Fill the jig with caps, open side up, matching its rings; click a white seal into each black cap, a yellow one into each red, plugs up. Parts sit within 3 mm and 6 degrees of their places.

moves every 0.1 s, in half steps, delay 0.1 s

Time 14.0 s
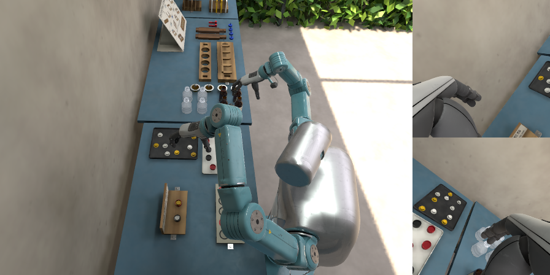C553 R553716478500600500403500523096t515488623i521606624m504606625e622719494 L493682379500600500597500477096t515512623i521394624m504394625e529667309

hold
Rm500498500
Ri498500500m500481499
Ri496500500m500456485
Ri495500500m501445462
Rm502459456
Ri498500500m502482469
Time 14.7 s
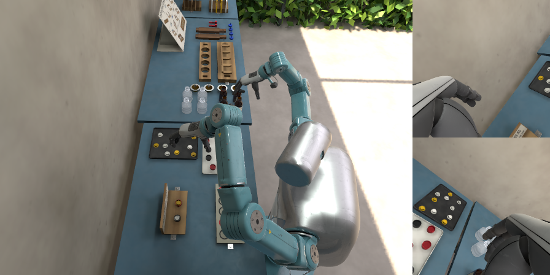C553 R553716478500600500403500523076t515488623i517605624m505553600e622719494 L493682379500600500597500477096t515512623i521394624m504394625e529667309

Rm501496487
Rm500499493
Rm500500495
hold
L500496500
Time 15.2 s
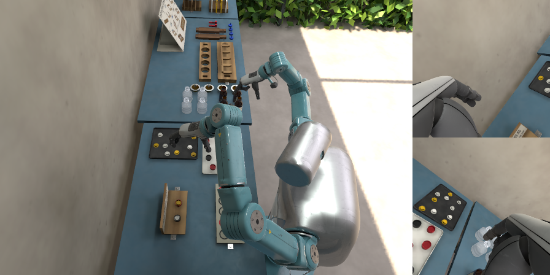C553 R553716478500600500403500523072t515488623i516605624m506544575e622719494 L493682379500600500597500477096t515512623i521394624m504394625e529667309

R500502500e503500499 L500492500e494502503
L503488499e491502504
Re503498499 L503486499e495496504
Re503498499 L502482501e499492506
Re505496498 L500480500e499488506
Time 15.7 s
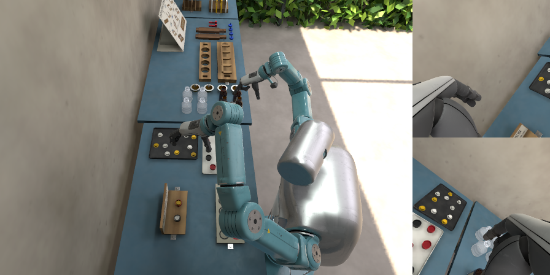C553 R553716478500600500403500523072t515488623i516605624m506544574e622719494 L493679379500600500597500477096t515512623i521394624m504394625e528667310

Re505496498 L500476500e502486505
R500502500e506496497 L500474500e502484505
Re506496497 L500470500e503480506
Re507494495 L500468500e506476505
Re509494496 L500466500e506474505
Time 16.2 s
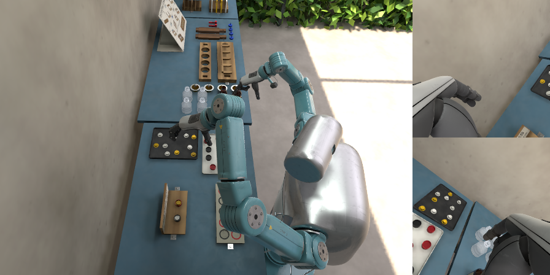C553 R553716478500600500403500523072t515488623i516605624m506544574e624718494 L493672379500600500597500477096t515512623i521394624m504394625e529662312

Re510494494 L500464500e506472505
Re511494492 L502460501e508470506
Re511492492 L500460500e510468507
Re509492491 L500458500e510468507
Re510492489 L500456500e510466507
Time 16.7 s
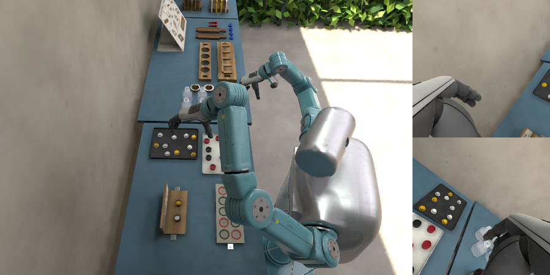C553 R553716478500600500403500523072t515488623i516605624m506544574e627716492 L493662379500600500597500477096t515512623i521394624m504394625e531654314

Re513490489 L500456500e510462507
R500502500e514490487 L500454500e512462507
Re514490487 L500454500e511462508
Re514488487 L499454502e511462508
Re515486485 L499454502e511462508
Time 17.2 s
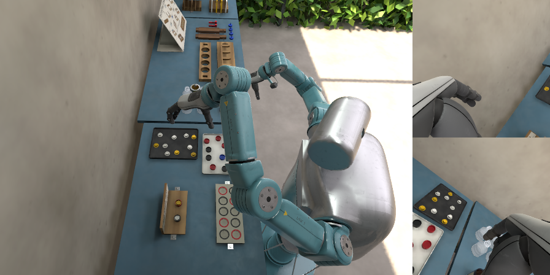C553 R553716478500600500403500523072t515488623i516605624m506544574e630714489 L494649379500600500597500477096t515512623i521394624m504394625e534644316

Re515486485 L500452500e511460508
Re515486485 L498454499e511460508
Re515484485 L497456501e511462508
Re515482485 L499456502e511462508
Re515482485 L500456500e510462507
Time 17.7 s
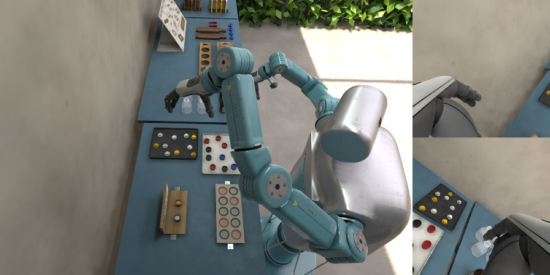C553 R553716478500600500403500523072t515488623i516605624m506544574e634710484 L493637379500600500597500477096t515512623i521394624m504394625e537634319

Re515480485 L500458500e510462507
Re515480485 L500460500e508464506
Re515480485 L497462501e506466505
R500498500e513480484 L497464501e505466503
Re513478484 L500466500e502466501
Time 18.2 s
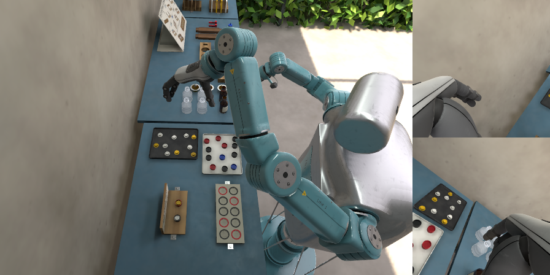C553 R553716478500600500403500523072t515488623i516605624m506544574e638704480 L493626379500600500597500477096t515512623i521394624m504394625e540624321

Re513478484 L500470500e502470501
Re511482488 L500472500e503474504
Re509486491 L499476502e503478506
Re506486492 L499476502e503482506
L500480500e503484506
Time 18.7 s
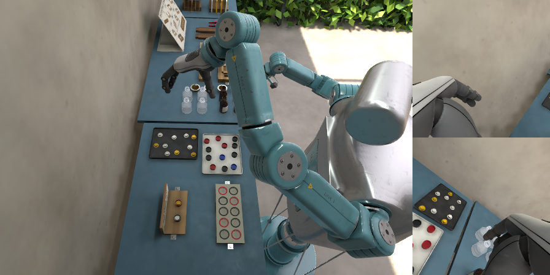C553 R553716478500600500403500523072t515488623i516605624m506544574e641699477 L493619379500600500597500477096t515512623i521394624m504394625e541616322

Re505490496 L501484498e503488504
R500498500 L498488499e503490504
L500488500e502494505
Le500498504
L500498500
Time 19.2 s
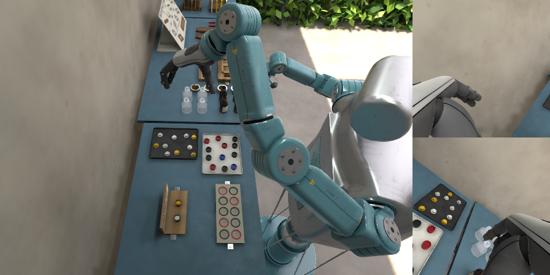C553 R553716478500600500403500523072t515488623i516605624m506544574e643697475 L493615379500600500597500477096t515512623i521394624m504394625e541613323

hold
hold
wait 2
R496502498
R489512492500498500500
R478524482500496500500e491496504
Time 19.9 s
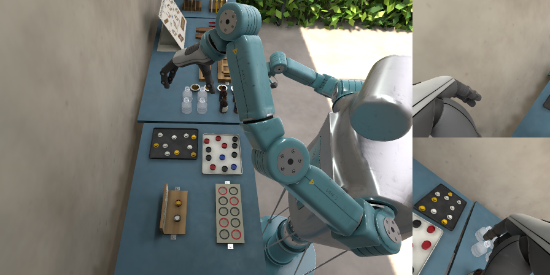C553 R553716478500600500403500523072t515488623i516605624m506544574e642697475 L493615379500600500597500477096t515512623i521394624m504394625e541613324

R469536473501496503500e489490508
R465546463501494503500e486490509
R464556456499492502500e482492509
R468564454500490500500e481490510
R478568452500488500500e485490510
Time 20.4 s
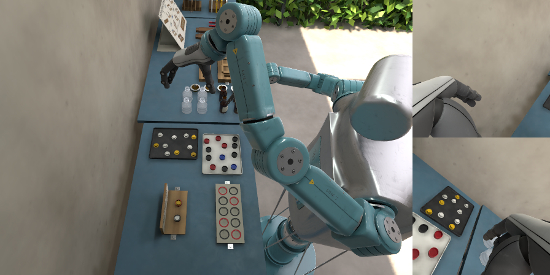C553 R545726470499600500402499518072t515488623i516605624m506544574e639695477 L493615379500600500597500477096t515512623i521394624m504394625e541613323

R488566455500488500500e488488510
R495560459499490502500e492490507
R500552466500492500500e495490506
R504540475498494499500e495492506
R504524484498496499500e498494504
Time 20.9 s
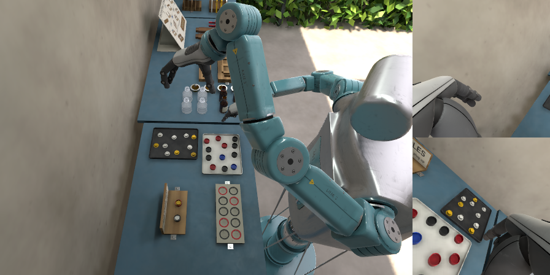C553 R542743459500600501400500509072t515488623i516605624m506544574e635692479 L493615379500600500597500477096t515512623i521394624m504394625e541613323

R503510495
R501502498
L500500500
hold
Rt500502500i500499500
R501506494500508500500t500507502i499493502
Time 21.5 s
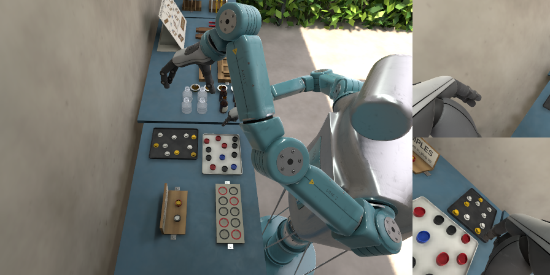C553 R542746457500600500400500507072t515488623i516605624m506544574e635692480 L493615379500600500597500477096t515512623i521394624m504394625e541613323

R504512488502518501500t500512501i500489501
R507522479502528501500t500515501i500485501
R506528471500532500500i500488500
R508532468500534500500t500510500i500489500
R509532466500536500500t500511500i500488500
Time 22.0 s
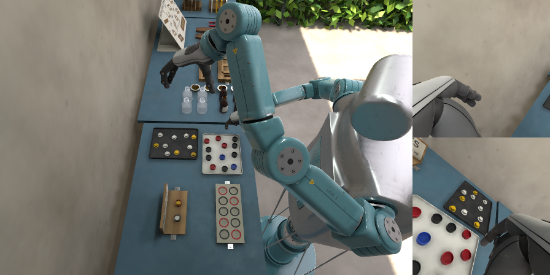C553 R543751453500600500403500525048t515504625i515589625m506544574e635700474 L493615379500600500597500477096t515512623i521394624m504394625e541613323

R510532464500536500500t500511500i500489500
R510534464500536500500t500510500i500495500
R507534465500536500500t500499500i500498500
R509534466500536500500t501515497i502482496m500500498
R509534466502536501500t500501500i500497500m500499500
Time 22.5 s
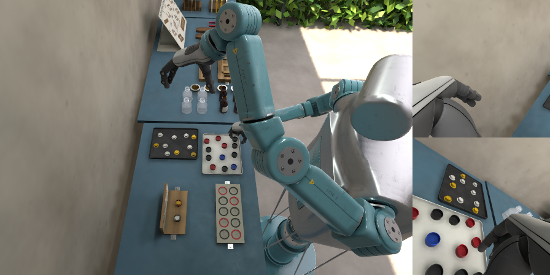C553 R546759444500600500417500555029t515516625i515577626m506544574e634714459 L493615379500600500597500477096t515512623i521394624m504394625e541613323

R508534468503536499500t500510498i500491498m500499500e487534443
R506530471501536498500t499496501i498508502m500500501
R505524478500534500500i499505501
R503518486500528500500
R502514492500522500500i500502500
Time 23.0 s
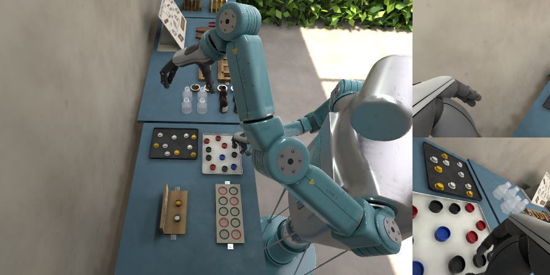C553 R548767436500600500439500579022t515521624i515572625m506543574e632723443 L493615379500600500597500477096t515512623i521394624m504394625e541613324

R501508498500512500500
hold
R500500500
R500500500500500500500
hold
R500500500
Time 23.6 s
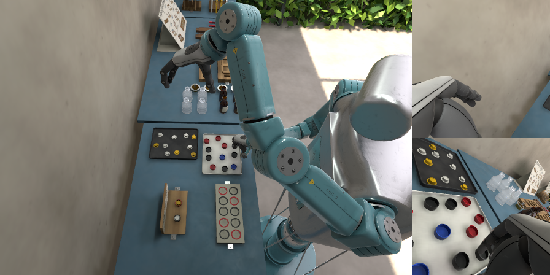C553 R548769435500600500448500585025t515519625i515574626m506544574e630724439 L493615379500600500597500477096t515512623i521394624m504394625e541613324

hold
R497500501
R492502503
R488502505
R489502508
R490502506
R490502506
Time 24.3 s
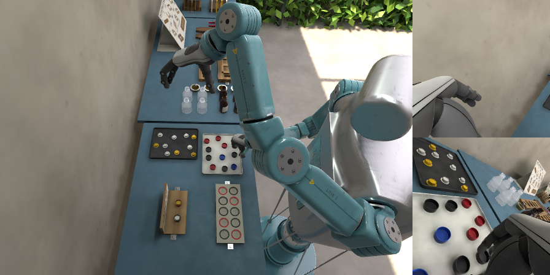C553 R546770436500600500448500585025t515519625i515574626m506544574e629724439 L493615379500600500597500477096t515512623i521394624m504394625e541613324

R491502504
hold
R499506502
R500510500
R500512500
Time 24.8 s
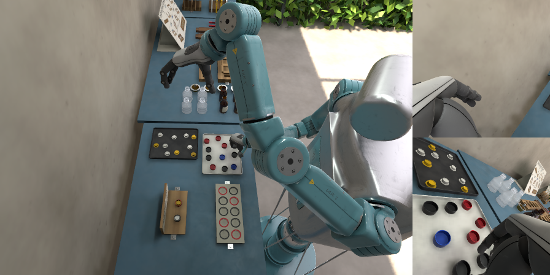C553 R544771437500600500447500585025t515519625i515574626m506544574e627724439 L493615379500600500597500477096t515512623i521394624m504394625e541613324

R500510500
R500510500
R500512500
R500512500
R500512500
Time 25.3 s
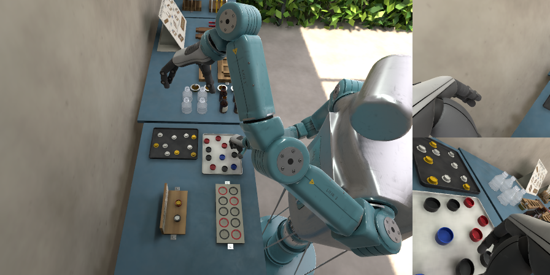C553 R544774437500600500448500585025t515519625i515574626m506544574e628725439 L493615379500600500597500477096t515512623i521394624m504394625e541613324

R500512500
R500510500
R501508498
R501508498
R500508500
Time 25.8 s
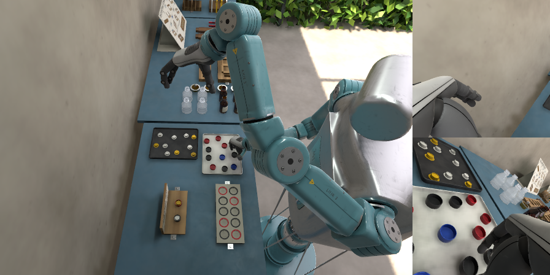C553 R544776437500600500448500585025t515519625i515574626m506544574e628725438 L493615379500600500597500477096t515512623i521394624m504394625e541613324

R500506500
R500506500
R500508500
R500508500
R500506500
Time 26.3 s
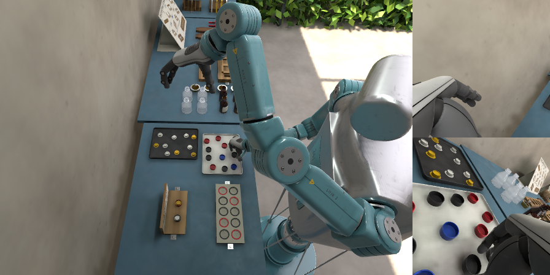C553 R544778437500600500448500585025t515519625i515574626m506544574e628725438 L493615379500600500597500477096t515512623i521394624m504394625e541613324

R500506500
R500508500
R500508500
R500506500
R500506500
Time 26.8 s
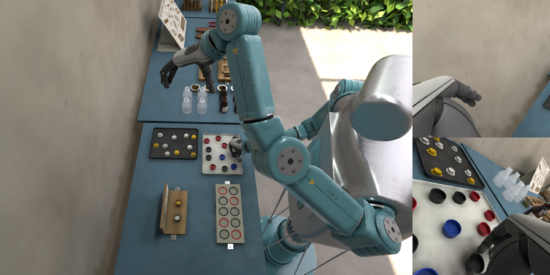C553 R544780437500600500448500585025t515519625i515574626m506544574e628725437 L493615379500600500597500477096t515512623i521394624m504394625e541613324

R500500500
hold
Rt501500500
hold
hold
hold
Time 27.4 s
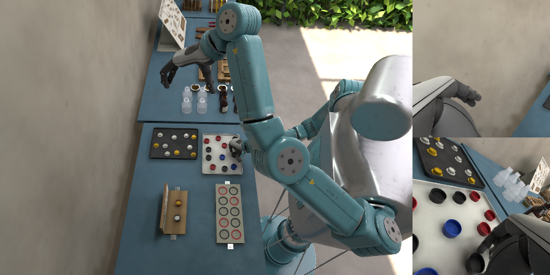C553 R544780437500600500448500585025t515519625i515574625m506544574e628725437 L493615379500600500597500477096t515512623i521394624m504394625e541613324

R502498501500502500500
Rt500504500i500497500
Rt500507500i500491500
Rt500506500i500495500
R500502500t500505500i500494500
Rt500505500i500496500
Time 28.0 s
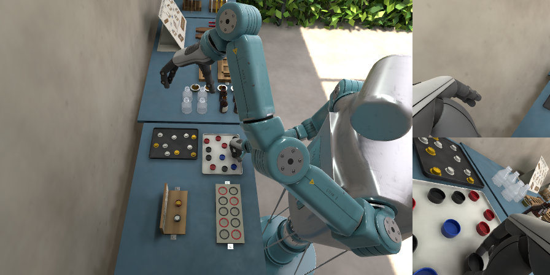C553 R544780437500600500448500586016t515525625i515568626m506544574e628725437 L493615379500600500597500477096t515512623i521394624m504394625e541613324

Rt500501499i500498499
Rt500505498i501494498m500500499
R500498500t500508498i501491498m500500497
R500486500t500510498i501490498
R500472500500498500500t501510498m500500497
R498464490500490500500t501511498m500500497
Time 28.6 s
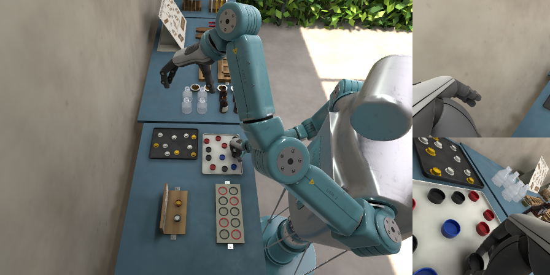C553 R545779437500600500448500586013t515526624i515566625m506544572e628725437 L493615379500600500597500477096t515512623i521394624m504394625e541613324

R495464475500480500500m500500497
R492470455500470500500i501490498m500500497
R489474440500464500500
R486482432500462500500m500500497
R485488429498462499500e486500501
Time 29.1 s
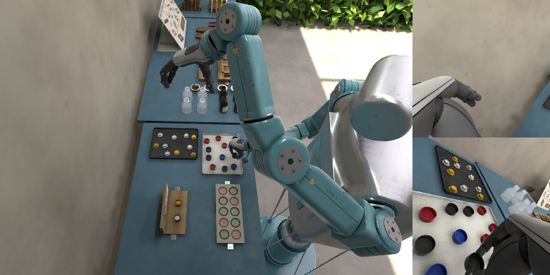C553 R543771428500600500432500573013t515527624i515566626m506544568e628725439 L493615379500600500597500477096t515512623i521394624m504394625e541613324

R486490427498462499500i502489497m500500497e482500500
R488492428500464500500e481500497
R488496428500464500500
R486498427498462499500m500501498
R486498427498462499500
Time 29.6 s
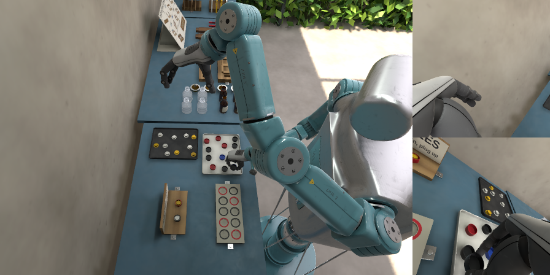C553 R540768409500600501411500546013t515527624i515566626m506544564e624725438 L493615379500600500597500477096t515512623i521394624m504394625e541613324

R488498428499464502500
R488498428499464502500
R486498427500462500500
R485500429498462499500
R486500427498464499500e463496489
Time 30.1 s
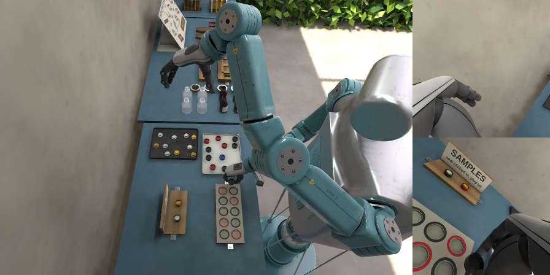C553 R536768390500600501401500513013t515527624i515566626m506545563e617725434 L493615379500600500597500477096t515512623i521394624m504394625e541613324

R488498428500464500500
R488498428500462500500
R486498427497462501500
R485498429498464499500
R487498430500464500500
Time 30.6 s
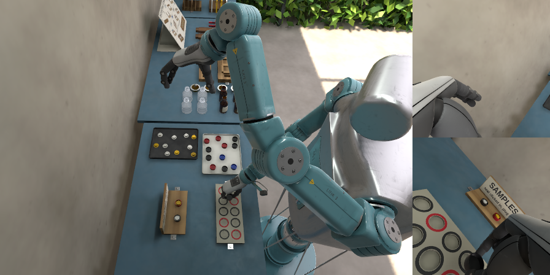C553 R533768370500600500402500479013t515527624i515566626m506545562e607724429 L493615379500600500597500477096t515512623i521394624m504394625e541613324

R488498428500462500500
R486500427498462499500
R485498429498464499500
R487498430499464502500
R488498433499462502500
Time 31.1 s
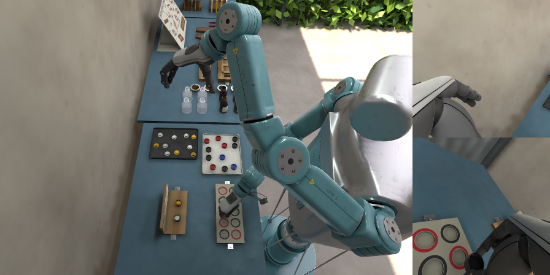C553 R530767351500600500415501447013t515527624i515566626m506545562e595720421 L493615379500600500597500477096t515512623i521394624m504394625e541613324

R489500440498462499500e450472476
R491498452498464499500e448466484
R493498467500472500500e456468493
R495498479500480500500e469476495
R498500490e485488499
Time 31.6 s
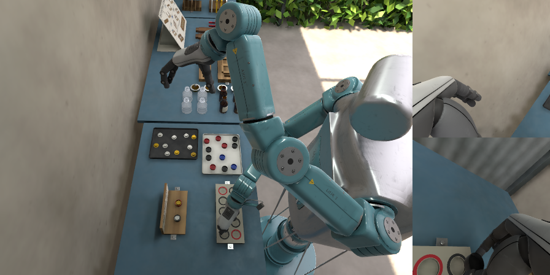C553 R527767337500600500436500423013t515527624i515566626m506545562e582713415 L493615379500600500597500477096t515512623i521394624m504394625e541613324

hold
hold
hold
R503516499t502510497i501490497e497496501
R503532499e493494501
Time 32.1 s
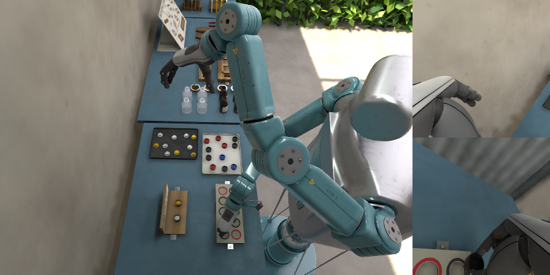C553 R527767335500600500439500420013t515527624i515566626m506545562e580711415 L493615379500600500597500477096t515512623i521394624m504394625e541613324

R503532499500498500500e491494500
R501522498e494494499
R501518498e495494497
R500520500e495496497
R500518500e494496499
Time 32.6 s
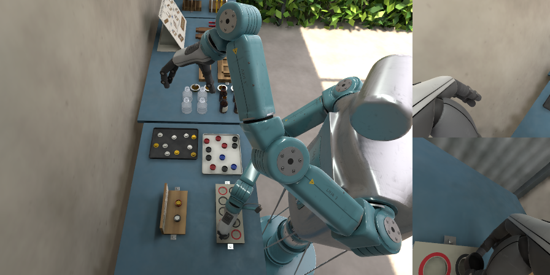C553 R528774335500600500440500420014t516527624i515566625m506545562e579710415 L493615379500600500597500477096t515512623i521394624m504394625e541613324

R500512500e494494499
R500506500e493492501
R500504500t500508498i501493498e493492501
Rt500503500i500497500e495496502
Rt500499500i500501500
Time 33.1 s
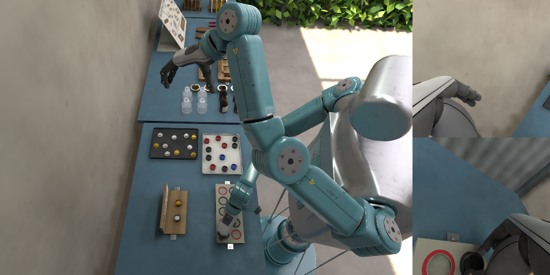C553 R528777335500600500440500420014t516527624i515566625m506545562e577708414 L493615379500600500597500477096t515512623i521394624m504394625e541613324

Rt500499500i500501500
Rt500498500i500502500
Rt500498500i500502500
Rt500498500
Ri500502500m500499503
Rm500499506
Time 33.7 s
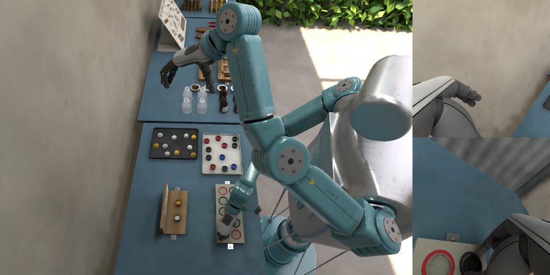C553 R527777335500600500440500420018t516524624i515569626m506545562e577708414 L493615379500600500597500477096t515512623i521394624m504394625e541613324

Rt499499500
Rm500500506
R505500507m500500505
R508500511m500500505
R503498504m500500502
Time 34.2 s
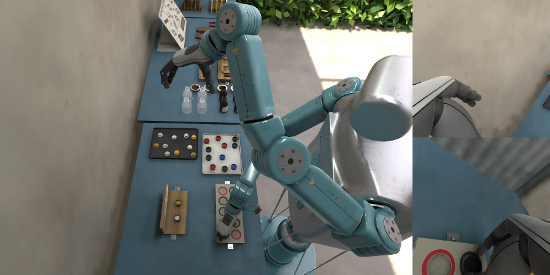C553 R528777335500600500440500420020t515523624i515571626m507543571e577708415 L493615379500600500597500477096t515512623i521394624m504394625e541613324

R496494495m500500502
R494484495
R497474496
R500480500
hold
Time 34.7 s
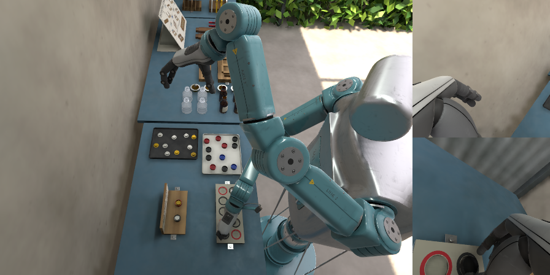C553 R528774335500600500440500420020t515523624i515571626m507543574e576708416 L493615379500600500597500477096t515512623i521394624m504394625e541613324

hold
hold
R498492517500508500500
R496482538500514500500
R491482563498518499500
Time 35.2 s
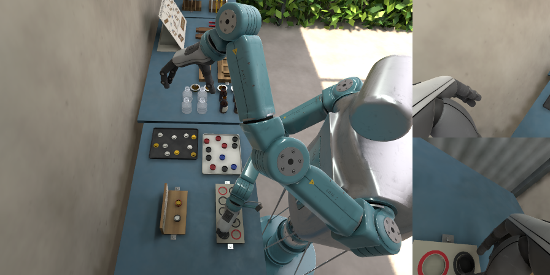C553 R527772338500600500437500422020t515523624i515571626m507543574e576708418 L493615379500600500597500477096t515512623i521394624m504394625e541613324

R489488585500522500500
R485492601500524500500
R485494610500522500500e523494580
R486498612500522500500e524488578
R483500613500522500500
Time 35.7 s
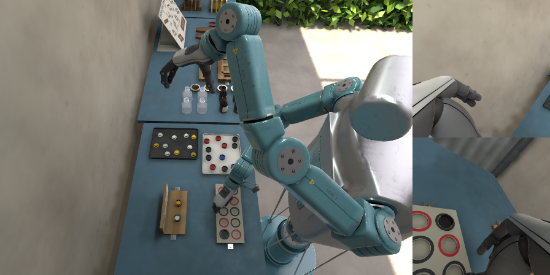C553 R524769362500600500423500436020t515523624i515571626m507543574e581708436 L493615379500600500597500477096t515512623i521394624m504394625e541613324

R484500611500522500500
R486500612500522500500
R486504612501522498500
R485506614501524498500
R484510611500524500500
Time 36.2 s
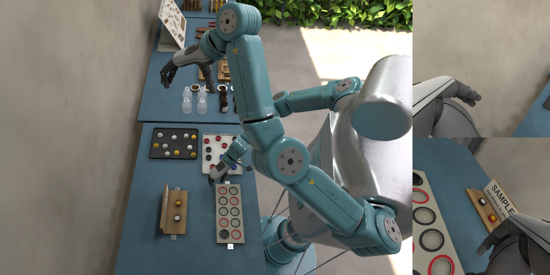C553 R520769392500600500412500453020t515523624i515571626m507543574e590705454 L493615379500600500597500477096t515512623i521394624m504394625e541613323

R485514605500522500500
R488518591502522501500
R492524571502522501500
R496526543500518500500e507502504
R496522520500512500500
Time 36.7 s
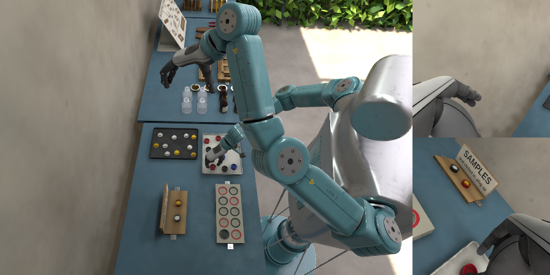C553 R516774416500600500404500472020t515523624i515571626m507543574e597703462 L493615379500600500597500477096t515512623i521394624m504394625e541613323

R498514508
hold
hold
hold
R501508498
R501516498500502500500
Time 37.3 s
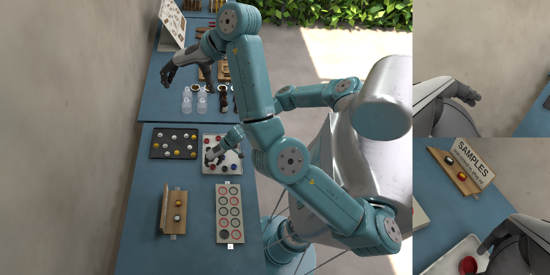C553 R516776418500600500403500476020t515523624i515571626m507543574e597703462 L493615379500600500597500477096t515512623i521394624m504394625e541613324

R502518501
R500514500t500502500i500496500
R500510500t500505500i500494500
R500506500i500494500
R500504500t500504500i500496500
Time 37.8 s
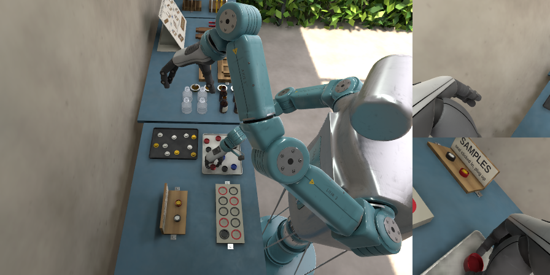C553 R516780418500600500403500477015t515525624i515567626m507543574e597705460 L493615379500600500597500477096t515512623i521394624m504394625e541613324

Rt500502500i501496499
Rt500506499i501492498m500500498
Rt501510498i502489497m500500497
Rt501510497m500500497
Rt501512497i502488497m500500497
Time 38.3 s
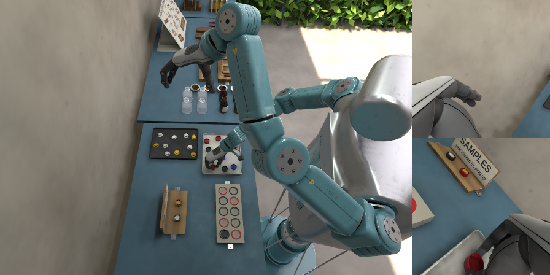C553 R516780418500600500403500477014t515526624i515565626m507543572e597705460 L493615379500600500597500477096t515512623i521394624m504394625e541613324

R500492500m500500497
R500480500t501511498m500500497
R501466489500498500500m500500497
R507456470500494500500
R515458442500492500500i501489497m500500497
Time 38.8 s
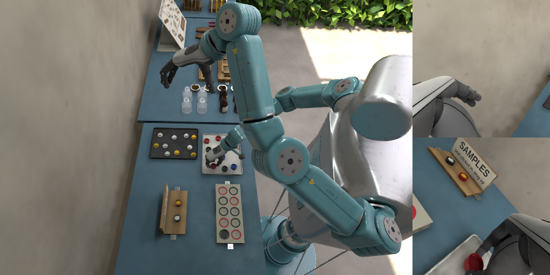C553 R517775416500600500403500475013t515526624i516565626m507544567e597704461 L493615379500600500597500477096t515512623i521394624m504394625e541613324

R524468416500492500500
R530480396500490500500m500500497
R530488391500488500500
R530494391501488498500e480524451
R530498391500490500500m500501499e479524446
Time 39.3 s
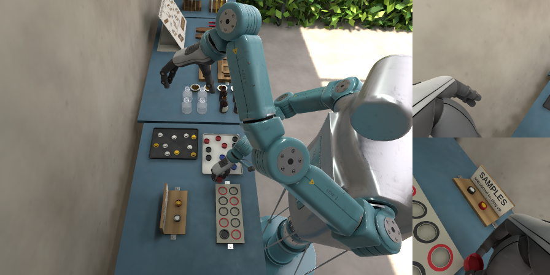C553 R524769392500600500406500467013t515526625i515565625m507544564e596708455 L493615379500600500597500477096t515512623i521394624m504394625e541613324

R528498391500490500500
R531500390500488500500
R530500391500488500500
R530502391500490500500
R530504391500490500500
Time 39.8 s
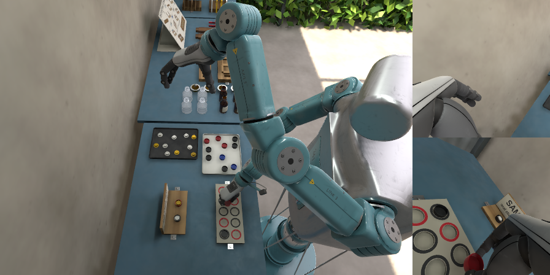C553 R532769363500600500409500458014t515526625i515565625m507544563e591714439 L493615379500600500597500477096t515512623i521394624m504394625e541613324

R529508393500490500500e488510424
R528510404500490500500
R521512421500490500500
R516516443498490499500
R509516466497492501500
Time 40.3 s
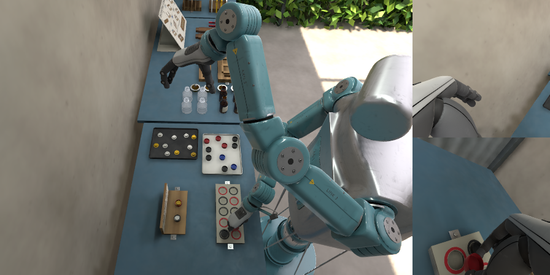C553 R539771338500600501414500449014t515526625i515565625m507544563e589717419 L493615379500600500597500477096t515512623i521394624m504394625e541613324

R506514485
R503508495500498500500
hold
hold
hold
R498506499
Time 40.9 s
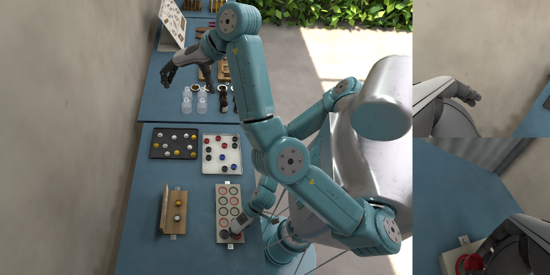C553 R540774335500600500415500447014t515526625i515565625m507544563e589718415 L493615379500600500597500477096t515512623i521394624m504394625e541613324

R496514498
R498516499e495496497
R500512500e490492502
R500506500e489492503
R500504500t501509498i501492498e489494503
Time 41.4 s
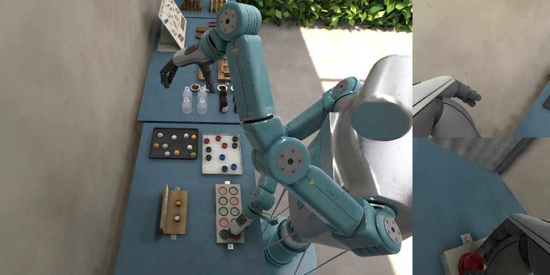C553 R539776335500600500415500447014t515526625i515565625m507544563e588717415 L493615379500600500597500477096t515512623i521394624m504394625e541613323

Rt500503499i500497499
Rt500499500i500501500
R500500500t500499500i500501500
Rt500498500i500502500
Rt500498500i500502500
Rt500496500i500503500
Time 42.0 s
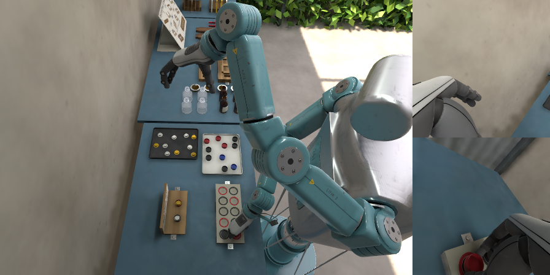C553 R539777335500600500415500447017t515524625i515567626m507544563e587716415 L493615379500600500597500477096t515512623i521394624m504394625e541613324

Rt500498500i500504500m500499503
Rt500499500m500499506
Rt500501500i500501500
Rm499500506
R507500504m499500506
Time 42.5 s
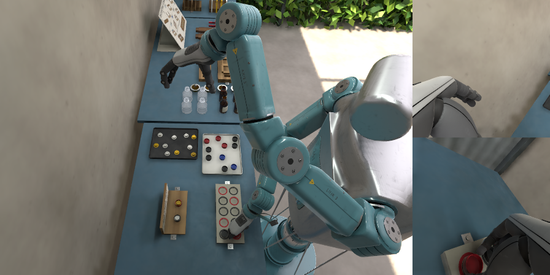C553 R539777335500600500415500447021t515521624i515571626m507543568e587716415 L493615379500600500597500477096t515512623i521394624m504394625e541613324

R511500508
R506498505
R495494497
R494484495
R496476498
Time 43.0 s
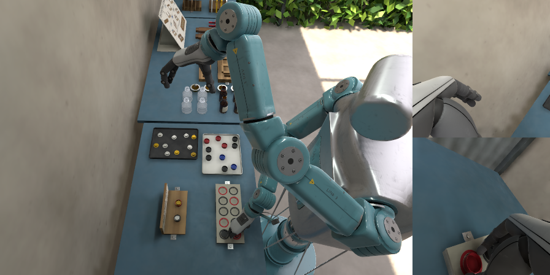C553 R540776335500600500415500447020t515522625i515571626m506543573e588716416 L493615379500600500597500477096t515512623i521394624m504394625e541613324

R499480502
hold
hold
hold
R499492515500504500500
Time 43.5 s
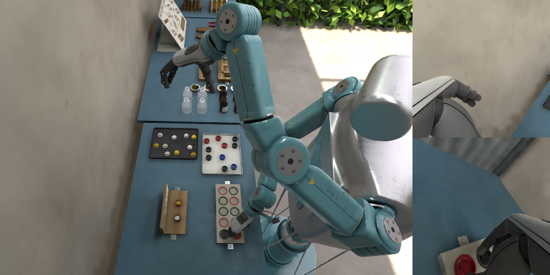C553 R540773335500600500415500447020t515522625i515571626m506543573e587716417 L493615379500600500597500477096t515512623i521394624m504394625e541613324

R497482537500510500500
R496482563500514500500
R495488583500514500500e512498567
R493492598500514500500e516494581
R493494607500516500500e521490584
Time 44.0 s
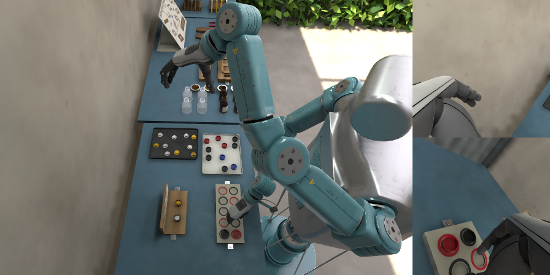C553 R539769350500600500410500455020t515522625i515571626m506543573e589716427 L493615379500600500597500477096t515512623i521394624m504394625e541613324

R494498610500516500500
R492498609500516500500
R494500610501516498500
R494500610501516498500
R491500611500516500500e531472570
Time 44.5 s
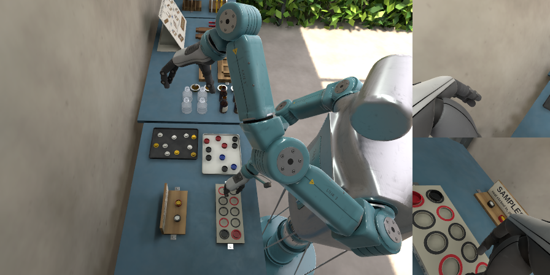C553 R537768379500600500405500469020t515522625i515571626m506543573e596713448 L493615379500600500597500477096t515512623i521394624m504394625e541613323

R491502611500516500500e530466568
R493500612500516500500
R494500610500516500500
R494500610502516501500
R492502609502516501500
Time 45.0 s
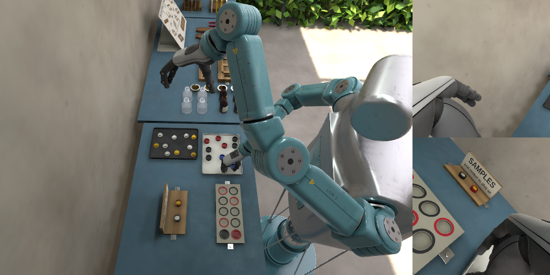C553 R535769409500600499401500483020t515522625i515571626m506543573e605704466 L493615379500600500597500477096t515512623i521394624m504394625e541613323

R491504611500516500500
R491504611500516500500e522460539
R494508610500516500500
R494512605500516500500
R495520588500516500500
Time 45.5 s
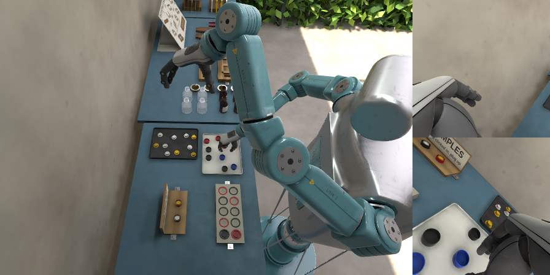C553 R533770438500600500400500498020t515522625i515571626m506543573e613695476 L493615379500600500597500477096t515512623i521394624m504394625e541613324

R496524568500514500500
R498524542501512498500
R500522522502510501500
hold
R500504500
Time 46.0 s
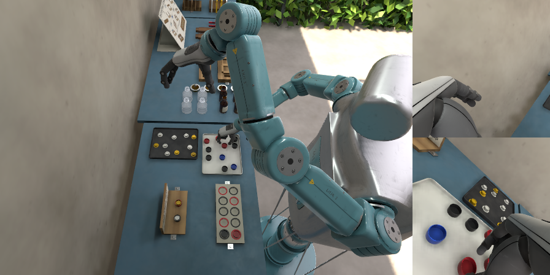C553 R532776451500600500400500509020t515522625i515571626m506543573e615694477 L493615379500600500597500477096t515512623i521394624m504394625e541613324

hold
hold
R501510498
R501520498
R500520500
R499514502501500498500t500503500i500496500
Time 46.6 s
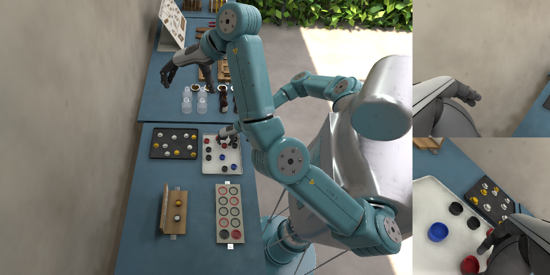C553 R532778451500600500400500509020t515522625i515571626m506543573e615696476 L493615379500600500597500477096t515512623i521394624m504394625e541613324

R500510500t500505500i500494500
R500508500t500505500i500494500
Rt500505500i500495500
Rt500503499i500495499
Rt500507498i501492498m500500499
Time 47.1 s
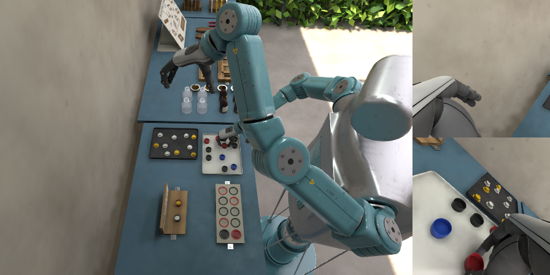C553 R532780451500600500400500509015t515526625i515567626m506543573e614697475 L493615379500600500597500477096t515512623i521394624m504394625e541613324

Rt501511497i502488496m500500497
R500500500i502489497
R500486500t501512497i502489497m500500497
R500472496m500500497
R499460481m500500497
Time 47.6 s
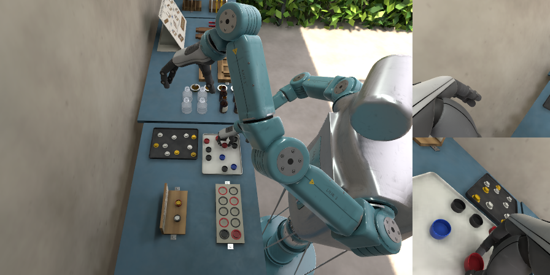C553 R532779451500600500400500509013t515526624i516566625m506543570e615696476 L493615379500600500597500477096t515512623i521394624m504394625e541613324

R497458458
R496464430500498500500i501489497m500500497e486506493
R495474407e476520481
R494484395500498500500m500500497e472532467
R493490393e468538458
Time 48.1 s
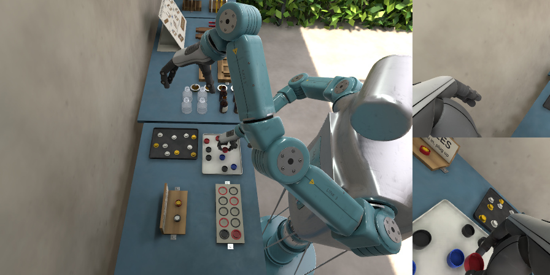C553 R531770434500600500400500508013t515526624i516566625m506543566e612697475 L493615379500600500597500477096t515512623i521394624m504394625e541613324

R495494393500498500500m500501498
R494498395
R495500393498498499500
R495500393
R495500393500496500500e462532430
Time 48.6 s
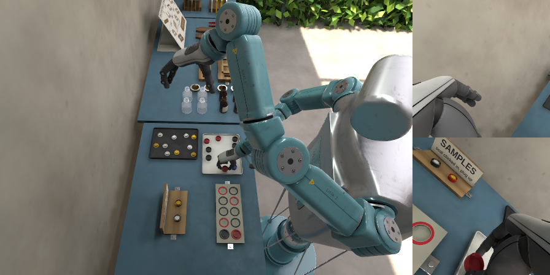C553 R530769406500600500400500507014t515526624i515566625m506544563e604708461 L493615379500600500597500477096t515512623i521394624m504394625e541613324

R495502393e461528428
R493500393e464526422
R494500395500498500500e466522419
R494500395e470516416
R494502395e471512413
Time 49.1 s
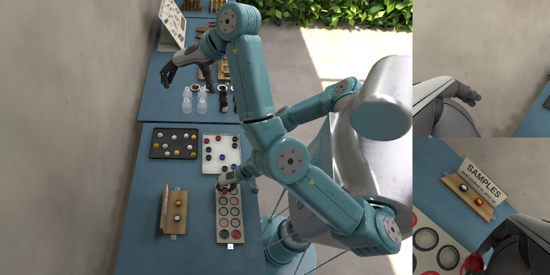C553 R529769378500600500400500505014t515526624i515566625m506544563e594715441 L493615379500600500597500477096t515512623i521394624m504394625e541613324

R494506395500498500500t502511497m500501499e475508410
R494508400e479502412
R496512414499498502500e485498422
R498514431499498502500e483492441
R499516454e483488464
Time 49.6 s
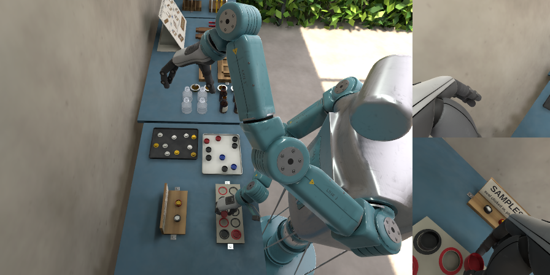C553 R527771352500600500400500503014t515526624i515566625m506545563e588717418 L493615379500600500597500477096t515512623i521394624m504394625e541613324

R497514476500498500500e485490481
R500510491e494496495
hold
hold
R499500502
hold
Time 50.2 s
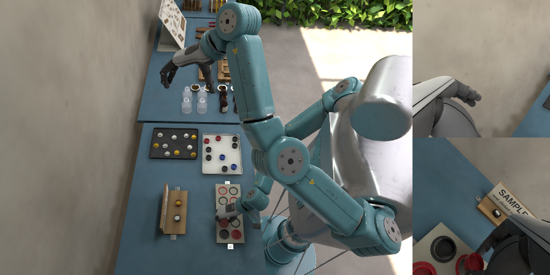C553 R527773347500600500400500502014t515526624i515566625m506545563e585715412 L493615379500600500597500477096t515512623i521394624m504394625e541613324

hold
R498508499
R497516501e494494499
R500516500e490492502
R499512502e489492503
R500508500
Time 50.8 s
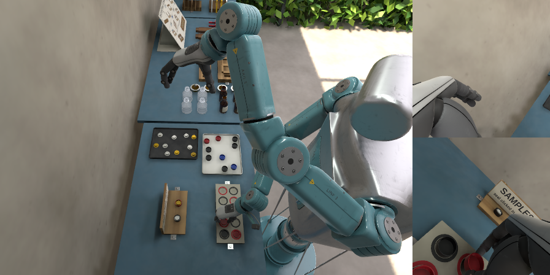C553 R527776348500600500400500502014t515526624i515566625m506545563e584714412 L493615379500600500597500477096t515512623i521394624m504394625e541613324

R500504500t501508498i501492498
Rt500503500i500497500
Rt500499500i500501500
Rt500499500i500501500
Rt500498500i500502500
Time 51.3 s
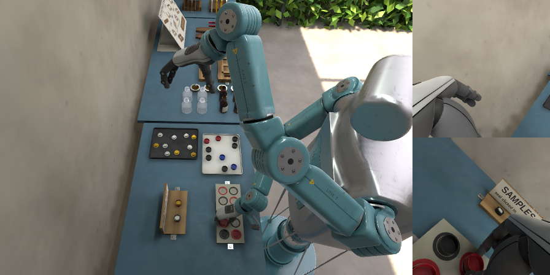C553 R527777348500600500400500502016t515525624i515567626m506545562e584714412 L493615379500600500597500477096t515512623i521394624m504394625e541613324

Rt500498500i500502500
hold
Ri500502500m500499503
Rm500499506
hold
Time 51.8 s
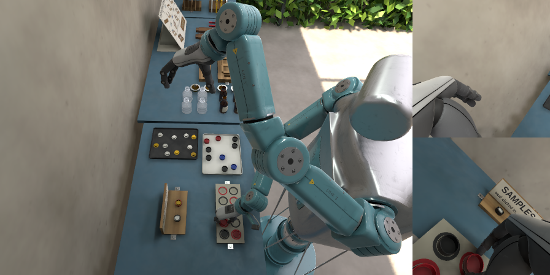C553 R527777348500600500400500502020t515523624i515570626m506545563e584714412 L493615379500600500597500477096t515512623i521394624m504394625e541613324

Rm500500506
R507500499m500500502
R513500500m500500502
R506498501m500500502
R493494501
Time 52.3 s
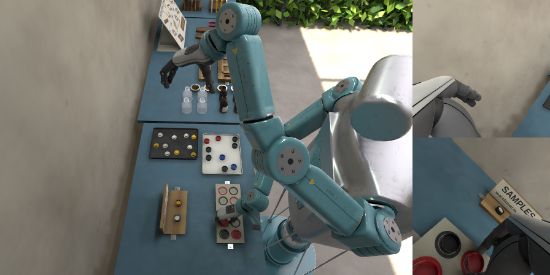C553 R528777348500600500400500502020t515523624i515571626m506544570e584714413 L493615379500600500597500477096t515512623i521394624m504394625e541613324

R491482500m500500502
R496474500m500500502
R499482502m500500502
Rm500500502
hold
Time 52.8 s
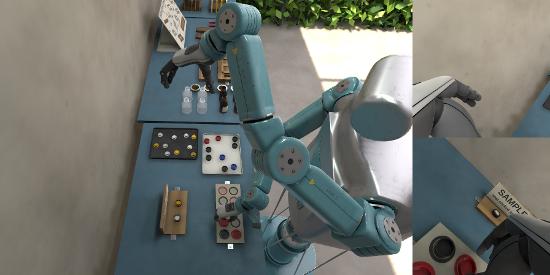C553 R527773348500600500400500502020t515523624i515571626m506544573e583713413 L493615379500600500597500477096t515512623i521394624m504394625e541613324

R501500498
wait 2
R501490516
R502482535
R503482563
R505486582e508496583
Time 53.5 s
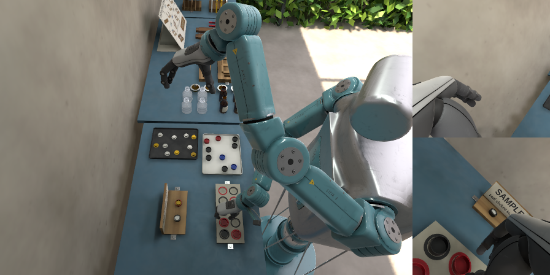C553 R528771351500600500400500502020t515523624i515571626m506544574e583713417 L493615379500600500597500477096t515512623i521394624m504394625e541613324

R505492598e512490597
R505494607500498500500e522486600
R506498609e530484597
R507500610e533480592
R507502610e535474588
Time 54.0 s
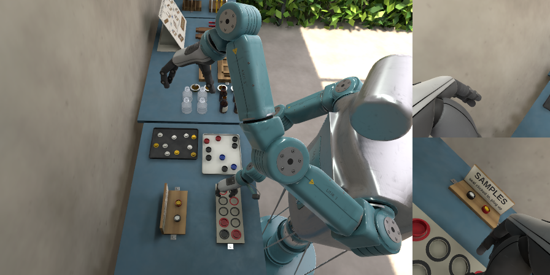C553 R529769377500600500400500501020t515523624i515571626m506544574e588711441 L493615379500600500597500477096t515512623i521394624m504394625e541613323

R506504609e538470583
R507508607e540468575
R507514603
R504520586
R503524567
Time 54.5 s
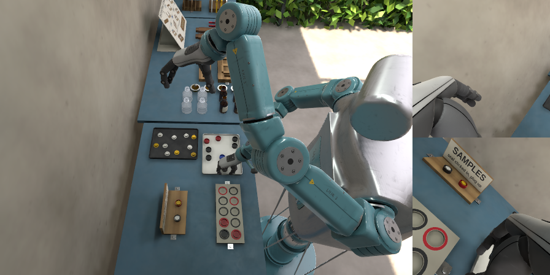C553 R530770405500600500400500501020t515523624i515571626m506544574e598703462 L493615379500600500597500477096t515512623i521394624m504394625e541613323

R503524542500498500500
R502522522
R501514507
hold
hold
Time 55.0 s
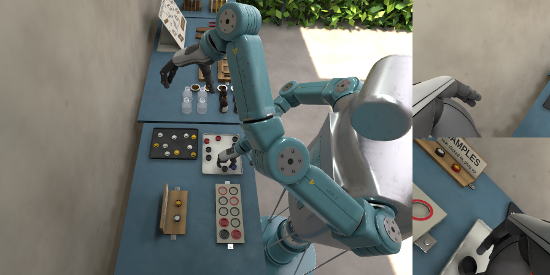C553 R531776416500600500400500500020t515523624i515571626m506544574e602702467 L493615379500600500597500477096t515512623i521394624m504394625e541613323

hold
R500508500
R500518500
R500520500
R500516500t500503500i500496499
R500510500t500505500i500493499
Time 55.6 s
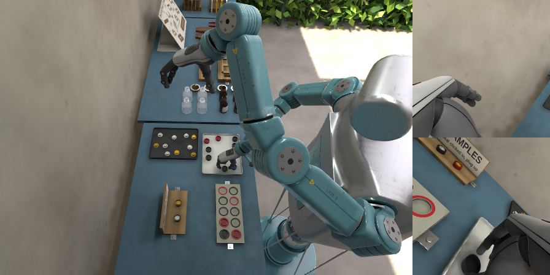C553 R531779416500600500400500500020t515523624i515571626m506544574e602703465 L493615379500600500597500477096t515512623i521394624m504394625e541613324

R500508500i500494500
Rt500504500
Rt500503499i500498499
Rt501507498i501495498m500500498
Rt501510497i501491497m500500497
R498498499t501509498m500500497
R499486497t501509498i501491498m500500497
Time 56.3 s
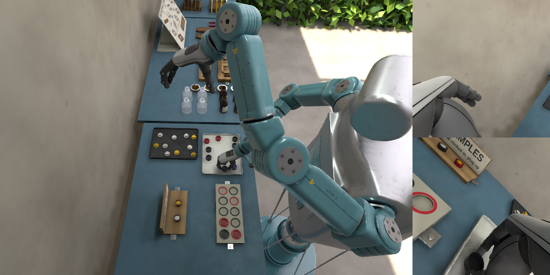C553 R531780416500600500400500500013t515527624i515566625m506544573e603704465 L493615379500600500597500477096t515512623i521394624m504394625e541613324

R500472496m500500497
R502460483500494500500m500500497e490484511
R504456462500488500500m500500497e483486507
R509464432500482500500e476498490
R513476407499480497500m500500497
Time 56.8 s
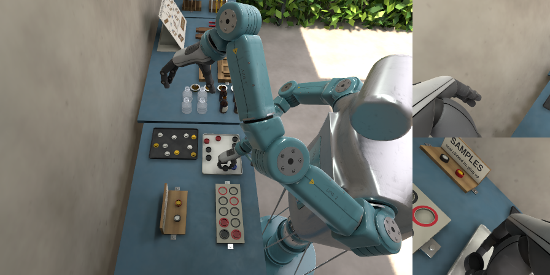C553 R531773412499600500400499496013t515527624i515566625m506544568e601701466 L493615379500600500597500477096t515512623i521394624m504394625e541613324

R511484397500478500500
R512490396500478500500m500500497
R514496397500478500500
R514498397500480500500e465518443
R515500395498478499500m500501499
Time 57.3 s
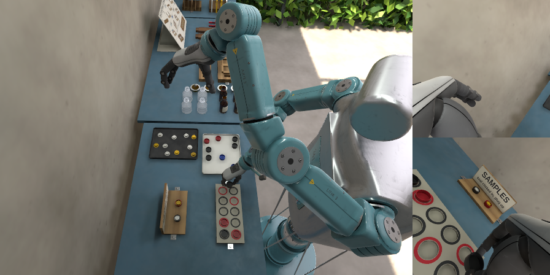C553 R535769386500600500403500477013t515527624i515566625m507544564e593706455 L493615379500600500597500477096t515512623i521394624m504394625e541613324

R512502396500478500500
R511506397500478500500
R512508400500480500500e473510431
R511510415498480499500
R508512434498480499500
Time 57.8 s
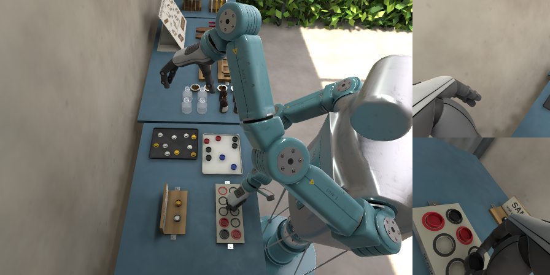C553 R538770358500600500409500458014t515527624i515566625m507545563e585710437 L493615379500600500597500477096t515512623i521394624m504394625e541613324

R506516458500482500500
R503516477499488502500
R501510489
R501504498500498500500
hold
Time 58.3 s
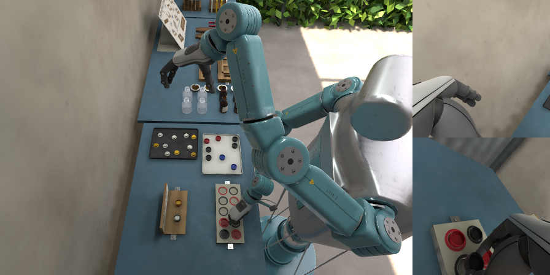C553 R540773347500600500415500447014t515527624i515566625m507545563e583711430 L493615379500600500597500477096t515512623i521394624m504394625e541613324

R499500502
hold
R498508499
R498516499
R498516499
R500512500
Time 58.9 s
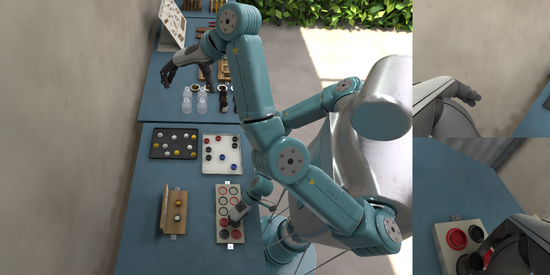C553 R540775347500600500415500447014t515527624i515566625m507545563e583711429 L493615379500600500597500477096t515512623i521394624m504394625e541613324

R500508500
Rt500507499i501493499
Rt500502500i500498500
Rt500499500i500501500
Rt500499500
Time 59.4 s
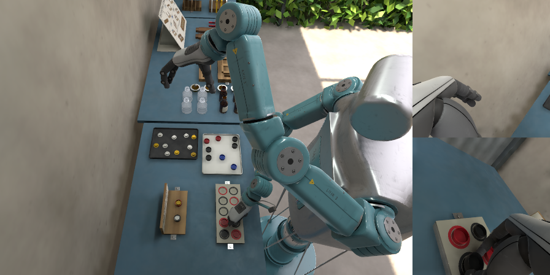C553 R540777347500600500415500447014t515527624i515567625m507545563e583712428 L493615379500600500597500477096t515512623i521394624m504394625e541613324

Rt500498500i500502500
hold
Ri500501500
Rt500499500i500501500m500499503
Rt500499500i500501500m500499507
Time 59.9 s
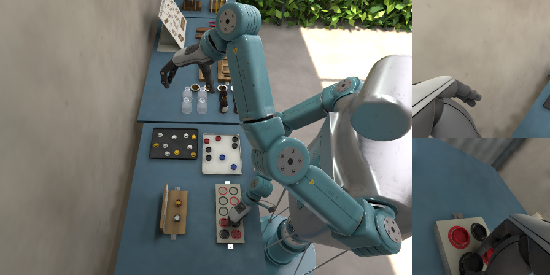C553 R540777347500600500415500447018t515524624i515569625m507545563e583712428 L493615379500600500597500477096t515512623i521394624m504394625e541613324

Ri500501500m500498507
R502500501t500499500i500501500m500500506
R507500504t500499500m500500502
R510500507m500500502
R504498505m500500502
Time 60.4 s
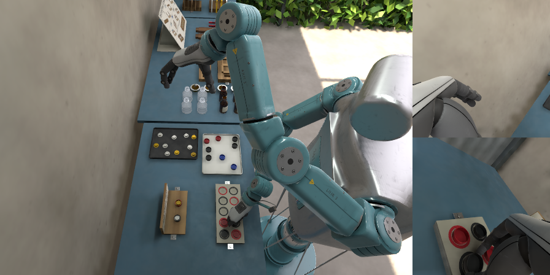C553 R540777348500600500415500447019t515523624i515571625m507543571e584712429 L493615379500600500597500477096t515512623i521394624m504394625e541613324

R495494497
R493484496m500500502
R496476498
R500482500
hold
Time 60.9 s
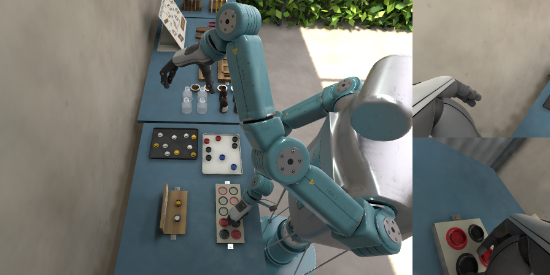C553 R540774348500600500415500447019t515523624i515571625m507543574e583711430 L493615379500600500597500477096t515512623i521394624m504394625e541613324

hold
hold
R491490513500494500500
R478482529500488500500e480474534
R464482551500486500500e475462548
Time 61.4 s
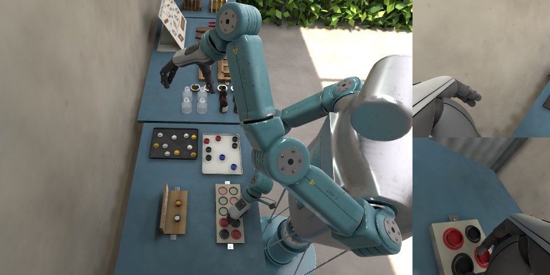C553 R539771350500600500417500444019t515523624i515571625m507543574e582710431 L493615379500600500597500477096t515512623i521394624m504394625e541613324

R455488569500484500500
R448490581498482499500
R448494590498482499500
R450496596500482500500
R453498597500482500500
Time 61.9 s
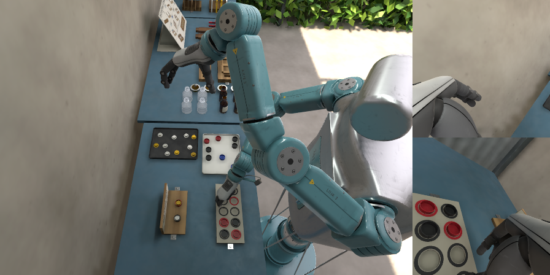C553 R526769369500600500427500432019t515523624i515571625m507543574e577699446 L493615379500600500597500477096t515512623i521394624m504394625e541613323

R457500599500482500500
R462500602501482498500
R466500604501482498500
R469500606500484500500
R476502605500484500500
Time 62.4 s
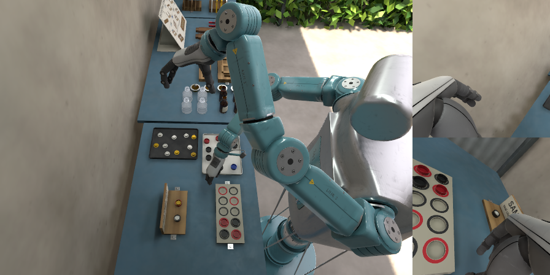C553 R515769396500600500439500421019t515523624i515571625m507543574e574684457 L493615379500600500597500477096t515512623i521394624m504394625e541613323

R482504603500482500500
R486510603500480500500
R490514601500480500500
R495520586500480500500
R498524564500482500500
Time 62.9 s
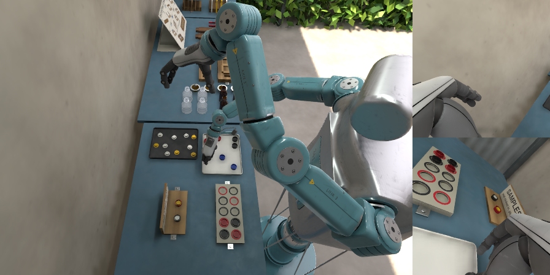C553 R511771424500600500452500412019t515523624i515571625m507543574e580688462 L493615379500600500597500477096t515512623i521394624m504394625e541613323

R499524540500486500500
R499522520502490501500
R499514506502494501500
hold
hold
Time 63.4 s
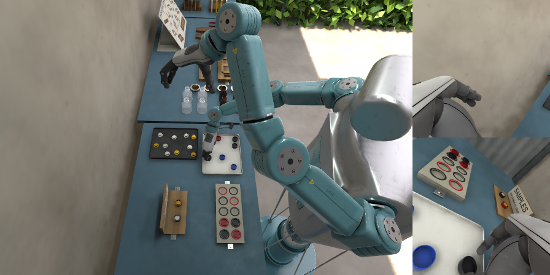C553 R511776431500600499461499408019t515523624i515571625m507543574e578692456 L493615379500600500597500477096t515512623i521394624m504394625e541613324

hold
R500508500
R500518500
R501520498
R500516500t500502500i500497500
R500510500t500504500i500495500
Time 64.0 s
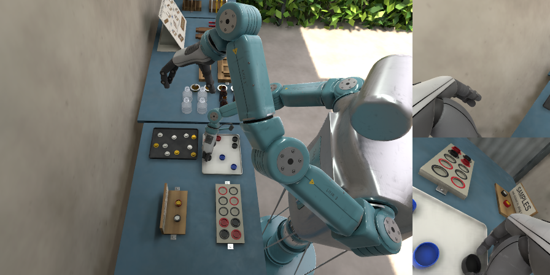C553 R511779431500600500461500408019t515523624i515571625m507543574e577694453 L493615379500600500597500477096t515512623i521394624m504394625e541613324

R500506500t500504500i500495500
R500504500t500504500i500495500
Rt500501500i500497500
Rt501505499i501494498m500501499
Rt501509498i502490497m500500497
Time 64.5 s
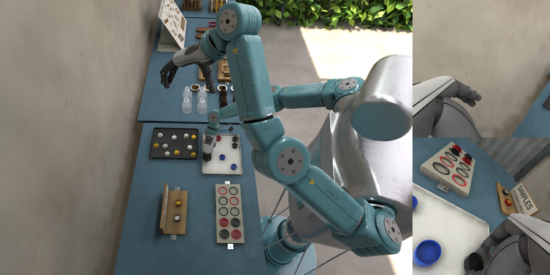C553 R511780431500600500461500408014t515526624i515567626m507543574e577695451 L493615379500600500597500477096t515512623i521394624m504394625e541613324

R500498500t501510497m500500497
R500486500t501511498i501490498m500500497
R499472497m500500497e507478531
R504460480m500500497
R509456457i501489497m500500497
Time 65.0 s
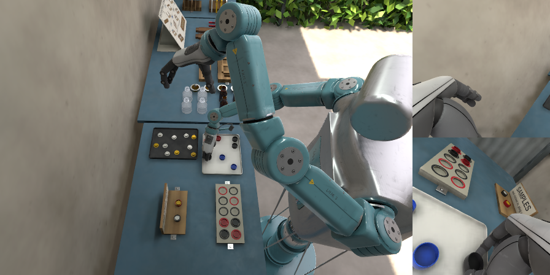C553 R511778431500600500461500408013t515527624i515566626m507543570e577693454 L493615379500600500597500477096t515512623i521394624m504394625e541613324

R516464427500498500500
R521474405m500500497
R525482393
R526490391i502490497m500500497e481484490
R524494390e471486478
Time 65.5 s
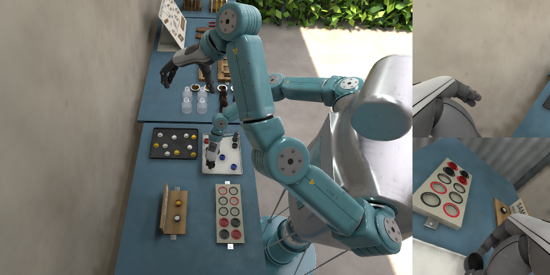C553 R515769411500600500462500408013t515527625i515566625m507543565e579687461 L493615379500600500597500477096t515512623i521394624m504394625e541613323

R524498390498498499500e468490467
R525500389m500501499
R524502390
R525506393
R523508397500500500500
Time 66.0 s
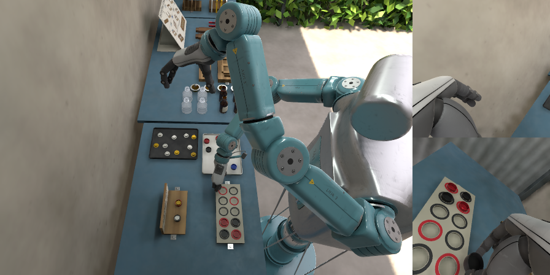C553 R522769382500600500463500407013t515527625i515566625m507544563e570685451 L493615379500600500597500477096t515512623i521394624m504394625e541613323

R521510409
R517514430
R510516455
R506516476500498500500
R503510490
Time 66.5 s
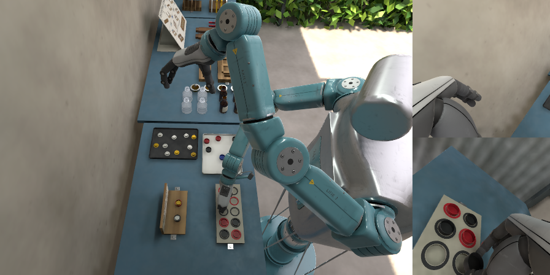C553 R527772361500600500463500407013t515527625i515566625m507544563e566688438 L493615379500600500597500477096t515512623i521394624m504394625e541613323

hold
R500500500
hold
R500502500
R498510499
R499516497e498504490
R500516500e499504493
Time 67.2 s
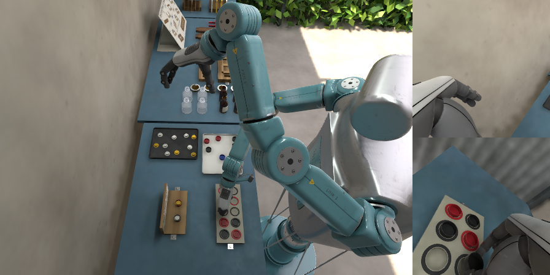C553 R527774360500600500464500407013t515527625i515566625m507544563e566690436 L493615379500600500597500477096t515512623i521394624m504394625e541613323

R500512500e500504496
R500508500
R500506500t501508498i501493498
Rt500503499i500498499
Rt500499500i500501500
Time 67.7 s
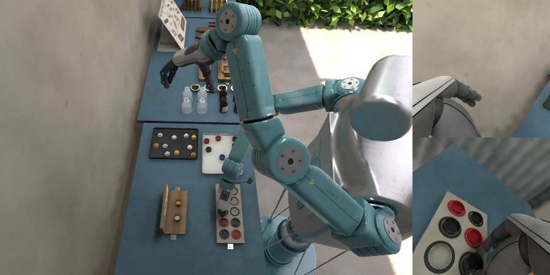C553 R527777360500600500464500407014t515527625i515566625m507544563e566691435 L493615379500600500597500477096t515512623i521394624m504394625e541613324

Rt500499500i500501500
Rt500498500i500501500
Rt500498500i500502500
Rt500497500i500503500
Ri500502500m500500502
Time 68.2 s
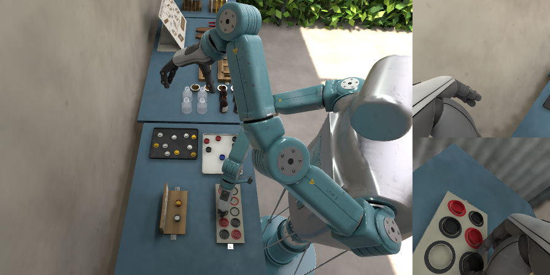C553 R527777360500600500464500407017t515524624i515568625m507544563e566691435 L493615379500600500597500477096t515512623i521394624m504394625e541613324

Rm500499506
R503498506m500498507
R505498512i500501500m499499507
R502498505m499500505
R498494495m500501504
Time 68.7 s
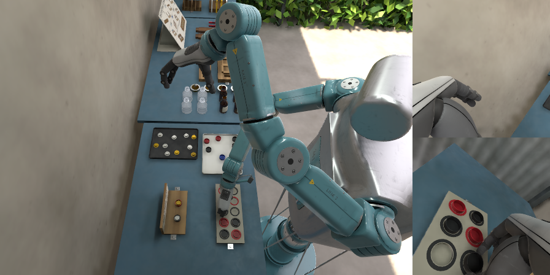C553 R528777361500600500464500407019t515522624i515570625m507543570e566690436 L493615379500600500597500477096t515512623i521394624m504394625e541613324

R497484492m500501502
R498476495
R500482500
R499492502
Rm500500501
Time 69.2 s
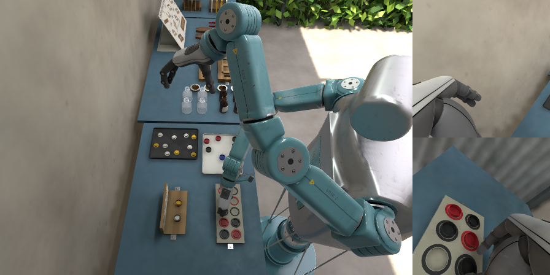C553 R528773360500600500464500407020t515522624i515571625m506543574e565689437 L493615379500600500597500477096t515512623i521394624m504394625e541613324

hold
R499498502500502500500
R497490514499506502500
R494482533499510502500
R492482554500512500500
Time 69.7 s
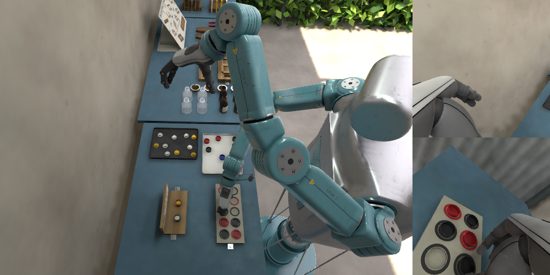C553 R527772361500600500462500408020t515522624i515571625m506543574e566688438 L493615379500600500597500477096t515512623i521394624m504394625e541613324

R488488575500516500500t500501500
R482490590498516499500
R480492598500516500500e521472559
R481496601500516500500
R481500601500516500500
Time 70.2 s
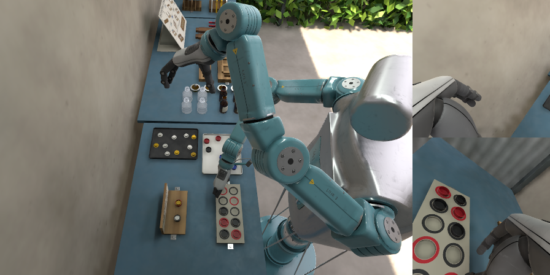C553 R523769381499600500450500414020t515523624i515571625m506543574e570684453 L493615379500600500597500477096t515512623i521394624m504394625e541613324

R481500601501518498500
R481500601501518498500
R481500601500516500500
R483502602500516500500
R482504603500516500500
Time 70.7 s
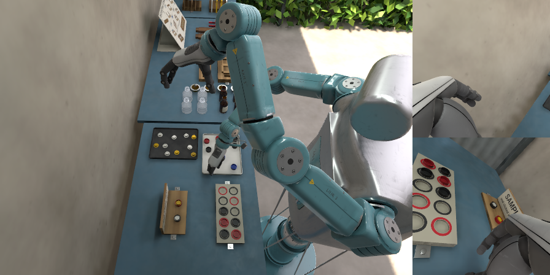C553 R518768408500600500437500422020t515523624i515571625m506543574e578680465 L493615379500600500597500477096t515512623i521394624m504394625e541613324

R480506602500516500500
R482512599500516500500
R482516594502518501500e519512508
R485520580502518501500e509512500
R487522563500516500500
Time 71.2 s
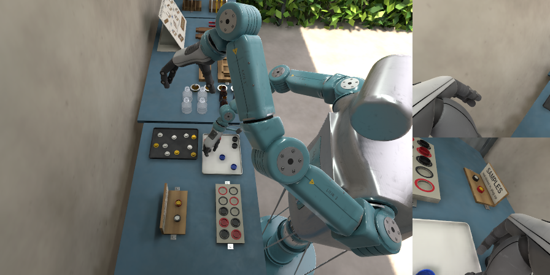C553 R513771435500600499426500433020t515523624i515571625m506543574e586684470 L493615379500600500597500477096t515512623i521394624m504394625e541613324

R494524537500512500500
R497520519502510501500
R499512506
R499506502
hold
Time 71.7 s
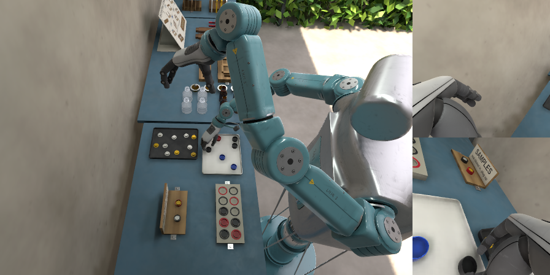C553 R511776444500600500419500441020t515523624i515571625m506543574e587687469 L493615379500600500597500477096t515512623i521394624m504394625e541613323

hold
R501510498
R499518497
R501518498
R500514500t500503500i500498500
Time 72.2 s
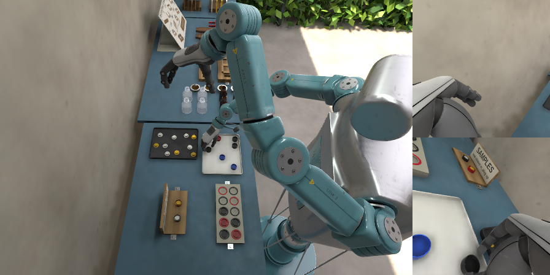C553 R511778444500600500419500441020t515523624i515571625m506543574e587689467 L493615379500600500597500477096t515512623i521394624m504394625e541613323

R500512500t500505500i500496500
R498508499t500505500i500496500
Rt500504500i500496500
Rt500502500i500499500
Rt500505499i500495499m500500498
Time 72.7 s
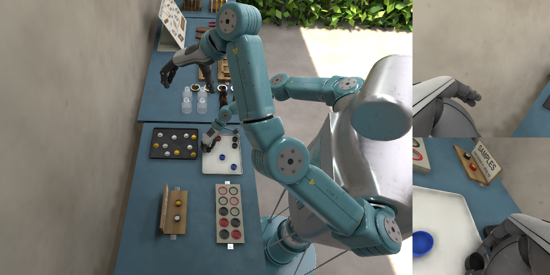C553 R511780444500600500419500441014t515527625i515569626m506543574e587691465 L493615379500600500597500477096t515512623i521394624m504394625e541613323

Rt501509498i501491498m500500497
R500498500t501510497i501490497m500500497
R500486500t501511497i501489497m500500497
R499472497t501511497i501490498m500500497
R499460481m500500497
R501458460m500500497
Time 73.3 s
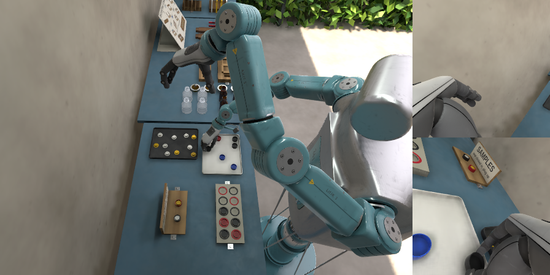C553 R511777444499600500419500441013t515528624i515567625m506544570e587689467 L493615379500600500597500477096t515512623i521394624m504394625e541613323

R504464432e475450509
R507474409m500500497e460448495
R510484399498498499500e457458484
R515490399i502489497m500500497e470488480
R521496400499500497500
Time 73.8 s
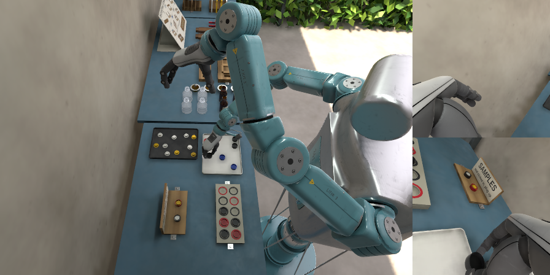C553 R512769425499600500420500440012t515528624i515568625m506544566e580677468 L493615379500600500597500477096t515512623i521394624m504394625e541613324

R524498399
R528498400m500501499
R530498400
R535500403499500502500
R539500405
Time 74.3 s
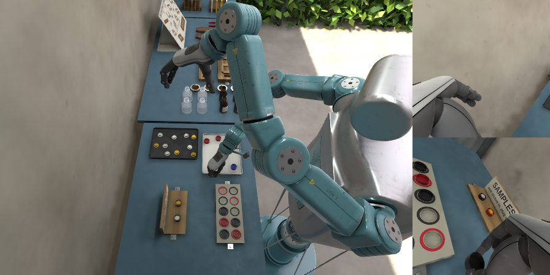C553 R519769399501600500420501440013t515528624i516567625m506544563e579686462 L493615379500600500597500477096t515512623i521394624m504394625e541613323

R542502407e497540462
R547504407e496538457
R550506409e497540453
R552508414
R547512428
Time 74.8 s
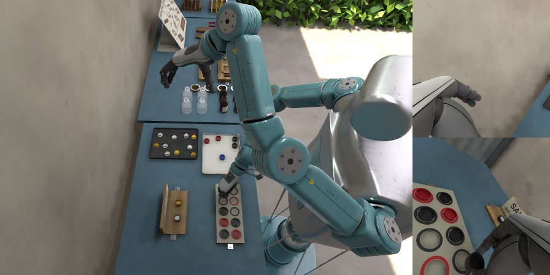C553 R531769374500600500420500440013t515528624i516567625m506545563e579697452 L493615379500600500597500477096t515512623i521394624m504394625e541613324

R539514444
R527516462
R516516479
R507512490
hold
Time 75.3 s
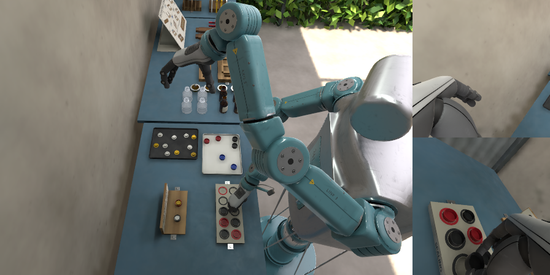C553 R540773360500600500420500440013t515528624i516567625m506545563e581705443 L493615379500600500597500477096t515512623i521394624m504394625e541613324

hold
hold
R497508501
R496516500
R498516499
R500512500
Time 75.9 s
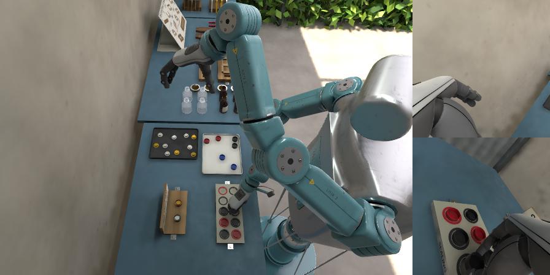C553 R540775360500600500420500440013t515528624i516567625m506545563e581706442 L493615379500600500597500477096t515512623i521394624m504394625e541613324

R500508500
Rt501508498i501492498
R501502498t500503500i500497500
Rt500499500i500501500
Rt500499500i500501500
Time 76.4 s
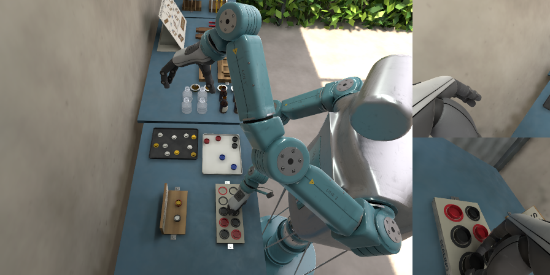C553 R540777360500600500420500440013t515528624i516568625m506545563e582707441 L493615379500600500597500477096t515512623i521394624m504394625e541613324

Rt500498500i500502500
Rt500498500i500502500
hold
Rt500498500m500499503
R501500503t500498500m500500506
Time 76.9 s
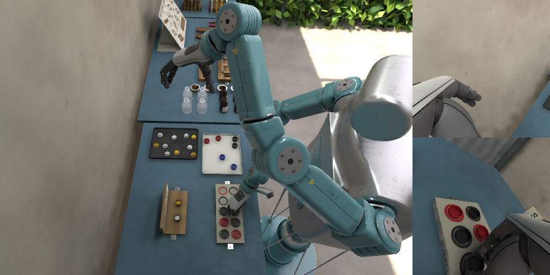C553 R540777360500600500420500440018t515525624i515571625m506544563e582707441 L493615379500600500597500477096t515512623i521394624m504394625e541613324

R506500505m500499507
R509498509m500500506
R503496504m500500505
R495494497m500500502
R494484495m500500502
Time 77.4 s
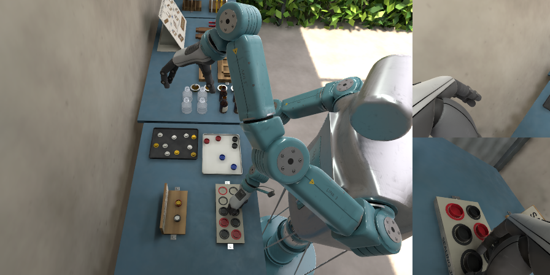C553 R541776361500600500420500440019t515523624i515571626m506544572e583707442 L493615379500600500597500477096t515512623i521394624m504394625e541613324

R496476498
R499482502
hold
hold
Rm500500501
R500498500e494494499
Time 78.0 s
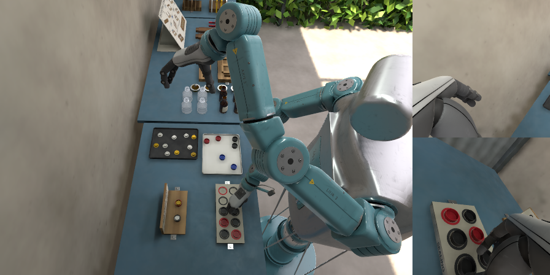C553 R540773360500600500420500440019t515523624i515571626m507543574e581705443 L493615379500600500597500477096t515512623i521394624m504394625e541613324

R500492509500510500500
R501484523500522500500
R504486543501530498500
R503486558500534500500
R506492571500536500500
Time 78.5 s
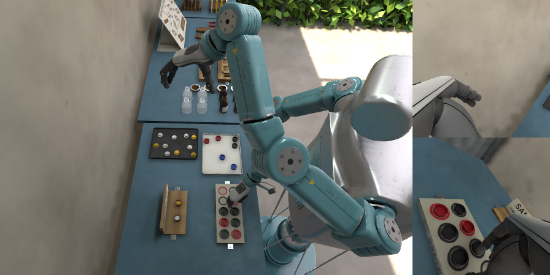C553 R540770367500600500411500454019t515523624i515571626m507543574e584706446 L493615379500600500597500477096t515512623i521394624m504394625e541613323

R505494577502538501500e535500541
R505496580502538501500e533496540
R505496580500536500500
R505498580500536500500
R506500578500536500500
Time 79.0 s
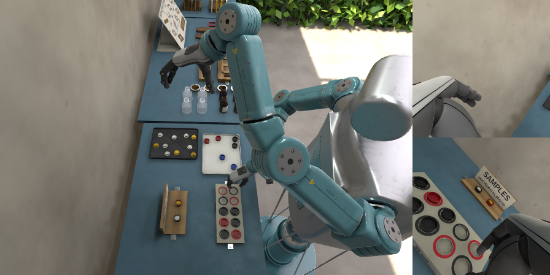C553 R542768388500600500401500487019t515523624i515571626m507543574e594706457 L493615379500600500597500477096t515512623i521394624m504394625e541613324

R506500578501536498500
R505500580501538498500e528490528
R504500579502538501500e526488527
R505502580502536501500e527488526
R505500580500536500500e528488524
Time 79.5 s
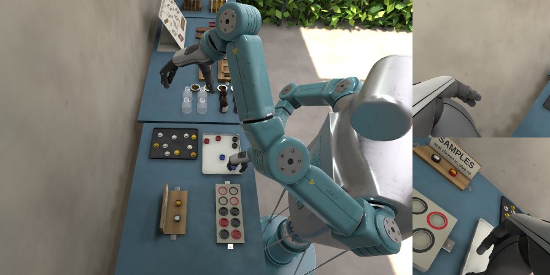C553 R543768409500600500402500521019t515523624i515571626m507543574e603704465 L493615379500600500597500477096t515512623i521394624m504394625e541613324

R505500580500536500500e526486523
R506502578500536500500e523486521
R506504578500538500500
R505504580502538501500
R505508580503536499500
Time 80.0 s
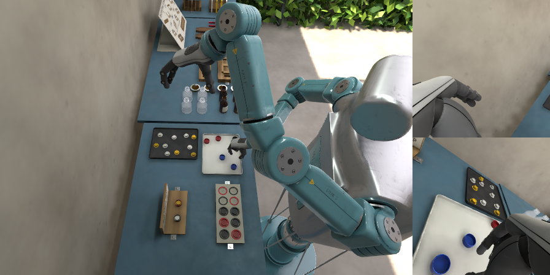C553 R544769430500600499415500553019t515523624i515571626m507543574e610700471 L493615379500600500597500477096t515512623i521394624m504394625e541613324

R505512577501536498500
R505514573500536500500
R504518561500536500500
R503520547500536500500e496504495
R501520528502530501500
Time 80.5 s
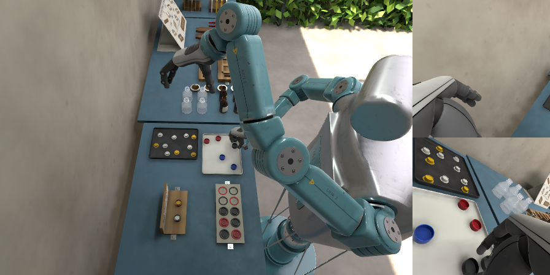C553 R545773448500600499437501578019t515523624i515571626m507543574e614699474 L493615379500600500597500477096t515512623i521394624m504394625e541613324

R500518513502520501500
R501512503500510500500
hold
hold
hold
R500508500
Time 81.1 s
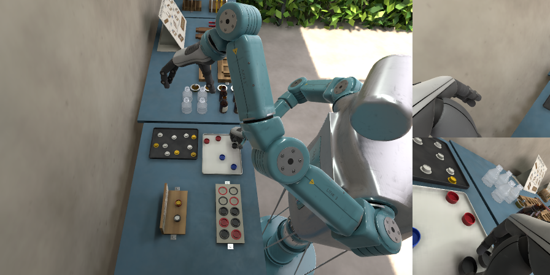C553 R546776451500600500448500585019t515523624i515571626m507543574e613701472 L493615379500600500597500477096t515512623i521394624m504394625e541613324

R500518500
R500520500
R500516500t501503500i500497500
R500510500t501505500i500495500
R500506500t500505500i499495500
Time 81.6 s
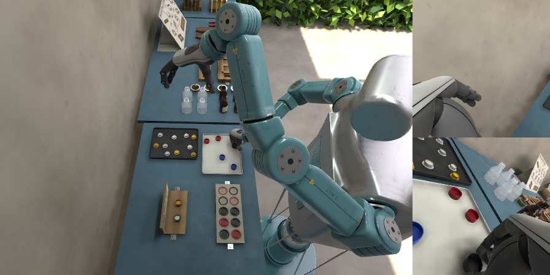C553 R546780451500600500447500585017t515525624i516570626m507543574e613702470 L493615379500600500597500477096t515512623i521394624m504394625e541613324

Rt500504500i500495500
R500502500t500503499i500496499m500500499
Rt500507498i501493498m500500497
Rt501510497i502490497
R500498500m500500497
R500486500t501511498i502490498m500500497
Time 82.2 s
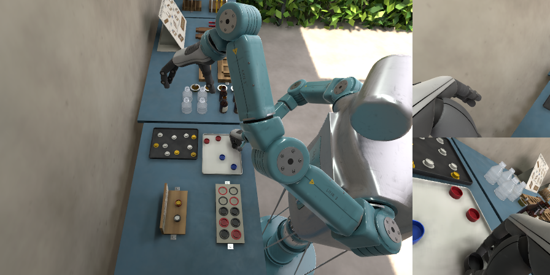C553 R546780451500600500447500585013t515527624i515567625m507543572e613702470 L493615379500600500597500477096t515512623i521394624m504394625e541613324

R497472496i501490498m500500497
R494462481500496500500m500500497
R489458460500492500500
R484464433500490500500i501489497m500500497e471510482
R478474409500490500500e458522464
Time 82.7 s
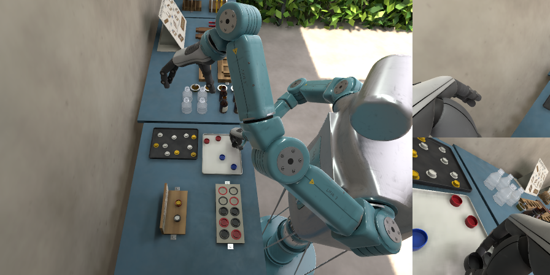C553 R544773447500600500445500584013t515528624i516567626m507544568e612701471 L493615379500600500597500477096t515512623i521394624m504394625e541613324

R476484399500488500500m500500497e453528452
R475492397501488498500e453530444
R474496398500488500500e453530439
R475498397500488500500m500501498e455526436
R475498397500486500500e455522431
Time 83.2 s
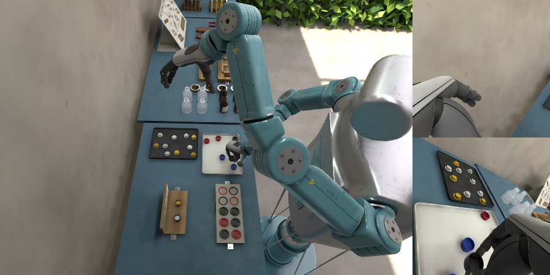C553 R539769421500600500437500577013t515527625i516567625m507544564e600708458 L493615379500600500597500477096t515512623i521394624m504394625e541613324

R475500397500486500500e457518428
R474502398500488500500e459516424
R474504398500488500500e462512421
R476506399500488500500e465508421
R477508402499488502500e469502421
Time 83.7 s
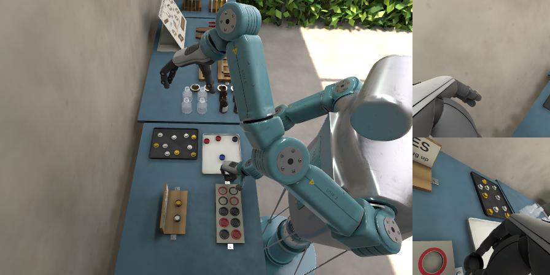C553 R532769394500600501428500570013t515527625i516567625m507545563e589713438 L493615379500600500597500477096t515512623i521394624m504394625e541613324

R480512417497488501500e476500433
R484514435498488499500
R490516459500490500500
R494514477499494502500
R498510490499496502500
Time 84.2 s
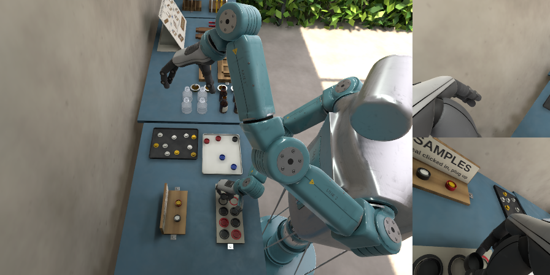C553 R527772374500600500421500562013t515527625i516567625m507545563e583713422 L493615379500600500597500477096t515512623i521394624m504394625e541613324

hold
hold
hold
R499510502
R499518502
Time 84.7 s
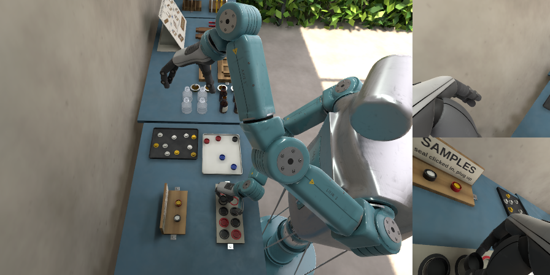C553 R527773373500600500420500560013t515527625i516567625m507545563e583713421 L493615379500600500597500477096t515512623i521394624m504394625e541613324

R500518500
R500512500
R500508500
Rt501508498i501492498
Rt500503499i500497499
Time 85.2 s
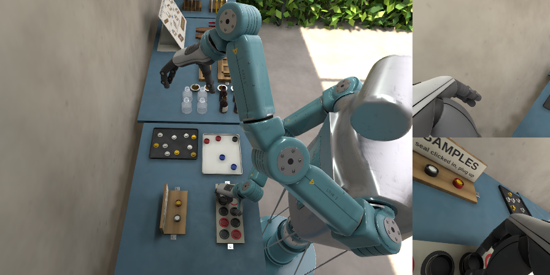C553 R527777373500600500420500560013t515527625i515567625m507545563e584714420 L493615379500600500597500477096t515512623i521394624m504394625e541613324

R500502500t500499500i500501500
Rt500499500i500501500
Rt500498500i500502500
Rt500498500i500502500
Rt500497500i500503500
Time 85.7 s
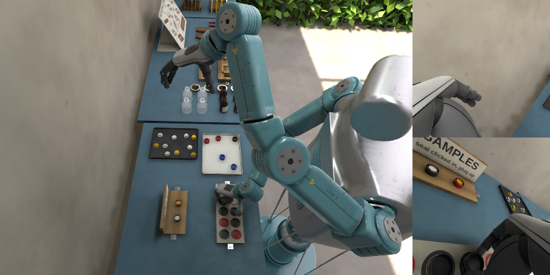C553 R527777373500600500420500560017t515525625i515569625m507545563e584714420 L493615379500600500597500477096t515512623i521394624m504394625e541613324

Ri500502500
Rt500497500i500501500
R506500497t501498500
R511498492
R505496496m500499504
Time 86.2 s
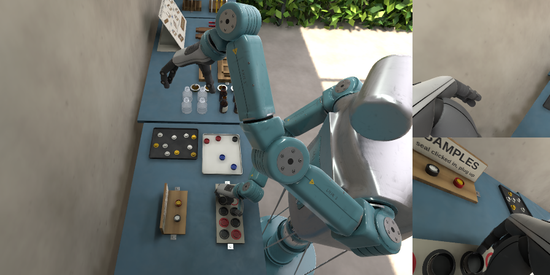C553 R528777372500600500420500560021t515522624i515571625m507545563e584714420 L493615379500600500597500477096t515512623i521394624m504394625e541613324

R495494504m500499506
R493484505t500501500m500500506
R496476503m500500506
R500482500m500500505
hold
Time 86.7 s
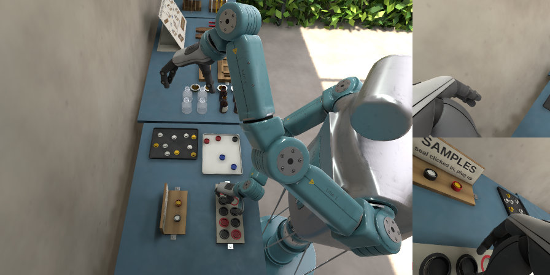C553 R527773373500600500420500560020t516522624i515571625m507544571e584714421 L493615379500600500597500477096t515512623i521394624m504394625e541613324

Rm499500502
Rm499500502
R499498502
R499490515500496500500m500500501
R498482533501494498500e497490544
R498482560501492498500e500488568
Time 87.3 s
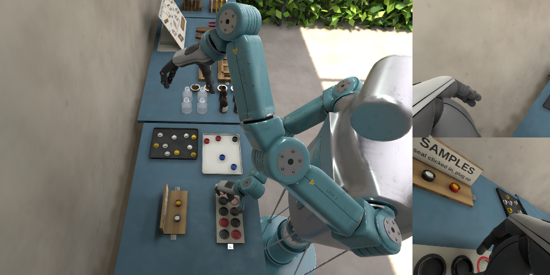C553 R527772375500600500419500559020t516523624i515571625m506543574e584714422 L493615379500600500597500477096t515512623i521394624m504394625e541613324

R497486582500488500500e512486585
R498490598498488499500e522482595
R497492605498488499500e526476597
R496496606500488500500e528472592
R495498608500488500500e533468587
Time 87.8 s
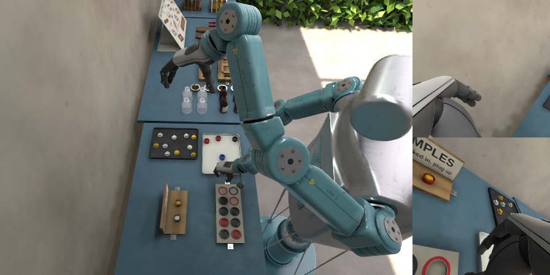C553 R527769398500600500414500550020t516523624i515571625m506543574e587709444 L493615379500600500597500477096t515512623i521394624m504394625e541613323

R497500609500490500500e536464582
R497500609500490500500
R498500607500488500500
R498500607500488500500
R497502609500488500500
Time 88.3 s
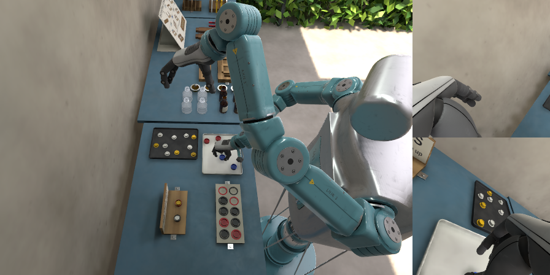C553 R525769427500600500409500541020t516523624i515571625m506543574e597700466 L493615379500600500597500477096t515512623i521394624m504394625e541613324

R495504608500488500500e531456548
R496508606500490500500e525460538
R496514602500490500500e523468530
R497520587500488500500e517478520
R499522567500488500500
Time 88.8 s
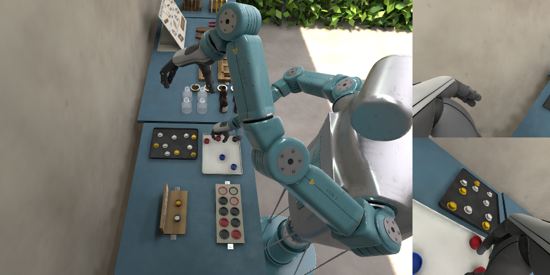C553 R524771455500600500405500531020t516523624i515571625m506543574e605690477 L493615379500600500597500477096t515512623i521394624m504394625e541613324

R499522540500490500500
R500522521
R499514506500498500500
hold
hold
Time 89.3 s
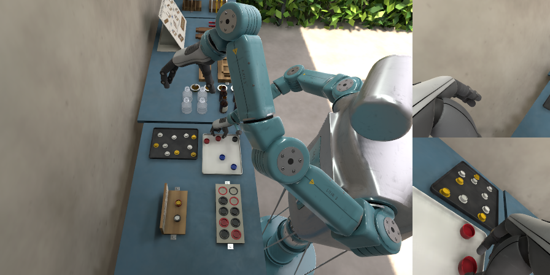C553 R524776463501600500403501525020t516523624i515571625m506543574e606689478 L493615379500600500597500477096t515512623i521394624m504394625e541613324

hold
R500508500
R500518500
R500520500
R501516498t500503500i500497500
R500510500t500505500i500495500
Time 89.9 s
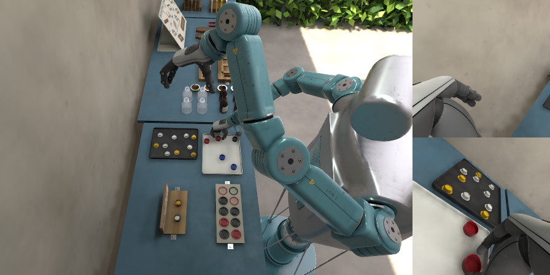C553 R524779463501600500403501525020t516523624i515571625m506543574e605690477 L493615379500600500597500477096t515512623i521394624m504394625e541613324

R500508500
R500504500t500505500i500495500
Rt500502499i500497499
Rt500506498i501494498m500500498
Rt500510497i501490497m500500497
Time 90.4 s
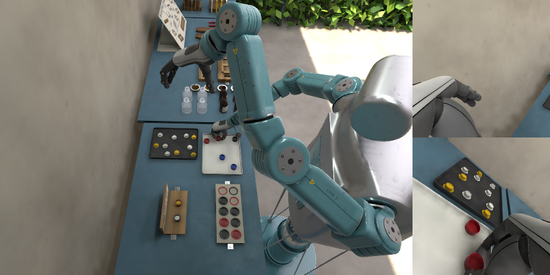C553 R524780463501600500403501525014t516526624i515567625m506543574e605691476 L493615379500600500597500477096t515512623i521394624m504394625e541613324

R500498500m500500497
R500486500m500500497
R499472497t501509498m500500497
R503460481502496501500m500500497
R507458461500494500500
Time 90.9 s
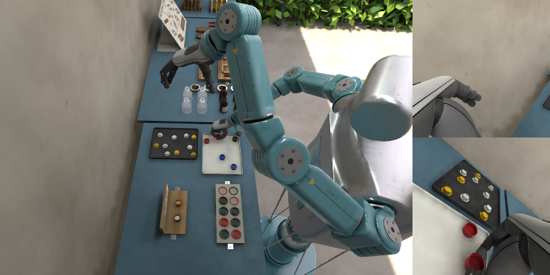C553 R524776462500600500403500525013t515527624i515567625m506543569e606690477 L493615379500600500597500477096t515512623i521394624m504394625e541613324

R511464431500492500500m500500497
R514474408500490500500e496502495
R517484396500488500500m500500497e488512489
R517490396500490500500e484520483
R518496397498490499500m500501498
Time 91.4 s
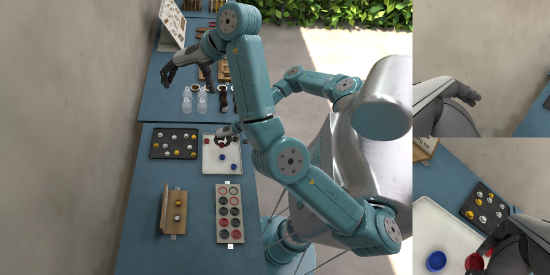C553 R528769441500600501401500516013t515527624i515567625m506544565e606689478 L493615379500600500597500477096t515512623i521394624m504394625e541613324

R518498397498490499500
R519502395500488500500
R517500394500488500500m500501499
R517500396500490500500e469532456
R517502396500490500500e467530451
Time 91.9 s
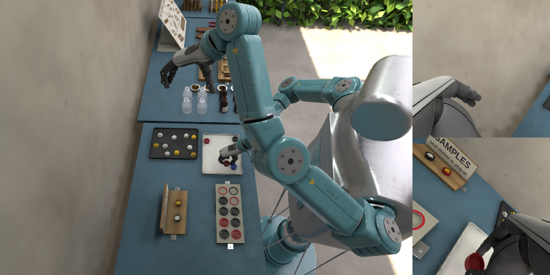C553 R533768413500600500400500507014t515527624i515567625m506545563e601698469 L493615379500600500597500477096t515512623i521394624m504394625e541613324

R517502396500490500500e470532446
R518504397498490499500e472536442
R517506398500490500500e474534439
R518510401500488500500e475532435
R515512415500488500500e481524442
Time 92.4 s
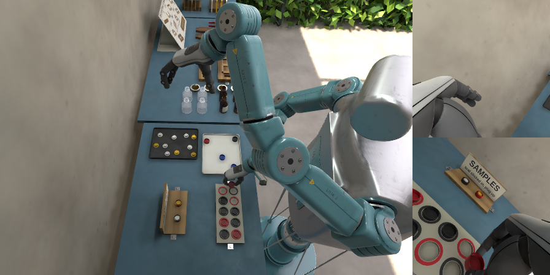C553 R538769386500600500400500497014t515527624i515567625m506545563e593707454 L493615379500600500597500477096t515512623i521394624m504394625e541613324

R512514434500490500500
R507514456500492500500
R504516475
R503512490
hold
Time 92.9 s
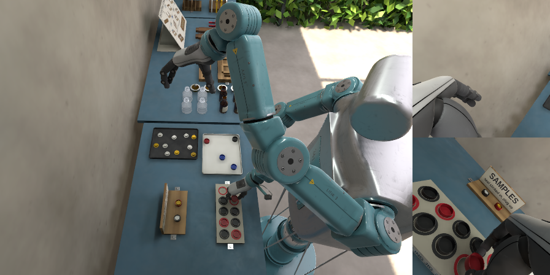C553 R540773372500600501400500491014t515527624i515567625m506545563e590712443 L493615379500600500597500477096t515512623i521394624m504394625e541613324

R499500502500498500500
hold
hold
R498508499
R497516501
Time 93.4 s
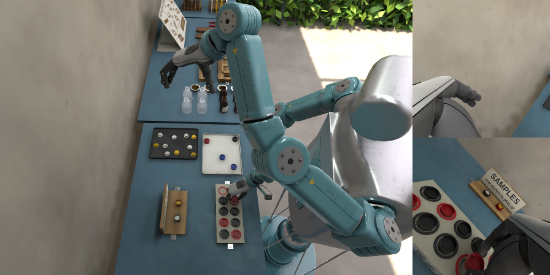C553 R540773372500600500401500490014t515527624i515567625m506545563e590712443 L493615379500600500597500477096t515512623i521394624m504394625e541613324

R498516499
R500512500
R500508500
Rt501507499i501493499
R500502500t500502500i500498500
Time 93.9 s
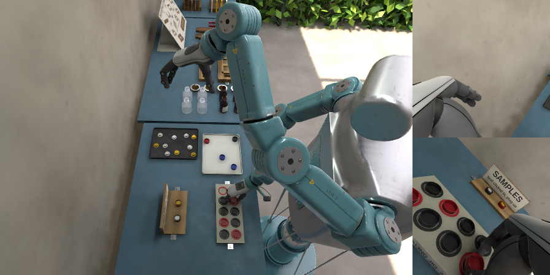C553 R540777372500600500401500490014t515527624i515567625m506545563e591713442 L493615379500600500597500477096t515512623i521394624m504394625e541613324

Rt500499500i500501500
Rt500499500
Rt500498500i500502500
hold
Ri500501500
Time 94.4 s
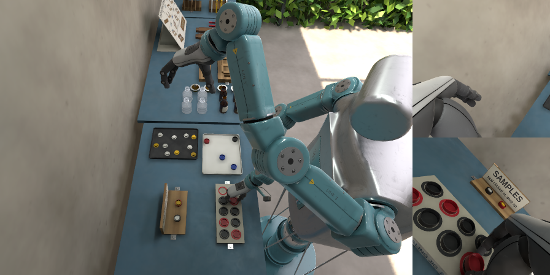C553 R540777372500600500401500490017t515525624i515569625m506545563e591713442 L493615379500600500597500477096t515512623i521394624m504394625e541613324

Rt500499500m500499503
Rt500498500i500501500m500499506
R508498502m500498508
R512498502i500501500m500499507
R506498501m500500505
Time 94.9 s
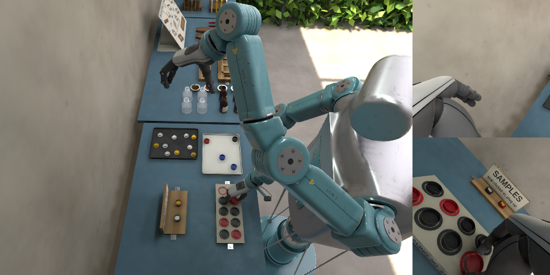C553 R541777373500600500401500490019t515523624i515570625m506543570e591713442 L493615379500600500597500477096t515512623i521394624m504394625e541613324

R494494499
R491484500
R496476500m500500501
R500482500
R500492500
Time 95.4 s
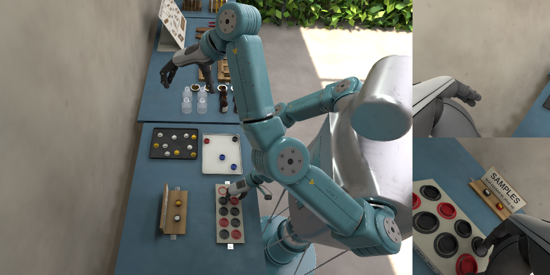C553 R540773373500600500401500490019t515523624i515571625m506543574e591712443 L493615379500600500597500477096t515512623i521394624m504394625e541613324

hold
hold
R494490515499512502500e498494508
R487482534499522502500
R479482557500530500500
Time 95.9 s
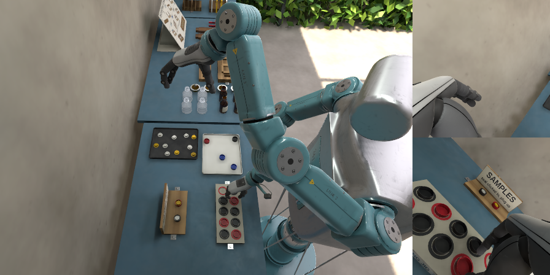C553 R539771375499600500400499495019t515523624i515571625m506543574e590711444 L493615379500600500597500477096t515512623i521394624m504394625e541613324

R473488576501534498500
R468492591500536500500
R464494599500536500500e512484538
R464496603500536500500e508480536
R462498602500536500500e507482533
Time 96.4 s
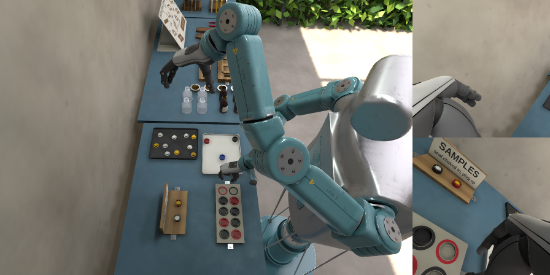C553 R531769397500600500404500526019t515523624i515571625m506543574e593709452 L493615379500600500597500477096t515512623i521394624m504394625e541613324

R464500603500536500500e507484529
R462500602500536500500e504486522
R462500602502536501500e501486519
R464500603502536501500e499486515
R462500602500536500500e494486511
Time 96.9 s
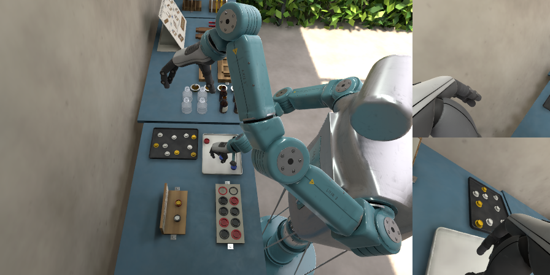C553 R521769424500600500417500556019t515523624i515571625m506543574e594704459 L493615379500600500597500477096t515512623i521394624m504394625e541613324

R462504602500536500500e491488504
R465510601502536501500e485492499
R466514595502536501500e481494492
R471518580500536500500e475498482
R476522562500534500500e473500474
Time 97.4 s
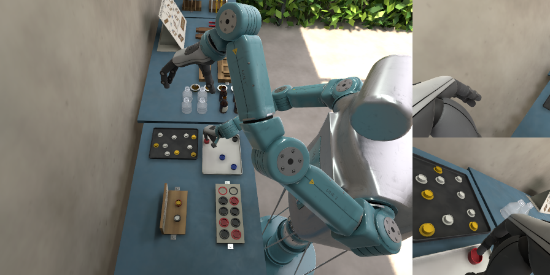C553 R511771450500600500441500581019t515523624i515571625m506543574e591701460 L493615379500600500597500477096t515512623i521394624m504394625e541613324

R485522537502528501500
R492520519502520501500
R499514506
R501506503500504500500
hold
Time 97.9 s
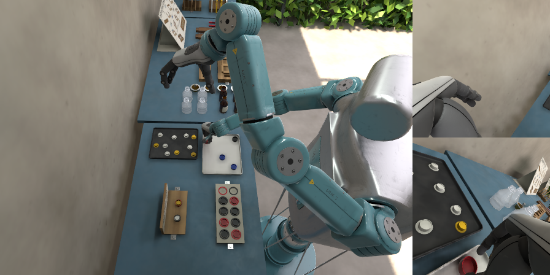C553 R508776458500600500457500590019t515523624i515571625m506543574e586702454 L493615379500600500597500477096t515512623i521394624m504394625e541613324

hold
R498508499
R498516499502498501500
R498518499
R500516500t500503500i500497500
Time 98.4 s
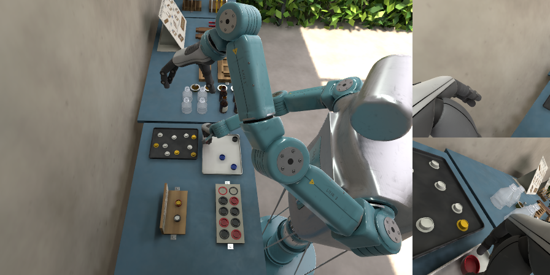C553 R508778458500600500457500590019t515523624i515571625m506543574e586703453 L493615379500600500597500477096t515512623i521394624m504394625e541613324

R501512498t500505500i500495500
R501508498
R500504500t500504500i500495500
Rt500502499i500497499
Rt501506498i501493498m500500498
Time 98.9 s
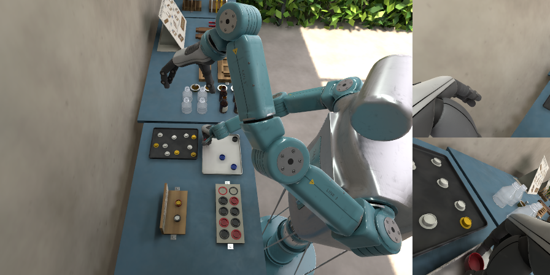C553 R508780458500600500457500590014t515526625i515568626m506543574e585703451 L493615379500600500597500477096t515512623i521394624m504394625e541613324

Rt501510497i502490497m500500497
R500498500t501510498m500500497
R500486500i501491498m500500497
R501472498m500500497
R504460480500496500500m500500497
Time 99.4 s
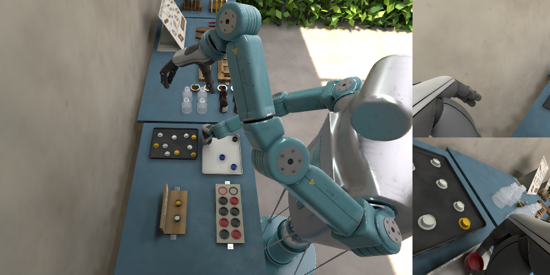C553 R508778458500600500457500590013t515527624i516567625m507543570e586703452 L493615379500600500597500477096t515512623i521394624m504394625e541613324

R511456454500490500500
R520464424500486500500m500500497
R524474402500484500500e505506498
R526484391498484499500
R527492390498484499500m500500497
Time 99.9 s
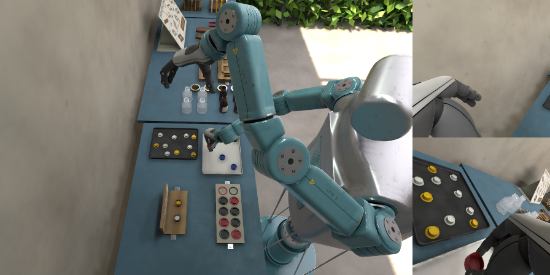C553 R513769440499600501447499585013t515527624i515567625m507543566e589703455 L493615379500600500597500477096t515512623i521394624m504394625e541613324

R529498389501482498500
R529500389500482500500
R527500388498482499500m500501499e488518458
R527504390498484499500e487516452
R526506391500484500500e488516446
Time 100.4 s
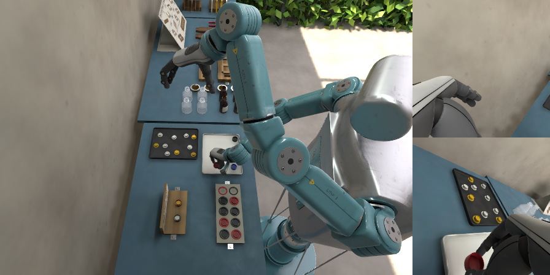C553 R521769411500600500434500575013t515527624i515567625m507544563e588709446 L493615379500600500597500477096t515512623i521394624m504394625e541613324

R526508394500482500500e491516443
R523510408500482500500e494514452
R519514429500484500500e495512461
R513518455498486499500
R506518476500490500500
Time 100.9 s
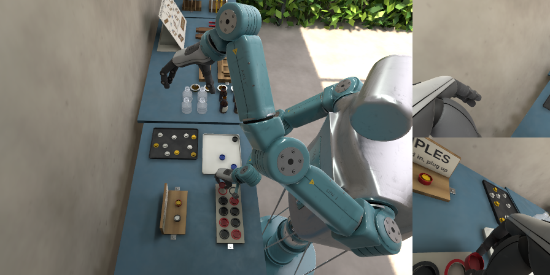C553 R527771387500600500424500565013t515527624i515567625m507544563e586713433 L493615379500600500597500477096t515512623i521394624m504394625e541613324

R501512489
hold
hold
hold
R499508502498500499500
R499514502
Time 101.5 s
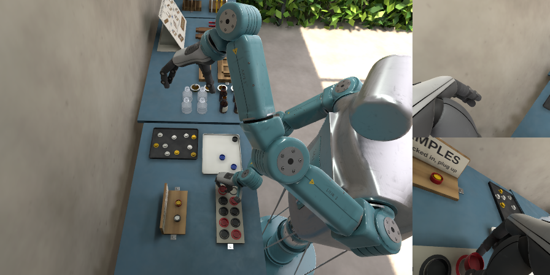C553 R527774385499600500422499562013t515527624i515567625m507544563e586713431 L493615379500600500597500477096t515512623i521394624m504394625e541613324

R499516502
R500512500
R501508498
R499504497t500507498i501493498
Rt500502500i500498500
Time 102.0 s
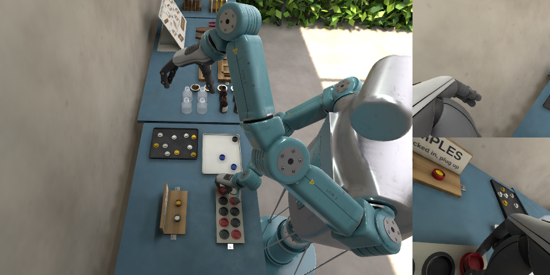C553 R527777385500600500422500562013t515527624i515567625m507544563e586714430 L493615379500600500597500477096t515512623i521394624m504394625e541613324

Rt500499500i500501500
Rt500499500i500501500
Rt500498500i500502500
Rt500498500i500502500
hold
Rm500499504
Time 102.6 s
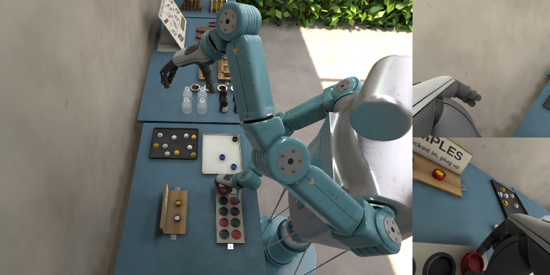C553 R527777385500600500422500562017t515525624i515570625m507544563e586714430 L493615379500600500597500477096t515512623i521394624m504394625e541613324

R502500501t500499500m500499507
R508500497t500499500m500498507
R512500495m500500506
R505498498t500499500m500501505
R495494504
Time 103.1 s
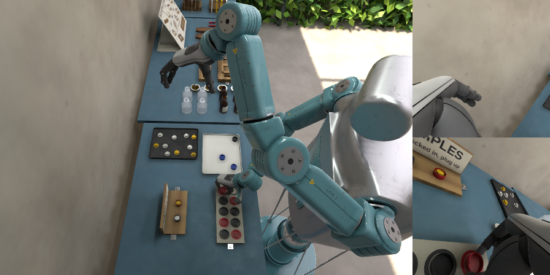C553 R528777384500600500422500562018t515523624i515571625m507542570e587714430 L493615379500600500597500477096t515512623i521394624m504394625e541613324

R493482505
R496476503
R500482500
hold
hold
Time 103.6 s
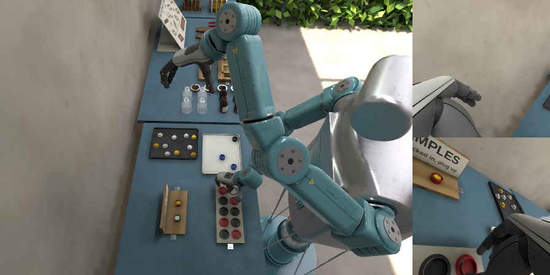C553 R528773385500600500422500562019t515523624i515571625m507544574e586714431 L493615379500600500597500477096t515512623i521394624m504394625e541613324

hold
R505490516500504500500
R508482536500508500500
R514482559500512500500e512492547
R520488578501514498500e520490560
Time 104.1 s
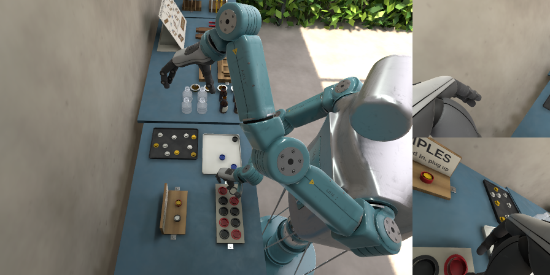C553 R529770390500600500424500565019t515523624i515571625m507544574e587713434 L493615379500600500597500477096t515512623i521394624m504394625e541613324

R523490594501516498500e532488569
R527494603500516500500e540488573
R527496607500516500500e544484575
R527498607500516500500e544480571
R526500604500516500500e545474564
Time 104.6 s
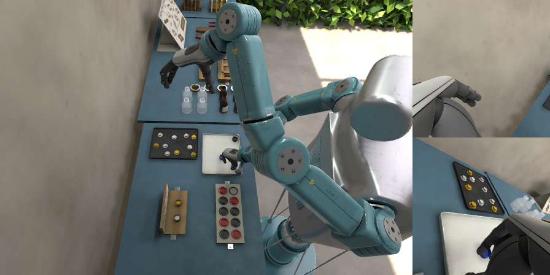C553 R535768416500600500434500575019t515523624i515571625m507544574e596710452 L493615379500600500597500477096t515512623i521394624m504394625e541613324

R526502604500514500500e547472561
R527502607501514498500e547470556
R527504607503516499500e545468551
R526508604502516501500e542466545
R525514599500516500500e540468539
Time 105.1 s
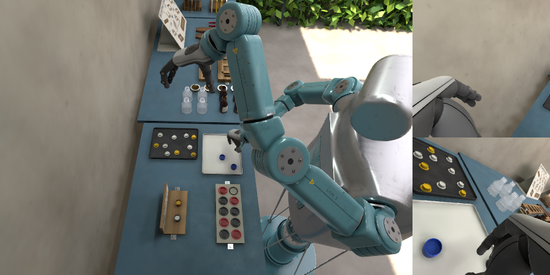C553 R542769444500600500446500584019t515523624i515571625m507544574e608702469 L493615379500600500597500477096t515512623i521394624m504394625e541613324

R521518584500516500500e531478527
R516522565500514500500
R510524541500512500500
R505522521500508500500
R502514505
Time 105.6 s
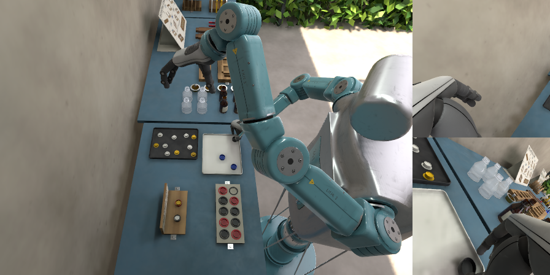C553 R546775462500600500456500590019t515523624i515571625m507544574e615698475 L493615379500600500597500477096t515512623i521394624m504394625e541613324

hold
hold
hold
R501508498
R501518498
R501520498
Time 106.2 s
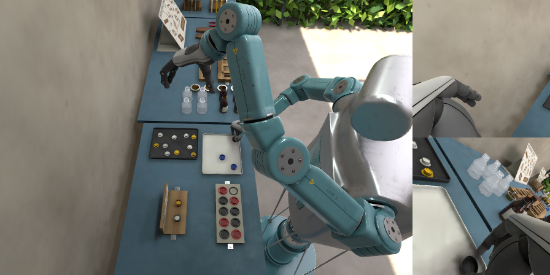C553 R547777462500600500457500590019t515523624i515571625m507544574e615698474 L493615379500600500597500477096t515512623i521394624m504394625e541613324

R498516499t500502500i500497500
R500512500t500504500i500495500
R500508500t500504500i500495500
Rt500504500i500495500
Rt500501500i500497500
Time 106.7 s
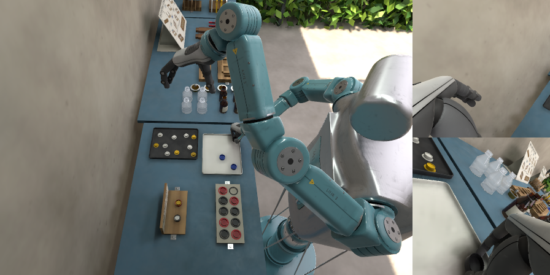C553 R546780462500600500457500590015t515526624i515567626m507544574e615700473 L493615379500600500597500477096t515512623i521394624m504394625e541613324

Rt501505499i501494498m500500499
Rt501509498i502490497m500500497
R500498500t501510498
R500486500t501511498i501490498m500500497
R501472498m500500497
R498462483500496500500m500500497
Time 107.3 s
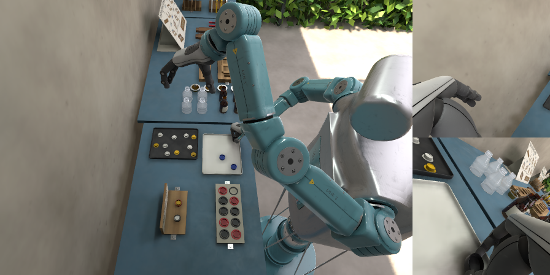C553 R546779462500600500457500590013t515526624i516566625m507544571e615700473 L493615379500600500597500477096t515512623i521394624m504394625e541613324

R495460461500490500500m500500497
R492466433500484500500e483502493
R490474411500482500500m500500497
R490482400500480500500
R492490399501480498500m500500497
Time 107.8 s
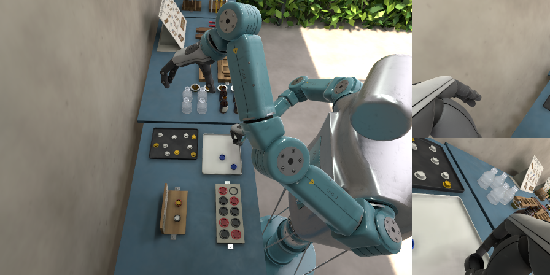C553 R545770449500600500448500586013t515527624i515566626m507544566e613700472 L493615379500600500597500477096t515512623i521394624m504394625e541613324

R490496400500480500500
R490498400500480500500e462528455
R491500398500482500500i502489497m500501499e460526452
R491500398500482500500e463526446
R490502400500480500500e465526443
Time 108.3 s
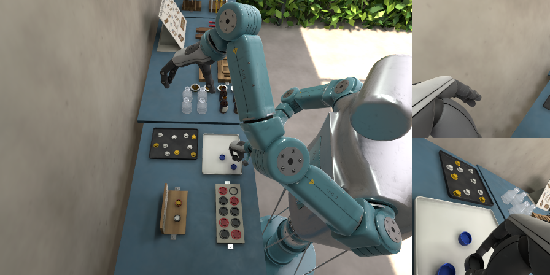C553 R543768422500600500434500575013t515527624i515566626m507544563e604708461 L493615379500600500597500477096t515512623i521394624m504394625e541613324

R490504400498480499500e465524441
R491506401498480499500e467522438
R491508405500480500500e470516437
R493512419500480500500e476512447
R493514435500482500500e483508459
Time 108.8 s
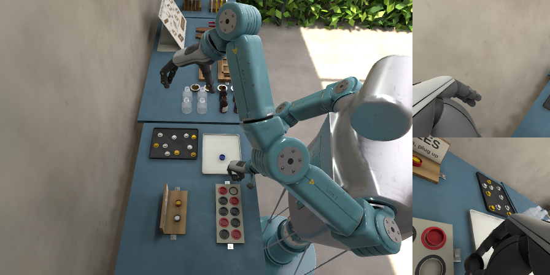C553 R541770395500600500421500562014t515527624i516566625m507545563e595714444 L493615379500600500597500477096t515512623i521394624m504394625e541613324

R496516457499486502500e491506475
R499516477499490502500
R500510491498494499500
hold
hold
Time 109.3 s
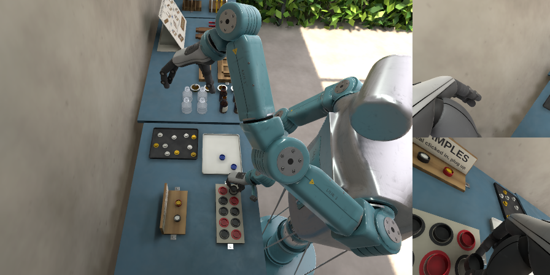C553 R540773385500600500415500552014t515527624i516566625m507545563e592715438 L493615379500600500597500477096t515512623i521394624m504394625e541613324

R497508501
R497516501
R500518500
R500514500
R500508500
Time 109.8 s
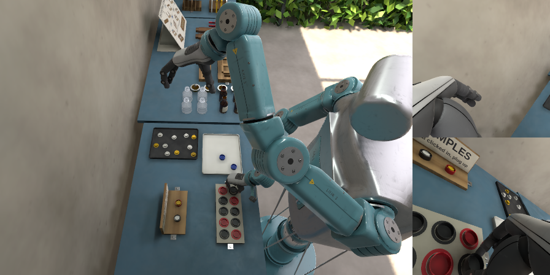C553 R539776385501600500415500552014t515527624i516566625m507545563e593716437 L493615379500600500597500477096t515512623i521394624m504394625e541613324

Rt501508498i501492498
Rt500503499i500497499
Rt500499500i500501500
R500502500t500499500i500501500
Rt500498500i500502500
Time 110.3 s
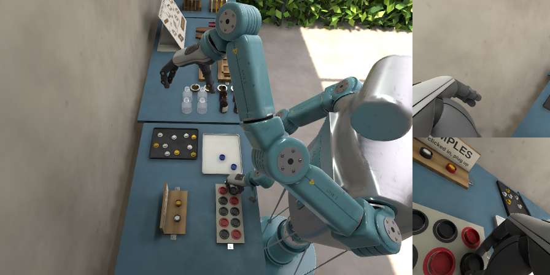C553 R539777385500600500414500552015t515526624i515567625m507545563e593716437 L493615379500600500597500477096t515512623i521394624m504394625e541613324

Rt500498500i500502500
Rt500497500i500503500
hold
hold
hold
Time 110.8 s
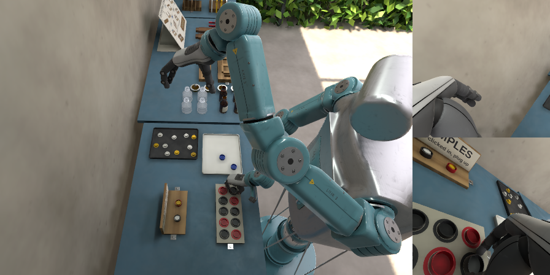C553 R539777385500600500415500552020t515522624i515570625m507545563e593716437 L493615379500600500597500477096t515512623i521394624m504394625e541613324

hold
R508500497
R514498496
R505496498m500499504
R494494503m500499505
R491484504m500499505
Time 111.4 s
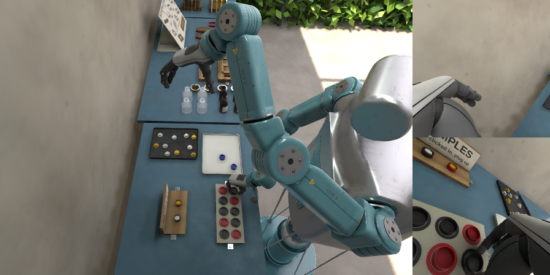C553 R541777385500600500415500552021t515522624i515571626m507545564e594716437 L493615379500600500597500477096t515512623i521394624m504394625e541613324

R496476503t500501500m500500505
R500482500m499500505
Rm499500505
R500498500m500500502
Rm500500502
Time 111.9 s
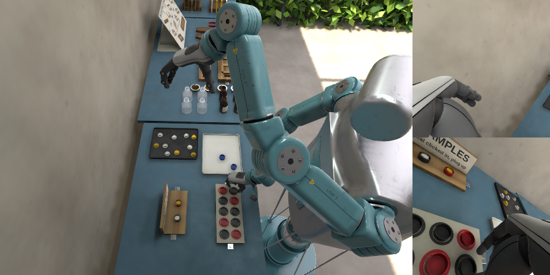C553 R540773385500600500415500552020t515523624i515571626m506544573e593716438 L493615379500600500597500477096t515512623i521394624m504394625e541613324

R500498500500498500500
R500484500500492500500
R500468500499484502500e490484524
R500448500499476502500e484476535
R500434500500472500500e483472536
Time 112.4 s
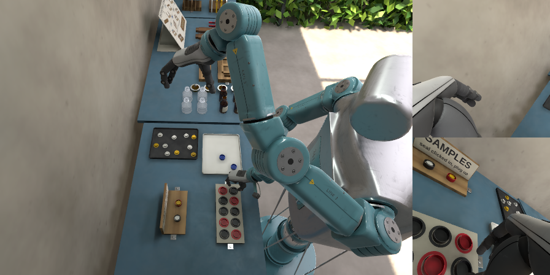C553 R540768385500600500411500545020t515523624i515571626m506543574e592714441 L493615379500600500597500477096t515512623i521394624m504394625e541613324

R500426500501470498500e481470535
R500426500501472498500e482468534
R500436500500476500500e484472526
R500452500500484500500
R500474500500492500500
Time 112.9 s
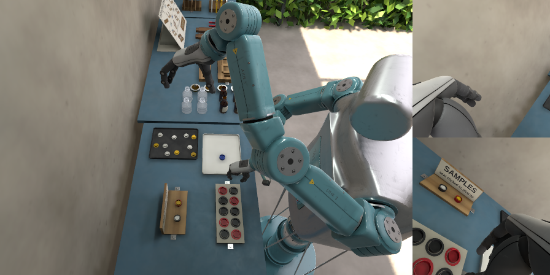C553 R540750385500600500402500522020t515523624i515571626m506543574e588706450 L493615379500600500597500477096t515512623i521394624m504394625e541613323

hold
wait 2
Rt500499500i500502500m500500501
Rt500492502i501510502m499501512
Rt500480501i503521501m499511532
Rt500471499i507528499m498539546
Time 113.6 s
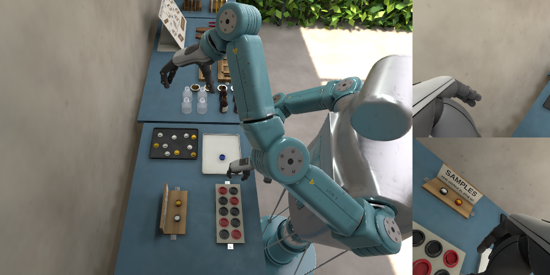C553 R540748385500600500402500520028t515518626i516578627m506543582e587705451 L493615379500600500597500477096t515512623i521394624m504394625e541613324

Rt500473497i506523497m500559537
Ri505514497m501546518
Rm502528502
Rm501511499
hold
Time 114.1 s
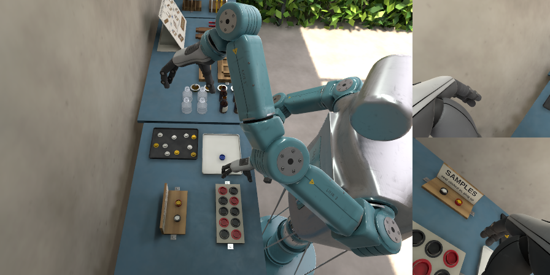C553 R540748385500600500402500520096t515488623i523606624m506602625e587705451 L493615379500600500597500477096t515512623i521394624m504394625e541613324

Rm500502500 B500499502
B499497508
B498493517
B496489526
B495485534
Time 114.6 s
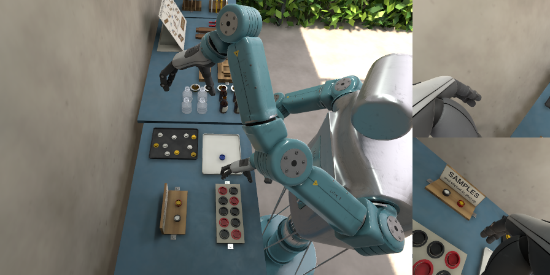C553 R540748384500600500401500516096t515487623i524606624m506606625e585705451 L493615376500600500598500481096t515512623i521394624m504394625e543613323

B495482542
B494479549
B493476556
B493474562
B493472568
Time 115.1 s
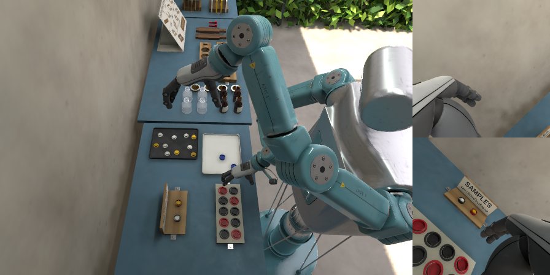C553 R541748379500600500400500498096t515487623i524606624m506606625e574705453 L497615362500600500600500499096t515512623i521394624m504394625e554613319

B492469572
B491468575
B491467578
B492466580
B492465580
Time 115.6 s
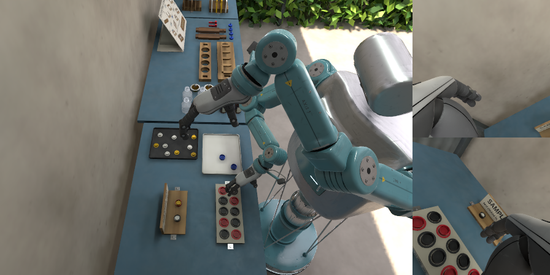C553 R545748371500600500405500469096t515487623i524606624m506606625e556705451 L507615342500600500596500528096t515512623i521394624m504394625e574613317

B491466580
B491467579
B492468576
B492469573
R498500499 B492470569
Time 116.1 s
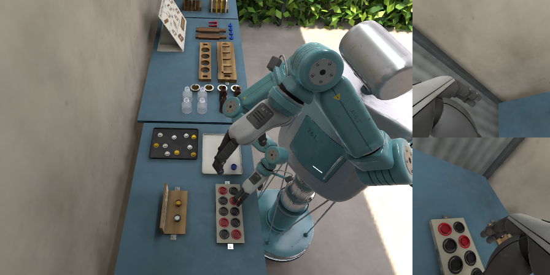C553 R552748364500600500418500442096t515487623i524606624m506606625e538705444 L524615326500600500583500555096t515512623i521394624m504394625e595613322

B493473564
B493476558
B494478552
B495481545
B495485537
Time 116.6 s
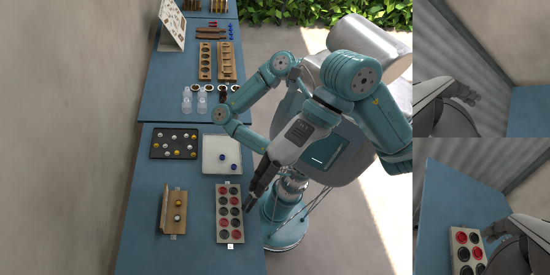C553 R557748360500600500434500425096t515487623i524606624m506606625e525705435 L539615317500600500569500573096t515512623i521394624m504394625e610613330

B496488528
B497491520
B499495511
hold
hold
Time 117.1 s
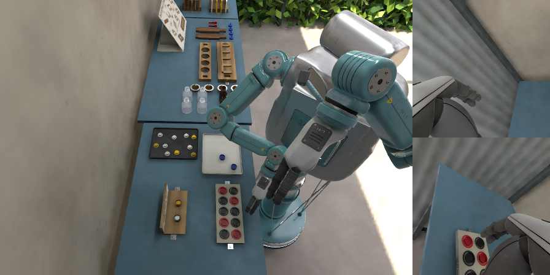C553 R559748360500600500440500420096t515487623i524606624m506606625e521705430 L544615315500600500563500578096t515512623i521394624m504394625e616613334

hold
hold
hold
hold
hold
hold
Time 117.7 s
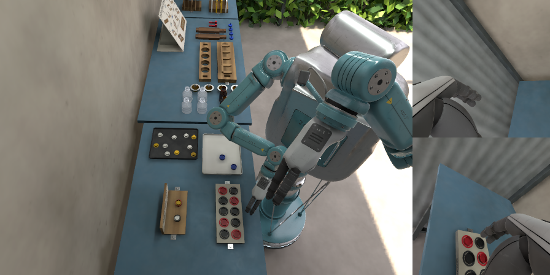C553 R559748359500600500440500420096t515487623i524606624m506606625e521705430 L544615314500600500563500578096t515512623i521394624m504394625e616613334

hold
R500496496498502499500
R500490491497504496500e505506503
R499486486495504493500e510512507
R496480482493506492500e512516511
R492476480491508491500e515518510
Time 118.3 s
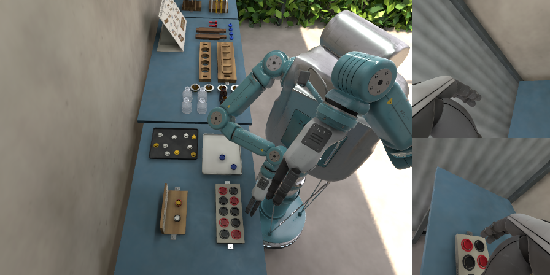C553 R559746357503600497438500422096t515487623i524606624m506606625e522706430 L545615314500600500563500578096t515512623i521394624m504394625e616613334

R487472477489512490500e519520512
R480470478488514489500e523524517
R470468480487518486500e526526520
R459470483487520486500e526528523
R447472490487524486500e530528525
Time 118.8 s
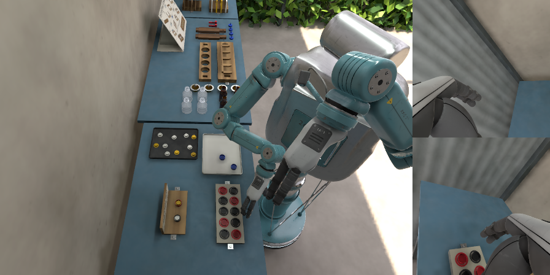C553 R554738351513598486428500431096t515487623i524606624m506606625e527712434 L545615314500600500563500578096t515512623i521394624m504394625e616613334

R436476498488528489500e534528529
R423480509489530490500e538528531
R409490522492532489500e539528537
R401500538494536490500e542526540
R393508557495538493500e543524543
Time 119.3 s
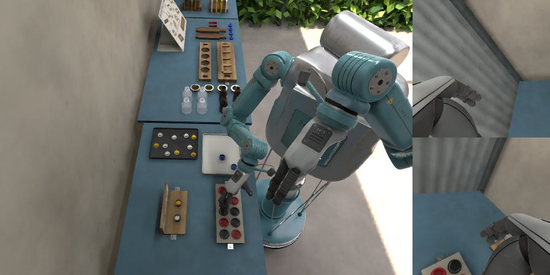C553 R534733353519594473412504452096t515487623i524606624m506606625e536719442 L545615314500600500563500578096t515512623i521394624m504394625e616613334

R390516575498540495500e544522546
R390526593503542495500e546520547
R394534611506544497500e546516547
R401540629510544498500e546512549
R411540643513542500500e546508549
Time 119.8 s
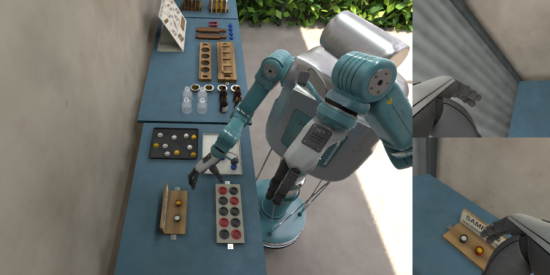C553 R505739376513594468401509488096t515487623i524606624m506606625e547725454 L544615314500600500563500578096t515512623i521394624m504394625e616613334

R423538654516540499500e545506548
R438536661518538500500e544504546
R450532664520538501500e542500545
R463526661521534502500e539496541
R475518654521530500500e537494537
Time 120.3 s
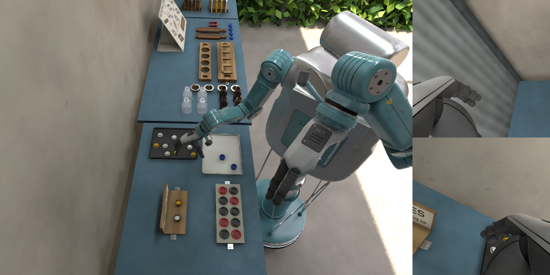C553 R487749419504598479403509524096t515487623i524606624m506606625e559726468 L544615314500600500563500578096t515512623i521394624m504394625e615613334

R485512644520528501500e533492536
R494508628520526501500e529492531
R499504610518522500500e524494526
R501500593513516500500e521494520
R503498572511512501500
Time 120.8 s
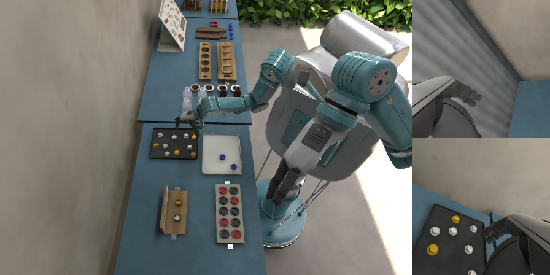C553 R484751454500600495411503546096t515487623i524606624m506606625e568724477 L545615314500600500563500578096t515512623i521394624m504394625e616613334

R504498552509510500500
R503498529
R502500510503502499500
hold
R498500499
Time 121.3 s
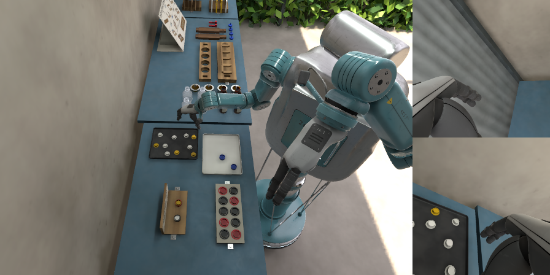C553 R485751464500600500414500551096t515487623i524606624m506606625e571723480 L544615314500600500563500578096t515512623i521394624m504394625e616613334

hold
hold
hold
R496522503499494502500t500505501i500490501m500493500e504492518
R491548509501490503500t500511501i500485501m500488500e506484535
R487572516500486500500t500512501i500485501m500487500e508486531
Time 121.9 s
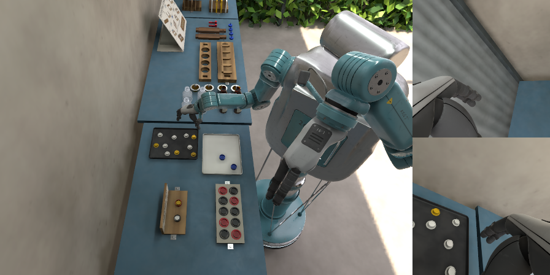C553 R484753464500600500413500550096t515489623i523603625m506605625e571723481 L544615314500600500563500578096t515512623i521394624m504394625e616613334

R484584517500484500500t500514500i500488500m500487500e506490519
R486580513500484500500t500513500i500488500m500487500e504494514
R492566511500486500500t500513500i500488500m500488500
R495548509499488502500t500513500i500488500m500488500
R495530504499490502500t500511500i500488500m500488500
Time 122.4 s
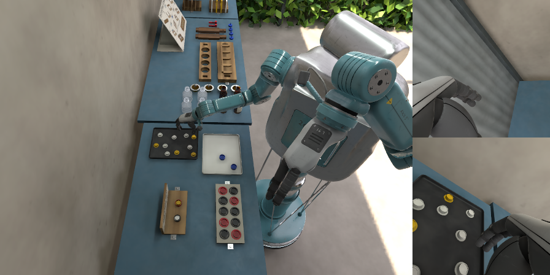C553 R481772467500600500408500538058t515509624i523581625m506583625e571720487 L544615314500600500563500578096t515512623i521394624m504394625e616613334

R497516501t500510500i500490500m500488500
Rt500509500i500495500m500495500
Rt500508500i500497500m500495500
Rt500503500
Rt500499500m501500500
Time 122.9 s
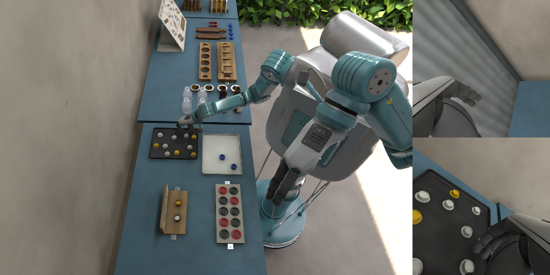C553 R480776468499600500406500534029t515524624i523568625m506570625e571720487 L544615314500600500563500578096t515512623i521394624m504394625e616613334

Rt500504499i500497499m500498499
Rt500502500i501500500m500499500
R500508500t500503500i500499500
R500516500t501506499i500497500m500497500
R500518500t500499500i500501500m500500501
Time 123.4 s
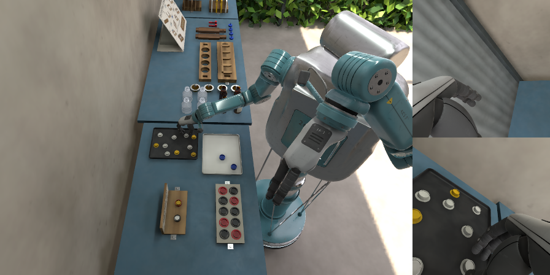C553 R481777468500600500406500534024t515528624i524566625m506567625e571720487 L544615314500600500563500578096t515512623i521394624m504394625e616613334

R500514500t500501500i500498500m500498500
R500512500t500502501i500496500m500496500
R500508500m500495500
Rt500504500i500495500m500495500
Rt500501500i500499500m500499500
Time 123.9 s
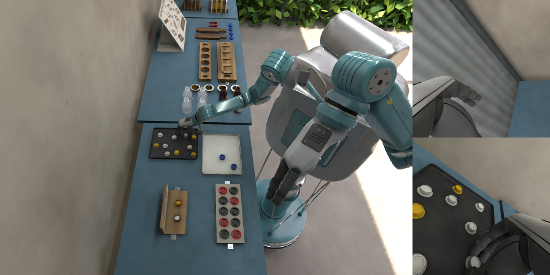C553 R480780468499600500406499534016t516531625i524561625m506562625e571720486 L544615314500600500563500578096t515512623i521394624m504394625e616613334

Rt500505498i500498499m500498499
Rt500506498
Rt500507498i499497499m500497498
Rm500497499
R500498500t500505499
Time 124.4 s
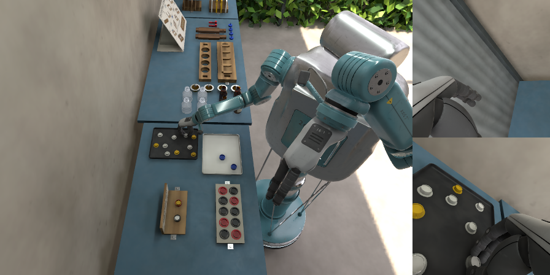C553 R480781468499600500406500534014t515533624i524560625m506562625e571720486 L544615314500600500563500578096t515512623i521394624m504394625e616613334

R500486500m500496499
R502472496
R506460480500492500500
R514456460501484498500
R524464433501480498500
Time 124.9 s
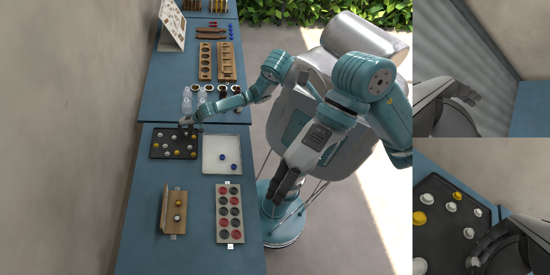C553 R481774465500600500405500531013t515532624i523560625m507562626e572720487 L544615314500600500563500578096t515512623i521394624m504394625e616613334

R530474412500478500500e505504491
R534484401500476500500
R536490397500474500500e496506486
R536494397498474499500e486506488
R535496399498474499500e480508487
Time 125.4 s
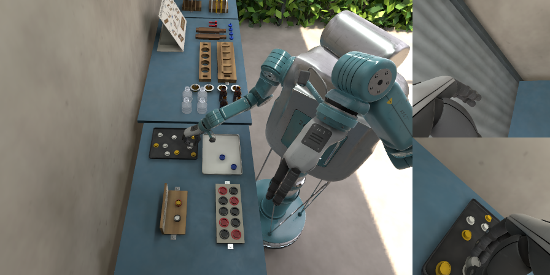C553 R490769441499600501400499509013t515532624i523560625m507562626e573721485 L545615314500600500563500578096t515512623i521394624m504394625e616613334

R535500399500476500500e484512475
R534500396500476500500
R536500397498474499500
R536500397498474499500e479512462
R535502399500474500500e466508466
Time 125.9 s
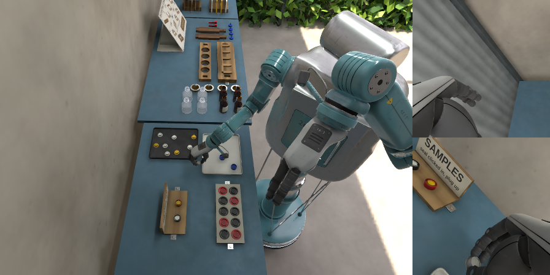C553 R500768414500600500401500486013t515532624i523560625m507562626e569724477 L545615314500600500563500578096t515512623i521394624m504394625e615613334

R535502399500476500500e467510460
R535500399498476499500
R536500397498474499500e470508446
R536500397500474500500e460502447
R535500399500476500500e465502443
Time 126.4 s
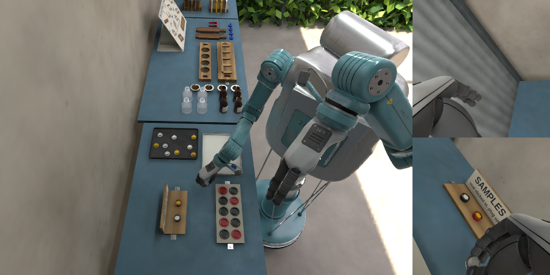C553 R510769386499600500407500464013t515532624i523560625m507562626e561727465 L545615314500600500563500578096t515512623i521394624m504394625e615613334

R535500399499476497500e462498439
R536500397499474497500e462494435
R535500399498474499500e458488433
R538502398498474499500e457484432
R535504399498476499500t502505499i500498500m499496498e450476428
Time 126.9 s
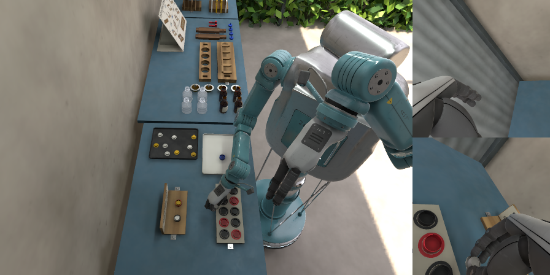C553 R519769359500600500418500443013t515532624i523560625m507562626e551726448 L545615314500600500563500578096t515512623i521394624m504394625e616613334

R532506404500476500500e460474427
R527508419500476500500e479478437
R523510435498476499500
R516512457498480499500
R510514473498486499500
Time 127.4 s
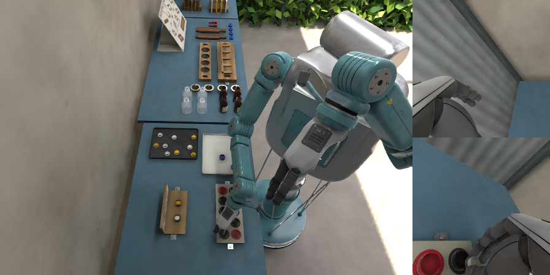C553 R527771338499600501432500427013t517532624i524560626m506561625e543720430 L545615314500600500563500578096t515512623i521394624m504394625e615613334

R504508488498492499500t499505499
hold
R500500500
hold
R500502500
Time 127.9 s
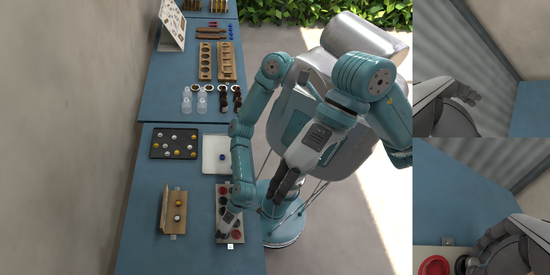C553 R528772335500600500436500423013t516532624i524560625m506561625e543719428 L544615314500600500563500578096t515512623i521394624m504394625e615613334

R500506500
R500512500
R500512500
R500510500t500504499m500497499
R500506500t500501500i500499500m500499500
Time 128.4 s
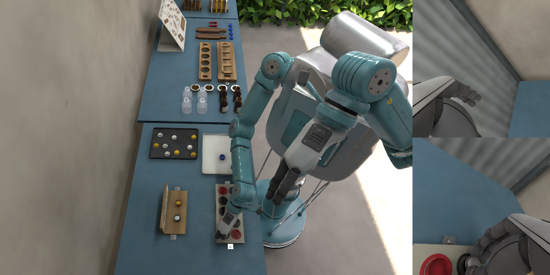C553 R528775335500600500436500424013t516532624i524560625m506561625e544719427 L544615314500600500563500578096t515512623i521394624m504394625e615613334

R500504500t500499500i500501500m500501500
Rt500499500i500501500m500502500
Rt500498500i500502500m500503500
Rt500497500i500503500m500503500
Rt500496500i500504500m500504500
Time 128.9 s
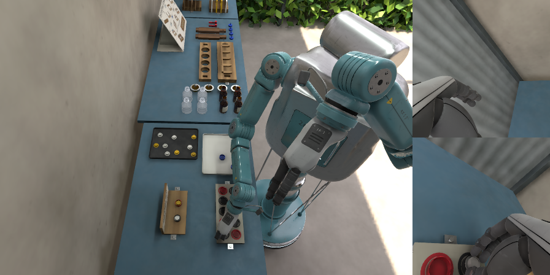C553 R528775335500600500436500424017t516530624i524562626m506563625e544719427 L544615314500600500563500578096t515512623i521394624m504394625e615613334

Ri500505500
Ri500503500
hold
Rm501500500
R500498500
R499492502
R498486504t500503500i500496500m500497500
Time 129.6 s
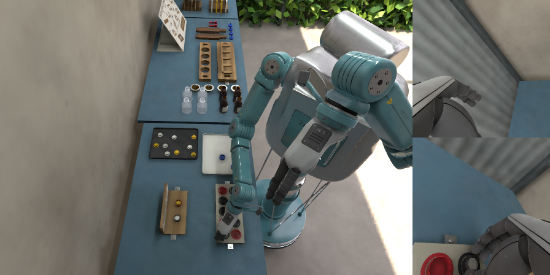C553 R528775335500600500436500424025t515527624i524567626m506567625e544719427 L544615314500600500563500578096t515512623i521394624m504394625e615613334

R498484504t500505500i500494500m500495500
R499486502t500505500i500494500m500495500
R500492500t500505500i500494500m500495500
R498496499t500504500i500494500m500495500
Rt500504500i500493500m500495500
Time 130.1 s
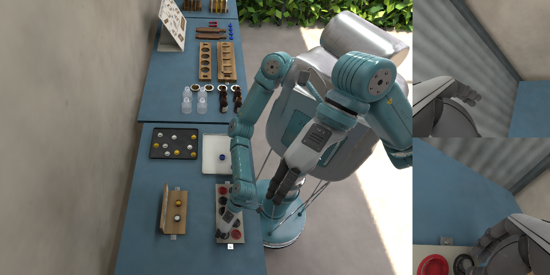C553 R528772336500600500436500424014t516532624i524560626m507561625e543719428 L544615314500600500563500578096t515512623i521394624m504394625e615613334

R500502500t500505500i500493500m500495500
R500506500t499505500i500494499m500495500
R503510499t499505500m500494500
R500514500t500505500
R500516500t500502499i499499500m500499499
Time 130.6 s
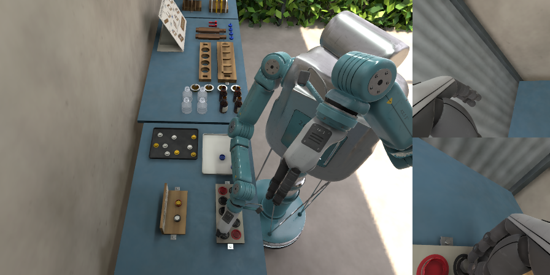C553 R528773336500600500436500424000t515539625i524550625m507553626e544719428 L544615314500600500563500578096t515512623i521394624m504394625e615613334

R500518500t501506498i499497499m500497498
R500522500t501510496i498495498m499495497
R501526503t501507498i499497499m499496499
R502530505t501507498i499496499m500498499
R499530506
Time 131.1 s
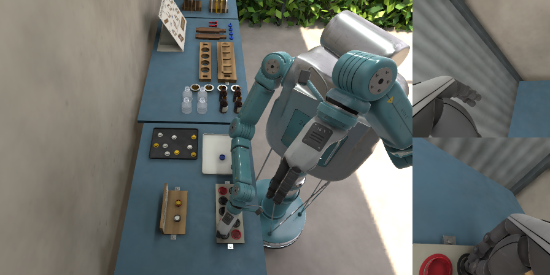C553 R528775335499600498436499423000t514540624i523548624m506549624e544719427 L545615315500600500563500578096t515512623i521394624m504394625e615613334

Rt502509497
Rt502511497i500499500m500498500
Rt503512496i500498499m499498499
R501524507
R501508507t502506497i501504501m500503500
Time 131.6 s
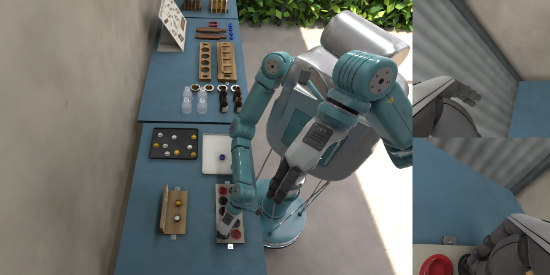C553 R528776335499600498436498423000t514539625i522545624m506549624e544719427 L545615315500600500563500578096t515512623i521394624m504394625e615613334

R499490511t502495500i502514503m501512502
R487474525503504499500t501487501i501520502m501517502
R474464545500506500500t501487501m500514501
R461472570500510500500i500514500e470504566
R453484588500512500500i500506499e469502581
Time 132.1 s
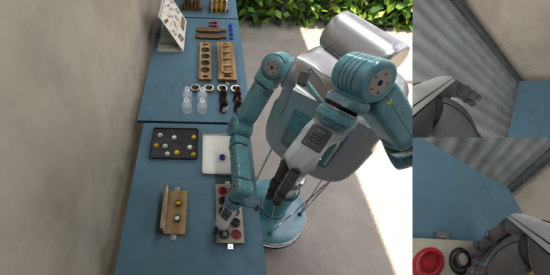C553 R525771340500600500434500425017t515530625i524561626m507564625e542720432 L545615314500600500563500578096t515512623i521394624m504394625e615613334

R448490595500512500500
R447494596500510500500
R447496596500512500500
R447498596501512498500
R447500596503512499500
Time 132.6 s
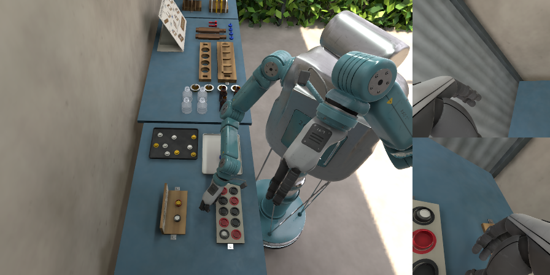C553 R511768365500600499426500432025t515527625i524567625m506567625e535720455 L545615314500600500563500578096t515512623i521394624m504394625e616613334

R446502598502512501500
R447502596500512500500e479466582
R447500596500512500500
R447500596500512500500
R447500596500512500500
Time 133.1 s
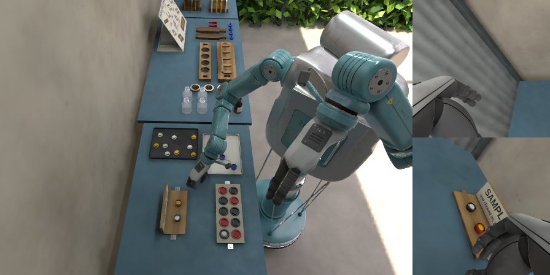C553 R497768391500600500419500441025t515527625i524567625m506567625e530712477 L544615314500600500563500578096t515512623i521394624m504394625e616613334

R447500596502512501500
R447502596502512501500
R447504596500512500500
R447506596500512500500e489442551
R448510595500512500500e491446543
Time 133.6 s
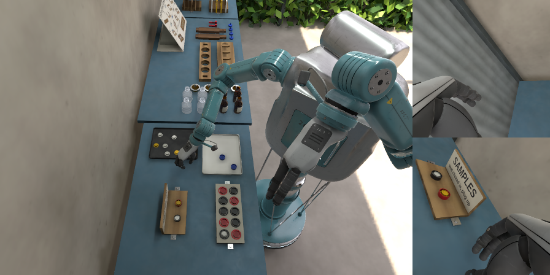C553 R483769416500600500413500450025t515527625i524567625m506567625e528699495 L544615314500600500563500578096t515512623i521394624m504394625e616613334

R450514591502512501500
R457520577502512501500
R468524560500512500500
R480526537500510500500
R491524518
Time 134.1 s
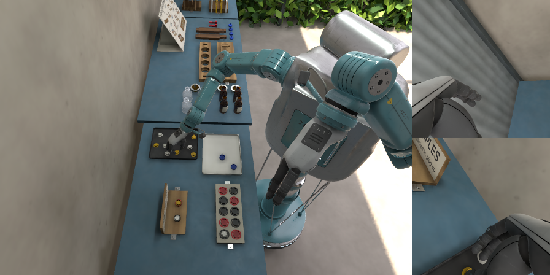C553 R471773438500600500408500460025t515527625i524567625m506567625e527690502 L544615314500600500563500578096t515512623i521394624m504394625e616613334

R495514504
R499506502502502501500
hold
hold
R501508498
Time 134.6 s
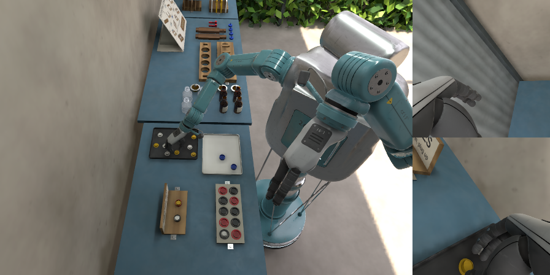C553 R469776440500600500407500463025t515527625i524567625m506567625e529692501 L544615314500600500563500578096t515512623i521394624m504394625e615613334

R502516496
R501520498
R500516500t500505500i500497500m500498500
R500510500t500507500i500495500m500495500
R500506500t500507500i500495500
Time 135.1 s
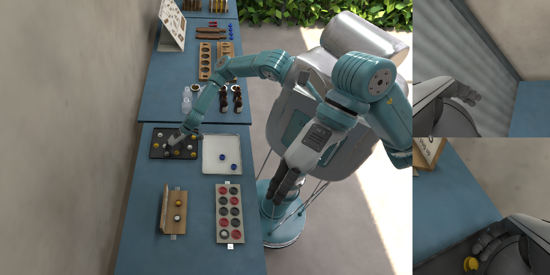C553 R470780440500600500407500463024t515527625i524566625m506566625e529695500 L544615314500600500563500578096t515512623i521394624m504394625e615613334

R500504500i500495500m500495500
Rt500503499i500499500m500499500
Rt501507498i499498499m500498499
hold
Rt501508498i499497499m500497499
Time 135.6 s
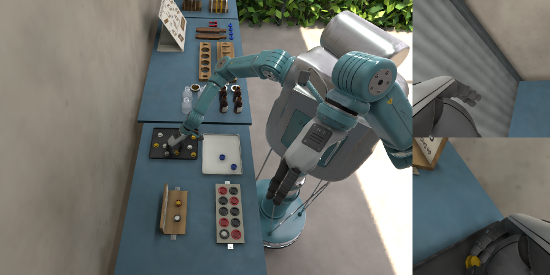C553 R470780440500600500407500463014t515533625i524561626m506562625e530695500 L545615314500600500563500578096t515512623i521394624m504394625e615613334

Rm500496499
R500500500
R500488500t500506498
R501474498
R511460483498498499500
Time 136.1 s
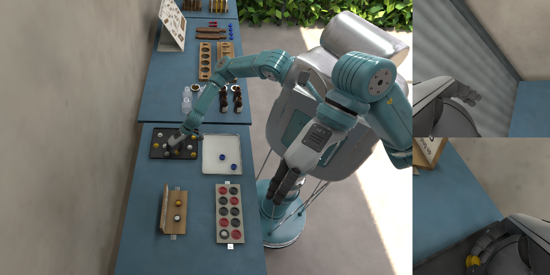C553 R470780440500600501407500463013t515534624i523561625m506563626e530695500 L544615314500600500563500578096t515512623i521394624m504394625e615613334

R523454465
R541462440500498500500
R553472421500496500500
R558482411500496500500e504542466
R560490407500496500500e505548455
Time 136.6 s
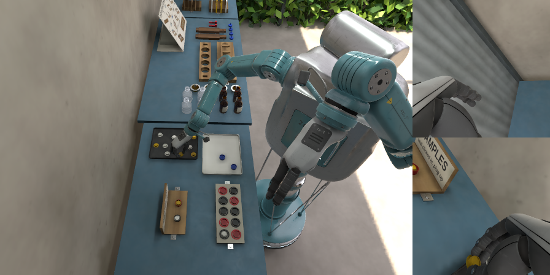C553 R478770428500600500408500461013t515534624i523561625m506562626e530695500 L544615314500600500563500578096t515512623i521394624m504394625e615613334

R562496408500496500500
R562498408
R562500408500496500500
R560500407
R560500407500496500500
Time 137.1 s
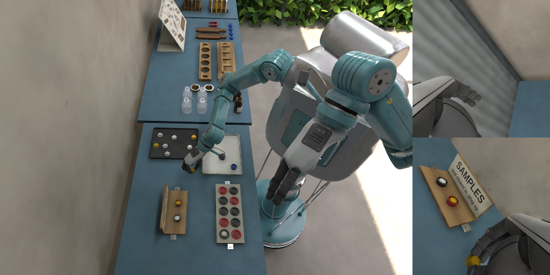C553 R494769404500600500409500458013t515534624i523561625m506562626e534710485 L545615314500600500563500578096t515512623i521394624m504394625e615613334

R561500410500496500500
R561500410498496499500e520534423
R561502410499496497500e521528418
R562500408500496500500e524526416
R562500408500496500500i500497499m500495497
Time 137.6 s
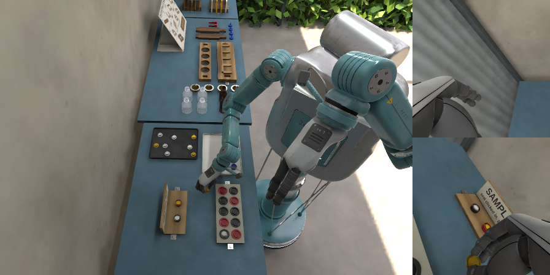C553 R510769380500600500411500455013t515534624i523561625m506562626e540721464 L545615314500600500563500578096t515512623i521394624m504394625e616613334

R561500410500496500500
R561500410500496500500
R562502408500496500500e519496413
R559504409e509488414
R556506414498496499500e516486418
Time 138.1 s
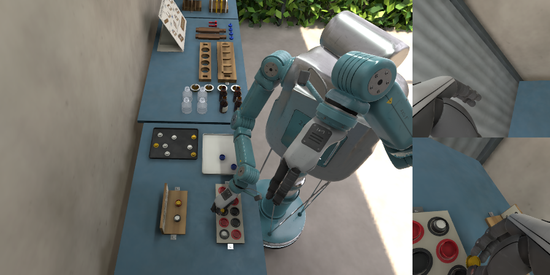C553 R527769355500600501413500452013t515533624i524561625m507562625e547724441 L545615314500600500563500578096t515512623i521394624m504394625e615613334

R554508420
R543512435
R534516452500498500500
R518520475
R505520491
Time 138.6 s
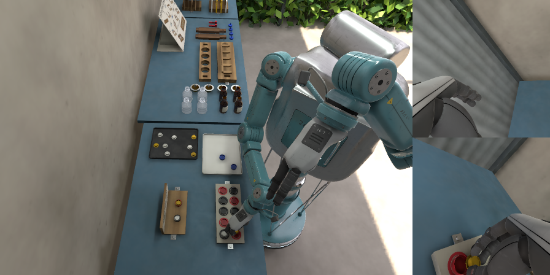C553 R540771337500600501413500450013t515533624i524561625m507562625e554720422 L545615314500600500563500578096t515512623i521394624m504394625e616613334

R500516500
R500510500t501505499i500498500m500496499
Rt500502500i500499500m500499500
Rt500499500i500501500m500501500
R500502500t500499500i500501500
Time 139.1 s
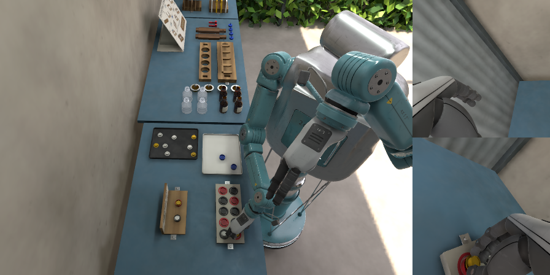C553 R540775335500600500414500449014t515533624i524561625m507563625e555720421 L545615314500600500563500578096t515512623i521394624m504394625e616613334

Rt500498500i500502500m500502500
Rt500497500i500503500m500503500
Rt500496500i500504500m500504500
Rt500496500m500502500
hold
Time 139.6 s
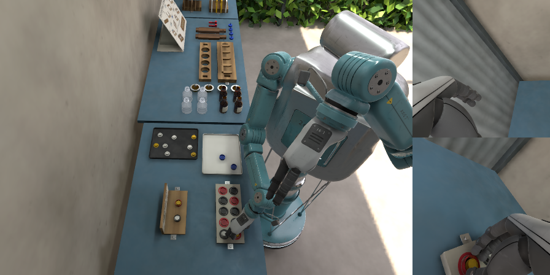C553 R540775335500600500414500450021t514530625i524565625m507566625e555720421 L544615314500600500563500578096t515512623i521394624m504394625e616613334

hold
Rt501499500
R499498502
R499492502
R498486504t500504500i500497500m500497500
R499484502t500506500i500495500m500495500
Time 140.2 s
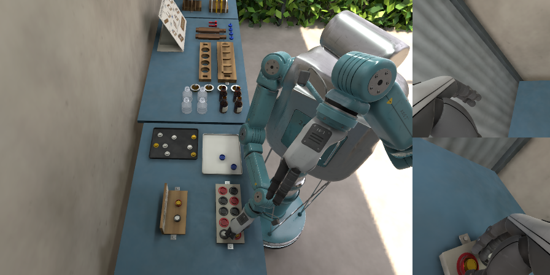C553 R540774336500600500414500449025t515527625i524566625m507567625e555720421 L544615314500600500563500578096t515512623i521394624m504394625e616613334

R500486500i500495500m500495500
R500492500t500505500i500494500m500495500
R500496500t500505500i500494500m500495500
Rt500505500i500494500m500495500
R500502500t500505500i500494500m500494500
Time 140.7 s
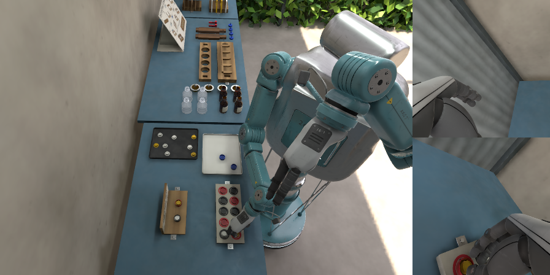C553 R540772336500600500414500449008t515535625i524558626m507559626e555720422 L544615314500600500563500578096t515512623i521394624m504394625e616613334

R500506500t500505500i499494500m500494500
R500510500t500505500m500494500
R500512500t500501499m500499499
R500514500t500506498i499496498m499497498
R500520500t501510497i499494498m499495498
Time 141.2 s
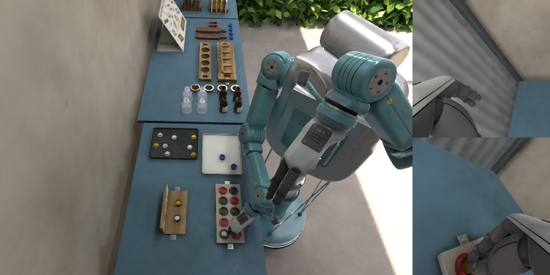C553 R540774336500600500414500450000t515540624i524551626m507552625e555720422 L544615314500600500563500578096t515512623i521394624m504394625e616613334

R500524500t501511497m499494498
R500524500t500504499i500498500m500498500
R500528504t501507498i499497499m500498499
R500530504m500497499
Rt502508497m500497498
R499530506503500499500t502509497i499497498m500496498
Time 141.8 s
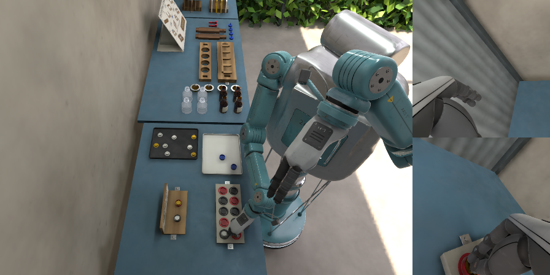C553 R540775335500600499414499449000t514542624i523549625m506550625e555720421 L545615315500600500563500578096t515512623i521394624m504394625e616613334

hold
R499526506t503510497i499496498
R499508506t502504498i500501499m500501499
R497490510502502501500t502493500i501510501m500510500
R490476527502512501500t501485501i502516501m501515501e490506519
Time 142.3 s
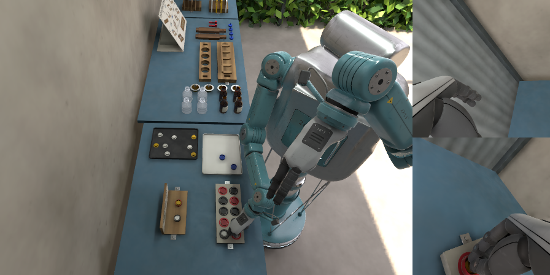C553 R540775336500600500414500449000t515543624i524551625m507552625e555720421 L545615314500600500563500578096t515512623i521394624m504394625e616613334

R482466547500522500500t500485501m500514501
R473472572500528500500i499509500
R466482591500532500500
R464492599500536500500
R462496602502536501500t500499500
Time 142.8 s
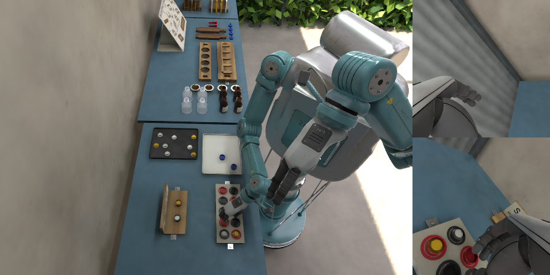C553 R534769353500600499405500470024t515528624i524567625m507567625e553724432 L544615314500600500563500578096t515512623i521394624m504394625e616613334

R462498602502536501500
R463498600500536500500e497506566
R463500600500536500500e495502565
R461500599502536501500e499500563
R463502600502536501500e504498561
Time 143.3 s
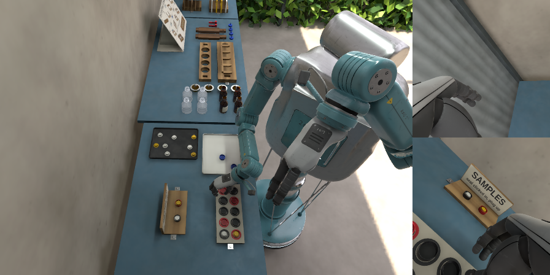C553 R524768380500600499400500503025t515527624i523567625m507567625e553726451 L544615314500600500563500578096t515512623i521394624m504394625e616613334

R463502600502536501500e504496561
R463500600502536501500
R463500600500536500500
R463500600500536500500
R461500599502536501500
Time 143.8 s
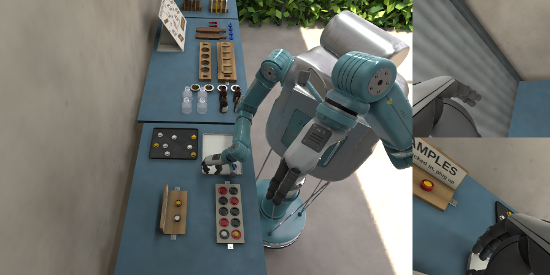C553 R514768406500600499406501535025t515527624i523567625m507567625e555725468 L544615314500600500563500578096t515512623i521394624m504394625e616613334

R461500599502536501500e502486551
R463502600502536501500e502484551
R463502600500534500500
R463502600500534500500
R463502600503536499500
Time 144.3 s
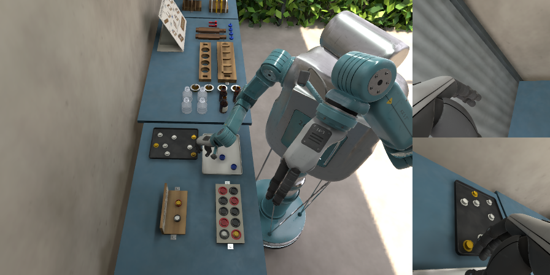C553 R503769433500600499423500563025t515527624i523567625m507567625e556721481 L544615314500600500563500578096t515512623i521394624m504394625e615613334

R463506600503536499500
R464510599500536500500e504486527
R464514594500536500500e500488521
R470520579502536501500e499496506
R478526559502534501500
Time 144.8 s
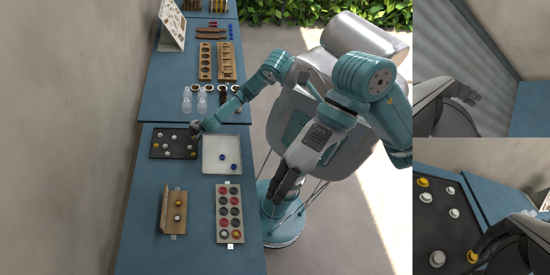C553 R493771459501600499448501585025t515527624i523567625m507567625e558718489 L544615314500600500563500578096t515512623i521394624m504394625e616613334

R486526535502528501500
R493522517502520501500
R499514506
hold
hold
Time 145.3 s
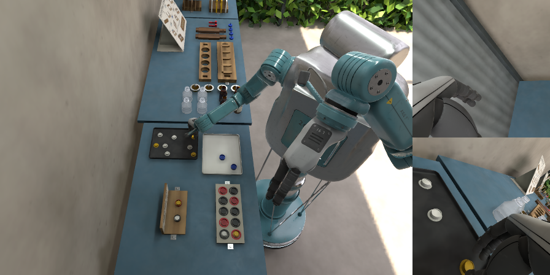C553 R491777466500600500464500593025t515527624i523567625m507567625e558719486 L544615314500600500563500578096t515512623i521394624m504394625e616613334

hold
R500508500
R500516500
R501518498
R501516498t500503500i500497500m500497500
R500512500t500505500i500495500m500495500
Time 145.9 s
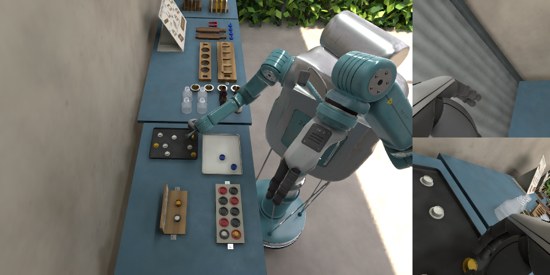C553 R491779466500600500464500593025t515527624i523567625m507567625e558720485 L544615314500600500563500578096t515512623i521394624m504394625e616613334

Ri500495500m500495500
R500504500t500504500i500495500m500495500
Rt500504500i500496500m500496500
Rt500503499i500499499m500499499
Rt501505498i500499499m500498498
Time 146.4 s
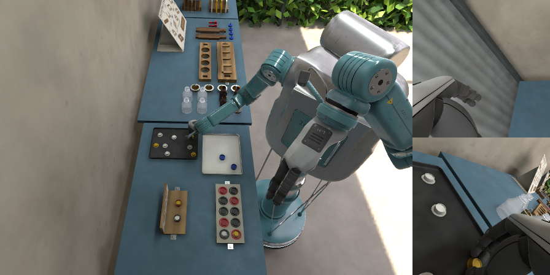C553 R491780466500600500464500593015t515531625i523560626m507562626e558720485 L545615314500600500563500578096t515512623i521394624m504394625e616613334

hold
Rt501507499i500498500m499495499
R501500503t500506499
R501488503
R501474498m500495498
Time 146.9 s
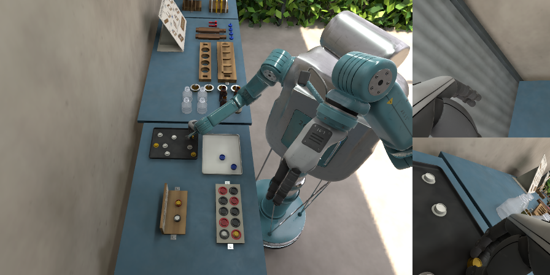C553 R491780466500600500464500593013t516532624i524559625m506562626e558720485 L545615314500600500563500578096t515512623i521394624m504394625e616613334

R506460480500492500500
R513454459500482500500
R520462432500474500500e495498502
R526472412500470500500
R530482400500468500500
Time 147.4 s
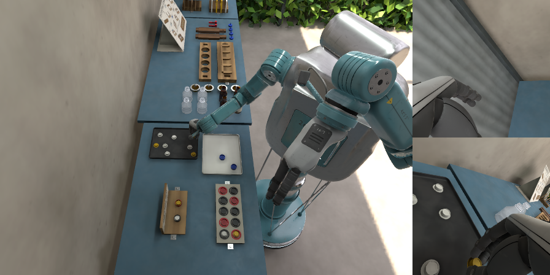C553 R494771458500600500454500589013t515532624i524558625m506562626e558719486 L545615314500600500563500578096t515512623i521394624m504394625e616613334

R532490397498466499500
R531496394498466499500
R532498397500468500500e486514459
R532500397500468500500e484512453
R531500399498468499500e488512451
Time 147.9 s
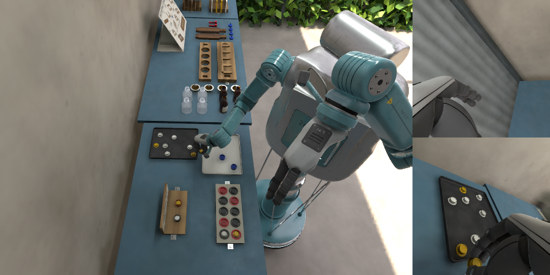C553 R502768431500600500429499571013t515532624i524558625m506562626e555723477 L545615314500600500563500578096t515512623i521394624m504394625e616613334

R532500397498468499500e490512445
R532500397498468499500
R532500397498468499500
R532500397500468500500
R532500397500468500500
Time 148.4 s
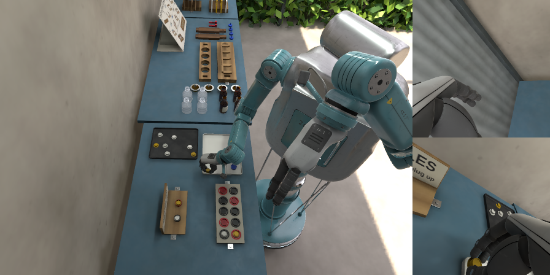C553 R511768403500600500412500547013t515532624i524558625m506562626e553726462 L544615314500600500563500578096t515512623i521394624m504394625e616613334

R532500397498466499500
R529500398498466499500e492496437
R531502399498468499500e492494435
R531502399500468500500e497492433
R532502397498468499500e500488432
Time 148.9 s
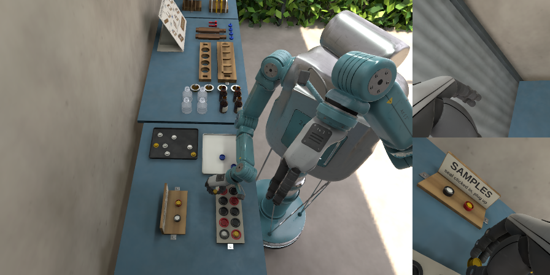C553 R519769376500600500402500519013t516532624i524558625m506562626e552725444 L544615314500600500563500578096t515512623i521394624m504394625e616613334

R530504400498468499500
R527508410498468499500
R522514428498474499500
R516516448498482499500
R510518472
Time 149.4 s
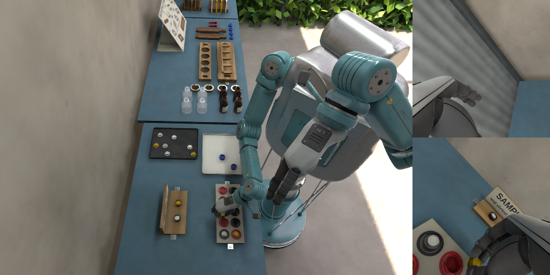C553 R527770351500600500400500491013t516532624i524558625m506562626e553722427 L544615314500600500563500578096t515512623i521394624m504394625e616613334

R503518490
R500516500500500500500
R499512502t499503499
Rt500501500m500498499
R500504500t500499500i500501500m500501500
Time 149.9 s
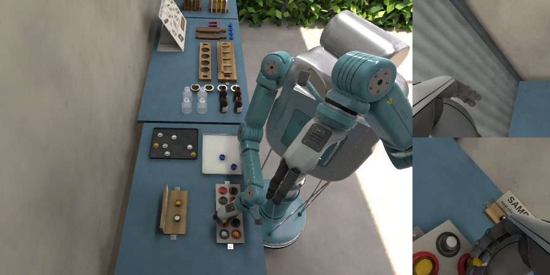C553 R528775348500600500401500487013t515532624i524558625m506562626e554721425 L544615314500600500563500578096t515512623i521394624m504394625e616613334

R500502500t500499500i500502500m500502500
Rt500498500i500503500m500503500
Rt500497500i500503500m500503500
Rt500496500i500506500m500504500
hold
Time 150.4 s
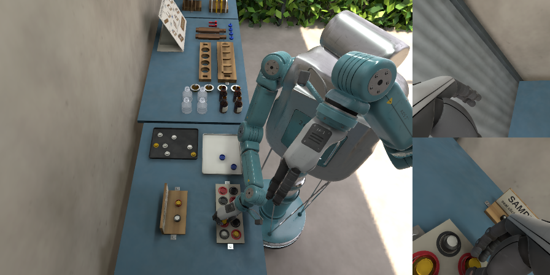C553 R528775348500600500401500487018t515530624i524561625m506565626e554721425 L544615314500600500563500578096t515512623i521394624m504394625e616613334

Rm500501499
hold
R500498500
R501492503i500501500
R500486504t500503500i500499500m500498500
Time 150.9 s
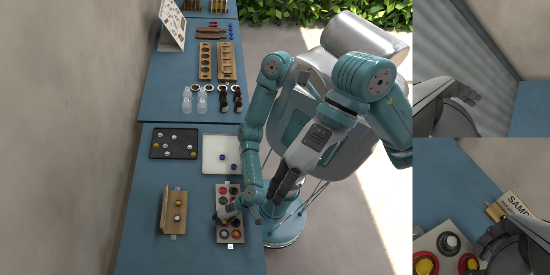C553 R528775348500600500401500487024t515527624i524566625m506567625e554721425 L544615314500600500563500578096t515512623i521394624m504394625e616613334

R498484504t500505500i500497500m500496500
R499486502t500505500m500496500
R500492500t500504500i500497500m500495500
R500496500t500504500i500497500m500495500
Rt500504500i500497500m500495500
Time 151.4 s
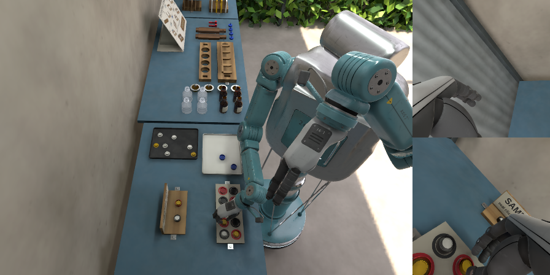C553 R528772348500600500401500487015t515532624i524563625m506562625e553721425 L544615314500600500563500578096t515512623i521394624m504394625e616613334

R500502500t500504500i500497500m500495500
R500506500t500504500i500496500m500495500
R500510500t500504500m500495500
R500512500t500504500i500496500m500495500
R500516500t500504500i500496500m500496500
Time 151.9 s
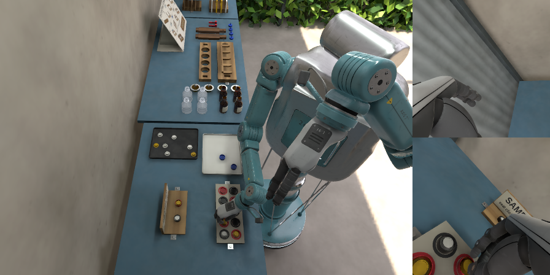C553 R528773348500600500401500487002t515538624i524558625m506554625e553721425 L544615314500600500563500578096t515512623i521394624m504394625e616613334

R500520500t500504500i500496500
R500522500i500496500
R502522501t500501500i500496500
R502526501t500505498i500500499
R503528504t501509497i499499499m500499500
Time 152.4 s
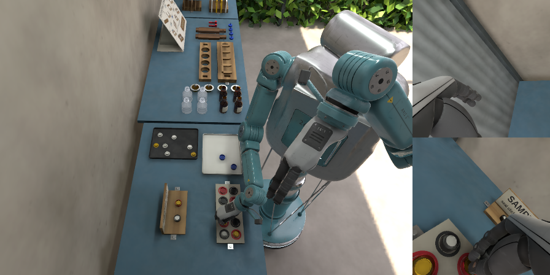C553 R527775348499600499401499487000t515540625i524552625m506549624e554721425 L545615315500600500563500578096t515512623i521394624m504394625e616613334

Rt501511496i499499499m500498499
Rt502513496i499498499
hold
Ri500497499
R502530505
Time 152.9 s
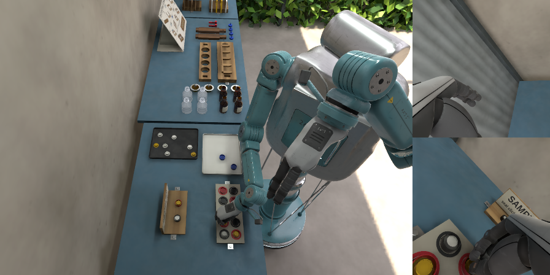C553 R528776348499600499401499487000t514540625i523553624m506548623e554721425 L545615315500600500563500578096t515512623i521394624m504394625e616613334

R502534505
hold
R502534505
hold
hold
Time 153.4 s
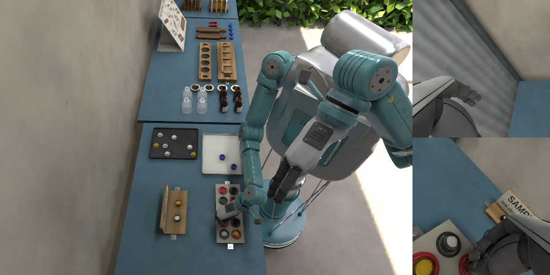C553 R527776348499600498401499487000t514540625i524552624m506548623e554721425 L545615315500600500563500578096t515512623i521394624m504394625e616613334

R502538505
R502542505
hold
R503542506
hold
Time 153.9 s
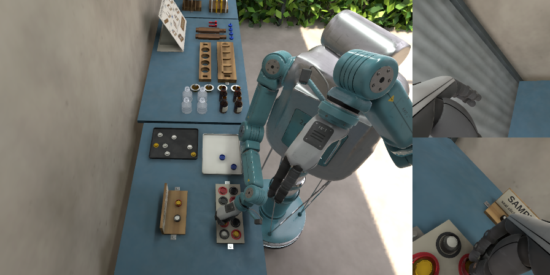C553 R527776347499600498401499487000t513539625i523552624m506547623e554721425 L545614315500600500563500578096t515512623i521394624m504394625e616613334

hold
R503516506
R502492510t503507497i500503501m500504501e491502509
R492474528t501495499i500509501m500512501
R481464549t500486500i501512501m500516501
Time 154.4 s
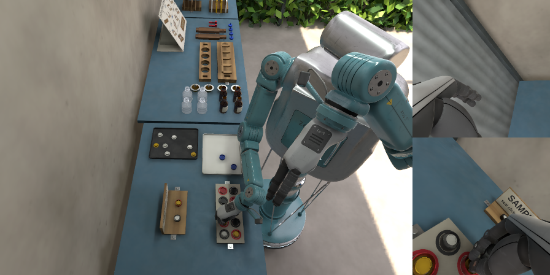C553 R527775349500600500401500487000t516543624i524554625m506551624e554722426 L544615314500600500563500578096t515512623i521394624m504394625e616613334

R472470575t499484501i500511501m500514501
R462482593
R458490602
R457496604e468498603
R457498604e468488603
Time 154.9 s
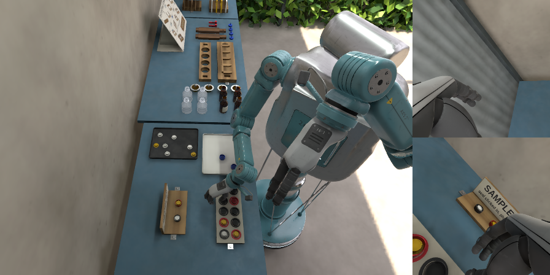C553 R518769371500600500401500487025t515527624i524566626m506567625e547724446 L544615314500600500563500578096t515512623i521394624m504394625e616613334

R458500602e474482601
R459500603e478474602
R459500603
R457500604
R457502604
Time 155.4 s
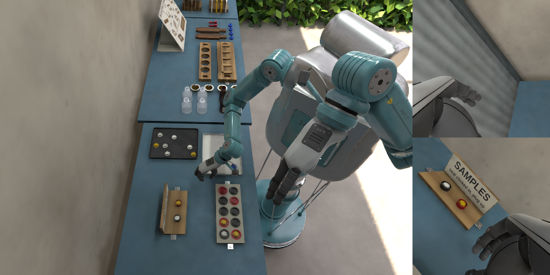C553 R507768399500600500401500487025t515527624i524566626m506567625e540719473 L544615314500600500563500578096t515512623i521394624m504394625e616613334

R458502602
R459502603e480432589
R458502605e479424584
R458506602e481420574
R459510600e490424562
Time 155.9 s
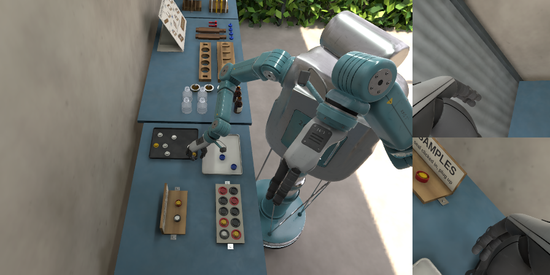C553 R496769426500600500401500487025t515527624i524566626m506567625e535702497 L544615314500600500563500578096t515512623i521394624m504394625e616613334

R460514597e496432550
R468522583e502452535
R474526563
R484526539
R492524519
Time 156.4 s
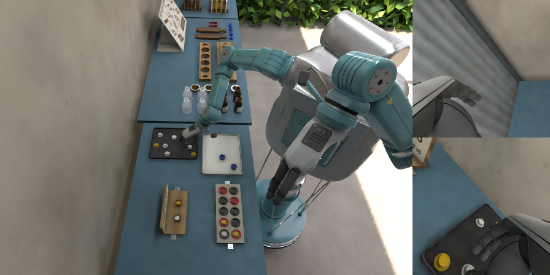C553 R487774447500600500401500487025t515527624i524566626m506567625e534687509 L545615314500600500563500578096t515512623i521394624m504394625e616613334

R499516506
hold
R500500500
R500500500500498500500
hold
hold
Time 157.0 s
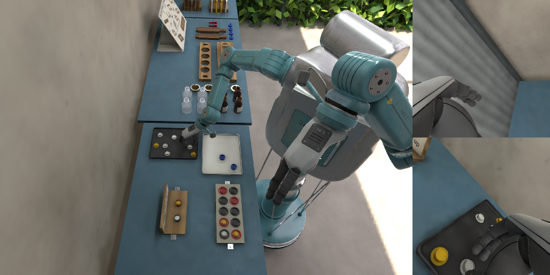C553 R486776449500600500401500486025t515527624i524566626m506567625e535688509 L544615314500600500563500578096t515512623i521394624m504394625e616613334

R499508502
R499516502
R499518502
R500516500t500504500i500496500m500497500
R500512500t500506500i500494500m500495500
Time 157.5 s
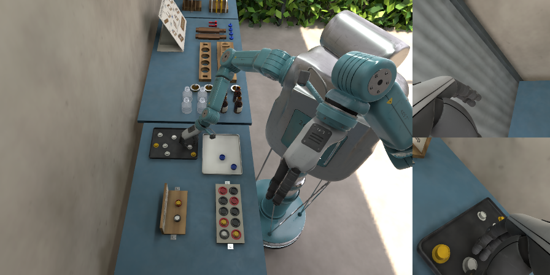C553 R486779449500600500401500486025t515527624i524566626m506567625e536690508 L544615314500600500563500578096t515512623i521394624m504394625e616613334

R500508500t500506500i500493500m500495500
Rt500505500m500495500
Rt500502499i500497499m500499499
Rt501506498i500496498m500498499
hold
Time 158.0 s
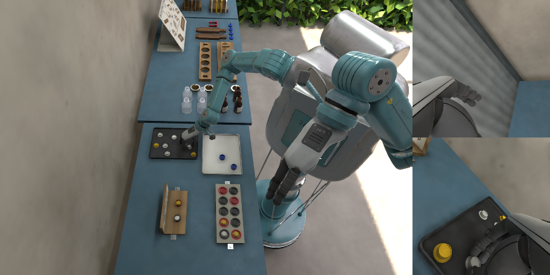C553 R486780449500600500401500486014t515532624i524560626m506562625e536691508 L544615314500600500563500578096t515512623i521394624m504394625e616613334

Rt501506498m500497499
Rt501506499
R500498500
R500486500
R502472496
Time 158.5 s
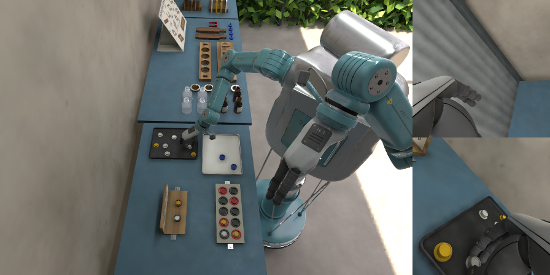C553 R486780449500600500401500486013t515533624i524560625m506562625e536691508 L544615314500600500563500578096t515512623i521394624m504394625e616613334

R510460481
R520456463t501504499e488492498
R532462435t501503499m500499500e491516484
R543474414e499544468
R550484404t501504499e508566455
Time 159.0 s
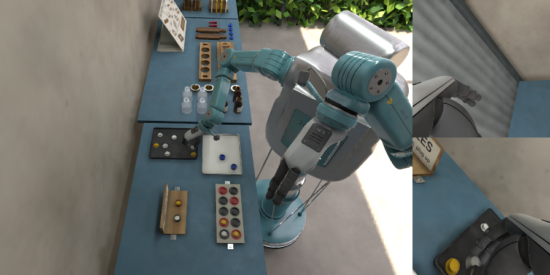C553 R491771439500600500401500486013t515533624i524560625m506561625e534690507 L544615314500600500563500578096t515512623i521394624m504394625e616613334

R551490403t501505499e512574443
R551494403e517576434
R551498403t501506498i499496499m500498499e521572425
R551500403e522568419
R551500403e522562415
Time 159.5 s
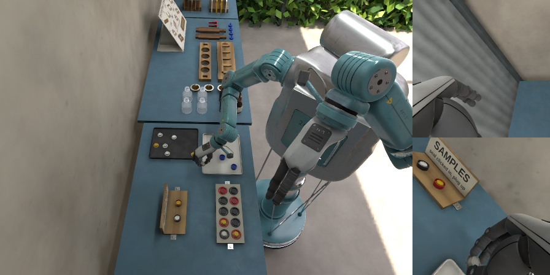C553 R505769413500600500401500486012t515533624i524560625m506561625e538709492 L544615314500600500563500578096t515512623i521394624m504394625e615613334

R551500403500498500500t501505499e524554411
R551500403e526546408
R551500403e527538406
R551500403e528530404
R551502403e528522404
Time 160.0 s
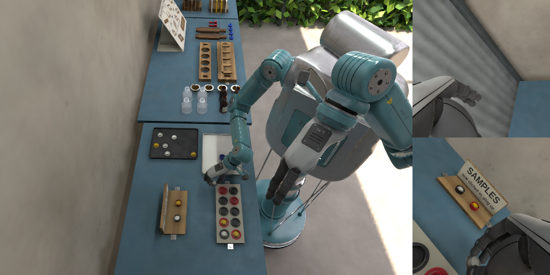C553 R519768387500600500401500485012t515533624i524560625m506560625e545722467 L544615314500600500563500578096t515512623i521394624m504394625e615613334

R552502405e530514405
R550502404e532506406
R550502404e532500406
R549506406e531494410
R546508413
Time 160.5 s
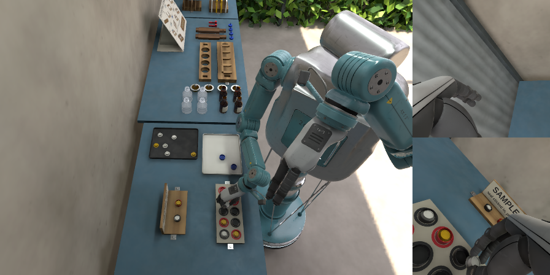C553 R533769362500600501401500485012t515533624i524560625m506560625e553725441 L545615314500600500563500578096t515512623i521394624m504394625e616613334

R536512431
R528516451e509486453
R514520473e492490476
R505520491e489496492
R500516500e493500501
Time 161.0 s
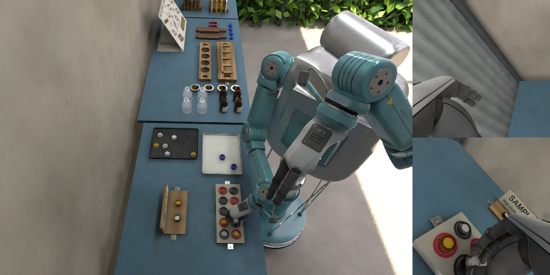C553 R540773348500600500401500485012t515533624i524560625m506560625e558722425 L545615314500600500563500578096t515512623i521394624m504394625e616613334

R499510502t501504499i499497499m500499500e498500504
R499506502500498500500t500502500i500499500
Rt500499500i500501500m500501500
R500502500500500500500t500499500i500501500
Rt500498500i500502500m500502500
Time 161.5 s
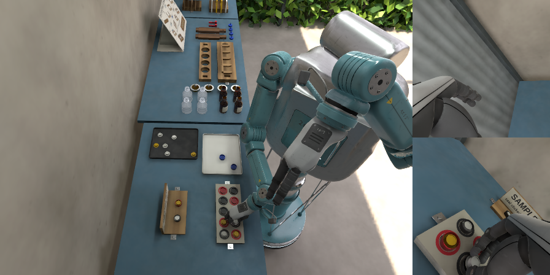C553 R540775348500600500401500484014t515532624i524561626m506561625e557722425 L544615314500600500563500578096t515512623i521394624m504394625e615613334

Rt500497500i500503500m500503500
Rt500496500i500504500m500505500
Ri500504500
hold
hold
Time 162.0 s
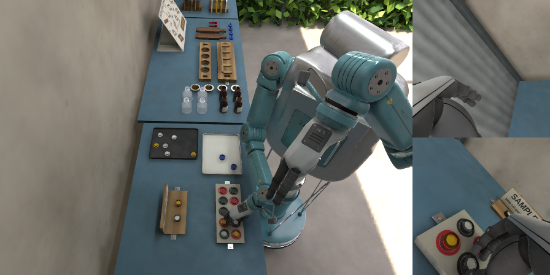C553 R540775348500600500401500485023t515528624i524565625m506566625e557722425 L544615314500600500563500578096t515512623i521394624m504394625e615613334

Ri499501500
hold
R500492500
R500484500t500504500i500497500m500498500
R500484500t500505500i500495500m500496500
R500486500t500505500i500495500
R499490502t500505500i500494500m500496500
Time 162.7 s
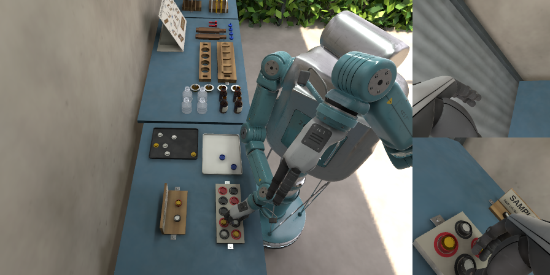C553 R540773348500600500401500485020t515530624i524564626m506565625e557722425 L544615314500600500563500578096t515512623i521394624m504394625e615613334

Rt500504500i500494500m500496500
R500500500t500504500i500494500m500496501
R501502498t500505500i500494500m500496501
R501506498t500505500i500494500m500495500
R500510500t500505500i500495500m500494500
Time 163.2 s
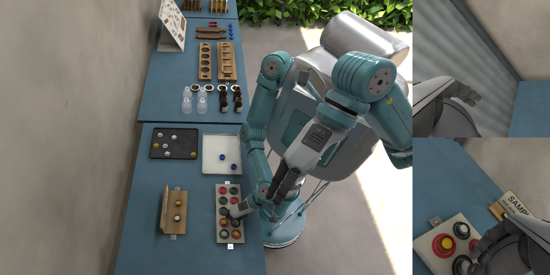C553 R540772348500600500401500485006t515536625i524556626m506559626e557722425 L544615314500600500563500578096t515512623i521394624m504394625e615613334

R500514500t500505500m500494500
R500516500t500502499i500497499m500499499
R500522500t500506498i499496498m500497498
R500526500t501510497i499495498m500496498
R501530503t501509498i499495499
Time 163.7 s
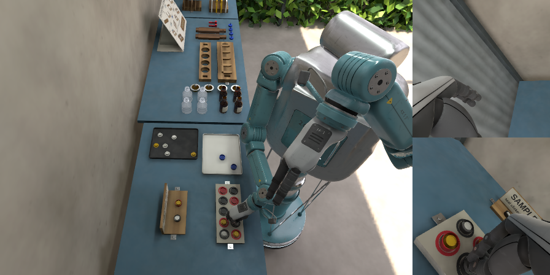C553 R540775348500600500401500485000t515541624i524550625m506553625e557722425 L544615314500600500563500578096t515512623i521394624m504394625e615613334

R500536504t502508497m500498499
R501536507
Rt503510497
R500534509t503511497
Rt504512497i500499500m500499501
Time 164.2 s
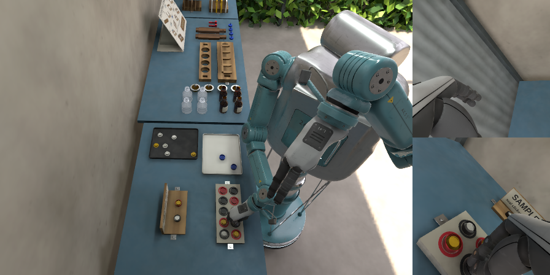C553 R540776347499600498401499485000t513540624i522544623m506550623e558722425 L545615315500600500563500578096t515512623i521394624m504394625e616613334

Rt504512496m500499500
hold
hold
hold
hold
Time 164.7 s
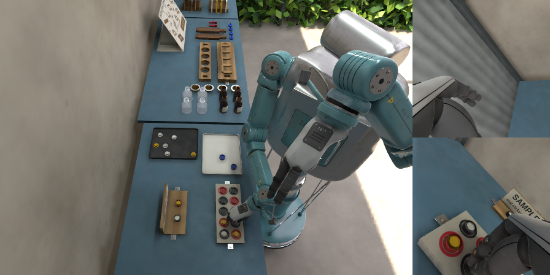C553 R540776347500600498401499485000t512541624i523544623m506550623e558722425 L545615315500600500563500578096t515512623i521394624m504394625e616613334

R497510510
R495490513t504504499i501506502m500504502
R480474526t503492500i502514502m500511502
R462466543t502485501i501518502m500514502e467504541
R445470561t501485501i501516501m500512501e455506560
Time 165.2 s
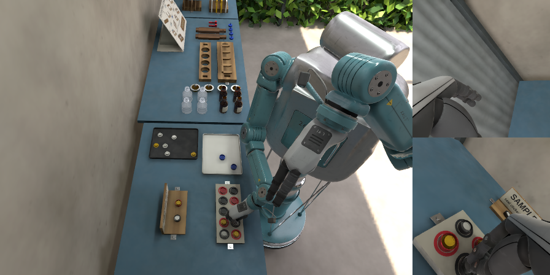C553 R539774350500600500401500485000t514542624i524550625m507555624e556723427 L544615314500600500563500578096t515512623i521394624m504394625e615613334

R431482575i499511500e452506574
R425490582e454502582
R425494582e456494583
R424498584500502500500e457488581
R424500584e459484582
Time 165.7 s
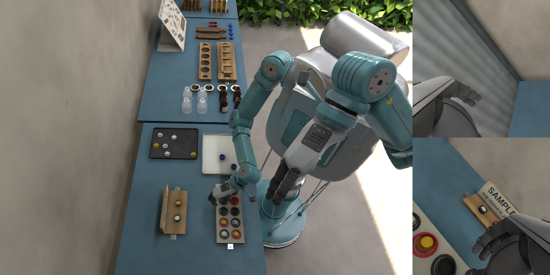C553 R521769369500600500401500485025t515527625i524567626m507567625e544723446 L544615314500600500563500578096t515512623i521394624m504394625e616613334

R423500582e462480581
R425500582e463474578
R424500584e466466577
R424500584e468462574
R424500584e470458570
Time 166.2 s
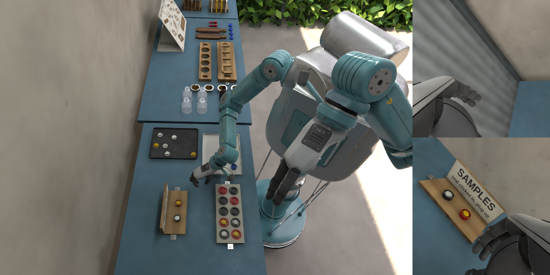C553 R501768391500600500401500485025t515527625i524567626m507567625e534717468 L544615314500600500563500578096t515512623i521394624m504394625e616613334

R425500582500502500500e472454566
R422500583e475450561
R422502583e475448557
R424504584
R425504582
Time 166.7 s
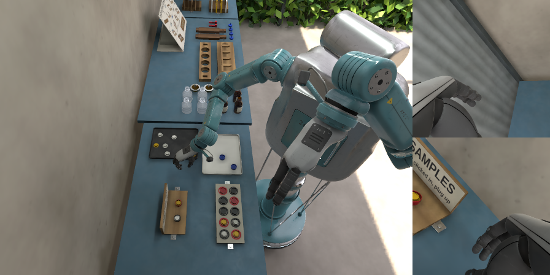C553 R480769413500600500401500486025t515527625i524567626m507567625e526704485 L545615314500600500563500578096t515512623i521394624m504394625e616613334

R426508581
R429514578
R440520566
R453526550
R470526532
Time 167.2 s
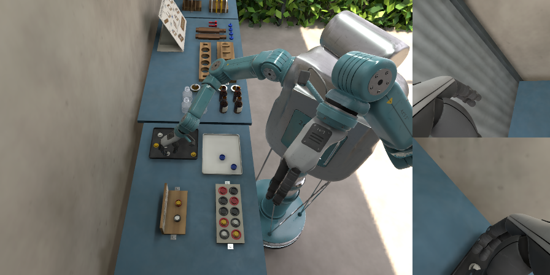C553 R462772433500600500401500486025t515527625i524567626m507567625e522694494 L544615314500600500563500578096t515512623i521394624m504394625e616613334

R487524516
R497514505
R500506500500502500500
hold
hold
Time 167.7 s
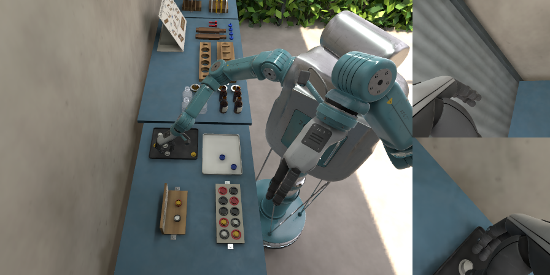C553 R457776438500600500401500487025t515527625i524567626m507567625e523695493 L545615314500600500563500578096t515512623i521394624m504394625e616613334

R502508501
R502518501
R500520500
R500514500t500505500i500496500m500497500
R500510500t500507500i500494500m500495500
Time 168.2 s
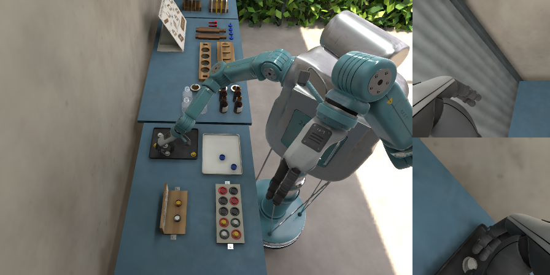C553 R458779438500600500401500487025t515527625i524567626m507567625e523697491 L544615314500600500563500578096t515512623i521394624m504394625e616613334

R500508500i500494500m500495500
Rt500504500i500495500m500495500
Rt501505499i500498499m500498499
Rt501507498i500498499m500498499
Rm500498498
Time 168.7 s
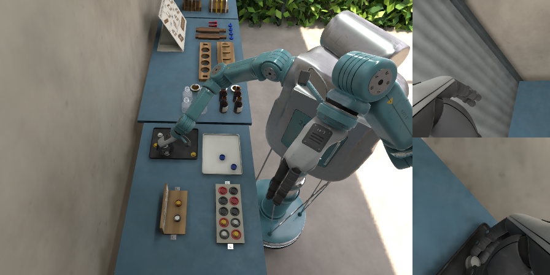C553 R458780438500600500401500487014t515532625i524561626m507562626e524698491 L545615314500600500563500578096t515512623i521394624m504394625e616613334

Rt501508497i499496499m500495498
Rt500507498
R500500500
R500488500
R501472498e491478513
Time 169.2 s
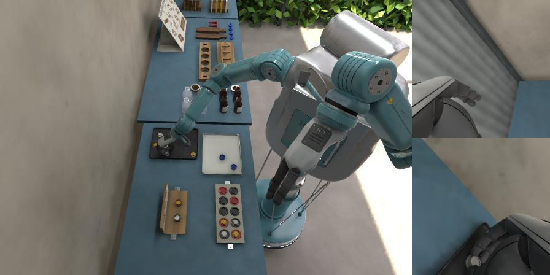C553 R458781438500600500401500487013t515533624i524560625m507562626e524698491 L545615314500600500563500578096t515512623i521394624m504394625e616613334

R512458486e490474515
R528454468e494482511
R549462445502498501500e502502501
R565474428
R572484418
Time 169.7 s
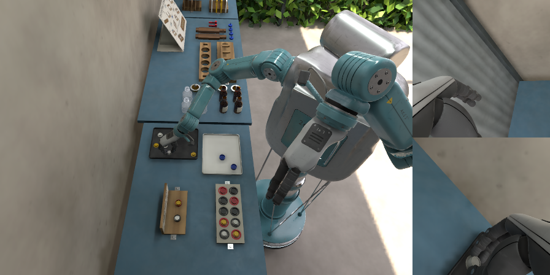C553 R463771431500600500401500487013t515533624i524560625m507562626e523695493 L545615314500600500563500578096t515512623i521394624m504394625e616613334

R573490417
R576496416498498499500
R576498416
R573500417500498500500e519546442
R573500417e520544436
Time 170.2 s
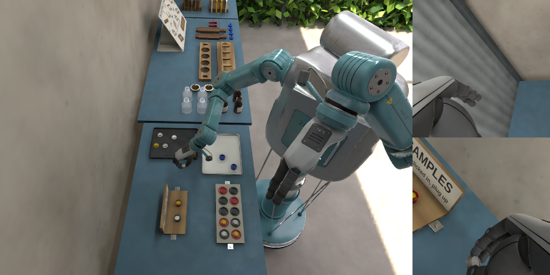C553 R483769410500600500401500486013t515533624i524560625m507562626e528707483 L544615314500600500563500578096t515512623i521394624m504394625e615613334

R573500417500498500500e525544432
R576500416e528542429
R576502416e530536425
R575502418501498498500t502508498m499495498
R575502418
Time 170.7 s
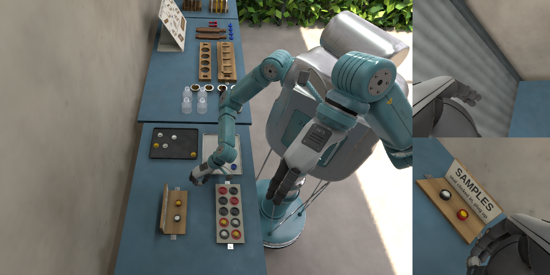C553 R503768387499600500401499485013t515533624i524560625m507562626e535718465 L544615314500600500563500578096t515512623i521394624m504394625e615613334

R573504417500498500500
R571506420
R565508428
R554512440498498499500e527504444
R538518457
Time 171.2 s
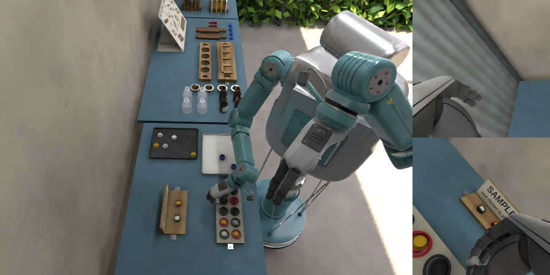C553 R522770366500600501401500483013t515533624i524560625m506562626e546724444 L545615314500600500563500578096t515512623i521394624m504394625e615613334

R521520477
R506520492
R500516500
R499512502t500505499i500498500m500496499
Rt500502500i500499500m500499500
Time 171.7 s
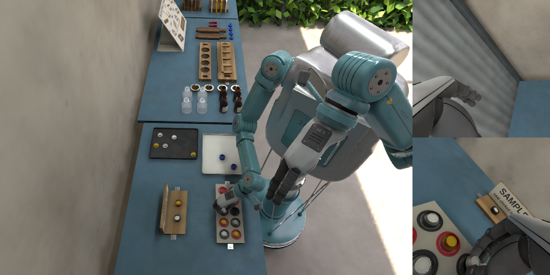C553 R528774360500600500401500483013t515533624i524560625m506562626e549724438 L544615314500600500563500578096t515512623i521394624m504394625e615613334

R500502500t500499500i500501500m500501500
Rt500499500m500502500
Rt500498500i500502500m500503500
Rt500497500i500502500m500503500
Rt500495500i500505500m500504500
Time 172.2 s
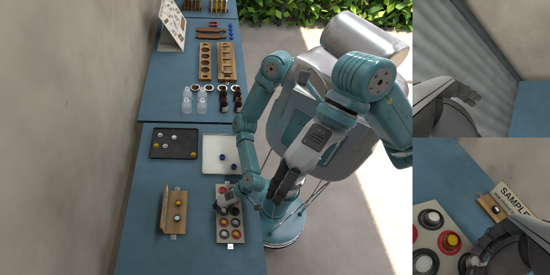C553 R528775360500600500402500483017t515531625i524562626m506564626e549724439 L544615314500600500563500578096t515512623i521394624m504394625e616613334

Rm500502500
hold
hold
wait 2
R499494502
R499486502t500505500i500496500m500496500
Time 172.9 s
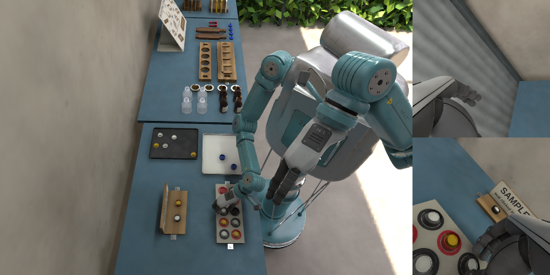C553 R528775360500600500402500483025t515527625i524567626m506567626e549724439 L544615314500600500563500578096t515512623i521394624m504394625e616613334

R499484502t500507500i500494500m500494500
R500486500t500507500i500494500m500494500
R500492500t500506499i500493499m500494499
R500496500t500505499i500493499m500494499
Rt500505500i500494500m500494500
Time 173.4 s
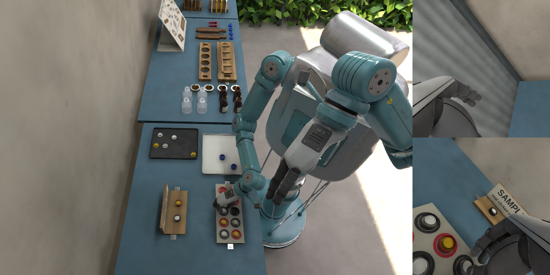C553 R528772361500600500402500483011t515534625i524560626m506560626e549724439 L544615314500600500563500578096t515512623i521394624m504394625e616613334

R500502500i500496500m500495500
R500506500t500503500i500495500m500495500
R502510501t500505500m500496500
R502512501t500502499i500499499m500499499
R500516500t500506498i499497499m500497498
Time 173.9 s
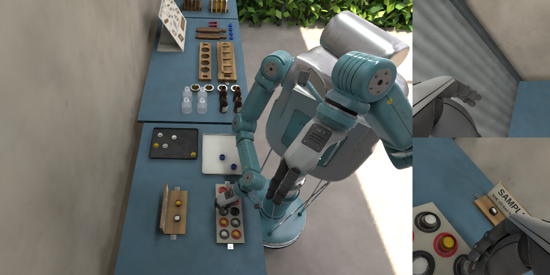C553 R528773361500600500402500483000t515540624i524552626m506552626e549724439 L544615314500600500563500578096t515512623i521394624m504394625e616613334

R500522500t501510497i499495499m500495498
R500528500t501510497i499495499m500495498
R501532503t501507498i499497499m500497499
R500538504t501508497i499497498m499497499
Rt501505498i499497499m499497499
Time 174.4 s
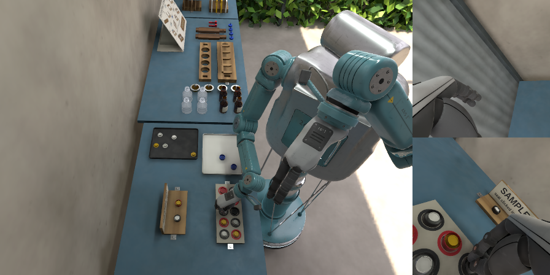C553 R528775360500600499402499483000t515543624i524550625m507550624e550724439 L545614315500600500563500578096t515512623i521394624m504394625e616613334

R499538506t502507498
hold
Rt502509498i499497499m500496499
R499534506
R499514506t502502499i500501500m500501500
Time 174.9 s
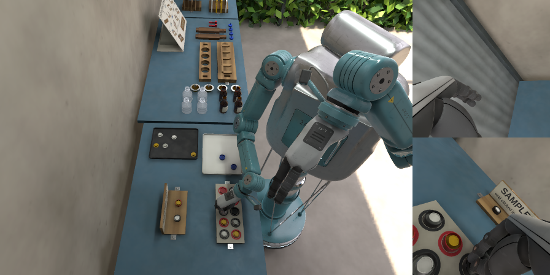C553 R528776360500600498402500482000t514543623i524550625m506550624e550724439 L545615315500600500563500578096t515512623i521394624m504394625e616613334

R497492510t501491500i501510500m501510500e491498504
R483476523t501484501i501514501m501516501
R468466540501502503500t500485501i501515500
R452472561502504501500i499509500
R439482577500504500500t500496500
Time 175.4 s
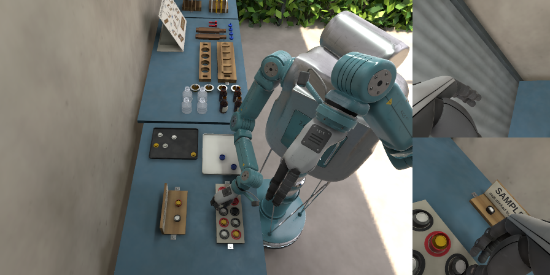C553 R524771365500600500401500483017t515531624i525563626m507564625e546724443 L544615314500600500563500578096t515512623i521394624m504394625e615613334

R432490582500504500500
R431494584500504500500e461480579
R431496584500504500500e462474577
R431498584500504500500e466470577
R431500584e472466574
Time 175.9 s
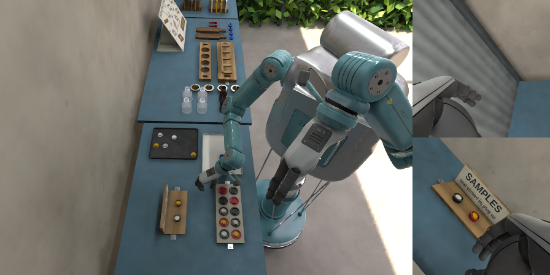C553 R507768386500600500401500487024t515527624i523567625m507566626e537720463 L545615314500600500563500578096t515512623i521394624m504394625e616613334

R432500582500504500500e473462572
R434500583
R433500584502504501500
R431500584502504501500
R431500584500504500500
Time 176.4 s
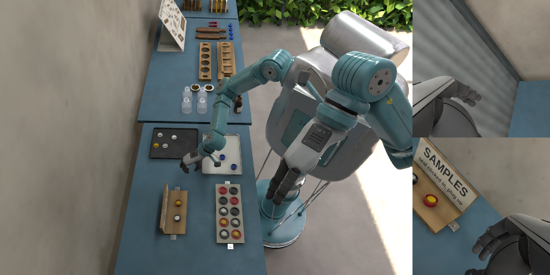C553 R489768408500600500401500490024t515527624i523567625m507566626e530709482 L544615314500600500563500578096t515512623i521394624m504394625e616613334

R431500584500504500500e477446551
R431500584500504500500e478446545
R431502584500504500500e483450536
R432506582500504500500e487456529
R435510581501504503500e488462523
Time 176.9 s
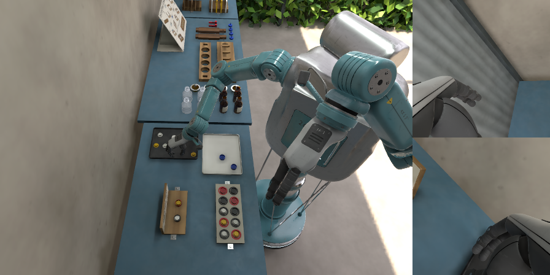C553 R470769430500600500400500493024t515527624i523567625m507566626e525696495 L544615314500600500563500578096t515512623i521394624m504394625e616613334

R437514577501504503500
R445520566500504500500
R460526551500504500500
R475526530
R490524515500502500500
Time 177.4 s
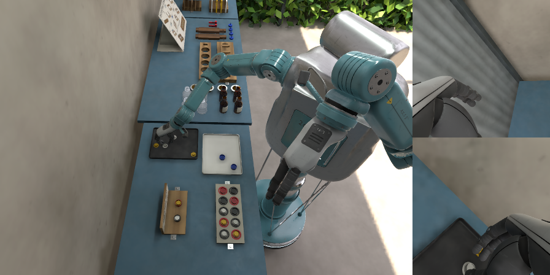C553 R455773448500600500400500497024t515527624i523567625m507566626e523690498 L544615314500600500563500578096t515512623i521394624m504394625e616613334

R497514505
hold
hold
hold
R500510500
R500518500
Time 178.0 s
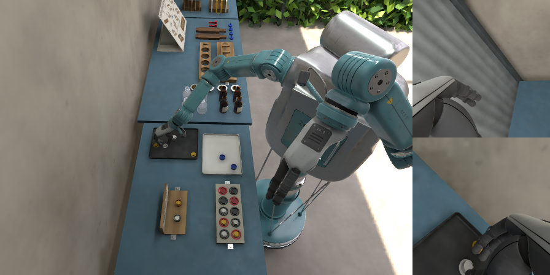C553 R454776450500600500400500498024t515527624i523567625m507566626e523692496 L544615314500600500563500578096t515512623i521394624m504394625e616613334

R501520498
R500516500t500504500i500497500m500496500
R500510500t500506500i500495500m500494500
R500508500i500495500m500494500
R500504500t500505500i500495500
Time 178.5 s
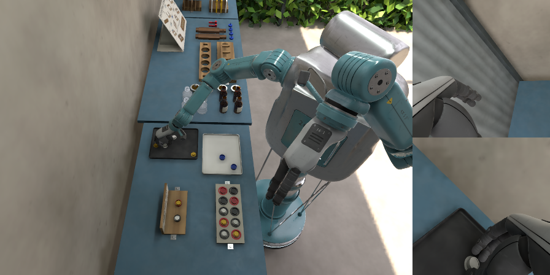C553 R454780450500600500400500497019t515530624i524564626m507563626e524695494 L544615314500600500563500578096t515512623i521394624m504394625e615613334

Rt500503499i500499499m499498499
Rt500505498i500499499m499497498
hold
Rt500507499i500497500m500495499
Rt500506499m500495499
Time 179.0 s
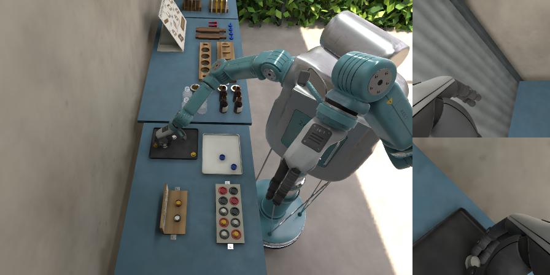C553 R454781450500600500400500497014t515532624i524561625m506562625e524695494 L544615314500600500563500578096t515512623i521394624m504394625e615613334

R500498500
R500488500
R502474496t500505499
R514460487t500504499i499498499m500496498
R529454470500498500500
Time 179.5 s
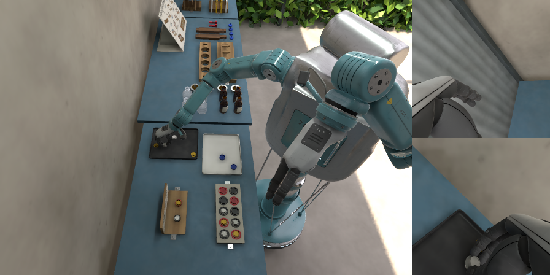C553 R454778450500600500400500498014t515532624i524561626m506561626e524693496 L544615314500600500563500578096t515512623i521394624m504394625e615613334

R549462449500496500500
R565474432502496501500i500499500e504506500
R572484423501496498500t501505499
R573490421501496498500t501506498i500498499
R575494422500496500500
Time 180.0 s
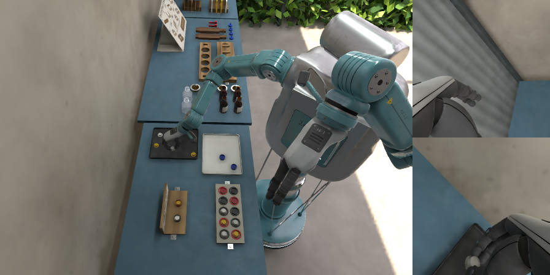C553 R467769436500600500400500495014t515532624i524561625m506561626e525693497 L544615314500600500563500578096t515512623i521394624m504394625e615613334

R576498420500494500500m500495498
R576500420t500505499m500496498
R574502419498496499500t500504499
R573500421498494499500e520546449
R575500422500494500500e520542445
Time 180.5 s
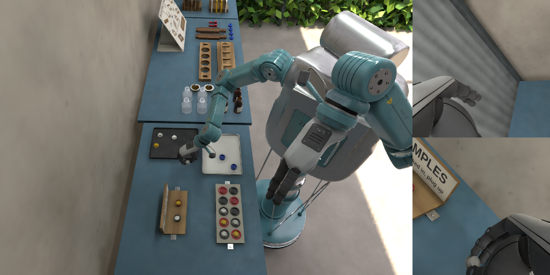C553 R488769415500600500400500491014t515532624i524561625m507561626e531706488 L544615314500600500563500578096t515512623i521394624m504394625e615613334

R575500422500496500500e523544440
R575502422501496498500
R575502422501494498500
R575502422500494500500
R575502422498496499500
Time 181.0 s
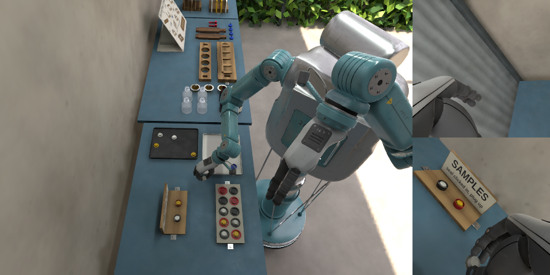C553 R508769394500600501401500486014t515532624i524561625m507561626e537718471 L544615314500600500563500578096t515512623i521394624m504394625e615613334

R576500420498496499500e533526425
R575502422500496500500e532520422
R573504421500496500500e536516424
R571506425500496500500t500505499e539510426
R566508431500496500500t500506499
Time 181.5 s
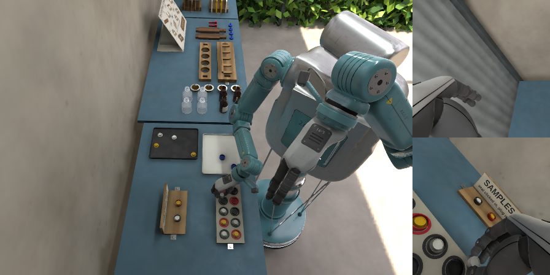C553 R528769374500600500402500483014t515532624i524561625m507561626e547725451 L544615314500600500563500578096t515512623i521394624m504394625e615613334

R554512445500496500500m500495498
R539518460
R521520477498498499500
R506520492t501504499i500499500m500496498
R500516500
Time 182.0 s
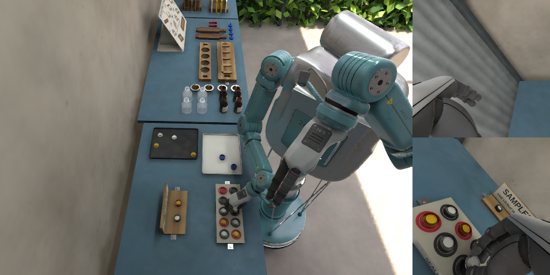C553 R540773360500600500402500480014t515532624i524561625m507561626e555725438 L545615314500600500563500578096t515512623i521394624m504394625e616613334

R499510502m500497499
R499506502t500501500i500499500m500499500
Rt499500500i500500499m500501500
Rt500499500i500501500m500501500
Rt500498500i500502500m500503500
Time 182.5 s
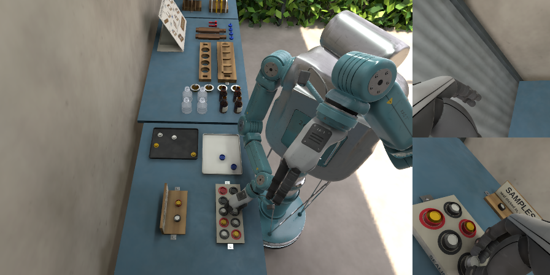C553 R540775360500600500402500480015t515531625i524561625m507561626e555726439 L545615314500600500563500578096t515512623i521394624m504394625e616613334

Rt500497500i500503500m500503500
Rt500496500i500504500m500505500
Ri500502500m500505500
Rm500504500
Ri500501500
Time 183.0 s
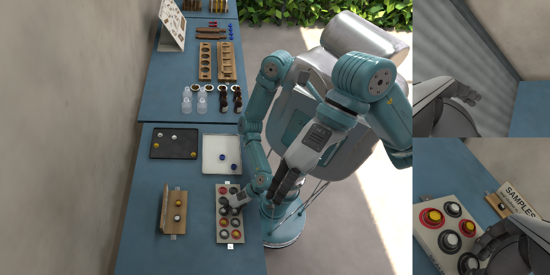C553 R540775360500600500402500480023t515527625i524565625m507567626e555726439 L544615314500600500563500578096t515512623i521394624m504394625e616613334

Rm499500500
Rm499499500
R500494500
R502486501t500503500i500499501m500497500
R501484503t500506500i500496501m500494500
R499486502m500494499
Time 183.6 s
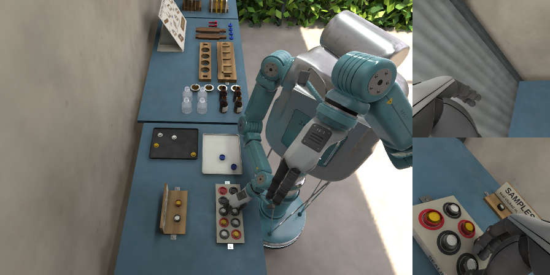C553 R540774360500600500402500480024t515527625i524566625m506567626e555726439 L544615314500600500563500578096t515512623i521394624m504394625e616613334

R500490500t500505500i500493500m500494500
R501494498t500505500i500493500m500494500
Rt500505500i500493500m500495500
R500502500t500505500i499493500m500494500
R500506500t500505499i499493499m500494499
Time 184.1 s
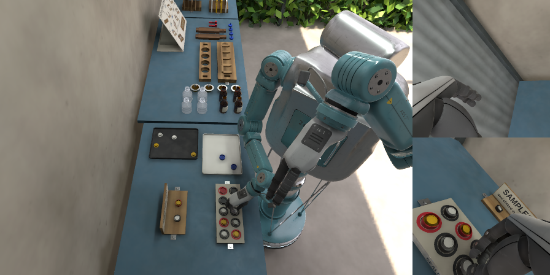C553 R540772361500600500402500480007t515536625i524557626m506558626e555726439 L544615314500600500563500578096t515512623i521394624m504394625e616613334

R500510500t500505500m500494500
R500512500t500502499m500499499
R500516500t500505498i499497499m500498499
R500522500t501510497i499495498m500496498
R500526500t501510497i499494498m500495498
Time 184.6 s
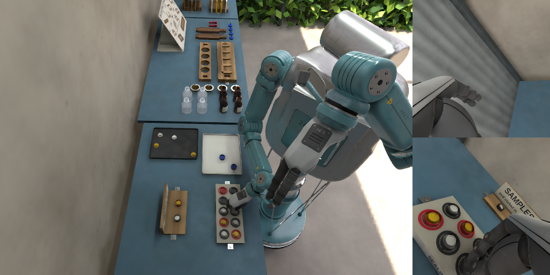C553 R540774361500600500402500480000t515541624i524551625m506552625e556726439 L544615314500600500563500578096t515512623i521394624m504394625e616613334

R501530503t501507498i500497499m500497499
R500538504t501510497i499496499m499497499
R500538504
hold
hold
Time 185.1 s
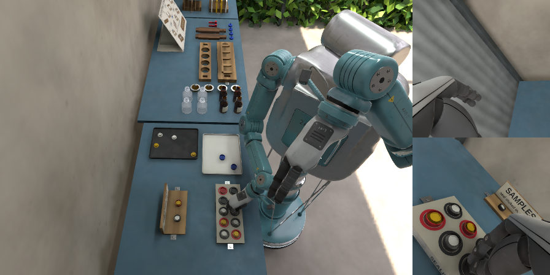C553 R540775360499600498402499480000t513542624i523548625m506550624e556725439 L545614315500600500563500578096t515512623i521394624m504394625e616613334

hold
R501514507e494500503
R497492510t503504498i500502500m501501499
R484476526502502501500t502493500i501511501m501509500
R470466543500506500500t501485500i501515501m501515500
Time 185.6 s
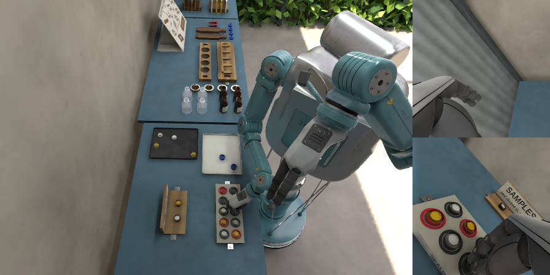C553 R540775361500600500402500480000t514543624i524549625m506551625e555726439 L544615314500600500563500578096t515512623i521394624m504394625e616613334

R457472565500508500500t500485501i501516501m500514501
R443482578500508500500i500510500
R436490586502508501500e463490580
R436494588502508501500e463484580
R436498588500510500500e467480580
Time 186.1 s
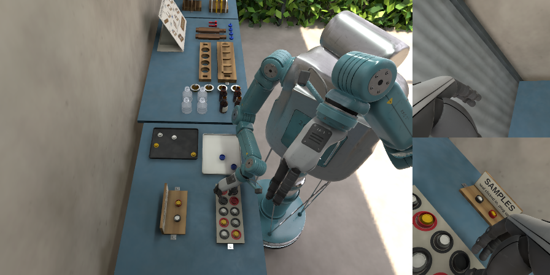C553 R528769378500600500401500486024t515528624i524566626m506567625e548725455 L544615314500600500563500578096t515512623i521394624m504394625e616613334

R436498586500510500500e470474579
R436500586500510500500e472470578
R436500586500508500500e473464576
R437500589502508501500e474460575
R437500589502510501500e476454571
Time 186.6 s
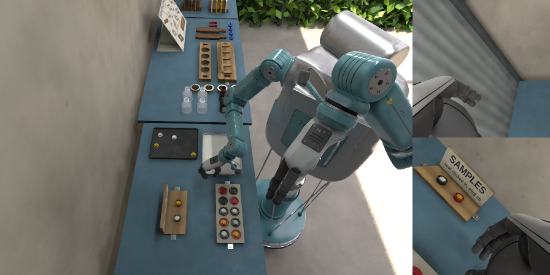C553 R511769401500600500400500494025t515527624i524567626m506567625e540717476 L544615314500600500563500578096t515512623i521394624m504394625e616613334

R436500588500510500500
R436500588500508500500
R436500586500508500500
R436500586502510501500
R437500589502510501500e481440549
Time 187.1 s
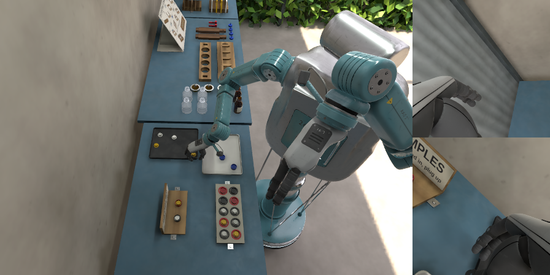C553 R494769424500600500400500502025t515527624i524567626m506567625e534704494 L544615314500600500563500578096t515512623i521394624m504394625e616613334

R437500589500510500500e481438544
R436502586499508502500e488444536
R436506586499508502500e491452529
R438510587502510501500
R440514584502510501500
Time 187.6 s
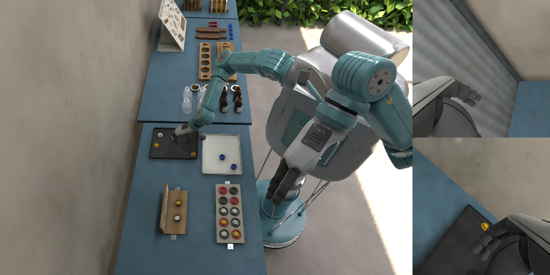C553 R477769448500600500401500510025t515527624i524567626m506567625e530689505 L544615314500600500563500578096t515512623i521394624m504394625e616613334

R450520569500510500500
R462524555500508500500
R476526533502506501500
R490524515502506501500
R495514504
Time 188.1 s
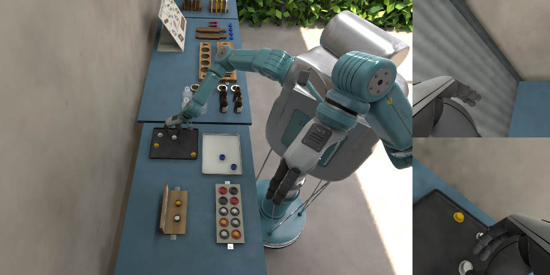C553 R465775464500600500402500518025t515527624i524567626m506567625e530687506 L544615314500600500563500578096t515512623i521394624m504394625e616613334

hold
R500500500
hold
R500502500
R500510500
R502518501e500506496
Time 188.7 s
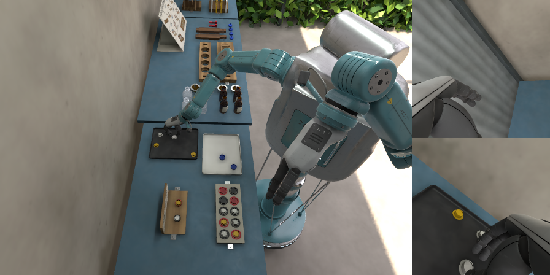C553 R464776465500600500402500520025t515527624i524567626m506567625e530689505 L544615314500600500563500578096t515512623i521394624m504394625e616613334

R503518499
R501516498t500503500i500496500m500497500
R500512500t500505500i500493500m500495500
R500508500t500505500
Rt500504500i500495499m500495500
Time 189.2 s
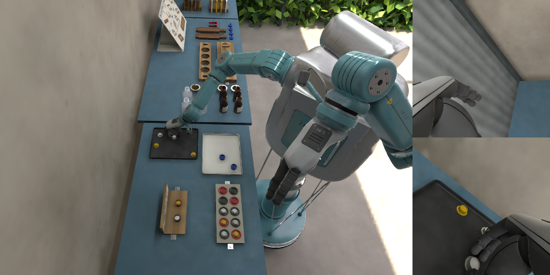C553 R464781465500600500402500520020t515529624i524564626m506564625e531691504 L544615314500600500563500578096t515512623i521394624m504394625e615613334

Rt500501500m500499500
Rt501505499i499495499m500498499
hold
Rt501505499i499496499m500497499
Rt501506499i499496499m500496499
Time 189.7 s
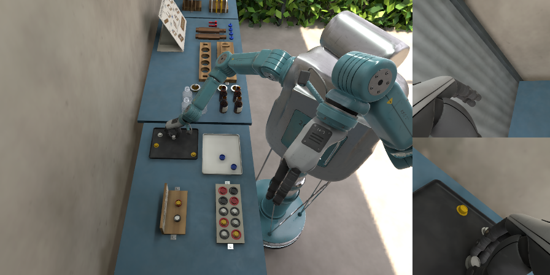C553 R464781464500600500402500520014t515532624i524560626m506562625e531692504 L545615314500600500563500578096t515512623i521394624m504394625e615613334

R502500501
R502488501
R503474499
R511460483498496499500
R522456466500494500500
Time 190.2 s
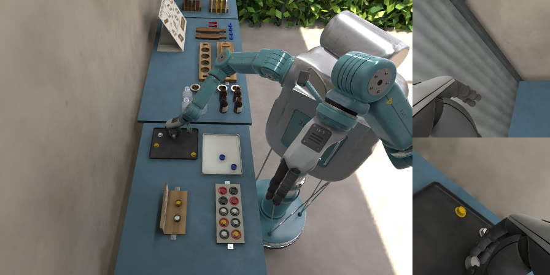C553 R464778465500600500402500520013t515532625i524560626m507561626e530690505 L544615314500600500563500578096t515512623i521394624m504394625e615613334

R540462442500492500500
R552472423500490500500e498506495
R559482414500488500500e499522484
R560490412500488500500e501536476
R560496412500490500500e505546469
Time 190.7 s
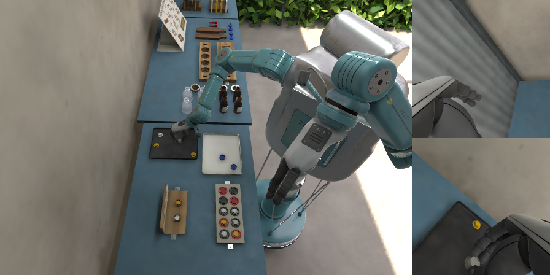C553 R475769449499600500401499512013t515532625i524560626m507561626e530689505 L544615314500600500563500578096t515512623i521394624m504394625e616613334

R560498412498490499500
R561500410498488499500
R561500410501488498500
R560500412501490498500
R560502412498490499500e513552441
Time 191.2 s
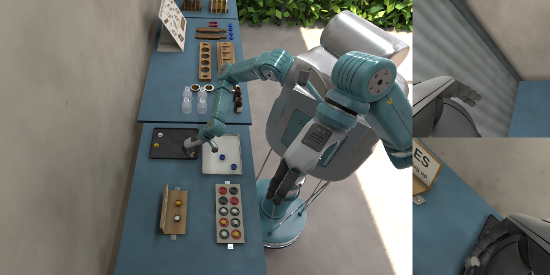C553 R492768425500600500400500502013t515532625i524560626m507561626e533703494 L545615314500600500563500578096t515512623i521394624m504394625e615613334

R560502412498488499500e515548438
R560500412500488500500e518546432
R560500412500490500500e520544427
R560502412498490499500e521540425
R560502412500490500500e524536424
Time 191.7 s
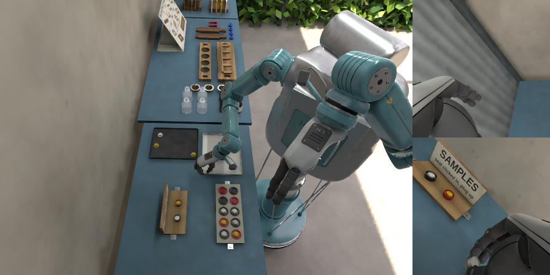C553 R508769402500600500400500492013t515532625i524560626m507561626e538716477 L544615314500600500563500578096t515512623i521394624m504394625e616613334

R560504412500490500500e526530421
R558506415500488500500e526524425
R554508422500488500500e525518432
R543512436500492500500e521512443
R531518453498494499500
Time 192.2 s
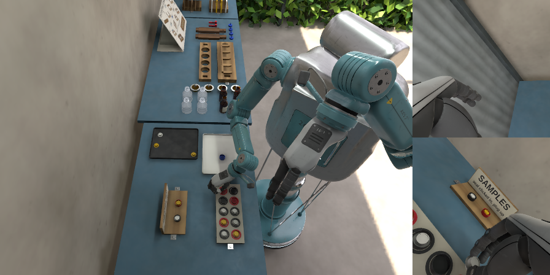C553 R524770379499600500402500482013t515532625i524560626m507561626e544724457 L545615314500600500563500578096t515512623i521394624m504394625e615613334

R518520475
R505518494
R500516500
R499512502t501505499i500498500m500497499
R500506500t500502500i500499500m500499500
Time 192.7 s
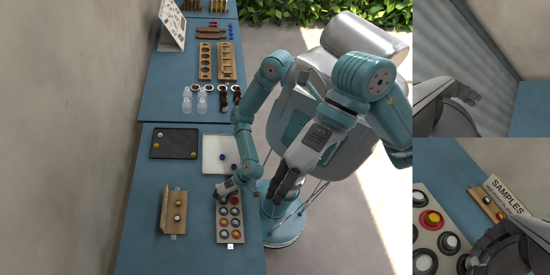C553 R528774373500600500402500480013t515532625i524560626m507561626e547725452 L544615314500600500563500578096t515512623i521394624m504394625e615613334

Rt500499500i500501500m500501500
R500502500t500498500m500501500
Rt500498500i500502500m500502500
Rt500497500i500503500m500503500
Rt500495500i500507500m500507500
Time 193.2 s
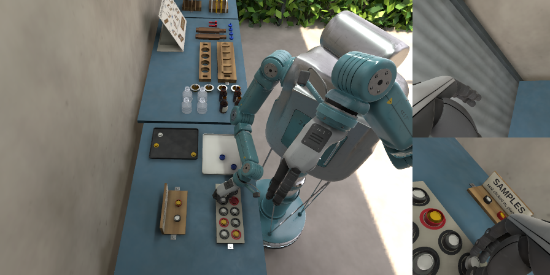C553 R528775373500600500402500480016t514530625i524561626m507562626e547725452 L544615314500600500563500578096t515512623i521394624m504394625e616613334

Rt501496500i500505500m500507500
Ri500503499
Rt501500499m500500499
Rm500498500
hold
hold
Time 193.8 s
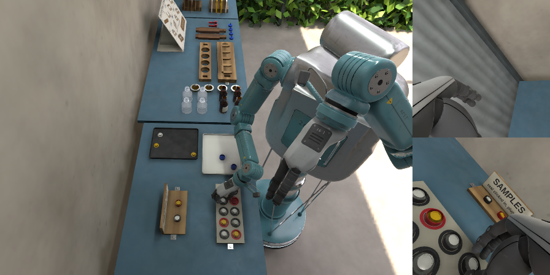C553 R528775373500600500402500480026t515527624i524567625m507568625e547725452 L544615314500600500563500578096t515512623i521394624m504394625e616613334

R499492502m500499500
R498484504t500501500i500498500m500497499
R501482503t500503500i500496500m500494499
R500486500i500496500m500495500
R500490500t500503500i499496500m500496500
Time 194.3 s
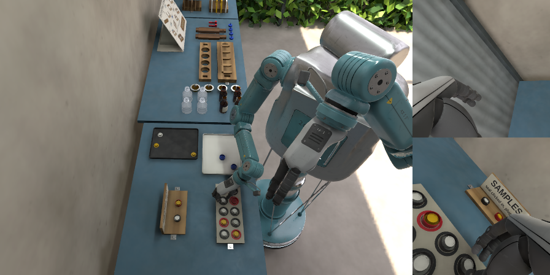C553 R528772373500600500402500480021t515528624i524564625m507563625e547725452 L544615314500600500563500578096t515512623i521394624m504394625e616613334

Rt500503500i499495500m500496500
R500500500m500495500
R500504500t500503500i500495500
R500506500t500503500i500495500m500495500
R500510500t500503500i500495500m500495500
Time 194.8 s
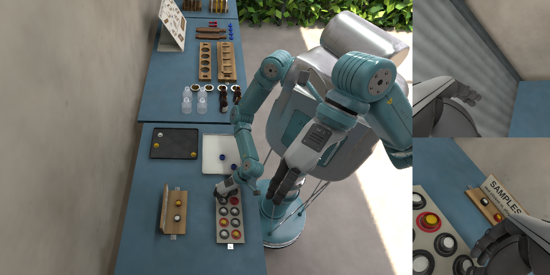C553 R528772373500600500402500480010t516532624i524558625m507557625e547725452 L544615314500600500563500578096t515512623i521394624m504394625e615613334

R500512500t500503500i500495500m500495500
R500516500t499503500i500495500m500496500
R500522500t499504500
R500526500
R504532502t500504500
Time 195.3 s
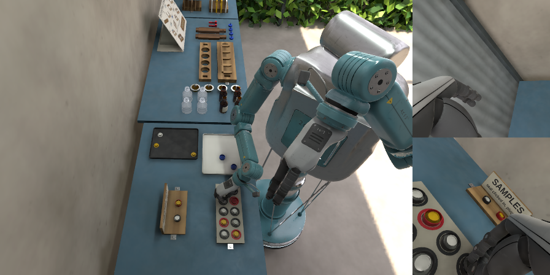C553 R527775373499600499402499480000t515537624i523550625m506550625e548725452 L545615314500600500563500578096t515512623i521394624m504394625e615613334

R505538503t500504500
Rt501505500
R506536505t501503499i501501501m500501501
Rt502507498i500499500m500499500
Rt502511496i500498499m500497499
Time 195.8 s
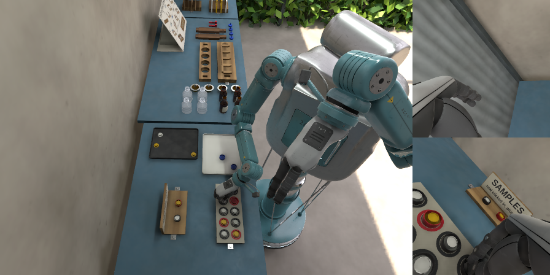C553 R527776373498600498402498480000t514537625i523547624m506549624e548725452 L545615315500600500563500578096t515512623i521394624m504394625e615613334

R509532505m500498499
R509512505t502506497i501504500m500503500e497498501
R505492507505500496500t501497499i502512501m500512501
R485476519504510497500t501489500i501517501m500517501
R464464533500520500500t500487501i500516501m500515501
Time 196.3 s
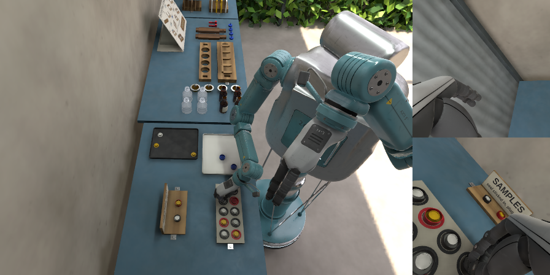C553 R527774374500600500402500481002t515538623i524554625m506555624e547725452 L544615314500600500563500578096t515512623i521394624m504394625e616613334

R443472552500528500500
R427482566502532501500
R422490572502534501500i500501500e476488537
R419494573500534500500e474486536
R421496573500534500500e480488534
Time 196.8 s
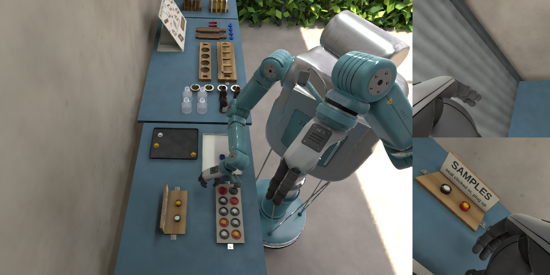C553 R510769389500600500400500508025t515527624i524567625m506567625e543723459 L544615314500600500563500578096t515512623i521394624m504394625e616613334

R422498572500534500500e482488529
R422500572502534501500e482488525
R420500571502534501500e482486522
R419500573500534500500
R422500572499534502500
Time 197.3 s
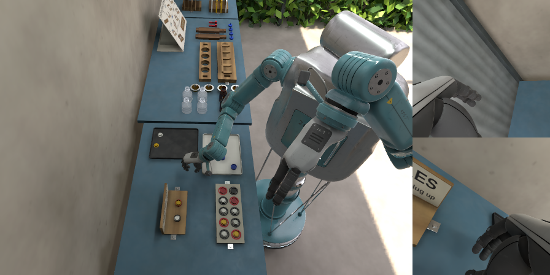C553 R489768408501600500408500538025t515526624i524567625m506567625e538719467 L544615314500600500563500578096t515512623i521394624m504394625e616613334

R422500572501534503500
R422500572502534501500
R421498573500534500500e470482502
R422500572500534500500
R422502572500534500500
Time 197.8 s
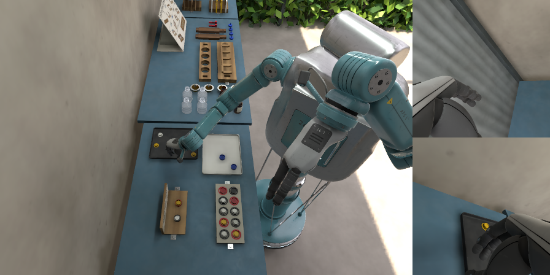C553 R468769427501600500424501565025t515526624i524567625m506567625e532716469 L544615314500600500563500578096t515512623i521394624m504394625e616613334

R422504572502534501500
R422510570501534503500
R426514567501534503500
R436520557500532500500
R450524544500532500500
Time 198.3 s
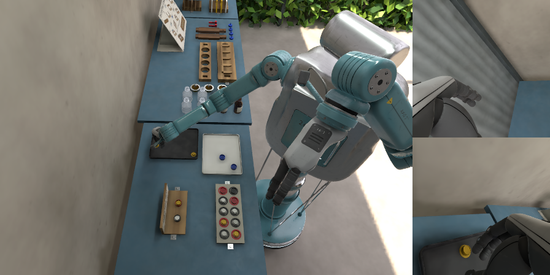C553 R447771446500600500449500586025t515526624i524567625m506567625e523710463 L544615314500600500563500578096t515512623i521394624m504394625e616613334

R471526525501526503500
R487524511501518503500
R496514503502510501500
hold
hold
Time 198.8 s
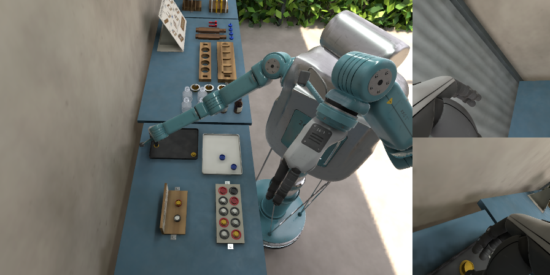C553 R442776451500600500465500594025t515526624i524567625m506567625e516705453 L545615314500600500563500578096t515512623i521394624m504394625e616613334

hold
R501508498
R501518498
R501520498
R500516500t500502500i500497500m500498500
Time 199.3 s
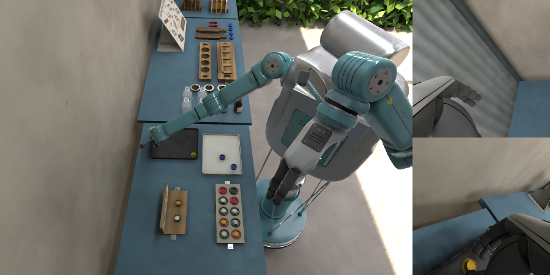C553 R442779450500600500465500594025t515526624i524567625m506567625e515704451 L544615314500600500563500578096t515512623i521394624m504394625e616613334

R500510500t500504500i500495500m500496500
R500506500t500504500i500495500m500496500
R500504500t500504500i500495500m500496500
Rt500503500i500496500m500496500
Rt500504500m500496500
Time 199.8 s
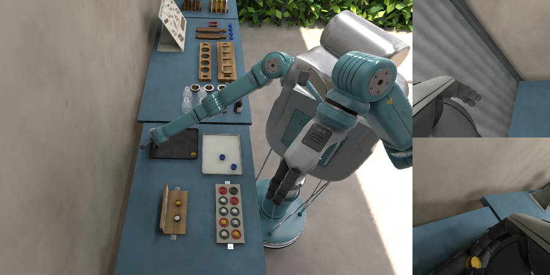C553 R442781450500600500465500593016t515531624i524561626m506562625e515703449 L545615314500600500563500578096t515512623i521394624m504394625e616613334

Rt500501500m500499500
Rt500504499i499497499m500498499
Rt501505498
R500500500t501506499i499496499m500496499
R500488500t501506499i500496499
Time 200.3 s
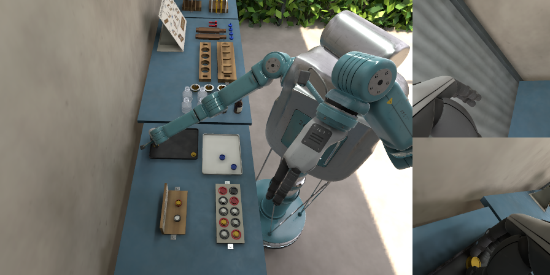C553 R442781450500600500464500593014t515532624i523559626m507562625e514703449 L545615314500600500563500578096t515512623i521394624m504394625e616613334

R503472499500498500500t500505499
R515460490500490500500t500504499i500498499
R532456474500480500500
R556462455500470500500e544532566
R575472440500466500500t501506498i499497499m499496498
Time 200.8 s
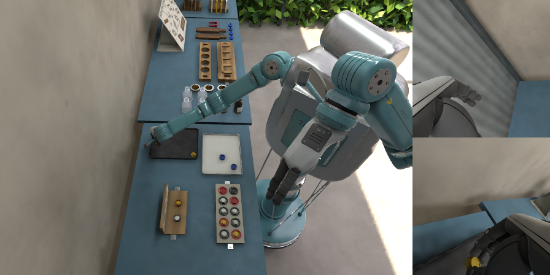C553 R446772447500600500455500589014t515531624i524559625m507561626e519708458 L544615314500600500563500578096t515512623i521394624m504394625e616613334

R586484435501466498500
R588492431501464498500
R586496430500464500500t501506499m500496498
R586500430498464499500
R586500432499466497500e528514510
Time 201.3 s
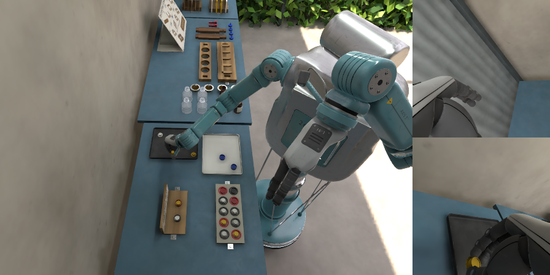C553 R469768429499600500429499570013t515532624i524559625m506561626e532716468 L544615314500600500563500578096t515512623i521394624m504394625e616613334

R586502432501466498500e522512505
R584502431500466500500e522512500
R584502431498464499500
R586500432499464497500t501504499i500498500m500497498
R586500432501466498500
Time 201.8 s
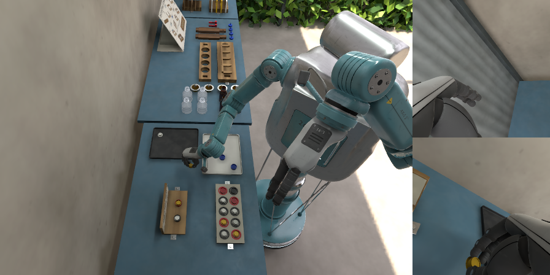C553 R492769411499600500410499544013t515532624i524559625m506561626e539719470 L544615314500600500563500578096t515512623i521394624m504394625e615613334

R586502432500466500500
R586502432500466500500e516510479
R586500432500464500500
R584500431498464499500
R586502432499466497500
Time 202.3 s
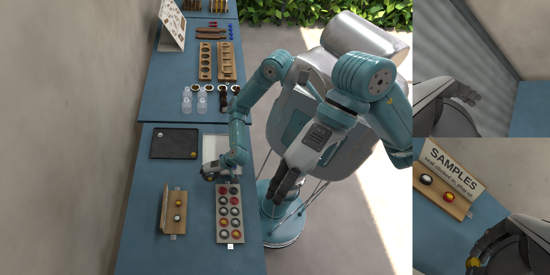C553 R515769393499600500401499513014t515531624i524559626m506561625e544723464 L544615314500600500563500578096t515512623i521394624m504394625e616613334

R586504432501466498500
R582506435500464500500e515508463
R575510440498466499500e511506467
R559514452498474499500
R545518465501480498500t500505499
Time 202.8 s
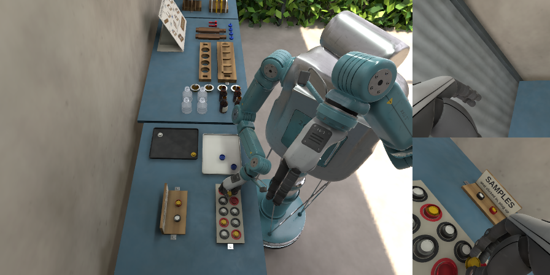C553 R536770376500600500402500482014t515531624i524559626m506561625e550725455 L544615314500600500563500578096t515512623i521394624m504394625e616613334

R524518481
R508518493498496499500
R500516500
R499512502t500503499i500499499m500497499
Rt500501500i500499500m500499500
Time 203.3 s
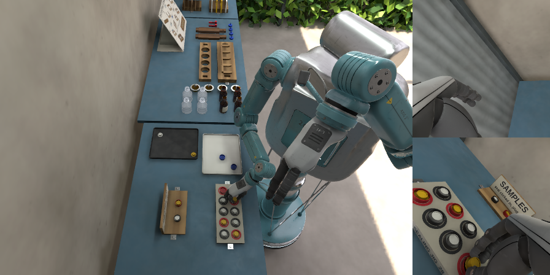C553 R540775373500600500403500475014t515531624i524559626m506561625e552726452 L544615314500600500563500578096t515512623i521394624m504394625e615613334

R500502500t500499500i500501500m500501500
R500502500t500499500i500501500m500502500
Rt500498500i500502500m500503500
Rt500497500i500503500m500503500
Rt500496500i500506500m500505500
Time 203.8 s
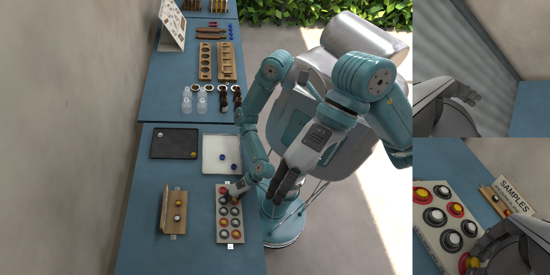C553 R540775373500600500403500475018t515529625i524561626m506563625e552726452 L544615314500600500563500578096t515512623i521394624m504394625e615613334

Rt500498500i500506500m500505500
Rm500503500
Rm500499500
Rm500499500
Rm500499500
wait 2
R499492502
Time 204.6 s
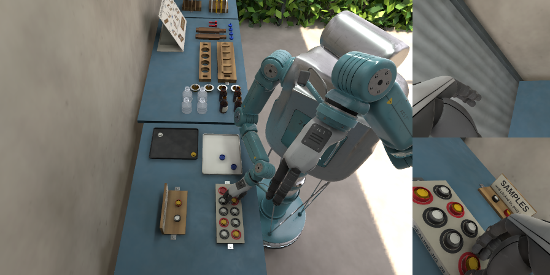C553 R540775373500600500403500475025t515527625i524567626m506567625e552726452 L544615314500600500563500578096t515512623i521394624m504394625e615613334

R499484502t500504500i500496500m500497500
R499484502t500506500i500493500m500495500
R499486502m500495500
R500490500t500505500i499493500m500495500
Rt500505500i499493500m500495500
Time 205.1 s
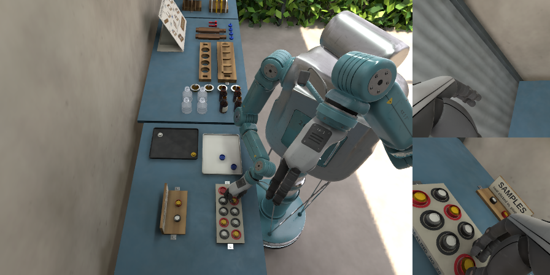C553 R540772373500600500403500475016t515532625i524562626m506563625e552726452 L544615314500600500563500578096t515512623i521394624m504394625e615613334

Rt500505500i500493500m500495500
R500502500t500505500i500493499m500495500
R500506500t500505500i500495499m500495500
R500510500t500505500m500495500
R500512500t500502500m500499500
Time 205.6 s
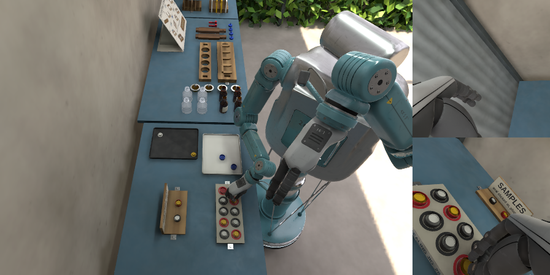C553 R540772373500600500403500475000t515539625i524552625m506555625e552726452 L544615314500600500563500578096t515512623i521394624m504394625e615613334

R500516500t501505498i499497499m500498499
R500522500t501509497i499495499m500496498
R500528500t501511496i499494498m500495498
R501530503t501506498i499496499m500498499
R503536504
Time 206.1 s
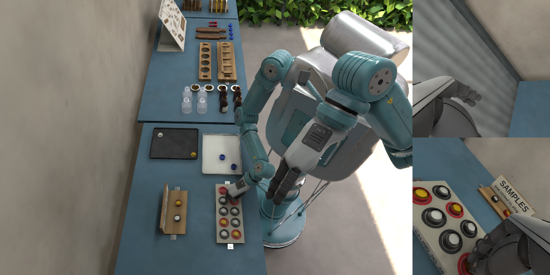C553 R540775373499600499403499476000t514541625i523548625m507551624e552726452 L545615315500600500563500578096t515512623i521394624m504394625e615613334

R501536507
Rt503509497
R500536509505500498500t503511497m500499500
Rt503512496i500500499
R502532510e497500501
R502514510t503506498i501505501m500503501e495498502
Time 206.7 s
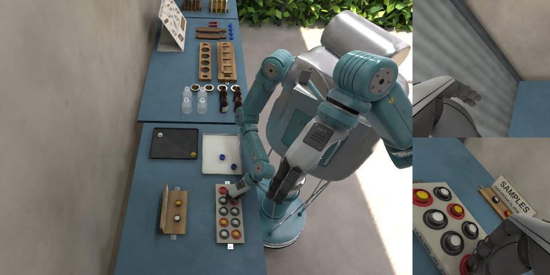C553 R540776372499600498403499476000t513540624i522545624m506550623e553726452 L545615315500600500563500578096t515512623i521394624m504394625e616613334

R499492511505502498500t502495499i503513502m500511502
R489478521503512499500t502487501i502517502m501515502
R477468531500522500500t501486501i501515501m500513501
R466474548500528500500i499510500
R456482558500534500500
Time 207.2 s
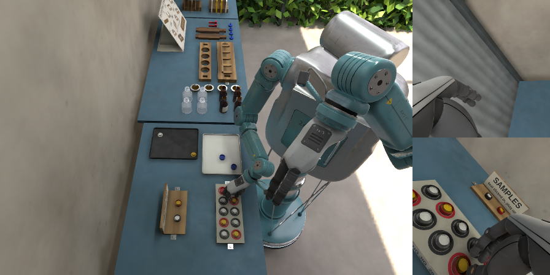C553 R538772376500600500401500483017t515531625i525562626m507564625e552726453 L544615314500600500563500578096t515512623i521394624m504394625e615613334

R450488564502536501500t500498500e491496534
R451492567502536501500
R451496567500536500500
R448498568500536500500
R448498568502536501500
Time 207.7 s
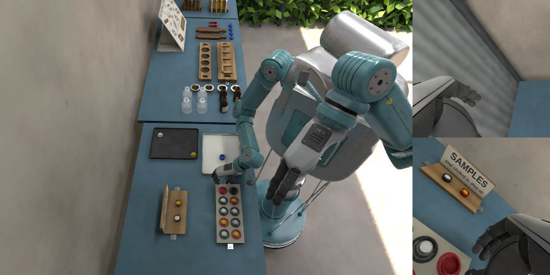C553 R525769393500600500401500515025t515527625i524567625m506567625e551725463 L544615314500600500563500578096t515512623i521394624m504394625e615613334

R449498566502536501500e494492529
R451500567500536500500e493492526
R451502567500536500500e496492525
R449502566502538501500e498494521
R449504566502536501500e497494519
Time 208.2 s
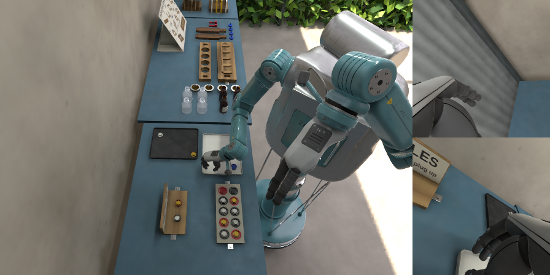C553 R512768411500600500412501547025t515527625i524567625m506567625e550723471 L544615314500600500563500578096t515512623i521394624m504394625e616613334

R449506566502536501500e497494519
R451506567500536500500e496494516
R452510565500536500500e496494512
R454516562502536501500e495496504
R461522552502536501500
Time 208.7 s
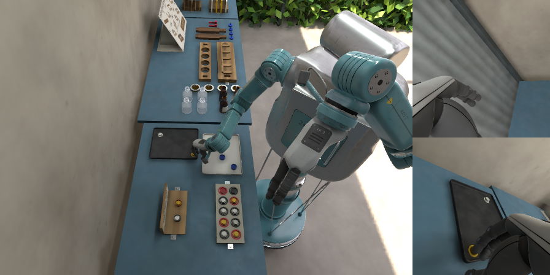C553 R498770428500600500432501574025t515527625i524567625m506567625e549721475 L544615314500600500563500578096t515512623i521394624m504394625e616613334

R471524539499534502500
R482522522499528502500
R493518510502520501500
R498512504502510501500
R500504500500504500500
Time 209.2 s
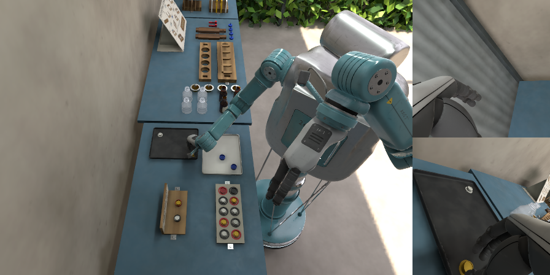C553 R492776437500600500455500589025t515527625i524567625m506567625e548722472 L544615314500600500563500578096t515512623i521394624m504394625e616613334

hold
hold
R500510500
R500518500
R500518500
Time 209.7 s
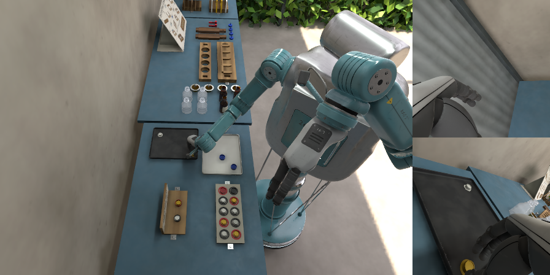C553 R492777437500600500457500590025t515527625i524567625m506567625e549722471 L544615314500600500563500578096t515512623i521394624m504394625e616613334

R500514500t500504500i500497500m500497500
R502512501t500506500i500495500m500495500
R500508500t500506500i500495500m500495500
R500504500t500505500i500495500m500495500
Rt500504499i500498500m500498500
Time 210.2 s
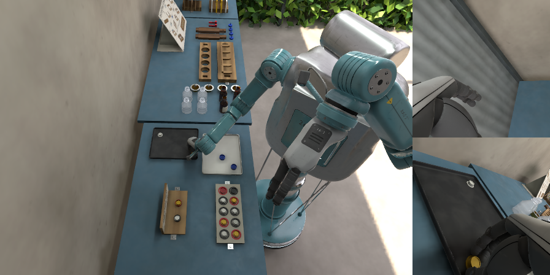C553 R492780437500600500457500590017t515531625i524562625m506562625e549723470 L545615314500600500563500578096t515512623i521394624m504394625e616613334

Rt501507498i500498499m500497499
hold
Rt501508498i499497499m500496498
hold
R500500500
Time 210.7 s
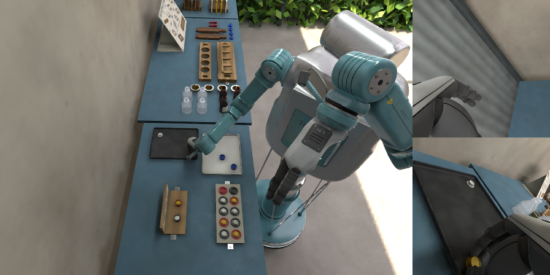C553 R492780437500600500457500590014t515532625i524560625m507562626e549723470 L545615314500600500563500578096t515512623i521394624m504394625e616613334

R502490501
R501474498500498500500
R503460481500490500500
R508456459500480500500
R516462431500470500500e485500485
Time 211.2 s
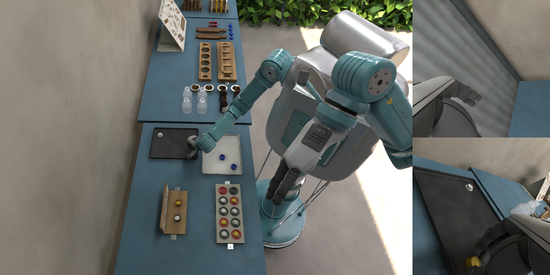C553 R492776436500600500454500589014t515532624i523560625m507562626e549723471 L544615314500600500563500578096t515512623i521394624m504394625e616613334

R526474412500466500500e484502471
R535484403500464500500
R542492402500464500500
R551496407500466500500
R558500411500466500500
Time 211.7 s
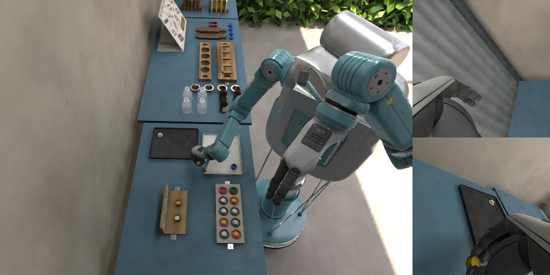C553 R500769414500600500430500571014t515532624i523560625m507562626e547724463 L544615314500600500563500578096t515512623i521394624m504394625e616613334

R566502417498464499500e511506465
R571502422498464499500e511506470
R575504431500464500500e517506473
R572508441500466500500e519506476
R562512456499472497500e517504484
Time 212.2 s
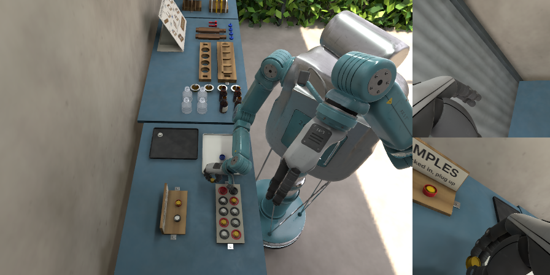C553 R517769392499600500410499545014t515532624i523560625m507562626e550726453 L544615314500600500563500578096t515512623i521394624m504394625e615613334

R548516469499480497500
R526520484
R507520495
R500516500500500500500
R500510500t500505499i500499500
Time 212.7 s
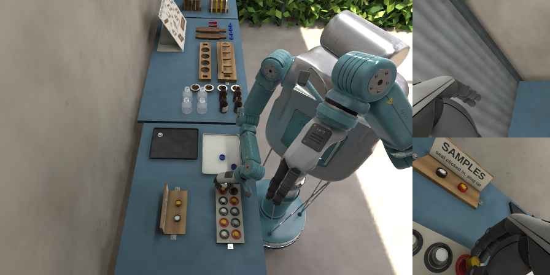C553 R528774385500600500405500531014t515532624i523560625m507562626e554726451 L545615314500600500563500578096t515512623i521394624m504394625e616613334

R500506500t500502500m500499500
Rt500499500i500501500m500501500
Rt500499500i500501500m500502500
Rt500498500i500502500m500502500
Rt500497500i500503500m500503500
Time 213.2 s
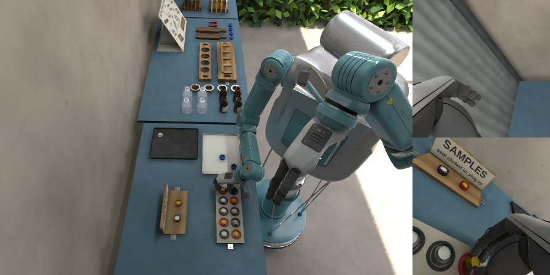C553 R528775385500600500405500530016t515531625i524561625m507563626e554726451 L544615314500600500563500578096t515512623i521394624m504394625e616613334

Rt500496500i500504500m500504500
hold
Ri500502500
hold
Ri500501500m500499500
Rt501500500
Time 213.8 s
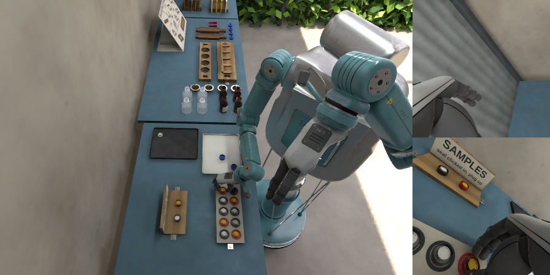C553 R528775385500600500405500531025t514527625i524566625m507567626e554726451 L544615314500600500563500578096t515512623i521394624m504394625e616613334

R501494503
R503486504t500504500i500497500m500496500
R501484503t500506500i500495500m500494500
R500486500t500506500i500495500m500494500
R500490500t500506500i500495500m500494500
Rt500505500i500495500m500494500
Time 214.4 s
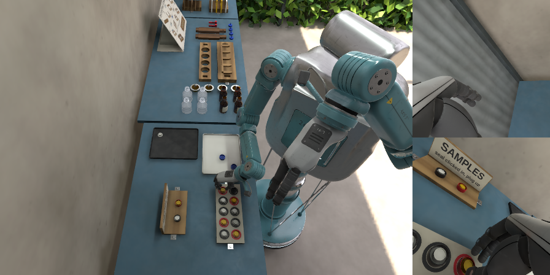C553 R528772386500600500405500530015t515532625i524562625m507561626e554726451 L544615314500600500563500578096t515512623i521394624m504394625e616613334

Rt500506500i500495500m500493500
R500502500t500506500i500494500m500493499
R500506500t500506500i500494500
R500510500i500494500
R501512498t500505498i500498499m499497499
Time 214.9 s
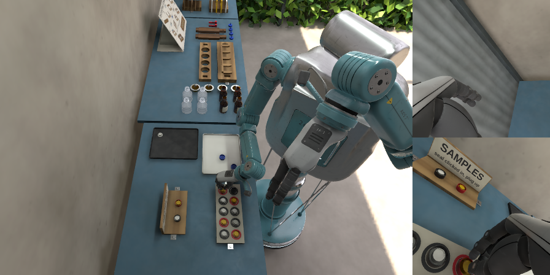C553 R528772386500600500405500530000t515540625i524554626m507552625e554726451 L544615314500600500563500578096t515512623i521394624m504394625e616613334

R500516500t500509497i499497498m499495498
R500522500t500507497m499496498
R500528500t500504499i499499500m500498499
R500530500t501506498m500497499
R501536503t502509497i499497499m500496498
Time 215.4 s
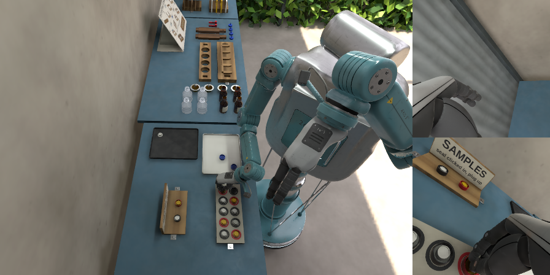C553 R528775385499600500405500531000t514543624i523552625m506550625e555727451 L545615314500600500563500578096t515512623i521394624m504394625e616613334

R501538503t502511497i500496499m500495498
Ri500496498
R500538504
Rt502510497i499497499
R500534504t502509497i499498499
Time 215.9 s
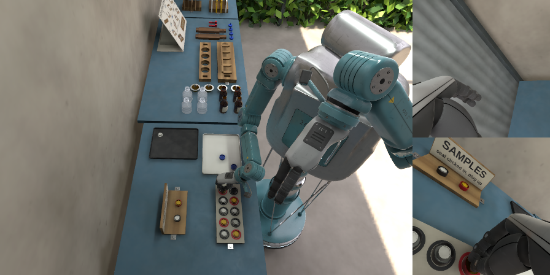C553 R528775385499600499405500531000t514544624i524551625m507551625e555727451 L545615315500600500563500578096t515512623i521394624m504394625e616613334

R498514504t502503498i500502500m500500499
R496492507t502491500i500510501m500509501e490498506
R483476520t501484500i501514500m500515500
R465466536499498502500t500484501i500513501m500514501
R445472557i500508500
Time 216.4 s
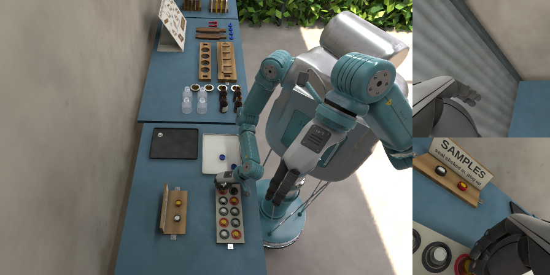C553 R526773387500600500405500530006t516537624i524559625m507559625e553726453 L544615314500600500563500578096t515512623i521394624m504394625e615613334

R429482571500498500500
R424490575e456474574
R423494577500498500500
R423496577500496500500
R425500578
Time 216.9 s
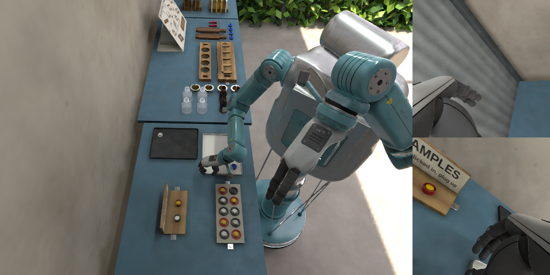C553 R509769405500600500404500529025t515527625i524567625m507567626e543721470 L544615314500600500563500578096t515512623i521394624m504394625e616613334

R423500577502498501500
R423500577502498501500e469454563
R424500575e469450558
R425500578500498500500
R425500578
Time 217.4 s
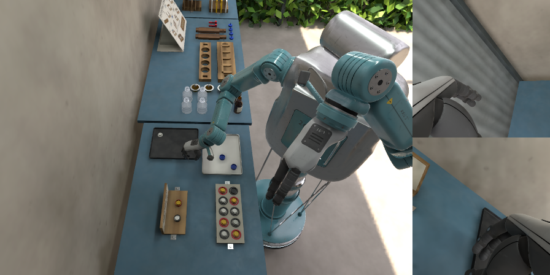C553 R488769425500600500403500526025t515527625i524567625m507567626e535709488 L544615314500600500563500578096t515512623i521394624m504394625e616613334

R423500577500498500500
R424500575
R424500575499498502500e480454530
R423502577499496502500e478456525
R423504577e480464517
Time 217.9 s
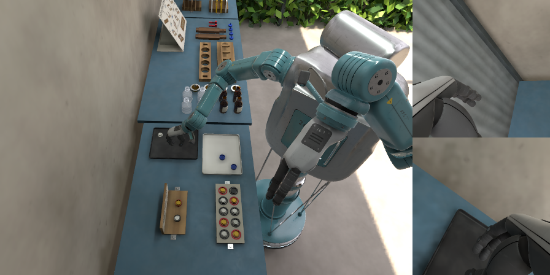C553 R468769445500600500403500524025t515527625i524567625m507567626e530697498 L544615314500600500563500578096t515512623i521394624m504394625e616613334

R426510576502498501500e481474506
R430514572502498501500e481482497
R441520561
R454524548500498500500
R472526528
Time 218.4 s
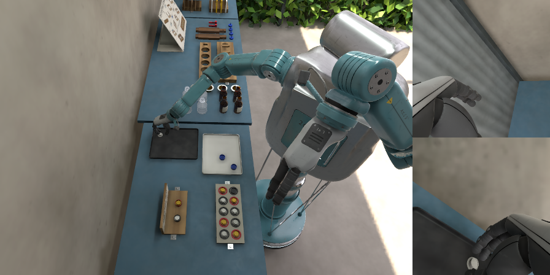C553 R449772464500600500402500522025t515527625i524567625m507567626e525691499 L544615314500600500563500578096t515512623i521394624m504394625e616613334

R487524511
R496514503
hold
R500500500
hold
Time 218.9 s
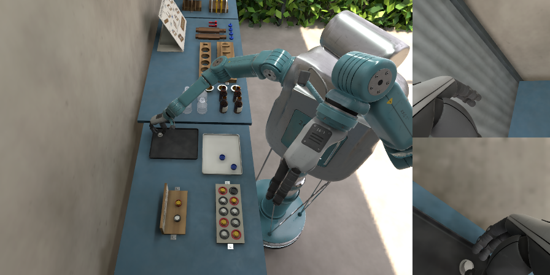C553 R445776468500600500402500521025t515527625i524567625m507567626e524693496 L545615314500600500563500578096t515512623i521394624m504394625e616613334

R500502500
R501510498
R501518498
R502518501
R500514500t500505500i500498500m500496500
R500512500t500507500i500495500m500494500
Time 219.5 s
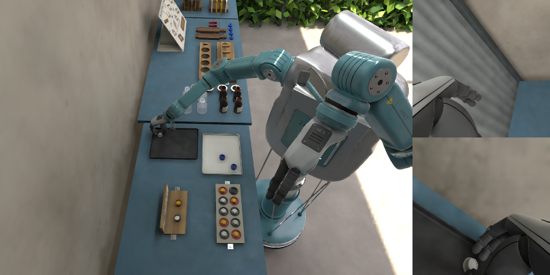C553 R445779468500600500402500521025t515527625i524567625m507567626e524695495 L544615314500600500563500578096t515512623i521394624m504394625e616613334

R500508500m500494499
R500504500i500495500m500495499
Rt500503499i499500500m500498499
Rt500507498i500499500m499497499
Ri500499499m499496498
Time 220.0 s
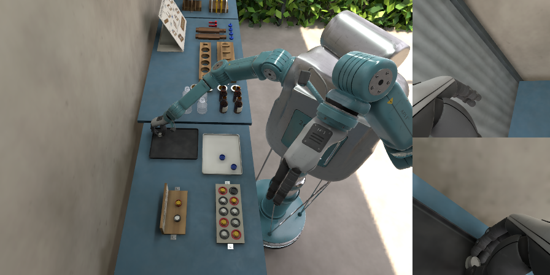C553 R445781468500600500402500521015t515532625i524561625m507562626e525696494 L545615314500600500563500578096t515512623i521394624m504394625e616613334

Rt500508498
hold
R499500502
R500488500
R501474498500498500500
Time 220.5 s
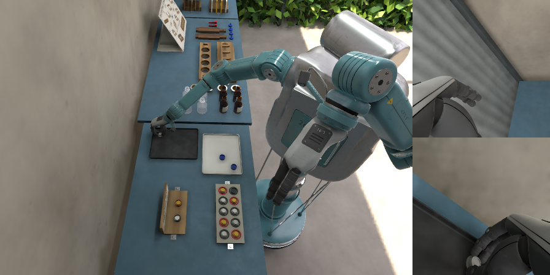C553 R445781468500600500402500521014t515533624i524561625m506562626e525696494 L545615314500600500563500578096t515512623i521394624m504394625e616613334

R515460488500496500500
R533454472500494500500
R555462452500490500500e512474533
R572472436500488500500e516488525
R580484429500488500500e519502515
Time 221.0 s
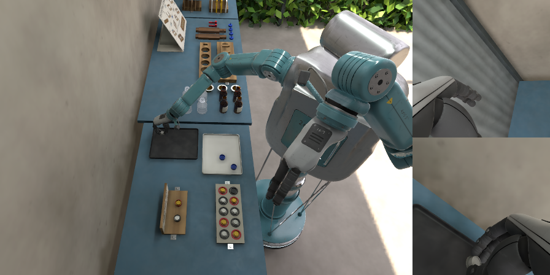C553 R452771462500600500401500517014t515533624i524561625m506563626e526690501 L545615314500600500563500578096t515512623i521394624m504394625e615613334

R581490427500488500500e520512506
R583496428500488500500e519522499
R584500427501488498500e519528494
R582500426499488497500e518532487
R582500426498488499500e518536482
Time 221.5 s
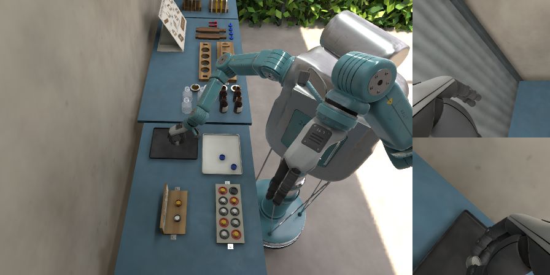C553 R474769444499600501400499506014t515533624i524561625m506563626e531694502 L545615314500600500563500578096t515512623i521394624m504394625e615613334

R581502427500488500500e519540476
R581502427500488500500e520544470
R581500427500488500500e522546466
R584502427498488499500e525548461
R584502427499488497500t500505499i499498500m500494498e527548458
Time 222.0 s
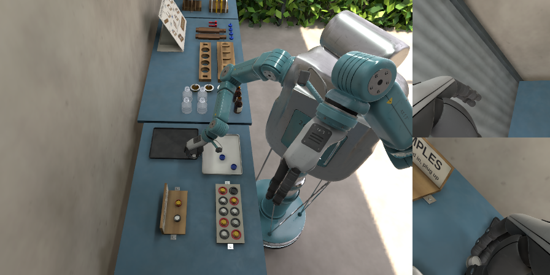C553 R495769424499600500400499495014t515533624i524561625m506563626e537705496 L544615314500600500563500578096t515512623i521394624m504394625e615613334

R583500428501490498500e528546451
R583500428500488500500e530544448
R582502426500488500500e533544445
R582504426498488499500e536542440
R581504427499488497500e536536440
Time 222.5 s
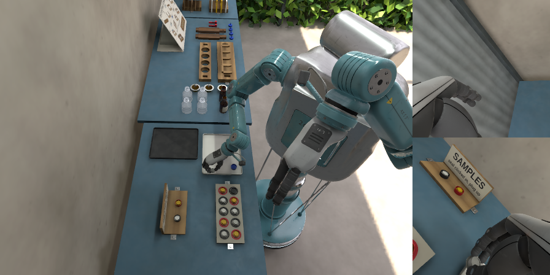C553 R518769405499600500401499484014t515533625i523561625m506562626e545717482 L544615314500600500563500578096t515512623i521394624m504394625e616613334

R578506433501488498500e536530440
R574508437500488500500e534526443
R559514448500490500500e529520454
R543518462500494500500e520512466
R524520481
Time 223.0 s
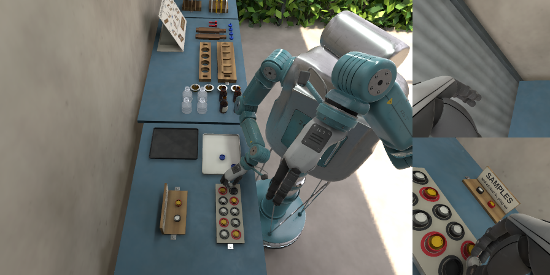C553 R537771388500600500403500474014t515533625i523561625m506562626e554725467 L545615314500600500563500578096t515512623i521394624m504394625e615613334

R508518493
R500516500
R499512502t500505499i500499500m500496499
Rt500502500i500499500m500499500
R500502500t500499500i500501500m500501500
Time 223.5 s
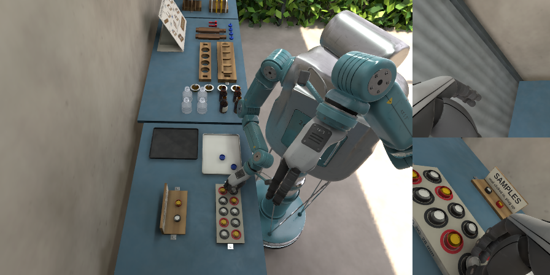C553 R540775385500600501404500473014t515533625i523561625m506562626e556726465 L544615314500600500563500578096t515512623i521394624m504394625e616613334

R500502500t500498500
Rt500498500i500502500m500502500
Rt500497500i500503500m500503500
Rt500495500i500505500m500506500
Ri500503500m500506500
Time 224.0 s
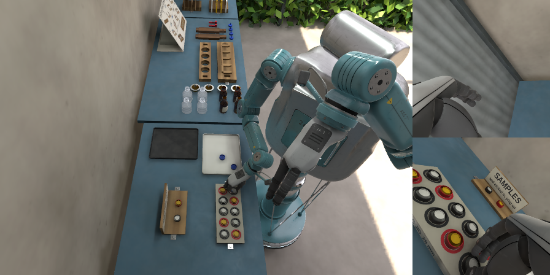C553 R541775385500600500404500473018t515530625i523563625m506563626e556726465 L544615314500600500563500578096t515512623i521394624m504394625e616613334

hold
Rt500500499m500501499
Rm500499499
Rm500498500
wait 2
R499492502
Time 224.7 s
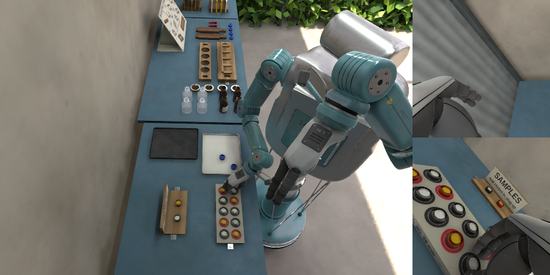C553 R541775385500600500404500473025t515527624i523566625m506567625e556726465 L544615314500600500563500578096t515512623i521394624m504394625e616613334

R498484504t500502500i500498500m500497500
R498482504t500504500i500496500m500495500
R499486502i500496500m500495500
R500492500t500504500i500495500m500495500
R500496500t500503500i500495500m500495500
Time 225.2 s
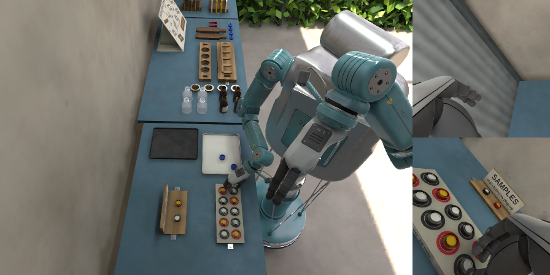C553 R540772386500600500404500473018t515530624i523563625m506563625e556726466 L544615314500600500563500578096t515512623i521394624m504394625e616613334

Rt500503500i500495500m500495500
R500502500t500503500i500495500m500495500
R500506500t500503500i500495500m500495500
R500510500t500503500i500495500m500495500
R500512500t500504501i500495500m500495500
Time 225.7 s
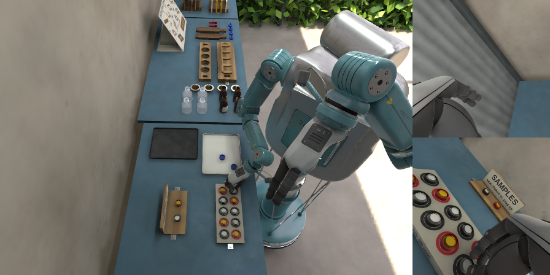C553 R540772386500600500404500473006t515535624i523556626m506555626e556726466 L544615314500600500563500578096t515512623i521394624m504394625e616613334

R500516500
R500520500t500505500
R500524500
R502526501t500506498i500498499m500498499
R503532504t501510497i500497499m500497499
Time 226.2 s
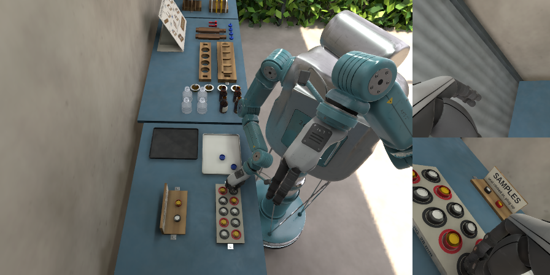C553 R540775385499600500404499473000t515539625i523549625m506549625e556726466 L545615314500600500563500578096t515512623i521394624m504394625e616613334

R504532505t501512495i499496498m500497498
Rt502513496m500496499
Ri499497499
Rt502513496
R506528505m499498499
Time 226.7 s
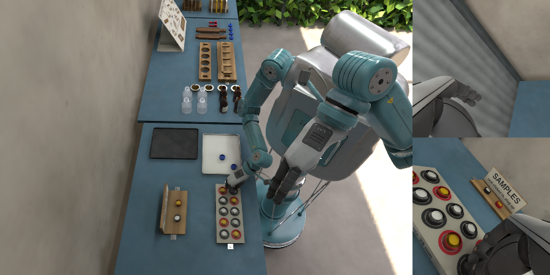C553 R539776385499600499404498474000t514538625i523548624m507547624e556726466 L545615315500600500563500578096t515512623i521394624m504394625e616613334

R507510504t502506497i501503500m500504500
R505490503504498497500t501494499i503516502m501516501
R502464496501490498500t500484500i502521502m501522501e481496501
R495438488500482500500t500483501i501519500m500519501
R490420481500476500500i499510499
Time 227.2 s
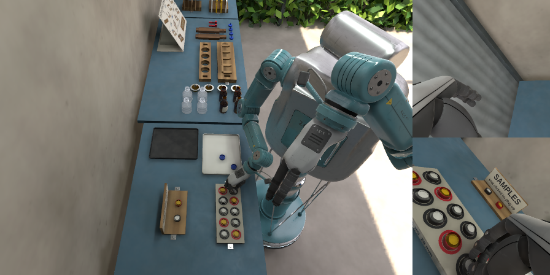C553 R540772385500600500404500471012t515534624i525561626m507560625e555726466 L544615314500600500563500578096t515512623i521394624m504394625e616613334

R488408476500472500500i499504499
R488406476500470500500
R489414478500472500500e455488474
R491428482500478500500
R494444486500484500500
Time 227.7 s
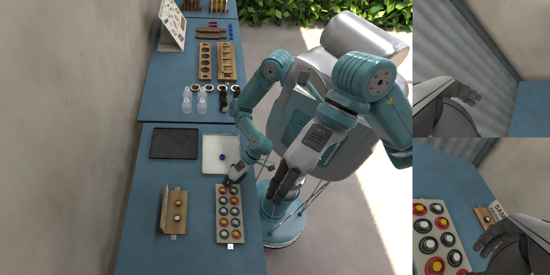C553 R537750380500600500415500448033t515523624i524571625m507571625e545723462 L545615314500600500563500578096t515512623i521394624m504394625e616613334

R496470491
hold
R500500500500500500500
hold
hold
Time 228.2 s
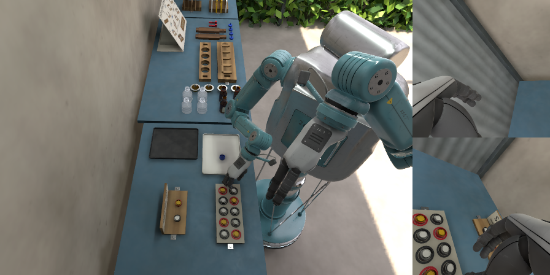C553 R536742378500600500419499442033t515523624i524571625m507571625e541722458 L544615314500600500563500578096t515512623i521394624m504394625e616613334

hold
hold
hold
hold
hold
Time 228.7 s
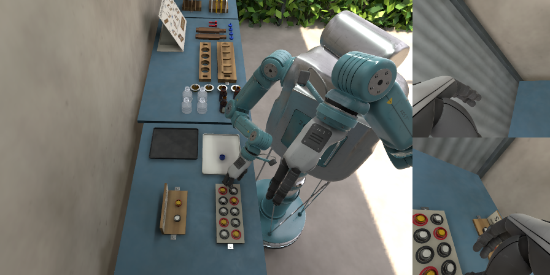C553 R536742378500600500419499442033t515523624i524571625m507571625e541722458 L544615314500600500563500578096t515512623i521394624m504394625e616613334

done
